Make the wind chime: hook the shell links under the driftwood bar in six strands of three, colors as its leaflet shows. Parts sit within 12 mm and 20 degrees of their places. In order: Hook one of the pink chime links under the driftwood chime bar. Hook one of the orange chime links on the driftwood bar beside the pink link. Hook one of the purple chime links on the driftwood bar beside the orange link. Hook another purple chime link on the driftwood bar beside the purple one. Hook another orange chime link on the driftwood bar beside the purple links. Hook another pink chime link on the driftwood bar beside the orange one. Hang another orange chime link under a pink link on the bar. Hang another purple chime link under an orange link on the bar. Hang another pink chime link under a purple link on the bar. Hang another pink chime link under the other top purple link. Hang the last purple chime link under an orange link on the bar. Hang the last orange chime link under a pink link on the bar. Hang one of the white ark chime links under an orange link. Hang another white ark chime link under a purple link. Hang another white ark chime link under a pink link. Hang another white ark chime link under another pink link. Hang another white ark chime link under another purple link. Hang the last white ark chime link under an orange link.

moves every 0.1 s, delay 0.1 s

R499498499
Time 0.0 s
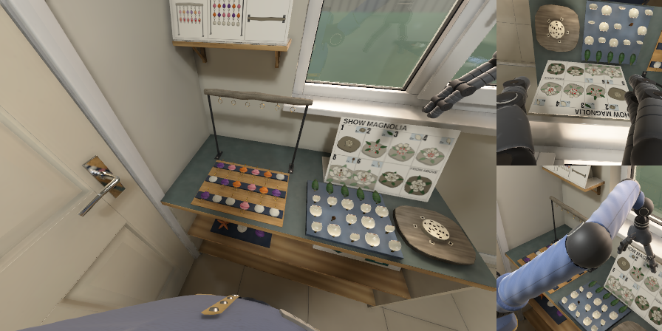C545 R646552350501600500403500524152t500408677i515590678m485590678e655456239 E514545

hold
R500498498 B500501501
R502499498 B499501502
R503499498500501500500 B498501503
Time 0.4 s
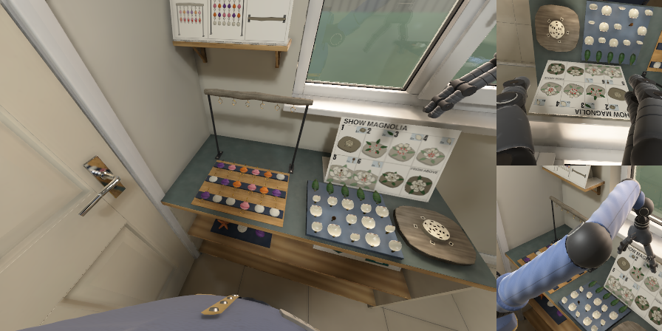C545 R647552350500600500403500524152t500408677i515590678m485590678e655456239 E514545

R505498497 B498502503
R506498496 B498503504
R507498496500501499500 B497504505
R508499495500502499500 B496504506
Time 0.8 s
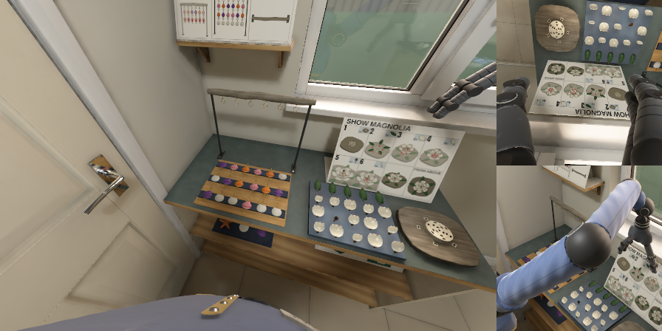C545 R650552349500600500403500525152t500408677i515590678m485590678e656456238 E514545

R509498494 B496504507
R512498493500501500500 B495505508
R514499493500502500500 B495506509
R514499492 B495506510
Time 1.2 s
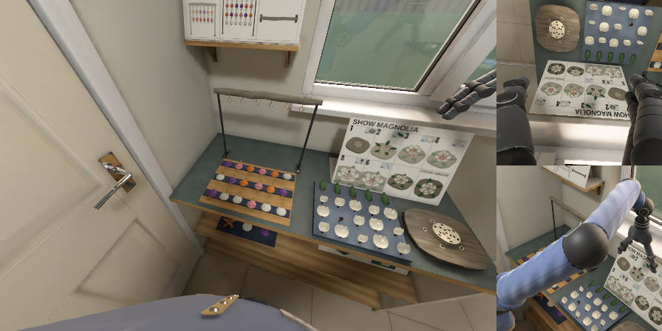C545 R656552347500600500404500527152t500408677i515590678m485590678e657457235 E514545

R515498492500502499500 B494506510
R517498491500503499500 B493507511
R518498490500503500500 B493508512
R518498490500502500500 B493508513
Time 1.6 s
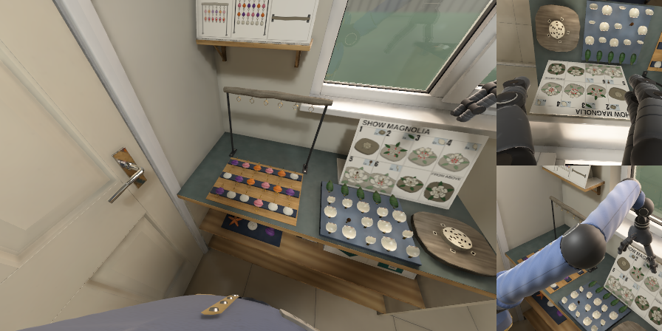C545 R664552343500600501405500531152t500408677i515590678m485590678e659459232 E514545

R520499490500502499500 B493508513
R521499488500503499500 B492509514
R522499487500503500500 B491509515
R522498486500503500500 B491509515
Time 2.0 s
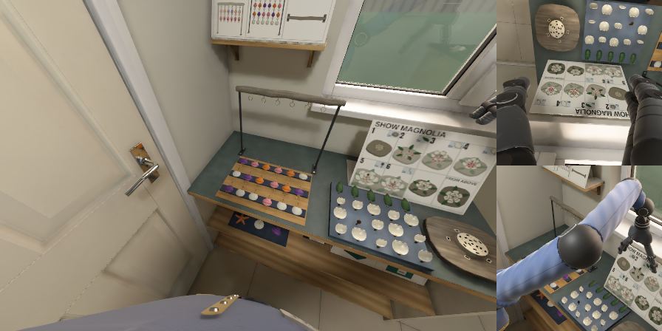C545 R673552338500600501406500534152t500408677i515590678m485590678e661460227 E514545

R523498486500503499500 B491510515
R524498486500503499500 B491511516
R524498484499504499500e508509493 B490511517
R525498483499504499500e508509493 B490511518
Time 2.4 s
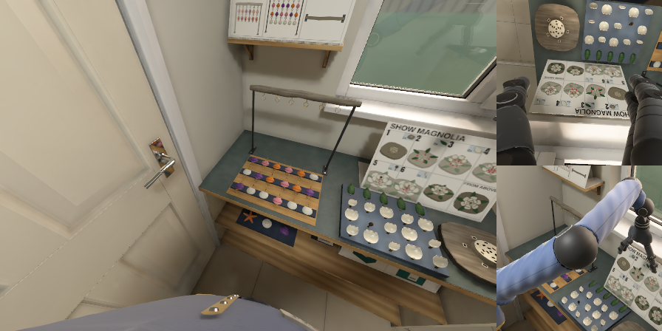C545 R684552332500600501408500539152t500408677i515590678m485590678e664463223 E514545

R527499483500504499500e506507492 B490511518
R527499482500504500500e505506492 B489511518
R526499481500503500500 B489512519
R526498480500503499500 B489512519
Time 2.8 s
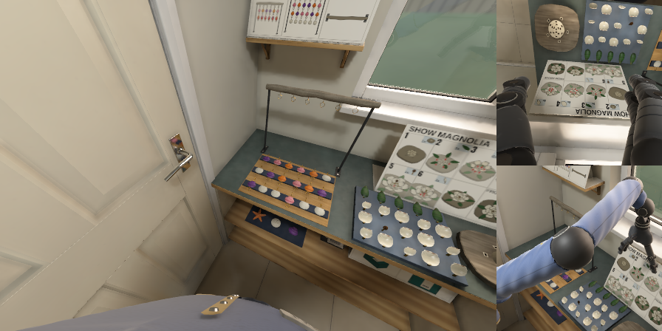C545 R696552325500600501410499544152t500408677i515590678m485590678e665465218 E514545

R527498480499504499500e501502494 B489512519
R528498479499504499500e500500496 B488512520
R527498479500504499500e501501494 B488513520
R527498477500504499500e501502494 B488513521
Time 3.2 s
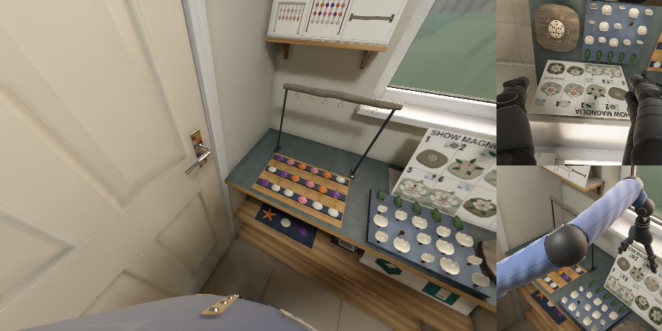C545 R709552317500600501413500549152t500408677i515590678m485590678e665466214 E514545

R527498477500504499500e501502495 B488513521
R527498477499504499500e502502496 B488513521
R527498476499505499500e502502497 B488513520
R527499475500505499500e502502496 B488513520
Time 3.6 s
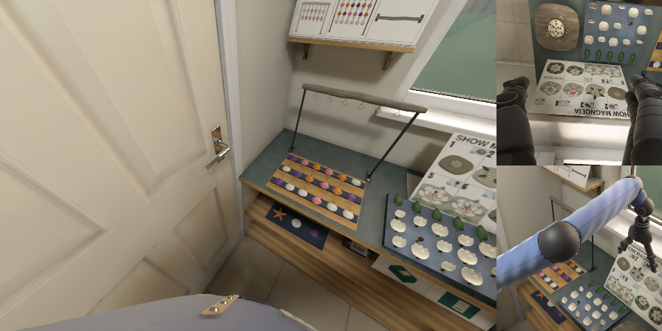C545 R721552307500600500416500555152t500408677i515590678m485590678e666466210 E514545

R527498474500504499500e502503496 B488513521
R526498474500504499500e502503498 B488513521
R525499474499504500500e502503499 B488513521
R525498473499504500500e502503499 B488513521
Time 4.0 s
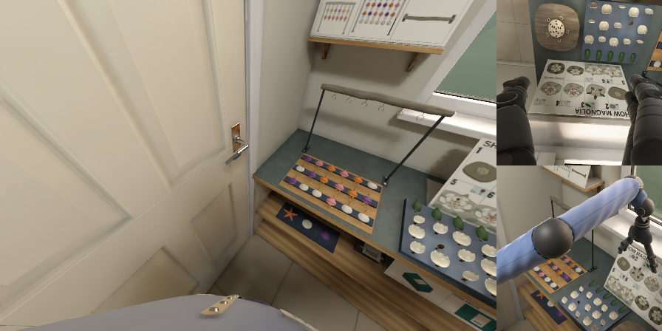C545 R733552296500600501420500560152t500408677i515590678m485590678e665466208 E514545

R525498473500504499500e503503499 B488513521
R524498473500504499500 B488513521
R523498473500504499500 B488513520
R522499473499504499500 B488512520
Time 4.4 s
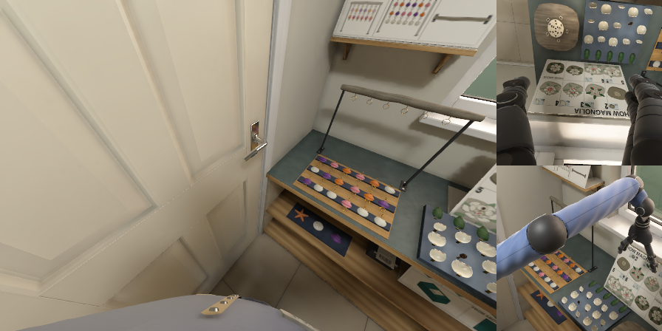C545 R745552285500600501423500564152t500408677i515590678m485590678e666467205 E514545

R522499473499504499500e503503504 B488512520
R522499473499504499500e503503504 B489512519
R520498473500504500500e504504503 B489512519
R519498473500504500500 B489512519
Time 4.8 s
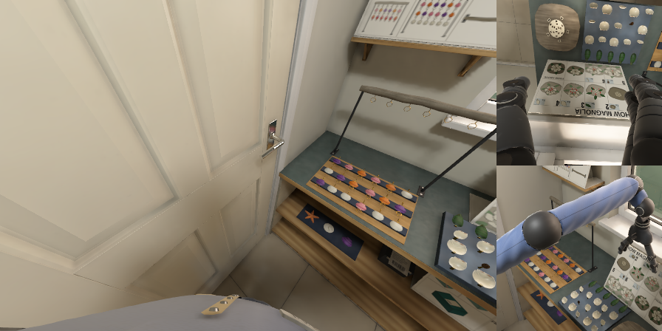C545 R754552273500600501427500569152t500408677i515590678m485590678e666468204 E514545

R519498473500504499500 B489512519
R518498474499504499500 B490511518
R517498474499504499500 B490511517
R516499476500503499500 B490511517
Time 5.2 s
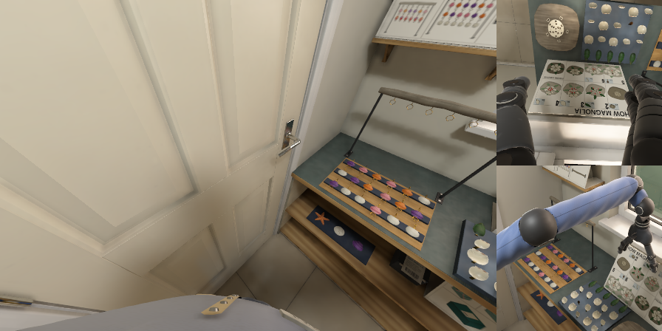C545 R763552262500600500432500573152t500408677i515590678m485590678e667469204 E514545

R515499475500503500500e505506508 B490510517
R514498476499503500500e504505511 B491510516
R514498477499503499500e506506510 B491510515
R513498478500503499500e507508508 B491509514
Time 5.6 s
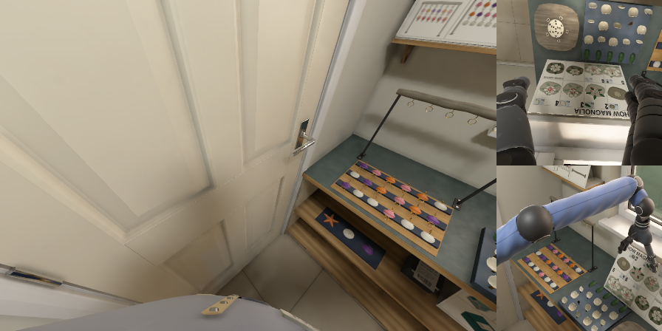C545 R770552252500600500435500576152t500408677i515590678m485590678e668470205 E514545

R511498478500503500500e507508509 B492509514
R511499478500503500500e508508509 B493508514
R510499481499502499500e508508509 B493508513
R509499481499502499500e507509510 B493508512
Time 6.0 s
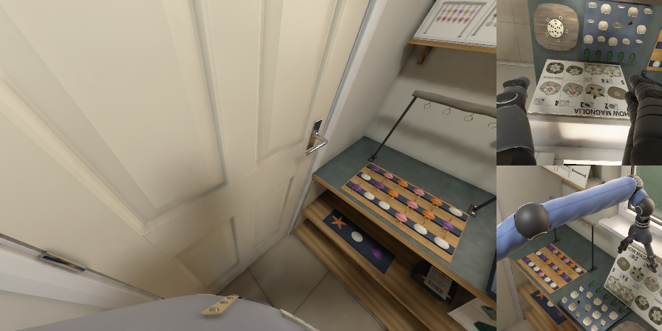C545 R776553244500600500438500578152t500408677i515590678m485590678e669471206 E514545

R508498482500503499500e508509509 B493507511
R507497483 B494506510
R507498484500502500500 B495506510
R506499486 B495506509
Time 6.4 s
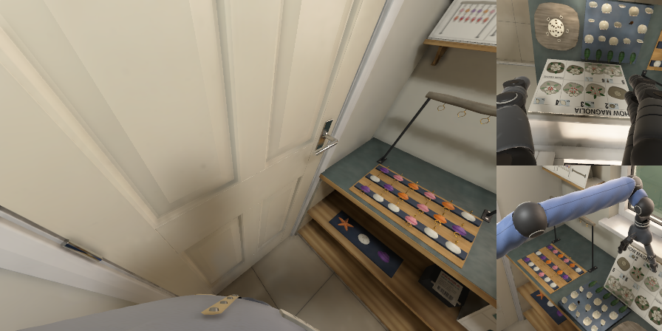C545 R780552237501600501440500580152t500408677i515590678m485590678e670473208 E514545

R505498488499502500500 B495505508
R503498488 B496504507
R503499488500501499500 B496504506
R502499490 B497504505
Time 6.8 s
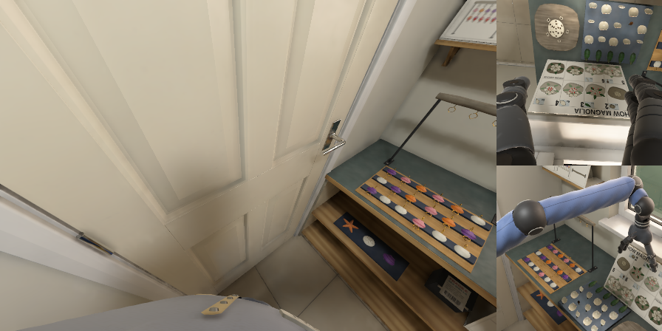C545 R783552232501600500442501581152t500408677i515590678m485590678e671474208 E514545

R501498492500501500500 B497503505
R501498495 B498502504
R500500496500501500500 B499502503
R499500496
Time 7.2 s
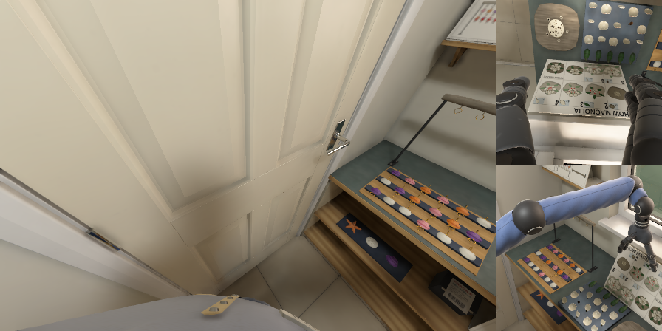C545 R784552230501600500443500582152t500408677i515590678m485590678e672475210 E514545

R498499496 B499500501
hold
hold
hold
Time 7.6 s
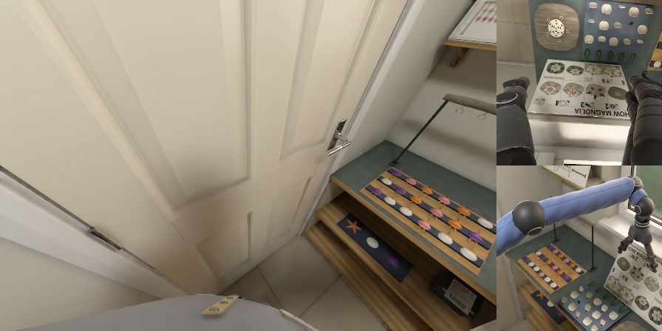C545 R784552229501600500443500582152t500408677i515590678m485590678e672475209 E514545

hold
R497498499
hold
Re504509513
R498498499e504511517
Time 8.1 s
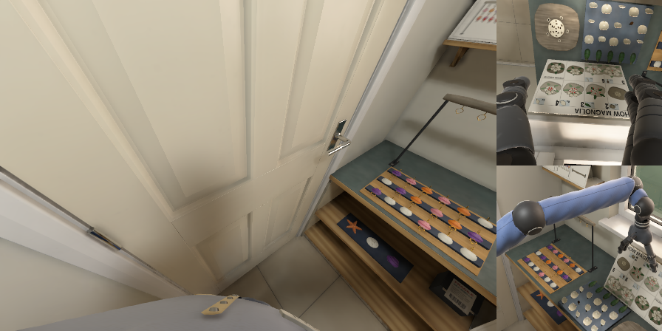C545 R784552229501600500443500582152t500408677i515590678m485590678e672475210 E514545

Re504514519
Re503515520
Re503517522
Re504519525
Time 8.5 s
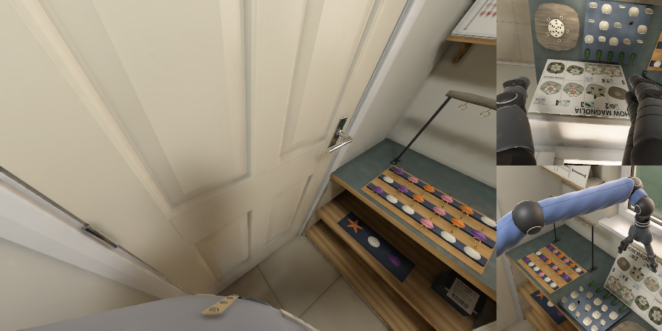C545 R784547229501600500443500582152t500408677i515590678m485590678e671474215 E514545

Re504521528
R498499498e503523530
Re503525531
R497499499e502525529
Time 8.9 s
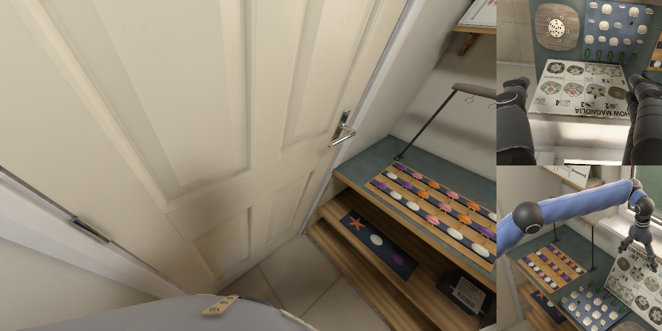C545 R784540229501600500443500582152t500408677i515590678m485590678e670473224 E514545

Re501525527
Re501525524
Re502525520
Re502525516
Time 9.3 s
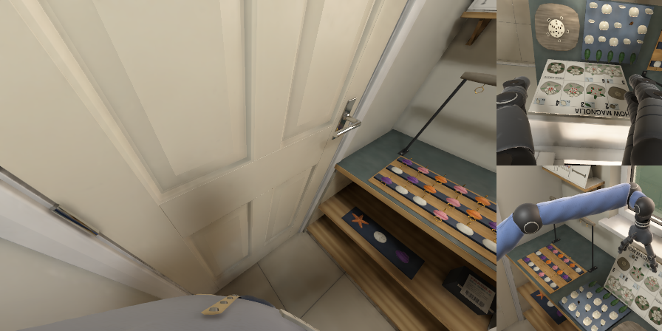C545 R784531229501600500443500582152t500408677i515590678m485590678e668471233 E514545

R498499498e502526513
Re503527512
Re503527510
Re504528508
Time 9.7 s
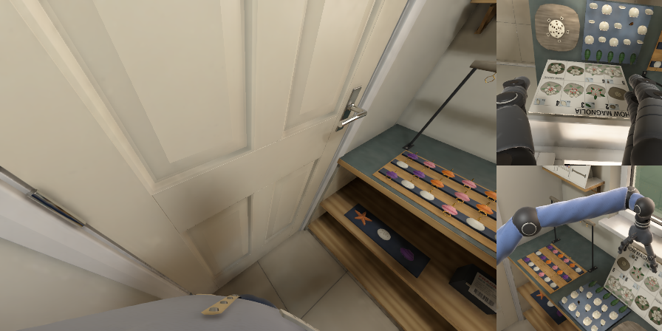C545 R784522228501600500443500582152t500408677i515590678m485590678e667470238 E514545

Re505529507
Re506529505
Re506529504
R498499499e507530503
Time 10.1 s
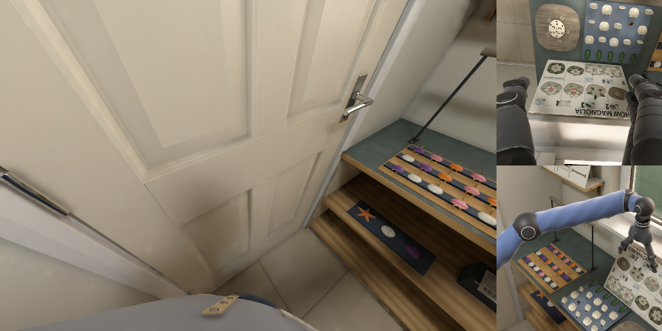C545 R784513229501600500443500582152t500408677i515590678m485590678e666470240 E514545

Re507526501
Re507522500
hold
R498499499e508517499
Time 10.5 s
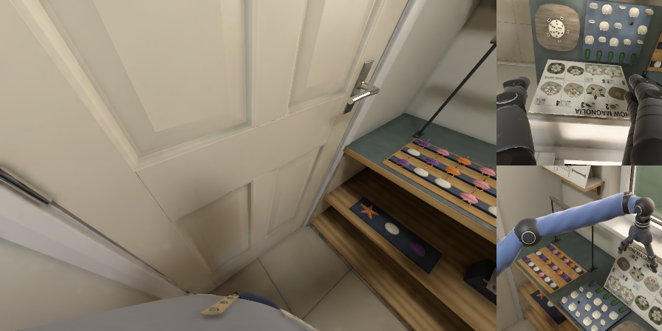C545 R784507229501600500443500582152t500408677i515590678m485590678e666469241 E514545

Re508516499
hold
hold
hold
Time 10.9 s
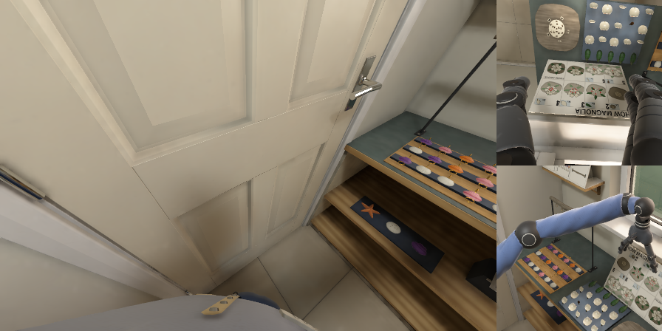C545 R784505228501600500443501582152t500408677i515590678m485590678e666469241 E514545

hold
E493497
E472488
E440474
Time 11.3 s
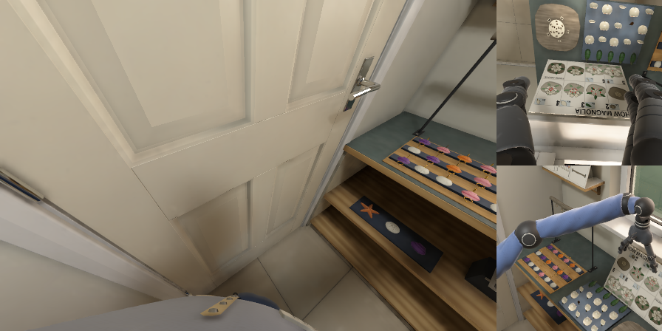C544 R784505237501600500440501580152t500408677i515590678m485590678e666469246 E512544

E406460
E378448
E360441
E355438
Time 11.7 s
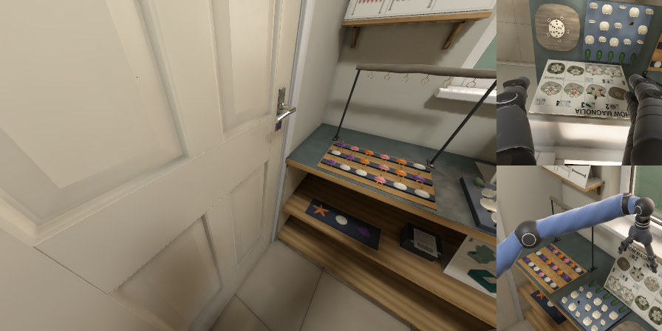C533 R751510360501600500411501545152t500408677i515590678m485590678e641473316 E486533

E363442
E384451
E415464
hold
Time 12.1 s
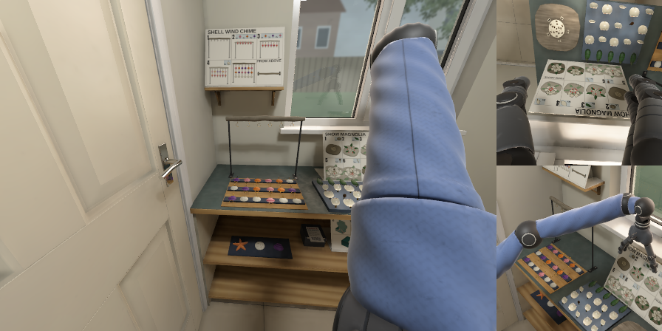C521 R650515468500600501400500494152t500408677i515590678m485590678e577478374 E456520

hold
hold
hold
hold
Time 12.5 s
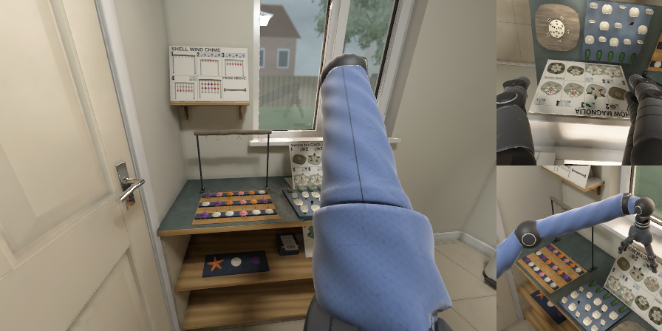C519 R631515478500600501401501486152t500408677i515590678m485590678e566479379 E451518

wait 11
R493502497500501500500t500501500i500499500m500499500e501501500
R484505497t500506503i500496502m500496502e496493495
R471509495500501500500t500503501i500498501m500498501
R460514494500502500500t500512504i500491503m500491503
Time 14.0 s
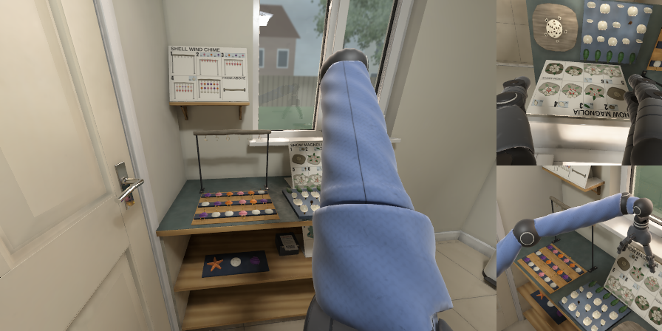C519 R626517478500600500401500487152t500411678i515588679m485588679e562473375 E451518

R453518494500502500500t500500498i500499499m500499499
R451520494500502501500t500504498i500495499m500495499e500484485
R451521493500502501500t500500499i500502499m500502499e511481478
R451519493500502501500t500511503i500492502m500492502e515483477
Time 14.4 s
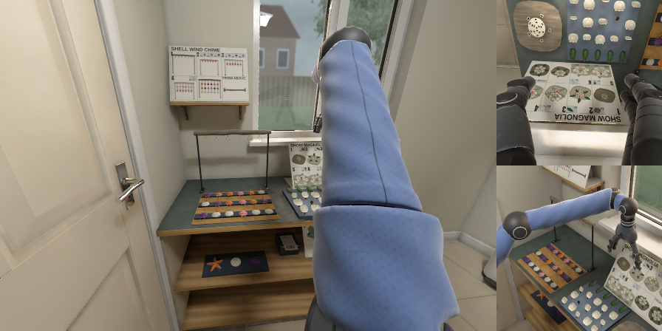C519 R607526476500600500400500491144t500416678i515583679m485583679e563464365 E451518

R449519493500502501500t500502499i500496499m500496499e515490484
R449519494500502501500t500505498i500492498m500492498e516496490
R450520494500502501500t500504497i500494498m500494498e514497492
R450520494500502502500t500501500i500501500m500501500e512499495
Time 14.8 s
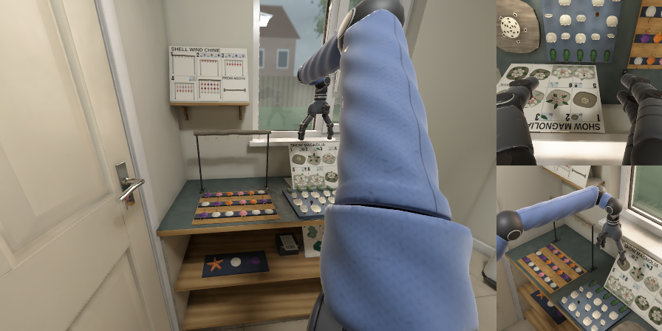C519 R585535474501600500400501494132t500422677i515576679m485576679e569458357 E451518

R450519493500502502500t500513502i500491502m500491502
R451519493500502502500t500502500i500493500m500493500
R451520493500502501500t500508499i500491499m500491499
R451520494500503501500t500505498i500493498m500493498
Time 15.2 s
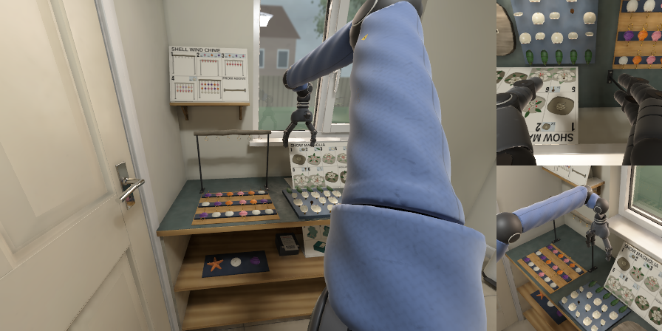C519 R561546472500600500400500498115t500430678i515567679m485567679e573459356 E451518

R450519494t500507499i500498499m500498499
R451520494500502502500t500506500i500496500m500496500
R451520493500502502500t500506500i500495500m500495500
R451520493500502502500t500507500
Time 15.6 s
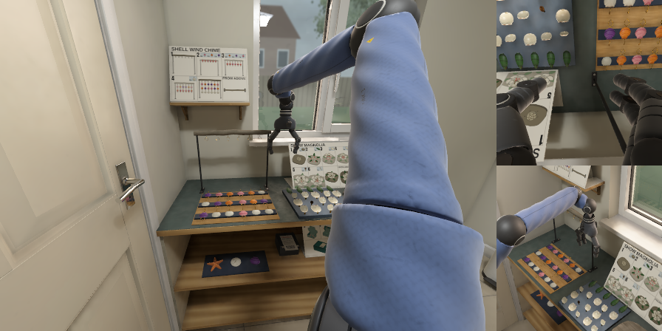C519 R542554470499600500400499501104t500437677i515564678m485564678e574462360 E451518

R451520494500502501500t500506500i500495500m500495500
R451520494500502501500t500507500i500495500m500495500
R450519494500502502500t500506500i500495500m500495500
R451520494500502502500t500506500i500491500m500491500
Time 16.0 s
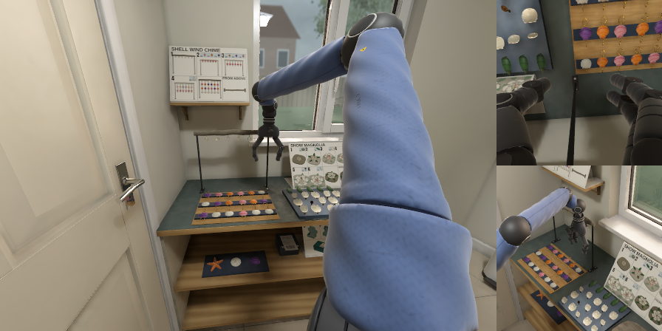C519 R521563467499600500400499504090t500445677i515557678m485557678e570466366 E451518

R451520493500503501500t500505500i500495500m500495500
R451520493500503501500i500492500m500492500
R451519494500502502500t500504499
R451520494500502502500t500504496i500491494m500491494
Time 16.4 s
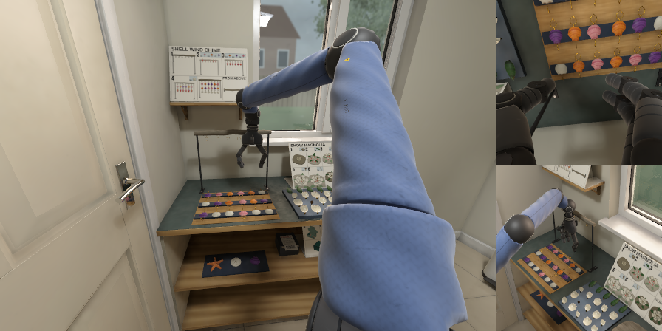C519 R499572465498600499400499508077t500450677i515550678m485550678e563471373 E451518

R452520494500502501500t500505495i500495496m500495496
R451520494500502501500t500505493i500495493m500495493
R450520494500502502500t500505492i500496492m500496492e478522523
R452520494500502502500t500505492i500496492m500496492e478524523
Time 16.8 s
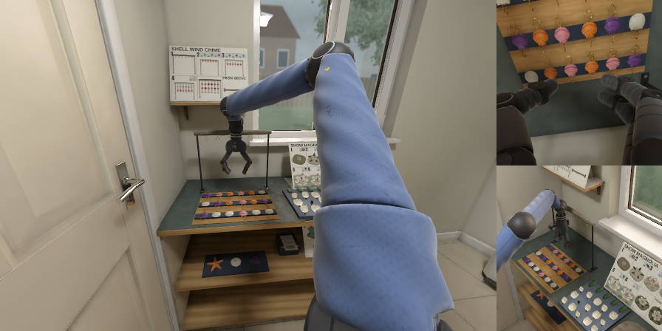C519 R478582463498600499401498511062t500457671i515542672m485542672e552476380 E451518

R457522495500502501500t500504494i500496493m500496493e476521519
R461523496501502501500i500496493m500496493
R473527496500503501500t500501498i500495495m500495495
R486529497500503502500t500501498
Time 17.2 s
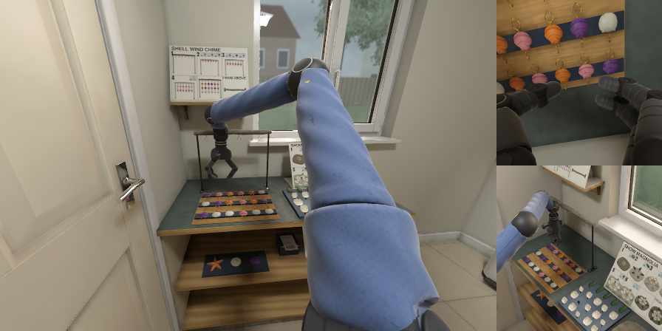C519 R460592461497600499401498515051t500462663i515535662m485535662e542483386 E451518

R496524499t500502496
R500515499500501501500t500503496
R500505498t500502501i500497499m500497499
R500500498t500505501i500495498m500495498
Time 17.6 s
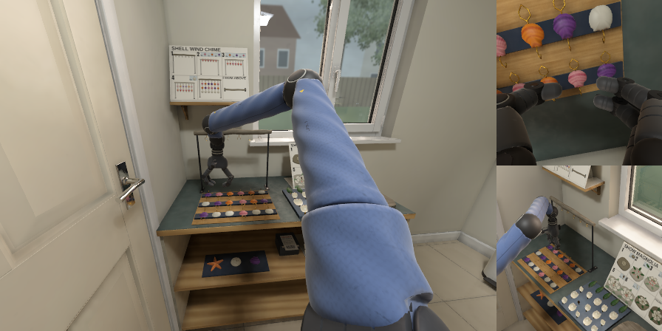C519 R457602461496600499402497517047t500464659i515533661m485533661e542487389 E451518

Rt500500501i500499500m500499500
Rt500500498i500502500m500502500
R500499499
hold
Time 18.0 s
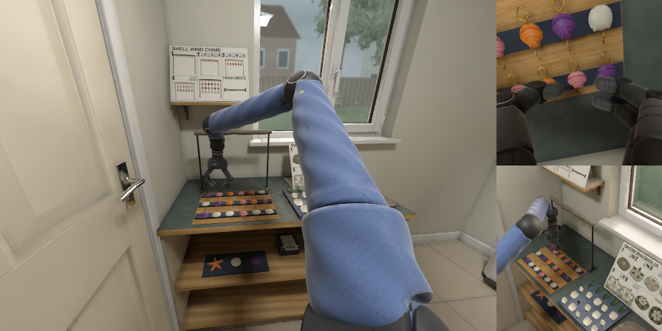C519 R457602461496600499402496517044t500465659i515532660m485532660e543487389 E451518

R500498498
R500497498
R500497498
hold
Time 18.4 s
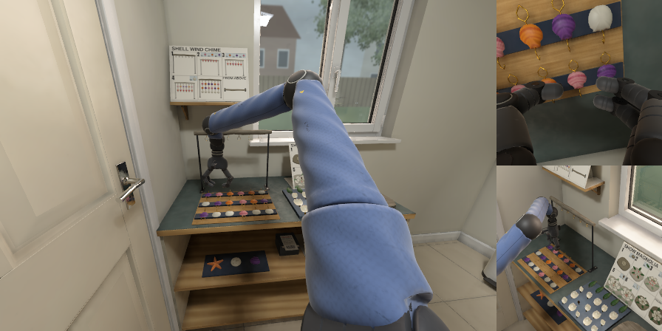C519 R457601461496600499402496517045t500465659i515533660m485533660e543487389 E451518

hold
R501502498
R501506498
R501512498
R502515499
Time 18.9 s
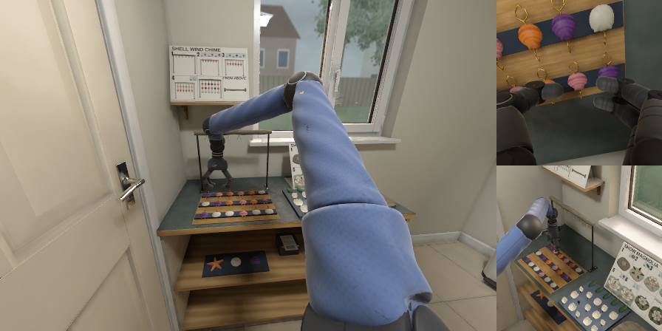C519 R458605461496600499402497517045t500465659i515533660m485533660e543488390 E451518

R502516499
R501513498501500501500
R500507498
R500503499
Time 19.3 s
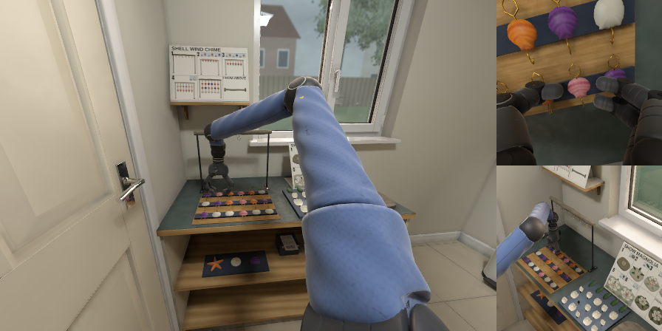C519 R458611460496600499402496517045t500465659i515533660m485533660e545491392 E451518

hold
hold
hold
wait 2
R500498498
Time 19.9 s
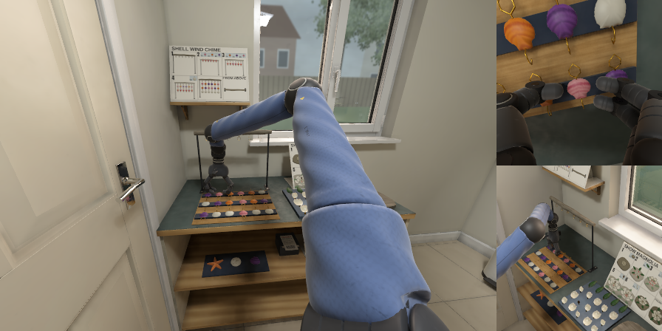C519 R458611460496600499402496517045t500465659i515533660m485533660e545492392 E451518

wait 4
R501500499
R501501499
R500501499
R500501499
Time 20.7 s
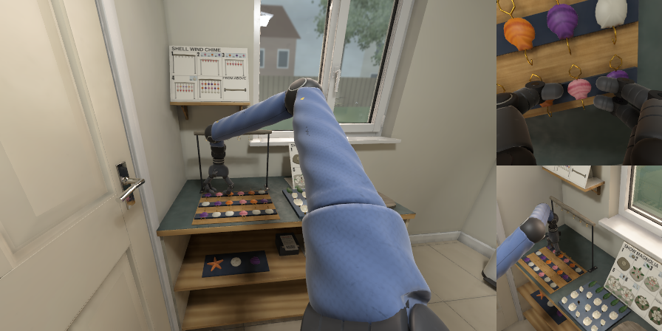C519 R458612461496600499402496517045t500465659i515533660m485533660e545492392 E451518

R500501498
R500502498
R500502499
R500501499
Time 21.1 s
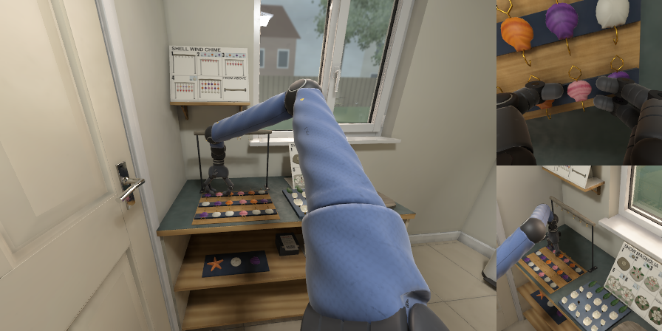C519 R458614460496600499402496517045t500465659i515533660m485533660e545493392 E451518

R500498499
hold
R500498499500500500500
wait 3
R500500499
R500502499
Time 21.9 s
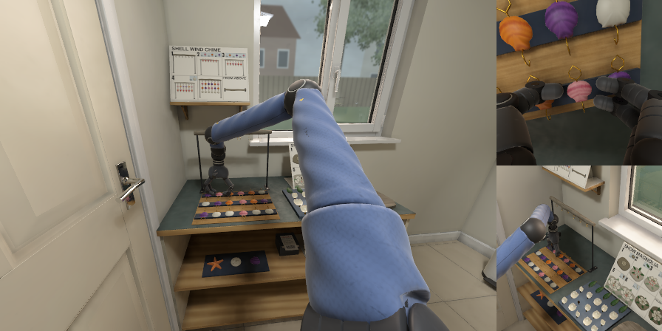C519 R458614461496600499402496517045t500465658i515533660m485533660e544493393 E451518

R500504499
R500505499500500500500t500505501i500496500m500496500
Rt500506501i500495500m500495500
hold
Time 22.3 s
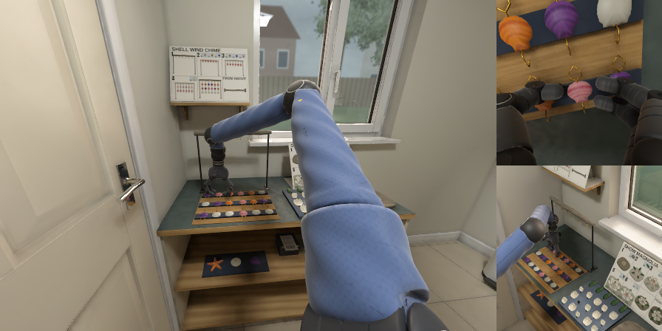C519 R458614461497600499402497517038t500469657i515530660m485530659e543493393 E451518

Ri500495500m500496500
Ri500495501m500496501
Rt500502502m500496501
Rt500497502i500495500m500496501
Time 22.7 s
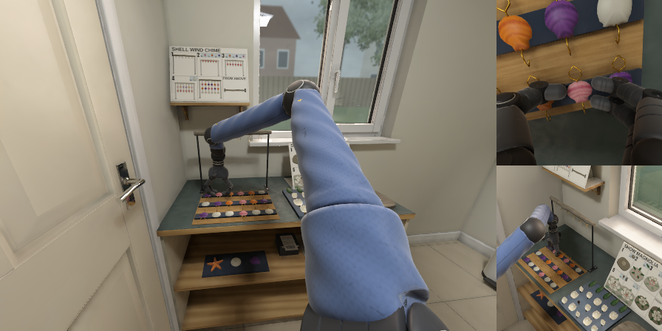C519 R458614461496600499402497517033t500471657i515525660m485527659e543493393 E451518

Ri500495500m500496500
Ri500495500m500496500
Ri500495501m500496501
Ri500495500m500496501
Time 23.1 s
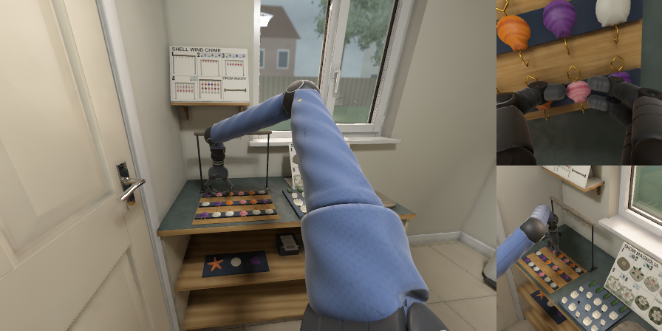C519 R458614461496600499402497517029t500470657i515520660m485522659e543493393 E451518

Ri500495500m500496501
Ri500495500m500496501
Ri500495501m500496501
Ri500496501m500496501
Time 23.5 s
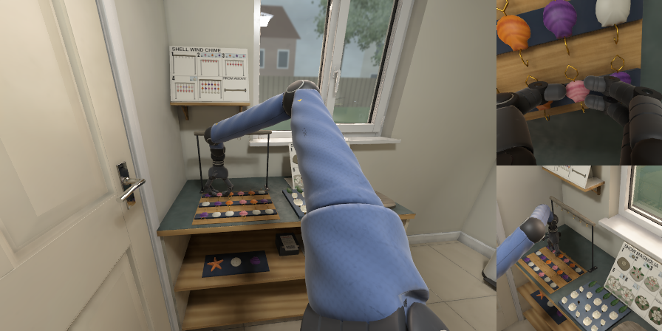C519 R458614461496600499402496517024t500470657i515514660m485519659e543493393 E451518

Ri500495500m500501501
Ri500495500
Ri500495500
Rt500505501i500499499m500498500
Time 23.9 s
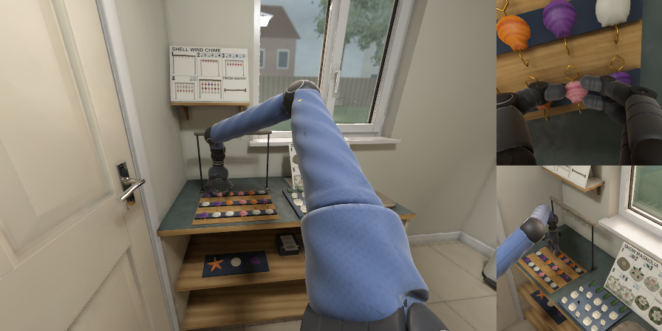C519 R458614461496600499402496517021t500470657i515510660m485518659e543493393 E451518

Rt500506501
Rt500506500i500499499m500497499
Rm500496499
Rt500504500
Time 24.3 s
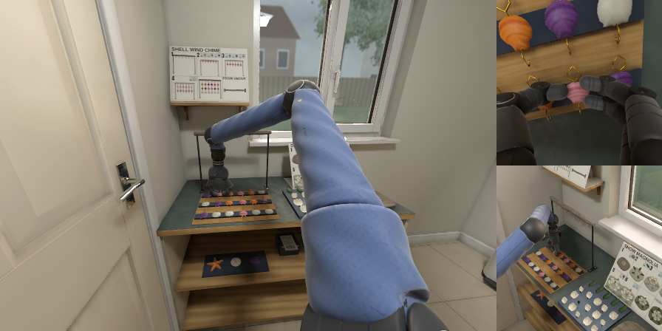C519 R458614461496600499402497517018t500473657i515509659m485518659e543493393 E451518

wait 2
R500502499
R500499498
R500491498501500501500
R500481497504500501500
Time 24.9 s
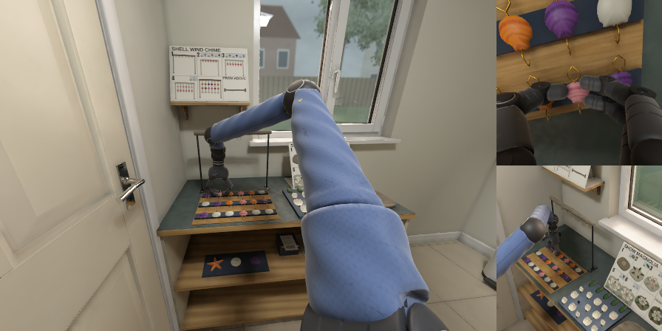C519 R458613461496600500402496517018t500473658i515509660m485518660e544492392 E451518

R498469495510500502500
R496462494516500503500
R493460495522499504500
R489462497527499505500
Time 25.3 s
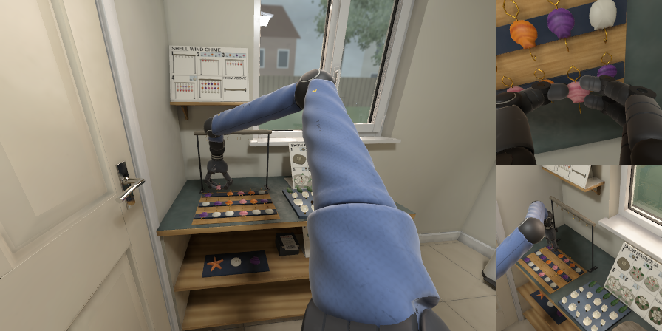C519 R456599460492597521402488515018t500473658i515509660m485518660e555485386 E451518

R487463498529499505500
R487464499530499505500
R486464499530499506500
R486464499530499506500e508498496
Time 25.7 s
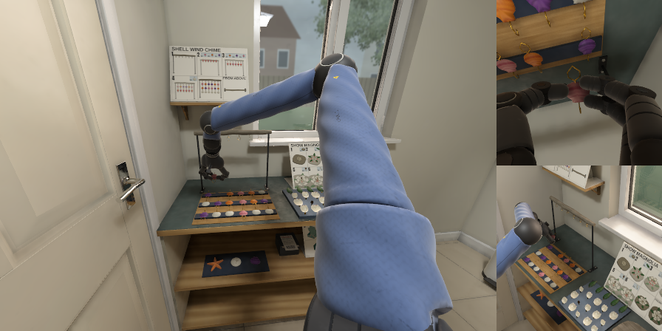C519 R451584461484579559403476506018t500473658i515509660m485518660e562478379 E451518

R487465500530500506500e504505503
R487466501530500506500e496505505
R487467502530499505500e493511511
R488469504529499505500e488511512
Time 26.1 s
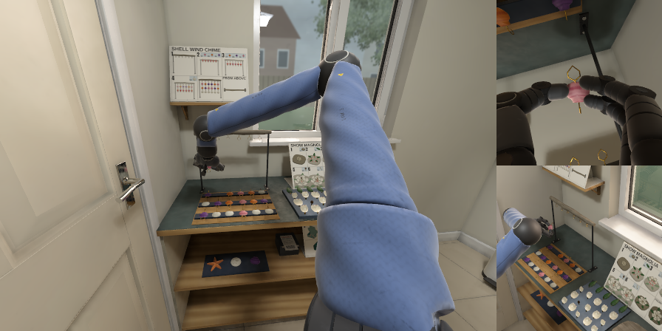C519 R445568462478546586406468493017t500474658i515509660m485518660e562479381 E451518

R490479511526500505500e484511512
R492487515521500504500e489518516
R496494515514500502500e498524518
R499498511509500501500e504522515
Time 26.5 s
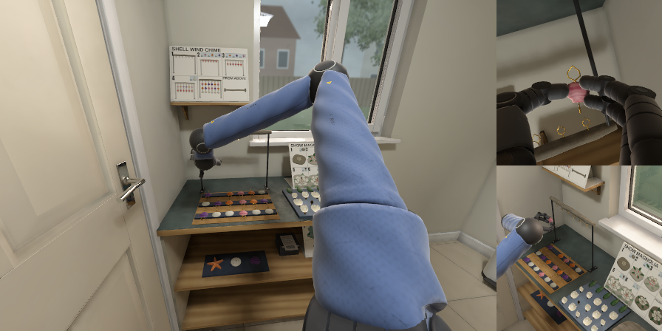C519 R441561468476518595408466483017t500474658i515509660m485518660e558485386 E451518

R500499505e504515509
hold
hold
R500499498501500500500
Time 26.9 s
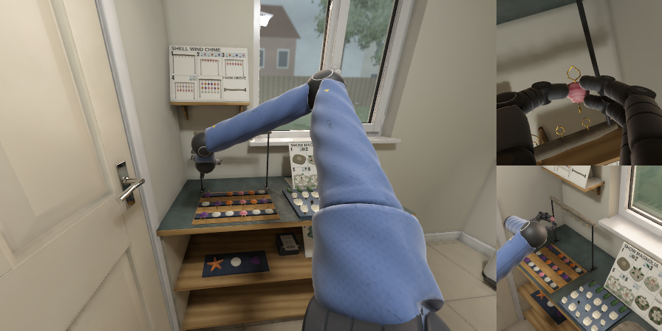C519 R441561469475514596408466481017t500474658i515509660m485518660e558487387 E451518

Rt500504498i500499500m500496499
hold
R500497499
R500491502500499498500
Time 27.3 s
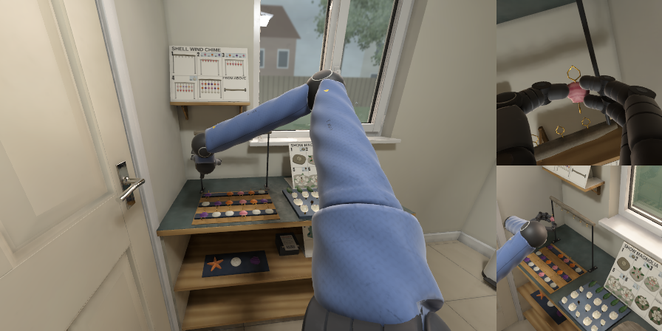C519 R441561470475514596408466481017t500474658i515509660m485518660e558487387 E451518

R500485504501499495500
R501482505501499494500
R500483505501499494500
R501482506501499494500
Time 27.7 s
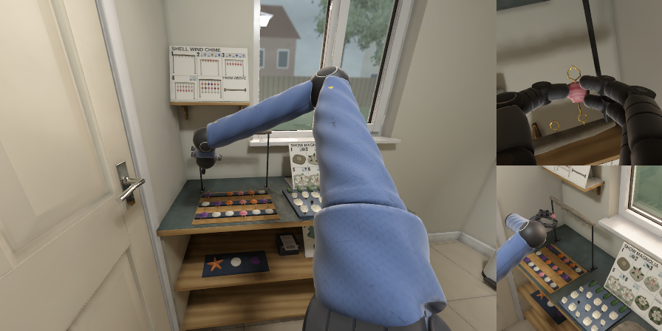C519 R442555472475515596406474480017t500474658i515509660m485518660e561485385 E451518

R500482505501499494500
R500484504501499496500
R500488504
R500493505
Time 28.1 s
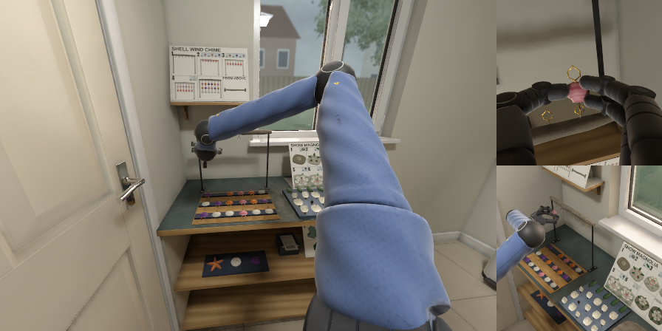C519 R442549475475515596404480478017t500474658i515509660m485518660e563483383 E451518

R499496506
R499498505
R499500504
R500501503501500501500
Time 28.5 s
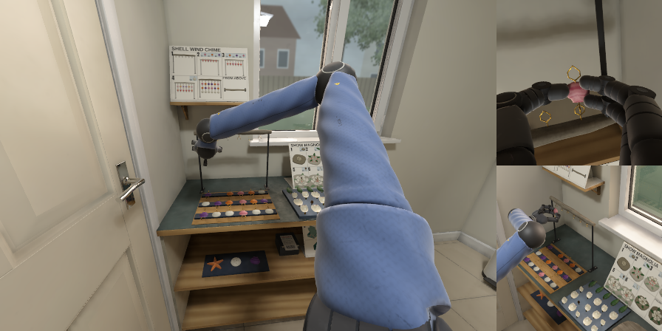C519 R441549478475515596404480478017t500474658i515509660m485518660e563484384 E451518

R500501503503500501500
R500502502505500501500
R499504501508500502500
R499505500509499502500
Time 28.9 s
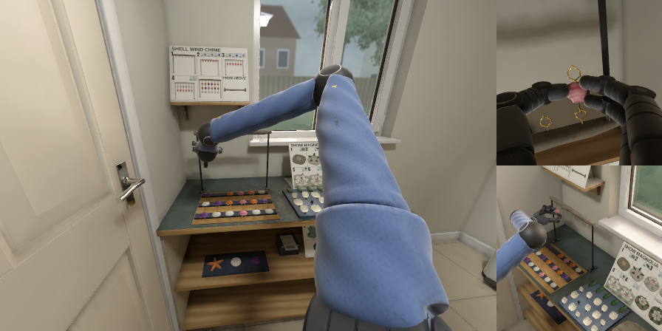C519 R441550480475508597405480477017t500474658i515509660m485518660e562486385 E451518

R499505500508499502500
R500501499505500502500e495502503
hold
hold
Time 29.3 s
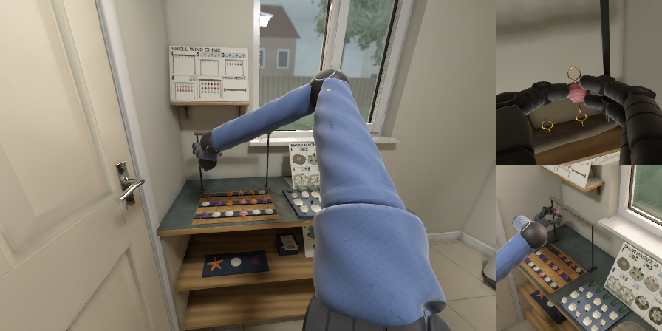C519 R441552480475500597405479475017t500474658i515509660m485518661e560487387 E451518

hold
Rt500502499i500499500m500498499
Rt500499500i500499500m500499500
Rt500498500i500502500m500502500
Rt500497500i500503500m500503500
R500499498t500496500i500505500m500505500
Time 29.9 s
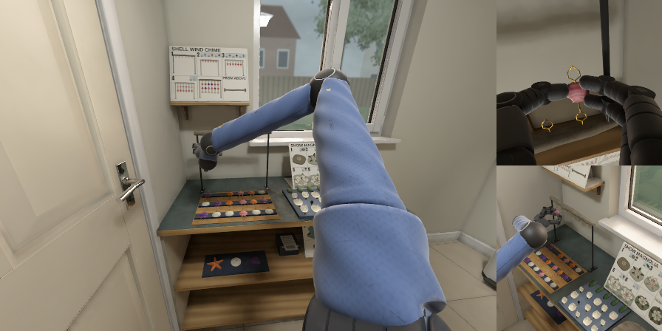C519 R441552480475500597405479475020t500472658i515510660m485519661e560487386 E451518

Rt500493500i500513500m500509500
R500498498t500489503i500520500m500514499
Rt500494501i500519500m500511499
Rt500499500
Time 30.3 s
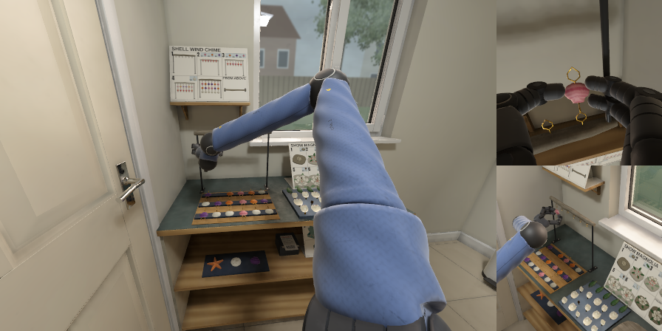C519 R441552480475500597405479475040t500464659i515524660m485529660e560487386 E451518

Rt500502499m500502500
R501498498t500502499
R503499499t500501500
R503499497499500499500
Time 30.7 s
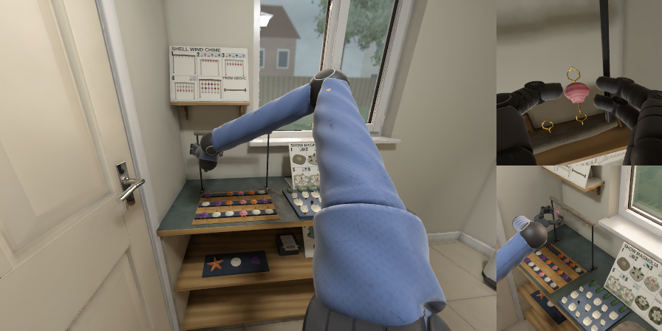C519 R441552480475500597405479475046t500465658i515533660m485533660e561487386 E451518

R502498493498500499500
R502498486494501499500
R505501481489501499500
R510508480483502498500
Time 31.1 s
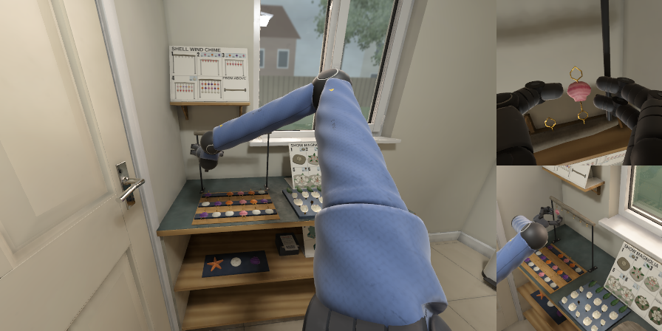C519 R442553476475507597405479477045t500465659i515533660m485533660e564487386 E451518

R516516483478503497500
R519523486474503496500
R522528489471503496500
R523530491470503496500
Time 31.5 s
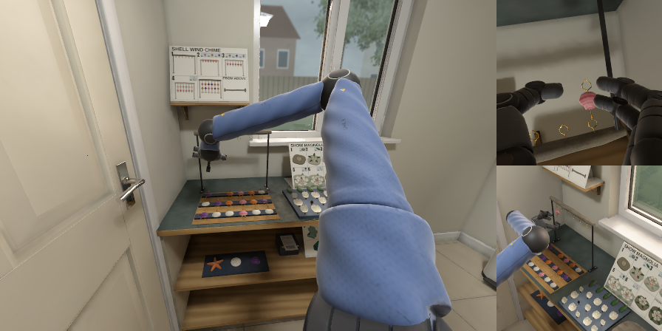C519 R449562470479539590404477487045t500465659i515533660m485533660e571488385 E451518

R524530492470503496500
R523530492470503496500
R523530492469503496500
R523530493469503496500
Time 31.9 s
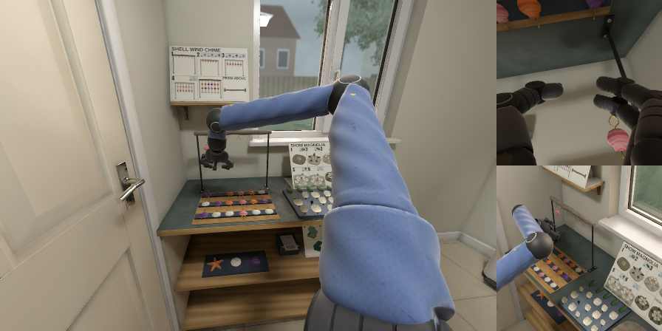C519 R460577467485573566402480500045t500465659i515533660m485533660e576493386 E451518

R523530493470503496500
R522532494471503496500
R521534495471503496500e479503509
R516534497474502497500e473502510
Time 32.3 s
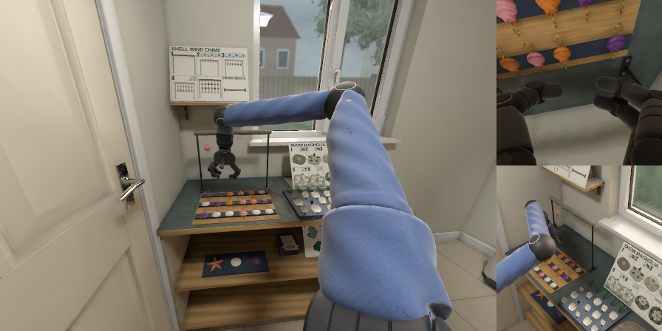C519 R470594463493597525401489513045t500465659i515533660m485533660e571496389 E451518

R509532498479502498500
R505529499484502498500
R502521500489501498500
R501510499494500499500
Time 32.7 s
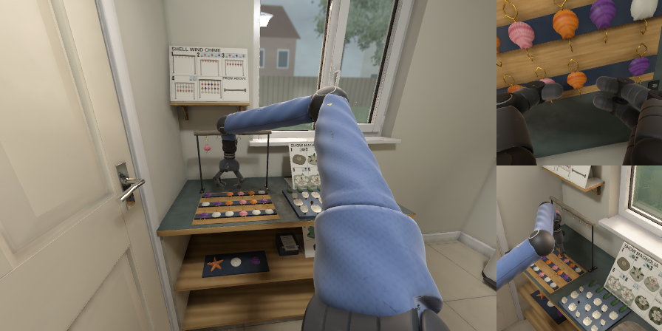C519 R473606462496600502402495517045t500465659i515533660m485533660e562499393 E451518

hold
hold
R500498499
hold
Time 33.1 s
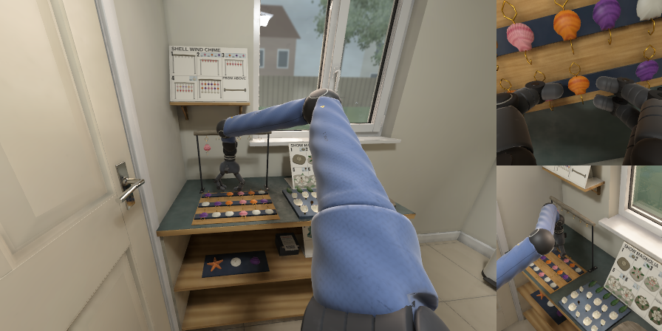C519 R473608462496600499401496517045t500465659i515533660m485533660e561499394 E451518

hold
R500502499
R500506499
R501510499
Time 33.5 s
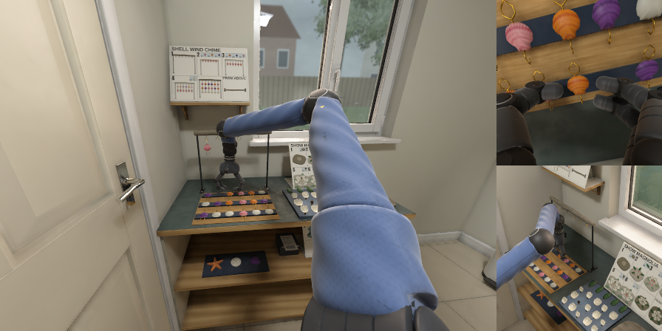C519 R473609462496600499401496517045t500465659i515533660m485533660e560500394 E451518

R501512499501501500500
R500511499
R500508499
R500505499
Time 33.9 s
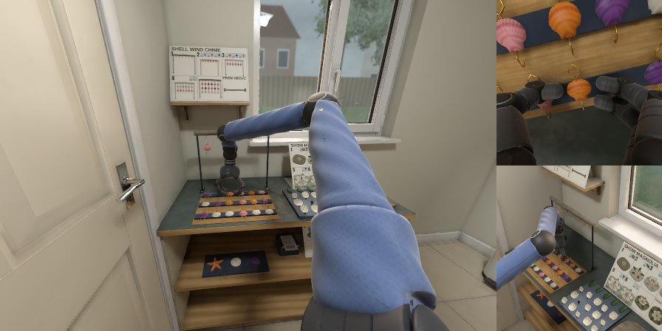C519 R473614462496600499402496518045t500465658i515533660m485533660e561502395 E451518

R500506499
Rt500506501i500495500m500495500
hold
hold
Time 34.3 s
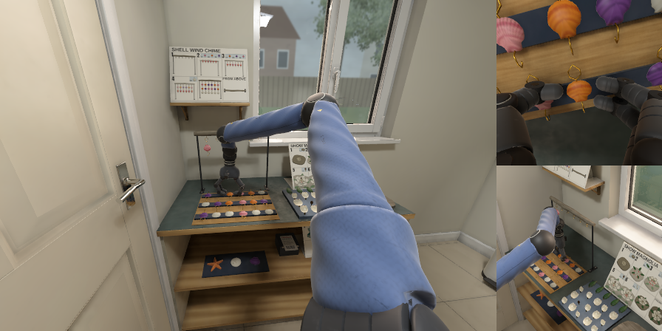C519 R473615463497600499402497518042t500467657i515531660m485532659e560502396 E451518

Ri500495501m500496501
Rm500496501
Rt500497502i500495501m500496501
Ri500495500m500496500
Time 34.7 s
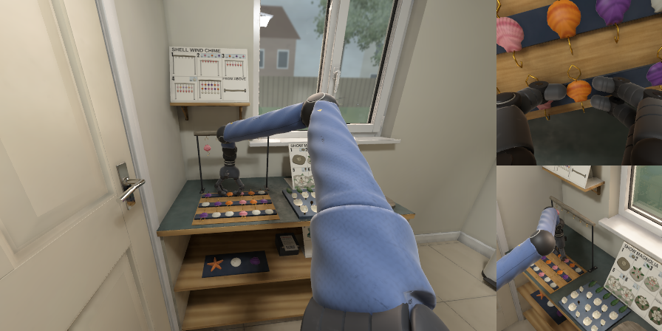C519 R473615463497600500402497517034t500470657i515526660m485527659e560502396 E451518

Ri500495500m500496500
Ri500495500m500496501
Ri500496501m500496501
Ri500496501m500496501
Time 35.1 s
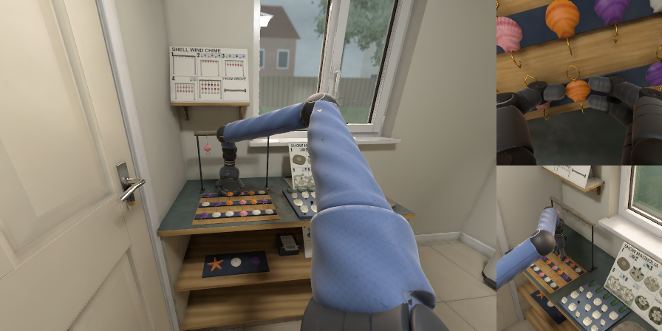C519 R473615463497600499402497517030t500469656i515521659m485523659e560502396 E451518

Ri500496501m500496501
Ri500495500m500496501
Ri500495500m500496501
Ri500496501m500496501
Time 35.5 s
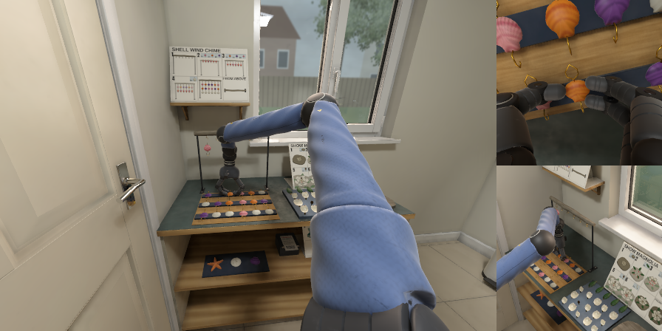C519 R473615463496600500402497517025t500470657i515516660m485519659e560502396 E451518

Ri500496501m500501501
Ri500495501
Ri500495500
Ri500495500
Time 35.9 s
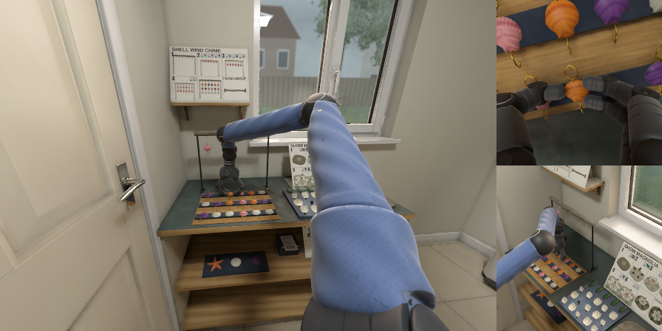C519 R473615463496600500402497517023t500470657i515511660m485518659e560502396 E451518

Rt500505501i500499500m500499500
Rt500509500i500497499m500496499
Rt500513498i500495497m500492498
Rt500510498
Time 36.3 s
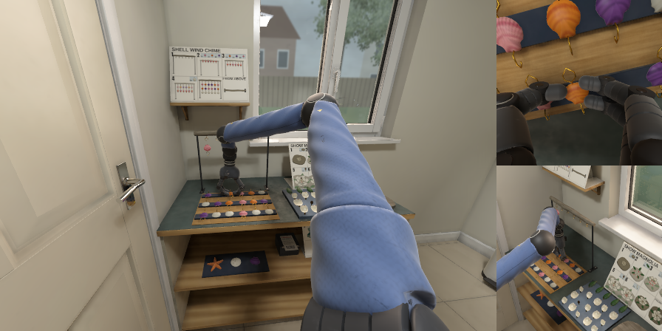C519 R473615463497600499402497518018t500473657i515508659m485519659e560502396 E451518

Rt500507499i500497499m500493498
Rt500504500i500499500m500495499
Rt500503501i500501500m500496500
hold
R500503499
R500502499
R500496498501500501500
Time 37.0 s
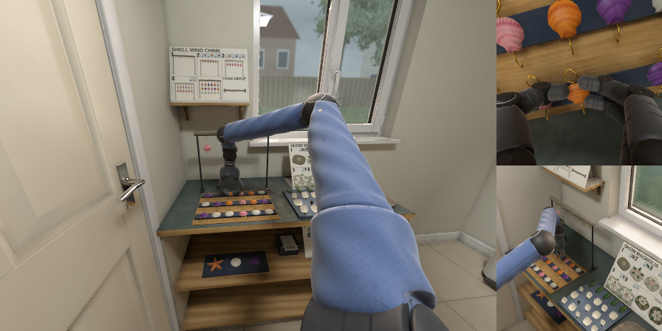C519 R473615463497600500402497518017t500474657i515508659m485519659e560502396 E451518

R500487497503500501500
R499475496507500501500m500494498
R497464495513500502500
R494459496519501503500
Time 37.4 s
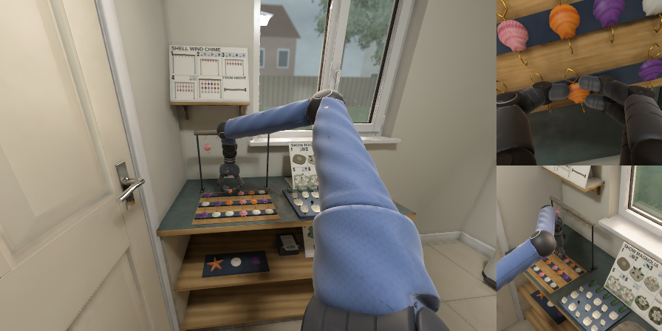C519 R473604462494599514402492517017t500475658i515508660m485519660e567498392 E451518

R491459498524502503500
R487460500528502503500e520491488
R485460501530501503500
R486461501530501503500t500503498m500495498
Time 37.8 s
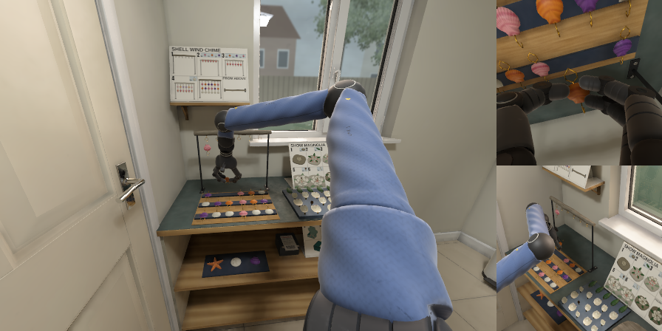C519 R468589463491588547403482515017t500474659i515509660m485519660e576493386 E451518

R486461501530502503500
R486462502531502504500
R485462503531502504500i500499500
R486463504530502503500
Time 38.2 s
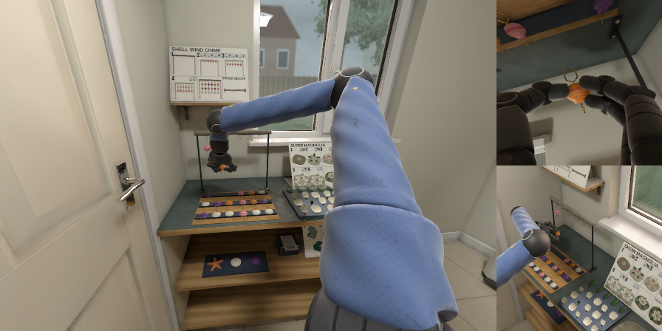C519 R461570466488554583405471506017t500474658i515509660m485519660e573485382 E451518

R487465505530502503500
R488472509528501503500
R491481514523501502500
R495490516517501502500
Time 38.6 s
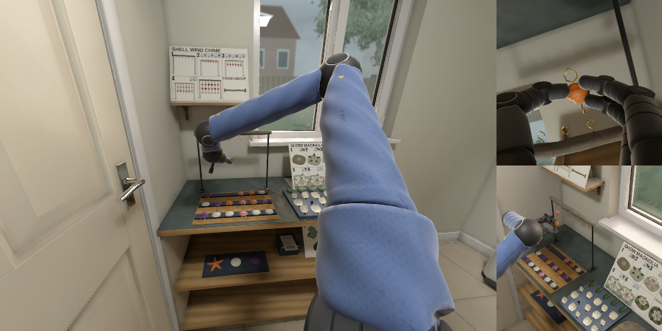C519 R457559470488524596406466497017t500474658i515508660m485519660e560479381 E451518

R497496513511501501500
R500499508507501500500
hold
R500499499501500500500
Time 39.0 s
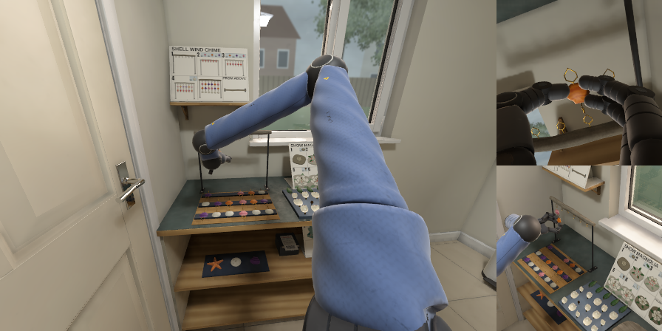C519 R456558474489513598406466494016t500474658i515508660m485519660e555479382 E451518

hold
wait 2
R500492500
R500485501500500501500
R500481501500500502500
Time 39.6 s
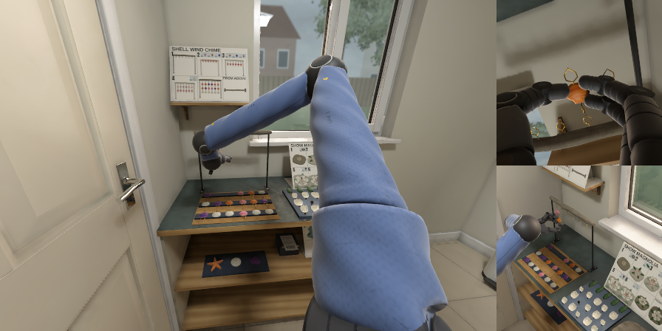C519 R456556475489514598406466494016t500474658i515508660m485519660e557479382 E451518

R500482502
R500485502499499501500
R500489503
R500492505500500500500
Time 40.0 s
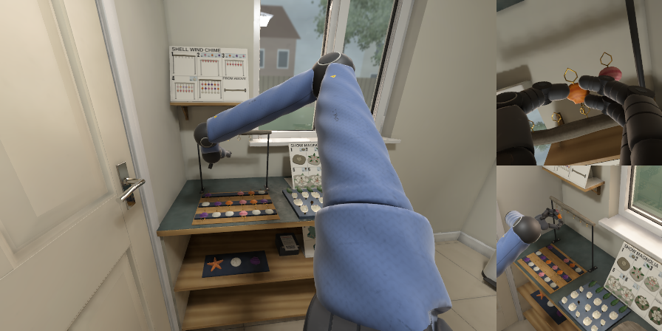C519 R456550476488515598407464494016t500474658i515508660m485519660e561479380 E451518

R498495506
R498498505
R500499504
R500500503501500500500
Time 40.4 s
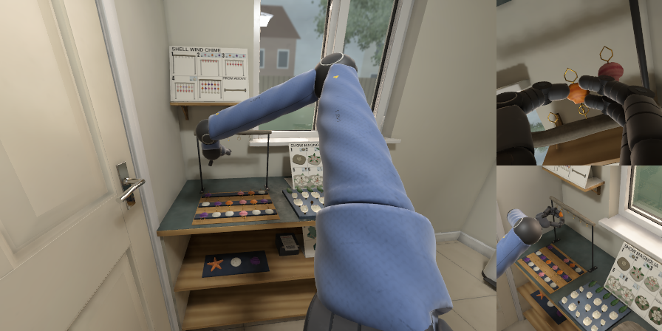C519 R456549479488514598407464494016t500474658i515508660m485519660e561479381 E451518

R500501502503500501500
R500503502506500501500
R500505502508500501500
R500506501509500501500e494514511
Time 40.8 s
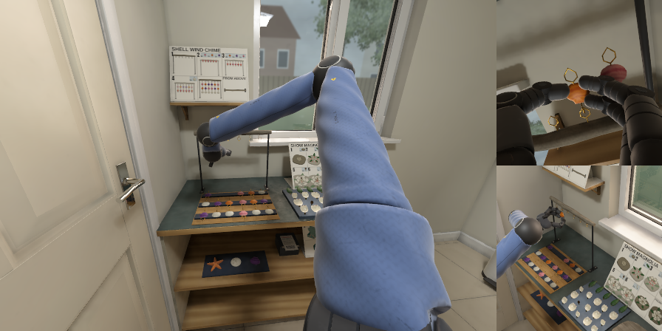C519 R456551481488509599407464492016t500474658i515508660m485519660e558481383 E451518

R500504499508500501500e498518513
R500502499505500500500e500513510
hold
hold
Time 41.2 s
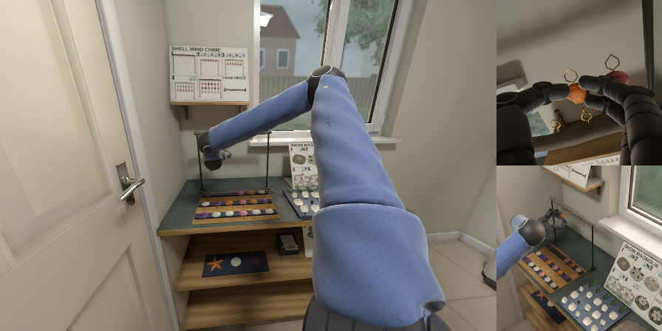C519 R456552482488500599407464489016t500475658i515508660m485519661e558485386 E451518

hold
Ri500499499m500497498
Rt500501500i500500499m500499500
Rt500499500i500501500m500501500
Rt500497500i500503500m500502500
Rt500496500i500504500m500504500
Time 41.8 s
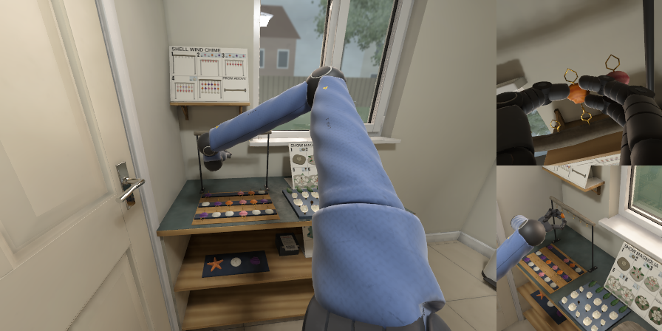C519 R456552482488500599407464489017t500474658i515509660m485519661e558485386 E451518

Rt500495500i500505500m500505500
Rt500490500i500520500m500511499
Rt500492501i500521500m500511499
Rt500496500
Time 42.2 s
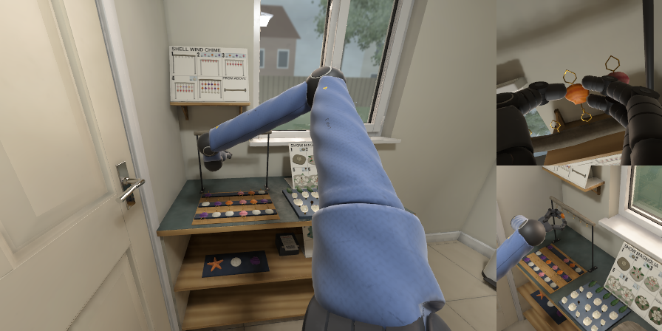C519 R456552482488500599407464489034t500467658i515520660m485527660e558485386 E451518

Rt500500501m500504500
R500498497
R500498494499500500500t500501500
R501498489496500500500t500501500
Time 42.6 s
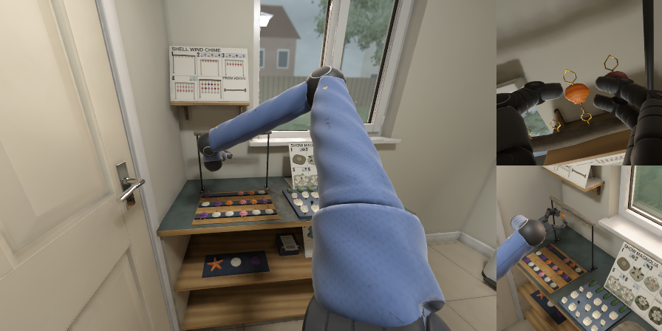C519 R456552481488500599407464489045t500465659i515532660m485533660e558485386 E451518

R501500483491499499500
R499504479486499498500
R496512480481499497500
R492521482476499496500
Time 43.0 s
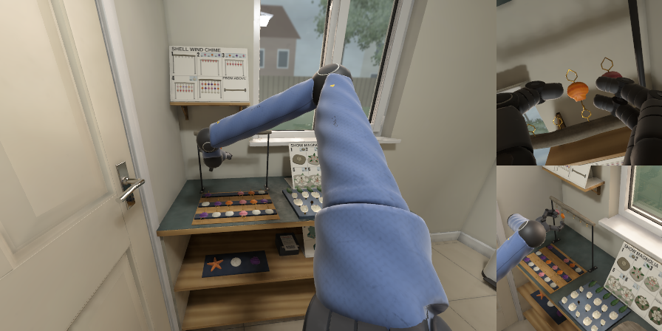C519 R455556474487519597407465495045t500466659i515533660m485533660e562483384 E451518

R491526485472499496500
R490527487471498496500
R490528488470498496500
R490530489470498497500
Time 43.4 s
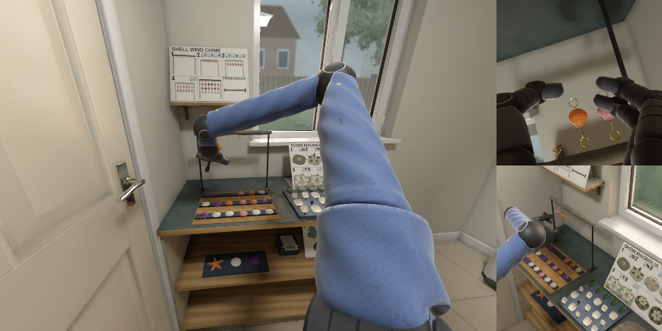C519 R452568469488552584405470505045t500466659i515533660m485533660e563484384 E451518

R489529489470498497500
R490530490470498496500
R489530490470498496500
R490531491470498496500
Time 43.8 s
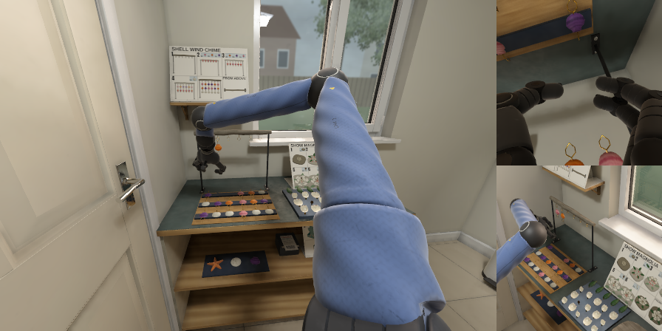C519 R447583464490584554403480513045t500466659i515533660m485533660e556488388 E451518

R491532492471498497500
R492533493473499497500
R495534496477499497500
R497532498482499498500
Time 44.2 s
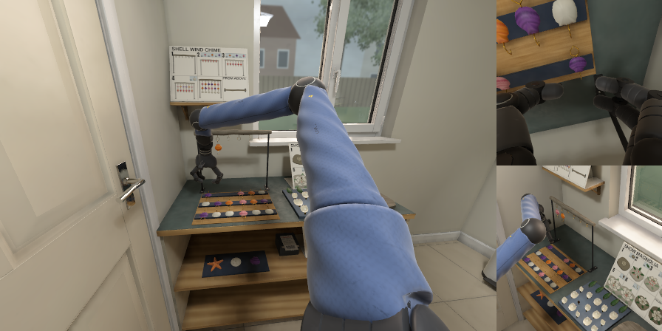C519 R443598459494599516402491517045t500466659i515533660m485533660e541494393 E451518

R500525499487499499500
R500515500492499499500
R500506499
hold
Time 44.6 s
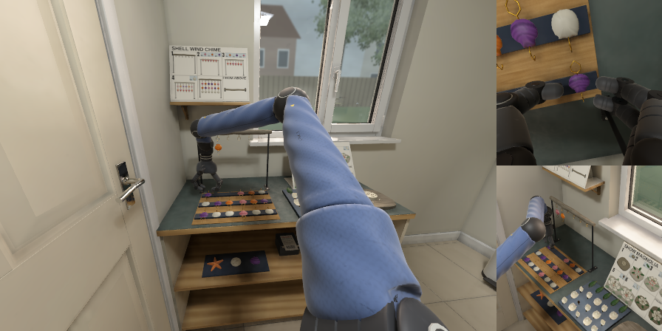C519 R443608459496600499401497517045t500466659i515533660m485533660e535498396 E451518

hold
hold
hold
hold
R500501499e499509504
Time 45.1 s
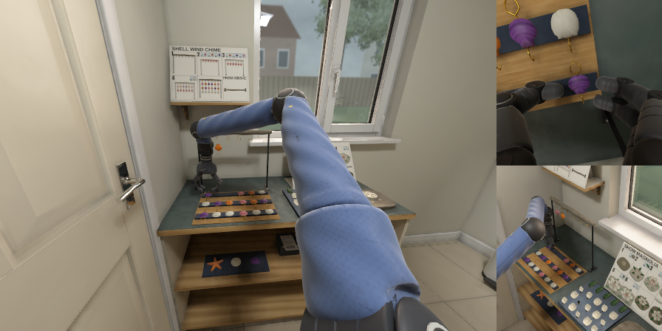C519 R443608459496600499401496517045t500466659i515533660m485533660e535498396 E451518

R500506499e498510505
R500511499499501500500
R499512498
R499510498
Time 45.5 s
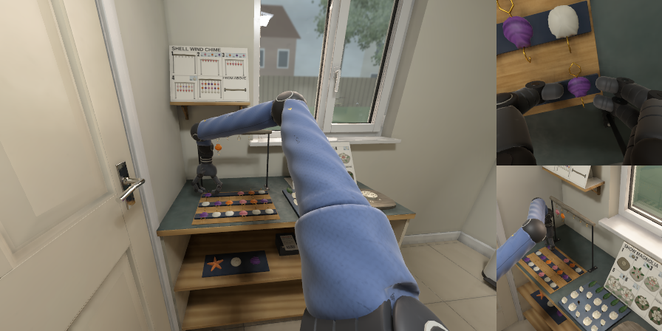C519 R443612459496600498402497518045t500466659i515533660m485533660e535501398 E451518

R500508499
R500505499
R500505499
Rt500506501i500495500m500495500
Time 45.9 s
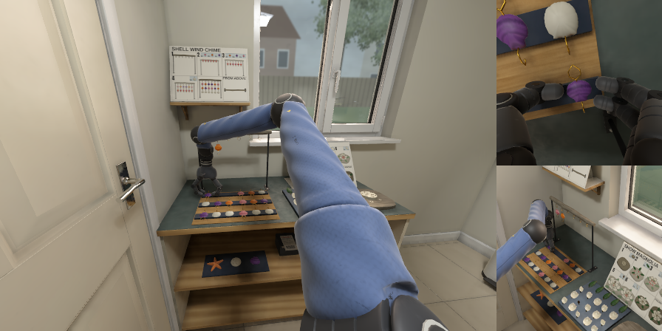C519 R442614459496600499402497518044t500466657i515533660m485533660e534502398 E451518

hold
Rt500505501
Rt500503501i500495500m500496501
Ri500495500m500496501
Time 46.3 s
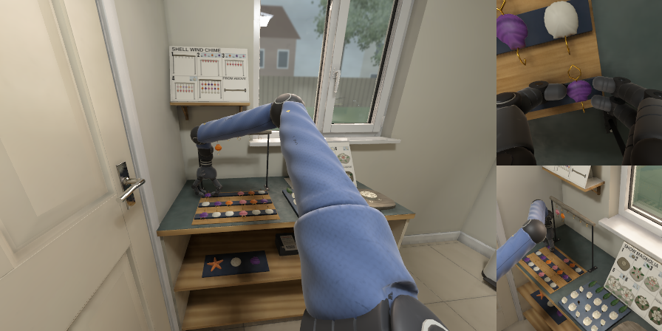C519 R442614459497600499402497518034t500471657i515527660m485528659e534502398 E451518

Rt500497501m500496501
Ri500495501m500496501
Ri500496501m500496501
Rt500498502i500496500m500496501
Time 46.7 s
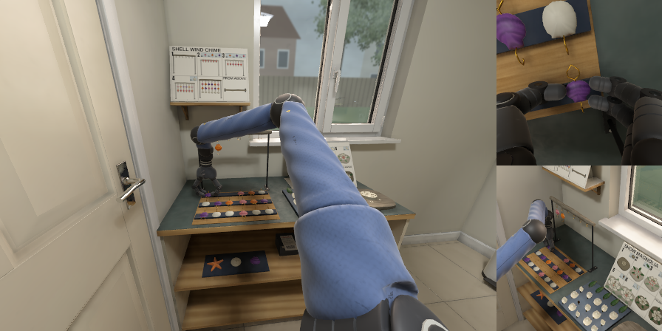C519 R442614459496600499402497517031t500469657i515522660m485524659e534502398 E451518

Ri500495500m500496501
Ri500495500m500496501
Ri500496500m500496501
Ri500496500m500496501
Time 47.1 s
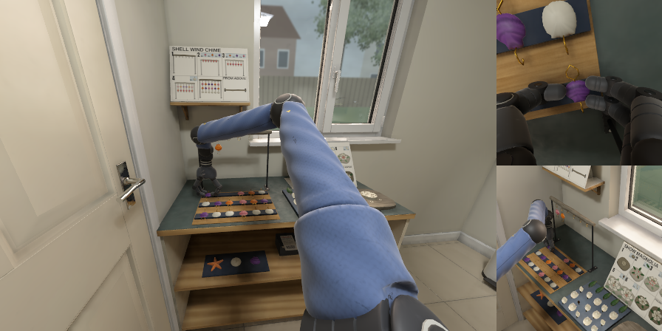C519 R442614459496600499402497517026t500470657i515517660m485520659e534502398 E451518

Ri500496500m500496501
Ri500496501m500501501
Ri500496501
Ri500495500
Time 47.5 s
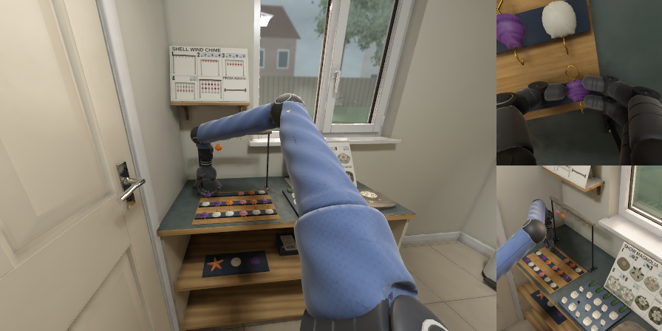C519 R442614459496600499402497517023t500470657i515513660m485518659e534502398 E451518

Ri500495500
Ri500495500
Rt500506501i500499499m500498500
hold
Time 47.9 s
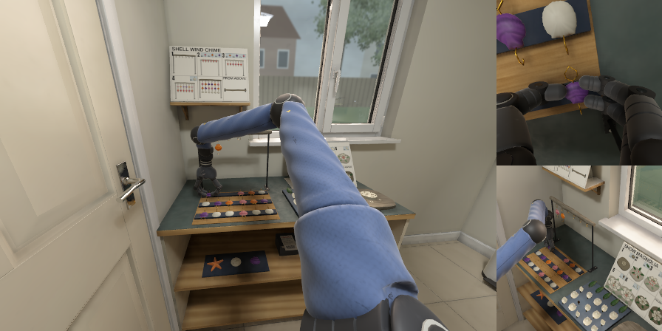C519 R442614459496600499402497517020t500471657i515508659m485519659e534502398 E451518

Rt500507500i500500499m500497500
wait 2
R500503499
R500499499
R500492498502500501500
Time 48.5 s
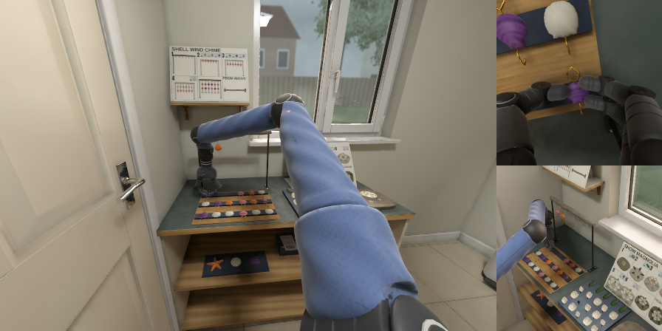C519 R442614459497600499402497518018t500474657i515509659m485519660e534502398 E451518

R501482497505500501500
R505468496510501502500
R509460497516501502500
R515458500522501503500
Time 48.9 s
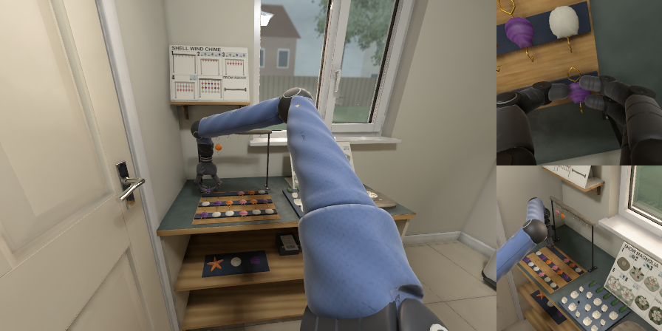C519 R445603459494599513402492518018t500474658i515509660m485520660e544496394 E451518

R519459503527501503500e545488487
R523460504529502503500e546492487
R524461505530502503500
R524461506530502503500
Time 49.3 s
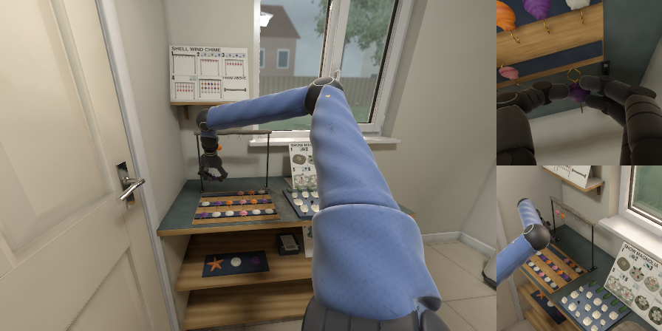C519 R455584463489582556403478513017t500475658i515509660m485520660e564491388 E451518

R524462506530502503500
R525462506531502503500m500495498
R525463507531502503500
R523464508530502503500
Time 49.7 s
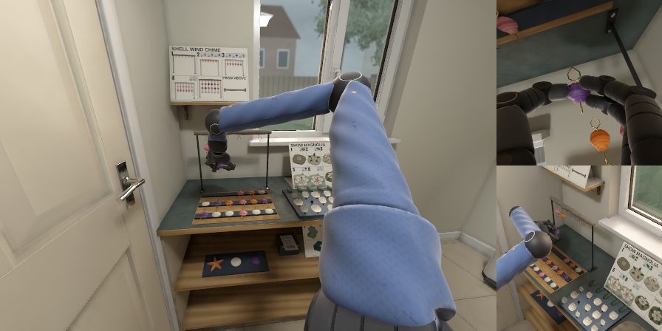C519 R464569467487555583405470505017t500475658i515509660m485520660e577489383 E451518

R521467510529503503500
R515476514525503502500
R508485517521502501500
R503493516515501501500e498513510
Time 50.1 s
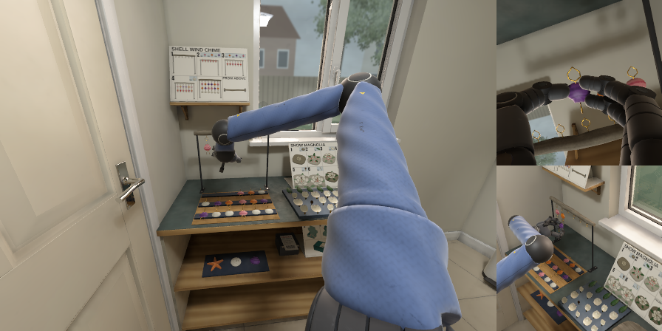C519 R470558473488522597406466496017t500475658i515509660m485520660e580491383 E451518

R501498511509501501500e499513509
R501500505
hold
R500498499501500500500i500499500
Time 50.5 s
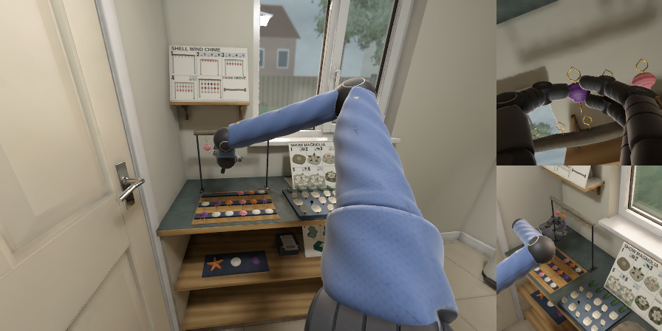C519 R471558476489514598406465495017t500475658i515509660m485520660e580493385 E451518

hold
R500499499
hold
hold
R500491500501499497500
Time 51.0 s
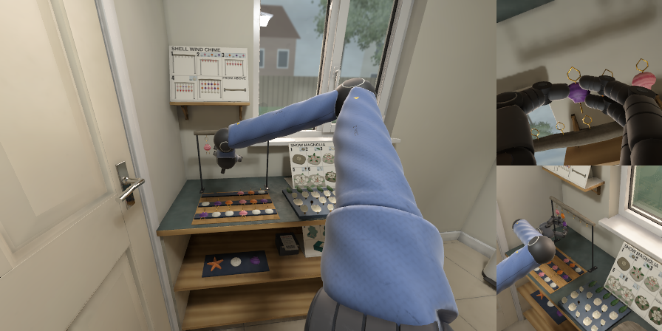C519 R471558476489514598406465494017t500475658i515509660m485520660e579493385 E451518

R501485501502498494500
R502482501502498493500
R502483501501498494500
R500484502501499496500
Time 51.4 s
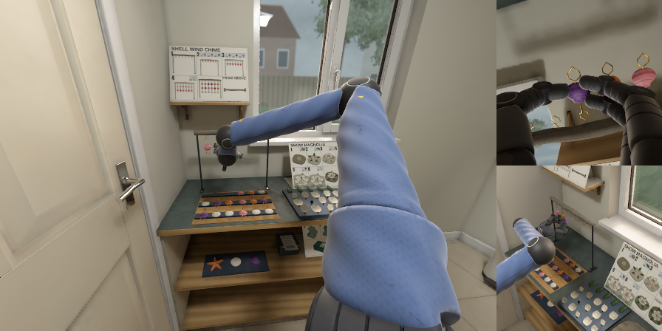C519 R471552478488513598404474491017t500475658i515509660m485520660e583492383 E451518

R500488503
R499492505
R499496506
R499498505
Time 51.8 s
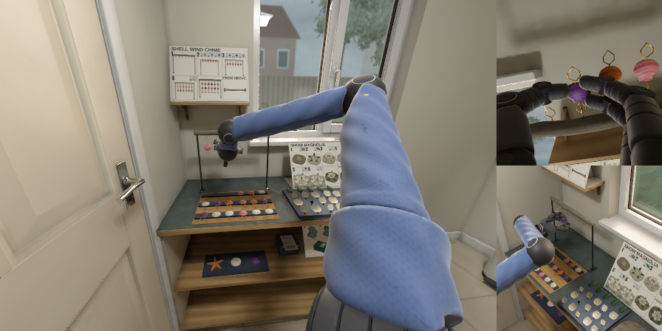C519 R471549480488513598403476491017t500475658i515509660m485520660e584492382 E451518

R500499504
R500500503
R499502503502499501500
R499503502506499501500
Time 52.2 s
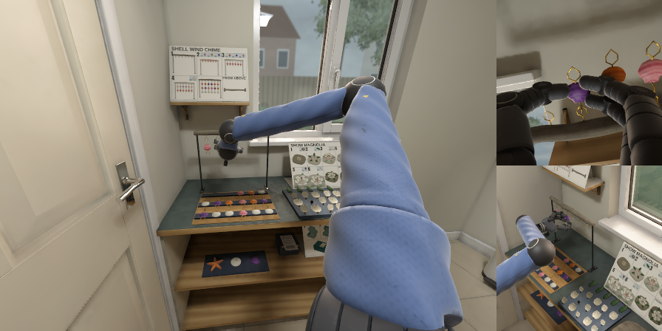C519 R471549482488512598403476491017t500475658i515509660m485520660e585493383 E451518

R500504501508500501500
R499505500509500501500e495503505
R499504499509500501500e495501503
R500502498
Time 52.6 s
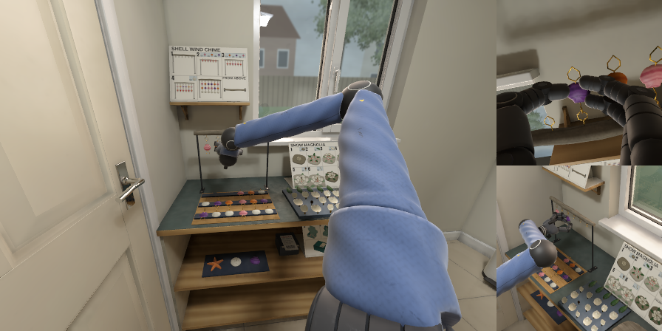C519 R471552484487501599404476488017t500475658i515509660m485520660e583495385 E451518

hold
Ri500500501m500494497
hold
Rt500503499m500496498
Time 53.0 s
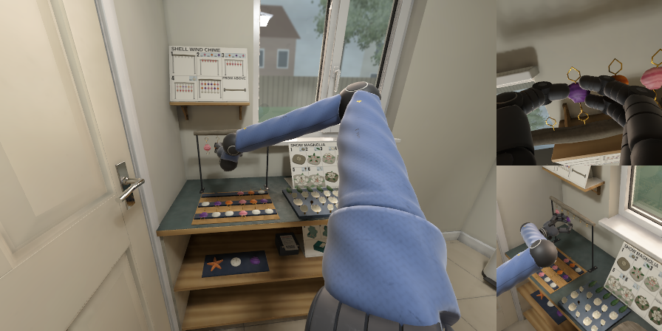C519 R471552484487498599404475487017t500475658i515509660m485519661e583496385 E451518

Rt500501500i500501500m500499499
Rt500499500m500501500
Rt500498500i500503500m500503500
Rt500496500i500504500m500504500
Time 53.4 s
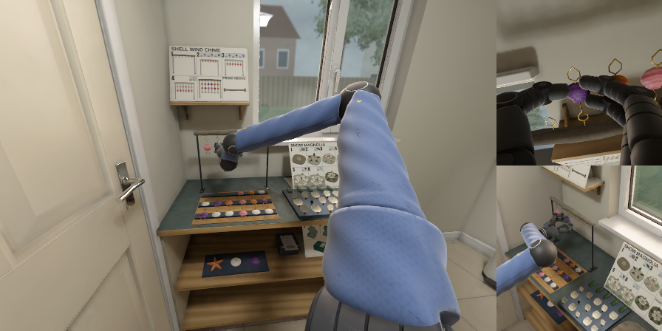C519 R471552484487498599404475487018t500474658i515509660m485520661e583496385 E451518

Rt500495500i500505500m500505500
Rt500489502i500520500m500511500
R500497498t500492500i500521500
Rt500497500i500517500
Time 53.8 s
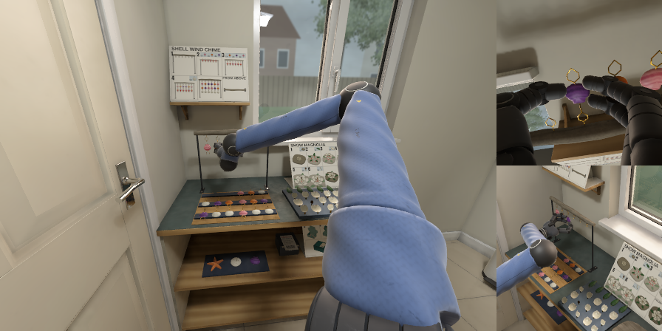C519 R471552484487498599404475487036t500466659i515521660m485528661e583496385 E451518

hold
R499498497
R500498494499500500500m500501499
R500498489496500499500
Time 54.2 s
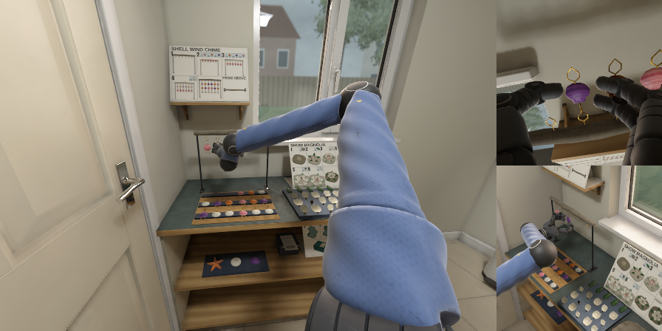C519 R471552483487498599404475487045t500465659i515533660m485533661e584496385 E451518

R500500481491500499500
R499504474486500499500
R497512471480501498500
R495520469475501498500
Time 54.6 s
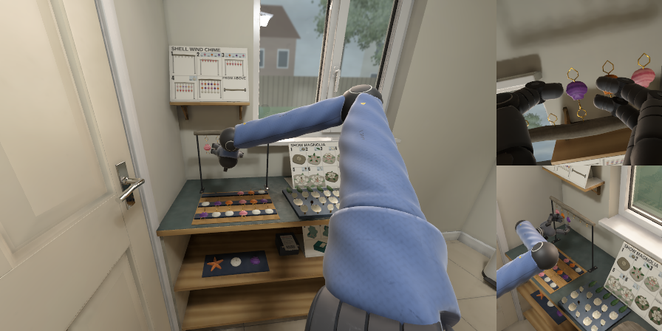C519 R471555475486514598404475490045t500465659i515533660m485533660e584496385 E451518

R493525468472502497500e487480493
R493529468470501497500e485475490
R491529469469501497500
R491529469469501497500
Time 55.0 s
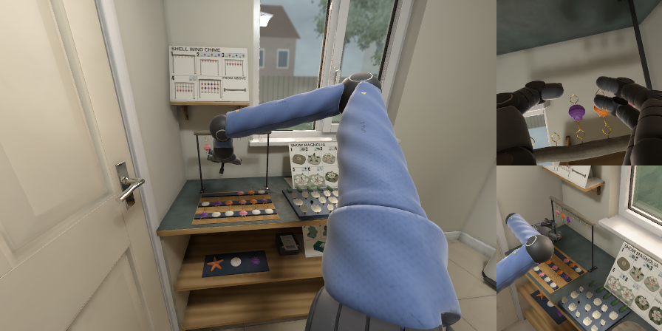C519 R468568462489551585403477501045t500465659i515533660m485533660e579487381 E451518

R491531470468501498500e487489497
R491530470468500498500e485490498
R491529470469500498500
R491531471469500498500
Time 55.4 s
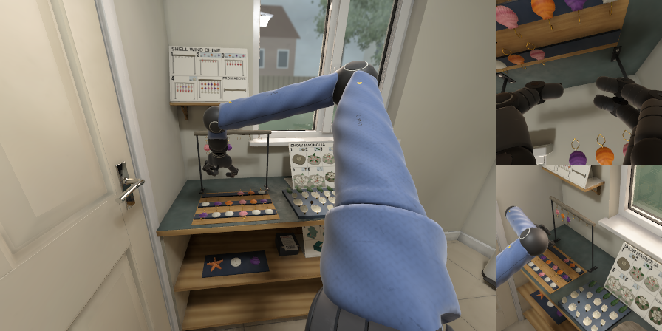C519 R464582449492583555402484510045t500465659i515533660m485533660e572484381 E451518

R492533474470500498500
R493534478471500498500
R495534485475500498500
R498532492480500499500
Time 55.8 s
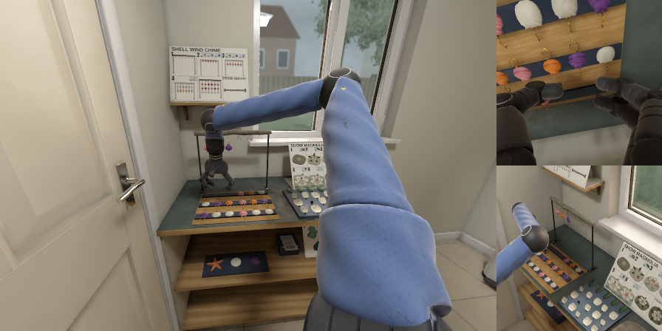C519 R461600437496599514402494516045t500465659i515533660m485533660e564489387 E451518

R500525496486500500500
R500516499491500500500
R500506499
hold
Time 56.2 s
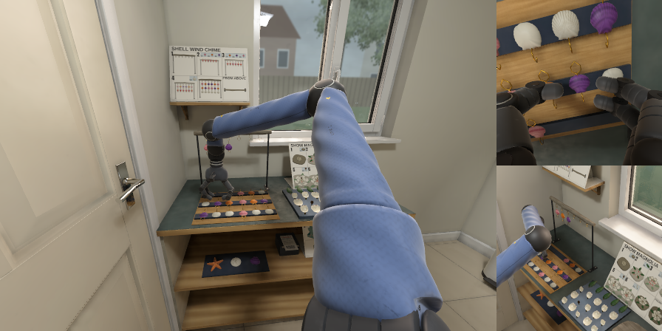C519 R461608436497600499401497517045t500465659i515533660m485533660e560493391 E451518

hold
R500499499
hold
hold
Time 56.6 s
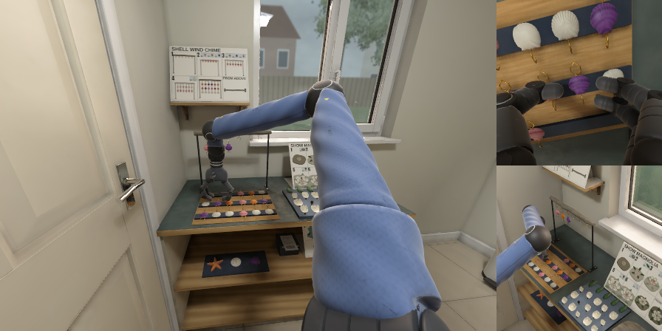C519 R461608436496600499401497517045t500465659i515533660m485533660e560494391 E451518

hold
R500499499
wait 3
R500502499
R500506499
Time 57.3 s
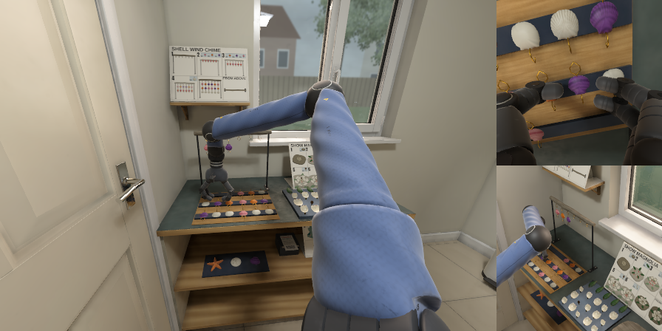C519 R461608436496600499401497517045t500465659i515533660m485533660e560494391 E451518

R501510499
R501511499
R500510499
R499508499
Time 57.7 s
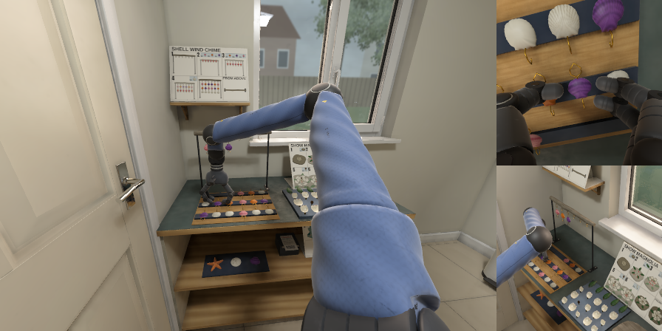C519 R461613437497600499401497517045t500465659i515533660m485533660e560496392 E451518

R500506498
R500505498t500505501i500496500m500496500
R500505499t500506501i500495500
R500505499m500496501
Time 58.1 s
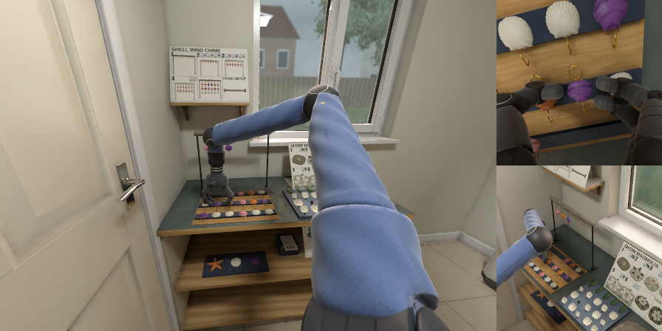C519 R460615437497600499401497517042t500467657i515532660m485532659e559496393 E451518

Ri500495500m500496501
Ri500495500m500496501
Rt500502501m500496500
Rt500497502i500495501m500496501
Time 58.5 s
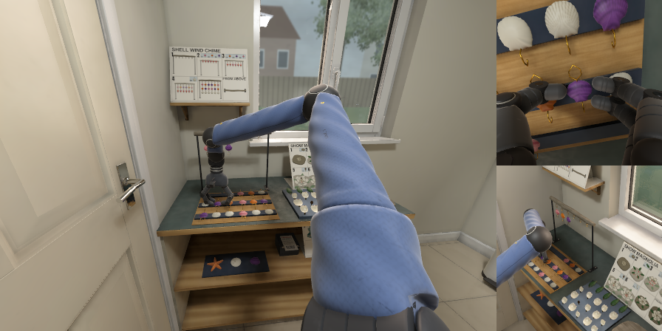C519 R460615437497600499401497517034t500471657i515526660m485528659e559496393 E451518

Ri500496501m500496501
Rt500497502i500496501m500496501
Ri500495501m500496501
Rm500496501
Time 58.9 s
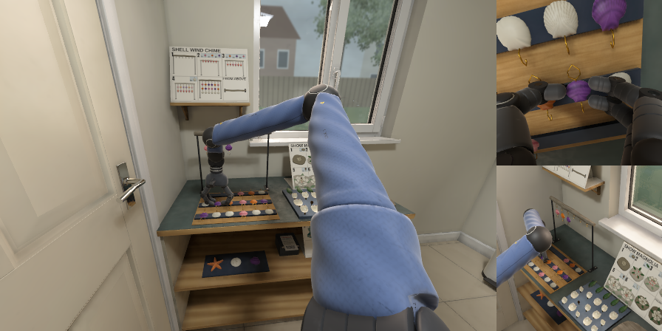C519 R460615437497600499401497517031t500469657i515521660m485524659e559496393 E451518

Ri500495501m500496501
Ri500495500m500496500
Ri500495500m500496500
Ri500495501m500496501
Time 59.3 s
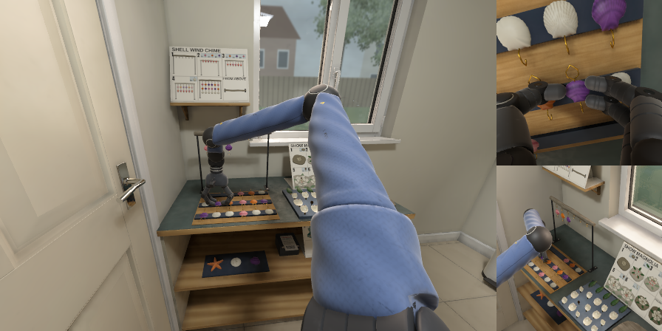C519 R460615437497600499401497517025t500470657i515516660m485519659e559496393 E451518

Ri500496501m500496501
Ri500495500m500501501
Ri500495500
Ri500495501
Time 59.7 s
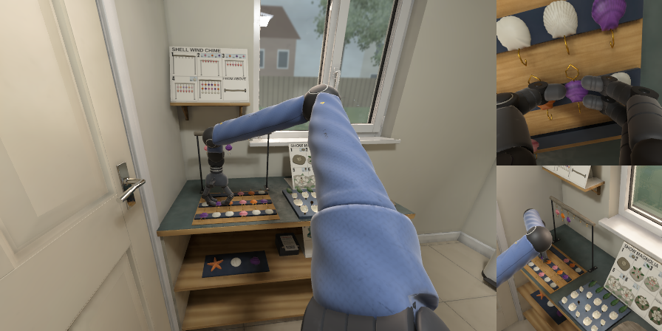C519 R460615437497600499401497517021t500470657i515511660m485517659e559496393 E451518

Rt500506500i500499499m500498500
hold
R502503499t500507500i500499499m500496500
R501499499
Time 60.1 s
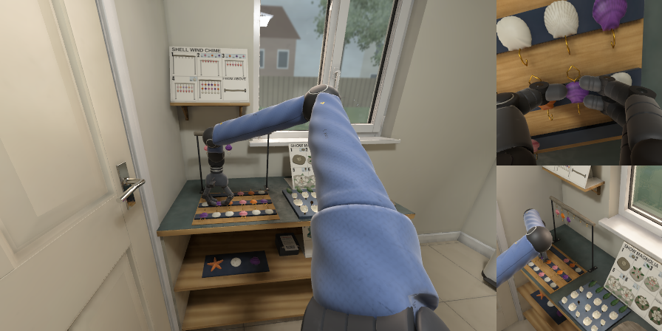C519 R460615437497600499401497517019t500472657i515510659m485518659e559496393 E451518

R501492498501500501500
R501482499504500501500
R503469502511501502500e517493492
R507460506517501502500e524490488
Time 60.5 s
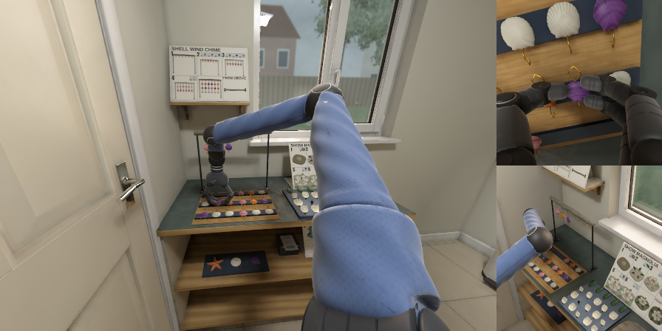C519 R461610437496600504402495517018t500473658i515510660m485518661e564494390 E451518

R514458512522501502500
R518459519526502503500
R520461524529502503500
R522461526530502503500
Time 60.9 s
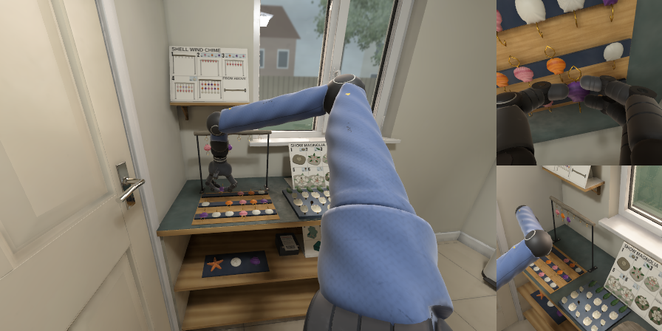C519 R468591447491591541403483515018t500474658i515510660m485518661e578490383 E451518

R522461526531502503500
R523461526531502503500
R522462526531502503500t500503499m500495497
R522462527531502503500
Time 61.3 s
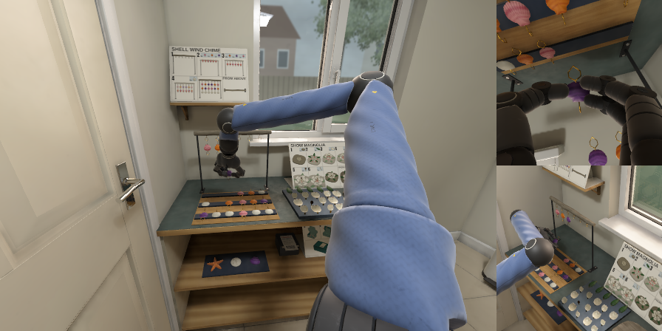C519 R476576458488568572404474509018t500474658i515510660m485518661e591491378 E451518

R521464527531502503500
R519467527530502503500
R513476527526502503500
R508485526521501502500
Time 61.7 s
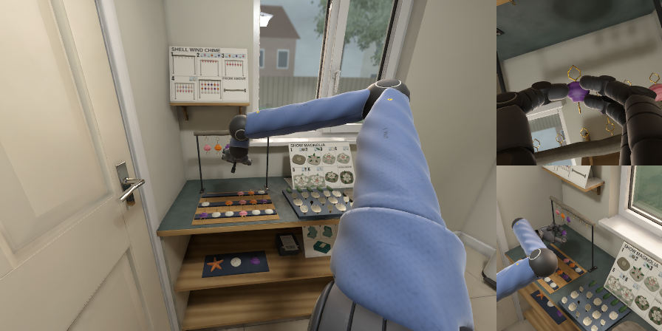C519 R485561470488532594405468499018t500474659i515510660m485518660e599499379 E451518

R503493520515501501500
R501497512510501501500
R499499504
hold
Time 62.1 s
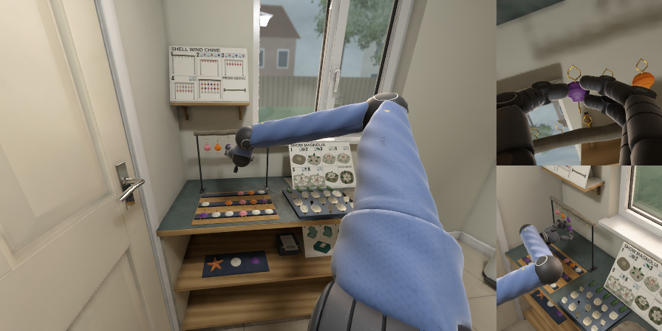C519 R486558478489515598406466494017t500474659i515510660m485517660e601504381 E451518

hold
hold
hold
hold
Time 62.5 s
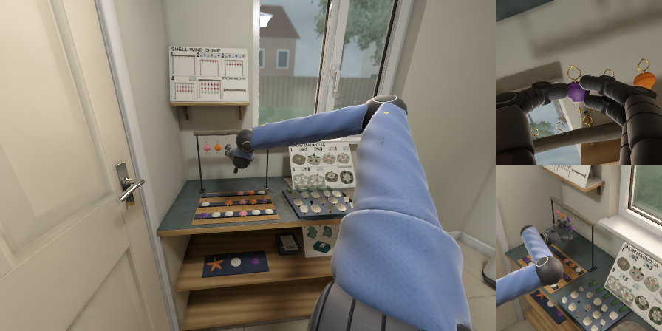C519 R486558478489514598406466494017t500474659i515510660m485517660e601505381 E451518

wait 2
R500490499501498496500t500504498i500499500
R500483500501497492500
R501479501501496490500
R500481501501496490500
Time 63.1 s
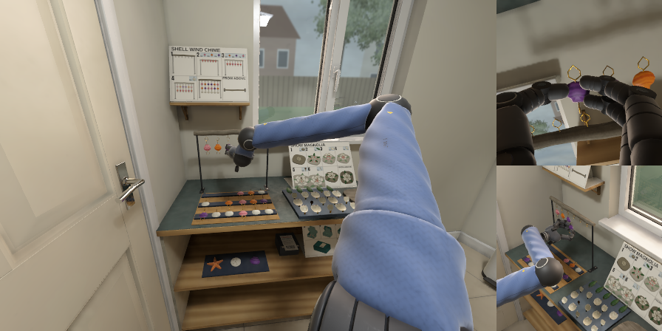C519 R486554479487514598404474491017t500474658i515510660m485517660e604503378 E451518

R500484502501498494500
R500488503
R499493505
R499495506500500500500
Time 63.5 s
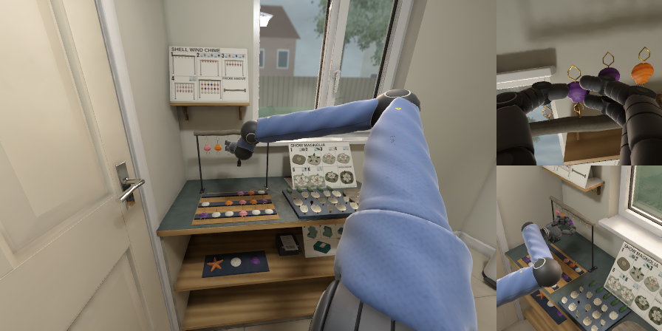C519 R486548481486514598402481489017t500474658i515510660m485517660e605502377 E451518

R499498505
R499500504
R500501503501500500500
R499501503503500500500
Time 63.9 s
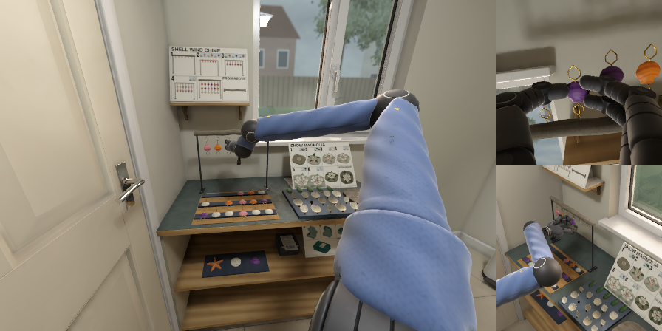C519 R486549484486514598402481489017t500474658i515510660m485517660e605502377 E451518

R499502502506499501500
R499504501508499501500
R499504500509500502500e503506501
R499504499508500501500e498497499
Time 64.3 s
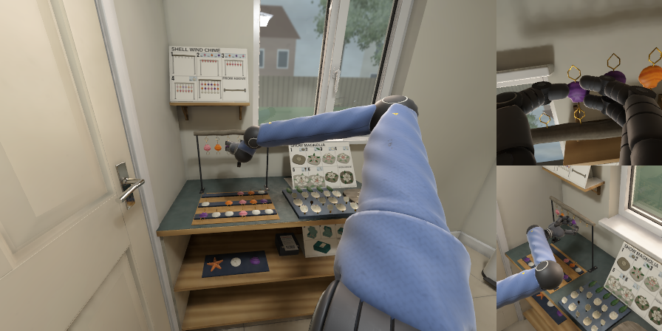C519 R485551485485506599403481487017t500474658i515510660m485517660e606506379 E451518

R500502498505500501500
hold
hold
hold
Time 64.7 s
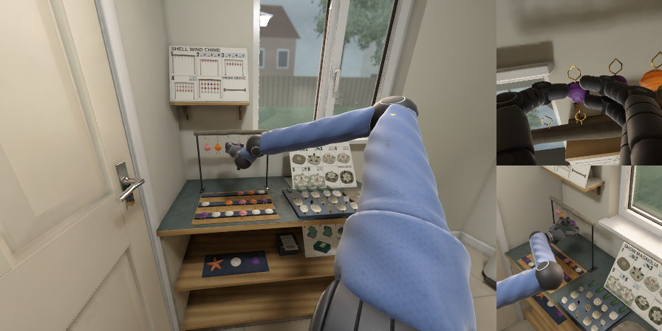C519 R486551485486500599403481486017t500474658i515510660m485517660e606506378 E451518

hold
Rt500502499m500498499
Rt500501500i500499500m500499500
Rt500498500i500502500m500502500
Rt500497500i500503500m500503500
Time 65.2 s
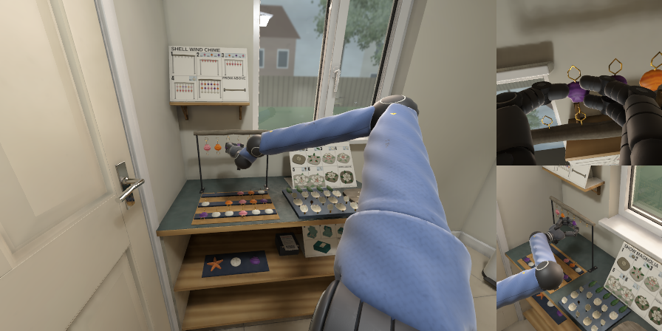C519 R485551485485500599403481486017t500473659i515509660m485517660e606505378 E451518

Rt500495500i500505500m500505500
Rt500493500i500514500m500509500
Rt500490502i500521500m500514500
Rt500495500m500511500
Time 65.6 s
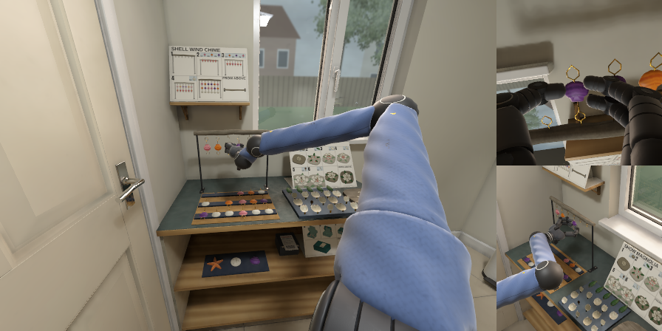C519 R485552485485500599403481486035t500466659i515522660m485526660e606505378 E451518

Rt500499500
hold
R501498498
R502498498t500501500
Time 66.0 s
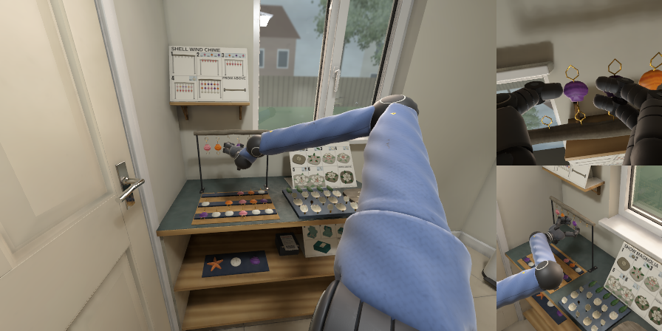C519 R486552485485500599403481486045t500465659i515533660m485533660e606505378 E451518

R502498496
R501498493498500499500
R501499488494500499500e507514503
R503501483489501499500e504512504
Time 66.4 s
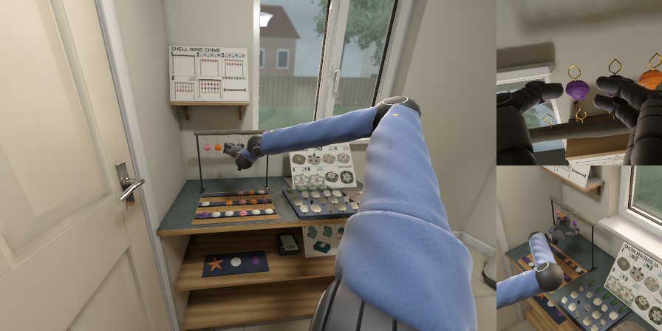C519 R486552483485504599403481486045t500465659i515533660m485533660e608508378 E451518

R506506480485501499500e499504503
R509514482479502499500
R511522486474502499500
R513527488471503498500e494483494
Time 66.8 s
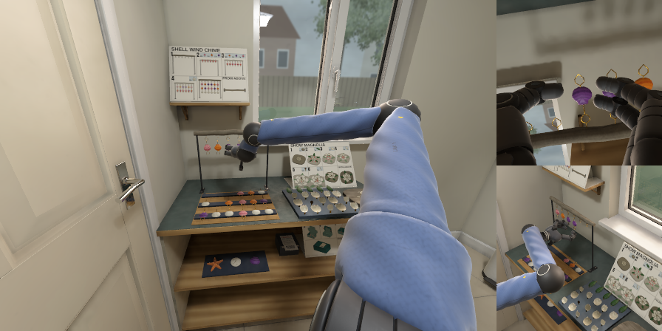C519 R490559476486531594402479492045t500465659i515533660m485533660e608507378 E451518

R513529489470503497500e492480494
R512529490469502497500e493488498
R512530491469502498500e493497503
R513531492469502498500e491500506
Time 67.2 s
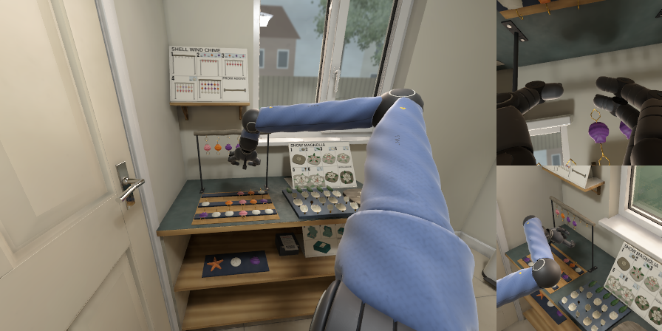C519 R495574472490568572402482503045t500465659i515533660m485533660e605501376 E451518

R513531492469501498500e487499509
R512531491470501498500e479487506
R512531492470502498500e472484507
R511531494471501498500e469494514
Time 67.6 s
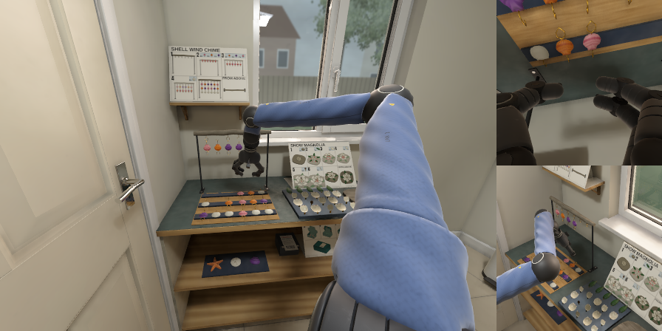C519 R500589467494593537401489512045t500465659i515533660m485533660e597496378 E451518

R509533496474501499500e469504519
R506535498478501499500e466501518
R504531498483501499500e464496514
R501520499489501500500e473498511
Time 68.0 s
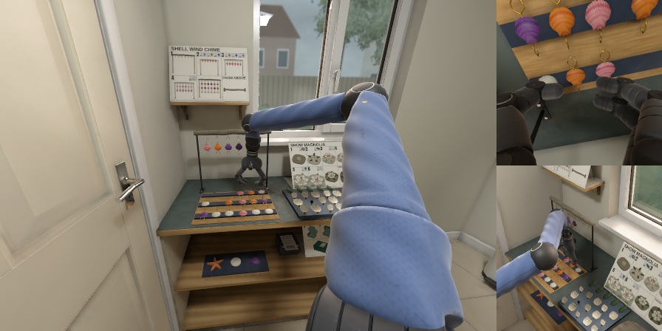C519 R503604466496600505401495516045t500465659i515533660m485533660e583495384 E451518

R501512499494500500500
R501504499497500500500
hold
R500498499
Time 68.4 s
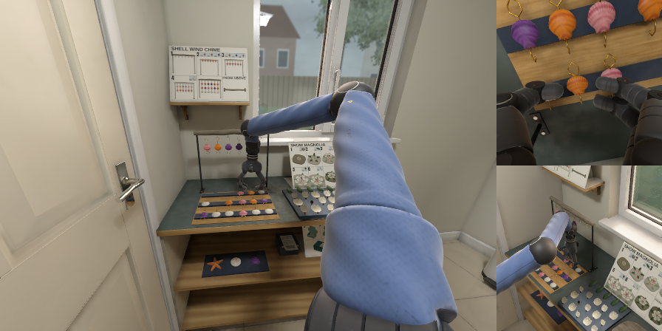C519 R503607466496600499402496517045t500465659i515533660m485533660e580495386 E451518

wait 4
R501498499
hold
hold
hold
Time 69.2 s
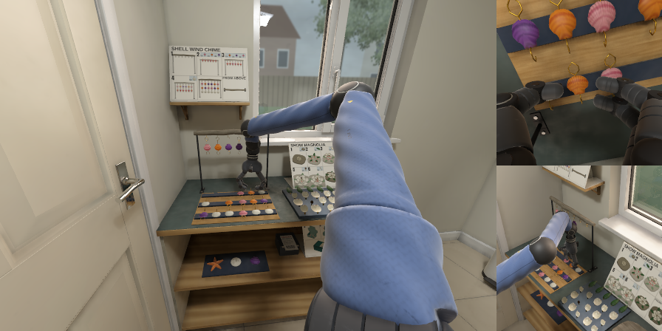C519 R504608466496600499402496517045t500465659i515533660m485533660e580495386 E451518

R500502499
R501506499
R501511499
R501512499
R501511499
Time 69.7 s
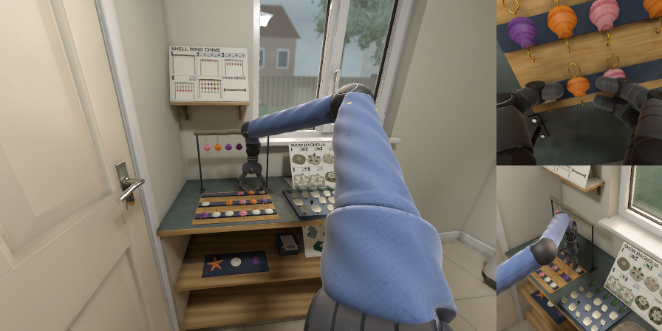C519 R504612466496600499402496517045t500465659i515533660m485533660e580498387 E451518

R500508498
R500506498
R500506499t500505501i500496500m500496500
R500506499i500495500m500495500
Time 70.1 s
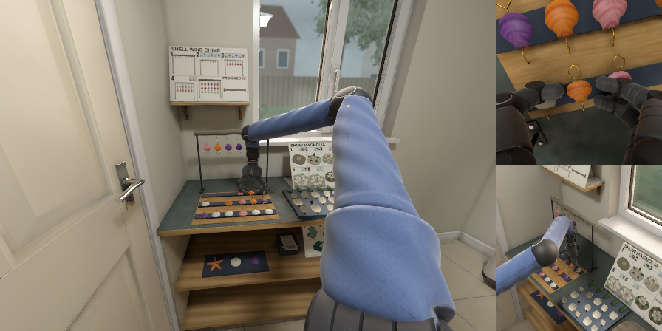C519 R504614466497600499402497517045t500466657i515533660m485533660e580499388 E451518

hold
Rt500504501i500495500m500496500
Ri500495501m500496501
Rm500496501
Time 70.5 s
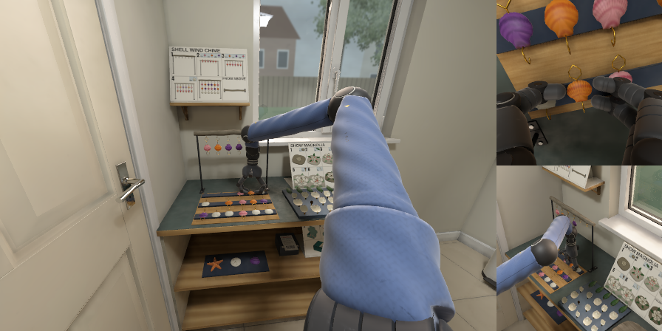C519 R504614467497600499402497517035t500470657i515527660m485529659e579499389 E451518

Rt500497502i500495501m500496501
Ri500495500m500496501
Ri500495500m500496501
Ri500495500m500496501
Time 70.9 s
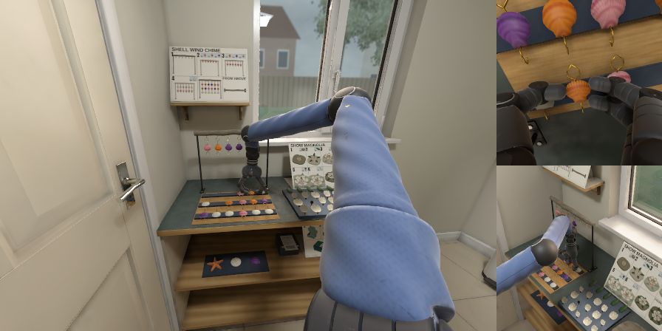C519 R504614467496600499402497517030t500470656i515521659m485524659e580499388 E451518

Ri500496501m500496501
Ri500496501m500496501
Ri500496501m500496501
Ri500496500m500496501
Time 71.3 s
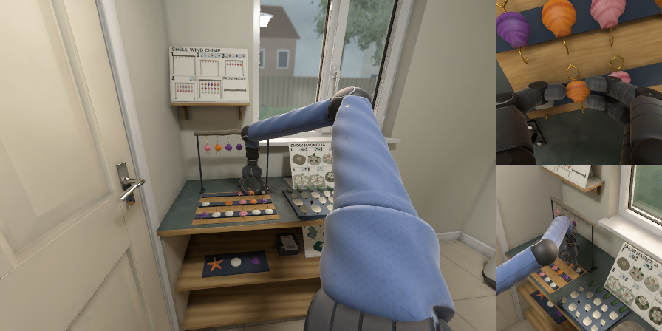C519 R504614467496600499402497517025t500470657i515516660m485519659e580499388 E451518

Ri500496500m500496501
Ri500496500m500501501
Ri500496501
Ri500496500
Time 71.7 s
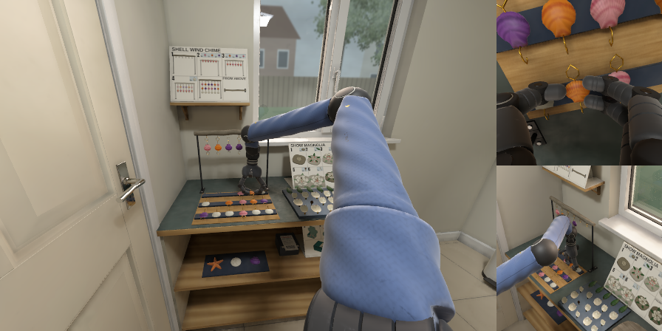C519 R504614467496600499402497517023t500470657i515513660m485518659e580499388 E451518

Ri500495500
Ri500496500
Rt500503502i500501501
Rt500507501i500499499m500497500
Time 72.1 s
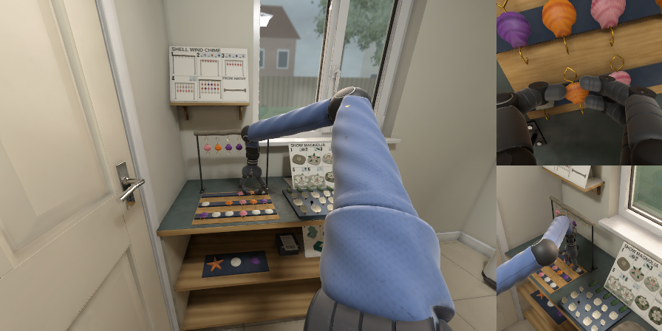C519 R504614467496600499402497517021t500471656i515509659m485519659e580499388 E451518

Rt500511498i500496497m500494498
Rt500512497i500493496m500492497
Rt500508499i500496498m500493498
R500503499t500505500i500498500m500495500
R500499498500500501500t500503501i500500501m500497500
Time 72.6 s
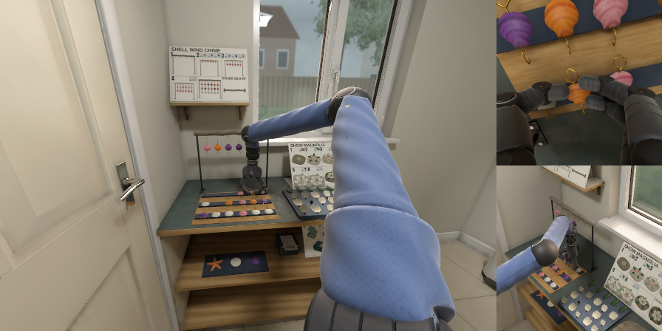C519 R504614467497600499402497517016t500475657i515508659m485520659e580499388 E451518

R500492498502500501500m500496500
R500482497505500501500
R499469497510500502500
R499462497515501502500
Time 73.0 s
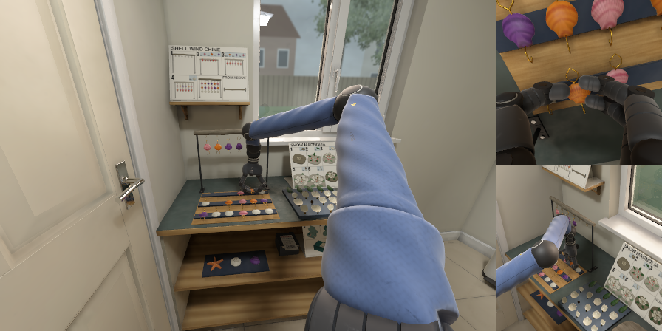C519 R504608466495600507402494517016t500475658i515508660m485520660e586497384 E451518

R500462498519501503500e538507485
R499465500522501503500m500495498e541513486
R499466502525501503500
R497464503527501503500
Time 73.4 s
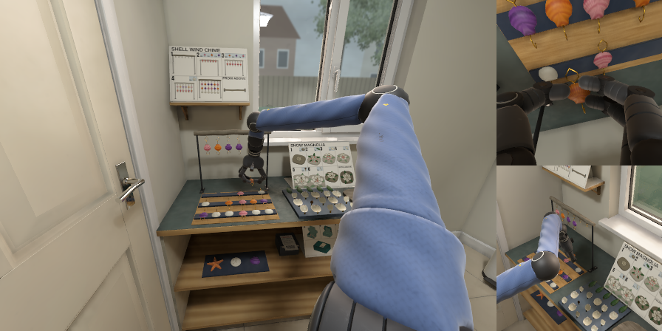C519 R504593467491592538402484515016t500475658i515508660m485520660e602499377 E451518

R497462502528502503500
R498461502530502504500
R498462503531501504500
R498462504530501504500
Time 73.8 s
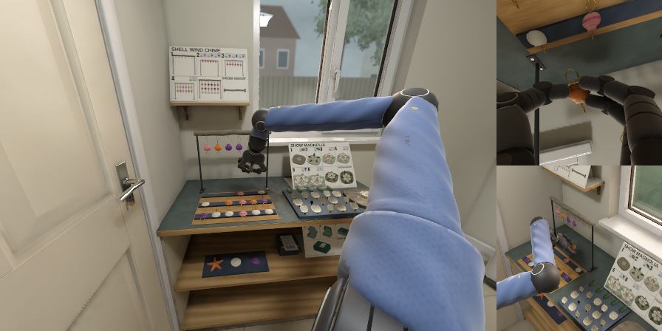C519 R503576470487568572404473508017t500475658i515508660m485520660e614503371 E451518

R498463505530501504500
R498465506530502504500e514518498
R497471509528502503500e512523503
R496479514524501502500e511530507
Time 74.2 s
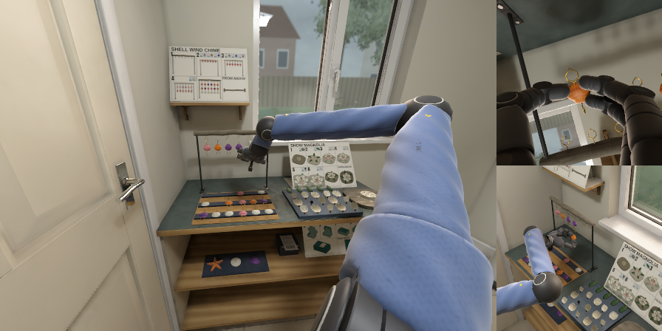C519 R502561474486532594406467497017t500475658i515508660m485520660e619508370 E451518

R497488516518501502500e511530507
R499496514512501502500
R499499509507500501500
hold
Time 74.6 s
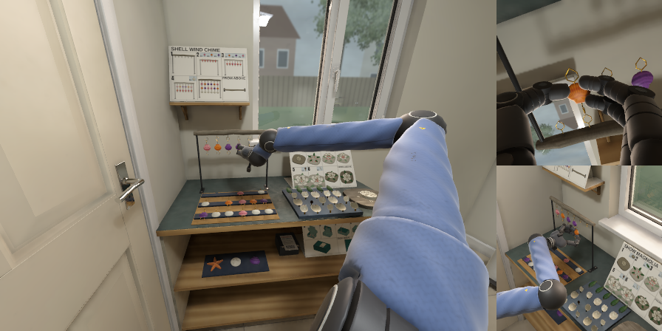C519 R501558480487514598406466492017t500475658i515508660m485520660e622517372 E451518

hold
hold
hold
hold
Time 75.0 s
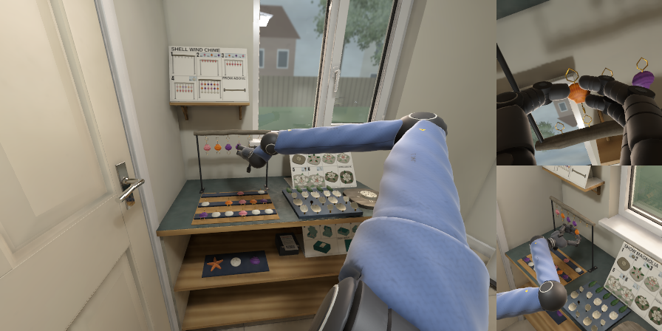C519 R501558480486513598406466492017t500475658i515508660m485520660e622517372 E451518

R500491500
R501485501
R501482501500501500500
R501482502
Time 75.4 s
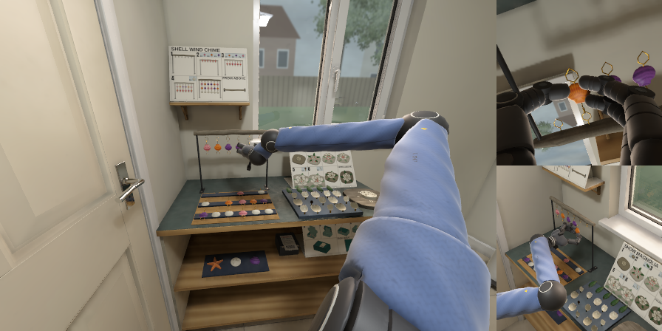C519 R501553481487513598406466492017t500475658i515508660m485520660e622516371 E451518

R500485503
R500488503
R499492504e499498500
R499495506
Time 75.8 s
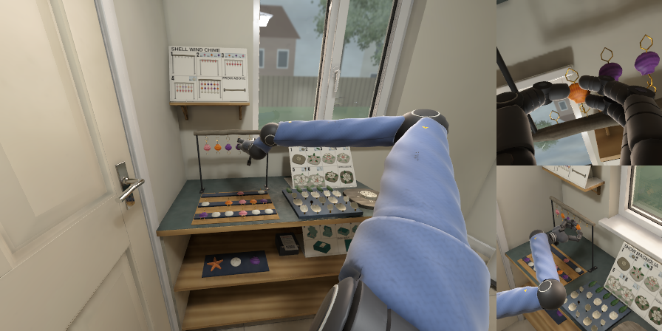C519 R501549483487514598406466492017t500475658i515508660m485520660e622514371 E451518

R499498506
R499500505
R499501503501500500500
R499501502503500501500
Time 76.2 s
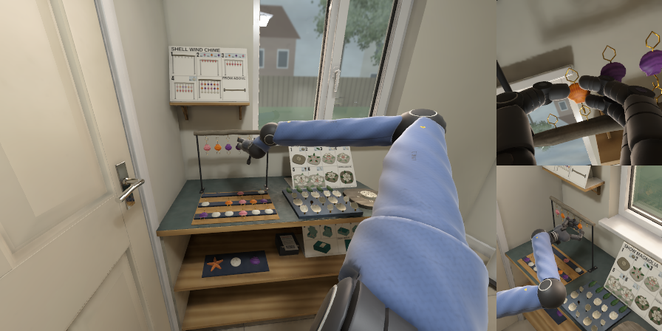C519 R501549486487513598406466492017t500475658i515508660m485520660e621515372 E451518

R498502501506500501500
R498504501508500501500
R499505500509499501500
R500504500509499501500
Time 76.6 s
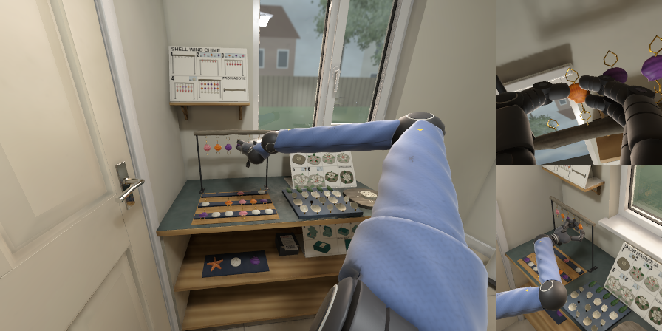C519 R501552487487503599407465489017t500475658i515508660m485520660e622516371 E451518

R501500498506500501500
hold
R500498499
hold
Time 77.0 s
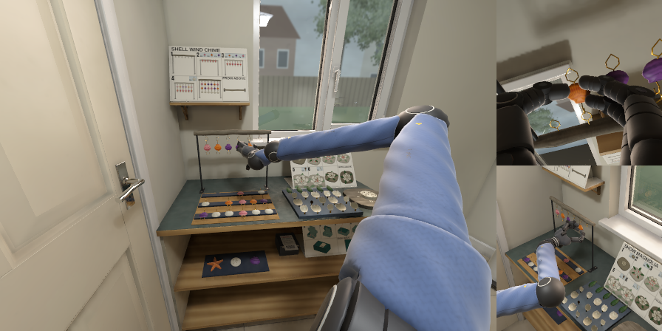C519 R501552487487498599407465487017t500475658i515508660m485520660e621512371 E451518

Ri500501500m500497499
Rt500501500i500501500m500499500
Rt500499500m500501500
Rt500497500i500502500m500502500
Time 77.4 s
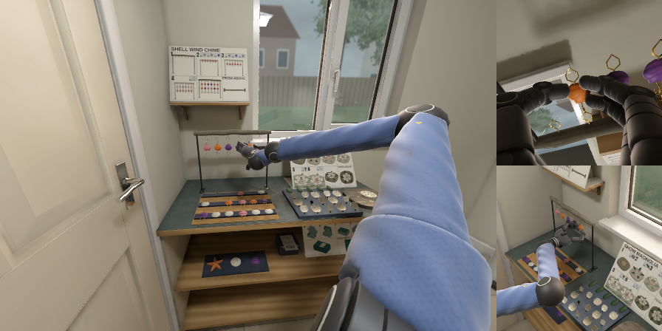C519 R501552487487498599407465487017t500475658i515509660m485520660e621512370 E451518

Rt500496500i500503500m500504500
Rt500495500i500505500m500505500
Rt500490500i500520500m500512500
Rt500491502i500520500
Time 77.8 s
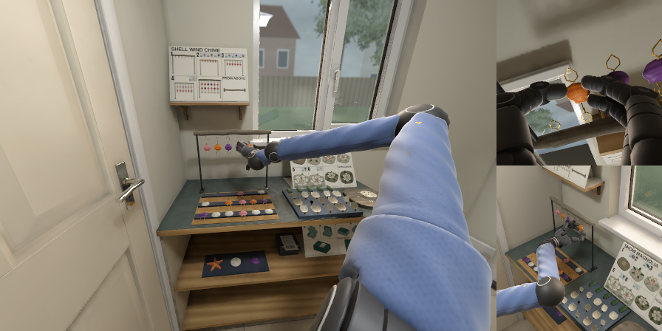C519 R501552487487498599407465487029t500469658i515515660m485526660e621512370 E451518

Rt500496501i500518500m500507500
Ri500509500
R500498497t500502499
R500498494498500500500
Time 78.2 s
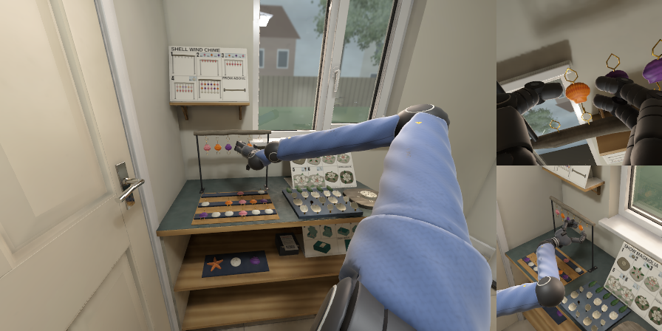C519 R501552487487498599407465487045t500465659i515533660m485533660e621512370 E451518

R500498490496500499500
R500500486492499499500e507514501
R499501482489499498500e501504501
R498506482485500498500e494499505
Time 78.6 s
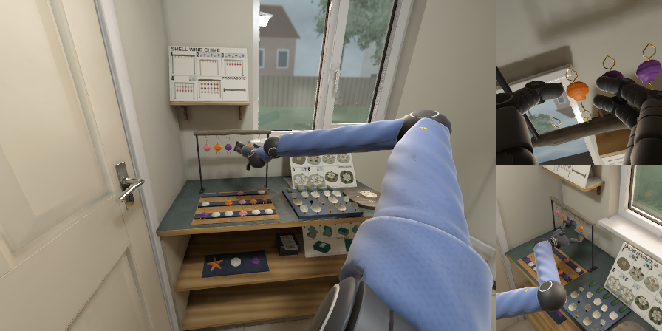C519 R501553482485509599407466489045t500465659i515533660m485533660e623515370 E451518

R496514484481500497500e487496509
R495520486477500496500e482486508
R493525487473500496500
R491528487470500496500
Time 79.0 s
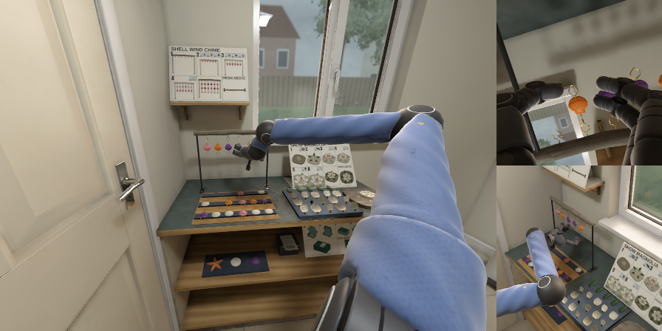C519 R498563476485539591405468499045t500466659i515533660m485533660e616509373 E451518

R490530487469500496500
R490529488469499496500
R490530489470499496500
R490530489470499496500
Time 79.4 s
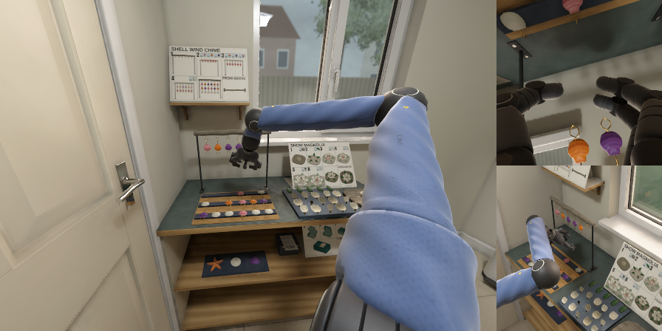C519 R494578471488575566404476510045t500466659i515533660m485533660e604499376 E451518

R489530490470498496500
R490531490470498496500
R491532491471498496500
R492533493473499497500e451492517
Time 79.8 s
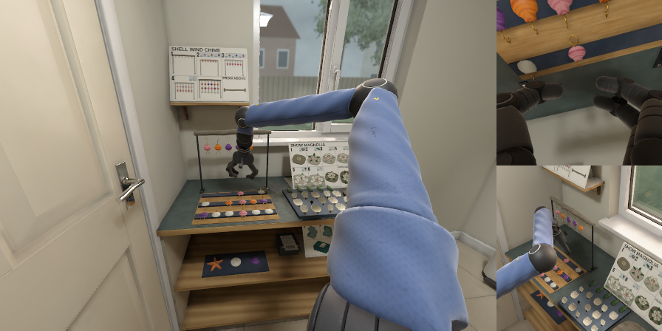C519 R489595465494597523402490517045t500466659i515533660m485533660e586494382 E451518

R495534496477499498500e452493515
R498530499483499499500
R500522501489499499500
R501513500493499500500
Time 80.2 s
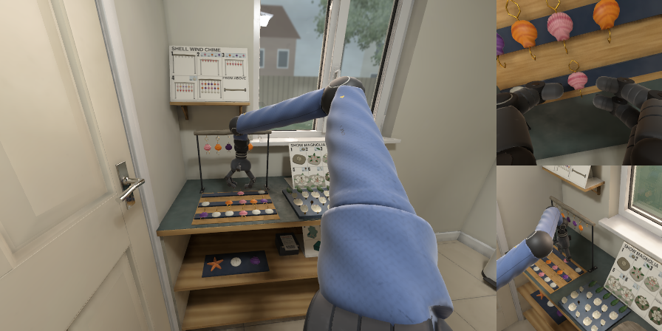C519 R489606464496600502402496518045t500466659i515533660m485533660e570492387 E451518

R500505499497500500500
hold
hold
R501501499
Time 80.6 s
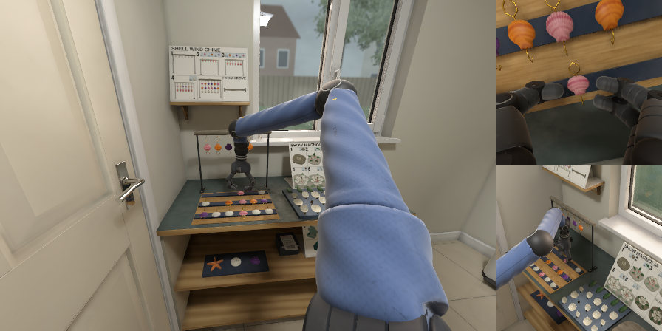C519 R488608464496600499402497518045t500466659i515533660m485533660e569493389 E451518

R501506499
R501510499
R500511499
R500510499
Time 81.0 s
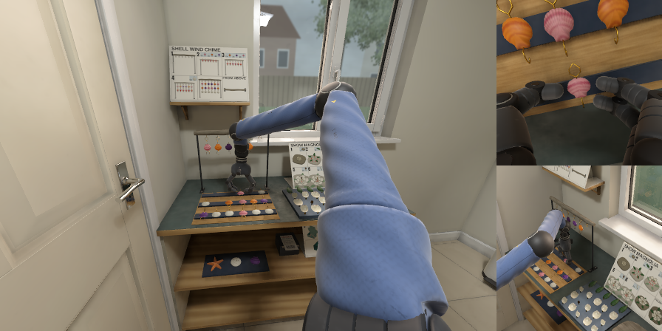C519 R489612464496600499402497518045t500466659i515533660m485533660e569495390 E451518

R500508499
R500506499
R500505499500499501500t500505501i500496500m500495500
R500505499t500506501i500495500
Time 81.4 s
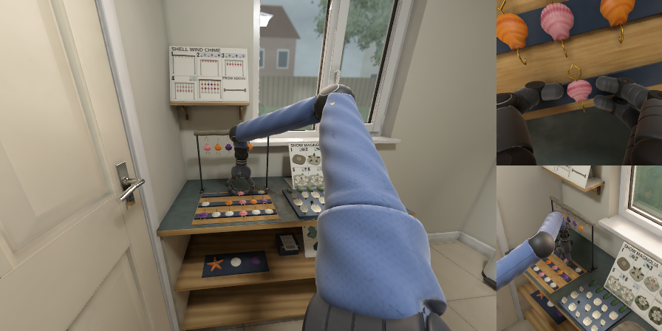C519 R489614465496600499402496517042t500467657i515532660m485531660e569496391 E451518

Ri500495500
Ri500495500m500495500
Ri500495500
Rt500502501i500495500m500495500
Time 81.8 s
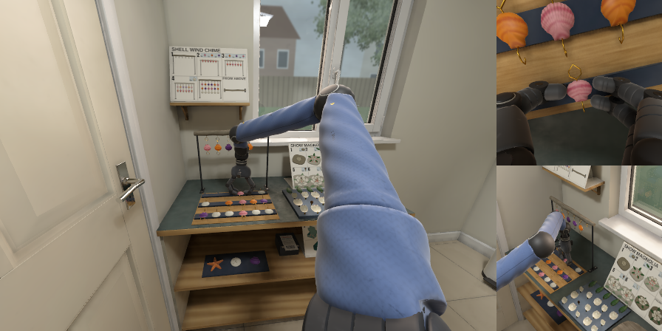C519 R489614465496600499401497517034t500471657i515527660m485527659e569497391 E451518

Rt500497501i500495500m500496500
Ri500495501m500496501
Rt500497502i500495500m500496501
Ri500496500m500496501
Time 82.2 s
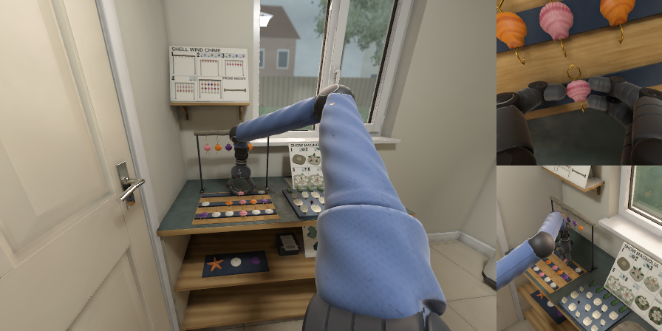C519 R488614465496600499402496517030t500469657i515521660m485522659e569497391 E451518

Ri500495500m500496501
Ri500496500m500496501
Ri500496501m500496501
Ri500496501m500496501
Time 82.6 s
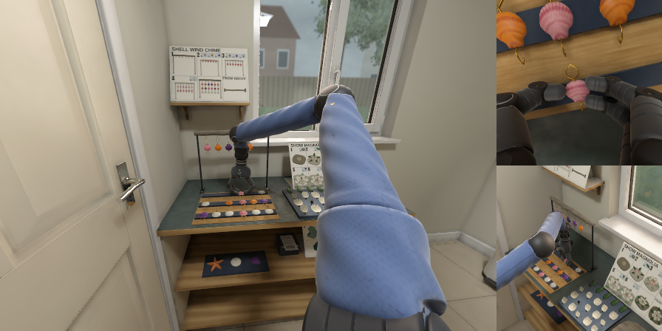C519 R488614465496600499401496517025t500470657i515516660m485518659e569497391 E451518

Ri500496500m500501501
Ri500495500
Ri500495500
hold
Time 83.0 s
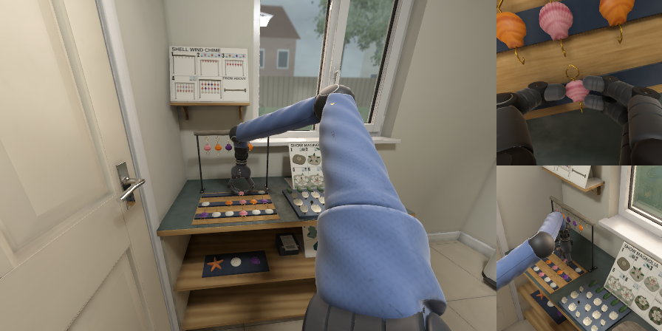C519 R488614465496600499402496517022t500470657i515511660m485518659e569497391 E451518

R502505498500500500500i500495500
Rt500505502i500499500m500499501
Rt500509500i500497498m500496499
Rt500513498i500495497m500492498
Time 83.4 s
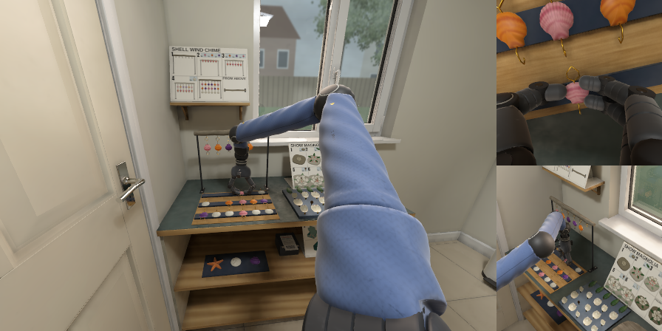C519 R489614465497600499401497517019t500472657i515509659m485519659e569496391 E451518

R500504499t500508499i500496498m500494498
R500503499t500505500i500498499m500495499
R500500498t500503500i500499499m500496499
R500492498502500501500
R500482497504500501500
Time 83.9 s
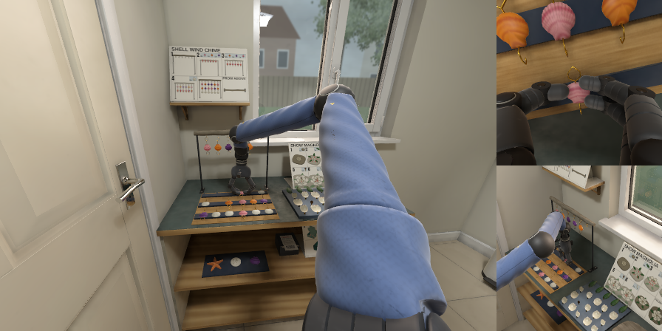C519 R489614465497600500402497517017t500474658i515509659m485519660e570496390 E451518

R503468497510501502500
R507460498516501502500
R513462499520502502500e545503484
R516467502521502502500e547511486
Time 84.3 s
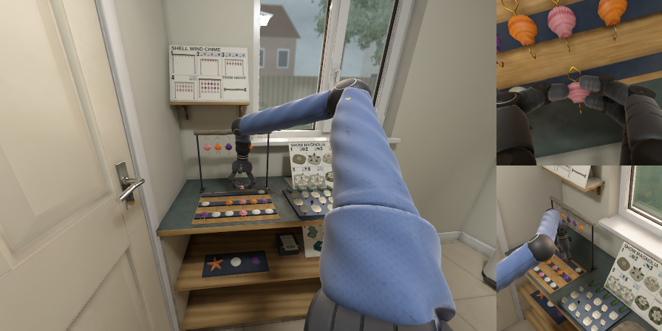C519 R491601465494598517402491517018t500474658i515509659m485519660e584493383 E451518

R517470504522501502500i500499499
R517469504523502502500
R517469503523502502500
R519469504524502502500
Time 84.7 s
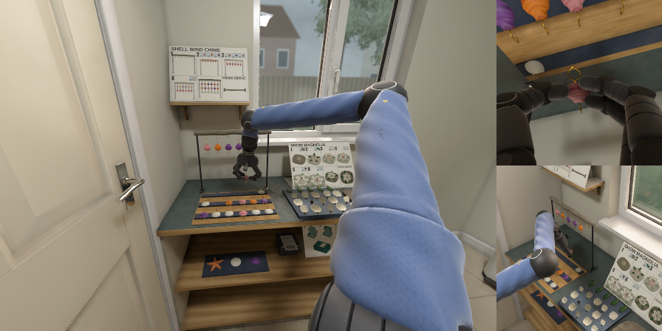C519 R498588467491587548403482515017t500474658i515509659m485519660e603498376 E451518

R519469505524502502500e535515484
R519468506525502502500e527498477
R520466506527502502500e522485471
R522464506529503502500e526494474
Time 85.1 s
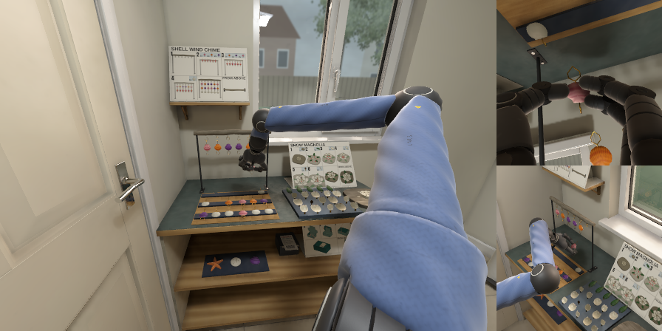C519 R506574471490565575404473510017t500474658i515509659m485519660e615497365 E451518

R523465508529503503500e530513482
R520470512528502503500e531528490
R513478516524502502500e527539500
R506487517519502502500
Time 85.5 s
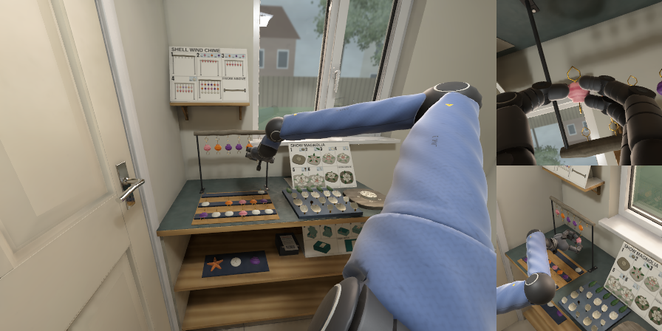C519 R515560476490530595406467501017t500474658i515509659m485519660e627506361 E451518

R501494515513501501500i500500501
R500497510508501500500
hold
R500499500502500500500
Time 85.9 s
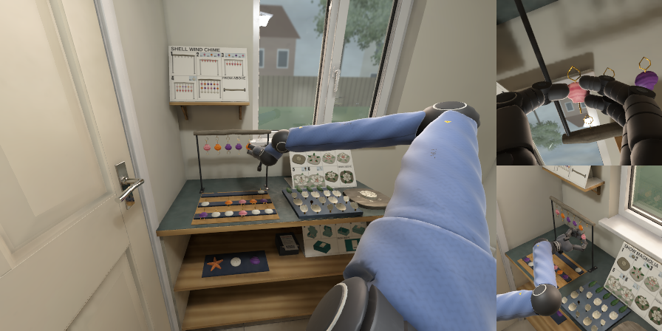C519 R516557482492515599406466497017t500474658i515509660m485519660e628511363 E451518

hold
hold
R499492499500499497500
R499485500500498493500
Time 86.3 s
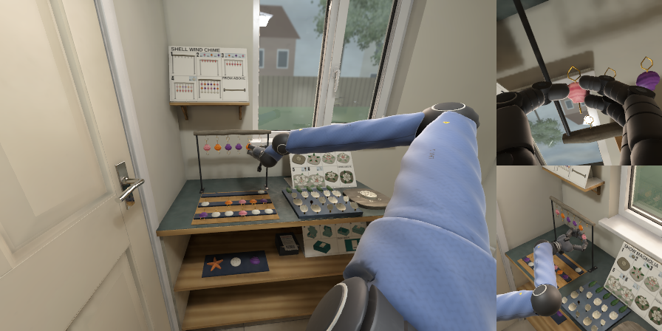C519 R516557482492514599406467497017t500474658i515509660m485519660e628510362 E451518

R500481500500498491500
R500482500500499492500
R500484502500500495500
R499488503500500498500
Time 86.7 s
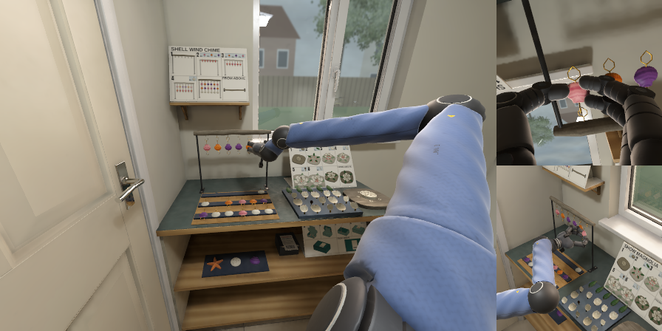C519 R516551483491515599403478495017t500474658i515509660m485519660e627506360 E451518

R499493505
R499496506
R499498506
R499499504
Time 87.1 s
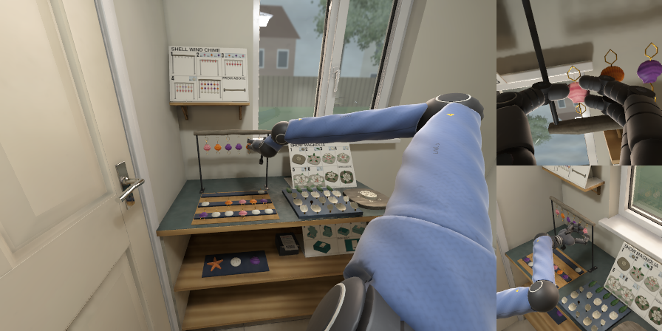C519 R516549486491515599402479495017t500474658i515509660m485519660e627506361 E451518

R499500503501500500500
R499500502503500500500
R499502502506499500500
R499504501508499501500e500500500
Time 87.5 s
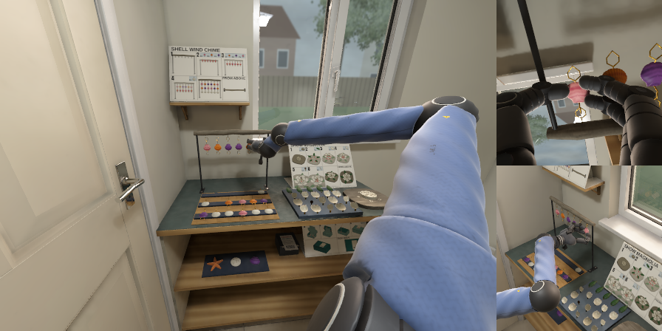C519 R515549488491512599402479494017t500474658i515509660m485519660e627508362 E451518

R499505500509500501500
R500504499509500501500
R501502499
hold
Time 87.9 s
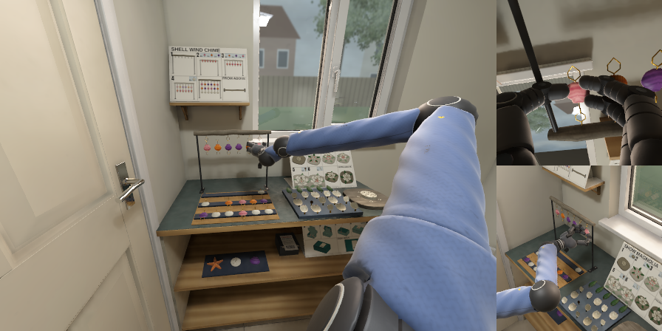C519 R516552489491501600403478492017t500474658i515509660m485518660e626506362 E451518

hold
hold
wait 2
R499498498
hold
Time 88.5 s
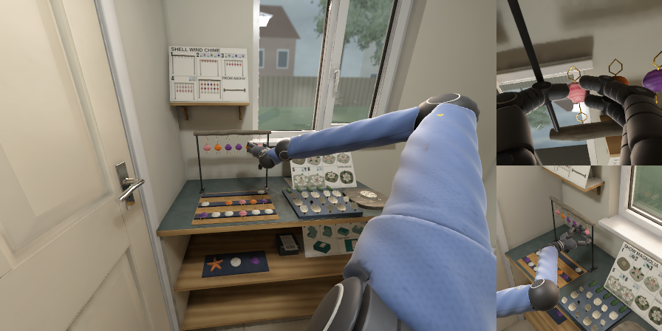C519 R516552489491500600403478491017t500474658i515509660m485518660e626506362 E451518

hold
Rm500498499
Rt500501500m500499500
Rt500499500i500501500m500501500
Rt500498500i500502500m500502500
Rt500496500i500504500m500504500
Rt500495500i500505500m500505500
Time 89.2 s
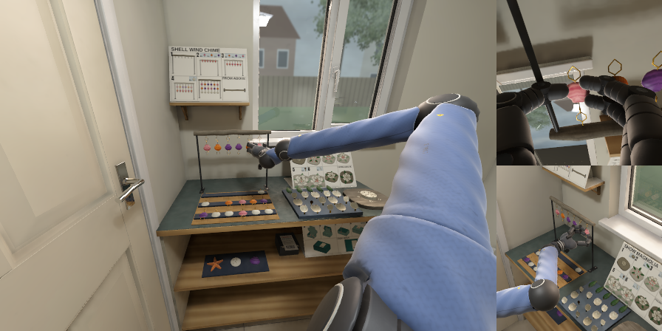C519 R515552489491500600403478491020t500472658i515510660m485520660e626506362 E451518

Rt500490500i500520500m500512500
Rt500491502i500520500m500512500
Rt500494501i500518500m500509500
Rt500500499i500509500
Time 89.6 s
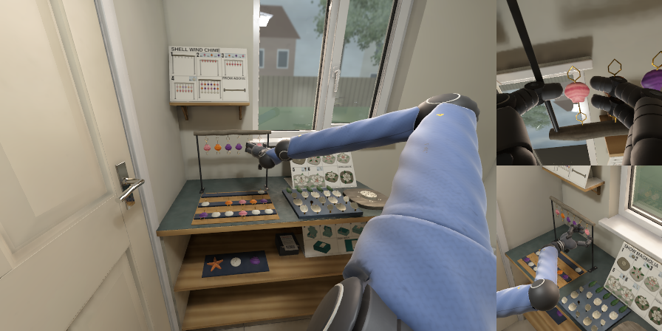C519 R515552489491500600403478491044t500464659i515529660m485532660e626506362 E451518

R500498498t500501500
R500498495499500500500
R500498490496500499500t500501501
R498499483492500499500t500501500e501497497
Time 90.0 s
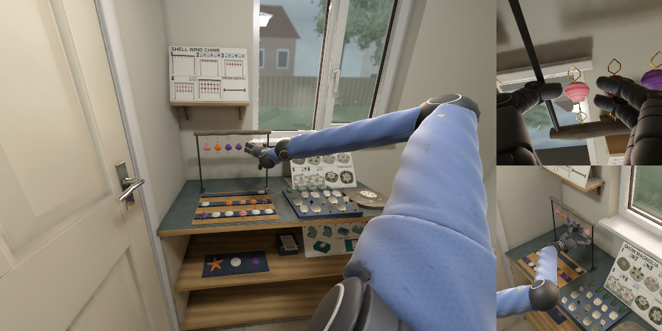C519 R515552487491503600403479492046t500465659i515533660m485533660e627507361 E451518

R496501477488500500500e495488497
R490507475485501499500e490491505
R485513475482501499500e484494512
R482518476479501499500e477487513
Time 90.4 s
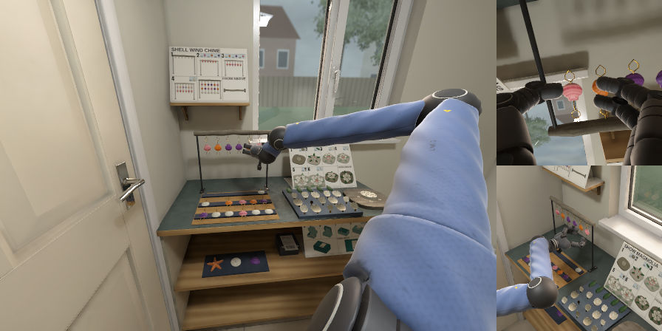C519 R510558476490526596403478496045t500465659i515533660m485533660e623503363 E451518

R480520474477501499500e470477511
R476521472476501498500
R472524471474501498500
R470528470472501499500
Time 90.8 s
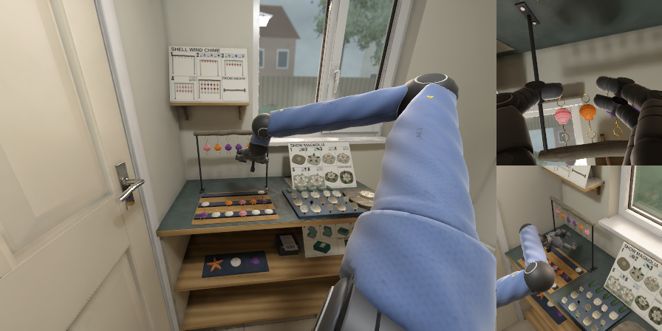C519 R501568466492553584402480503045t500465659i515533660m485533660e609491367 E451518

R468531468470500499500
R467531468469500499500
R467531468469500499500
R467531467469500499500
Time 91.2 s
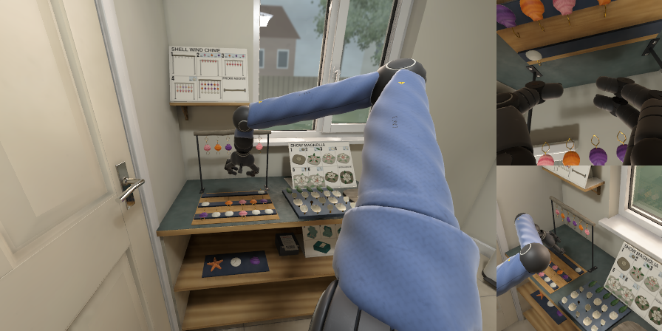C519 R488582452494583555402485512045t500465659i515533660m485533660e592484372 E451518

R468532469469499499500
R471532473470499500500
R478533480474499500500
R486534488478500500500
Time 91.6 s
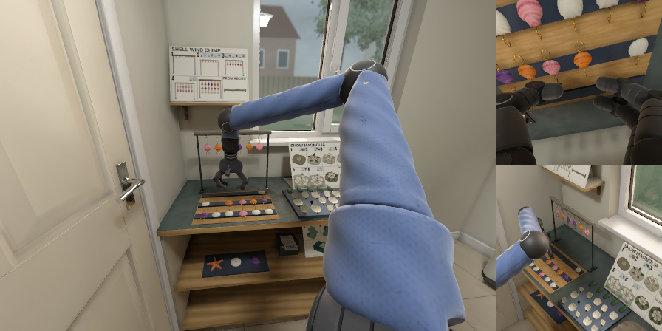C519 R476598440496598517402493516045t500465659i515533660m485533660e577485380 E451518

R493529494483500500500
R497520498489500501500
R500510499494499501500
R500503499
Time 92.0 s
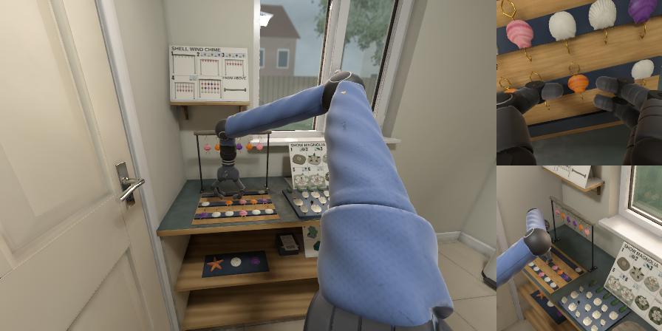C519 R475608438496600499402496517045t500465659i515533660m485533660e571490385 E451518

hold
hold
R500499499
hold
hold
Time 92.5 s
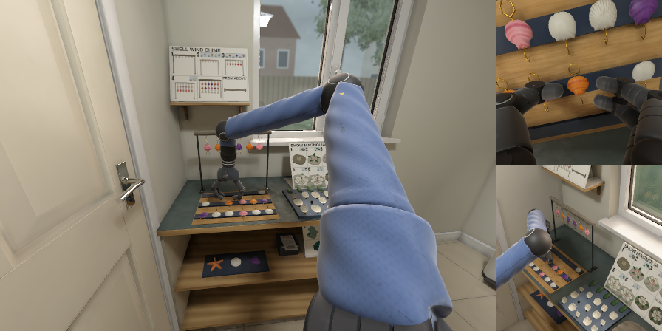C519 R474608438496600499401496517045t500465659i515533660m485533660e570490386 E451518

R501499499
hold
hold
hold
R500502499
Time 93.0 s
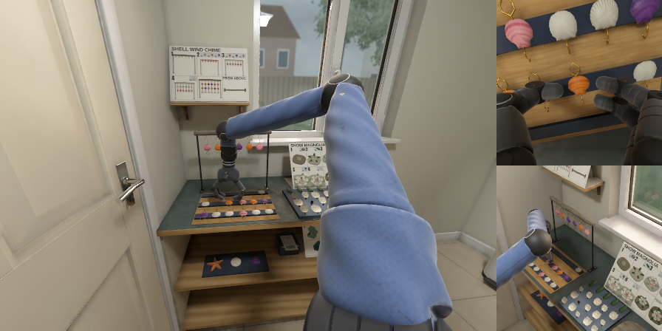C519 R475608438496600499401496517045t500465659i515533660m485533660e571490386 E451518

R500506499
R500510499
R500511499
R500511499
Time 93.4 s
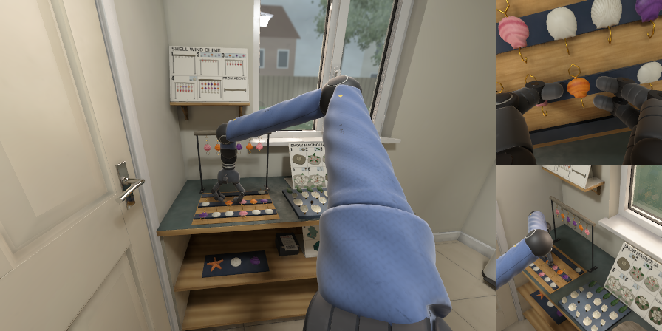C519 R475613438496600499401496516045t500465659i515533660m485533660e570492387 E451518

R500508499
R500505499
R500505499t500505501i500496500m500496500
R500505499t500506501i500495500m500495500
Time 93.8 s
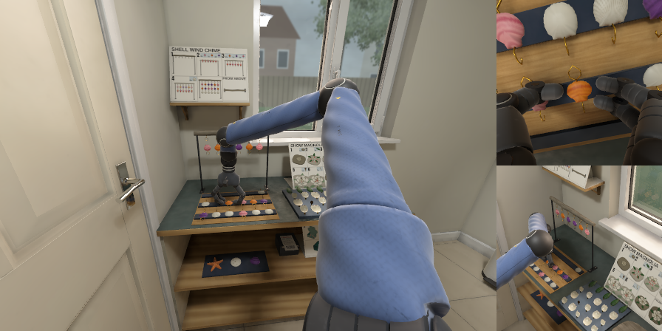C519 R475614439496600499401497516045t500466658i515533660m485533660e569493388 E451518

Ri500495500
R500505499i500495500m500495500
Ri500495500m500496500
Rt500502501i500495500m500496500
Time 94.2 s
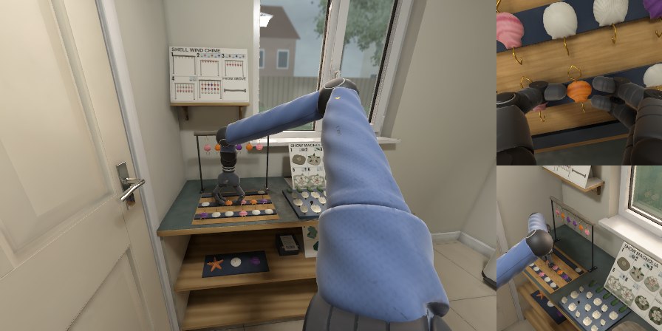C519 R475615439497600499401497516034t500470657i515526660m485528659e569493388 E451518

Rt500497502i500495501m500496501
Ri500496501m500496501
Rt500497502i500496501m500496501
Ri500495500m500496501
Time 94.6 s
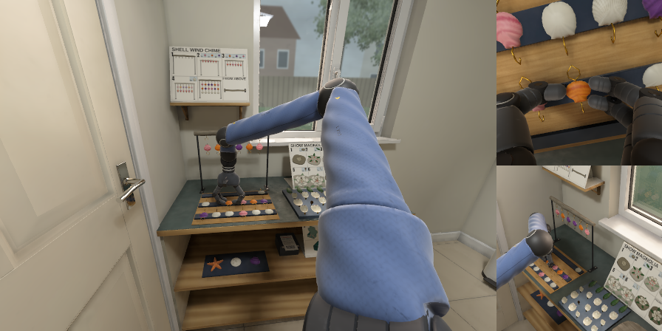C519 R474615439496600499401497516031t500469657i515521660m485523659e569493388 E451518

Ri500495500m500496501
Ri500495500m500496501
Ri500496501m500496501
Ri500496501m500496501
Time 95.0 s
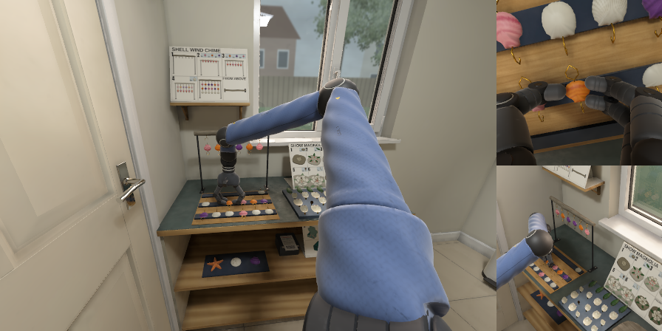C519 R474615439496600499401496516025t500470657i515516660m485519659e569493388 E451518

Ri500496500m500496501
Ri500495500m500501501
Ri500495500
hold
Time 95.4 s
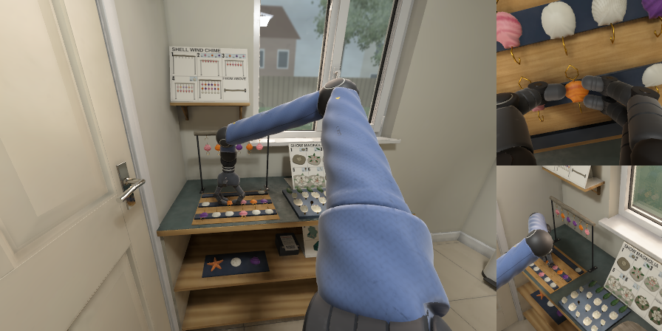C519 R474615439496600499401496516022t500470657i515510660m485518659e569493388 E451518

Ri500496501
Rt500507500i500498499m500497499
Rt500511498i500496497m500494498
Rt500515497i500494496m500491497
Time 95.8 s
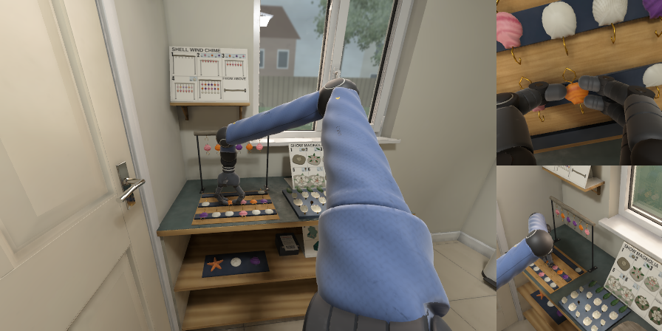C519 R475615439496600499401497516017t500473656i515507659m485518659e569493388 E451518

Rt500510499i500496498m500492498
R500502499t500507500i500498499m500493499
R500499499t500504501i500500499m500495500
R500492499501499501500t500503501i500500499
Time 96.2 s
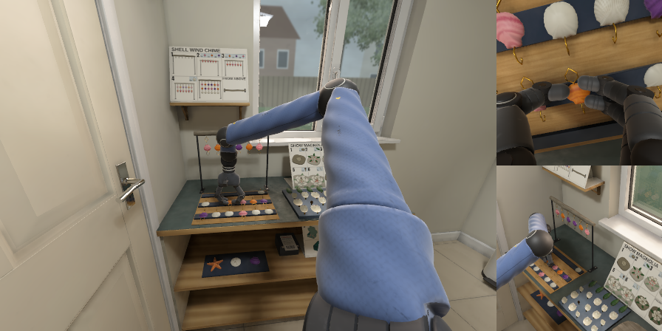C519 R475614439496600499401497517016t500475657i515507659m485519660e570493388 E451518

R499482499504499501500
R496471500510499503500
R491466503516499504500
R485469510522499505500
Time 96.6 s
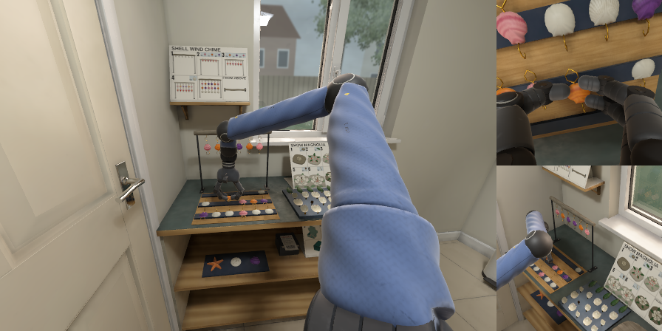C519 R473605440492599513401491514016t500475658i515508660m485520661e575489384 E451518

R478474516526499505500
R475477518529499506500
R474478519530499507500
R474478520530499507500t500503498i500499499m500494497
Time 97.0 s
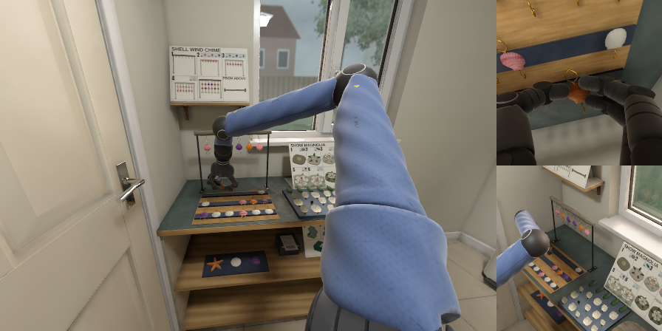C519 R461593450483582554403476505016t500475659i515508660m485519661e575485381 E451518

R474478521531499507500
R474479521531499507500
R474480520531498507500
R474481521530498507500
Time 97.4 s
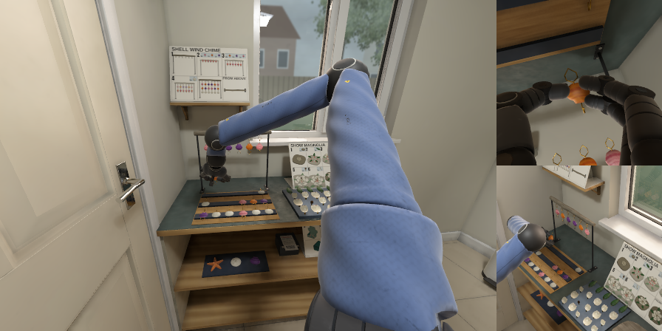C519 R451584459476555580405469493017t500475658i515508660m485519660e566482381 E451518

R477483522529498507500
R482488524525499506500
R488493523521499505500e488523518
R493496518515499503500e501526517
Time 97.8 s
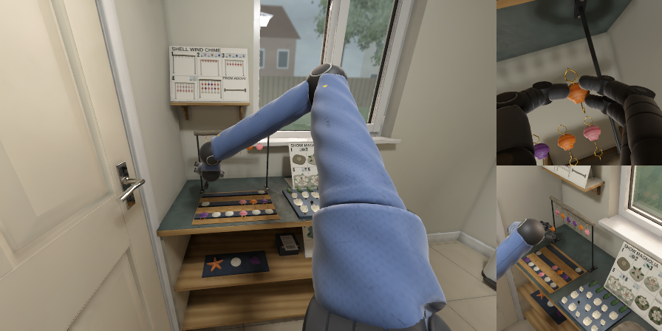C519 R443578470471522593408466480017t500475658i515508660m485519660e557486387 E451518

R498499512509499502500e508522513
R500499505e506512507
hold
hold
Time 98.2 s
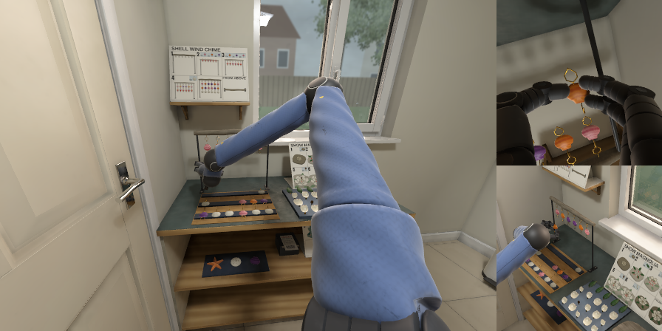C519 R442578473471514595409466477016t500475658i515508660m485519660e559491390 E451518

hold
R500492499500500501500
R500485499
R500482499500500501500
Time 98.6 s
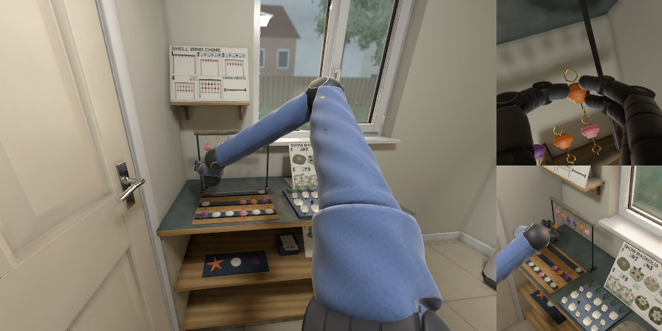C519 R442575473470514594409465477016t500475658i515508660m485519660e560491389 E451518

R500483500
R499486502500501501500
R499488503i500499500m500495498
R499493504
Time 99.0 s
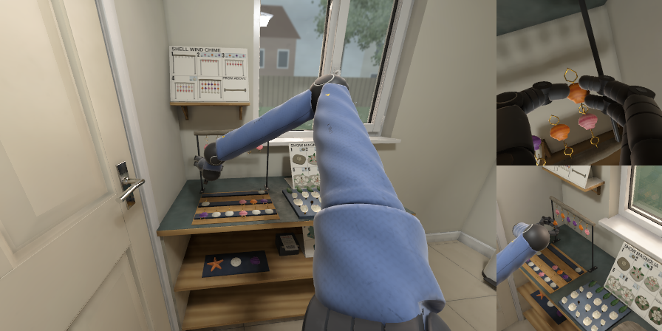C519 R442570474471514595409464477016t500475658i515508660m485519660e562490388 E451518

R499495506
R499498507
R499500507
R499501505501500500500
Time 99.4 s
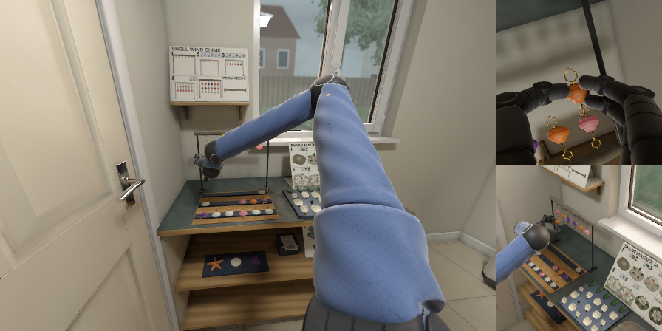C519 R442570478471514595409464477016t500475658i515508660m485519660e562490388 E451518

R500501503503500500500e496500501
R499502502505499502500e492500502
R499503501508499503500
R500505499509500503500
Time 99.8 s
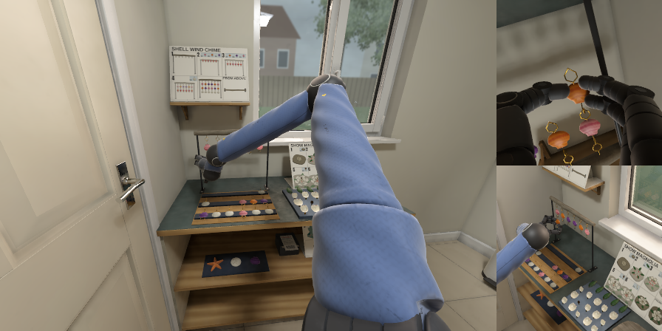C519 R441571480470506595410464474016t500475658i515508660m485519660e559490389 E451518

R500505497508500502500
R500502497505500501500
hold
hold
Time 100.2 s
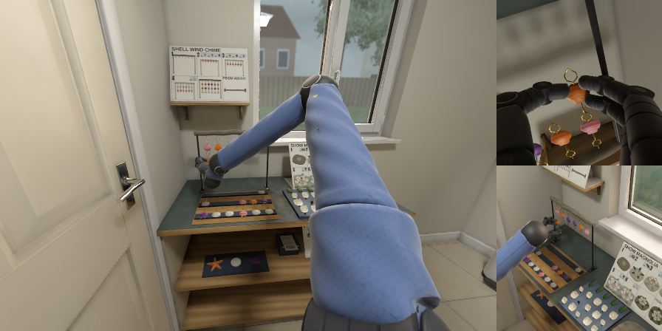C519 R441573479471499596411464472016t500475658i515508660m485519660e555490390 E451518

hold
Rt500502499i500501500m500497499
Rt500499500i500501500m500499500
Rt500498500i500502500m500502500
Rt500497500i500503500m500503500
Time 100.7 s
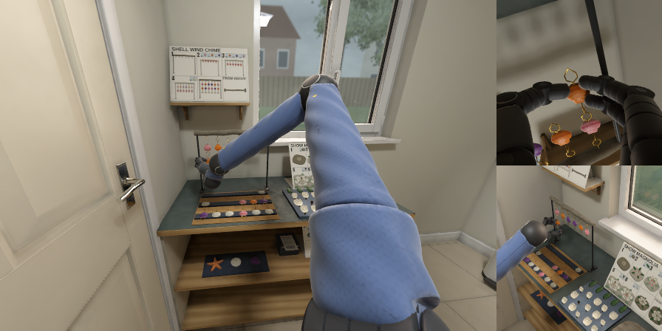C519 R441573479470499596411464472017t500475658i515509660m485519661e555489389 E451518

Rt500496500i500504500m500505500
Rt500493500i500512500m500508500
Rt500489503i500520500m500512500
Rt500494500i500520500m500509499
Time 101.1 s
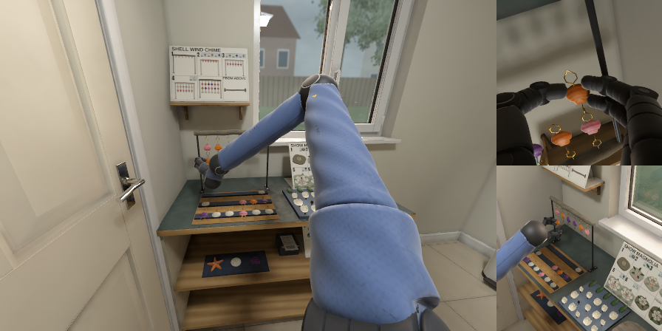C519 R441573479470499596411464472029t500469658i515516660m485525661e555489389 E451518

Rt500498500
hold
R500498497499500500500m500501500
R500498493497500500500t500501500
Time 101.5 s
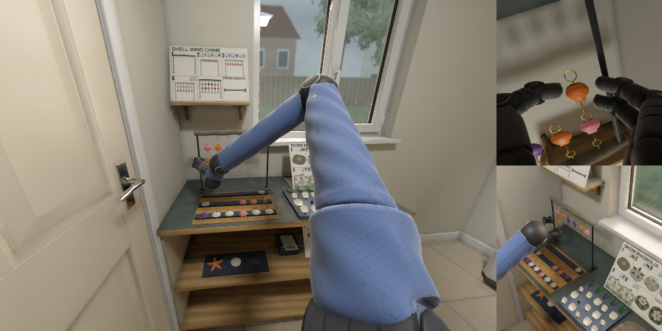C519 R441573479470499595411464472045t500465659i515533660m485533660e555490389 E451518

R501499485494500499500
R502500476490501498500
R503502468485501497500e515515505
R504506461479501495500e500494496
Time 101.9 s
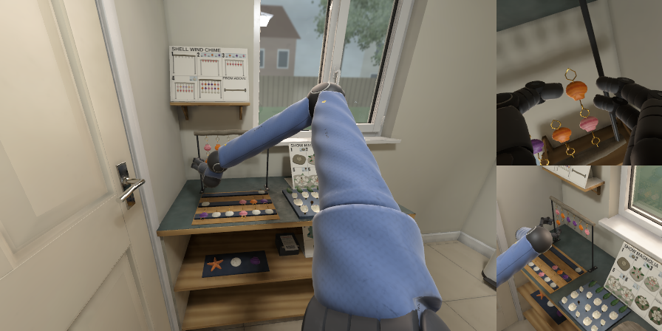C519 R442574472471511595410463477045t500466659i515533660m485533660e564497392 E451518

R503508455475502494500
R505511454472503494500
R506514454470504494500
R505515453470503493500e497481488
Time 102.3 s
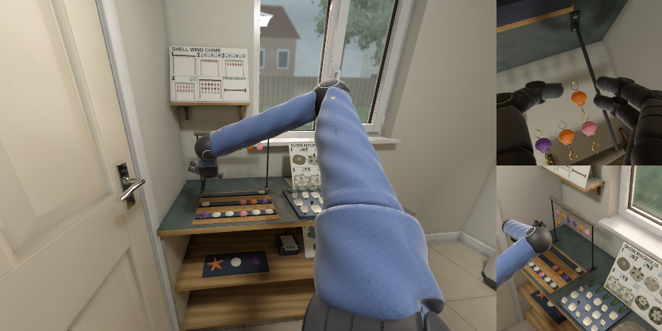C519 R444580454474546585407464491045t500466659i515533660m485533660e564490388 E451518

R504514453470502493500e497483489
R504514454469502493500
R504515454469502493500
R504516454469502494500
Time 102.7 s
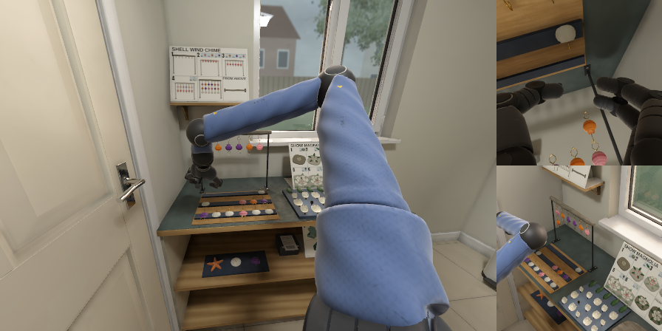C519 R446588434482579559404473508045t500466659i515533660m485533660e563485385 E451518

R504517457470502494500
R504519461471502494500
R502523469474502495500
R501527481477501496500
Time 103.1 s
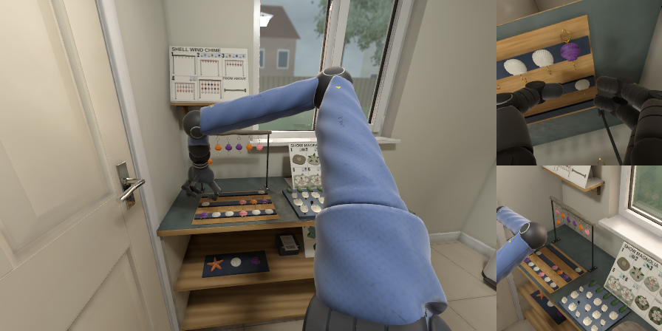C519 R449597416491597523403487519045t500466659i515533660m485533660e561488387 E451518

R500527491482500496500e489521516
R500520497488500498500e491517512
R500512498493501499500e495511507
hold
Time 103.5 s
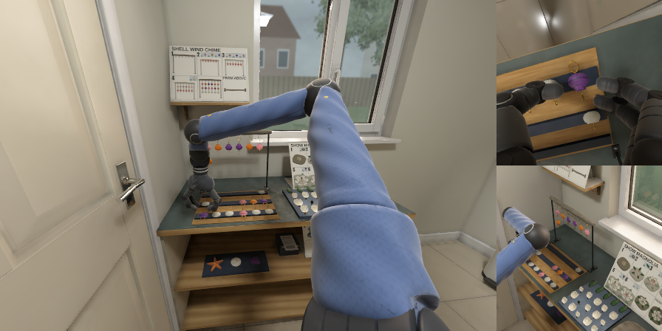C519 R449607412496600501403496522045t500466659i515533660m485533660e557493391 E451518

hold
hold
hold
R499503500500498500500
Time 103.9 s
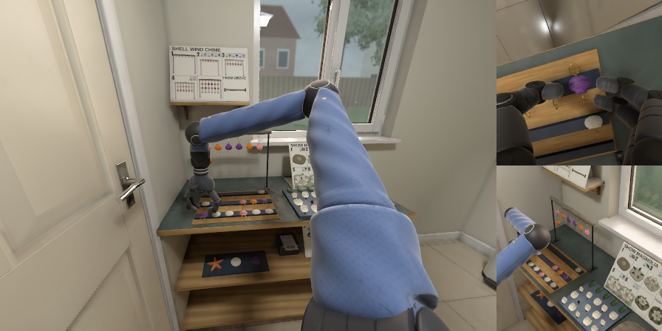C519 R449608412496600499403496523045t500466659i515533660m485533660e557493391 E451518

R498506500500497500500
R498510499500496500500
R498512499500496500500
R499511499
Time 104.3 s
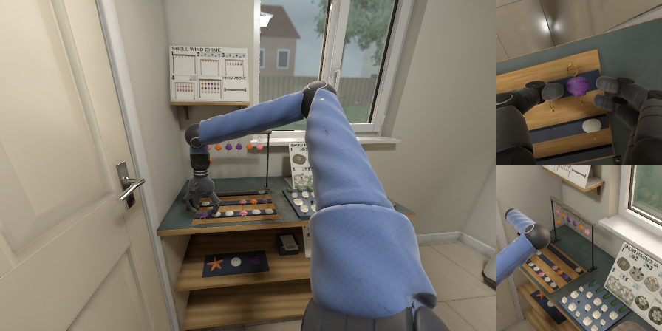C519 R448612412496600499402496518045t500466659i515533660m485533660e555495393 E451518

R500508499
R500506499
R500506499t500505501i500496500m500496500
Ri500495500
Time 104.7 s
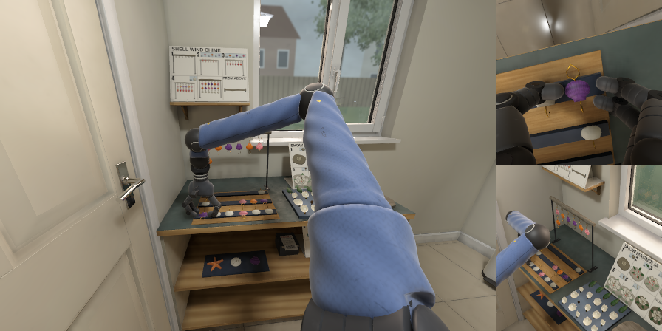C519 R448614412497600499402497517045t500466657i515533660m485533659e554495393 E451518

hold
Rt500504501i500495500m500496500
Ri500495500m500496500
Rm500496501
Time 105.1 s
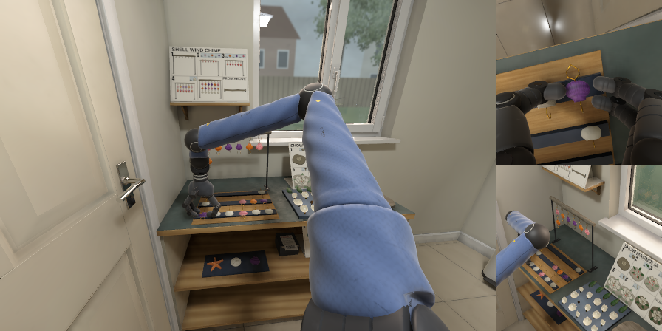C519 R448614413497600499402497517036t500470657i515527660m485529659e554495393 E451518

Rt500497502i500496501m500496501
Ri500496501m500496501
Ri500496501m500496501
Ri500495501m500496501
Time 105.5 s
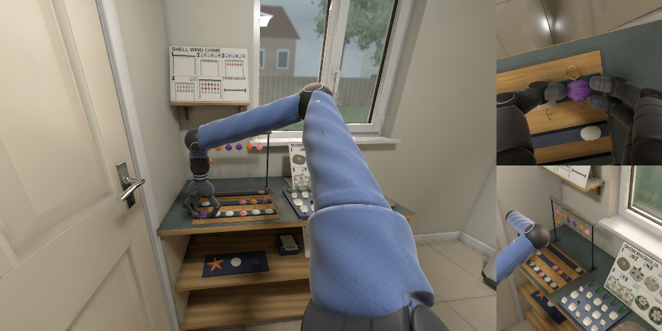C519 R448614413496600499402497517032t500469657i515523660m485525659e554495393 E451518

Rm500496501
Ri500495500m500496501
Ri500495500m500496501
Rm500496501
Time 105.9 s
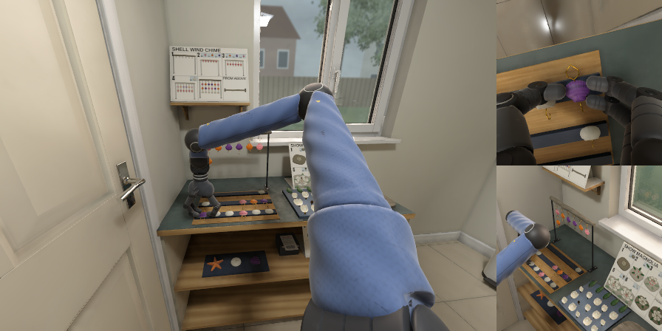C519 R448614413496600499402497517027t500470657i515518660m485520659e554495393 E451518

Ri500496501m500496501
Ri500496501m500500501
Ri500496501m500501501
Ri500495500
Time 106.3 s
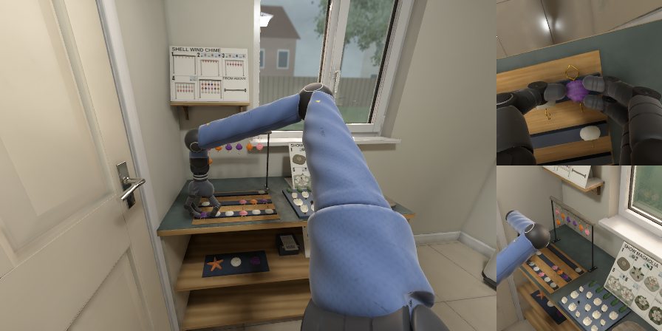C519 R448614413496600499402497517024t500469657i515513660m485518659e554495393 E451518

R502505498i500495500
Ri500496501
Rt500507501i500499500m500498500
Rt500511499i500497498m500494499
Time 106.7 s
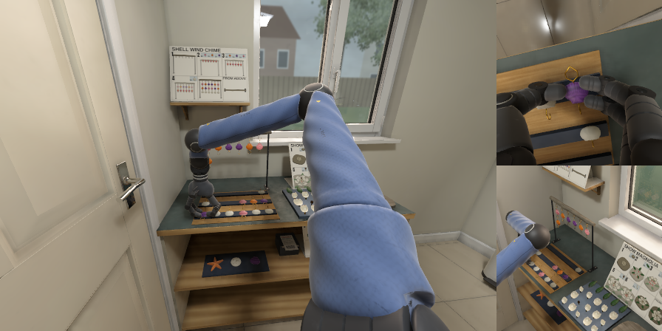C519 R448615413496600499402497517021t500470656i515508659m485518659e554495393 E451518

Rt500514497i500494496m500491497
R501503499t500510498i500495497m500492497
R500500499t500506499i500497498m500494498
R500492499502500501500t500503500i500499499m500496499
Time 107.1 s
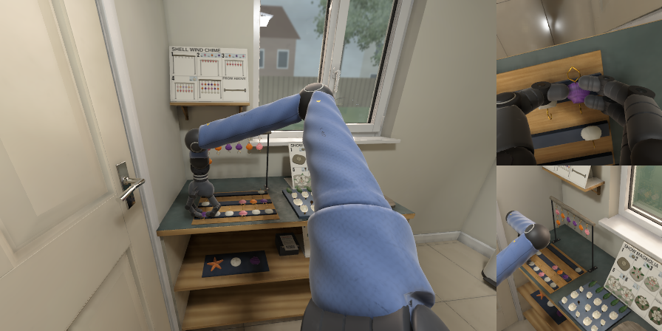C519 R448614412496600499402497517017t500474657i515508659m485519659e554495393 E451518

R501483499505500501500
R502472504510500502500
R502466511516500502500
R505469523522501503500e512487490
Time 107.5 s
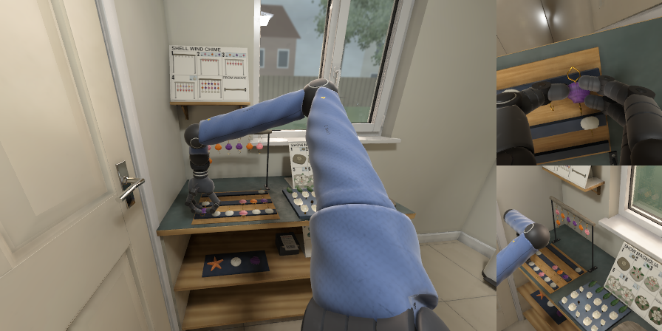C519 R448606414494599509402493517017t500474658i515508660m485519660e558490389 E451518

R507474534527501503500e512491492
R508477542530502504500e509494494
R507478544531502504500i500499499
R508478544531502504500
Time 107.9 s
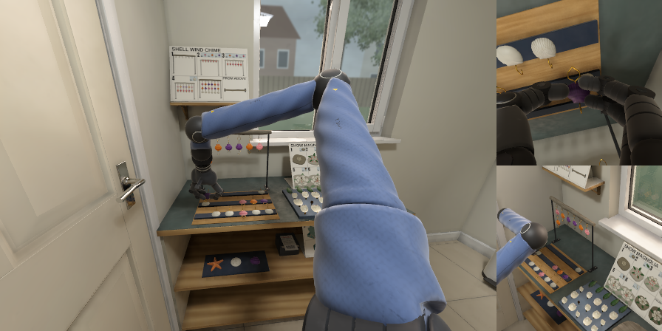C519 R451596431490588546403481514017t500474658i515508659m485519660e562486386 E451518

R508478544531502503500
R509479544532501503500
R508479545532501504500
R508481544531502504500
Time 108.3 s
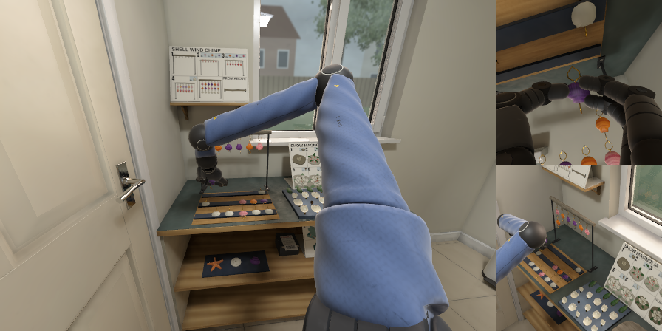C519 R454586451487560579404472505017t500474658i515508659m485519660e562485385 E451518

R507483543530502504500
R504487539526501503500
R502492533521501503500
R500496522515501502500i500501500
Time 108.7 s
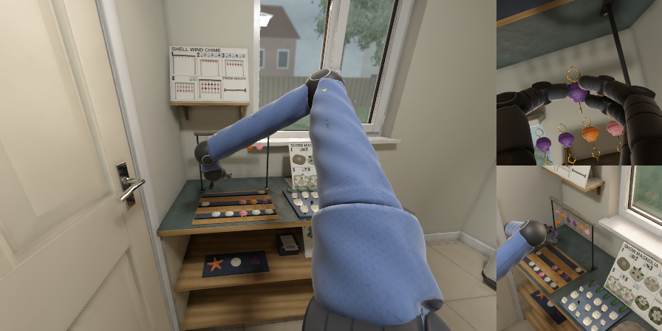C519 R456579470486525596406467495017t500474658i515508659m485519660e555488389 E451518

R500499513510500501500
R500499505
hold
hold
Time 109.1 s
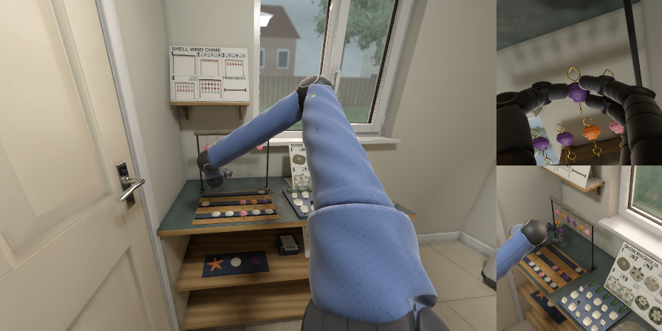C519 R456578475486514598406466492017t500474658i515509659m485519660e552490390 E451518

hold
R500492499501500497500
R501485500502499493500
R501481500502499492500
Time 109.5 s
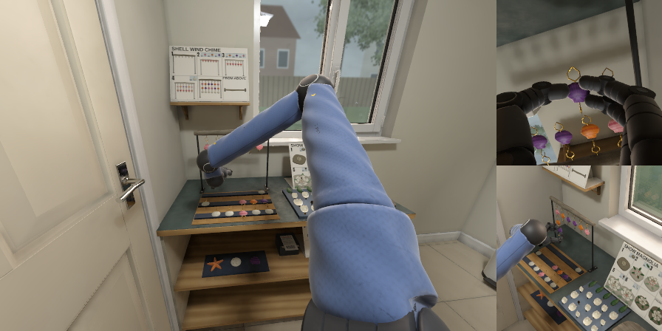C519 R456576475486513598405471491017t500474658i515509659m485519660e553488389 E451518

R501482500501499493500
R500485501
R500488503500500498500
R499493505
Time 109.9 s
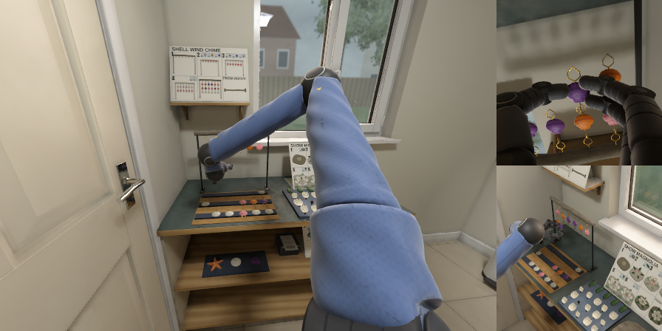C519 R456570477486513598403477490017t500474658i515509659m485519660e555485387 E451518

R499495506
R499498507
R499499507
R500501505501499501500
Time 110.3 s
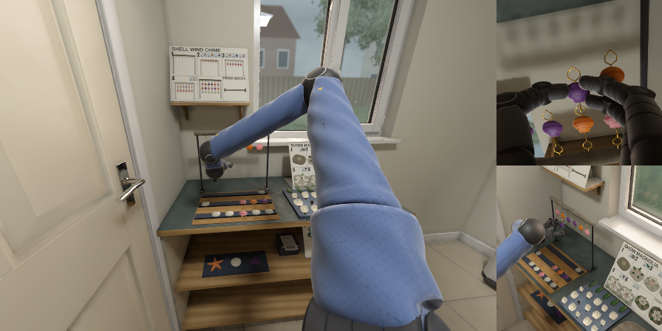C519 R456569480487513598403478490017t500474658i515509659m485519660e555486387 E451518

R500501502503499501500
R500503501506500501500
R499504501508500501500
R500506500508500501500
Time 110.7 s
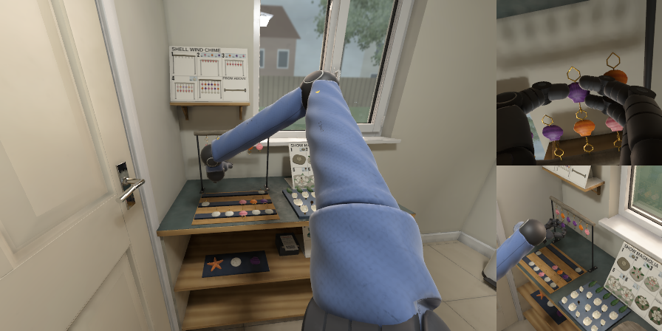C519 R456571482486506599403477488017t500474658i515509659m485519660e553488389 E451518

R501504498508500501500
R500502497e489508506
R499500497503500500500t500503499i500500501
hold
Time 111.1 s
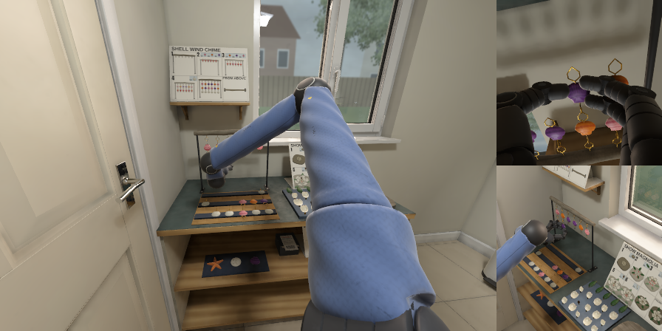C519 R456572482486498599404477486017t500474658i515509660m485519660e550491391 E451518

hold
Rm500497499
Rt500501500m500499500
Rt500499500i500501500m500501500
Rt500497500i500503500m500502500
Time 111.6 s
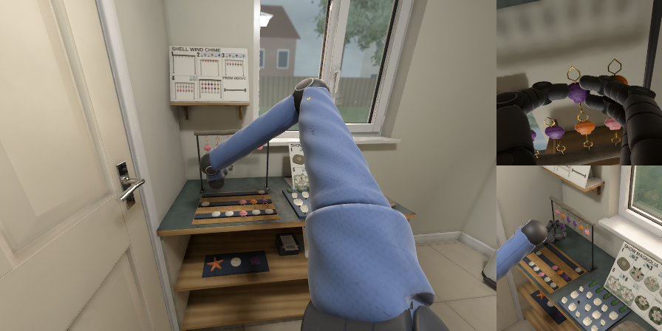C519 R456572482486498599404477486017t500475658i515509660m485519660e550492392 E451518

Rt500496500i500504500m500504500
Rt500495500i500505500m500505500
Rt500490500i500520500m500512500
Rt500492501i500520500
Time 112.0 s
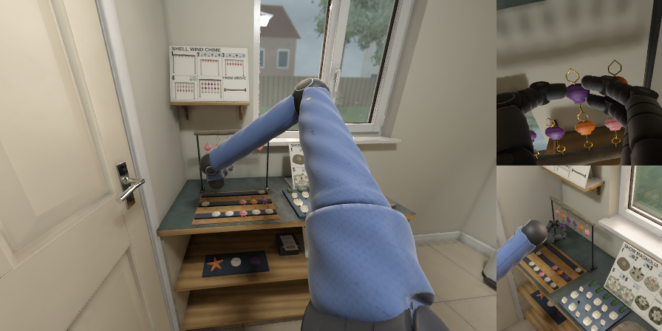C519 R456573482486498599404477486026t500470658i515514660m485524660e550492391 E451518

Rt500497500
hold
R500498498499500500500
R500498494498500500500
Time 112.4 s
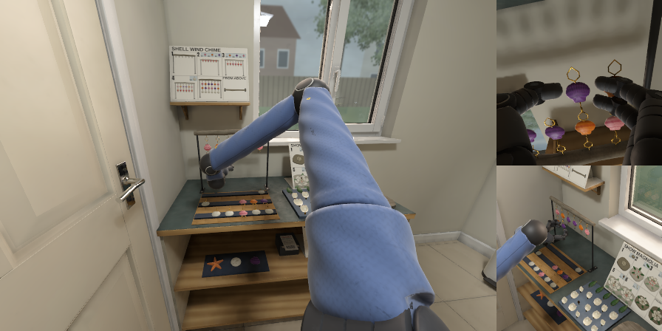C519 R456573481486498599404477486045t500465658i515532660m485533660e550491391 E451518

R501497488496500500500
R505498479491501499500
R509501471486501499500
R515505462480501498500
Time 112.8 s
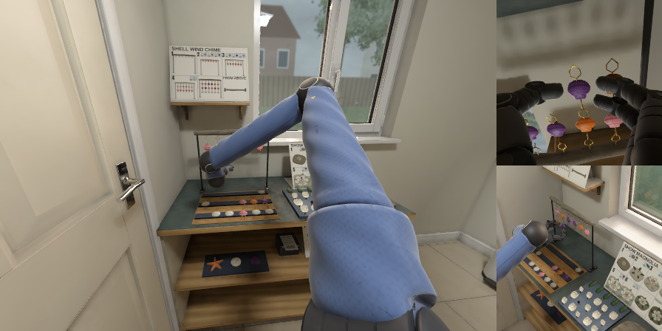C519 R457573475486508599403477488045t500465658i515533660m485533660e557491390 E451518

R520509458475501498500e543496487
R525512455472501498500e549500487
R527514454470501498500e551507488
R527514454470501498500e549512490
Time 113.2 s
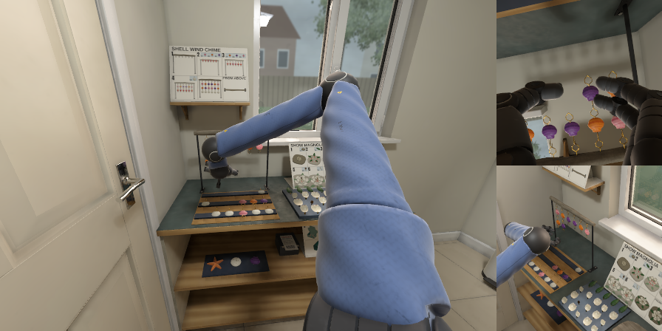C519 R467579458488542590403477497045t500465658i515533660m485533660e576490384 E451518

R527515454469501497500e544517492
R527515455469501497500e537508489
R527516455469501497500e528491480
R527515455469501497500e520478473
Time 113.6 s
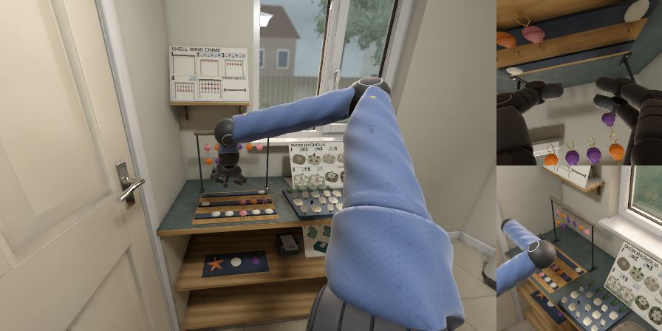C519 R479587439490576564402481507045t500465658i515533660m485533660e591491378 E451518

R527515455468501497500e518485478
R526517460469501498500e518504492
R522522467471501498500e512508500
R516527478475501498500e498502503
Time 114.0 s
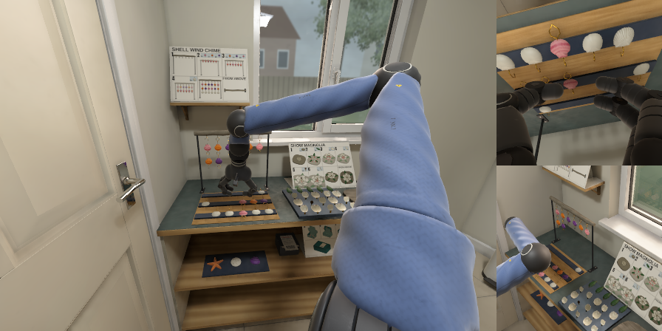C519 R490596421494596527402489515045t500465658i515533660m485533660e598488373 E451518

R508527487480501498500e491504509
R503522494485500499500
R502516498491500499500
R501507499496500500500
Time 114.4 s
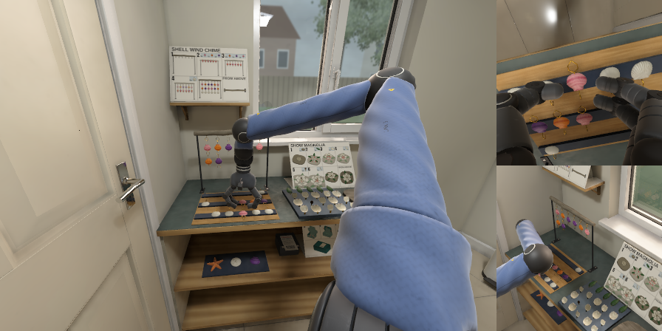C519 R493607415496600501402496517045t500465658i515533660m485533660e595490376 E451518

hold
hold
hold
R500499499
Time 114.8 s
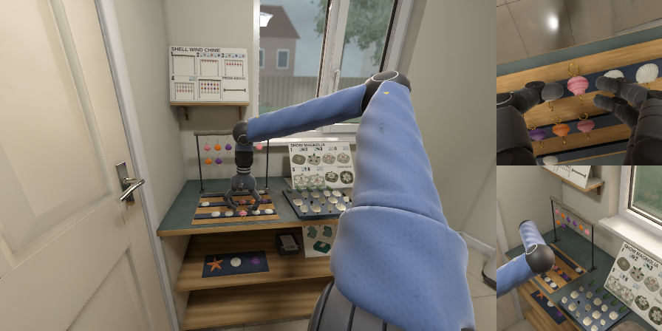C519 R493608416496600499402496517045t500465658i515533660m485533660e595491376 E451518

hold
R500500499
R501504499
R501508500
R501511500
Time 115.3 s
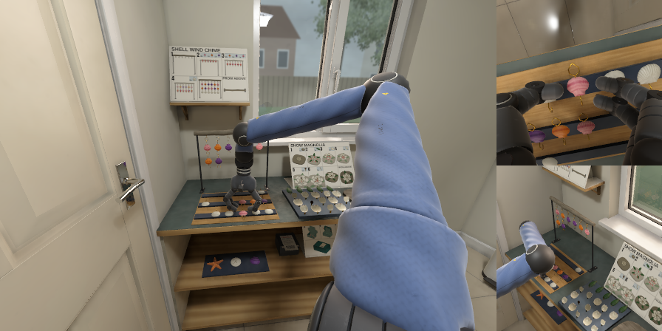C519 R494610416496600499402496517045t500465658i515533660m485533660e594492377 E451518

R501512500
R501511499
R500507499
R500505499500500500500t500500501
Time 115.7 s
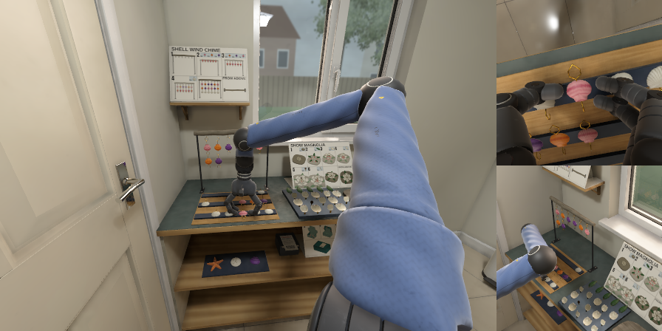C519 R494615416496600499402496517045t500465657i515532660m485533660e594494379 E451518

R500505499t500503501i500495500m500495500
hold
Rt500506501i500495500
Ri500495500m500496500
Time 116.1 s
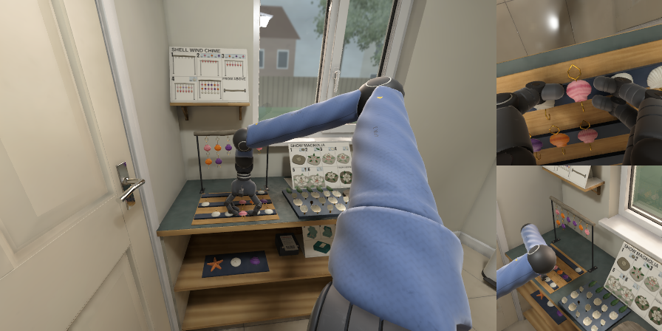C519 R494615416497600499402497517039t500467657i515528660m485529659e593494379 E451518

Ri500495501m500496501
Rt500503502m500496501
Ri500495501m500496501
Rt500498502i500495500m500496501
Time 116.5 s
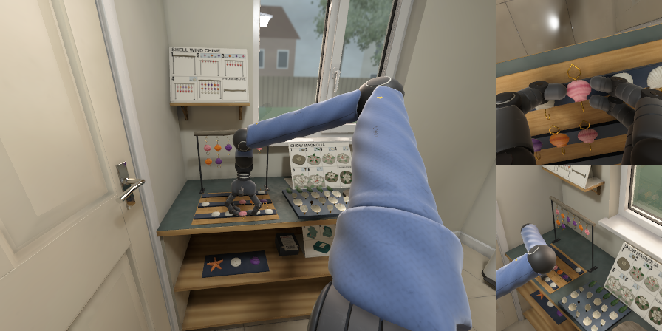C519 R494615417497600499402497517031t500471657i515524660m485526659e593494379 E451518

Ri500495500m500496501
Ri500495500m500496500
R501505498i500495501m500496501
Rm500496501
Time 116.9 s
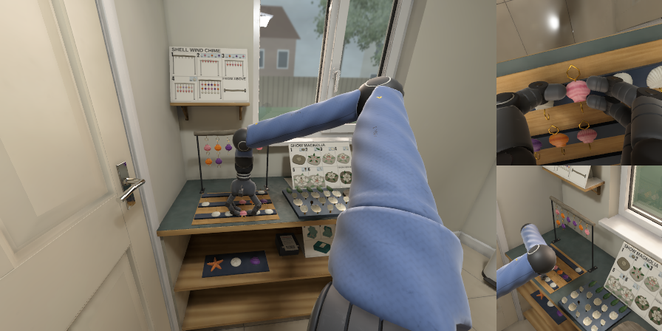C519 R493615416497600499402497517027t500470657i515518660m485521659e593494379 E451518

Rt500498502i500496500m500496501
Ri500495500m500496501
Rm500496501
Ri500496501m500501501
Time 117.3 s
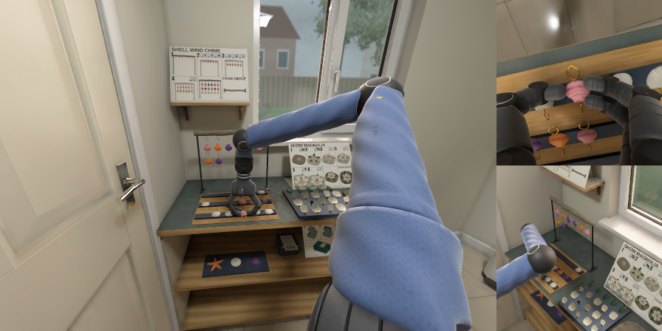C519 R493615416496600499402497517023t500470657i515513660m485518659e593494379 E451518

Ri500495500
hold
Rt500501502i500499501m500501501
Rt500507501i500499499m500497500
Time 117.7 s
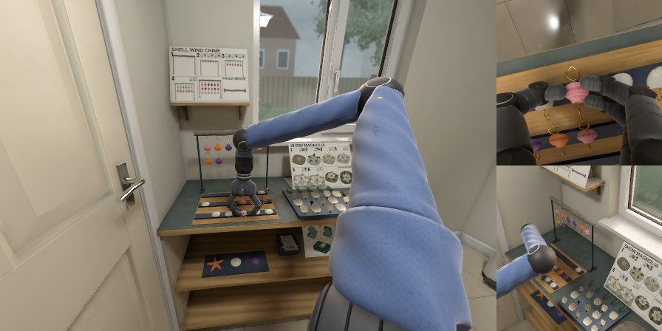C519 R493615416496600499402497517021t500471656i515509659m485519659e594494379 E451518

Rt500511499i500496498m500494499
Rm500493498
R500504499t500506500i500497499m500495499
R500502499t500503501i500499500m500496500
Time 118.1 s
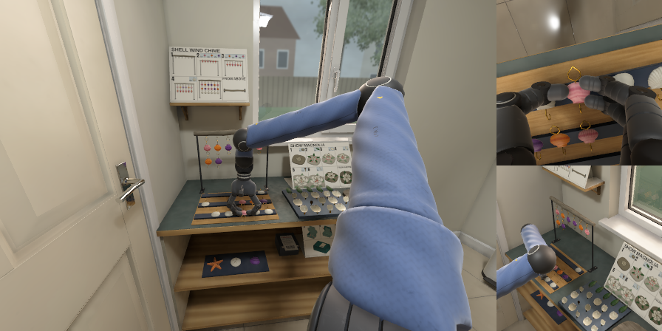C519 R494615416497600499402497517018t500474657i515509659m485519659e593494379 E451518

R500496499501500501500
R500488499503500501500
R498477501507501501500
R496468507513501502500
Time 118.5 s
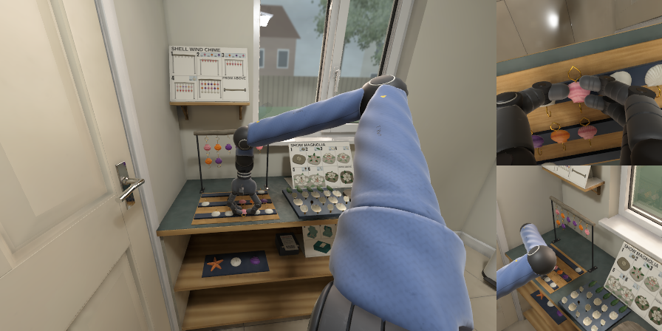C519 R494610417496600504402495518018t500474659i515509660m485519660e595492376 E451518

R492467517519501502500
R487471528525501503500
R483475537528501503500
R483478541530501504500t500503498m500496498
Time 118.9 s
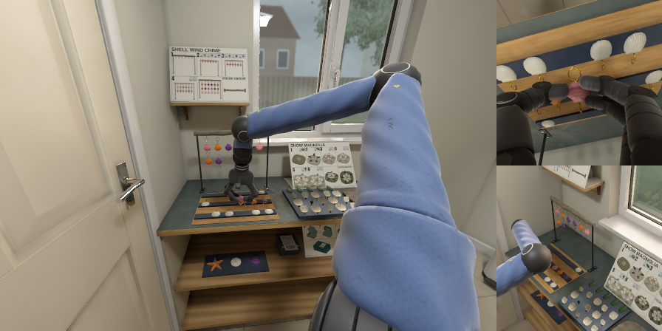C519 R488598429492593536402486516018t500474659i515509660m485519660e595485372 E451518

R482478543531501504500
R482478542531502504500
R481478543532502504500
R482478543532501504500
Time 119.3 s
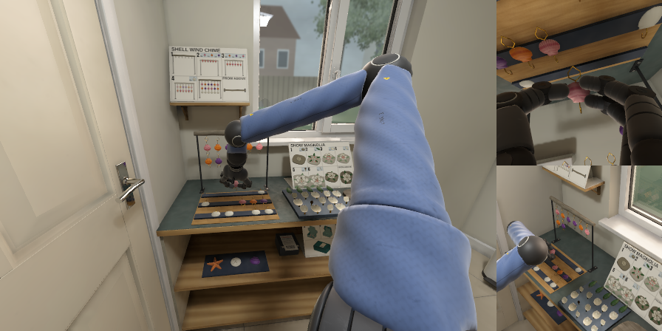C519 R480588449489568572404475509018t500474658i515509660m485519660e586481373 E451518

R483480543531501504500e468501515
R483481543531501504500e463504519
R485485540529501504500e464509521
R489490535524500503500e470513521
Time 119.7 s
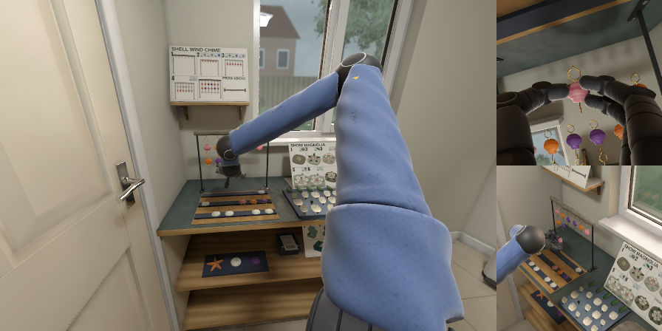C519 R473580468488532594405468499017t500474658i515509660m485519660e571480379 E451518

R494494527518500502500e479514517
R497496517512500502500e487512513
R499498508507500501500
R500499502
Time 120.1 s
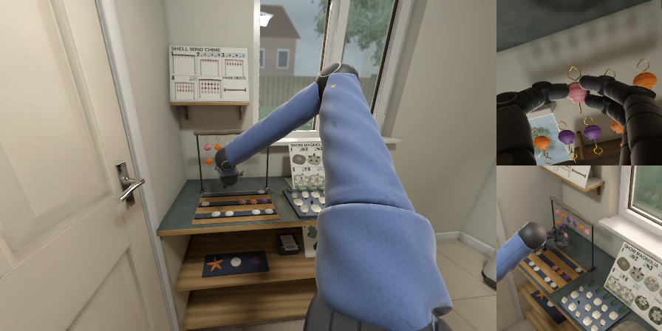C519 R472578477487515598406466493017t500474658i515509660m485519660e564484384 E451518

hold
hold
hold
R499491499501499497500
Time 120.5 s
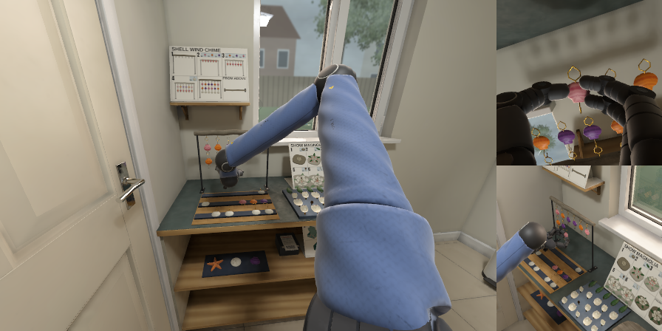C519 R472578477487514598406466493017t500474658i515509660m485519660e564484384 E451518

R499484500501498493500
R500480499501498491500e513495492
R500481499501498492500i500501500e522506497
R500485501500499495500e519507500
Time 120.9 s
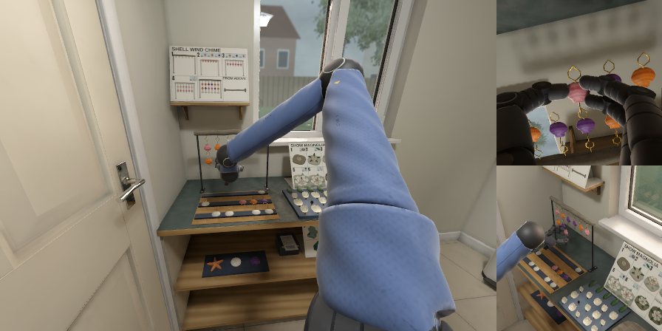C519 R471570477486514598403478489017t500474658i515509660m485519660e569482381 E451518

R499488503e509502500
R498492505e504501500
R498495506e503503501
R499498507e502504502
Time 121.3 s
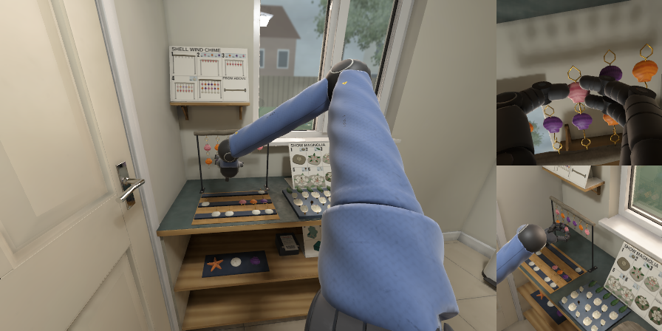C519 R471568480486515598403479490017t500474658i515509660m485519660e571482381 E451518

R500500507e501504503
R500501505502499500500e500504503
R499501502503499501500
R499503501505500501500
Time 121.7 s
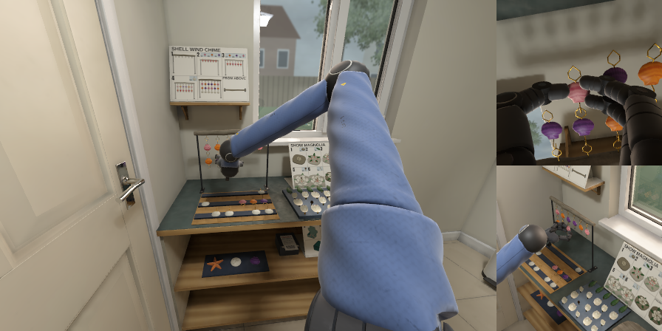C519 R471569483486512598403479489017t500474658i515509660m485519660e570483381 E451518

R499504501508500501500
R500505499509500501500
R500504497508500501500
R500503497505500501500
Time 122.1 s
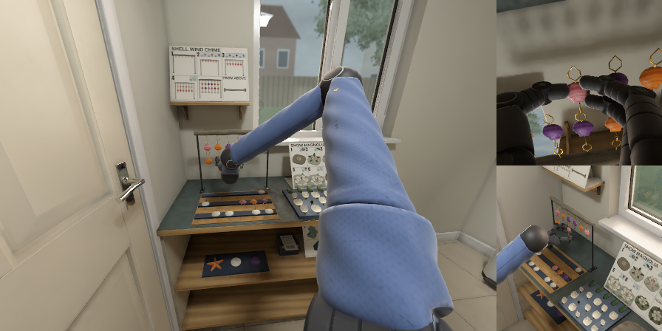C519 R471572483486501599403479487018t500474658i515509660m485519660e567487385 E451518

hold
R500498498501500500500
hold
Rm500497499
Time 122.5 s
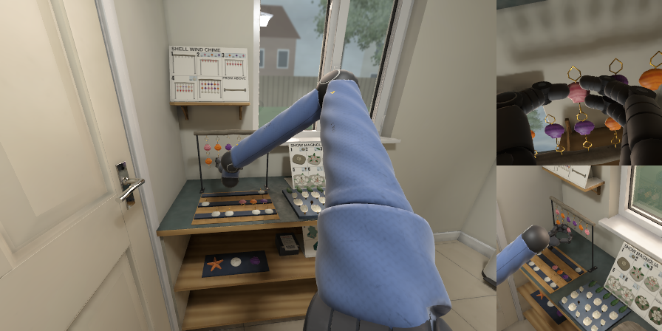C519 R471572483486499599403479486018t500474658i515509660m485519660e567487385 E451518

Rt500501500m500499500
Rt500499500m500501500
Rt500497500i500502500m500502500
Rt500496500i500504500m500504500
Rt500495500i500506500m500505500
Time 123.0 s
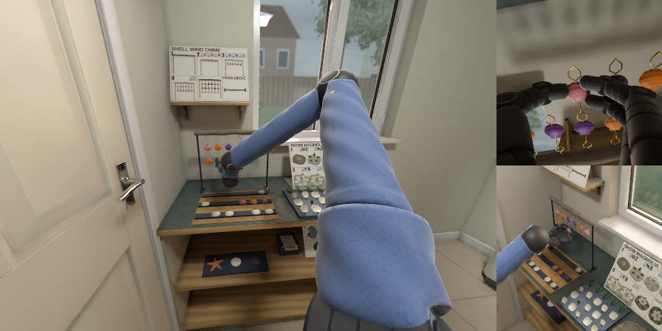C519 R471572483486499599403479486021t500472658i515511660m485521660e566487385 E451518

Rt500490500i500521500m500513500
Rt500492500i500521499m500516499
Rt500497500i500524499m500515499
Rt500501501i500510500m500504500
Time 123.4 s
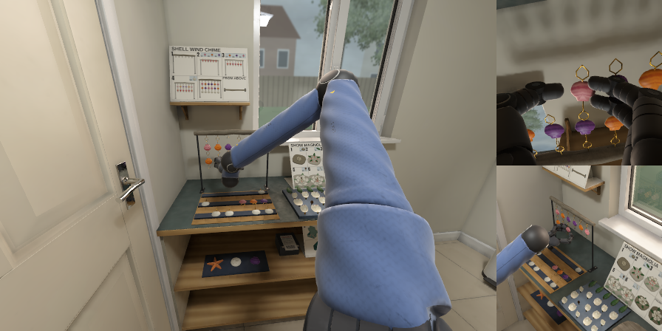C519 R471572483486499599403479486045t500464658i515529659m485534660e566487385 E451518

Ri500502501m500498501
R500498494498500500500t500501500i500497501
R501498489496500500500m500497500
R503499481491500499500i500498500e519509500
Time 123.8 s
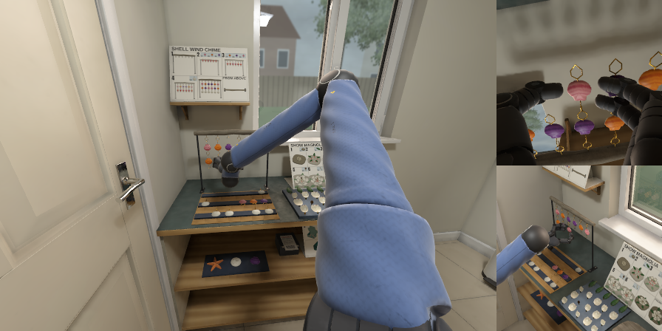C519 R471572482486501599403479486047t500465659i515534660m485534660e570489385 E451518

R504500475486500499500
R508504472481501499500
R512508471476502498500
R514512471472502498500
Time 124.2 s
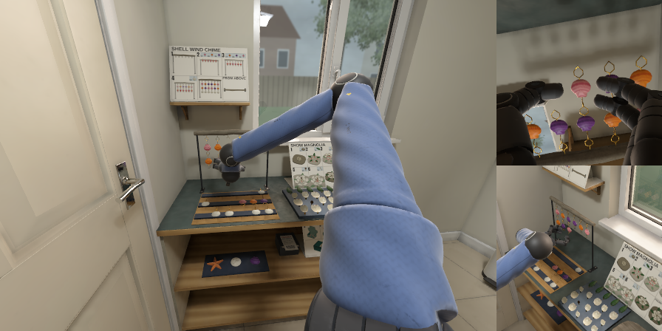C519 R474575472486524596403478492045t500466658i515533660m485534660e580489382 E451518

R515514472470501498500
R515515473470501498500
R515514473469501498500
R515515473469501497500
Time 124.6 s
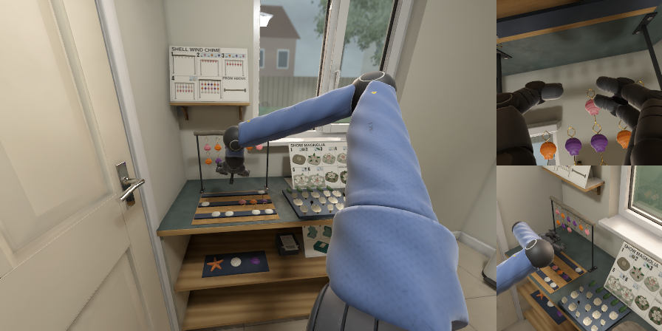C519 R480583460489561578402479502045t500466658i515533660m485534660e591491378 E451518

R516515473469501497500
R515515474469501498500
R515516475469501498500
R514519477470501498500e491496502
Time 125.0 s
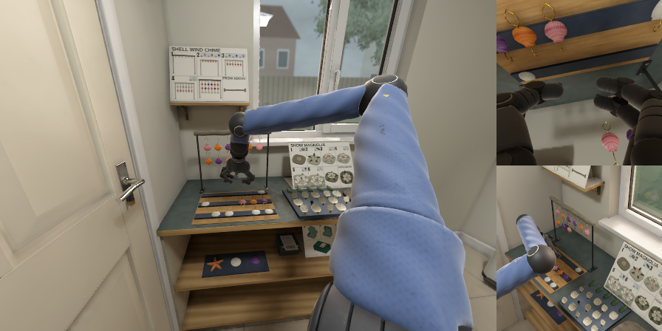C519 R488592447492591540402487512045t500466658i515533660m485534660e595494378 E451518

R512522480472501498500e484492503
R508524486476501498500
R505528493480501499500
R502524498486501499500
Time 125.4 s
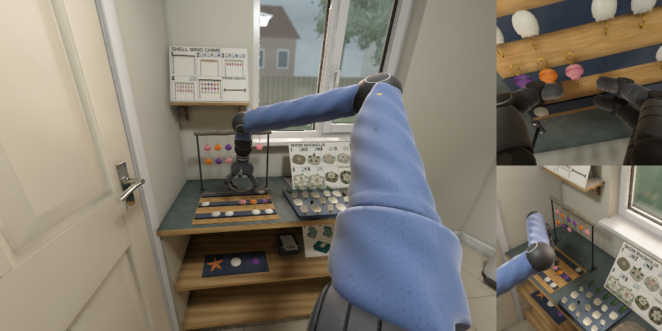C519 R492602441495599510402494516045t500466658i515533660m485534660e589493381 E451518

R501515500492500499500
R500505499496500500500
hold
hold
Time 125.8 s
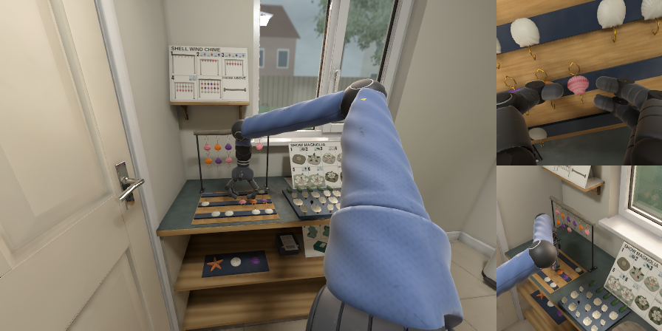C519 R492608441496600499402496517045t500466658i515533660m485534660e586495383 E451518

hold
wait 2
R500502499
R500506499
R499510499
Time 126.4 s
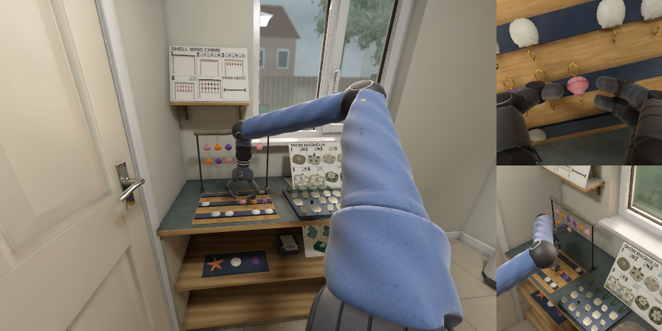C519 R492609441496600499402496517045t500466658i515533660m485534660e586495384 E451518

R499512500
R500511500
R501508499501500500500
R500505498
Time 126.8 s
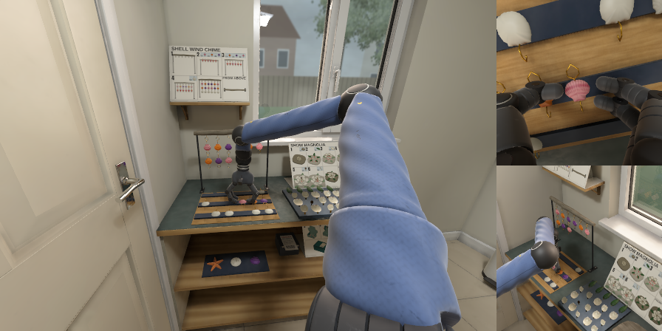C519 R492614441496600499402496517045t500466657i515533660m485533660e585497385 E451518

R500505498t500505501i500496500m500496500
R500505499500500500500i500495500m500495500
hold
Rt500504501i500495500m500496500
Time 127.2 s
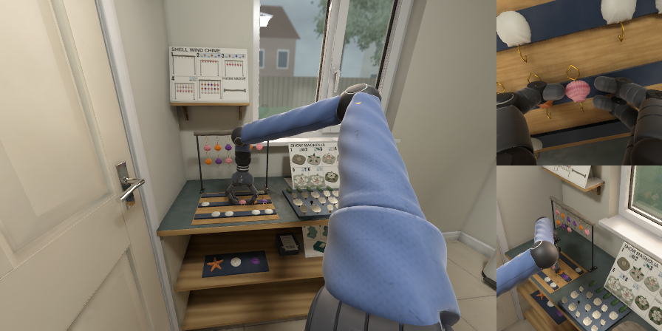C519 R492614441497600500402497517038t500469657i515529660m485530659e584497386 E451518

Ri500495501m500496501
Rm500496501
Rt500497502i500496501m500496501
Ri500495501m500496501
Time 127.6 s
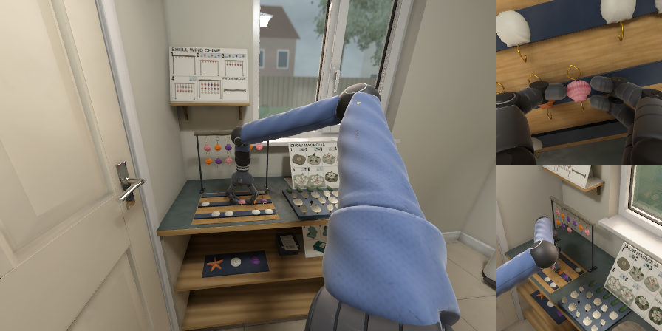C519 R492614442497600500402497517032t500471657i515525660m485526659e584497386 E451518

Rm500496501
Ri500495501m500496501
Ri500495501m500496501
Ri500495500m500496500
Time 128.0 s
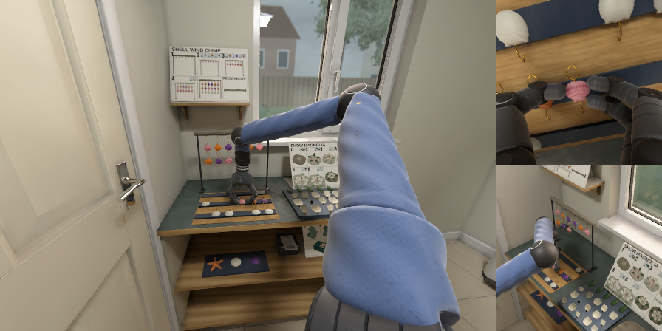C519 R491614442496600500402497517028t500470657i515519660m485522659e584497386 E451518

Ri500495500m500496501
Rt500498502i500495500m500496501
Ri500496501m500496501
Ri500496501m500501501
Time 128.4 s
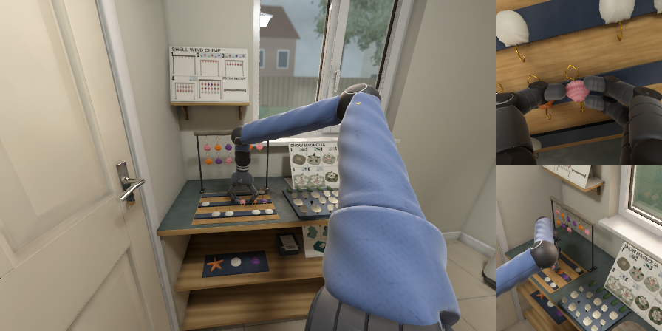C519 R491614442496600500402497517024t500470657i515514660m485518660e584497386 E451518

Ri500495500
Ri500495500
Ri500495501
Rt500505501i500499500m500499500
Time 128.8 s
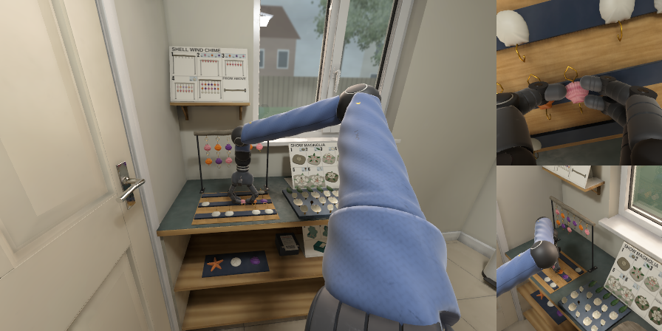C519 R491614441496600500402497517021t500470657i515509660m485519659e584497386 E451518

Rt500506501m500498500
R502503498t500507500i500499499m500497499
R501500498m500497500
R500492498502500501500t500504500m500496499
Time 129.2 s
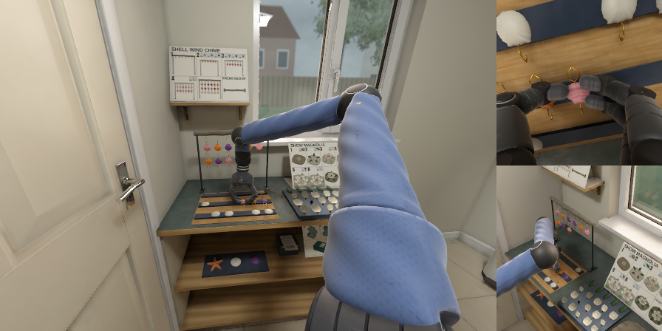C519 R492614441497600500402497517018t500474657i515509659m485519660e584497385 E451518

R500482499504500501500
R499471501510500502500
R499466504516501502500
R498469511522501503500
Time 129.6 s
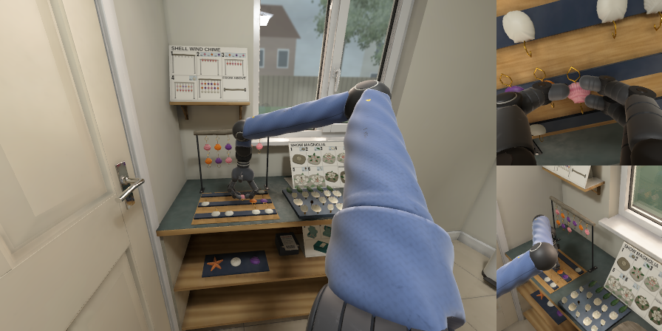C519 R492604442494599513402492517018t500474658i515509660m485520660e591494380 E451518

R497473517527501503500
R496477521529501503500
R496477522531502504500
R496478522531502504500
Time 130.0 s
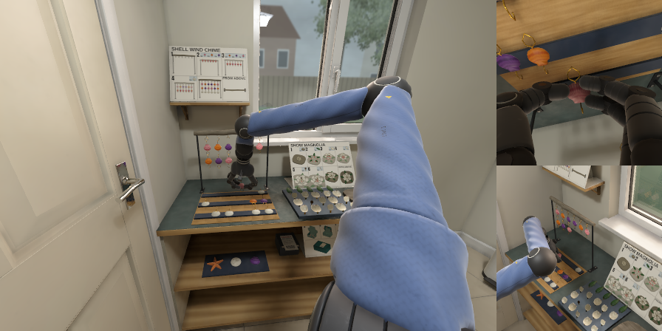C519 R490594453490585551403481513017t500474658i515509660m485520660e598494376 E451518

R496478522531501504500
R496478523531501504500
R497479523531501504500
R496480524531502504500
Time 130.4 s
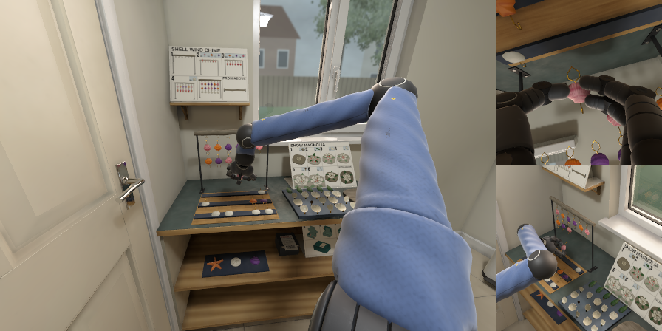C519 R488584464487555583404471504017t500474658i515509660m485520660e600495376 E451518

R495483525530502504500
R495488524526501503500e498521515
R497492523521500503500e502523513
R499495518515500502500
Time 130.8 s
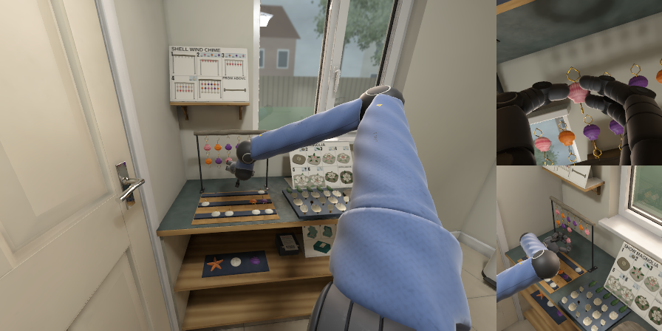C519 R486578475487522597406466494017t500475658i515509660m485520660e597501381 E451518

R500499511509500501500
R499499504
R499498500502500500500
hold
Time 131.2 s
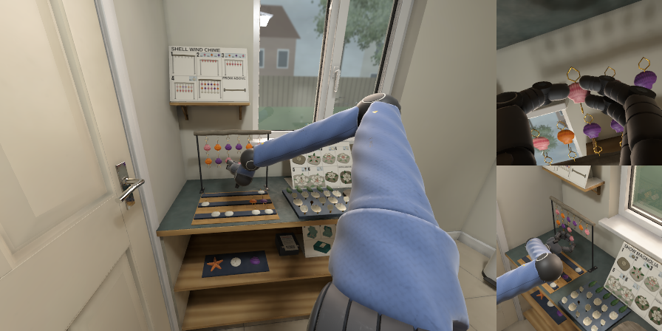C519 R486578478487514598406466492017t500475658i515509660m485520660e597504383 E451518

hold
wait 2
R499498498
R498498498i500499500
hold
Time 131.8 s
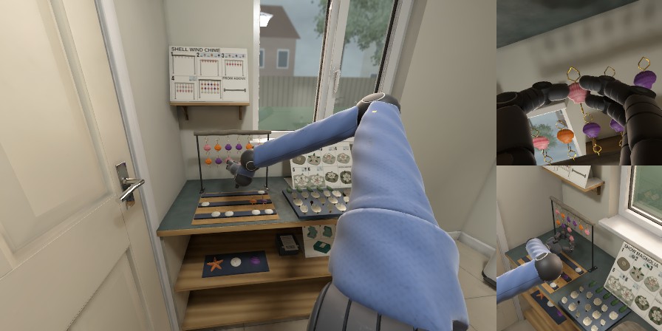C519 R486578478487513598406466492017t500475658i515509660m485520660e597504383 E451518

R499498498
hold
R500498498
R500495499500500499500
R500488501500499497500
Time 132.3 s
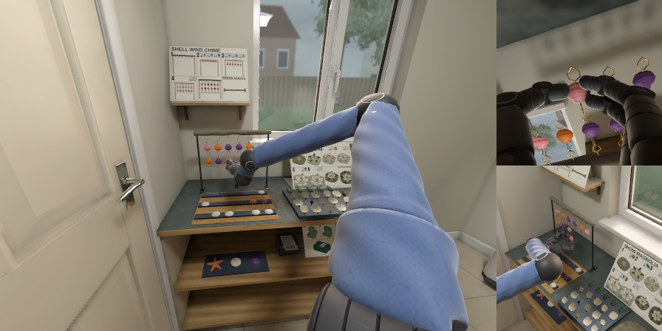C519 R486577478487514598406467492017t500474658i515509660m485520660e597503383 E451518

R500483503500499496500e500485491
R501481504500499495500e499483490
R501484504500499496500e500488492
R500486503
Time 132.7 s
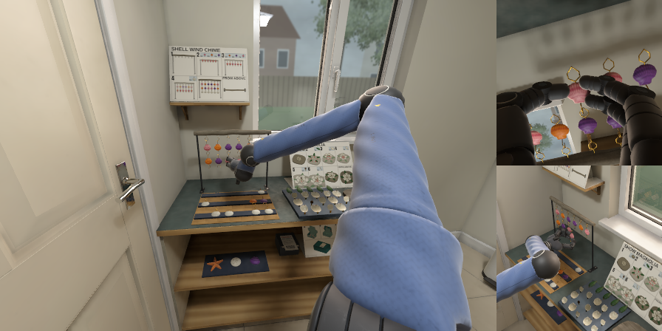C519 R486571480486514598404472490017t500474658i515509660m485520660e597497379 E451518

R499490504
R499494505
R499497506
R499499507
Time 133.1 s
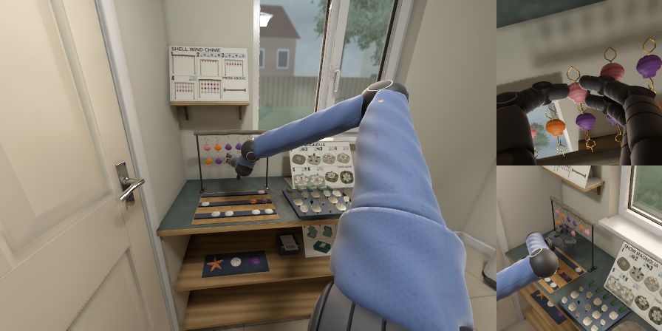C519 R486568483486515598404473490017t500474658i515509660m485520660e597496378 E451518

R499500507
R499501504502500500500
R498502502504499500500e495499502
R498503501507499501500e491496502
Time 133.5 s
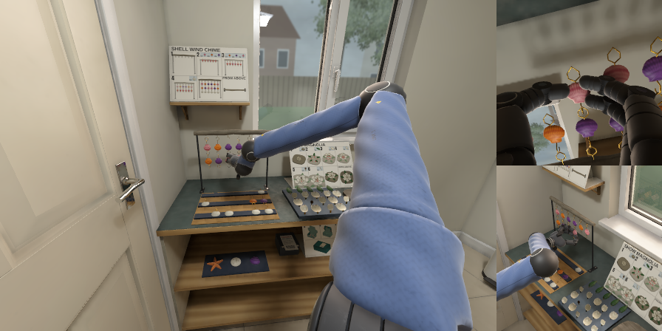C519 R485570486486512598404473489017t500474658i515509660m485520660e595496379 E451518

R500504500509500501500
R501505498509500501500
R500503497506500501500
R500500497503500501500
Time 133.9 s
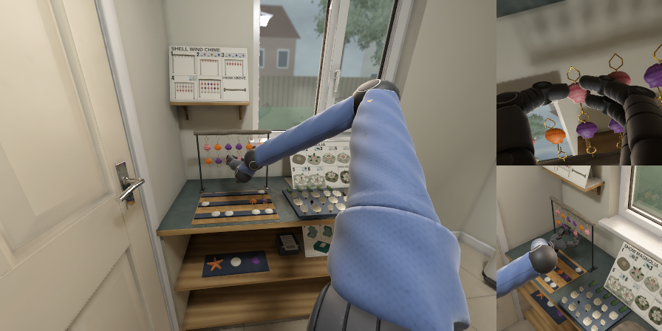C519 R486572486486502599405473487017t500474658i515509660m485520660e590493380 E451518

hold
hold
hold
hold
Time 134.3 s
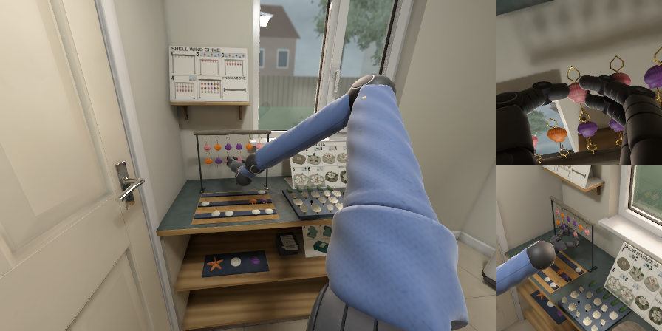C519 R486572486486500599405473486017t500474658i515509660m485520660e588492380 E451518

Ri500499500m500496499
Rt500501500i500499500m500499500
Rt500499500i500501500m500501500
Rt500498500i500503500m500502500
Rt500496500i500504500m500504500
Rt500495500i500505500m500505500
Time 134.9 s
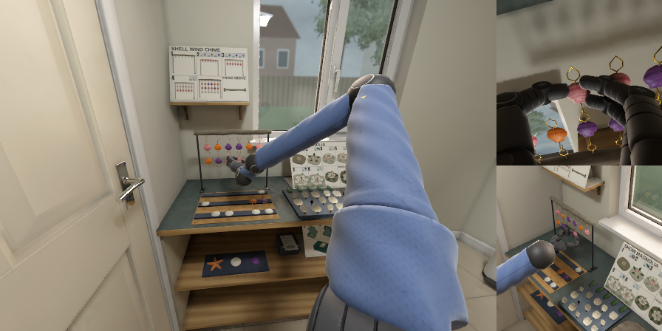C519 R486572486486500599405473486020t500473658i515510660m485521660e588491380 E451518

Rt500489501i500520499m500513499
Rt500492501i500521500m500511500
Rt500497500m500508500
Rt500501500
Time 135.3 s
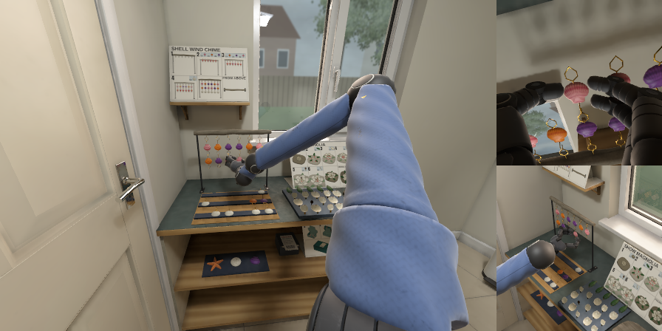C519 R486572486486500599405473486044t500464659i515528660m485532660e588491380 E451518

R500498498
R500498494499500499500t500501500
R501498489496499499500
R504498482491499499500e529519497
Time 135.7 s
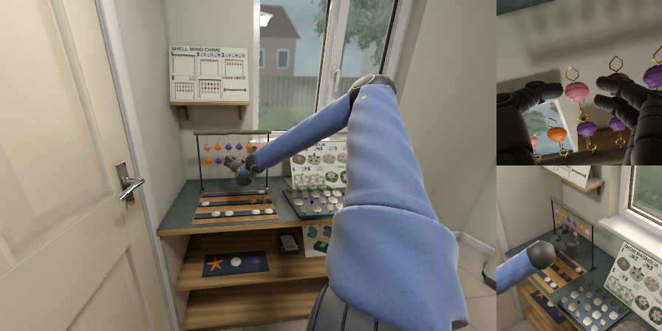C519 R486572485486502599405474487045t500465659i515533660m485533660e592494379 E451518

R507500476486499498500e535524496
R513504472481499496500e534518491
R520510471476499496500e528504484
R524512471472499495500
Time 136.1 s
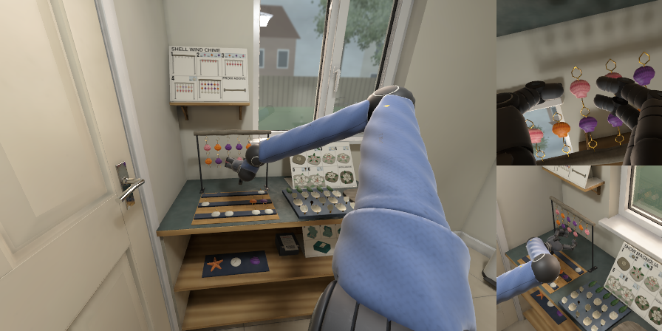C519 R490575475483524596404475490045t500466659i515533660m485533660e606499374 E451518

R526514471470499495500
R527515471470499494500
R527515472470499494500
R527515473469499494500
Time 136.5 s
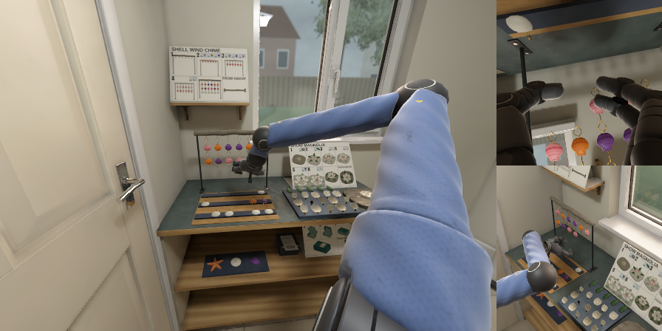C519 R501583463484561578402479497045t500466659i515533660m485533660e614496366 E451518

R527515474469499494500e502490490
R526516474469499495500e494483492
R526516474469498495500e490486498
R524518476470498495500
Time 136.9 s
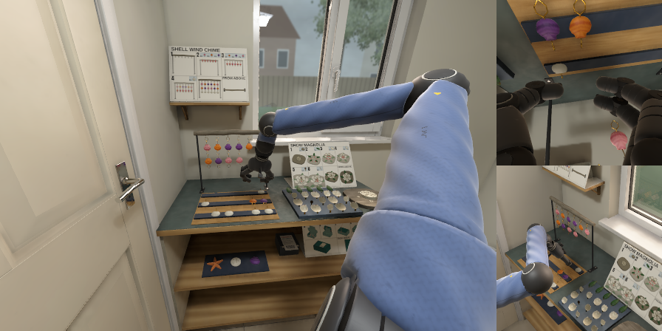C519 R513591451489589544401486502045t500466659i515533660m485533660e614490361 E451518

R521522480472498495500
R514526487476499495500
R507527493481499496500
R503523497486499498500
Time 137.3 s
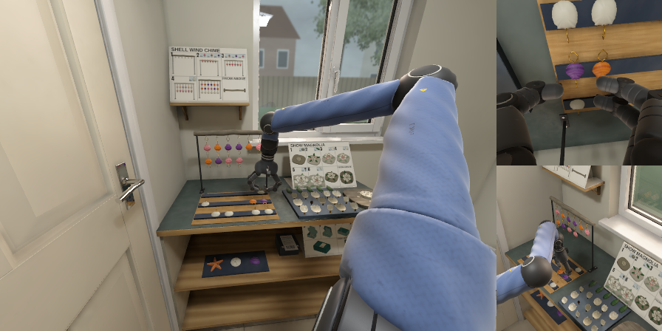C519 R520602444494599509400494504045t500466659i515533660m485533660e606491368 E451518

R501515498492500499500
R501506499496500499500
hold
hold
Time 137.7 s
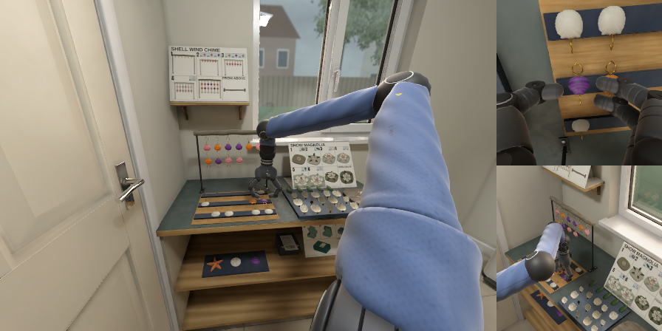C519 R521608443496600498400496503045t500466659i515533660m485533660e602491372 E451518

hold
R500499499
hold
hold
R500499499
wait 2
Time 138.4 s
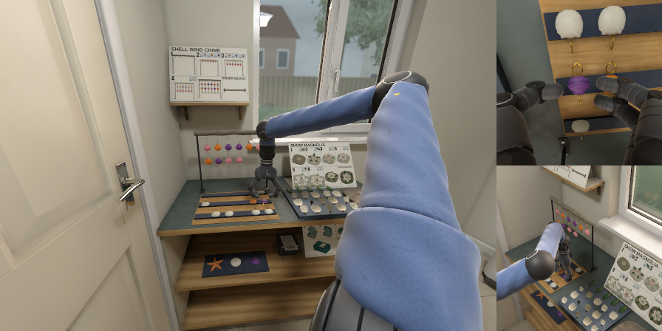C519 R521608443496600498400496503045t500466659i515533660m485533660e602492372 E451518

hold
R501501499501502500500
R501505500501503500500
R501510500500504500500
R501512499500505500500
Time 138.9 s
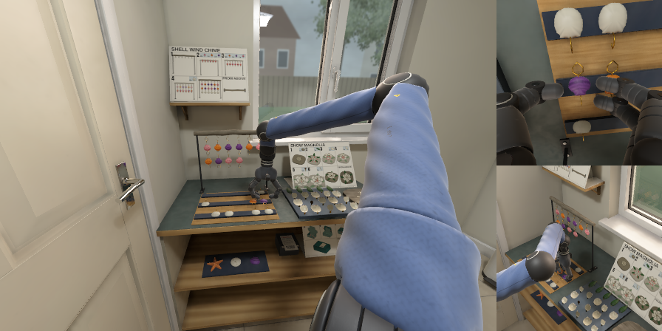C519 R521610444496600499400496506045t500466659i515533660m485533660e603494373 E451518

R501511499
R500508499
R500505499
R499505499t500505501i500496500m500496500
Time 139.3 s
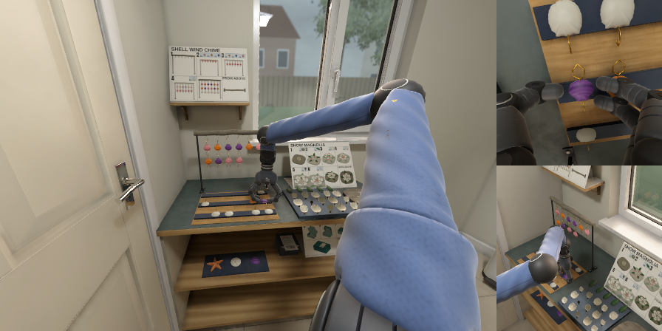C519 R521614444497600499401497510045t500466658i515533660m485533660e603496374 E451518

Ri500495500m500495500
Ri500495500
R500505498t500504501i500495500m500495500
Ri500495500m500496500
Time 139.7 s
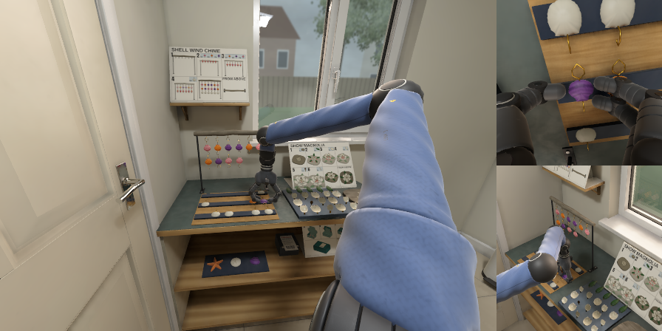C519 R521615444497600499401497510037t500470657i515529660m485530659e603496375 E451518

Ri500495500m500496500
Rt500497502i500495501m500496501
Ri500496501m500496501
Ri500496501m500496501
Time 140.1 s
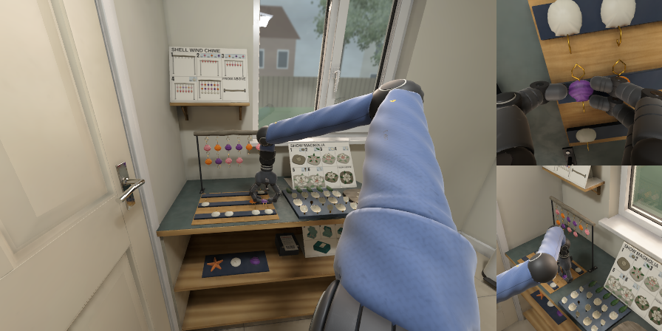C519 R521615444497600499401497510031t500471657i515523660m485525659e603496375 E451518

Ri500495501m500496501
Rm500496501
Ri500495500m500496501
Ri500495500m500496501
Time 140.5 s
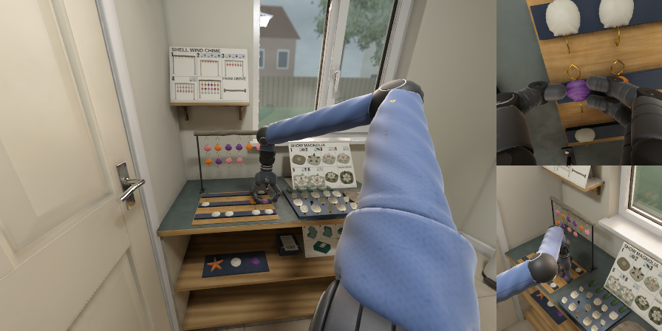C519 R521615444497600499401497510027t500470657i515518660m485521659e603496375 E451518

Ri500495500m500496501
Ri500495501m500496501
Rm500501501
Ri500495500
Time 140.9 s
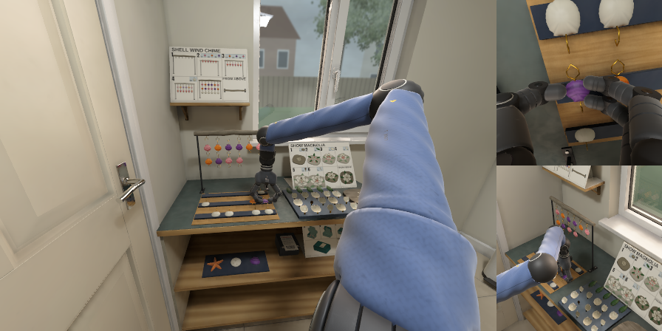C519 R521615444497600499401497510024t500470657i515514660m485518660e603496375 E451518

Ri500495500
Ri500495500
Rt500505501i500499500m500499500
R501504498t500507501i500500499m500497500
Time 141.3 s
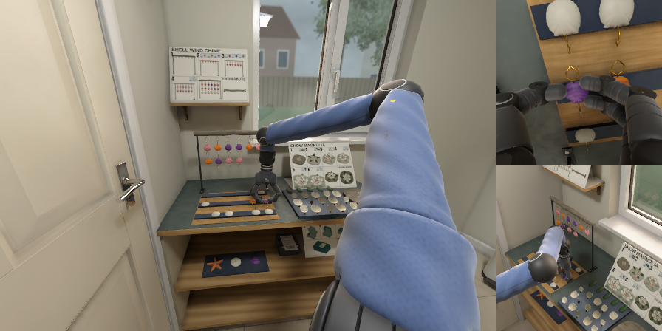C519 R521615444497600499401497510020t500471657i515508660m485518659e603496375 E451518

R501502498
R500499498500500501500i500499499
R499492498502500501500i500498499m500495499
R499482498504500501500
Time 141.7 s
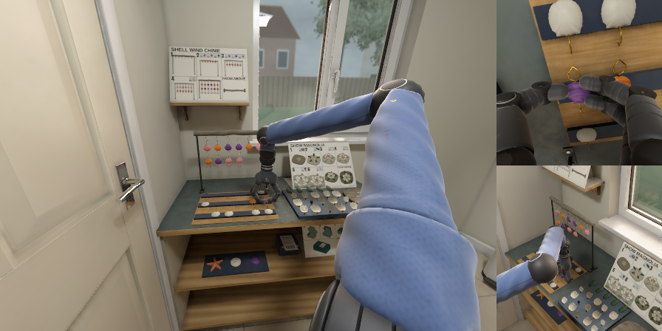C519 R521614444497600500401497510018t500474658i515510660m485519660e604496374 E451518

R497471501510500502500
R495466505516501503500e519493480
R491469511522501503500
R488473517527501503500
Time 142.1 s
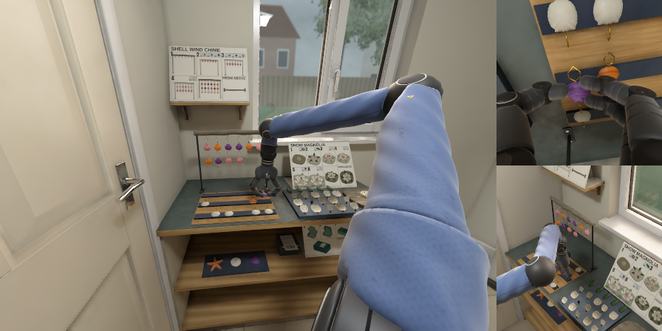C519 R520603446493598517401492510018t500474659i515509660m485519660e611492365 E451518

R485477520529501504500
R484478521530502504500
R484478522531502504500
R484478523532501504500
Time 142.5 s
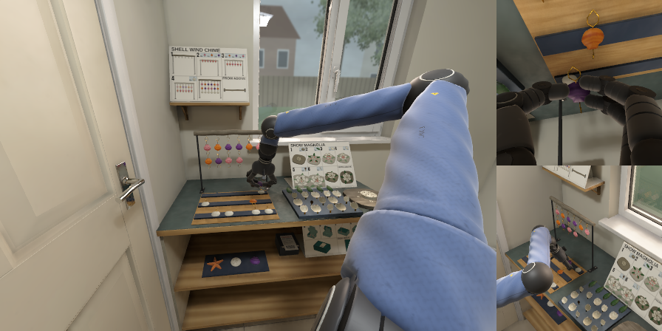C519 R513593456490582556402483507018t500474659i515509660m485519660e616493362 E451518

R484478523531501504500
R484479523531502504500e500516513
R484480523531501505500e500523517
R485483524530501504500e503532520
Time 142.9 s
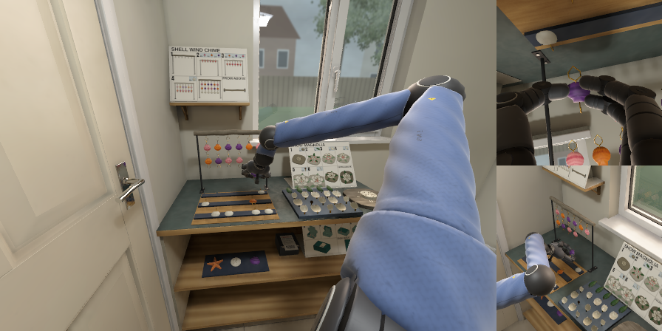C519 R506583468487550585403476500018t500474659i515509660m485519660e616498367 E451518

R489487525526501504500e505536519
R491493523521501503500e505531515
R495495517515501502500
R498498511509500501500t500504497i500499499
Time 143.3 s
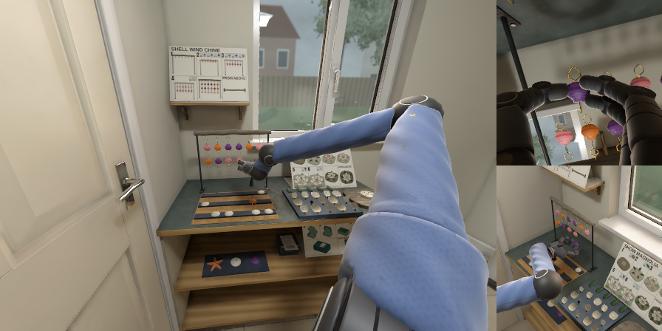C519 R502578478487520597404473493018t500474659i515509660m485519660e616510373 E451518

R499498505505500500500
hold
hold
R499492500501498499500
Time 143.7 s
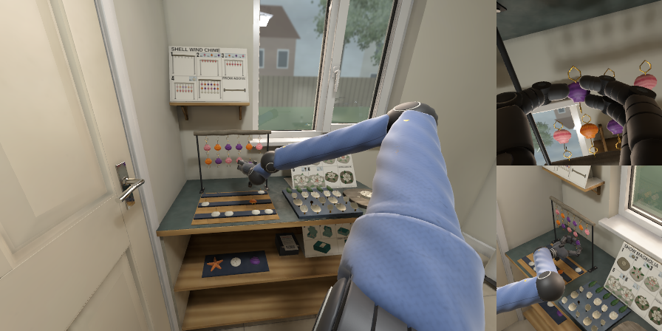C519 R502577481488514598404473492018t500474658i515509660m485519660e616510373 E451518

R499486502501498497500
R499482502501498496500
R499483502501498496500
R499485503
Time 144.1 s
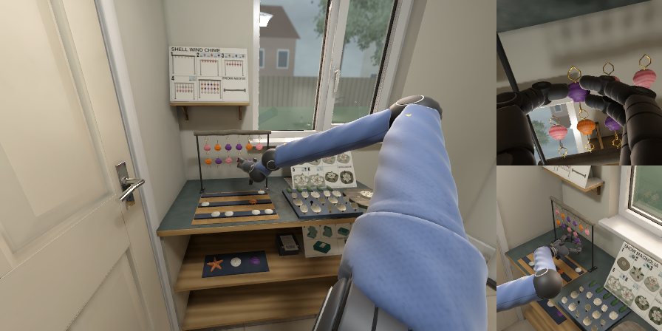C519 R501572482485513598403477489018t500474658i515509660m485519660e615504370 E451518

R499489504e498495498
R499493505
R499495506
R499497507
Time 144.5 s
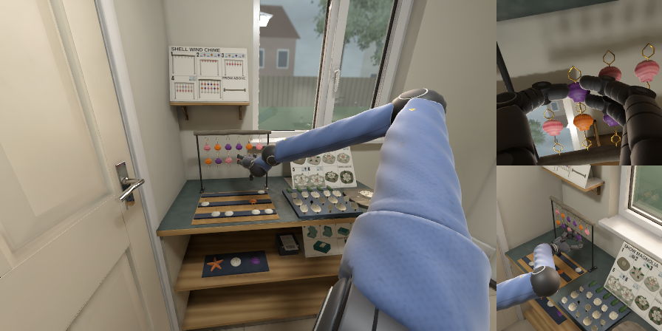C519 R501569484485513598403478488018t500474658i515509660m485519660e614502370 E451518

R499499507
R499501505501500500500
R499501503503500500500
R498503502506499501500
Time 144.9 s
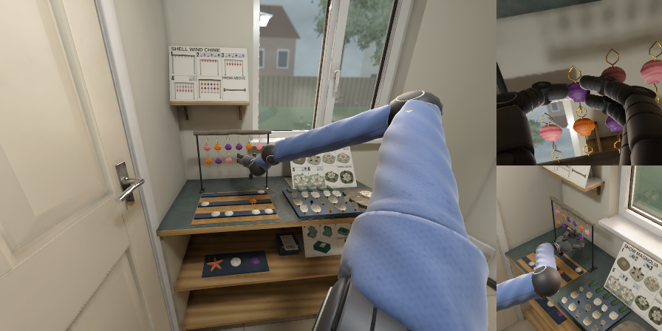C519 R501569488485511598403479488018t500474658i515509660m485519660e613504372 E451518

R499504501508500501500e485489505
R500505499509500501500
R501504497508500501500
R501501497505500501500
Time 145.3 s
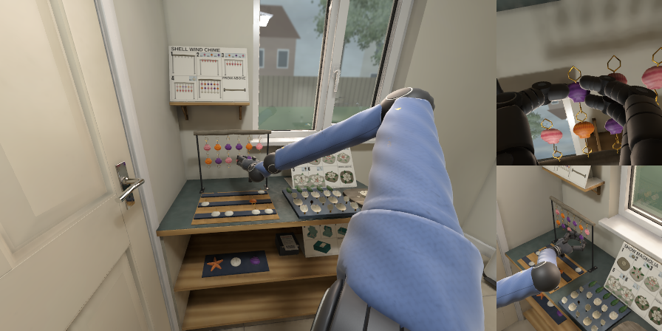C519 R500572488485502599403479486018t500474658i515509660m485519661e606497373 E451518

hold
hold
hold
hold
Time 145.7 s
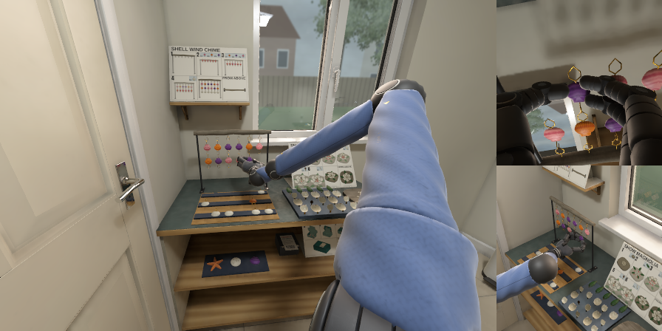C519 R501572488485499599403478485018t500474658i515509660m485519661e603495374 E451518

hold
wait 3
Rt500502499i500499500m500497499
Rt500499500i500499500m500499500
Rt500498500i500502500m500502500
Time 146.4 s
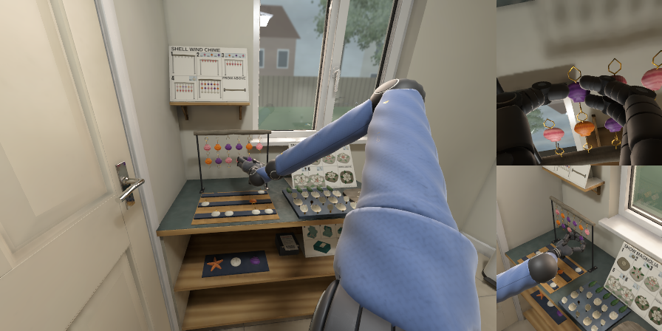C519 R501572488485499599403479485018t500474658i515509660m485519661e603495374 E451518

Rt500497500i500504500m500503500
Rt500496500i500505500m500505500
Rt500493500i500514500m500509500
Rt500490502i500525499m500515499
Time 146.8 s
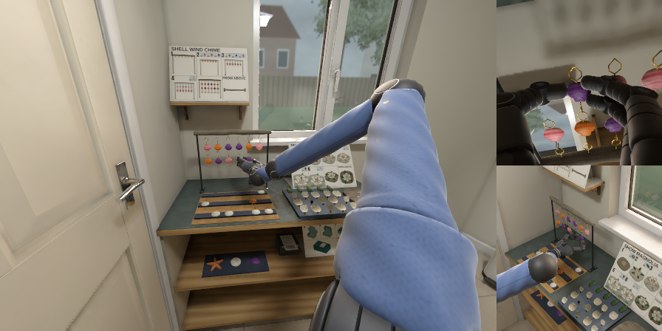C519 R501572488485499599403479485025t500470658i515513660m485523661e603495374 E451518

Rt500495501i500526499m500515499
Rt500499501i500514500m500506500
Ri500502500
R500497496t500502499m500497500
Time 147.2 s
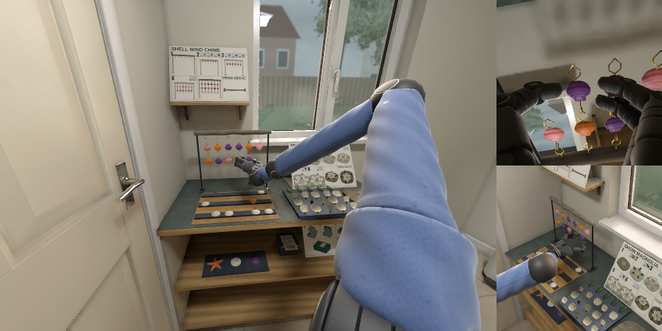C519 R501572488485499599403479485050t500464659i515537659m485536660e603495374 E451518

R501497492498500500500
R500498488495500500500i500498501
R501499484492500499500e531526494
R501500482490500499500e524520494
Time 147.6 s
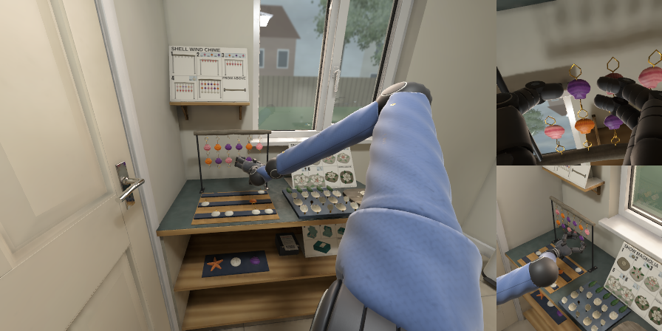C519 R501572485485503599403478486045t500466658i515534660m485534660e612501372 E451518

R501500481488500499500e513510496
R502503481486501499500e503497496
R503505480484501498500e493483495
R503508479481502498500e489478494
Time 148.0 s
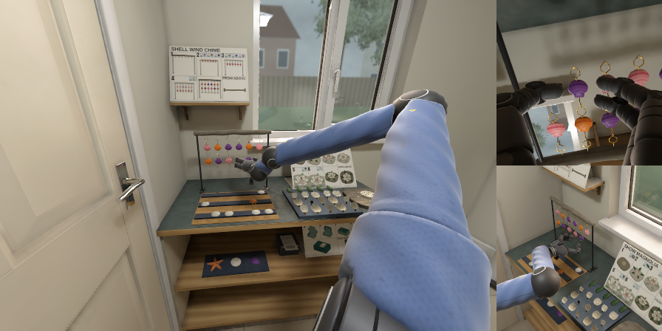C519 R501574477484521597403477489045t500466658i515533660m485533660e614500369 E451518

R504510476476502498500e489476492
R505513472471502497500e490475489
R504514470469502497500e490478491
R503515470469502497500e490484495
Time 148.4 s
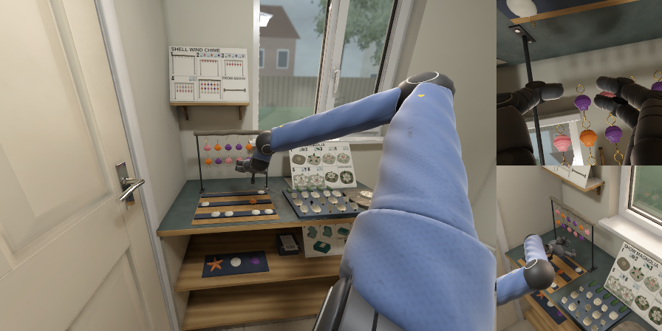C519 R503581466487553584402478499045t500466658i515533660m485533660e610490364 E451518

R503515471469501497500e490488498
R503515472468501498500
R503515471468501498500
R503517472469501497500
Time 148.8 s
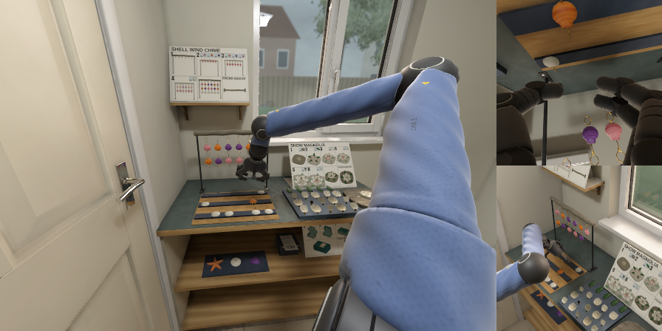C519 R505589454491584553402484509045t500466658i515533660m485533660e606486364 E451518

R503519475471501497500
R501522480472500498500
R501526487476500499500
R500528494481500499500
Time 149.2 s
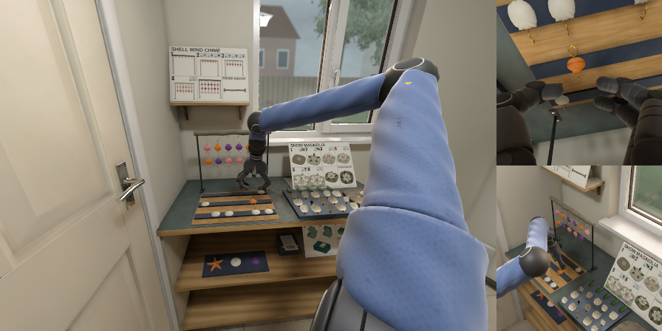C519 R506599443494599516401492515045t500466658i515533660m485533660e598487371 E451518

R500522498487500499500
R500513499493500499500
R500504499497500500500
hold
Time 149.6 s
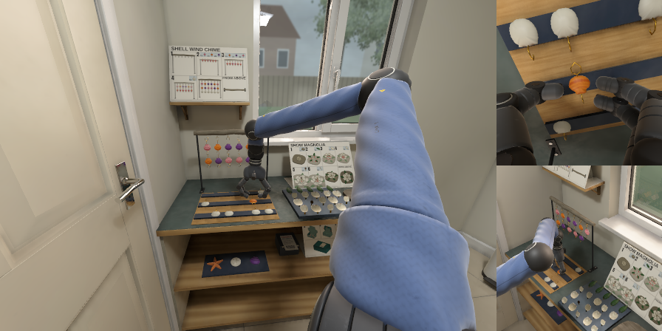C519 R507608442496600500401496516045t500466658i515533660m485533660e593489375 E451518

hold
hold
hold
R499502499500501500500
R499506500
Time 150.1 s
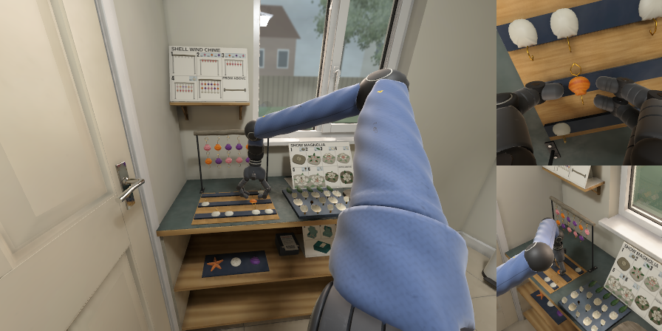C519 R506608442496600499401496517045t500466658i515533660m485533660e593490376 E451518

R499511500500501500500
R499512500500501500500
R500511500
R500509499
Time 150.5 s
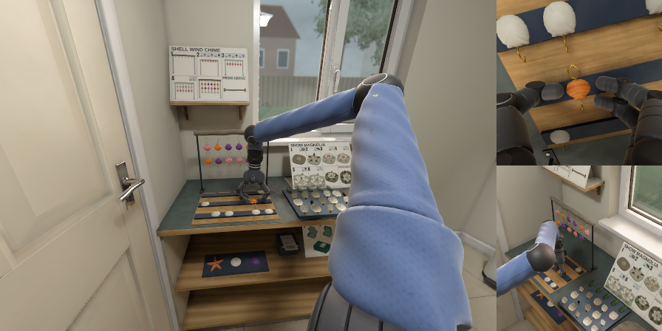C519 R506614443496600499402496518045t500466658i515533660m485533660e592492378 E451518

R500506498
R500506498t500505501i500495499m500496500
Ri500495500
Rm500496501
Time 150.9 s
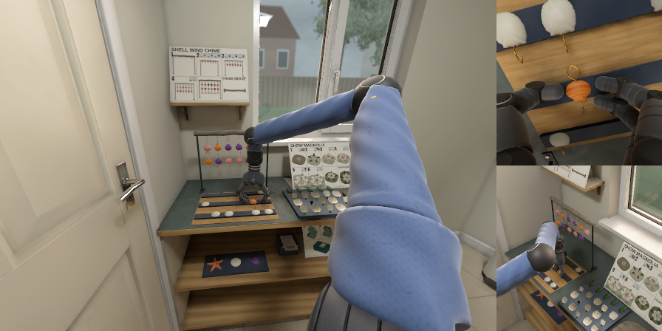C519 R506615443496600499402497518040t500468657i515530660m485532659e592493379 E451518

Rt500503502i500495501m500496501
Rt500503502i500495501m500496501
Rm500496501
R501506499t500497502i500495500m500496501
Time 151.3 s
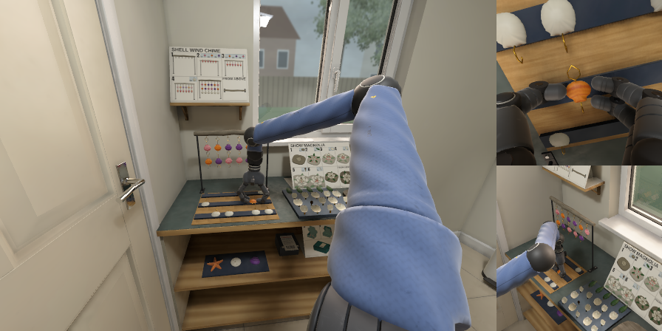C519 R506615443496600499402497518033t500471657i515525660m485528659e592493379 E451518

Ri500495500m500496501
Ri500495500m500496501
Ri500496500m500496501
Ri500496501m500496501
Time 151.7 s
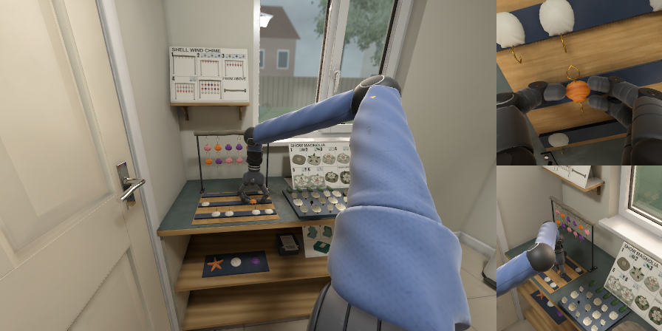C519 R506615443496600499402496518029t500470656i515520659m485524659e592493379 E451518

Ri500496501m500496501
Ri500496500m500496501
Ri500496500m500496501
Ri500496500m500496501
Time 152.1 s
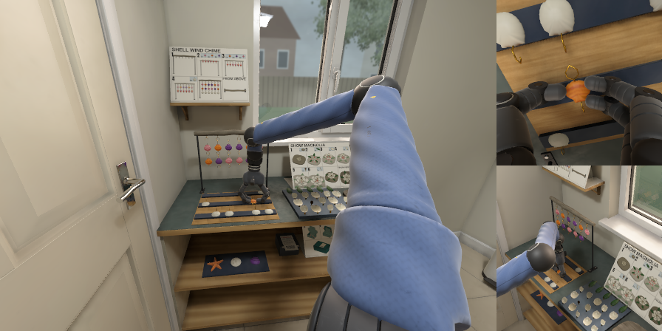C519 R506615443496600499402496518025t500470656i515515659m485520659e592493379 E451518

Ri500496501m500501501
Ri500496501
Ri500496500
Ri500495500
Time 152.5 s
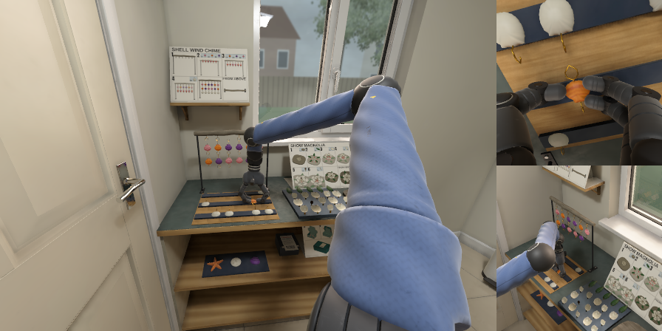C519 R506615443496600499402496518024t500470656i515514660m485519659e592493379 E451518

hold
hold
Ri500496501
Rt500505502i500500501m500500501
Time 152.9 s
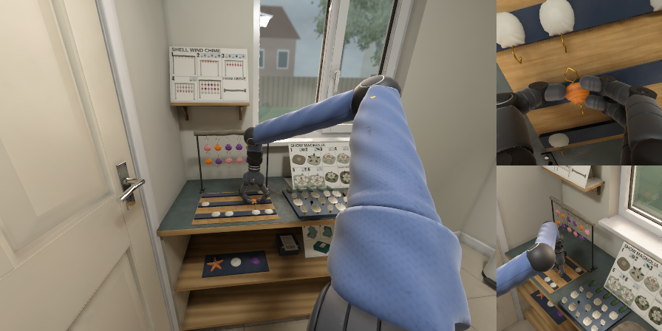C519 R506615443496600499402496518021t500471656i515509659m485520659e592493379 E451518

Rt500509500i500497499m500496500
Rt500513498i500495497m500492498
Ri500494497
Rt500508499i500497499m500493499
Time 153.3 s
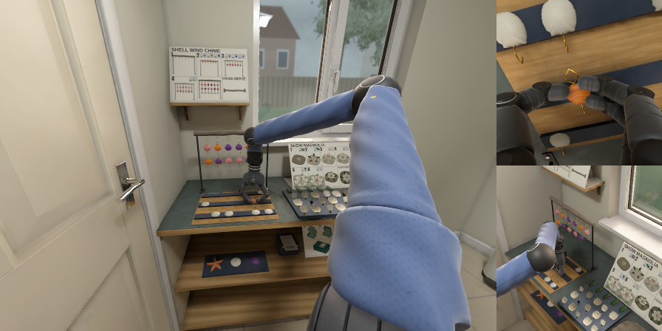C519 R506615443496600499402497518016t500475656i515506658m485520659e592493379 E451518

R500503499t500505500i500499499m500495499
R500500499t500503501i500501500m500496500
R500492498502501500500
R500482499505501501500
R501472501510501501500e516491485
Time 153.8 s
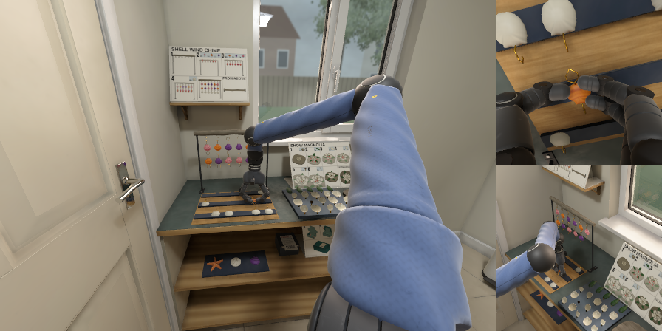C519 R506612443496600502402496519015t500476658i515507659m485521660e594491377 E451518

R503466505516501502500e521490480
R505468512523501502500e527495479
R508473518527502502500i500499499
R509477522529503502500
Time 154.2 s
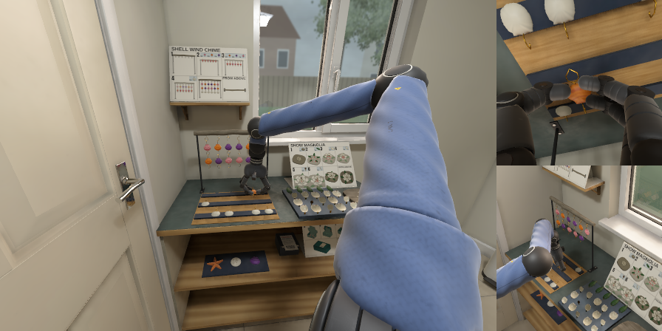C519 R508600448494596528402488518016t500476658i515508659m485521660e604488368 E451518

R509478524530503503500
R509478524531502503500
R510478524531502502500
R509478524531503502500e515512497
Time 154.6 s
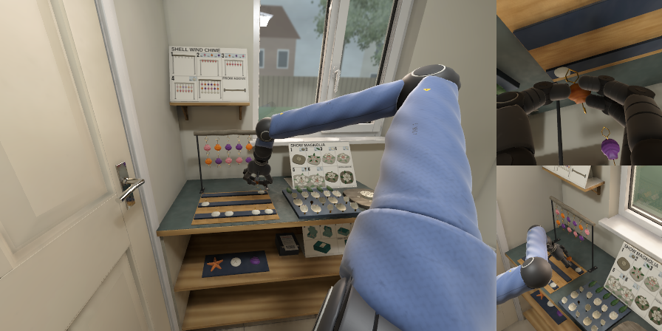C519 R512590459492575565404477514016t500476658i515508660m485521660e614491362 E451518

R508479525531503503500e513516501
R508480526531503503500e514523505
R507483526530502502500e514529509
R505487526526502502500e512530511
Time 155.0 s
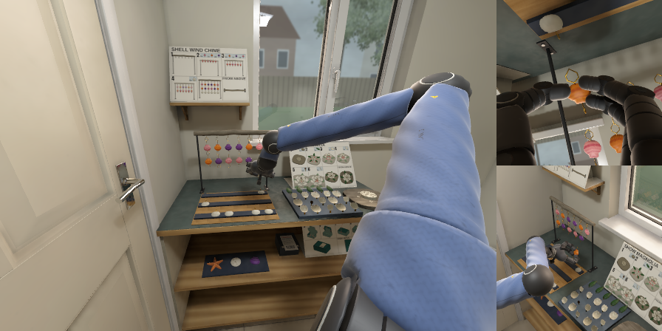C519 R515581472492541591405469506016t500476658i515508660m485521660e619498364 E451518

R503492524522502502500e507525511
R500496518515501501500
R500498511509501500500
R499498504505500500500
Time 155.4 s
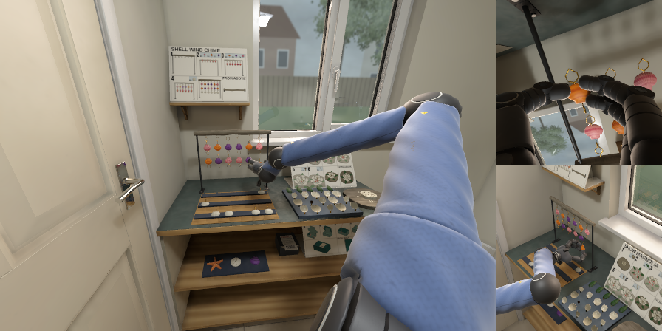C519 R516578481494516598406466500016t500476658i515508660m485521660e620506367 E451518

hold
hold
hold
hold
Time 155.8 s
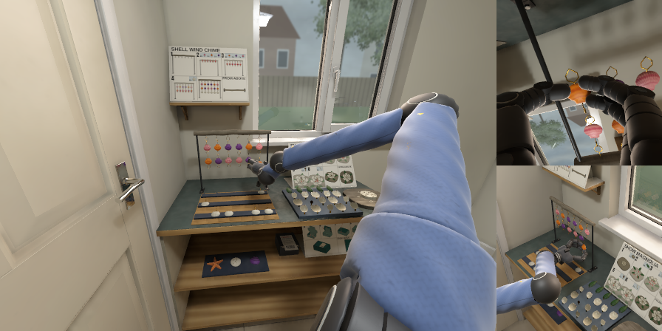C519 R516578482494514599406466499016t500476658i515508660m485521660e620505367 E451518

hold
R499492500500500501500
R499485500500500502500
R500481500500501502500
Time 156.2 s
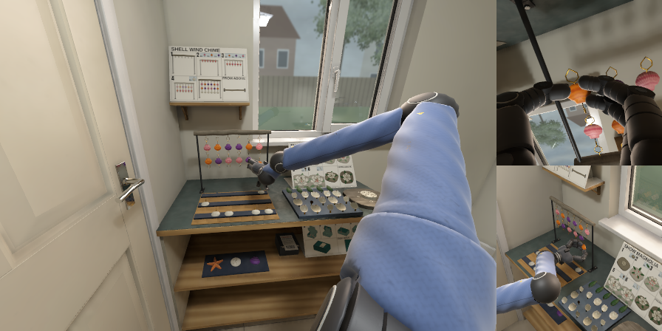C519 R516576482494514599406465499016t500476658i515508660m485521660e621505366 E451518

R500482501501501502500
R499485502
R499489503
R499492505e498498501
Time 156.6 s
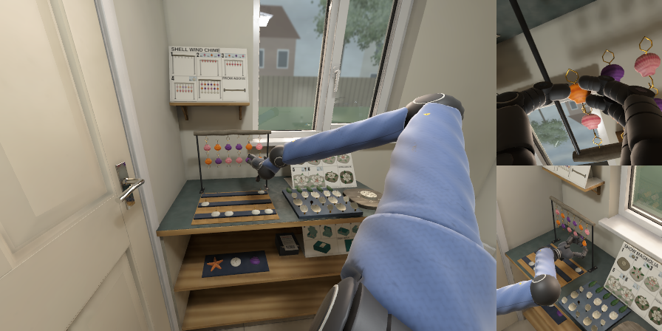C519 R516570483494513599407463499016t500476658i515508660m485521660e622506366 E451518

R498495506e497498502
R498498507
R499500507
R499500505501500500500
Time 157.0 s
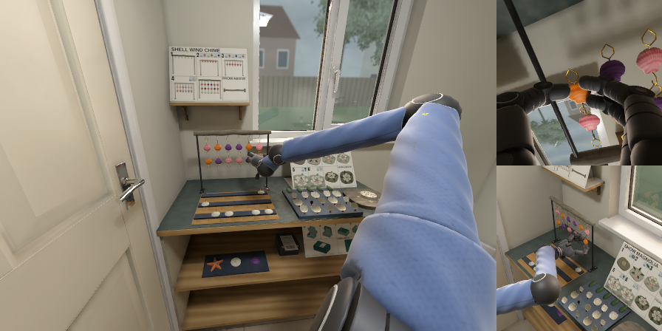C519 R516569487494513599407463500016t500476658i515508660m485521660e621506367 E451518

R499500503502500500500
R498503502505499500500
R499505501508499501500
R500504499510500501500
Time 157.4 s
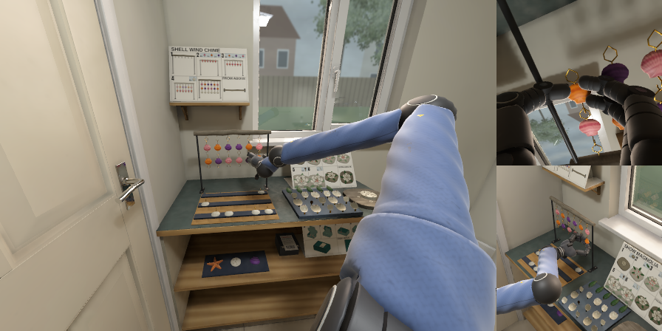C519 R515571489494506600407463497016t500476658i515508660m485521660e618504368 E451518

R501504497509500501500
R501501497t500503499i500499500
hold
hold
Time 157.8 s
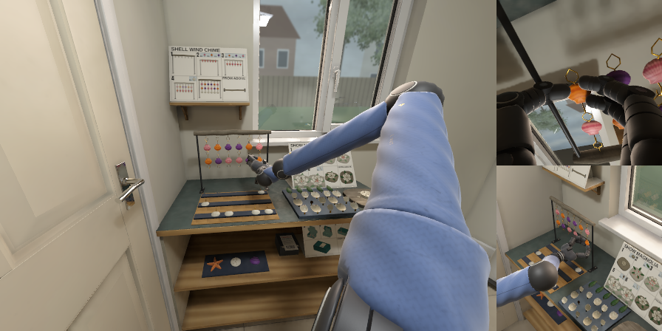C519 R515572489494499600407463494016t500476658i515508660m485521660e610496369 E451518

hold
Rt500502499m500497499
Rt500501500i500500499m500499500
Rt500499500i500501500m500501500
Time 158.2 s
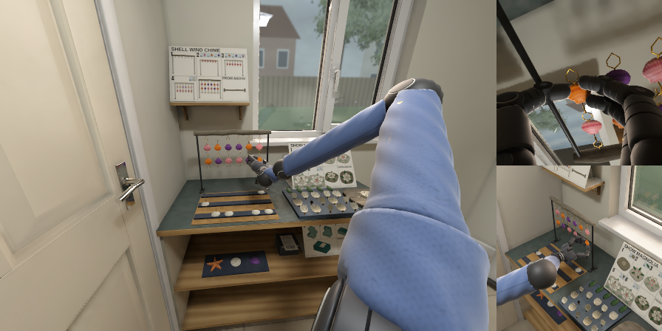C519 R515572489494499600407463494016t500476658i515508660m485521660e610496369 E451518

Rt500498500i500503500m500502500
Rt500496500i500504500m500504500
Rt500495500i500505500m500505500
Rt500489500i500520500m500512500
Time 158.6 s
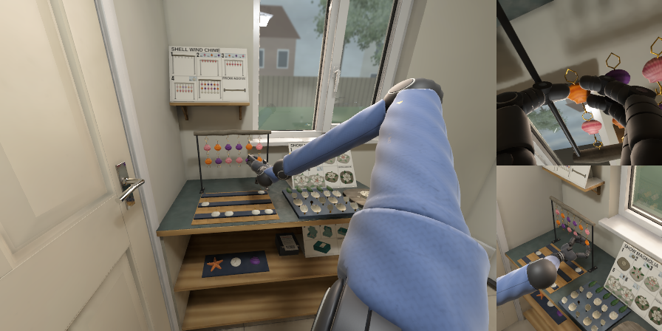C519 R515572489494499600407463494021t500473658i515511660m485523661e610496369 E451518

Rt500491501i500520500
Rt500495500i500518500m500506499
Rt500499501
R500498498t500501500
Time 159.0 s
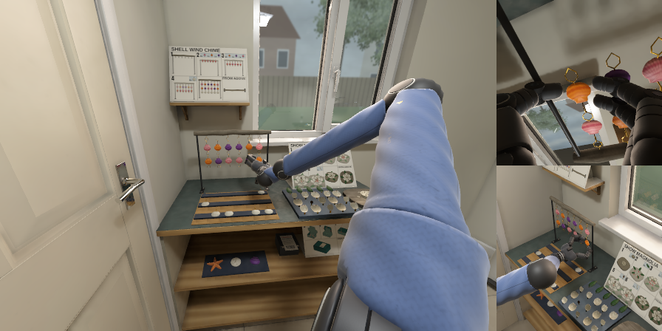C519 R515572489494499600407463494045t500465659i515531660m485533660e610496369 E451518

R501498494499500499500
R500498490496500499500
R497498485493499499500e526523494
R494499483491499500500e520520496
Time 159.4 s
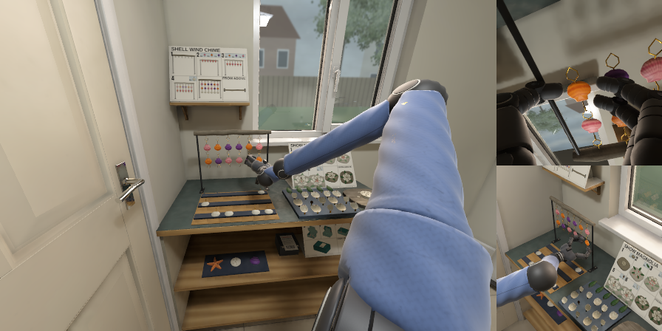C519 R515573486494502600407463495045t500465659i515533660m485533660e616500367 E451518

R492499481490499499500e510512499
R487502481489500499500e499506505
R481504481487500498500e490506513
R477505482485500498500e485506517
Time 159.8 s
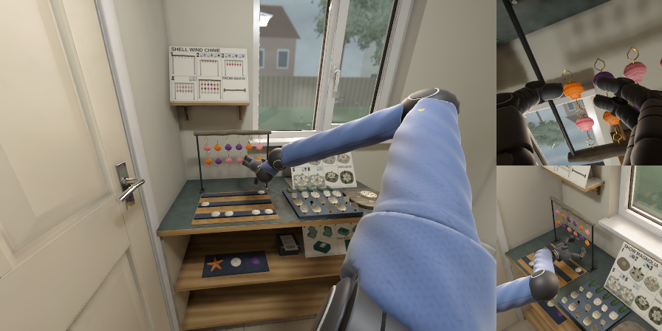C519 R510574479492517598407464498045t500465659i515533660m485533660e617503369 E451518

R476505482484500498500e480497515
R471506479483499498500e470483512
R465508477481499498500e462473510
R462508475479499498500
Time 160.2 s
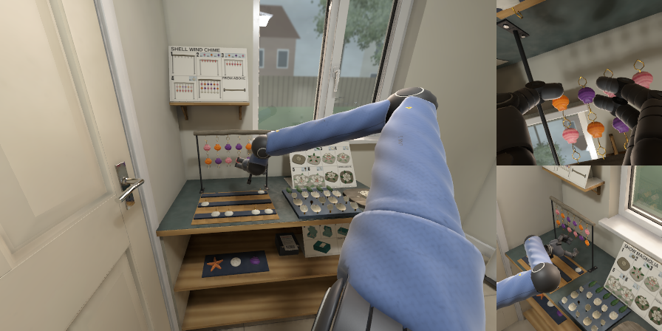C519 R499578470491539592406467504045t500466659i515533660m485533660e604496373 E451518

R458510473477498497500e461480511
R454512471475498497500e459483512
R450514470472498497500
R447513468471497497500
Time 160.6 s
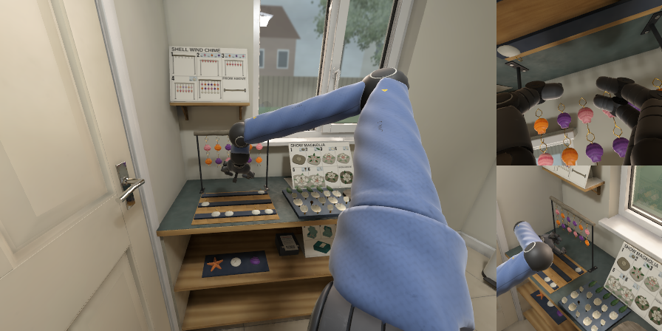C519 R481585458491568573404474513045t500466659i515533660m485533660e584485377 E451518

R446513467470496498500
R446514468470496498500
R449516471471497498500
R453519474472497498500
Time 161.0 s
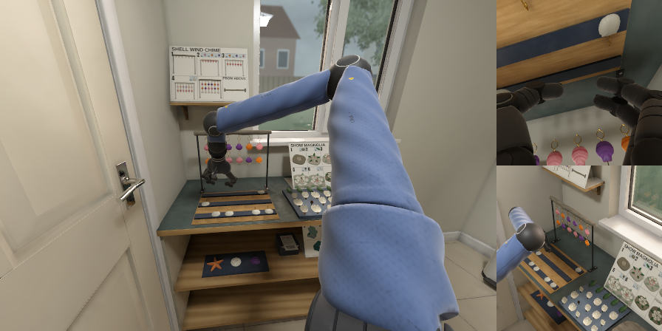C519 R458592444493592539403485517045t500466659i515533660m485533660e560480381 E451518

R465524481474497499500
R479528489478497499500
R491525496484498500500
R497517500490499501500
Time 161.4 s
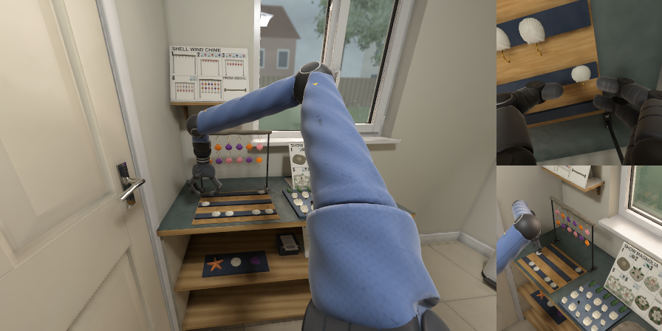C519 R445604436497600505402496518045t500466659i515533660m485533660e545485388 E451518

R501508500495499501500
hold
hold
R499502499
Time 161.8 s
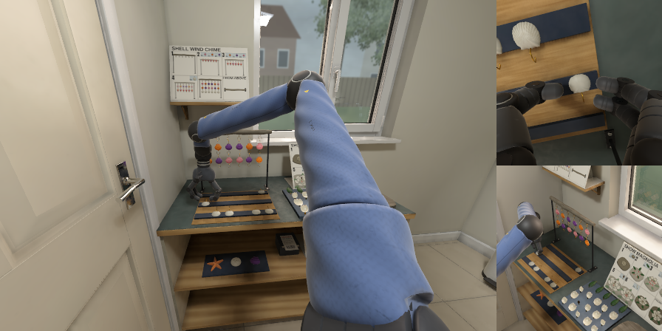C519 R445607436496600499402496517045t500466659i515533660m485533660e545487389 E451518

R499507498
R499511497501501500500
R498512497
R499511498
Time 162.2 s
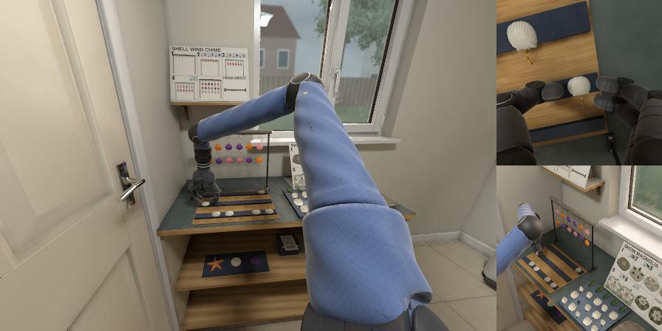C519 R445611435496600499402496518045t500466659i515533660m485533660e544489390 E451518

R500509499
R500506499
R500505499t500505501i500496500m500496500
R500505499i500495500
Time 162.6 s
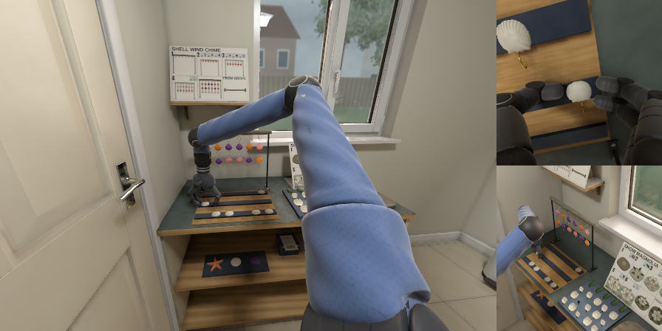C519 R444614435496600500402496518044t500466657i515533660m485533660e543490391 E451518

Rm500496500
Rt500503501i500495500m500496500
Ri500495501m500496501
Rt500502502m500496501
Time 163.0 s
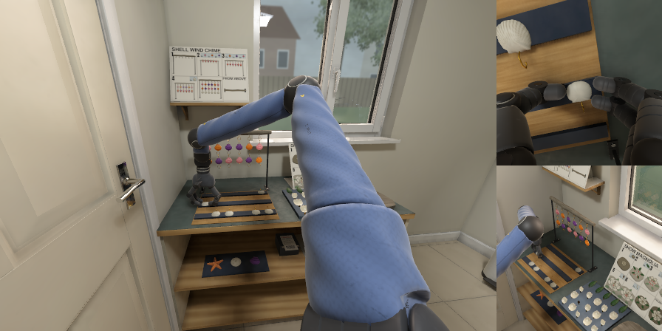C519 R444615436496600500402497518036t500470657i515527660m485528659e543490392 E451518

Rt500498502i500495501m500496501
Ri500495500m500496500
Ri500495500m500496500
Ri500495500m500496500
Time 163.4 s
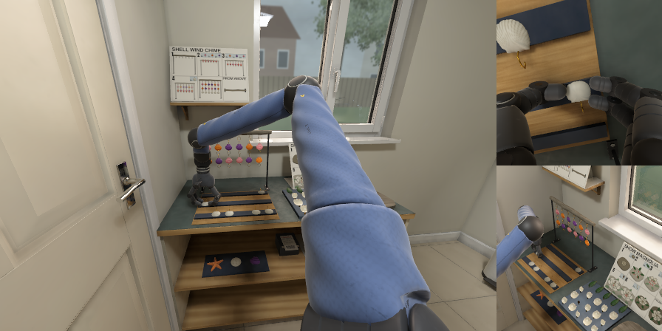C519 R444614436496600500402496518031t500470657i515522660m485524659e543490392 E451518

Rt500498502i500495500m500496501
Ri500496501m500501501
Ri500496501
Ri500495501
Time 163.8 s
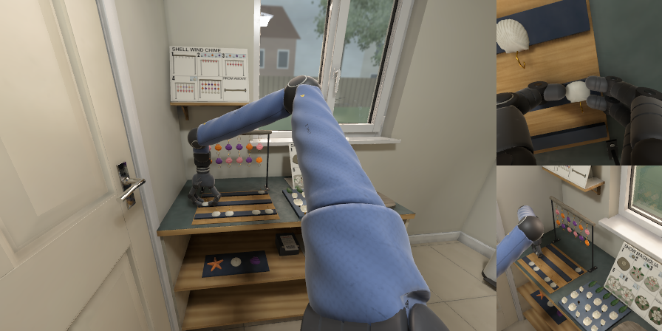C519 R444614436496600500402496518027t500470657i515517660m485522659e543490392 E451518

Ri500495500
Ri500495500
Ri500495500
Rt500506501i500498499m500498500
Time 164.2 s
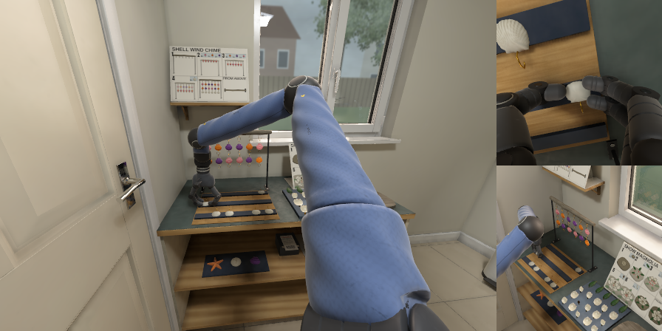C519 R444615436496600500402496518025t500470657i515513660m485522659e543490392 E451518

Rt500510499i500496498m500495499
Rt500513497i500493496m500492497
Rt500510498
R500502499t500507499i500497499m500492498
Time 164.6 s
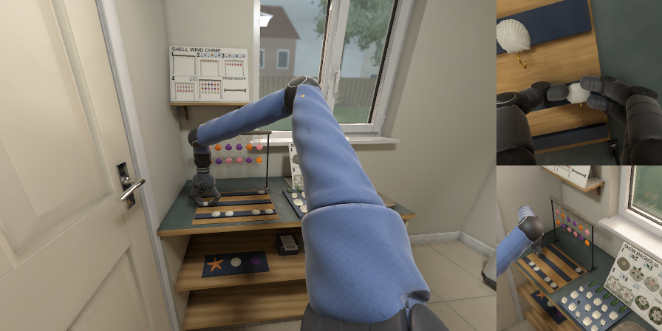C519 R444615436496600500402496518019t500474656i515509658m485523659e543490392 E451518

R500499499t500504500i500500501m500494499
R500492498501500501500t500502501i500501501m500495500
R500483498504500501500
R500474501510499502500
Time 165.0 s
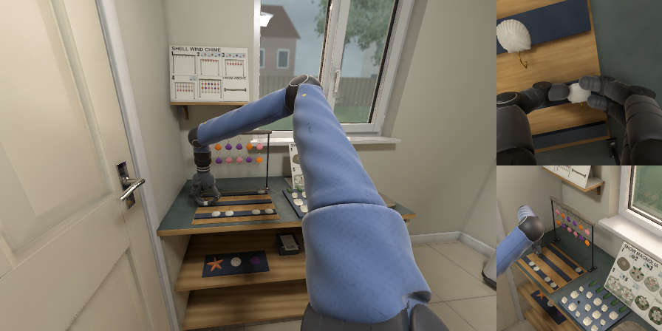C519 R445612435495600502402495518019t500475658i515509660m485523660e545489390 E451518

R500472504515498503500
R501478511521497504500
R500486518526496504500
R499492521528496505500
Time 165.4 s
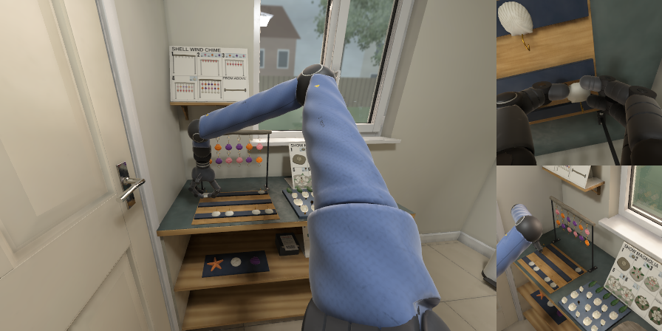C519 R444603441489595530402486511020t500474658i515510660m485523661e552483386 E451518

R499495522529496505500
R500495523530496506500i500499499m500496498
R500495523530496506500
R500495523530496506500
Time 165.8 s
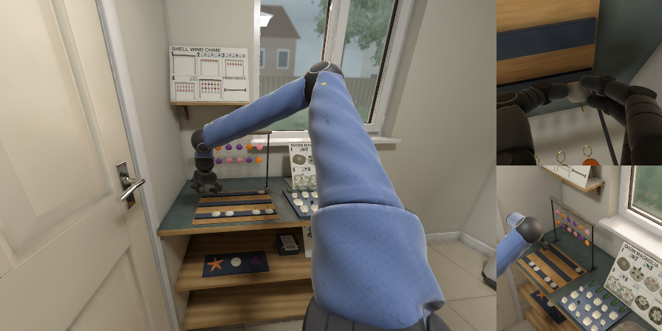C519 R444600452480573565403476497020t500474658i515510660m485522660e555483385 E451518

R500496523530496506500
R499497524530496506500
R499497525529496505500
R499498525525497505500
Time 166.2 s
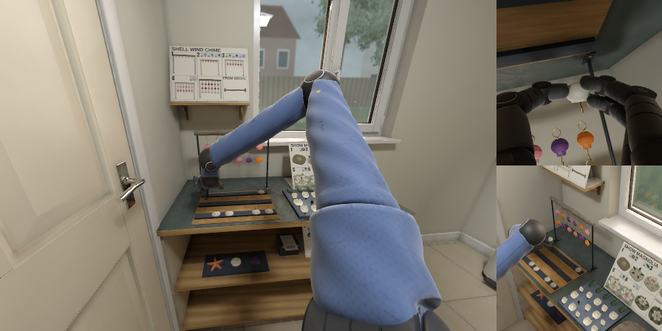C519 R443598464471540587406473481020t500474658i515510660m485522660e554489389 E451518

R500499523520497504500
R500500518514498503500
R500499511508499502500
R499498505504499501500
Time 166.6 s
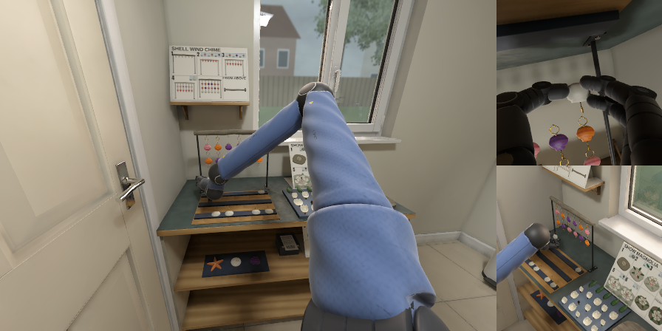C519 R443598472468520592407474473020t500474658i515510660m485522660e554495393 E451518

hold
hold
hold
R500492500501500501500
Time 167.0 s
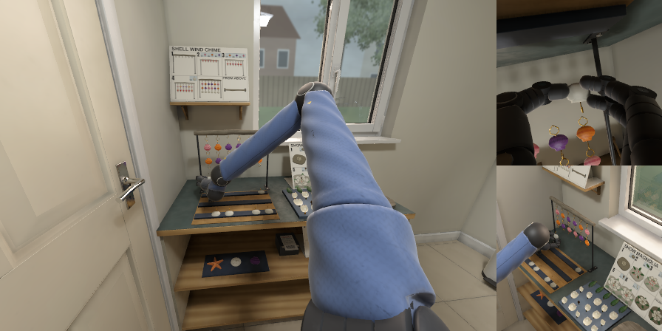C519 R442598473467519593408474472020t500474658i515510660m485522660e553494393 E451518

R500486501503500502500e499495497
R500483501503500503500e499492496
R499483501503499503500
R499485503
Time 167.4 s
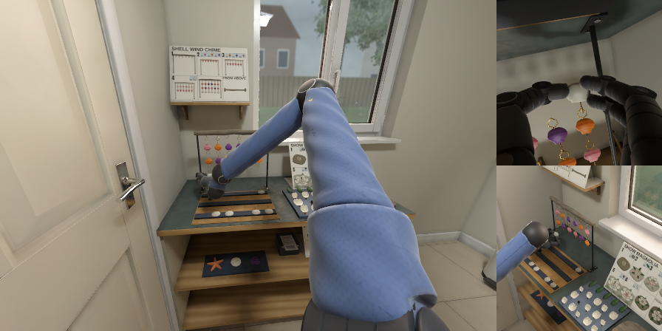C519 R442592474466514593409472471020t500474658i515510660m485522660e554491391 E451518

R500489504
R499492505t500503498i500501500e505505502
R499496505e507510505
R499499507e506512506
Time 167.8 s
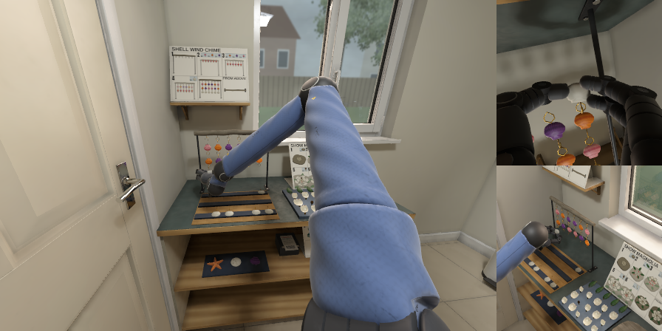C519 R442589476466513593409472470020t500474658i515510660m485523660e557492391 E451518

R499499508e504510505
R499500506501500500500i500499499
R499500502502500501500
R499502500504500501500
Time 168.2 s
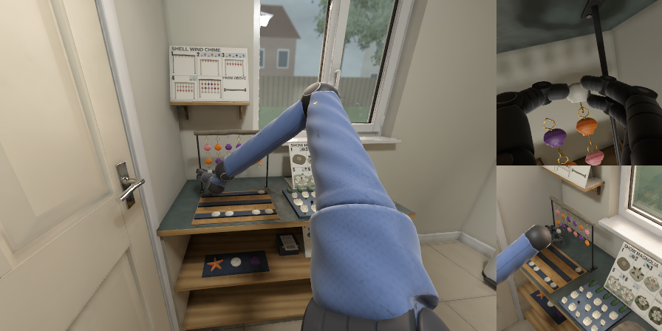C519 R441590479466511593409472470020t500474658i515510660m485523660e557494392 E451518

R499504500505500502500
R500505499506500502500e475497502
R500504498507500502500e475497502
Re482499501
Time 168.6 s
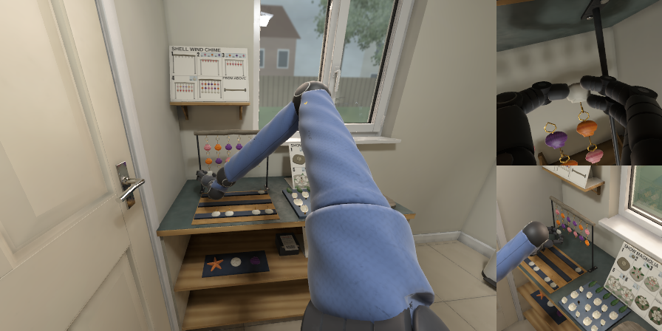C519 R441592479466504594410472468020t500474658i515510660m485523660e549494393 E451518

hold
hold
R500498498
Ri500500501m500497499
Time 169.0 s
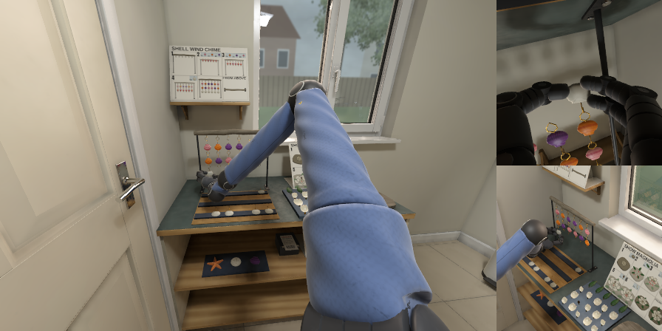C519 R441592479466502594410472468020t500474658i515510659m485523660e548493392 E451518

Rt500501500i500500501m500499500
Rt500499500i500501500m500501500
Rt500497500i500502499m500502500
Rt500496500i500504499m500504500
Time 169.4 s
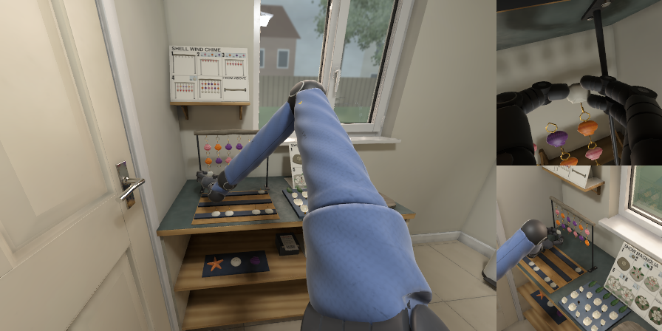C519 R441592479466502594410472468023t500473658i515511659m485524660e548493392 E451518

Rt500495500i500505500m500505500
Rt500490502i500521501m500511502
Rt500494501m500508500
Rm500504499
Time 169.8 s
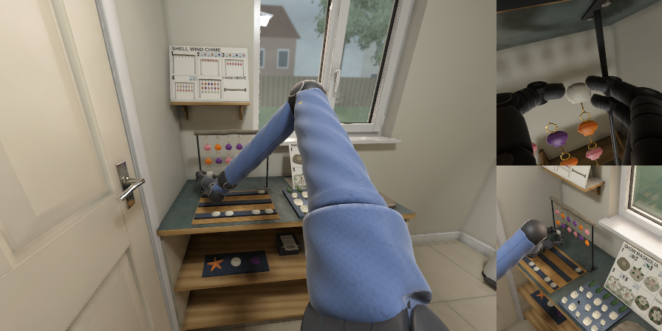C519 R441592479466502594410472468042t500465659i515527660m485533662e548493392 E451518

hold
R500498498t500501500
R500498495499500500500t500501500
R501497490496500500500
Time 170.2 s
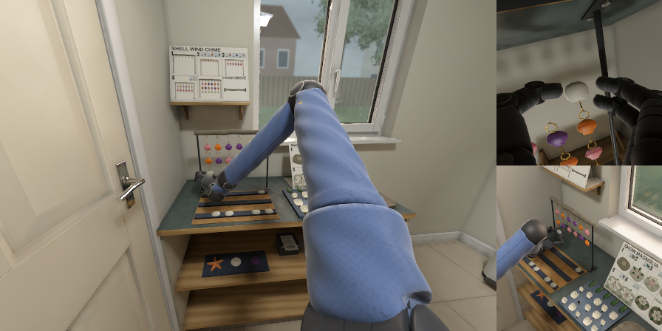C519 R442592478466504594410472468045t500465659i515533660m485533660e549493393 E451518

R503497482492501499500e536520506
R504498476489501497500e539525507
R504497473488501497500e530519504
R507497473486502497500e515502498
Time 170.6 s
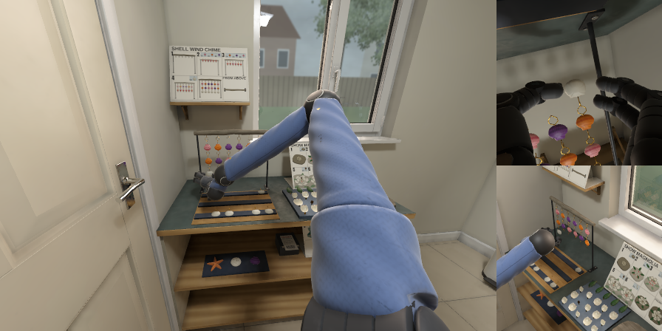C519 R443593470467517593409470473045t500465659i515533660m485533660e564501394 E451518

R507497473485502496500e504491495
R509497470482503495500e503488493
R512499463477503495500e505483488
R515500457473504494500e508479485
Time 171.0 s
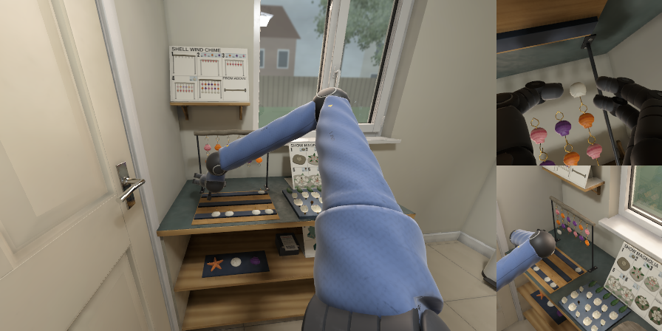C519 R447593457470542585406469483045t500465659i515533660m485533660e568496391 E451518

R516498453471504493500e509480485
R516499453470504492500e510484487
R515500454470504492500e509489490
R515501455470503492500
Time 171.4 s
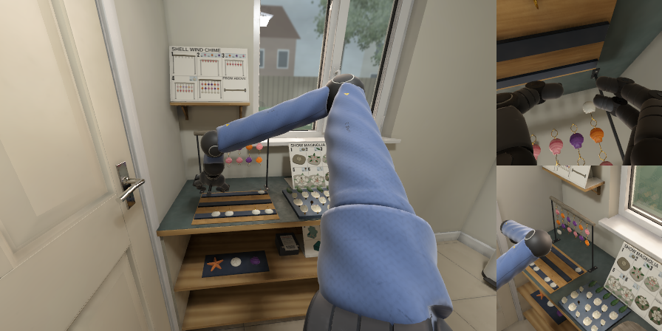C519 R455595437480576562403475499045t500465659i515533660m485533660e572489385 E451518

R514500455470503493500
R514502457470503493500
R512506461471503493500
R510512469473503494500
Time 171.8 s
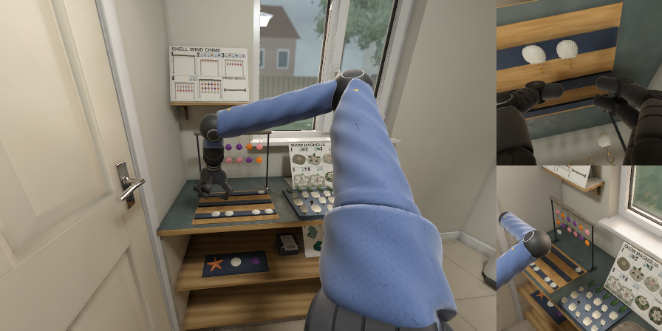C519 R461597419490596527402486511045t500465659i515533660m485533660e574488384 E451518

R506520480477502495500
R503523490482502496500
R501520496488501497500
R500512498494500499500
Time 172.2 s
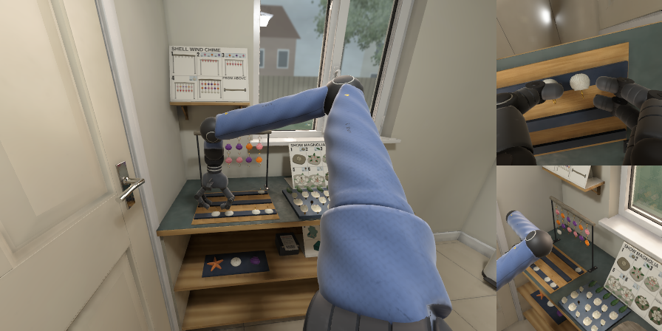C519 R463606413496600501401496516045t500465659i515533660m485533660e570492387 E451518

R500504498497500500500
R500500499
hold
hold
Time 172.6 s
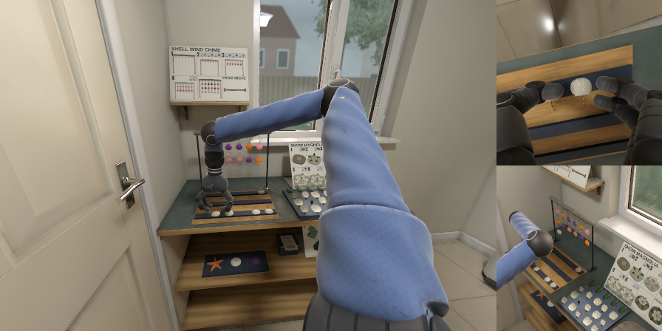C519 R463608413496600499401496517045t500465659i515533660m485533660e570493388 E451518

hold
R499502499501499500500
R499506500501498500500
R498509501500497500500
R498511501500497500500
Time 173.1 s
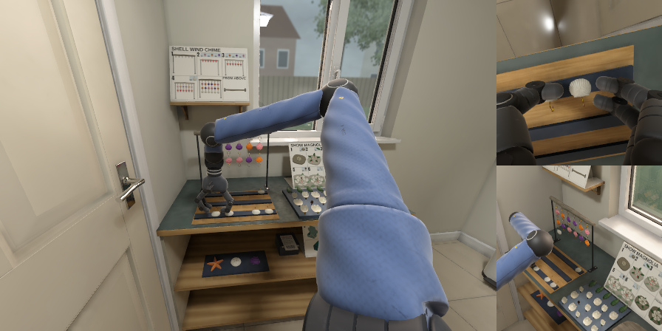C519 R463610413496600499401496515045t500465659i515533660m485533660e568494389 E451518

R499511500
R500509498
R500505498
R500505498t500505501i500495500m500496500
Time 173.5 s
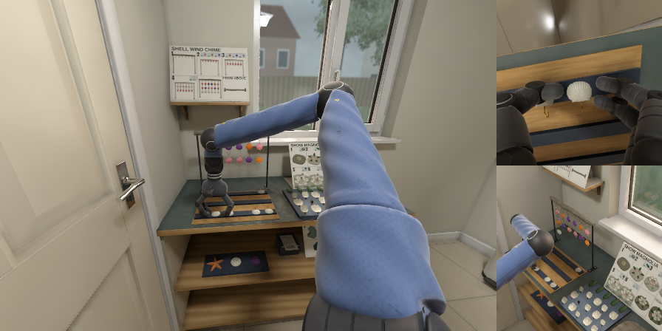C519 R462614413497600499401497512044t500466658i515533660m485533660e567495390 E451518

Rt500506501m500495500
Ri500495500
Ri500495500m500496500
Ri500495500m500496500
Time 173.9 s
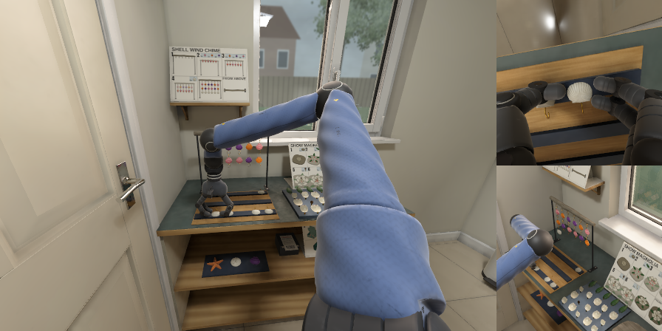C519 R462614414497600499401497512036t500470657i515529660m485529659e567495390 E451518

Rt500502501i500495500m500496500
R500504499t500497502i500495501m500496501
Ri500496501m500496501
Rt500497502i500496501m500496501
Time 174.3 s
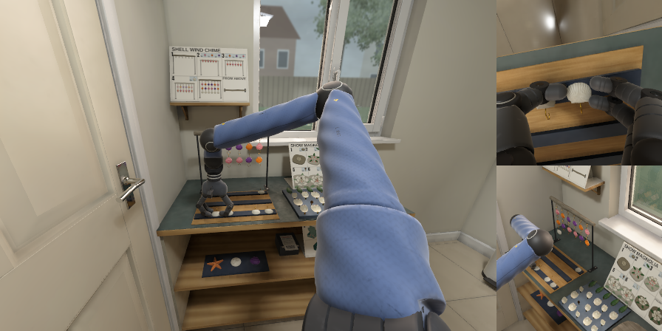C519 R462615414497600499401497512031t500471657i515523660m485524659e567495390 E451518

Ri500495501m500496501
Rm500496501
Ri500495501m500501501
Ri500495500
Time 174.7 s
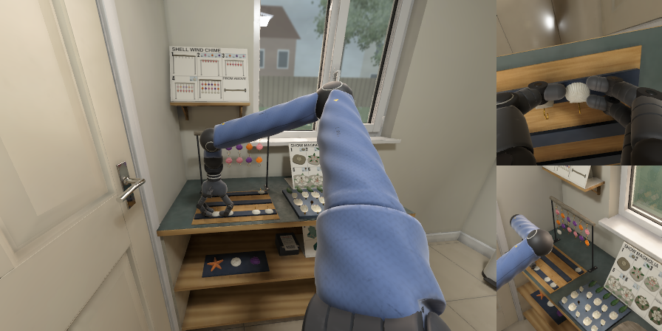C519 R462614414496600499401497512028t500469657i515518660m485522660e567495390 E451518

Ri500495500
Ri500495500
Ri500495501
hold
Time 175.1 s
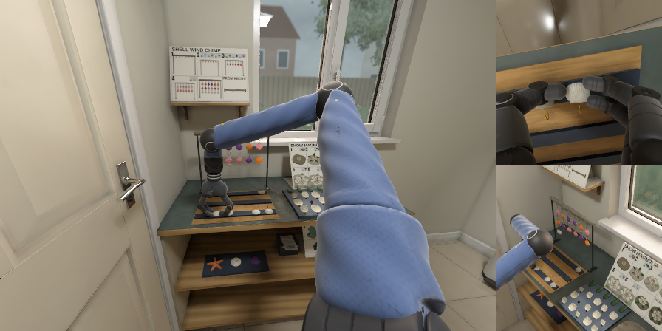C519 R462615414496600499401497512025t500470657i515512660m485523659e567495390 E451518

Ri500496501
Rt500504501i500499500m500499500
Rt500509499i500497498m500496499
Rt500513497i500494496m500492497
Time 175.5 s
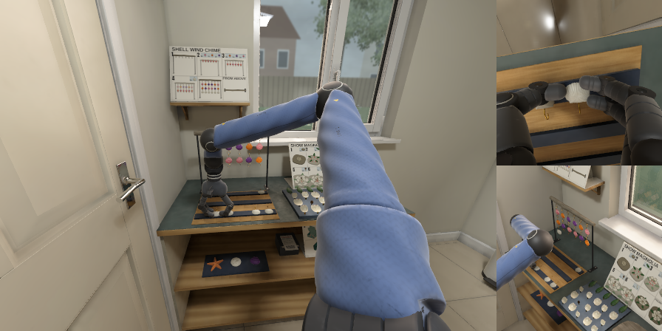C519 R462615414497600499401497513020t500473657i515509659m485522659e567495390 E451518

Ri500494497
Rt500507499i500496498m500492498
R500502499t500504500i500498499m500495499
R500499499t500502501i500499500m500496500
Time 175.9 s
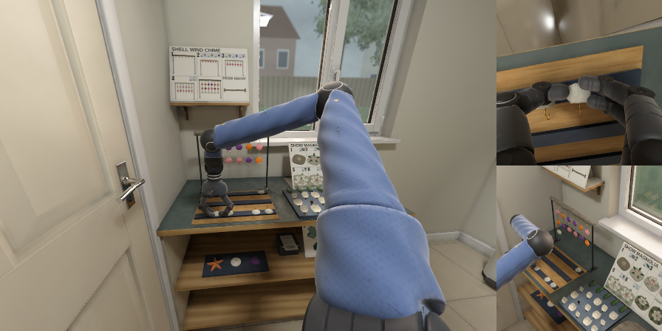C519 R462615414497600499401497512018t500475657i515508659m485523659e567495390 E451518

R500491499502500500500e504501500
R500482499504500501500
R499475503509500501500
R499473510515500501500i500500499
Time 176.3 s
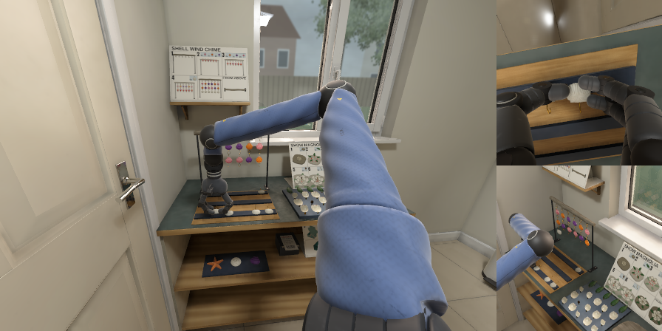C519 R462609414496600506401495512018t500475658i515508660m485523660e569492388 E451518

R498478522522499501500
R497486533526499502500t500503499
R497492540529499502500
R497494543530500502500
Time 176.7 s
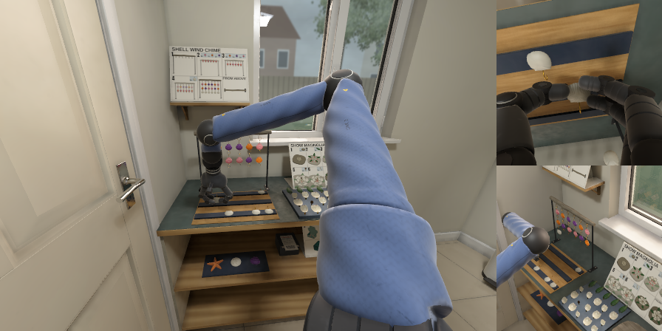C519 R461602429493592540401489508018t500475658i515508660m485523660e568487385 E451518

R497494543531500502500
R496494543531499503500
R496495543531499503500
R497496544531499502500
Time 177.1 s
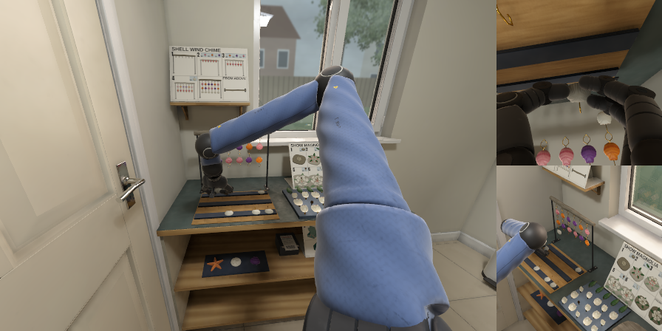C519 R459599451489562578402483500018t500475658i515509660m485523660e561486386 E451518

R497497543531499502500
R497497542529499503500e474526521
R497497538525500502500e484538526
R499499532521500502500e486532521
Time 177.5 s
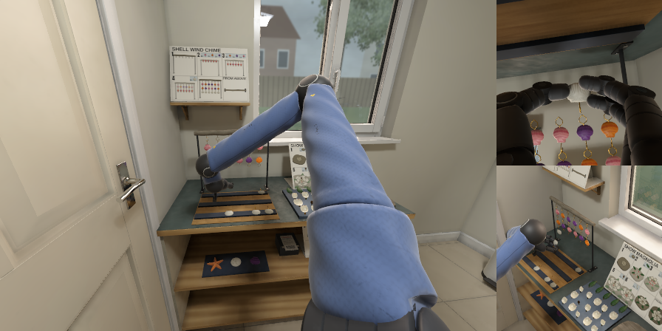C519 R457597467488533594402481494018t500475658i515509660m485523660e551494393 E451518

R499500522515499501500
R499499512509499500500
R499498504
R500499500502500501500
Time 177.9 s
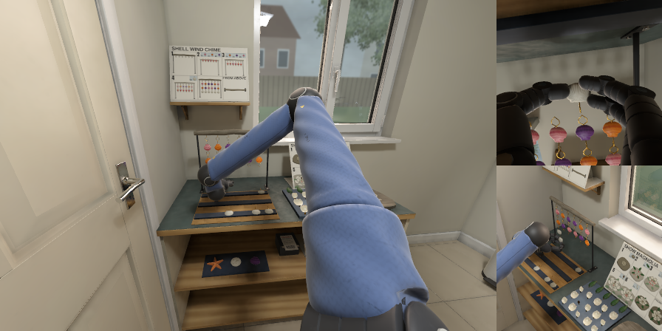C519 R457597474487519597402482490018t500475658i515509660m485523660e547498395 E451518

hold
Ri500499500m500495498
R500497499
R500492500502500499500
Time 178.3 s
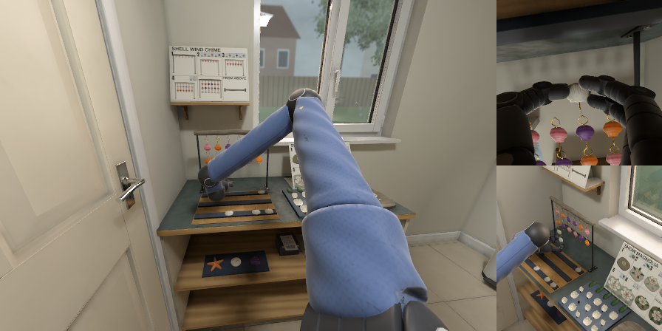C519 R457597474487519597402481490018t500475658i515508660m485523660e547498396 E451518

R500487502503499498500
R499484503504499498500
R500483503504499498500
R499486503503499499500
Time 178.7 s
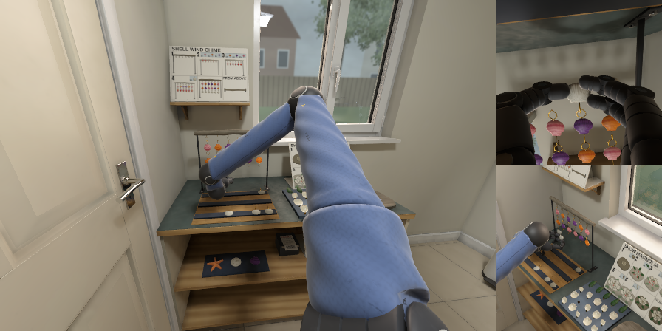C519 R457592476486514598402484488018t500475658i515508660m485523660e548496394 E451518

R499488503e503494496
R500493504
R499496505
R499498507
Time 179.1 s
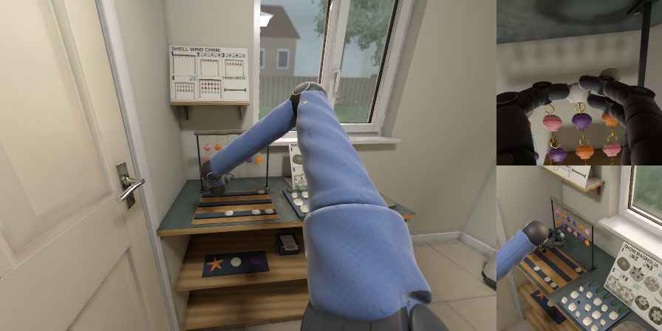C519 R457589479486513598402485488018t500475658i515508660m485523660e549494393 E451518

R498499507
R499500505501500500500
R500501502502500500500
R500503501504500501500i500500501
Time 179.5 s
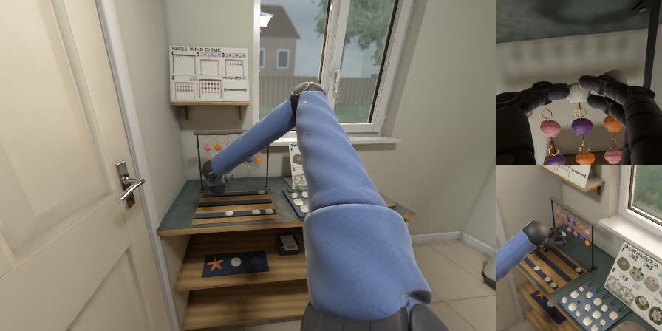C519 R456589482486512598402485488018t500475658i515508660m485523660e548495393 E451518

R500505500505500501500
R500505498506500501500
R500503497507500501500
R500502497
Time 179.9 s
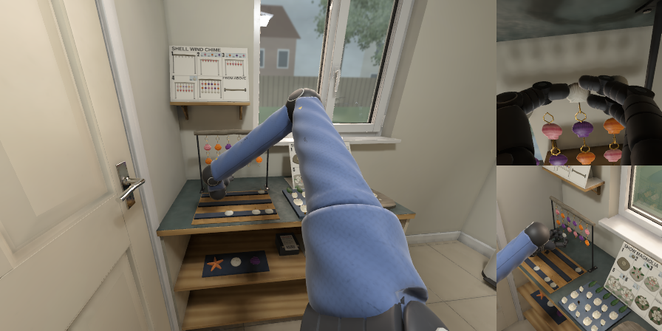C519 R456591482486503599402484486018t500475658i515508660m485523660e546501397 E451518

hold
hold
hold
hold
Rt500502499m500498499
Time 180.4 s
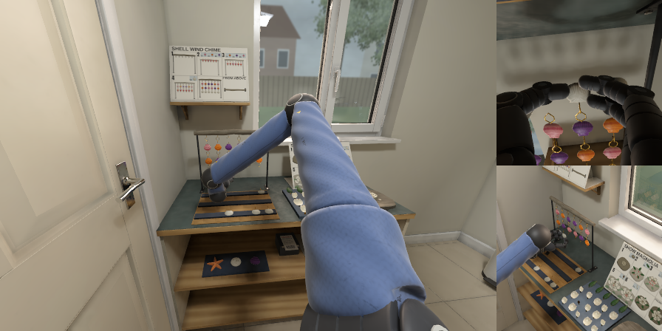C519 R456592482486502599402484486018t500474658i515508661m485523660e546502398 E451518

Rt500499500m500499500
Rt500498500i500502500m500502500
Rt500497500i500503500m500503500
Rt500496500i500505500m500505500
Rt500493500i500512500m500508500
Rt500491501i500520499m500511502
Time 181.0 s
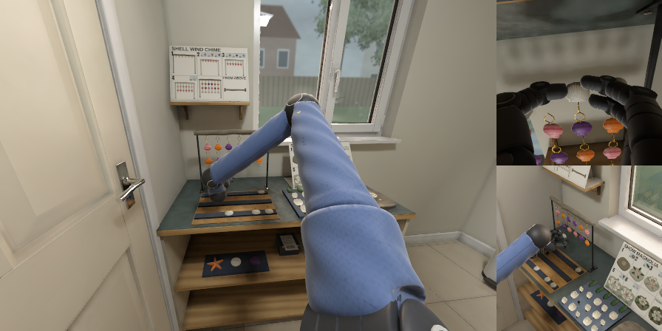C519 R456592482486502599402484486028t500470658i515513661m485527660e546502398 E451518

Rt500495501i500520500m500507500
Rm500503500
hold
R500498496m500499499
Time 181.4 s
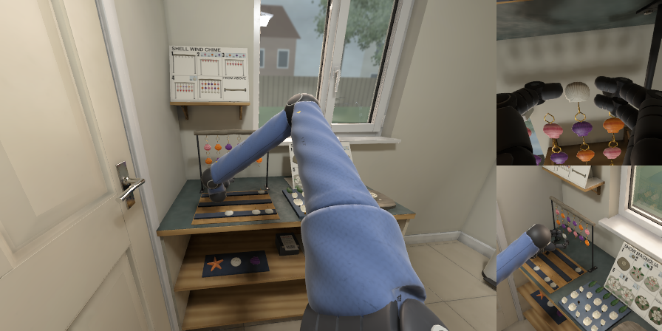C519 R456592482486502599402484486046t500465659i515532660m485534661e546502398 E451518

R500498492498500500500
R502498484494500499500e508496497
R504497475489500499500e515493495
R507496466483501499500t500501499
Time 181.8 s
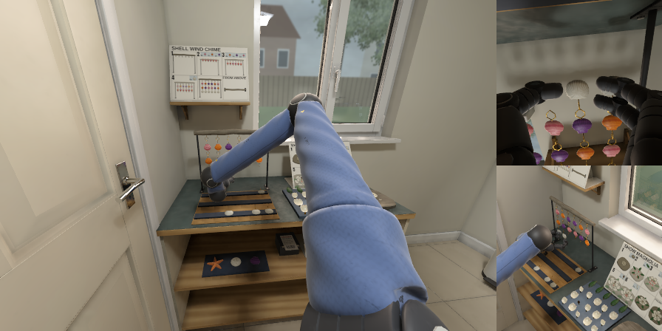C519 R457592476485511598402484487046t500465659i515533660m485533660e551501396 E451518

R510497460478501498500
R513499456474501497500
R514499454472501498500
R515499453470501498500
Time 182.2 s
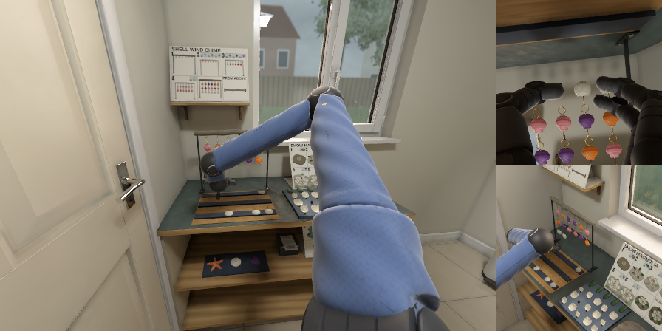C519 R462593458487544589402484494045t500466658i515533660m485533660e566496391 E451518

R515499454469501497500
R515500454469502497500e529493486
R514500454469502497500e519477478
R515500454469501497500e516477478
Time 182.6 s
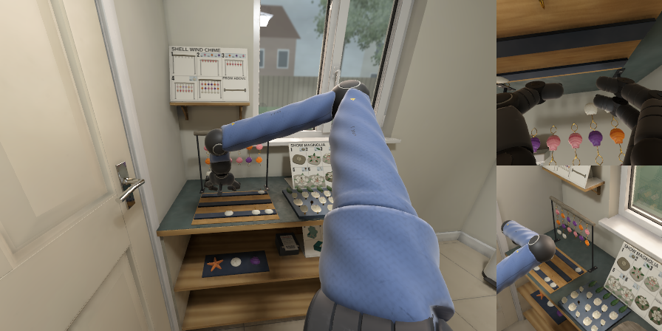C519 R469595438491578562401486502045t500466658i515533660m485533660e578491384 E451518

R515499454469501497500e518489485
R515503458470501498500e513492489
R513507463471501498500e508497495
R510513471473501498500e502508505
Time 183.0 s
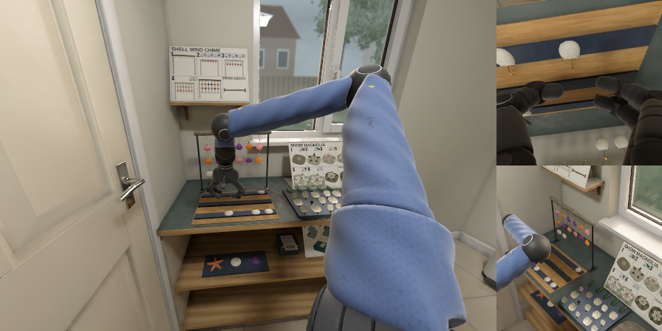C519 R475597420494596526401492508045t500466658i515533660m485533660e583486378 E451518

R506522483477501498500
R503524493483501498500
R501518497489500499500
R500510498494500500500
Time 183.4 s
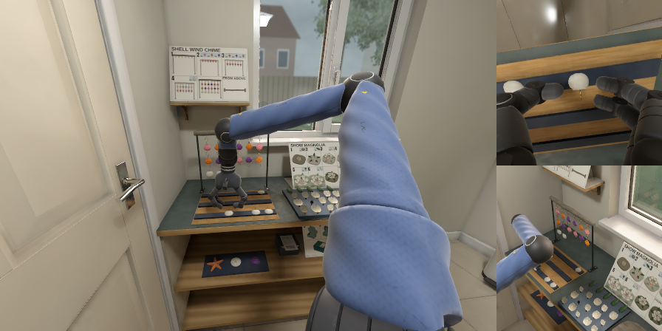C519 R477607415497600501401496510045t500466658i515533660m485533660e581491382 E451518

hold
hold
hold
R500502500
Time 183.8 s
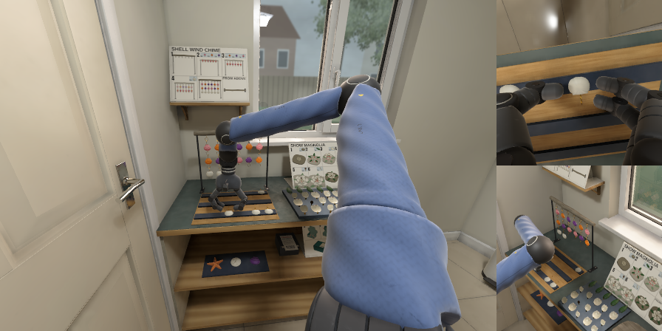C519 R477608415496600499401497510045t500466658i515533660m485533660e581492383 E451518

R500506500500501500500
R500510499
R500512499500501501500
R500512499500501501500
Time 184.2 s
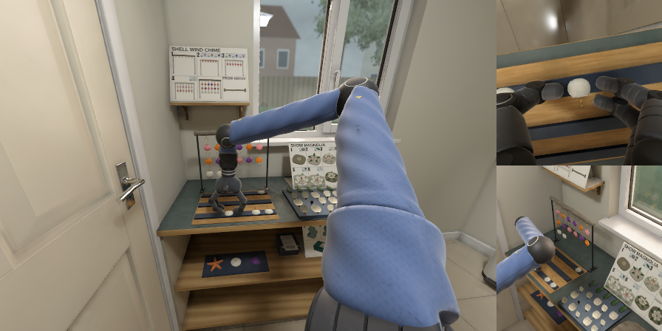C519 R477612415496600499401496511045t500466658i515533660m485533660e581494385 E451518

R500509499
R500505499
R500505499500500500500t500505501i500495499m500496500
Ri500495500
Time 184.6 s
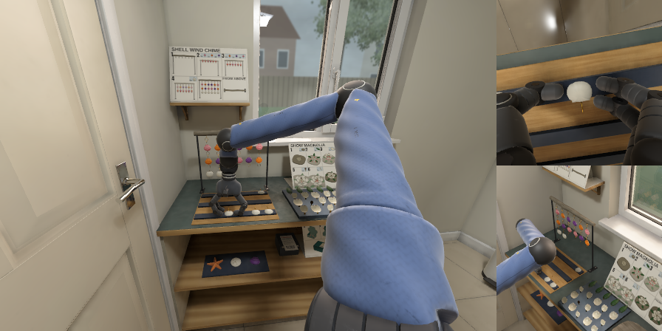C519 R477615416496600499401496512042t500467657i515532660m485532659e580495386 E451518

Ri500495500m500495501
Rt500503502i500495501m500496501
Ri500495501m500496501
Rt500502501i500495500m500496500
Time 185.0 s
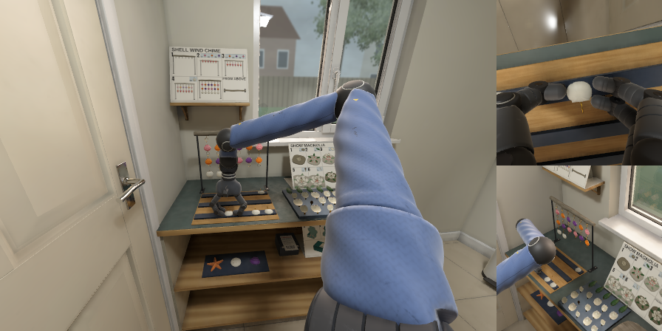C519 R477615416496600499401497512035t500470657i515527660m485528660e580495386 E451518

Rt500497501i500495500m500496500
Ri500495500m500496500
Rt500497502i500495500m500496501
Ri500495500m500496501
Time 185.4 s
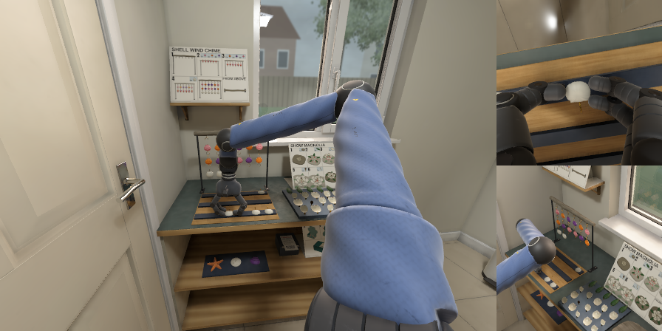C519 R477615416496600499401496512031t500469656i515521660m485524659e580495386 E451518

Ri500496500m500496501
Ri500496500m500496501
Ri500496501m500501501
Ri500496501
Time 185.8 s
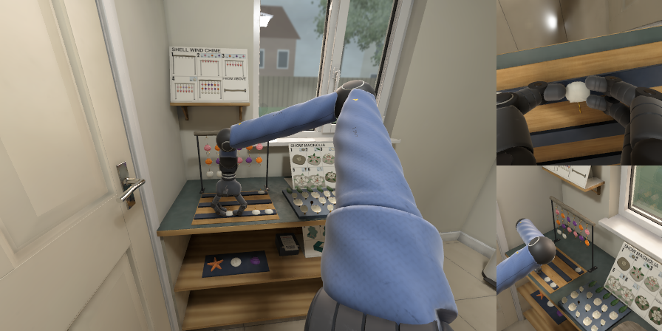C519 R477615416496600499401496512027t500470657i515516660m485522659e580495386 E451518

Ri500495500
Ri500495500
Ri500495500
Ri500496500
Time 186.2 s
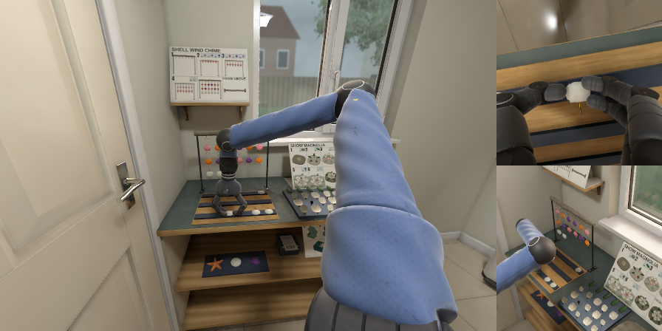C519 R477615416496600499401496512024t500470657i515511660m485522659e580495386 E451518

Ri500496500
Rt500504501i500499499m500499500
Rt500509499i500497498m500496499
Rt500513497i500493496m500492497
R500503498t500511498
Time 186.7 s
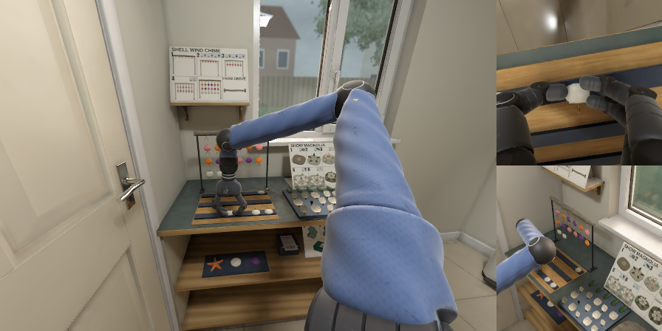C519 R477615416496600499401497512019t500474656i515508658m485522659e580495386 E451518

R500502498t500507500i500497499m500493499
R500499499t500504501i500499500m500495500
R500491498502500500500t500502501i500501500m500497500
R499483499504500501500m500495499
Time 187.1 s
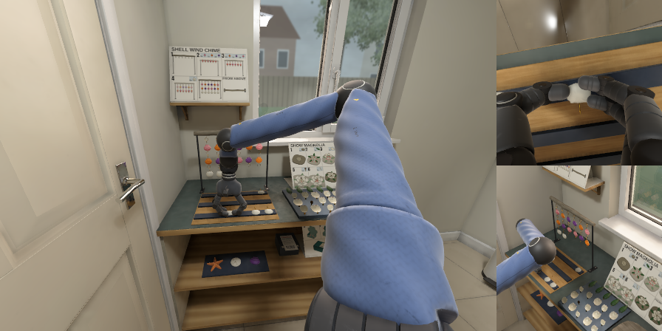C519 R477613415496600500401496512018t500475658i515508659m485523660e581494385 E451518

R499475503509500501500
R499473511515500501500
R498478522522499502500i500499499
R497486533526499502500
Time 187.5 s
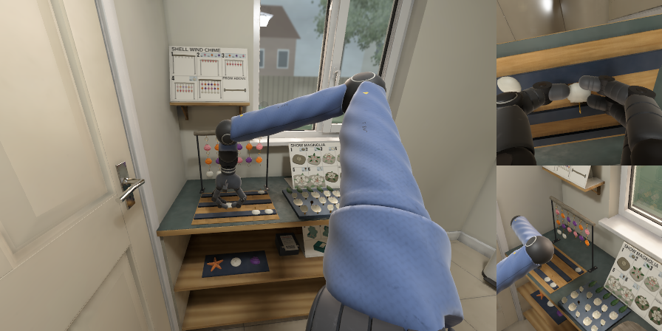C519 R477604421494598520401492510019t500475658i515509660m485523660e584489381 E451518

R497491540528500502500
R496494542530500502500
R496494543531500502500
R497495543531500502500
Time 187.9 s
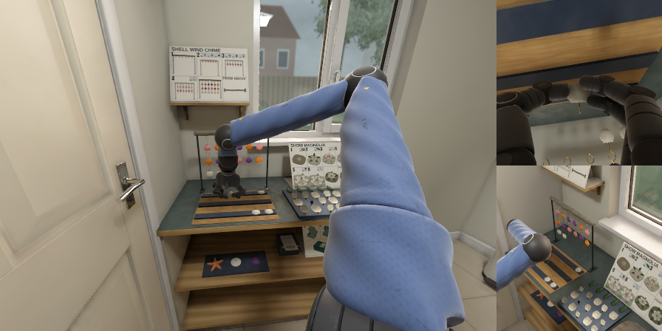C519 R475601441491581557401486505019t500475658i515509660m485523660e580487380 E451518

R497495543531499503500
R497496543532499503500
R497496543531500503500
R497497542529500502500
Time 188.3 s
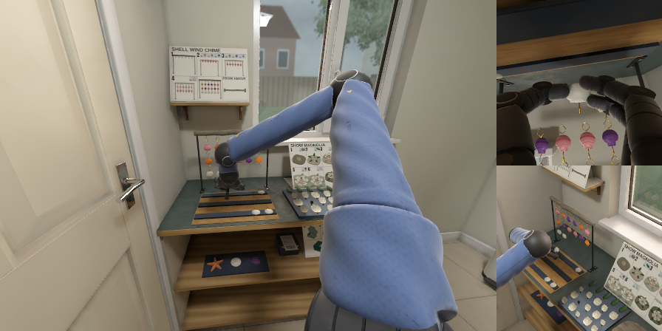C519 R473598460488549586402481498018t500475658i515509659m485522660e572489385 E451518

R498498537525499502500
R498499531521499502500
R499499521515500501500
R499500512509500500500
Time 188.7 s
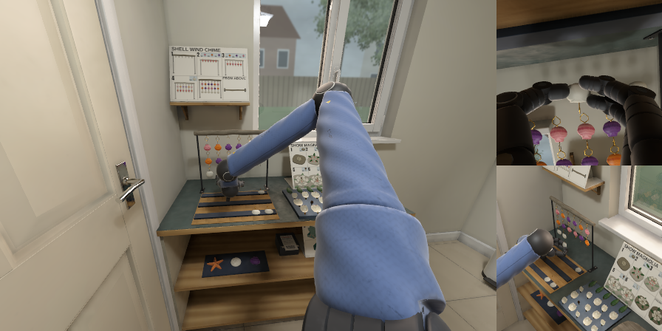C519 R472597474487523597402481492018t500475658i515509659m485522660e564496391 E451518

R499499504
R500498501
hold
hold
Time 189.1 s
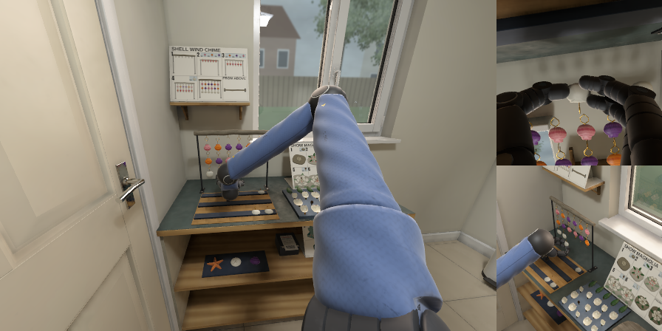C519 R472597476487519597402481491018t500475658i515509659m485522660e564497392 E451518

hold
hold
R498492501502499499500
R497486504504499498500e494491496
R497483505505498497500
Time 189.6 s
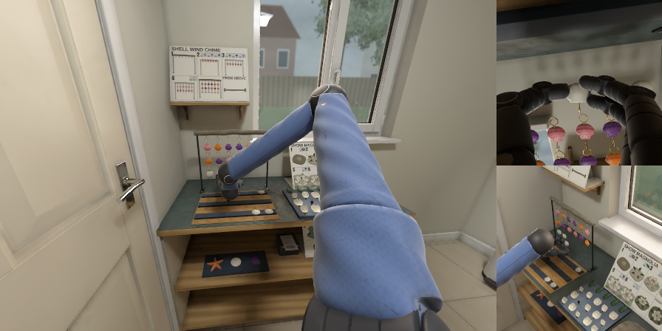C519 R471595477487517598402483489018t500475658i515509659m485522660e563495391 E451518

R498484504505498497500
R499486503
R499489503
R499492505
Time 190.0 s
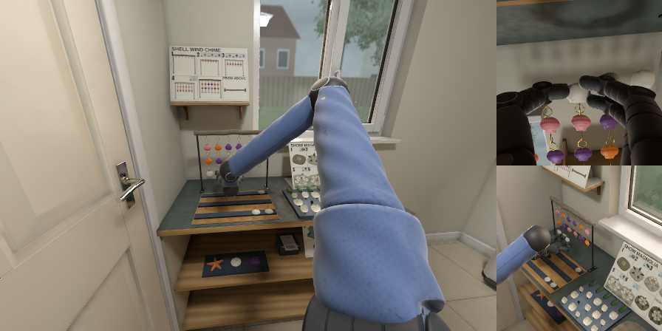C519 R471589480485513598402486487018t500475658i515509659m485522660e563491389 E451518

R498495506e493495498
R498498507e492496499
R499500507e493499501
R500501505501500500500e493500502
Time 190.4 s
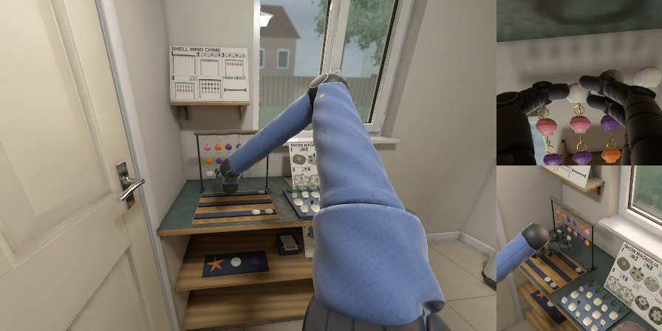C519 R470589483485513598402486487018t500475658i515509659m485522660e561489388 E451518

R500501502502500500500
R499502501504500501500t500503498i500499500m500497499
R499503500505500501500
R500505499506500501500
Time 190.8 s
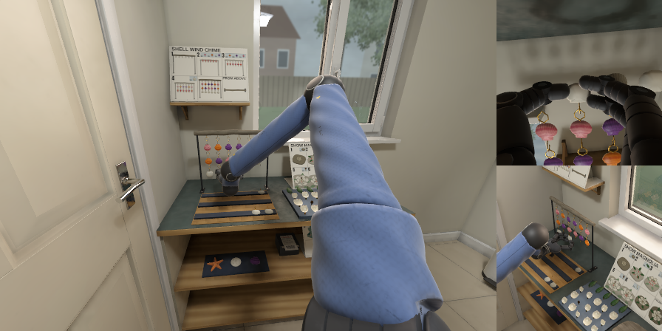C519 R470591485485508599402486487018t500475658i515509660m485522660e558491390 E451518

R500504497507500501500
R500502497
hold
hold
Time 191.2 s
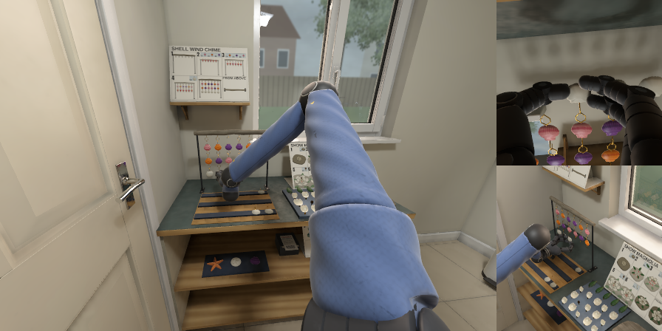C519 R470592484485502599402486486018t500475657i515508660m485522660e556494392 E451518

hold
hold
Rt500501500m500498500
Rt500500501m500499500
Rt500498500i500502500m500502500
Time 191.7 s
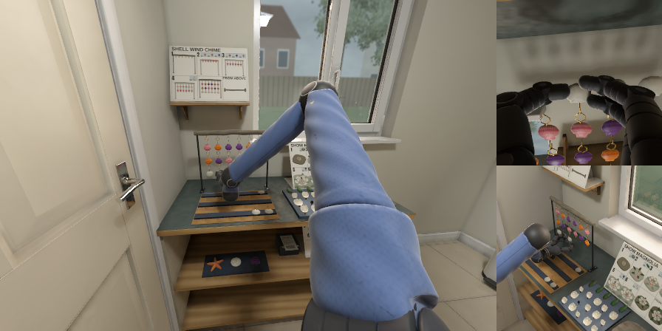C519 R470592484485502599402486486018t500475658i515508660m485522660e556493392 E451518

Rt500497500i500503500m500503500
Rt500496500i500505500m500505500
Rt500493500i500513500m500508500
Rt500490501i500520500m500511502
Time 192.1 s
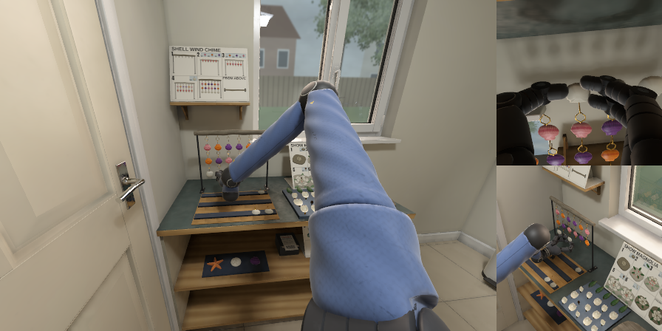C519 R470592484485502599402486486025t500472658i515512660m485526660e556493392 E451518

Rt500494500i500519500m500507499
Rt500498501m500503499
Ri500506500
R500498496
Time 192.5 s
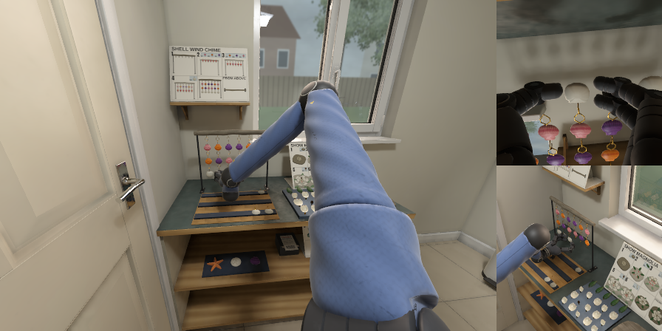C519 R470592484485502599402486486045t500465658i515531660m485533660e556493392 E451518

R501498492498500500500
R503497485494500500500e522509500
R506497476489501499500e538517501
R511498467483501499500e545517497
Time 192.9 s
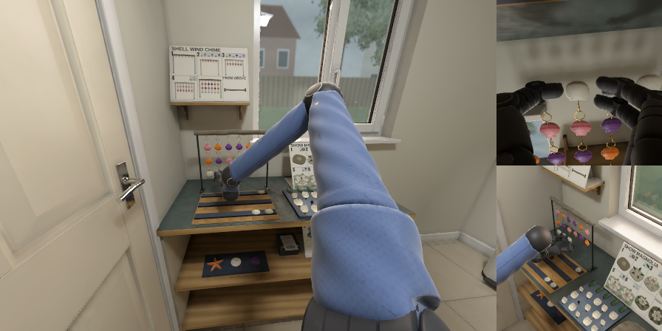C519 R471592480485508599402485487045t500465659i515533660m485533660e567497392 E451518

R517497460478502499500e545507490
R522497457475502499500e544500484
R524498458474503499500
R526499459474503499500
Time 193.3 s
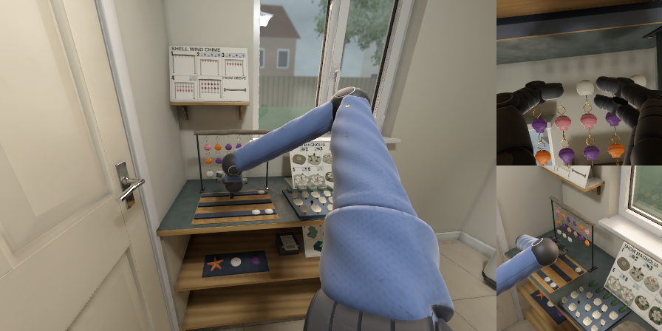C519 R479593464487539591402483493045t500466659i515533660m485533660e586498385 E451518

R526500458473503498500
R527500457471502498500
R527499456470503498500
R528500455470503499500e531508484
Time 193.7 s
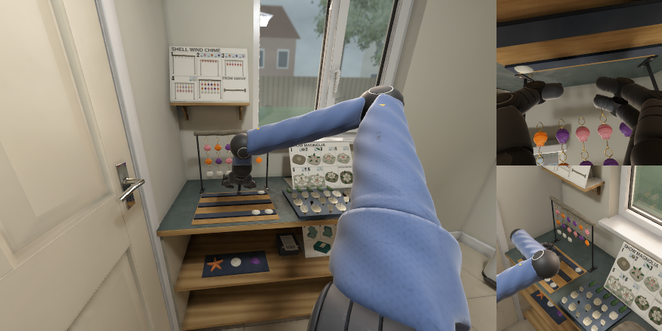C519 R491595446490571570401484502045t500466659i515533660m485533660e603501378 E451518

R528501455469503498500e523490478
R528502456469502498500e512470470
R526504460470502498500e503463471
R522509466472502499500e502483486
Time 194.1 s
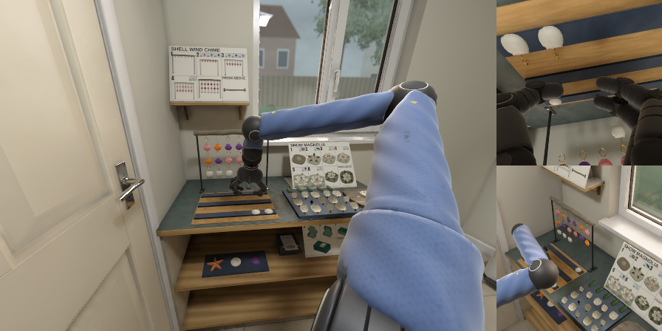C519 R502596427494594535401489511045t500466659i515533660m485533660e609491366 E451518

R515518479476502499500
R509525490480502499500
R504522496486501499500
R501513498492500499500
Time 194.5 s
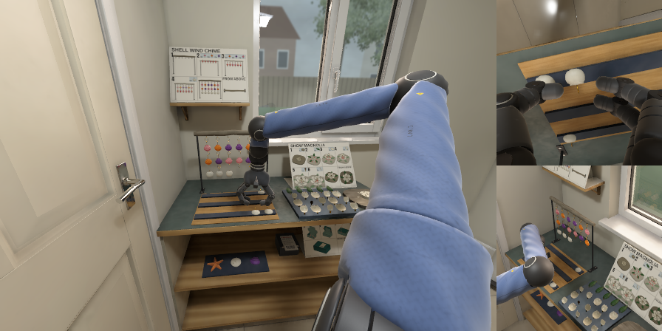C519 R508606418495600504401495516045t500466659i515533660m485533660e608494370 E451518

R500505498
hold
hold
hold
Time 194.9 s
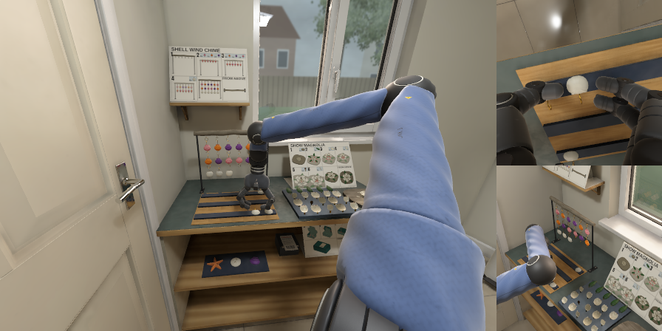C519 R508608418496600499401496516045t500466659i515533660m485533660e606494371 E451518

hold
R500502499500501500500
R501505498500502500500
R501509498
R501511498500502501500
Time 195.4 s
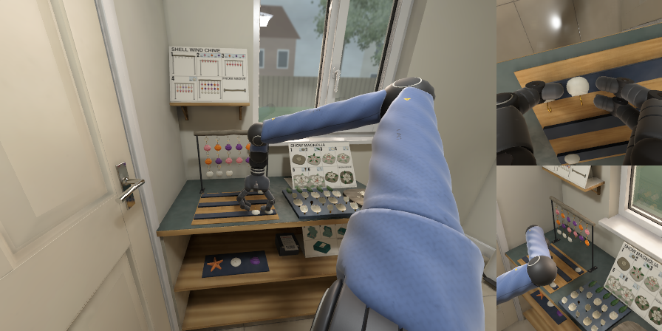C519 R509611418496600499402496518045t500466659i515533660m485533660e607496372 E451518

R501511498
R500509498
R499506499
R499505499t500505501i500496500m500496500
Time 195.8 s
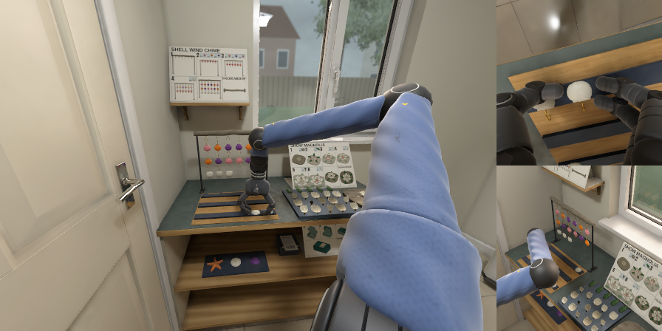C519 R509615418496600499402496519045t500466657i515533660m485533660e607498373 E451518

R499505499t500506501i500495500m500495500
hold
Ri500495500m500496500
Ri500495500m500496500
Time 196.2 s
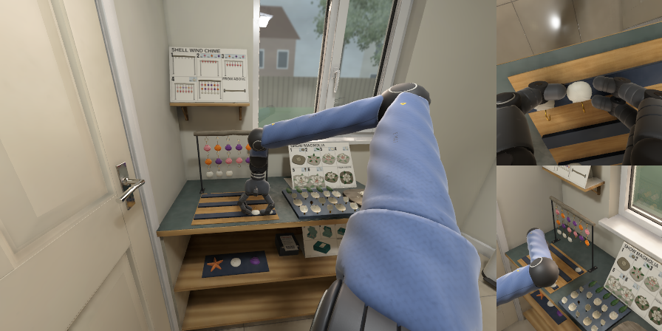C519 R509615418496600499402496519036t500470657i515528660m485529659e607498374 E451518

Rt500502502m500496501
Rt500497502i500495501m500496501
Ri500496501m500496501
Ri500495500m500501501
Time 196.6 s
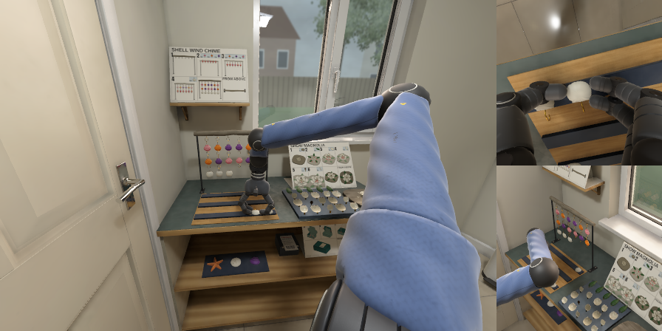C519 R508615418496600499402496519031t500470657i515522660m485525659e607498374 E451518

Ri500495500
Ri500495500
Ri500495500
Ri500496500
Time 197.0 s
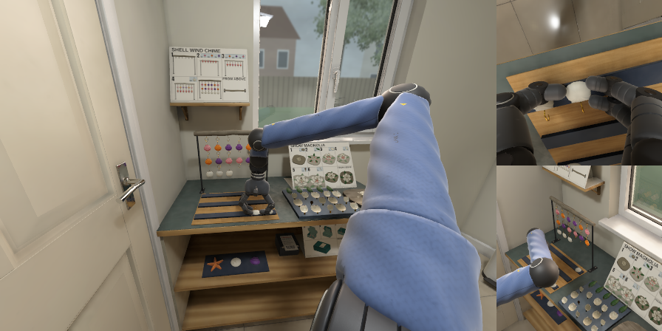C519 R509615418496600499402496519028t500470656i515517660m485525659e607499374 E451518

Ri500496500
Ri500496500
Ri500496500
Ri500496500
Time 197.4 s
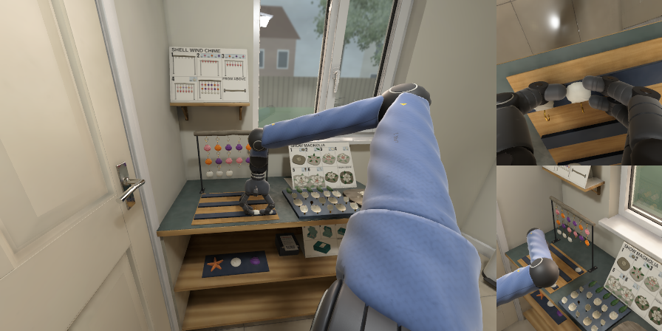C519 R509615418496600499402496519026t500471656i515512659m485526659e607499374 E451518

Ri500496501
Ri500496501
Rt500503502i500499500m500500501
Rt500508500i500497498m500496499
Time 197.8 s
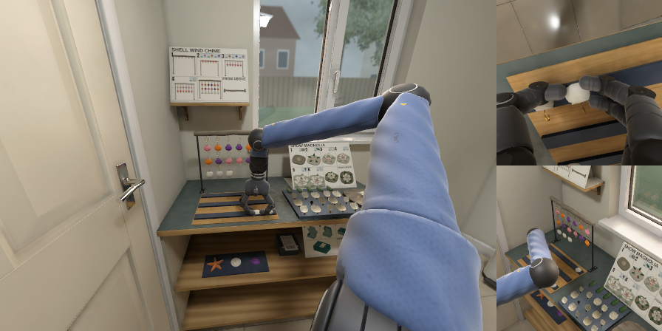C519 R509615418496600499402496519024t500471656i515508660m485526659e607499374 E451518

Rt500512498i500495497m500492498
Rt500512497i500493496m500491497
R500501498t500508499i500496498m500492499
R500499498t500505500i500499500m500493499
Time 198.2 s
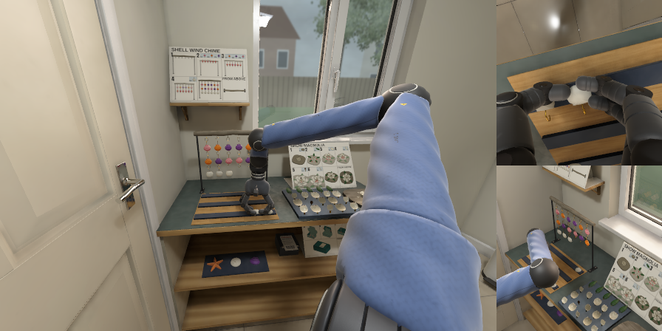C519 R509615418496600499402496519014t500477656i515503656m485525659e607499373 E451518

R499491498501500500500t500502501i500503503m500495500
R499483499504500500500t500500501i500504503m500496500
R497475504510500501500
R495472511515499501500
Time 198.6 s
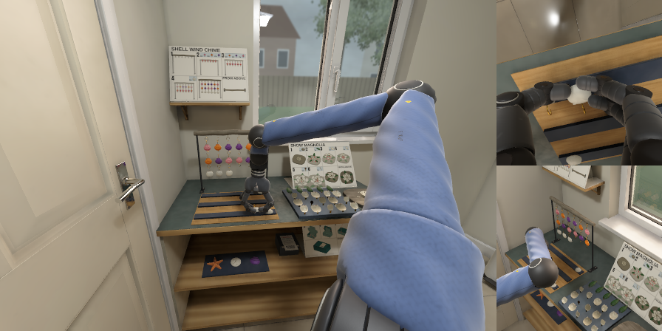C519 R508608419495599509402493519016t500476658i515506659m485524660e609496370 E451518

R490478523521499501500
R485486534526500502500t500502499m500497498
R482492541529500503500
R482494543530500503500e490501507
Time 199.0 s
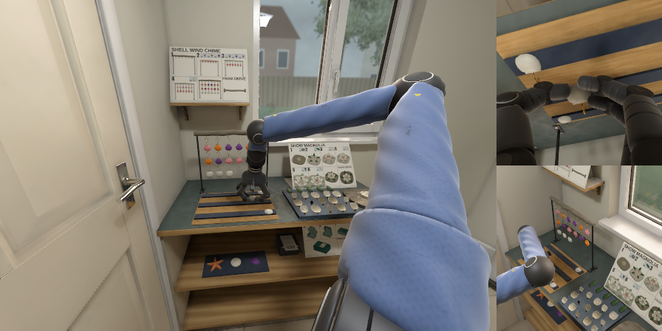C519 R502602433493592540402486515017t500476658i515506659m485524660e608493369 E451518

R482494544531500502500
R482494544531499502500
R482495544531499503500
R482496545531500503500
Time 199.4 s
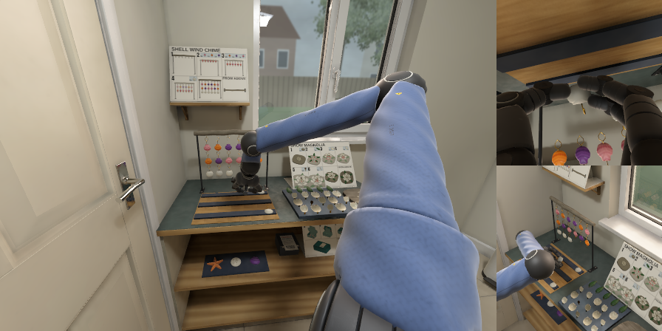C519 R494599454490567574403478506017t500476658i515506659m485524660e599493375 E451518

R483496545531500503500e478520527
R484497543529499502500e482526527
R488498538525499502500t500504499i500498500m500495499e489528523
R492499531521499502500e492522516
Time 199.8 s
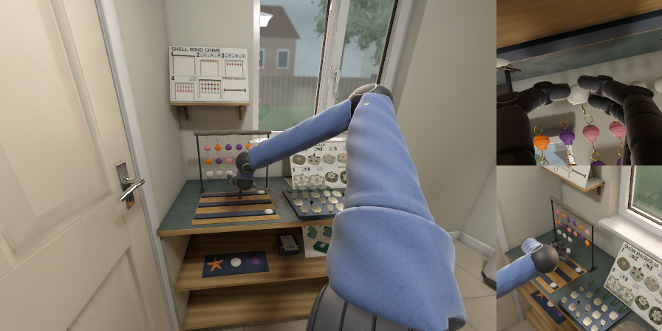C519 R487598473488533594403475497017t500476658i515506659m485524660e589500385 E451518

R497499521515499502500e494512509
R499499511509500501500
R499498504
hold
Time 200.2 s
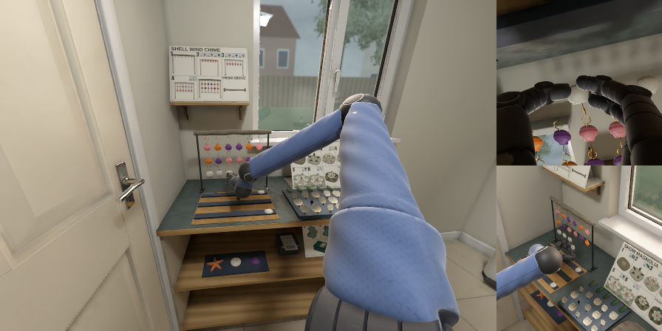C519 R486597480488519597404474493015t500477659i515505659m485524661e587504387 E451518

hold
hold
R500494500502499503500
R500488501503498506500
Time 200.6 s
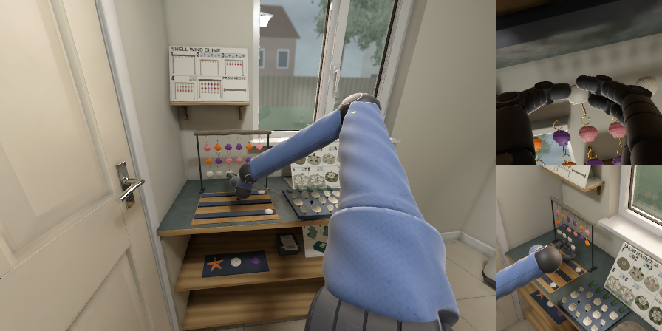C519 R486597480487518598404473492015t500477659i515505659m485524661e587502387 E451518

R500484501503498506500
R500484501503498506500
R500487502e495488495
R499489503e497494497
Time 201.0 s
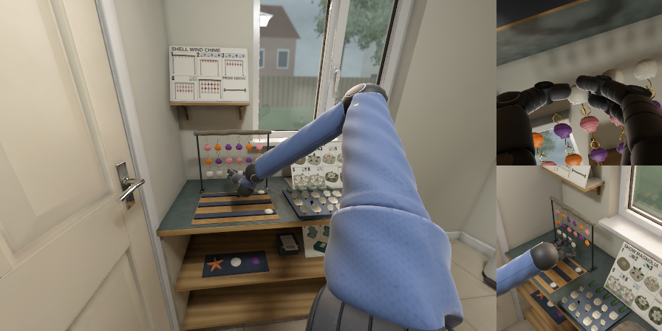C519 R486591481484513598407466489015t500477659i515505659m485525661e587496383 E451518

R499492505e496497500
R499496506e494498501
R498498507e492499503
R498500507e492500504
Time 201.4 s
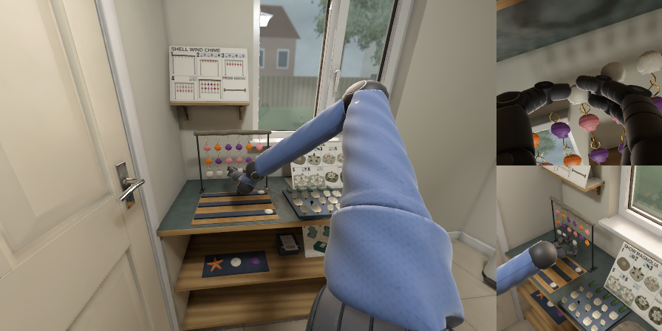C519 R486589484484513598407466489015t500477659i515505659m485525661e586495383 E451518

R499500505501500500500e490498504
R500501503502500500500e487497503
R500503501504500501500e480494504
R500504500505500501500e472491505
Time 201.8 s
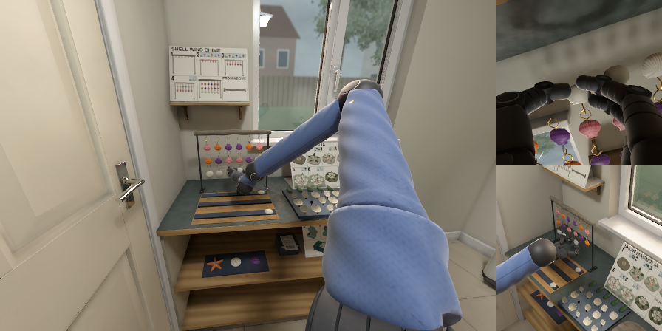C519 R486591487484510598407465488015t500477659i515505659m485525661e582493384 E451518

R500504499506500501500e462486506
R500503498507500500500e457485505
R500501497
hold
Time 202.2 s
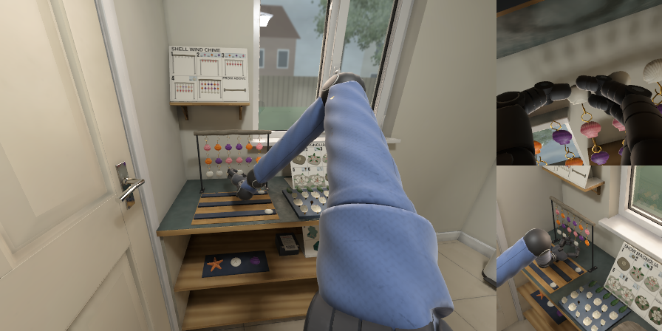C519 R486593486484502599407466485015t500477659i515505659m485525661e570488385 E451518

R501498499
hold
Rt500502499m500496499
Rt500501500m500499500
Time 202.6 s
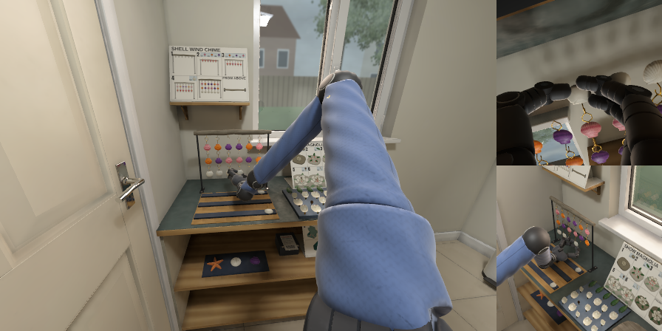C519 R486593486484502599407466485015t500477659i515505659m485525661e569488385 E451518

Rt500499500i500501500m500501500
Rt500498500i500503500m500502500
Rt500496500i500504500m500504500
Rt500495500i500505500m500505500
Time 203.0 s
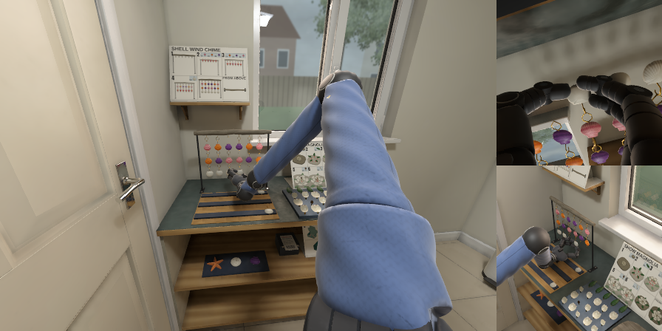C519 R486593486484502599407466485019t500475659i515507659m485526661e569488385 E451518

Rt500489502i500520501m500511503
Rt500491500i500524501m500510504
Rt500494500i500521501m500505500
Rm500499497
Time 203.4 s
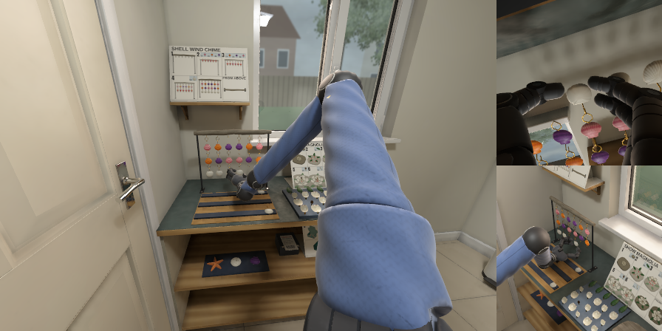C519 R486593486484502599407466485045t500465659i515528660m485536664e569488385 E451518

R500498498m500497496
R501497495499500500500t500501500i500502500
R501497490496500500500m500499499e523509499
R504497484492500499500e544517496
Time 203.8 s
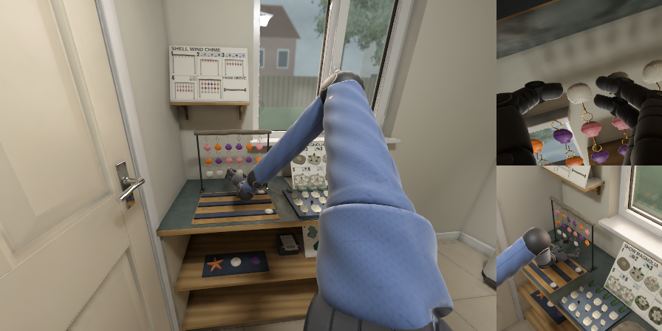C519 R486593485484505599407466486045t500465659i515533660m485533660e574489384 E451518

R506497481488500498500e560527493
R510497483484499498500e560529490
R513497487481499497500e547517486
R516497489479500497500e529500483
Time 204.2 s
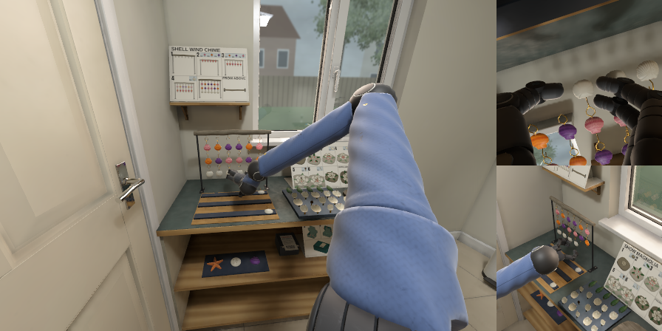C519 R490593478483526595406466492045t500466659i515533660m485533660e596498380 E451518

R520498490475500496500e518486479
R523499491472500495500
R525498492470500495500
R525499492470500495500
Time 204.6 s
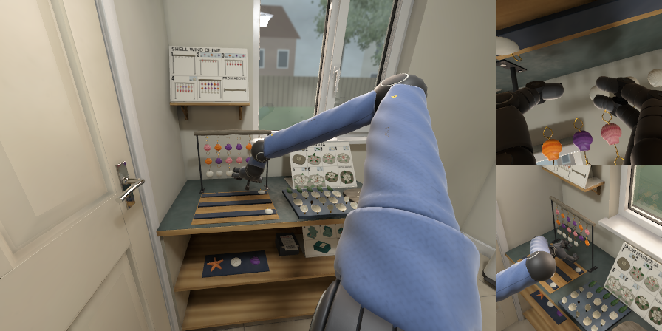C519 R499594474485561578404472503045t500466659i515533660m485533660e604491371 E451518

R526499493470500495500
R525499493470500495500
R524498493469499495500e484489502
R523500494470499496500e475490509
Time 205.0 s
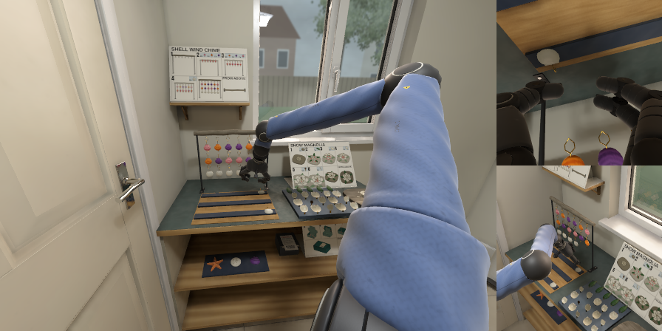C519 R510596471489588545402482512045t500466659i515533660m485533660e602486368 E451518

R521504495472500496500
R517511496474500496500
R511519498478499496500
R505522500483499497500
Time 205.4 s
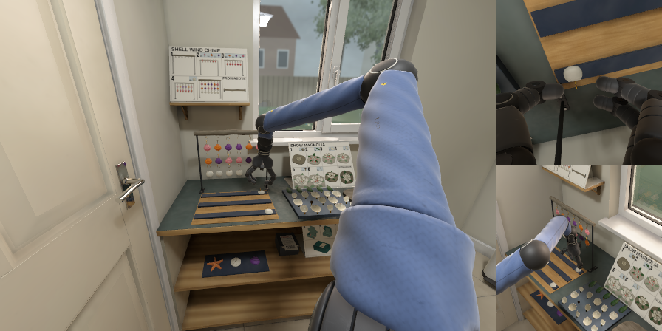C519 R518602468494599510402492516045t500466659i515533660m485533660e589485374 E451518

R502519500489500498500
R501512500494500499500
hold
R500499499
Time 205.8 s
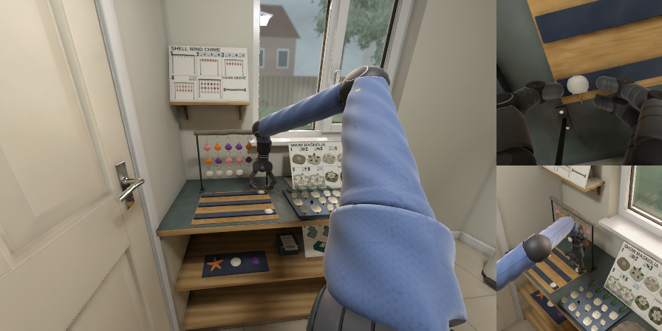C519 R518608468496600499401496517045t500466659i515533660m485533660e582487379 E451518

hold
hold
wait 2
R501498499
hold
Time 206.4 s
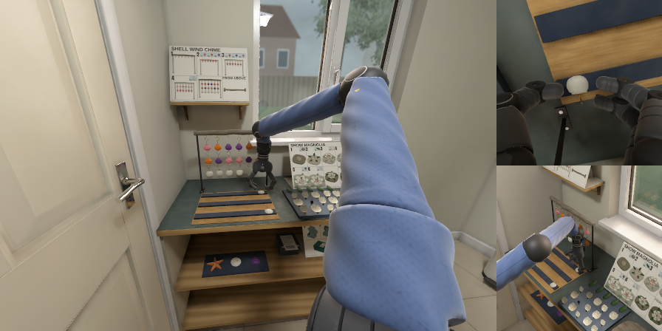C519 R518608468496600499401496517045t500466659i515533660m485533660e582487379 E451518

hold
hold
R500502499
R500506498500501500500
R500510498499502500500
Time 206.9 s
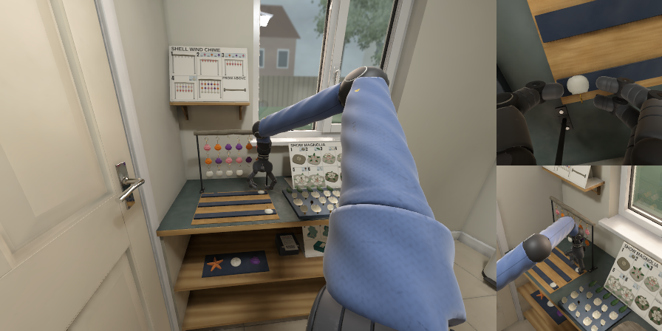C519 R518609468496600499402496517045t500466659i515533660m485533660e582488380 E451518

R501511498
R501511498500501500500
R500508498
R500505498
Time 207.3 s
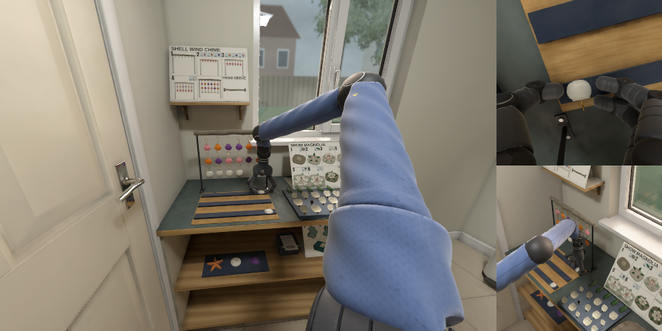C519 R519614468496600498402497519045t500466658i515533660m485533660e583490381 E451518

R500506498t500505501i500496500m500496500
R500506498i500495500m500495500
Ri500495500
Rt500504501i500495500m500496500
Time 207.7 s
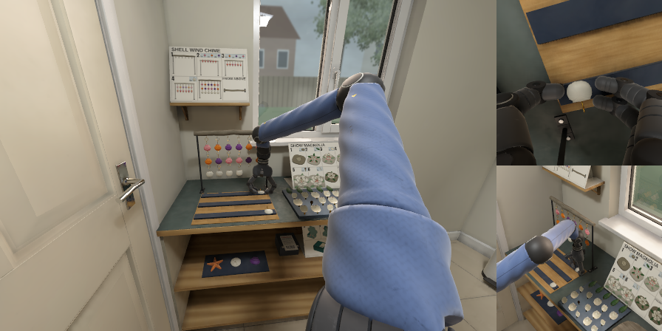C519 R518614468497600499402497519038t500469657i515529660m485530659e582490382 E451518

Ri500495500m500496501
Ri500495500m500496501
Rt500497502i500495501m500496501
Ri500495501m500496501
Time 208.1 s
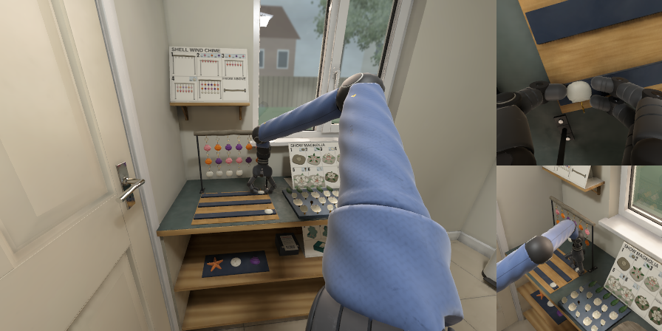C519 R518614468497600499402497519032t500471657i515524660m485526659e582490382 E451518

Ri500495500m500501501
Ri500495500
Ri500495500
Ri500496500
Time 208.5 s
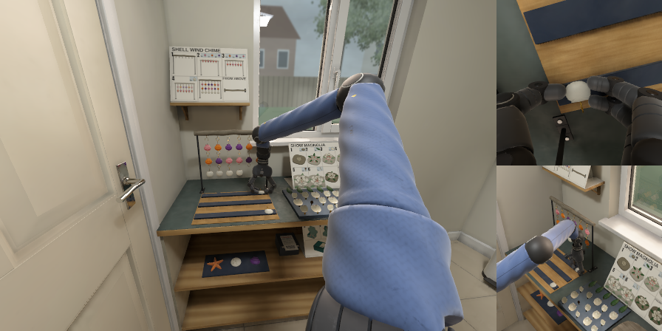C519 R518614468496600499402497519029t500470656i515519659m485525659e582490382 E451518

Ri500496500
Ri500496500
Ri500496500
Ri500496501
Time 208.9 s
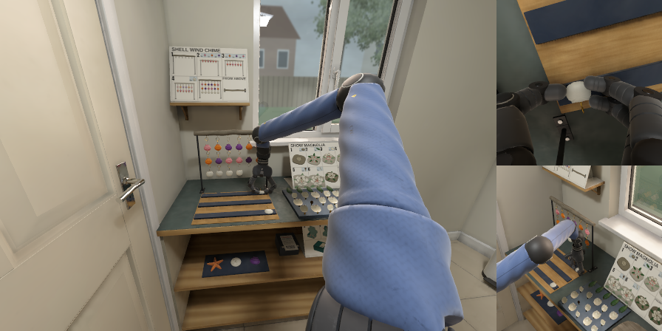C519 R518614468496600499402497519027t500471656i515514659m485526659e582490382 E451518

Ri500496501
Ri500496500
Ri500496500
Rt500503502i500499500m500500501
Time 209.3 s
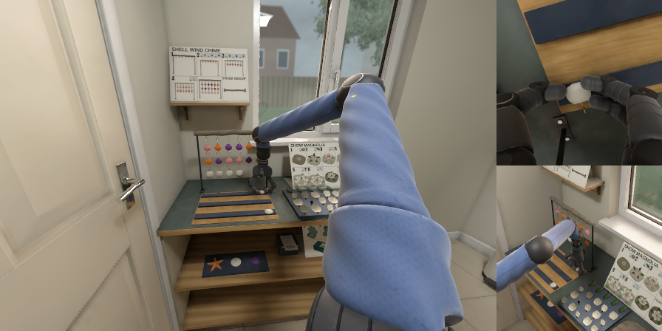C519 R518614468496600499402497519025t500471656i515510659m485526659e582490382 E451518

Rt500507500i500498499m500496500
Rt500511498i500495497m500493498
Rt500512497i500493496m500491498
R500502499t500508499i500495498m500493499
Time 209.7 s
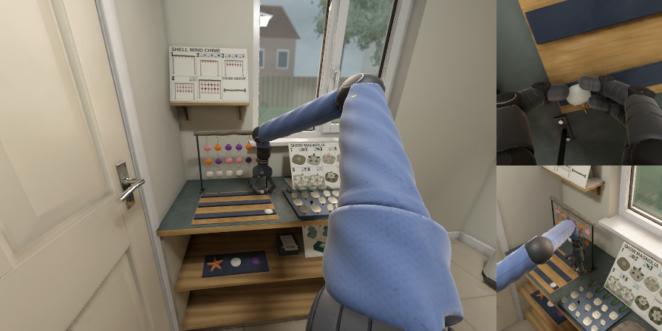C519 R518615468496600499402497519017t500476656i515506658m485525658e582490382 E451518

R500499499t500505500i500499501m500494500
R500492498501500500500t500502501i500503502m500496500
R500484498504500501500t500500501i500504503
R498475498510500501500
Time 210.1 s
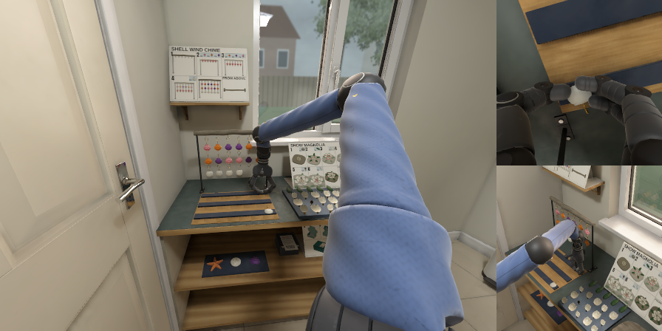C519 R519613468496600500402496519015t500477658i515504658m485525660e585489380 E451518

R496471498515500501500e524491481
R492477499521499501500e529495480
R489486500526499502500t500502499m500497499e532502483
R487492501528500502500m500498499
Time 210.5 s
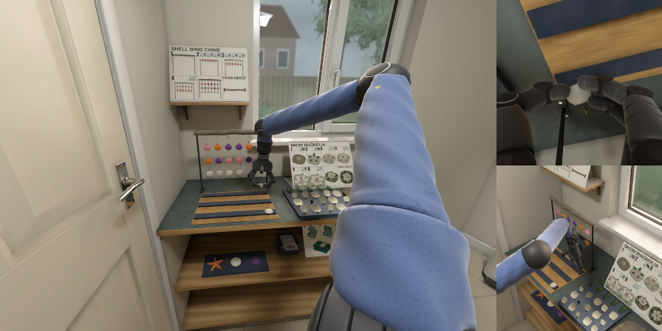C519 R516603469494595530402489516017t500476658i515507659m485524660e597486371 E451518

R486494502529500503500
R484495502530499503500
R485495502531499502500
R485495502531499502500
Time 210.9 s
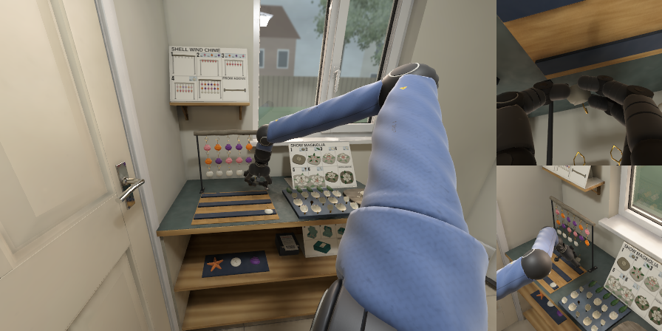C519 R510601471491578562402481509017t500476658i515507659m485524660e604489368 E451518

R486495503530499503500t500504499i500498500m500495499e504519511
R486496504530500503500e502524516
R487497506529500503500e502531520
R490499511525499502500e502532520
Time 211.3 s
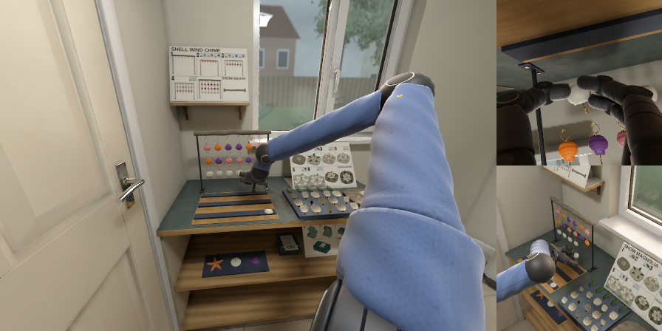C519 R504598474488545589403475499016t500477658i515505659m485525661e604497374 E451518

R494499515520500501500e500524516
R497499514514500501500
R498500510508500501500
R499498505
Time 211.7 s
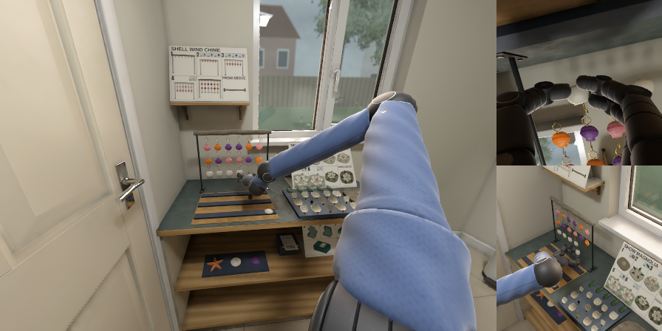C519 R501597480488522597404474493015t500477658i515505659m485525661e604504379 E451518

R499499501502499500500
R500498499
hold
R500498499500500501500
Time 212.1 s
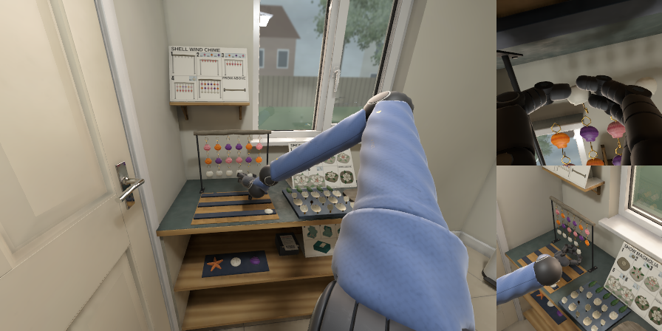C519 R501597481487519597404474492015t500477658i515505659m485525661e602502379 E451518

R499493500501501506500
R498487501502502512500
R498484501503502514500
R498484501503502513500e506507500
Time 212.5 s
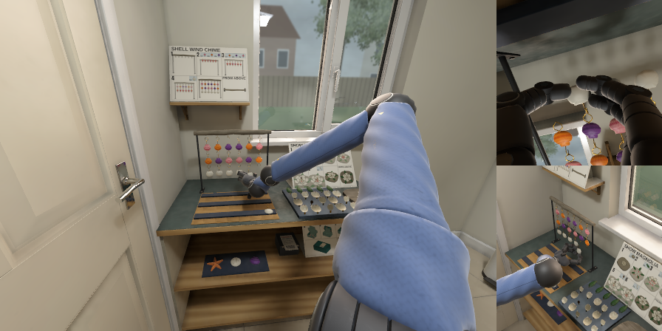C519 R501594482487516598407463493015t500477658i515505659m485525661e606505378 E451518

R498486502502501509500e504504500
R499489503e502502500
R499492505e499500501
R499495507e497500502
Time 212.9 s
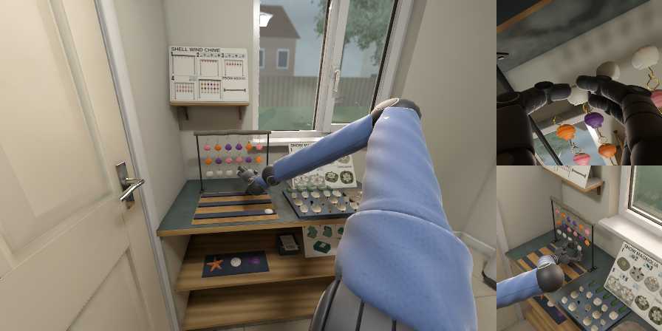C519 R500590483486513598411454494015t500477658i515505659m485525661e608507378 E451518

R499498508e496501503
R499499507e495501504
R499500505501500500500e493499504
R499501503502500500500e489495505
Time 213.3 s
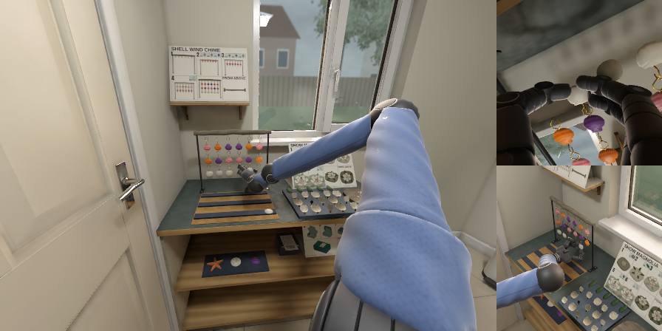C519 R500590487486512598411454494015t500477658i515505659m485525661e607507379 E451518

R500502502504500501500e481489506
R500503500505500501500e471482508
R501504499506500501500
R501503498507500501500
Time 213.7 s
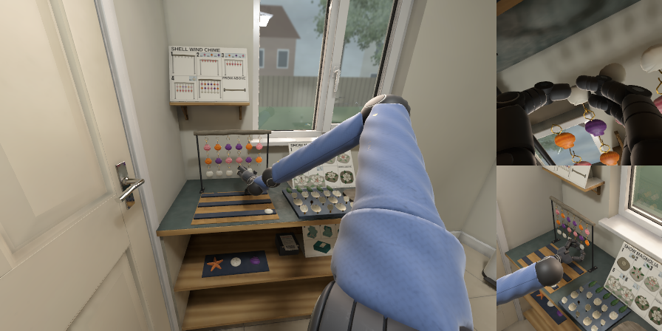C519 R500591488487507599412454491015t500477658i515505659m485525661e596500381 E451518

R500502497
hold
R501498499501500500500
hold
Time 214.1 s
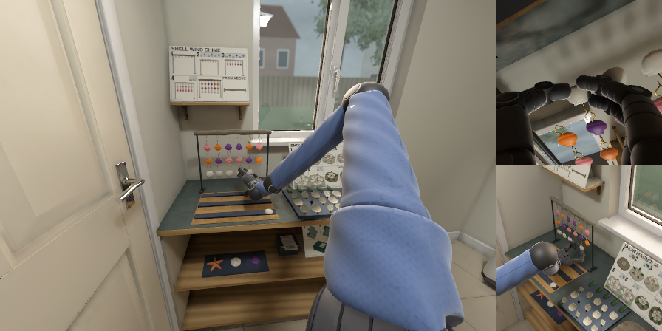C519 R500593488486502599412454489015t500477658i515505659m485525661e587495383 E451518

hold
Rt500502499m500496498
Rt500501500m500499500
Rt500499500i500501500m500501500
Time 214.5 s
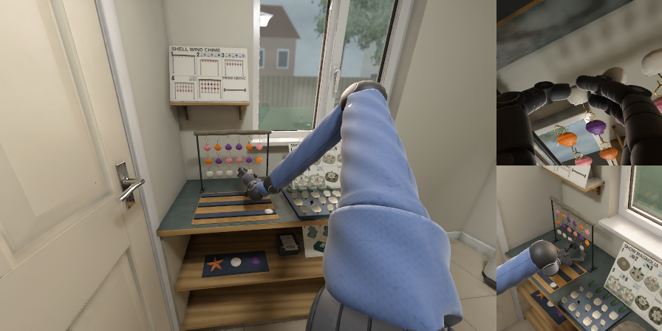C519 R500592488486502599412454489015t500477658i515505659m485525661e586495383 E451518

Rt500498500i500503500m500502500
Rt500496500i500504500m500504500
Rt500495500i500505500m500505500
Rt500488502i500520501m500511504
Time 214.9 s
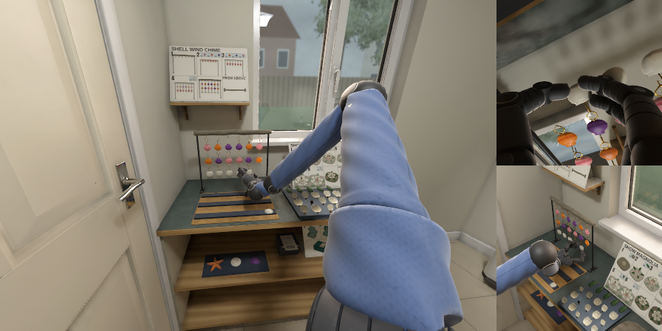C519 R500593488486502599412454489022t500473658i515508659m485528661e586495383 E451518

Rt500490501i500524501m500510504
Rt500494501m500505500
Ri500512500m500499496
R500498498t500501499m500497496
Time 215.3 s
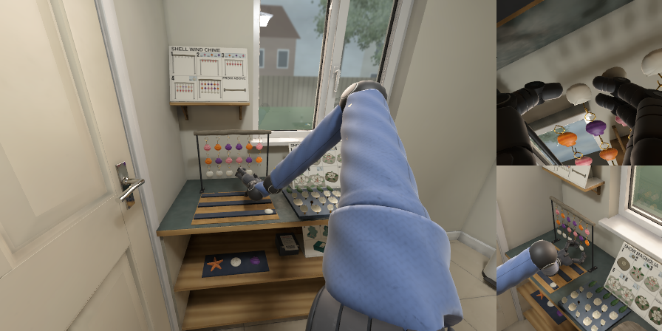C519 R500593488486502599412454489046t500464660i515531660m485535662e586495383 E451518

R501498495498500499500
R501498490496500499500
R502497485494499499500m500499500e537516490
R503497481492499499500e532510487
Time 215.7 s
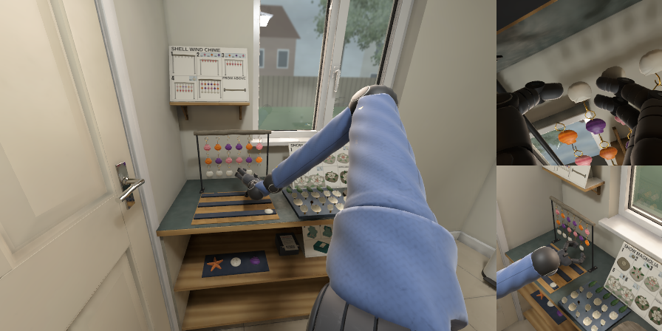C519 R500593483486508599411455491045t500465659i515533660m485533660e596499380 E451518

R503497479491499498500e528504485
R505497477488499497500e521494483
R508498474485499497500e510480480
R510497471484499497500e505474478
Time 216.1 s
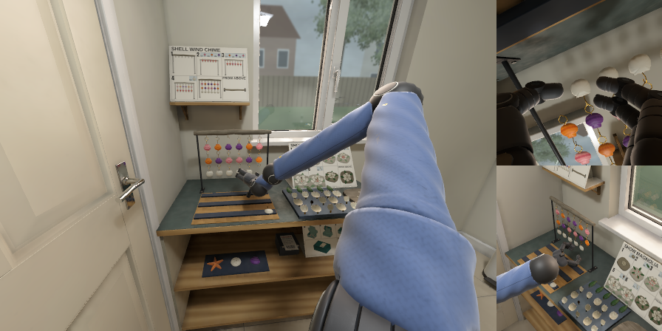C519 R503593475484523596410456495045t500465659i515533660m485533660e604494372 E451518

R512498466480499496500e504468472
R516499460474498495500e503460463
R518498454471498494500e503458458
R518498452470498493500e505464460
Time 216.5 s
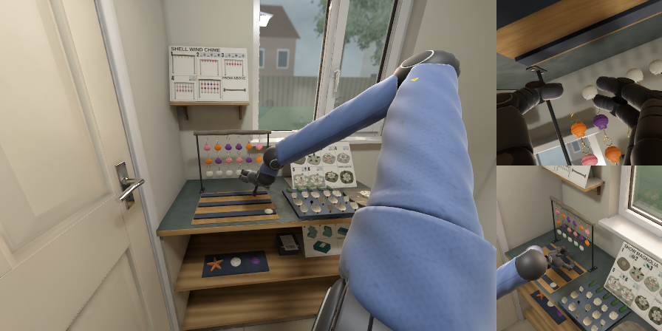C519 R509594459483554583407463506045t500465659i515533660m485533660e606478357 E451518

R518499452470498493500e508476466
R518500454470497494500e518495477
R518500454469497494500e516500484
R517500454469497494500e508499490
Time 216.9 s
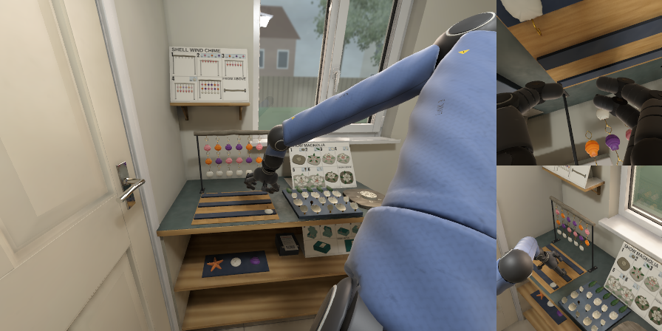C519 R517596438487584552404476515045t500465659i515533660m485533660e612473345 E451518

R515502457471497494500e506508503
R513507461472497494500e501511513
R510515472474497495500
R505522484478498496500
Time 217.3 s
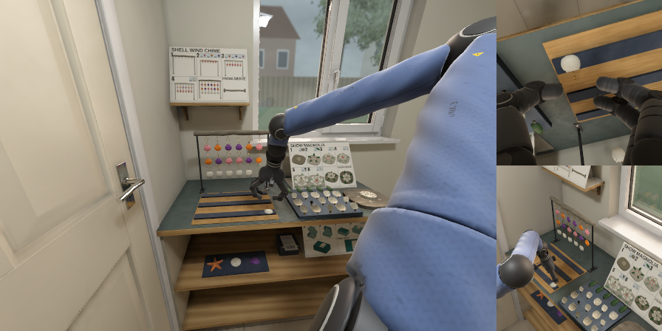C519 R523600422493598516402490518045t500465659i515533660m485533660e613475347 E451518

R501523493484498497500
R500518497490499498500
R500509498495500499500
hold
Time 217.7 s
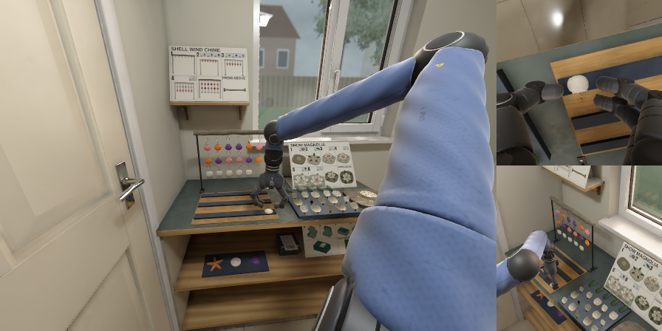C519 R524608419496600500402496518045t500465659i515533660m485533660e608478355 E451518

R500499499
hold
hold
hold
R500502499
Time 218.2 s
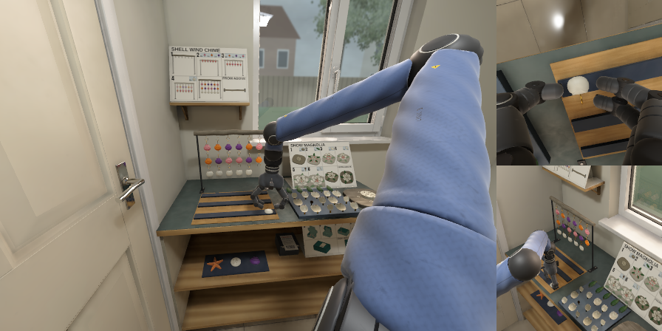C519 R524608419496600499402496518045t500465659i515533660m485533660e607478356 E451518

R500506499499500500500
R500510498
R500511498
R501510499
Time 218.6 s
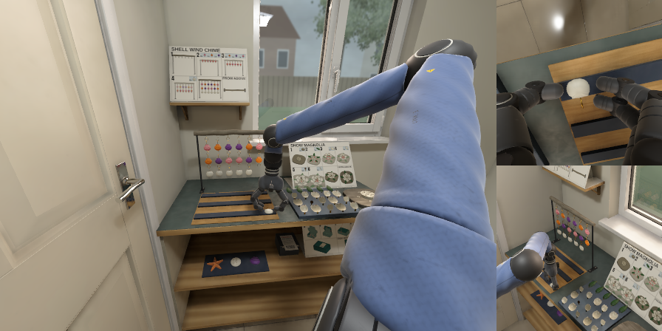C519 R524612419496600498402496518045t500465659i515533660m485533660e607480358 E451518

R501509499
R500506499
R500505498t500505501i500496500m500496500
R500505498500500500500t500506501i500495500m500495500
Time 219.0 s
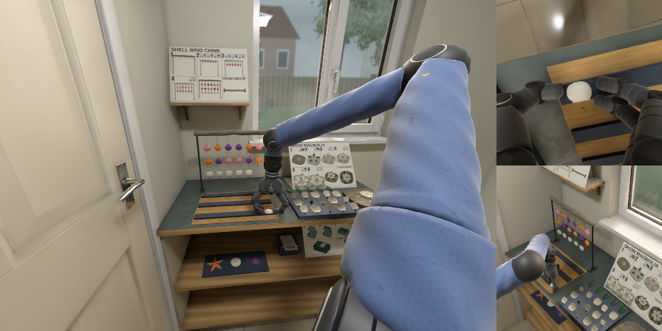C519 R524614420496600499402497518044t500466657i515533660m485533660e607481360 E451518

Ri500495500
Ri500495500m500496500
Ri500495500m500496501
Rt500502501i500495500m500496501
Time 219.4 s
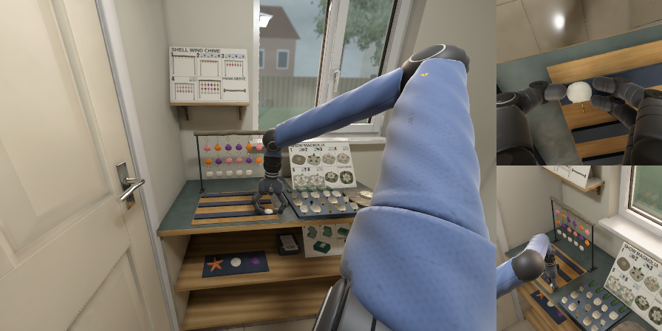C519 R524615420497600499402497518034t500471657i515527660m485528659e607481360 E451518

Rt500497502i500496501m500496501
Ri500496501m500501501
Ri500495501
Ri500495500
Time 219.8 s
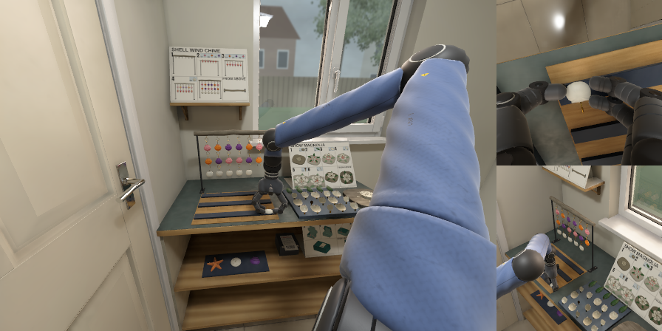C519 R524615420497600499402497518031t500470657i515522660m485526659e607481360 E451518

Ri500495500
Ri500495500
hold
Ri500496500
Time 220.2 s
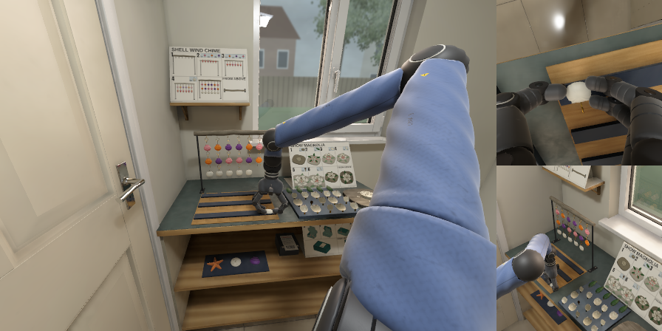C519 R524615420497600499402497518028t500471656i515516659m485526659e607481360 E451518

Ri500496500
Ri500496501
Ri500496501
Ri500496500
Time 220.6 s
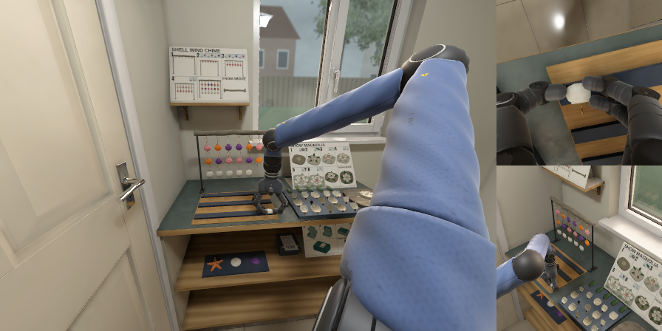C519 R524615420497600499402497518026t500471656i515512659m485526659e607481360 E451518

Ri500496500
Ri500496500
Rt500505500i500499499m500498500
Rt500510499i500496498m500494499
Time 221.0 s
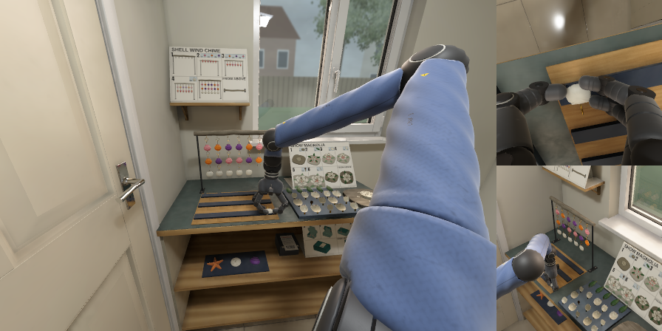C519 R524615420497600499402497518023t500471656i515508659m485526659e607481360 E451518

Rt500513497i500494496m500491498
R500502499
R499499499t500510498i500495498m500491498e499500501
R499491498501500500500t500506499i500499501m500493499
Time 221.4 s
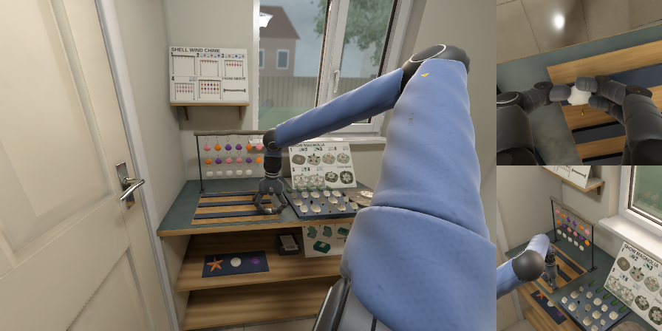C519 R524615420496600499402497518014t500478656i515502656m485525659e607481359 E451518

R499483499504500500500t500503499i500502502m500494499
R499474504510500501500t500500501i500504503m500495499
R498472511515500501500
R496478523521501501500
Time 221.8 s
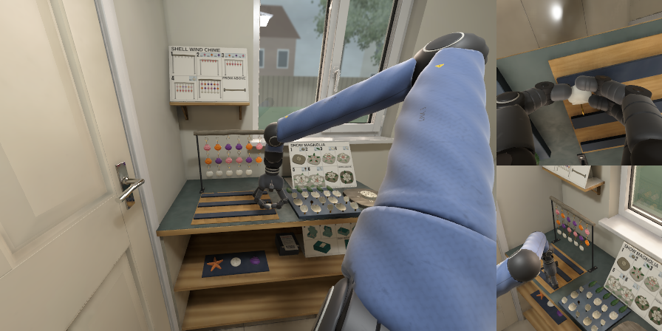C519 R524606422496599512402494517015t500477658i515505658m485525660e609477352 E451518

R494487534526501501500
R494492541529501501500e504504501
R494494544530501501500e501507507
R493494544531501502500t500502498i500501500m500497499e500512513
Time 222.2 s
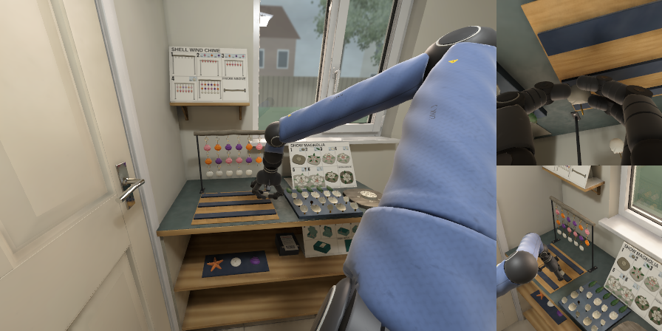C519 R521601443495584553402485514015t500477659i515505659m485524660e610477352 E451518

R493495545531501502500
R493495545531501502500
R493496545531501501500
R493496544531501501500e498537534
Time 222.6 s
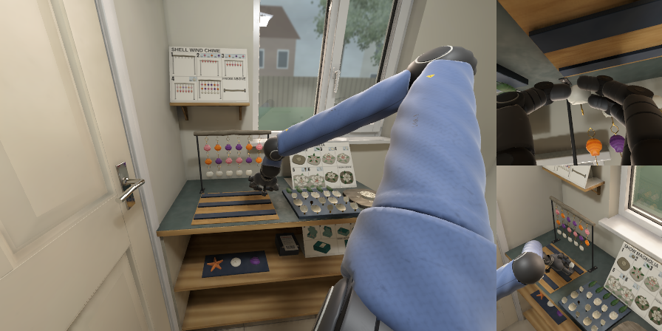C519 R518599461494559581403479508016t500477658i515506659m485524660e609485362 E451518

R493497543530501502500e501542533
R495498538526501502500e503541528
R497499532521501501500e500532522
R498499521514501501500e495517515
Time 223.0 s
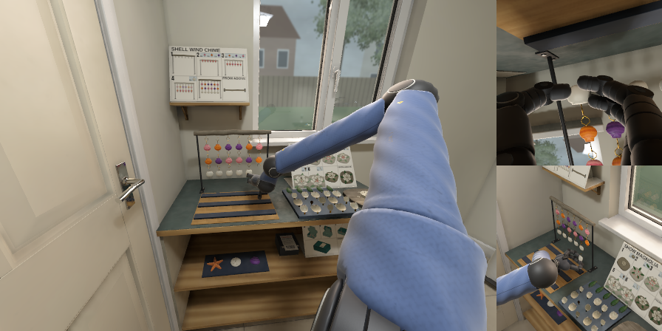C519 R515598478495527596403475502016t500477658i515506659m485524660e608499373 E451518

R498499511509500501500e492505509
R498498504e492499505
hold
hold
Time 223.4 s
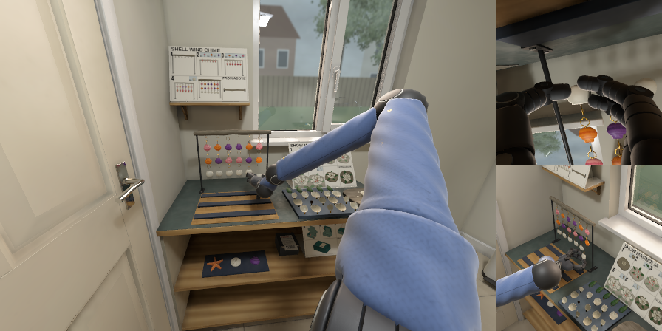C519 R515598482495520598403474500016t500477658i515506659m485524660e607501375 E451518

hold
hold
R501493500502499500500
R502487501503499501500
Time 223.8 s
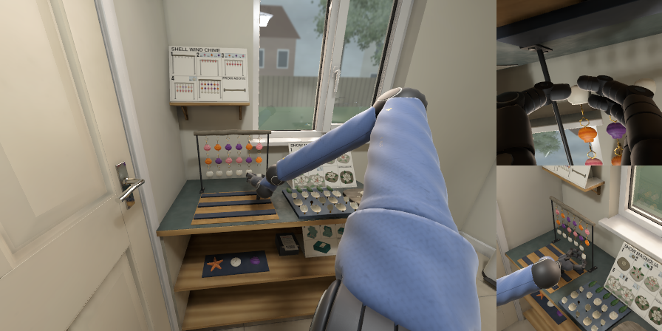C519 R515597482494519598403474499016t500477658i515506659m485524660e606499374 E451518

R503484501504499501500e490482495
R502485501504499501500e488482496
R501486502e492488497
R500488503e498496498
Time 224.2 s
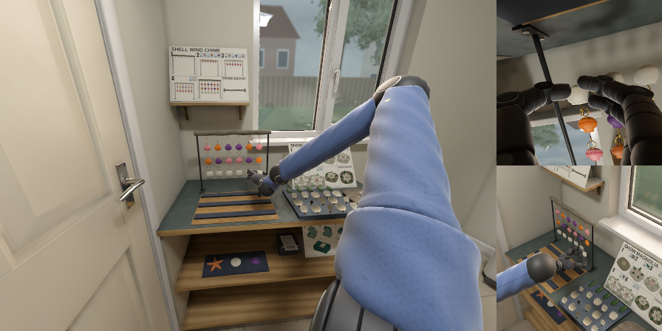C519 R516591483493514599404473497016t500477658i515506659m485524660e603493372 E451518

R500492505e499500500
R499495506e498502503
R498498507e497504505
R498499507e496504506
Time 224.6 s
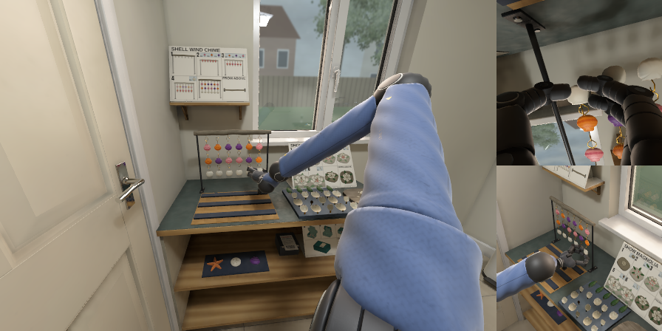C519 R516589486493514599404473497016t500477658i515506659m485524660e603493372 E451518

R499501506501500500500
R500501504502500500500
R500503501504500500500
R500503500506500500500
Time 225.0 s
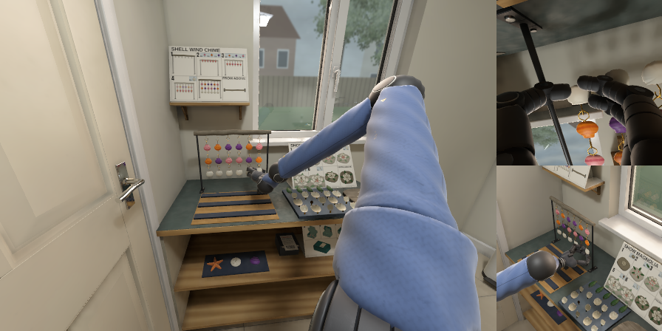C519 R515591489493511599404473496016t500477658i515506659m485524660e600493374 E451518

R500504499507500500500
R501504498506500501500
R501501498504500501500
hold
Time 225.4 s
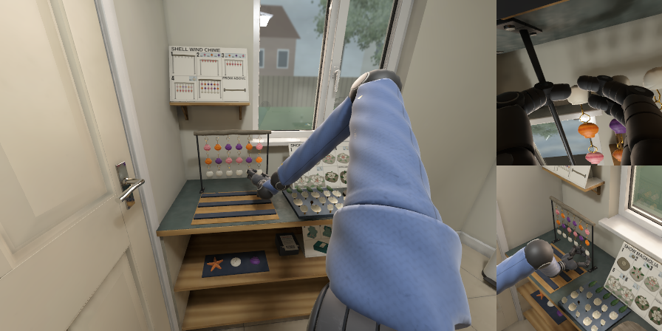C519 R516593488493504600404473495016t500477658i515506659m485524660e587488378 E451518

R500498498
hold
Rt500501500m500498499
Rm500499500
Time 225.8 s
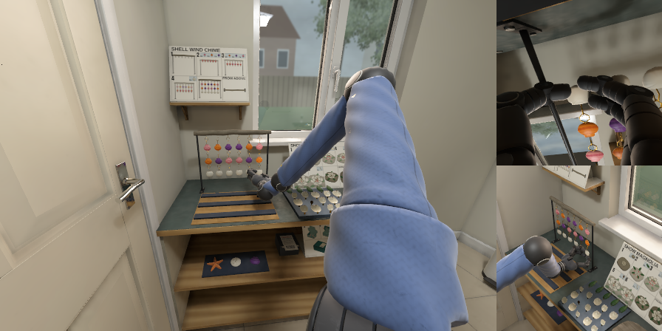C519 R516593488493503600404473494016t500477658i515506659m485524660e585487378 E451518

Rt500499500i500501500m500501500
Rt500498500i500503500m500502500
Rt500496500i500504500m500504500
Rt500495500i500505500m500505500
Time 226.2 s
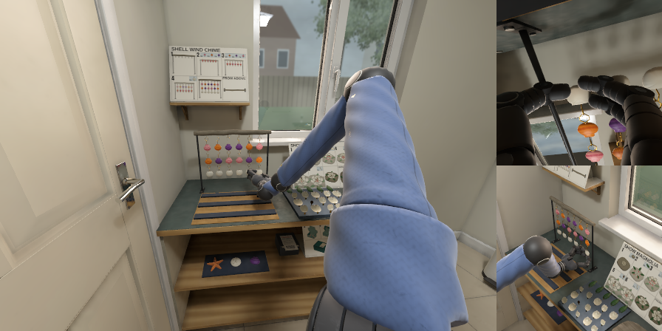C519 R516593488493503600404473494020t500475658i515508659m485526660e585487378 E451518

Rt500489501i500520501m500512505
Rt500491501i500521501m500510504
Rt500494500i500519501m500505500
Rt500498500m500498496
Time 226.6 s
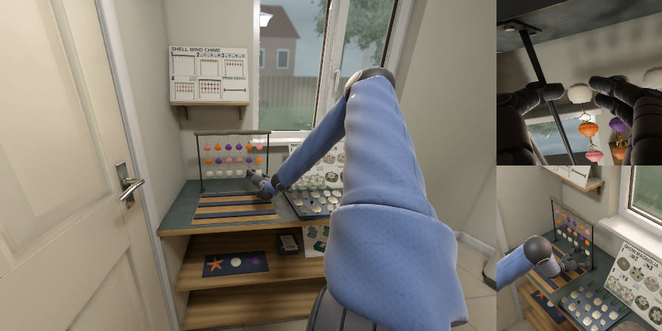C519 R516593488493503600404473494044t500465659i515528660m485536664e585487378 E451518

Ri500505500
R501498494i500502500
R502497489i500502500
R504494480499500499500
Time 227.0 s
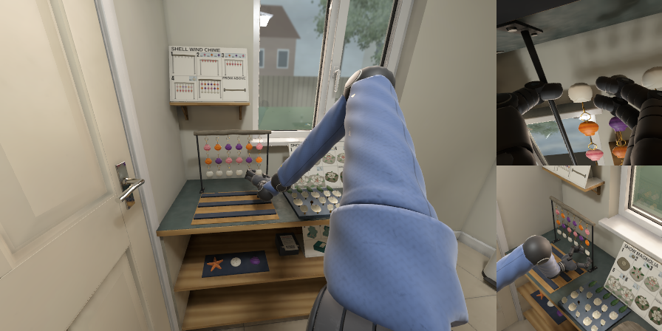C519 R516593486493503600404473494046t500465658i515533660m485533660e585486377 E451518

R507491474497500499500t500498502i500503502m500503502
R509488476496500500500e528494480
R510486482494500500500e526492477
R509485485493500499500e521488476
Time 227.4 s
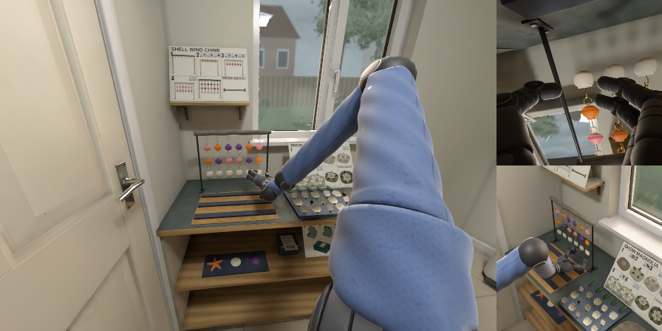C519 R520588476493510599404474496050t500463660i515535662m485536662e593481369 E451518

R511485485493500499500e520488476
R514482483492500499500t500497504i500503504m500503504e519484471
R519475478488500498500e517473458
R523468475486501498500t500498503i500503504m500502504e510462446
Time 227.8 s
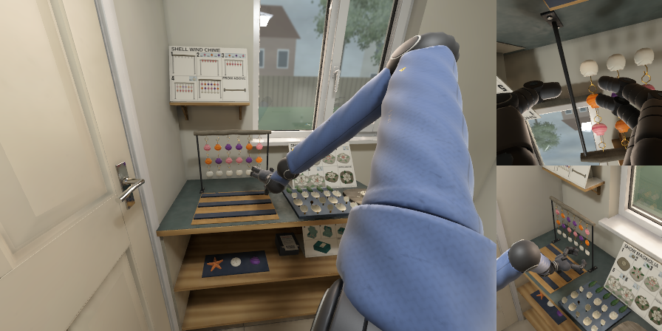C519 R525582470492521597403475498055t500461663i515538665m485538665e601472354 E451518

R526465472484501498500t500498504i500503505m500503505e504457438
R527465472483501498500t500499503i500502503m500501503e503461435
R522471477486501498500t500498504i500502504m500503504e513479449
R514481484490501499500i500501503e522500470
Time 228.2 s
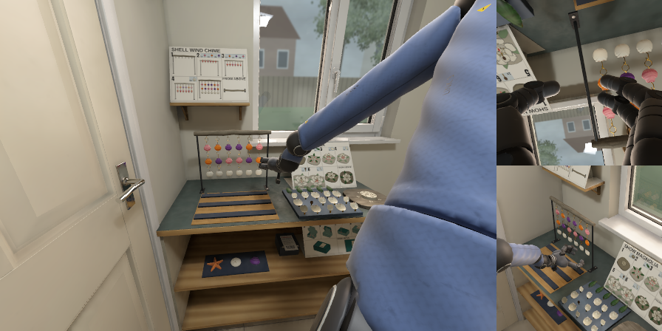C519 R536569459494541591403478503060t500459668i515541669m485541669e606457329 E451518

R507491493m500501502e517506489
Re506503498
R499497499499500499500t500499500
Rt500499501
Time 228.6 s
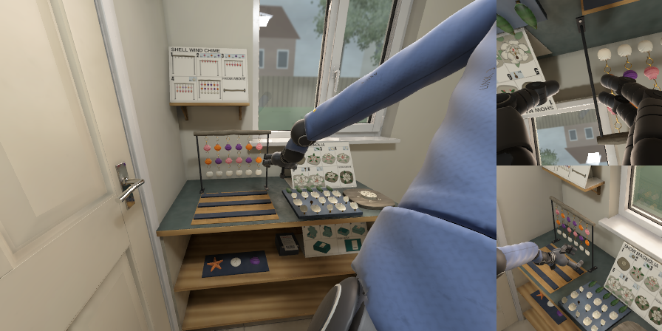C519 R538567457494546589403478505062t500458669i515542671m485542671e609458324 E451518

hold
hold
R500499499
hold
hold
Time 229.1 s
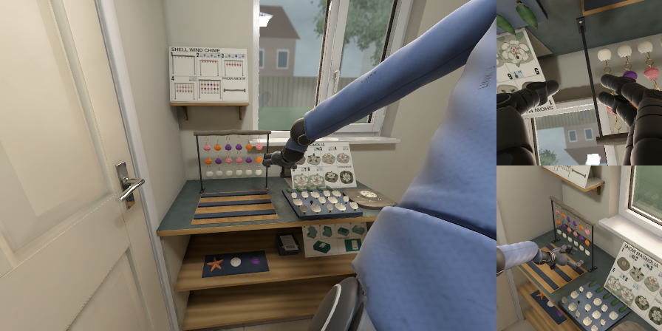C519 R538567458494546589402479505063t500457670i515542671m485542671e609458325 E451518

hold
hold
hold
hold
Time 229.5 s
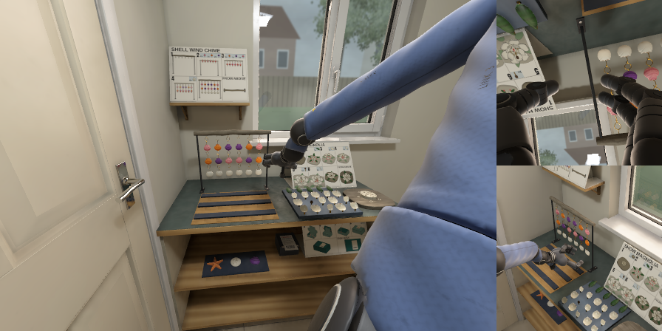C519 R538567457494546589402479505063t500457670i515542671m485542671e609458325 E451518

hold
hold
hold
hold
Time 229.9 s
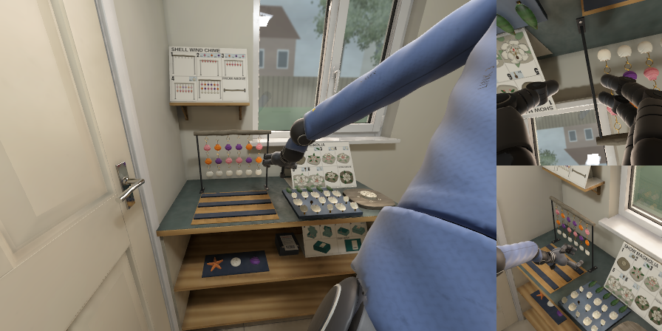C519 R538567457494546589402479505063t500457670i515542671m485542671e609458324 E451518

done
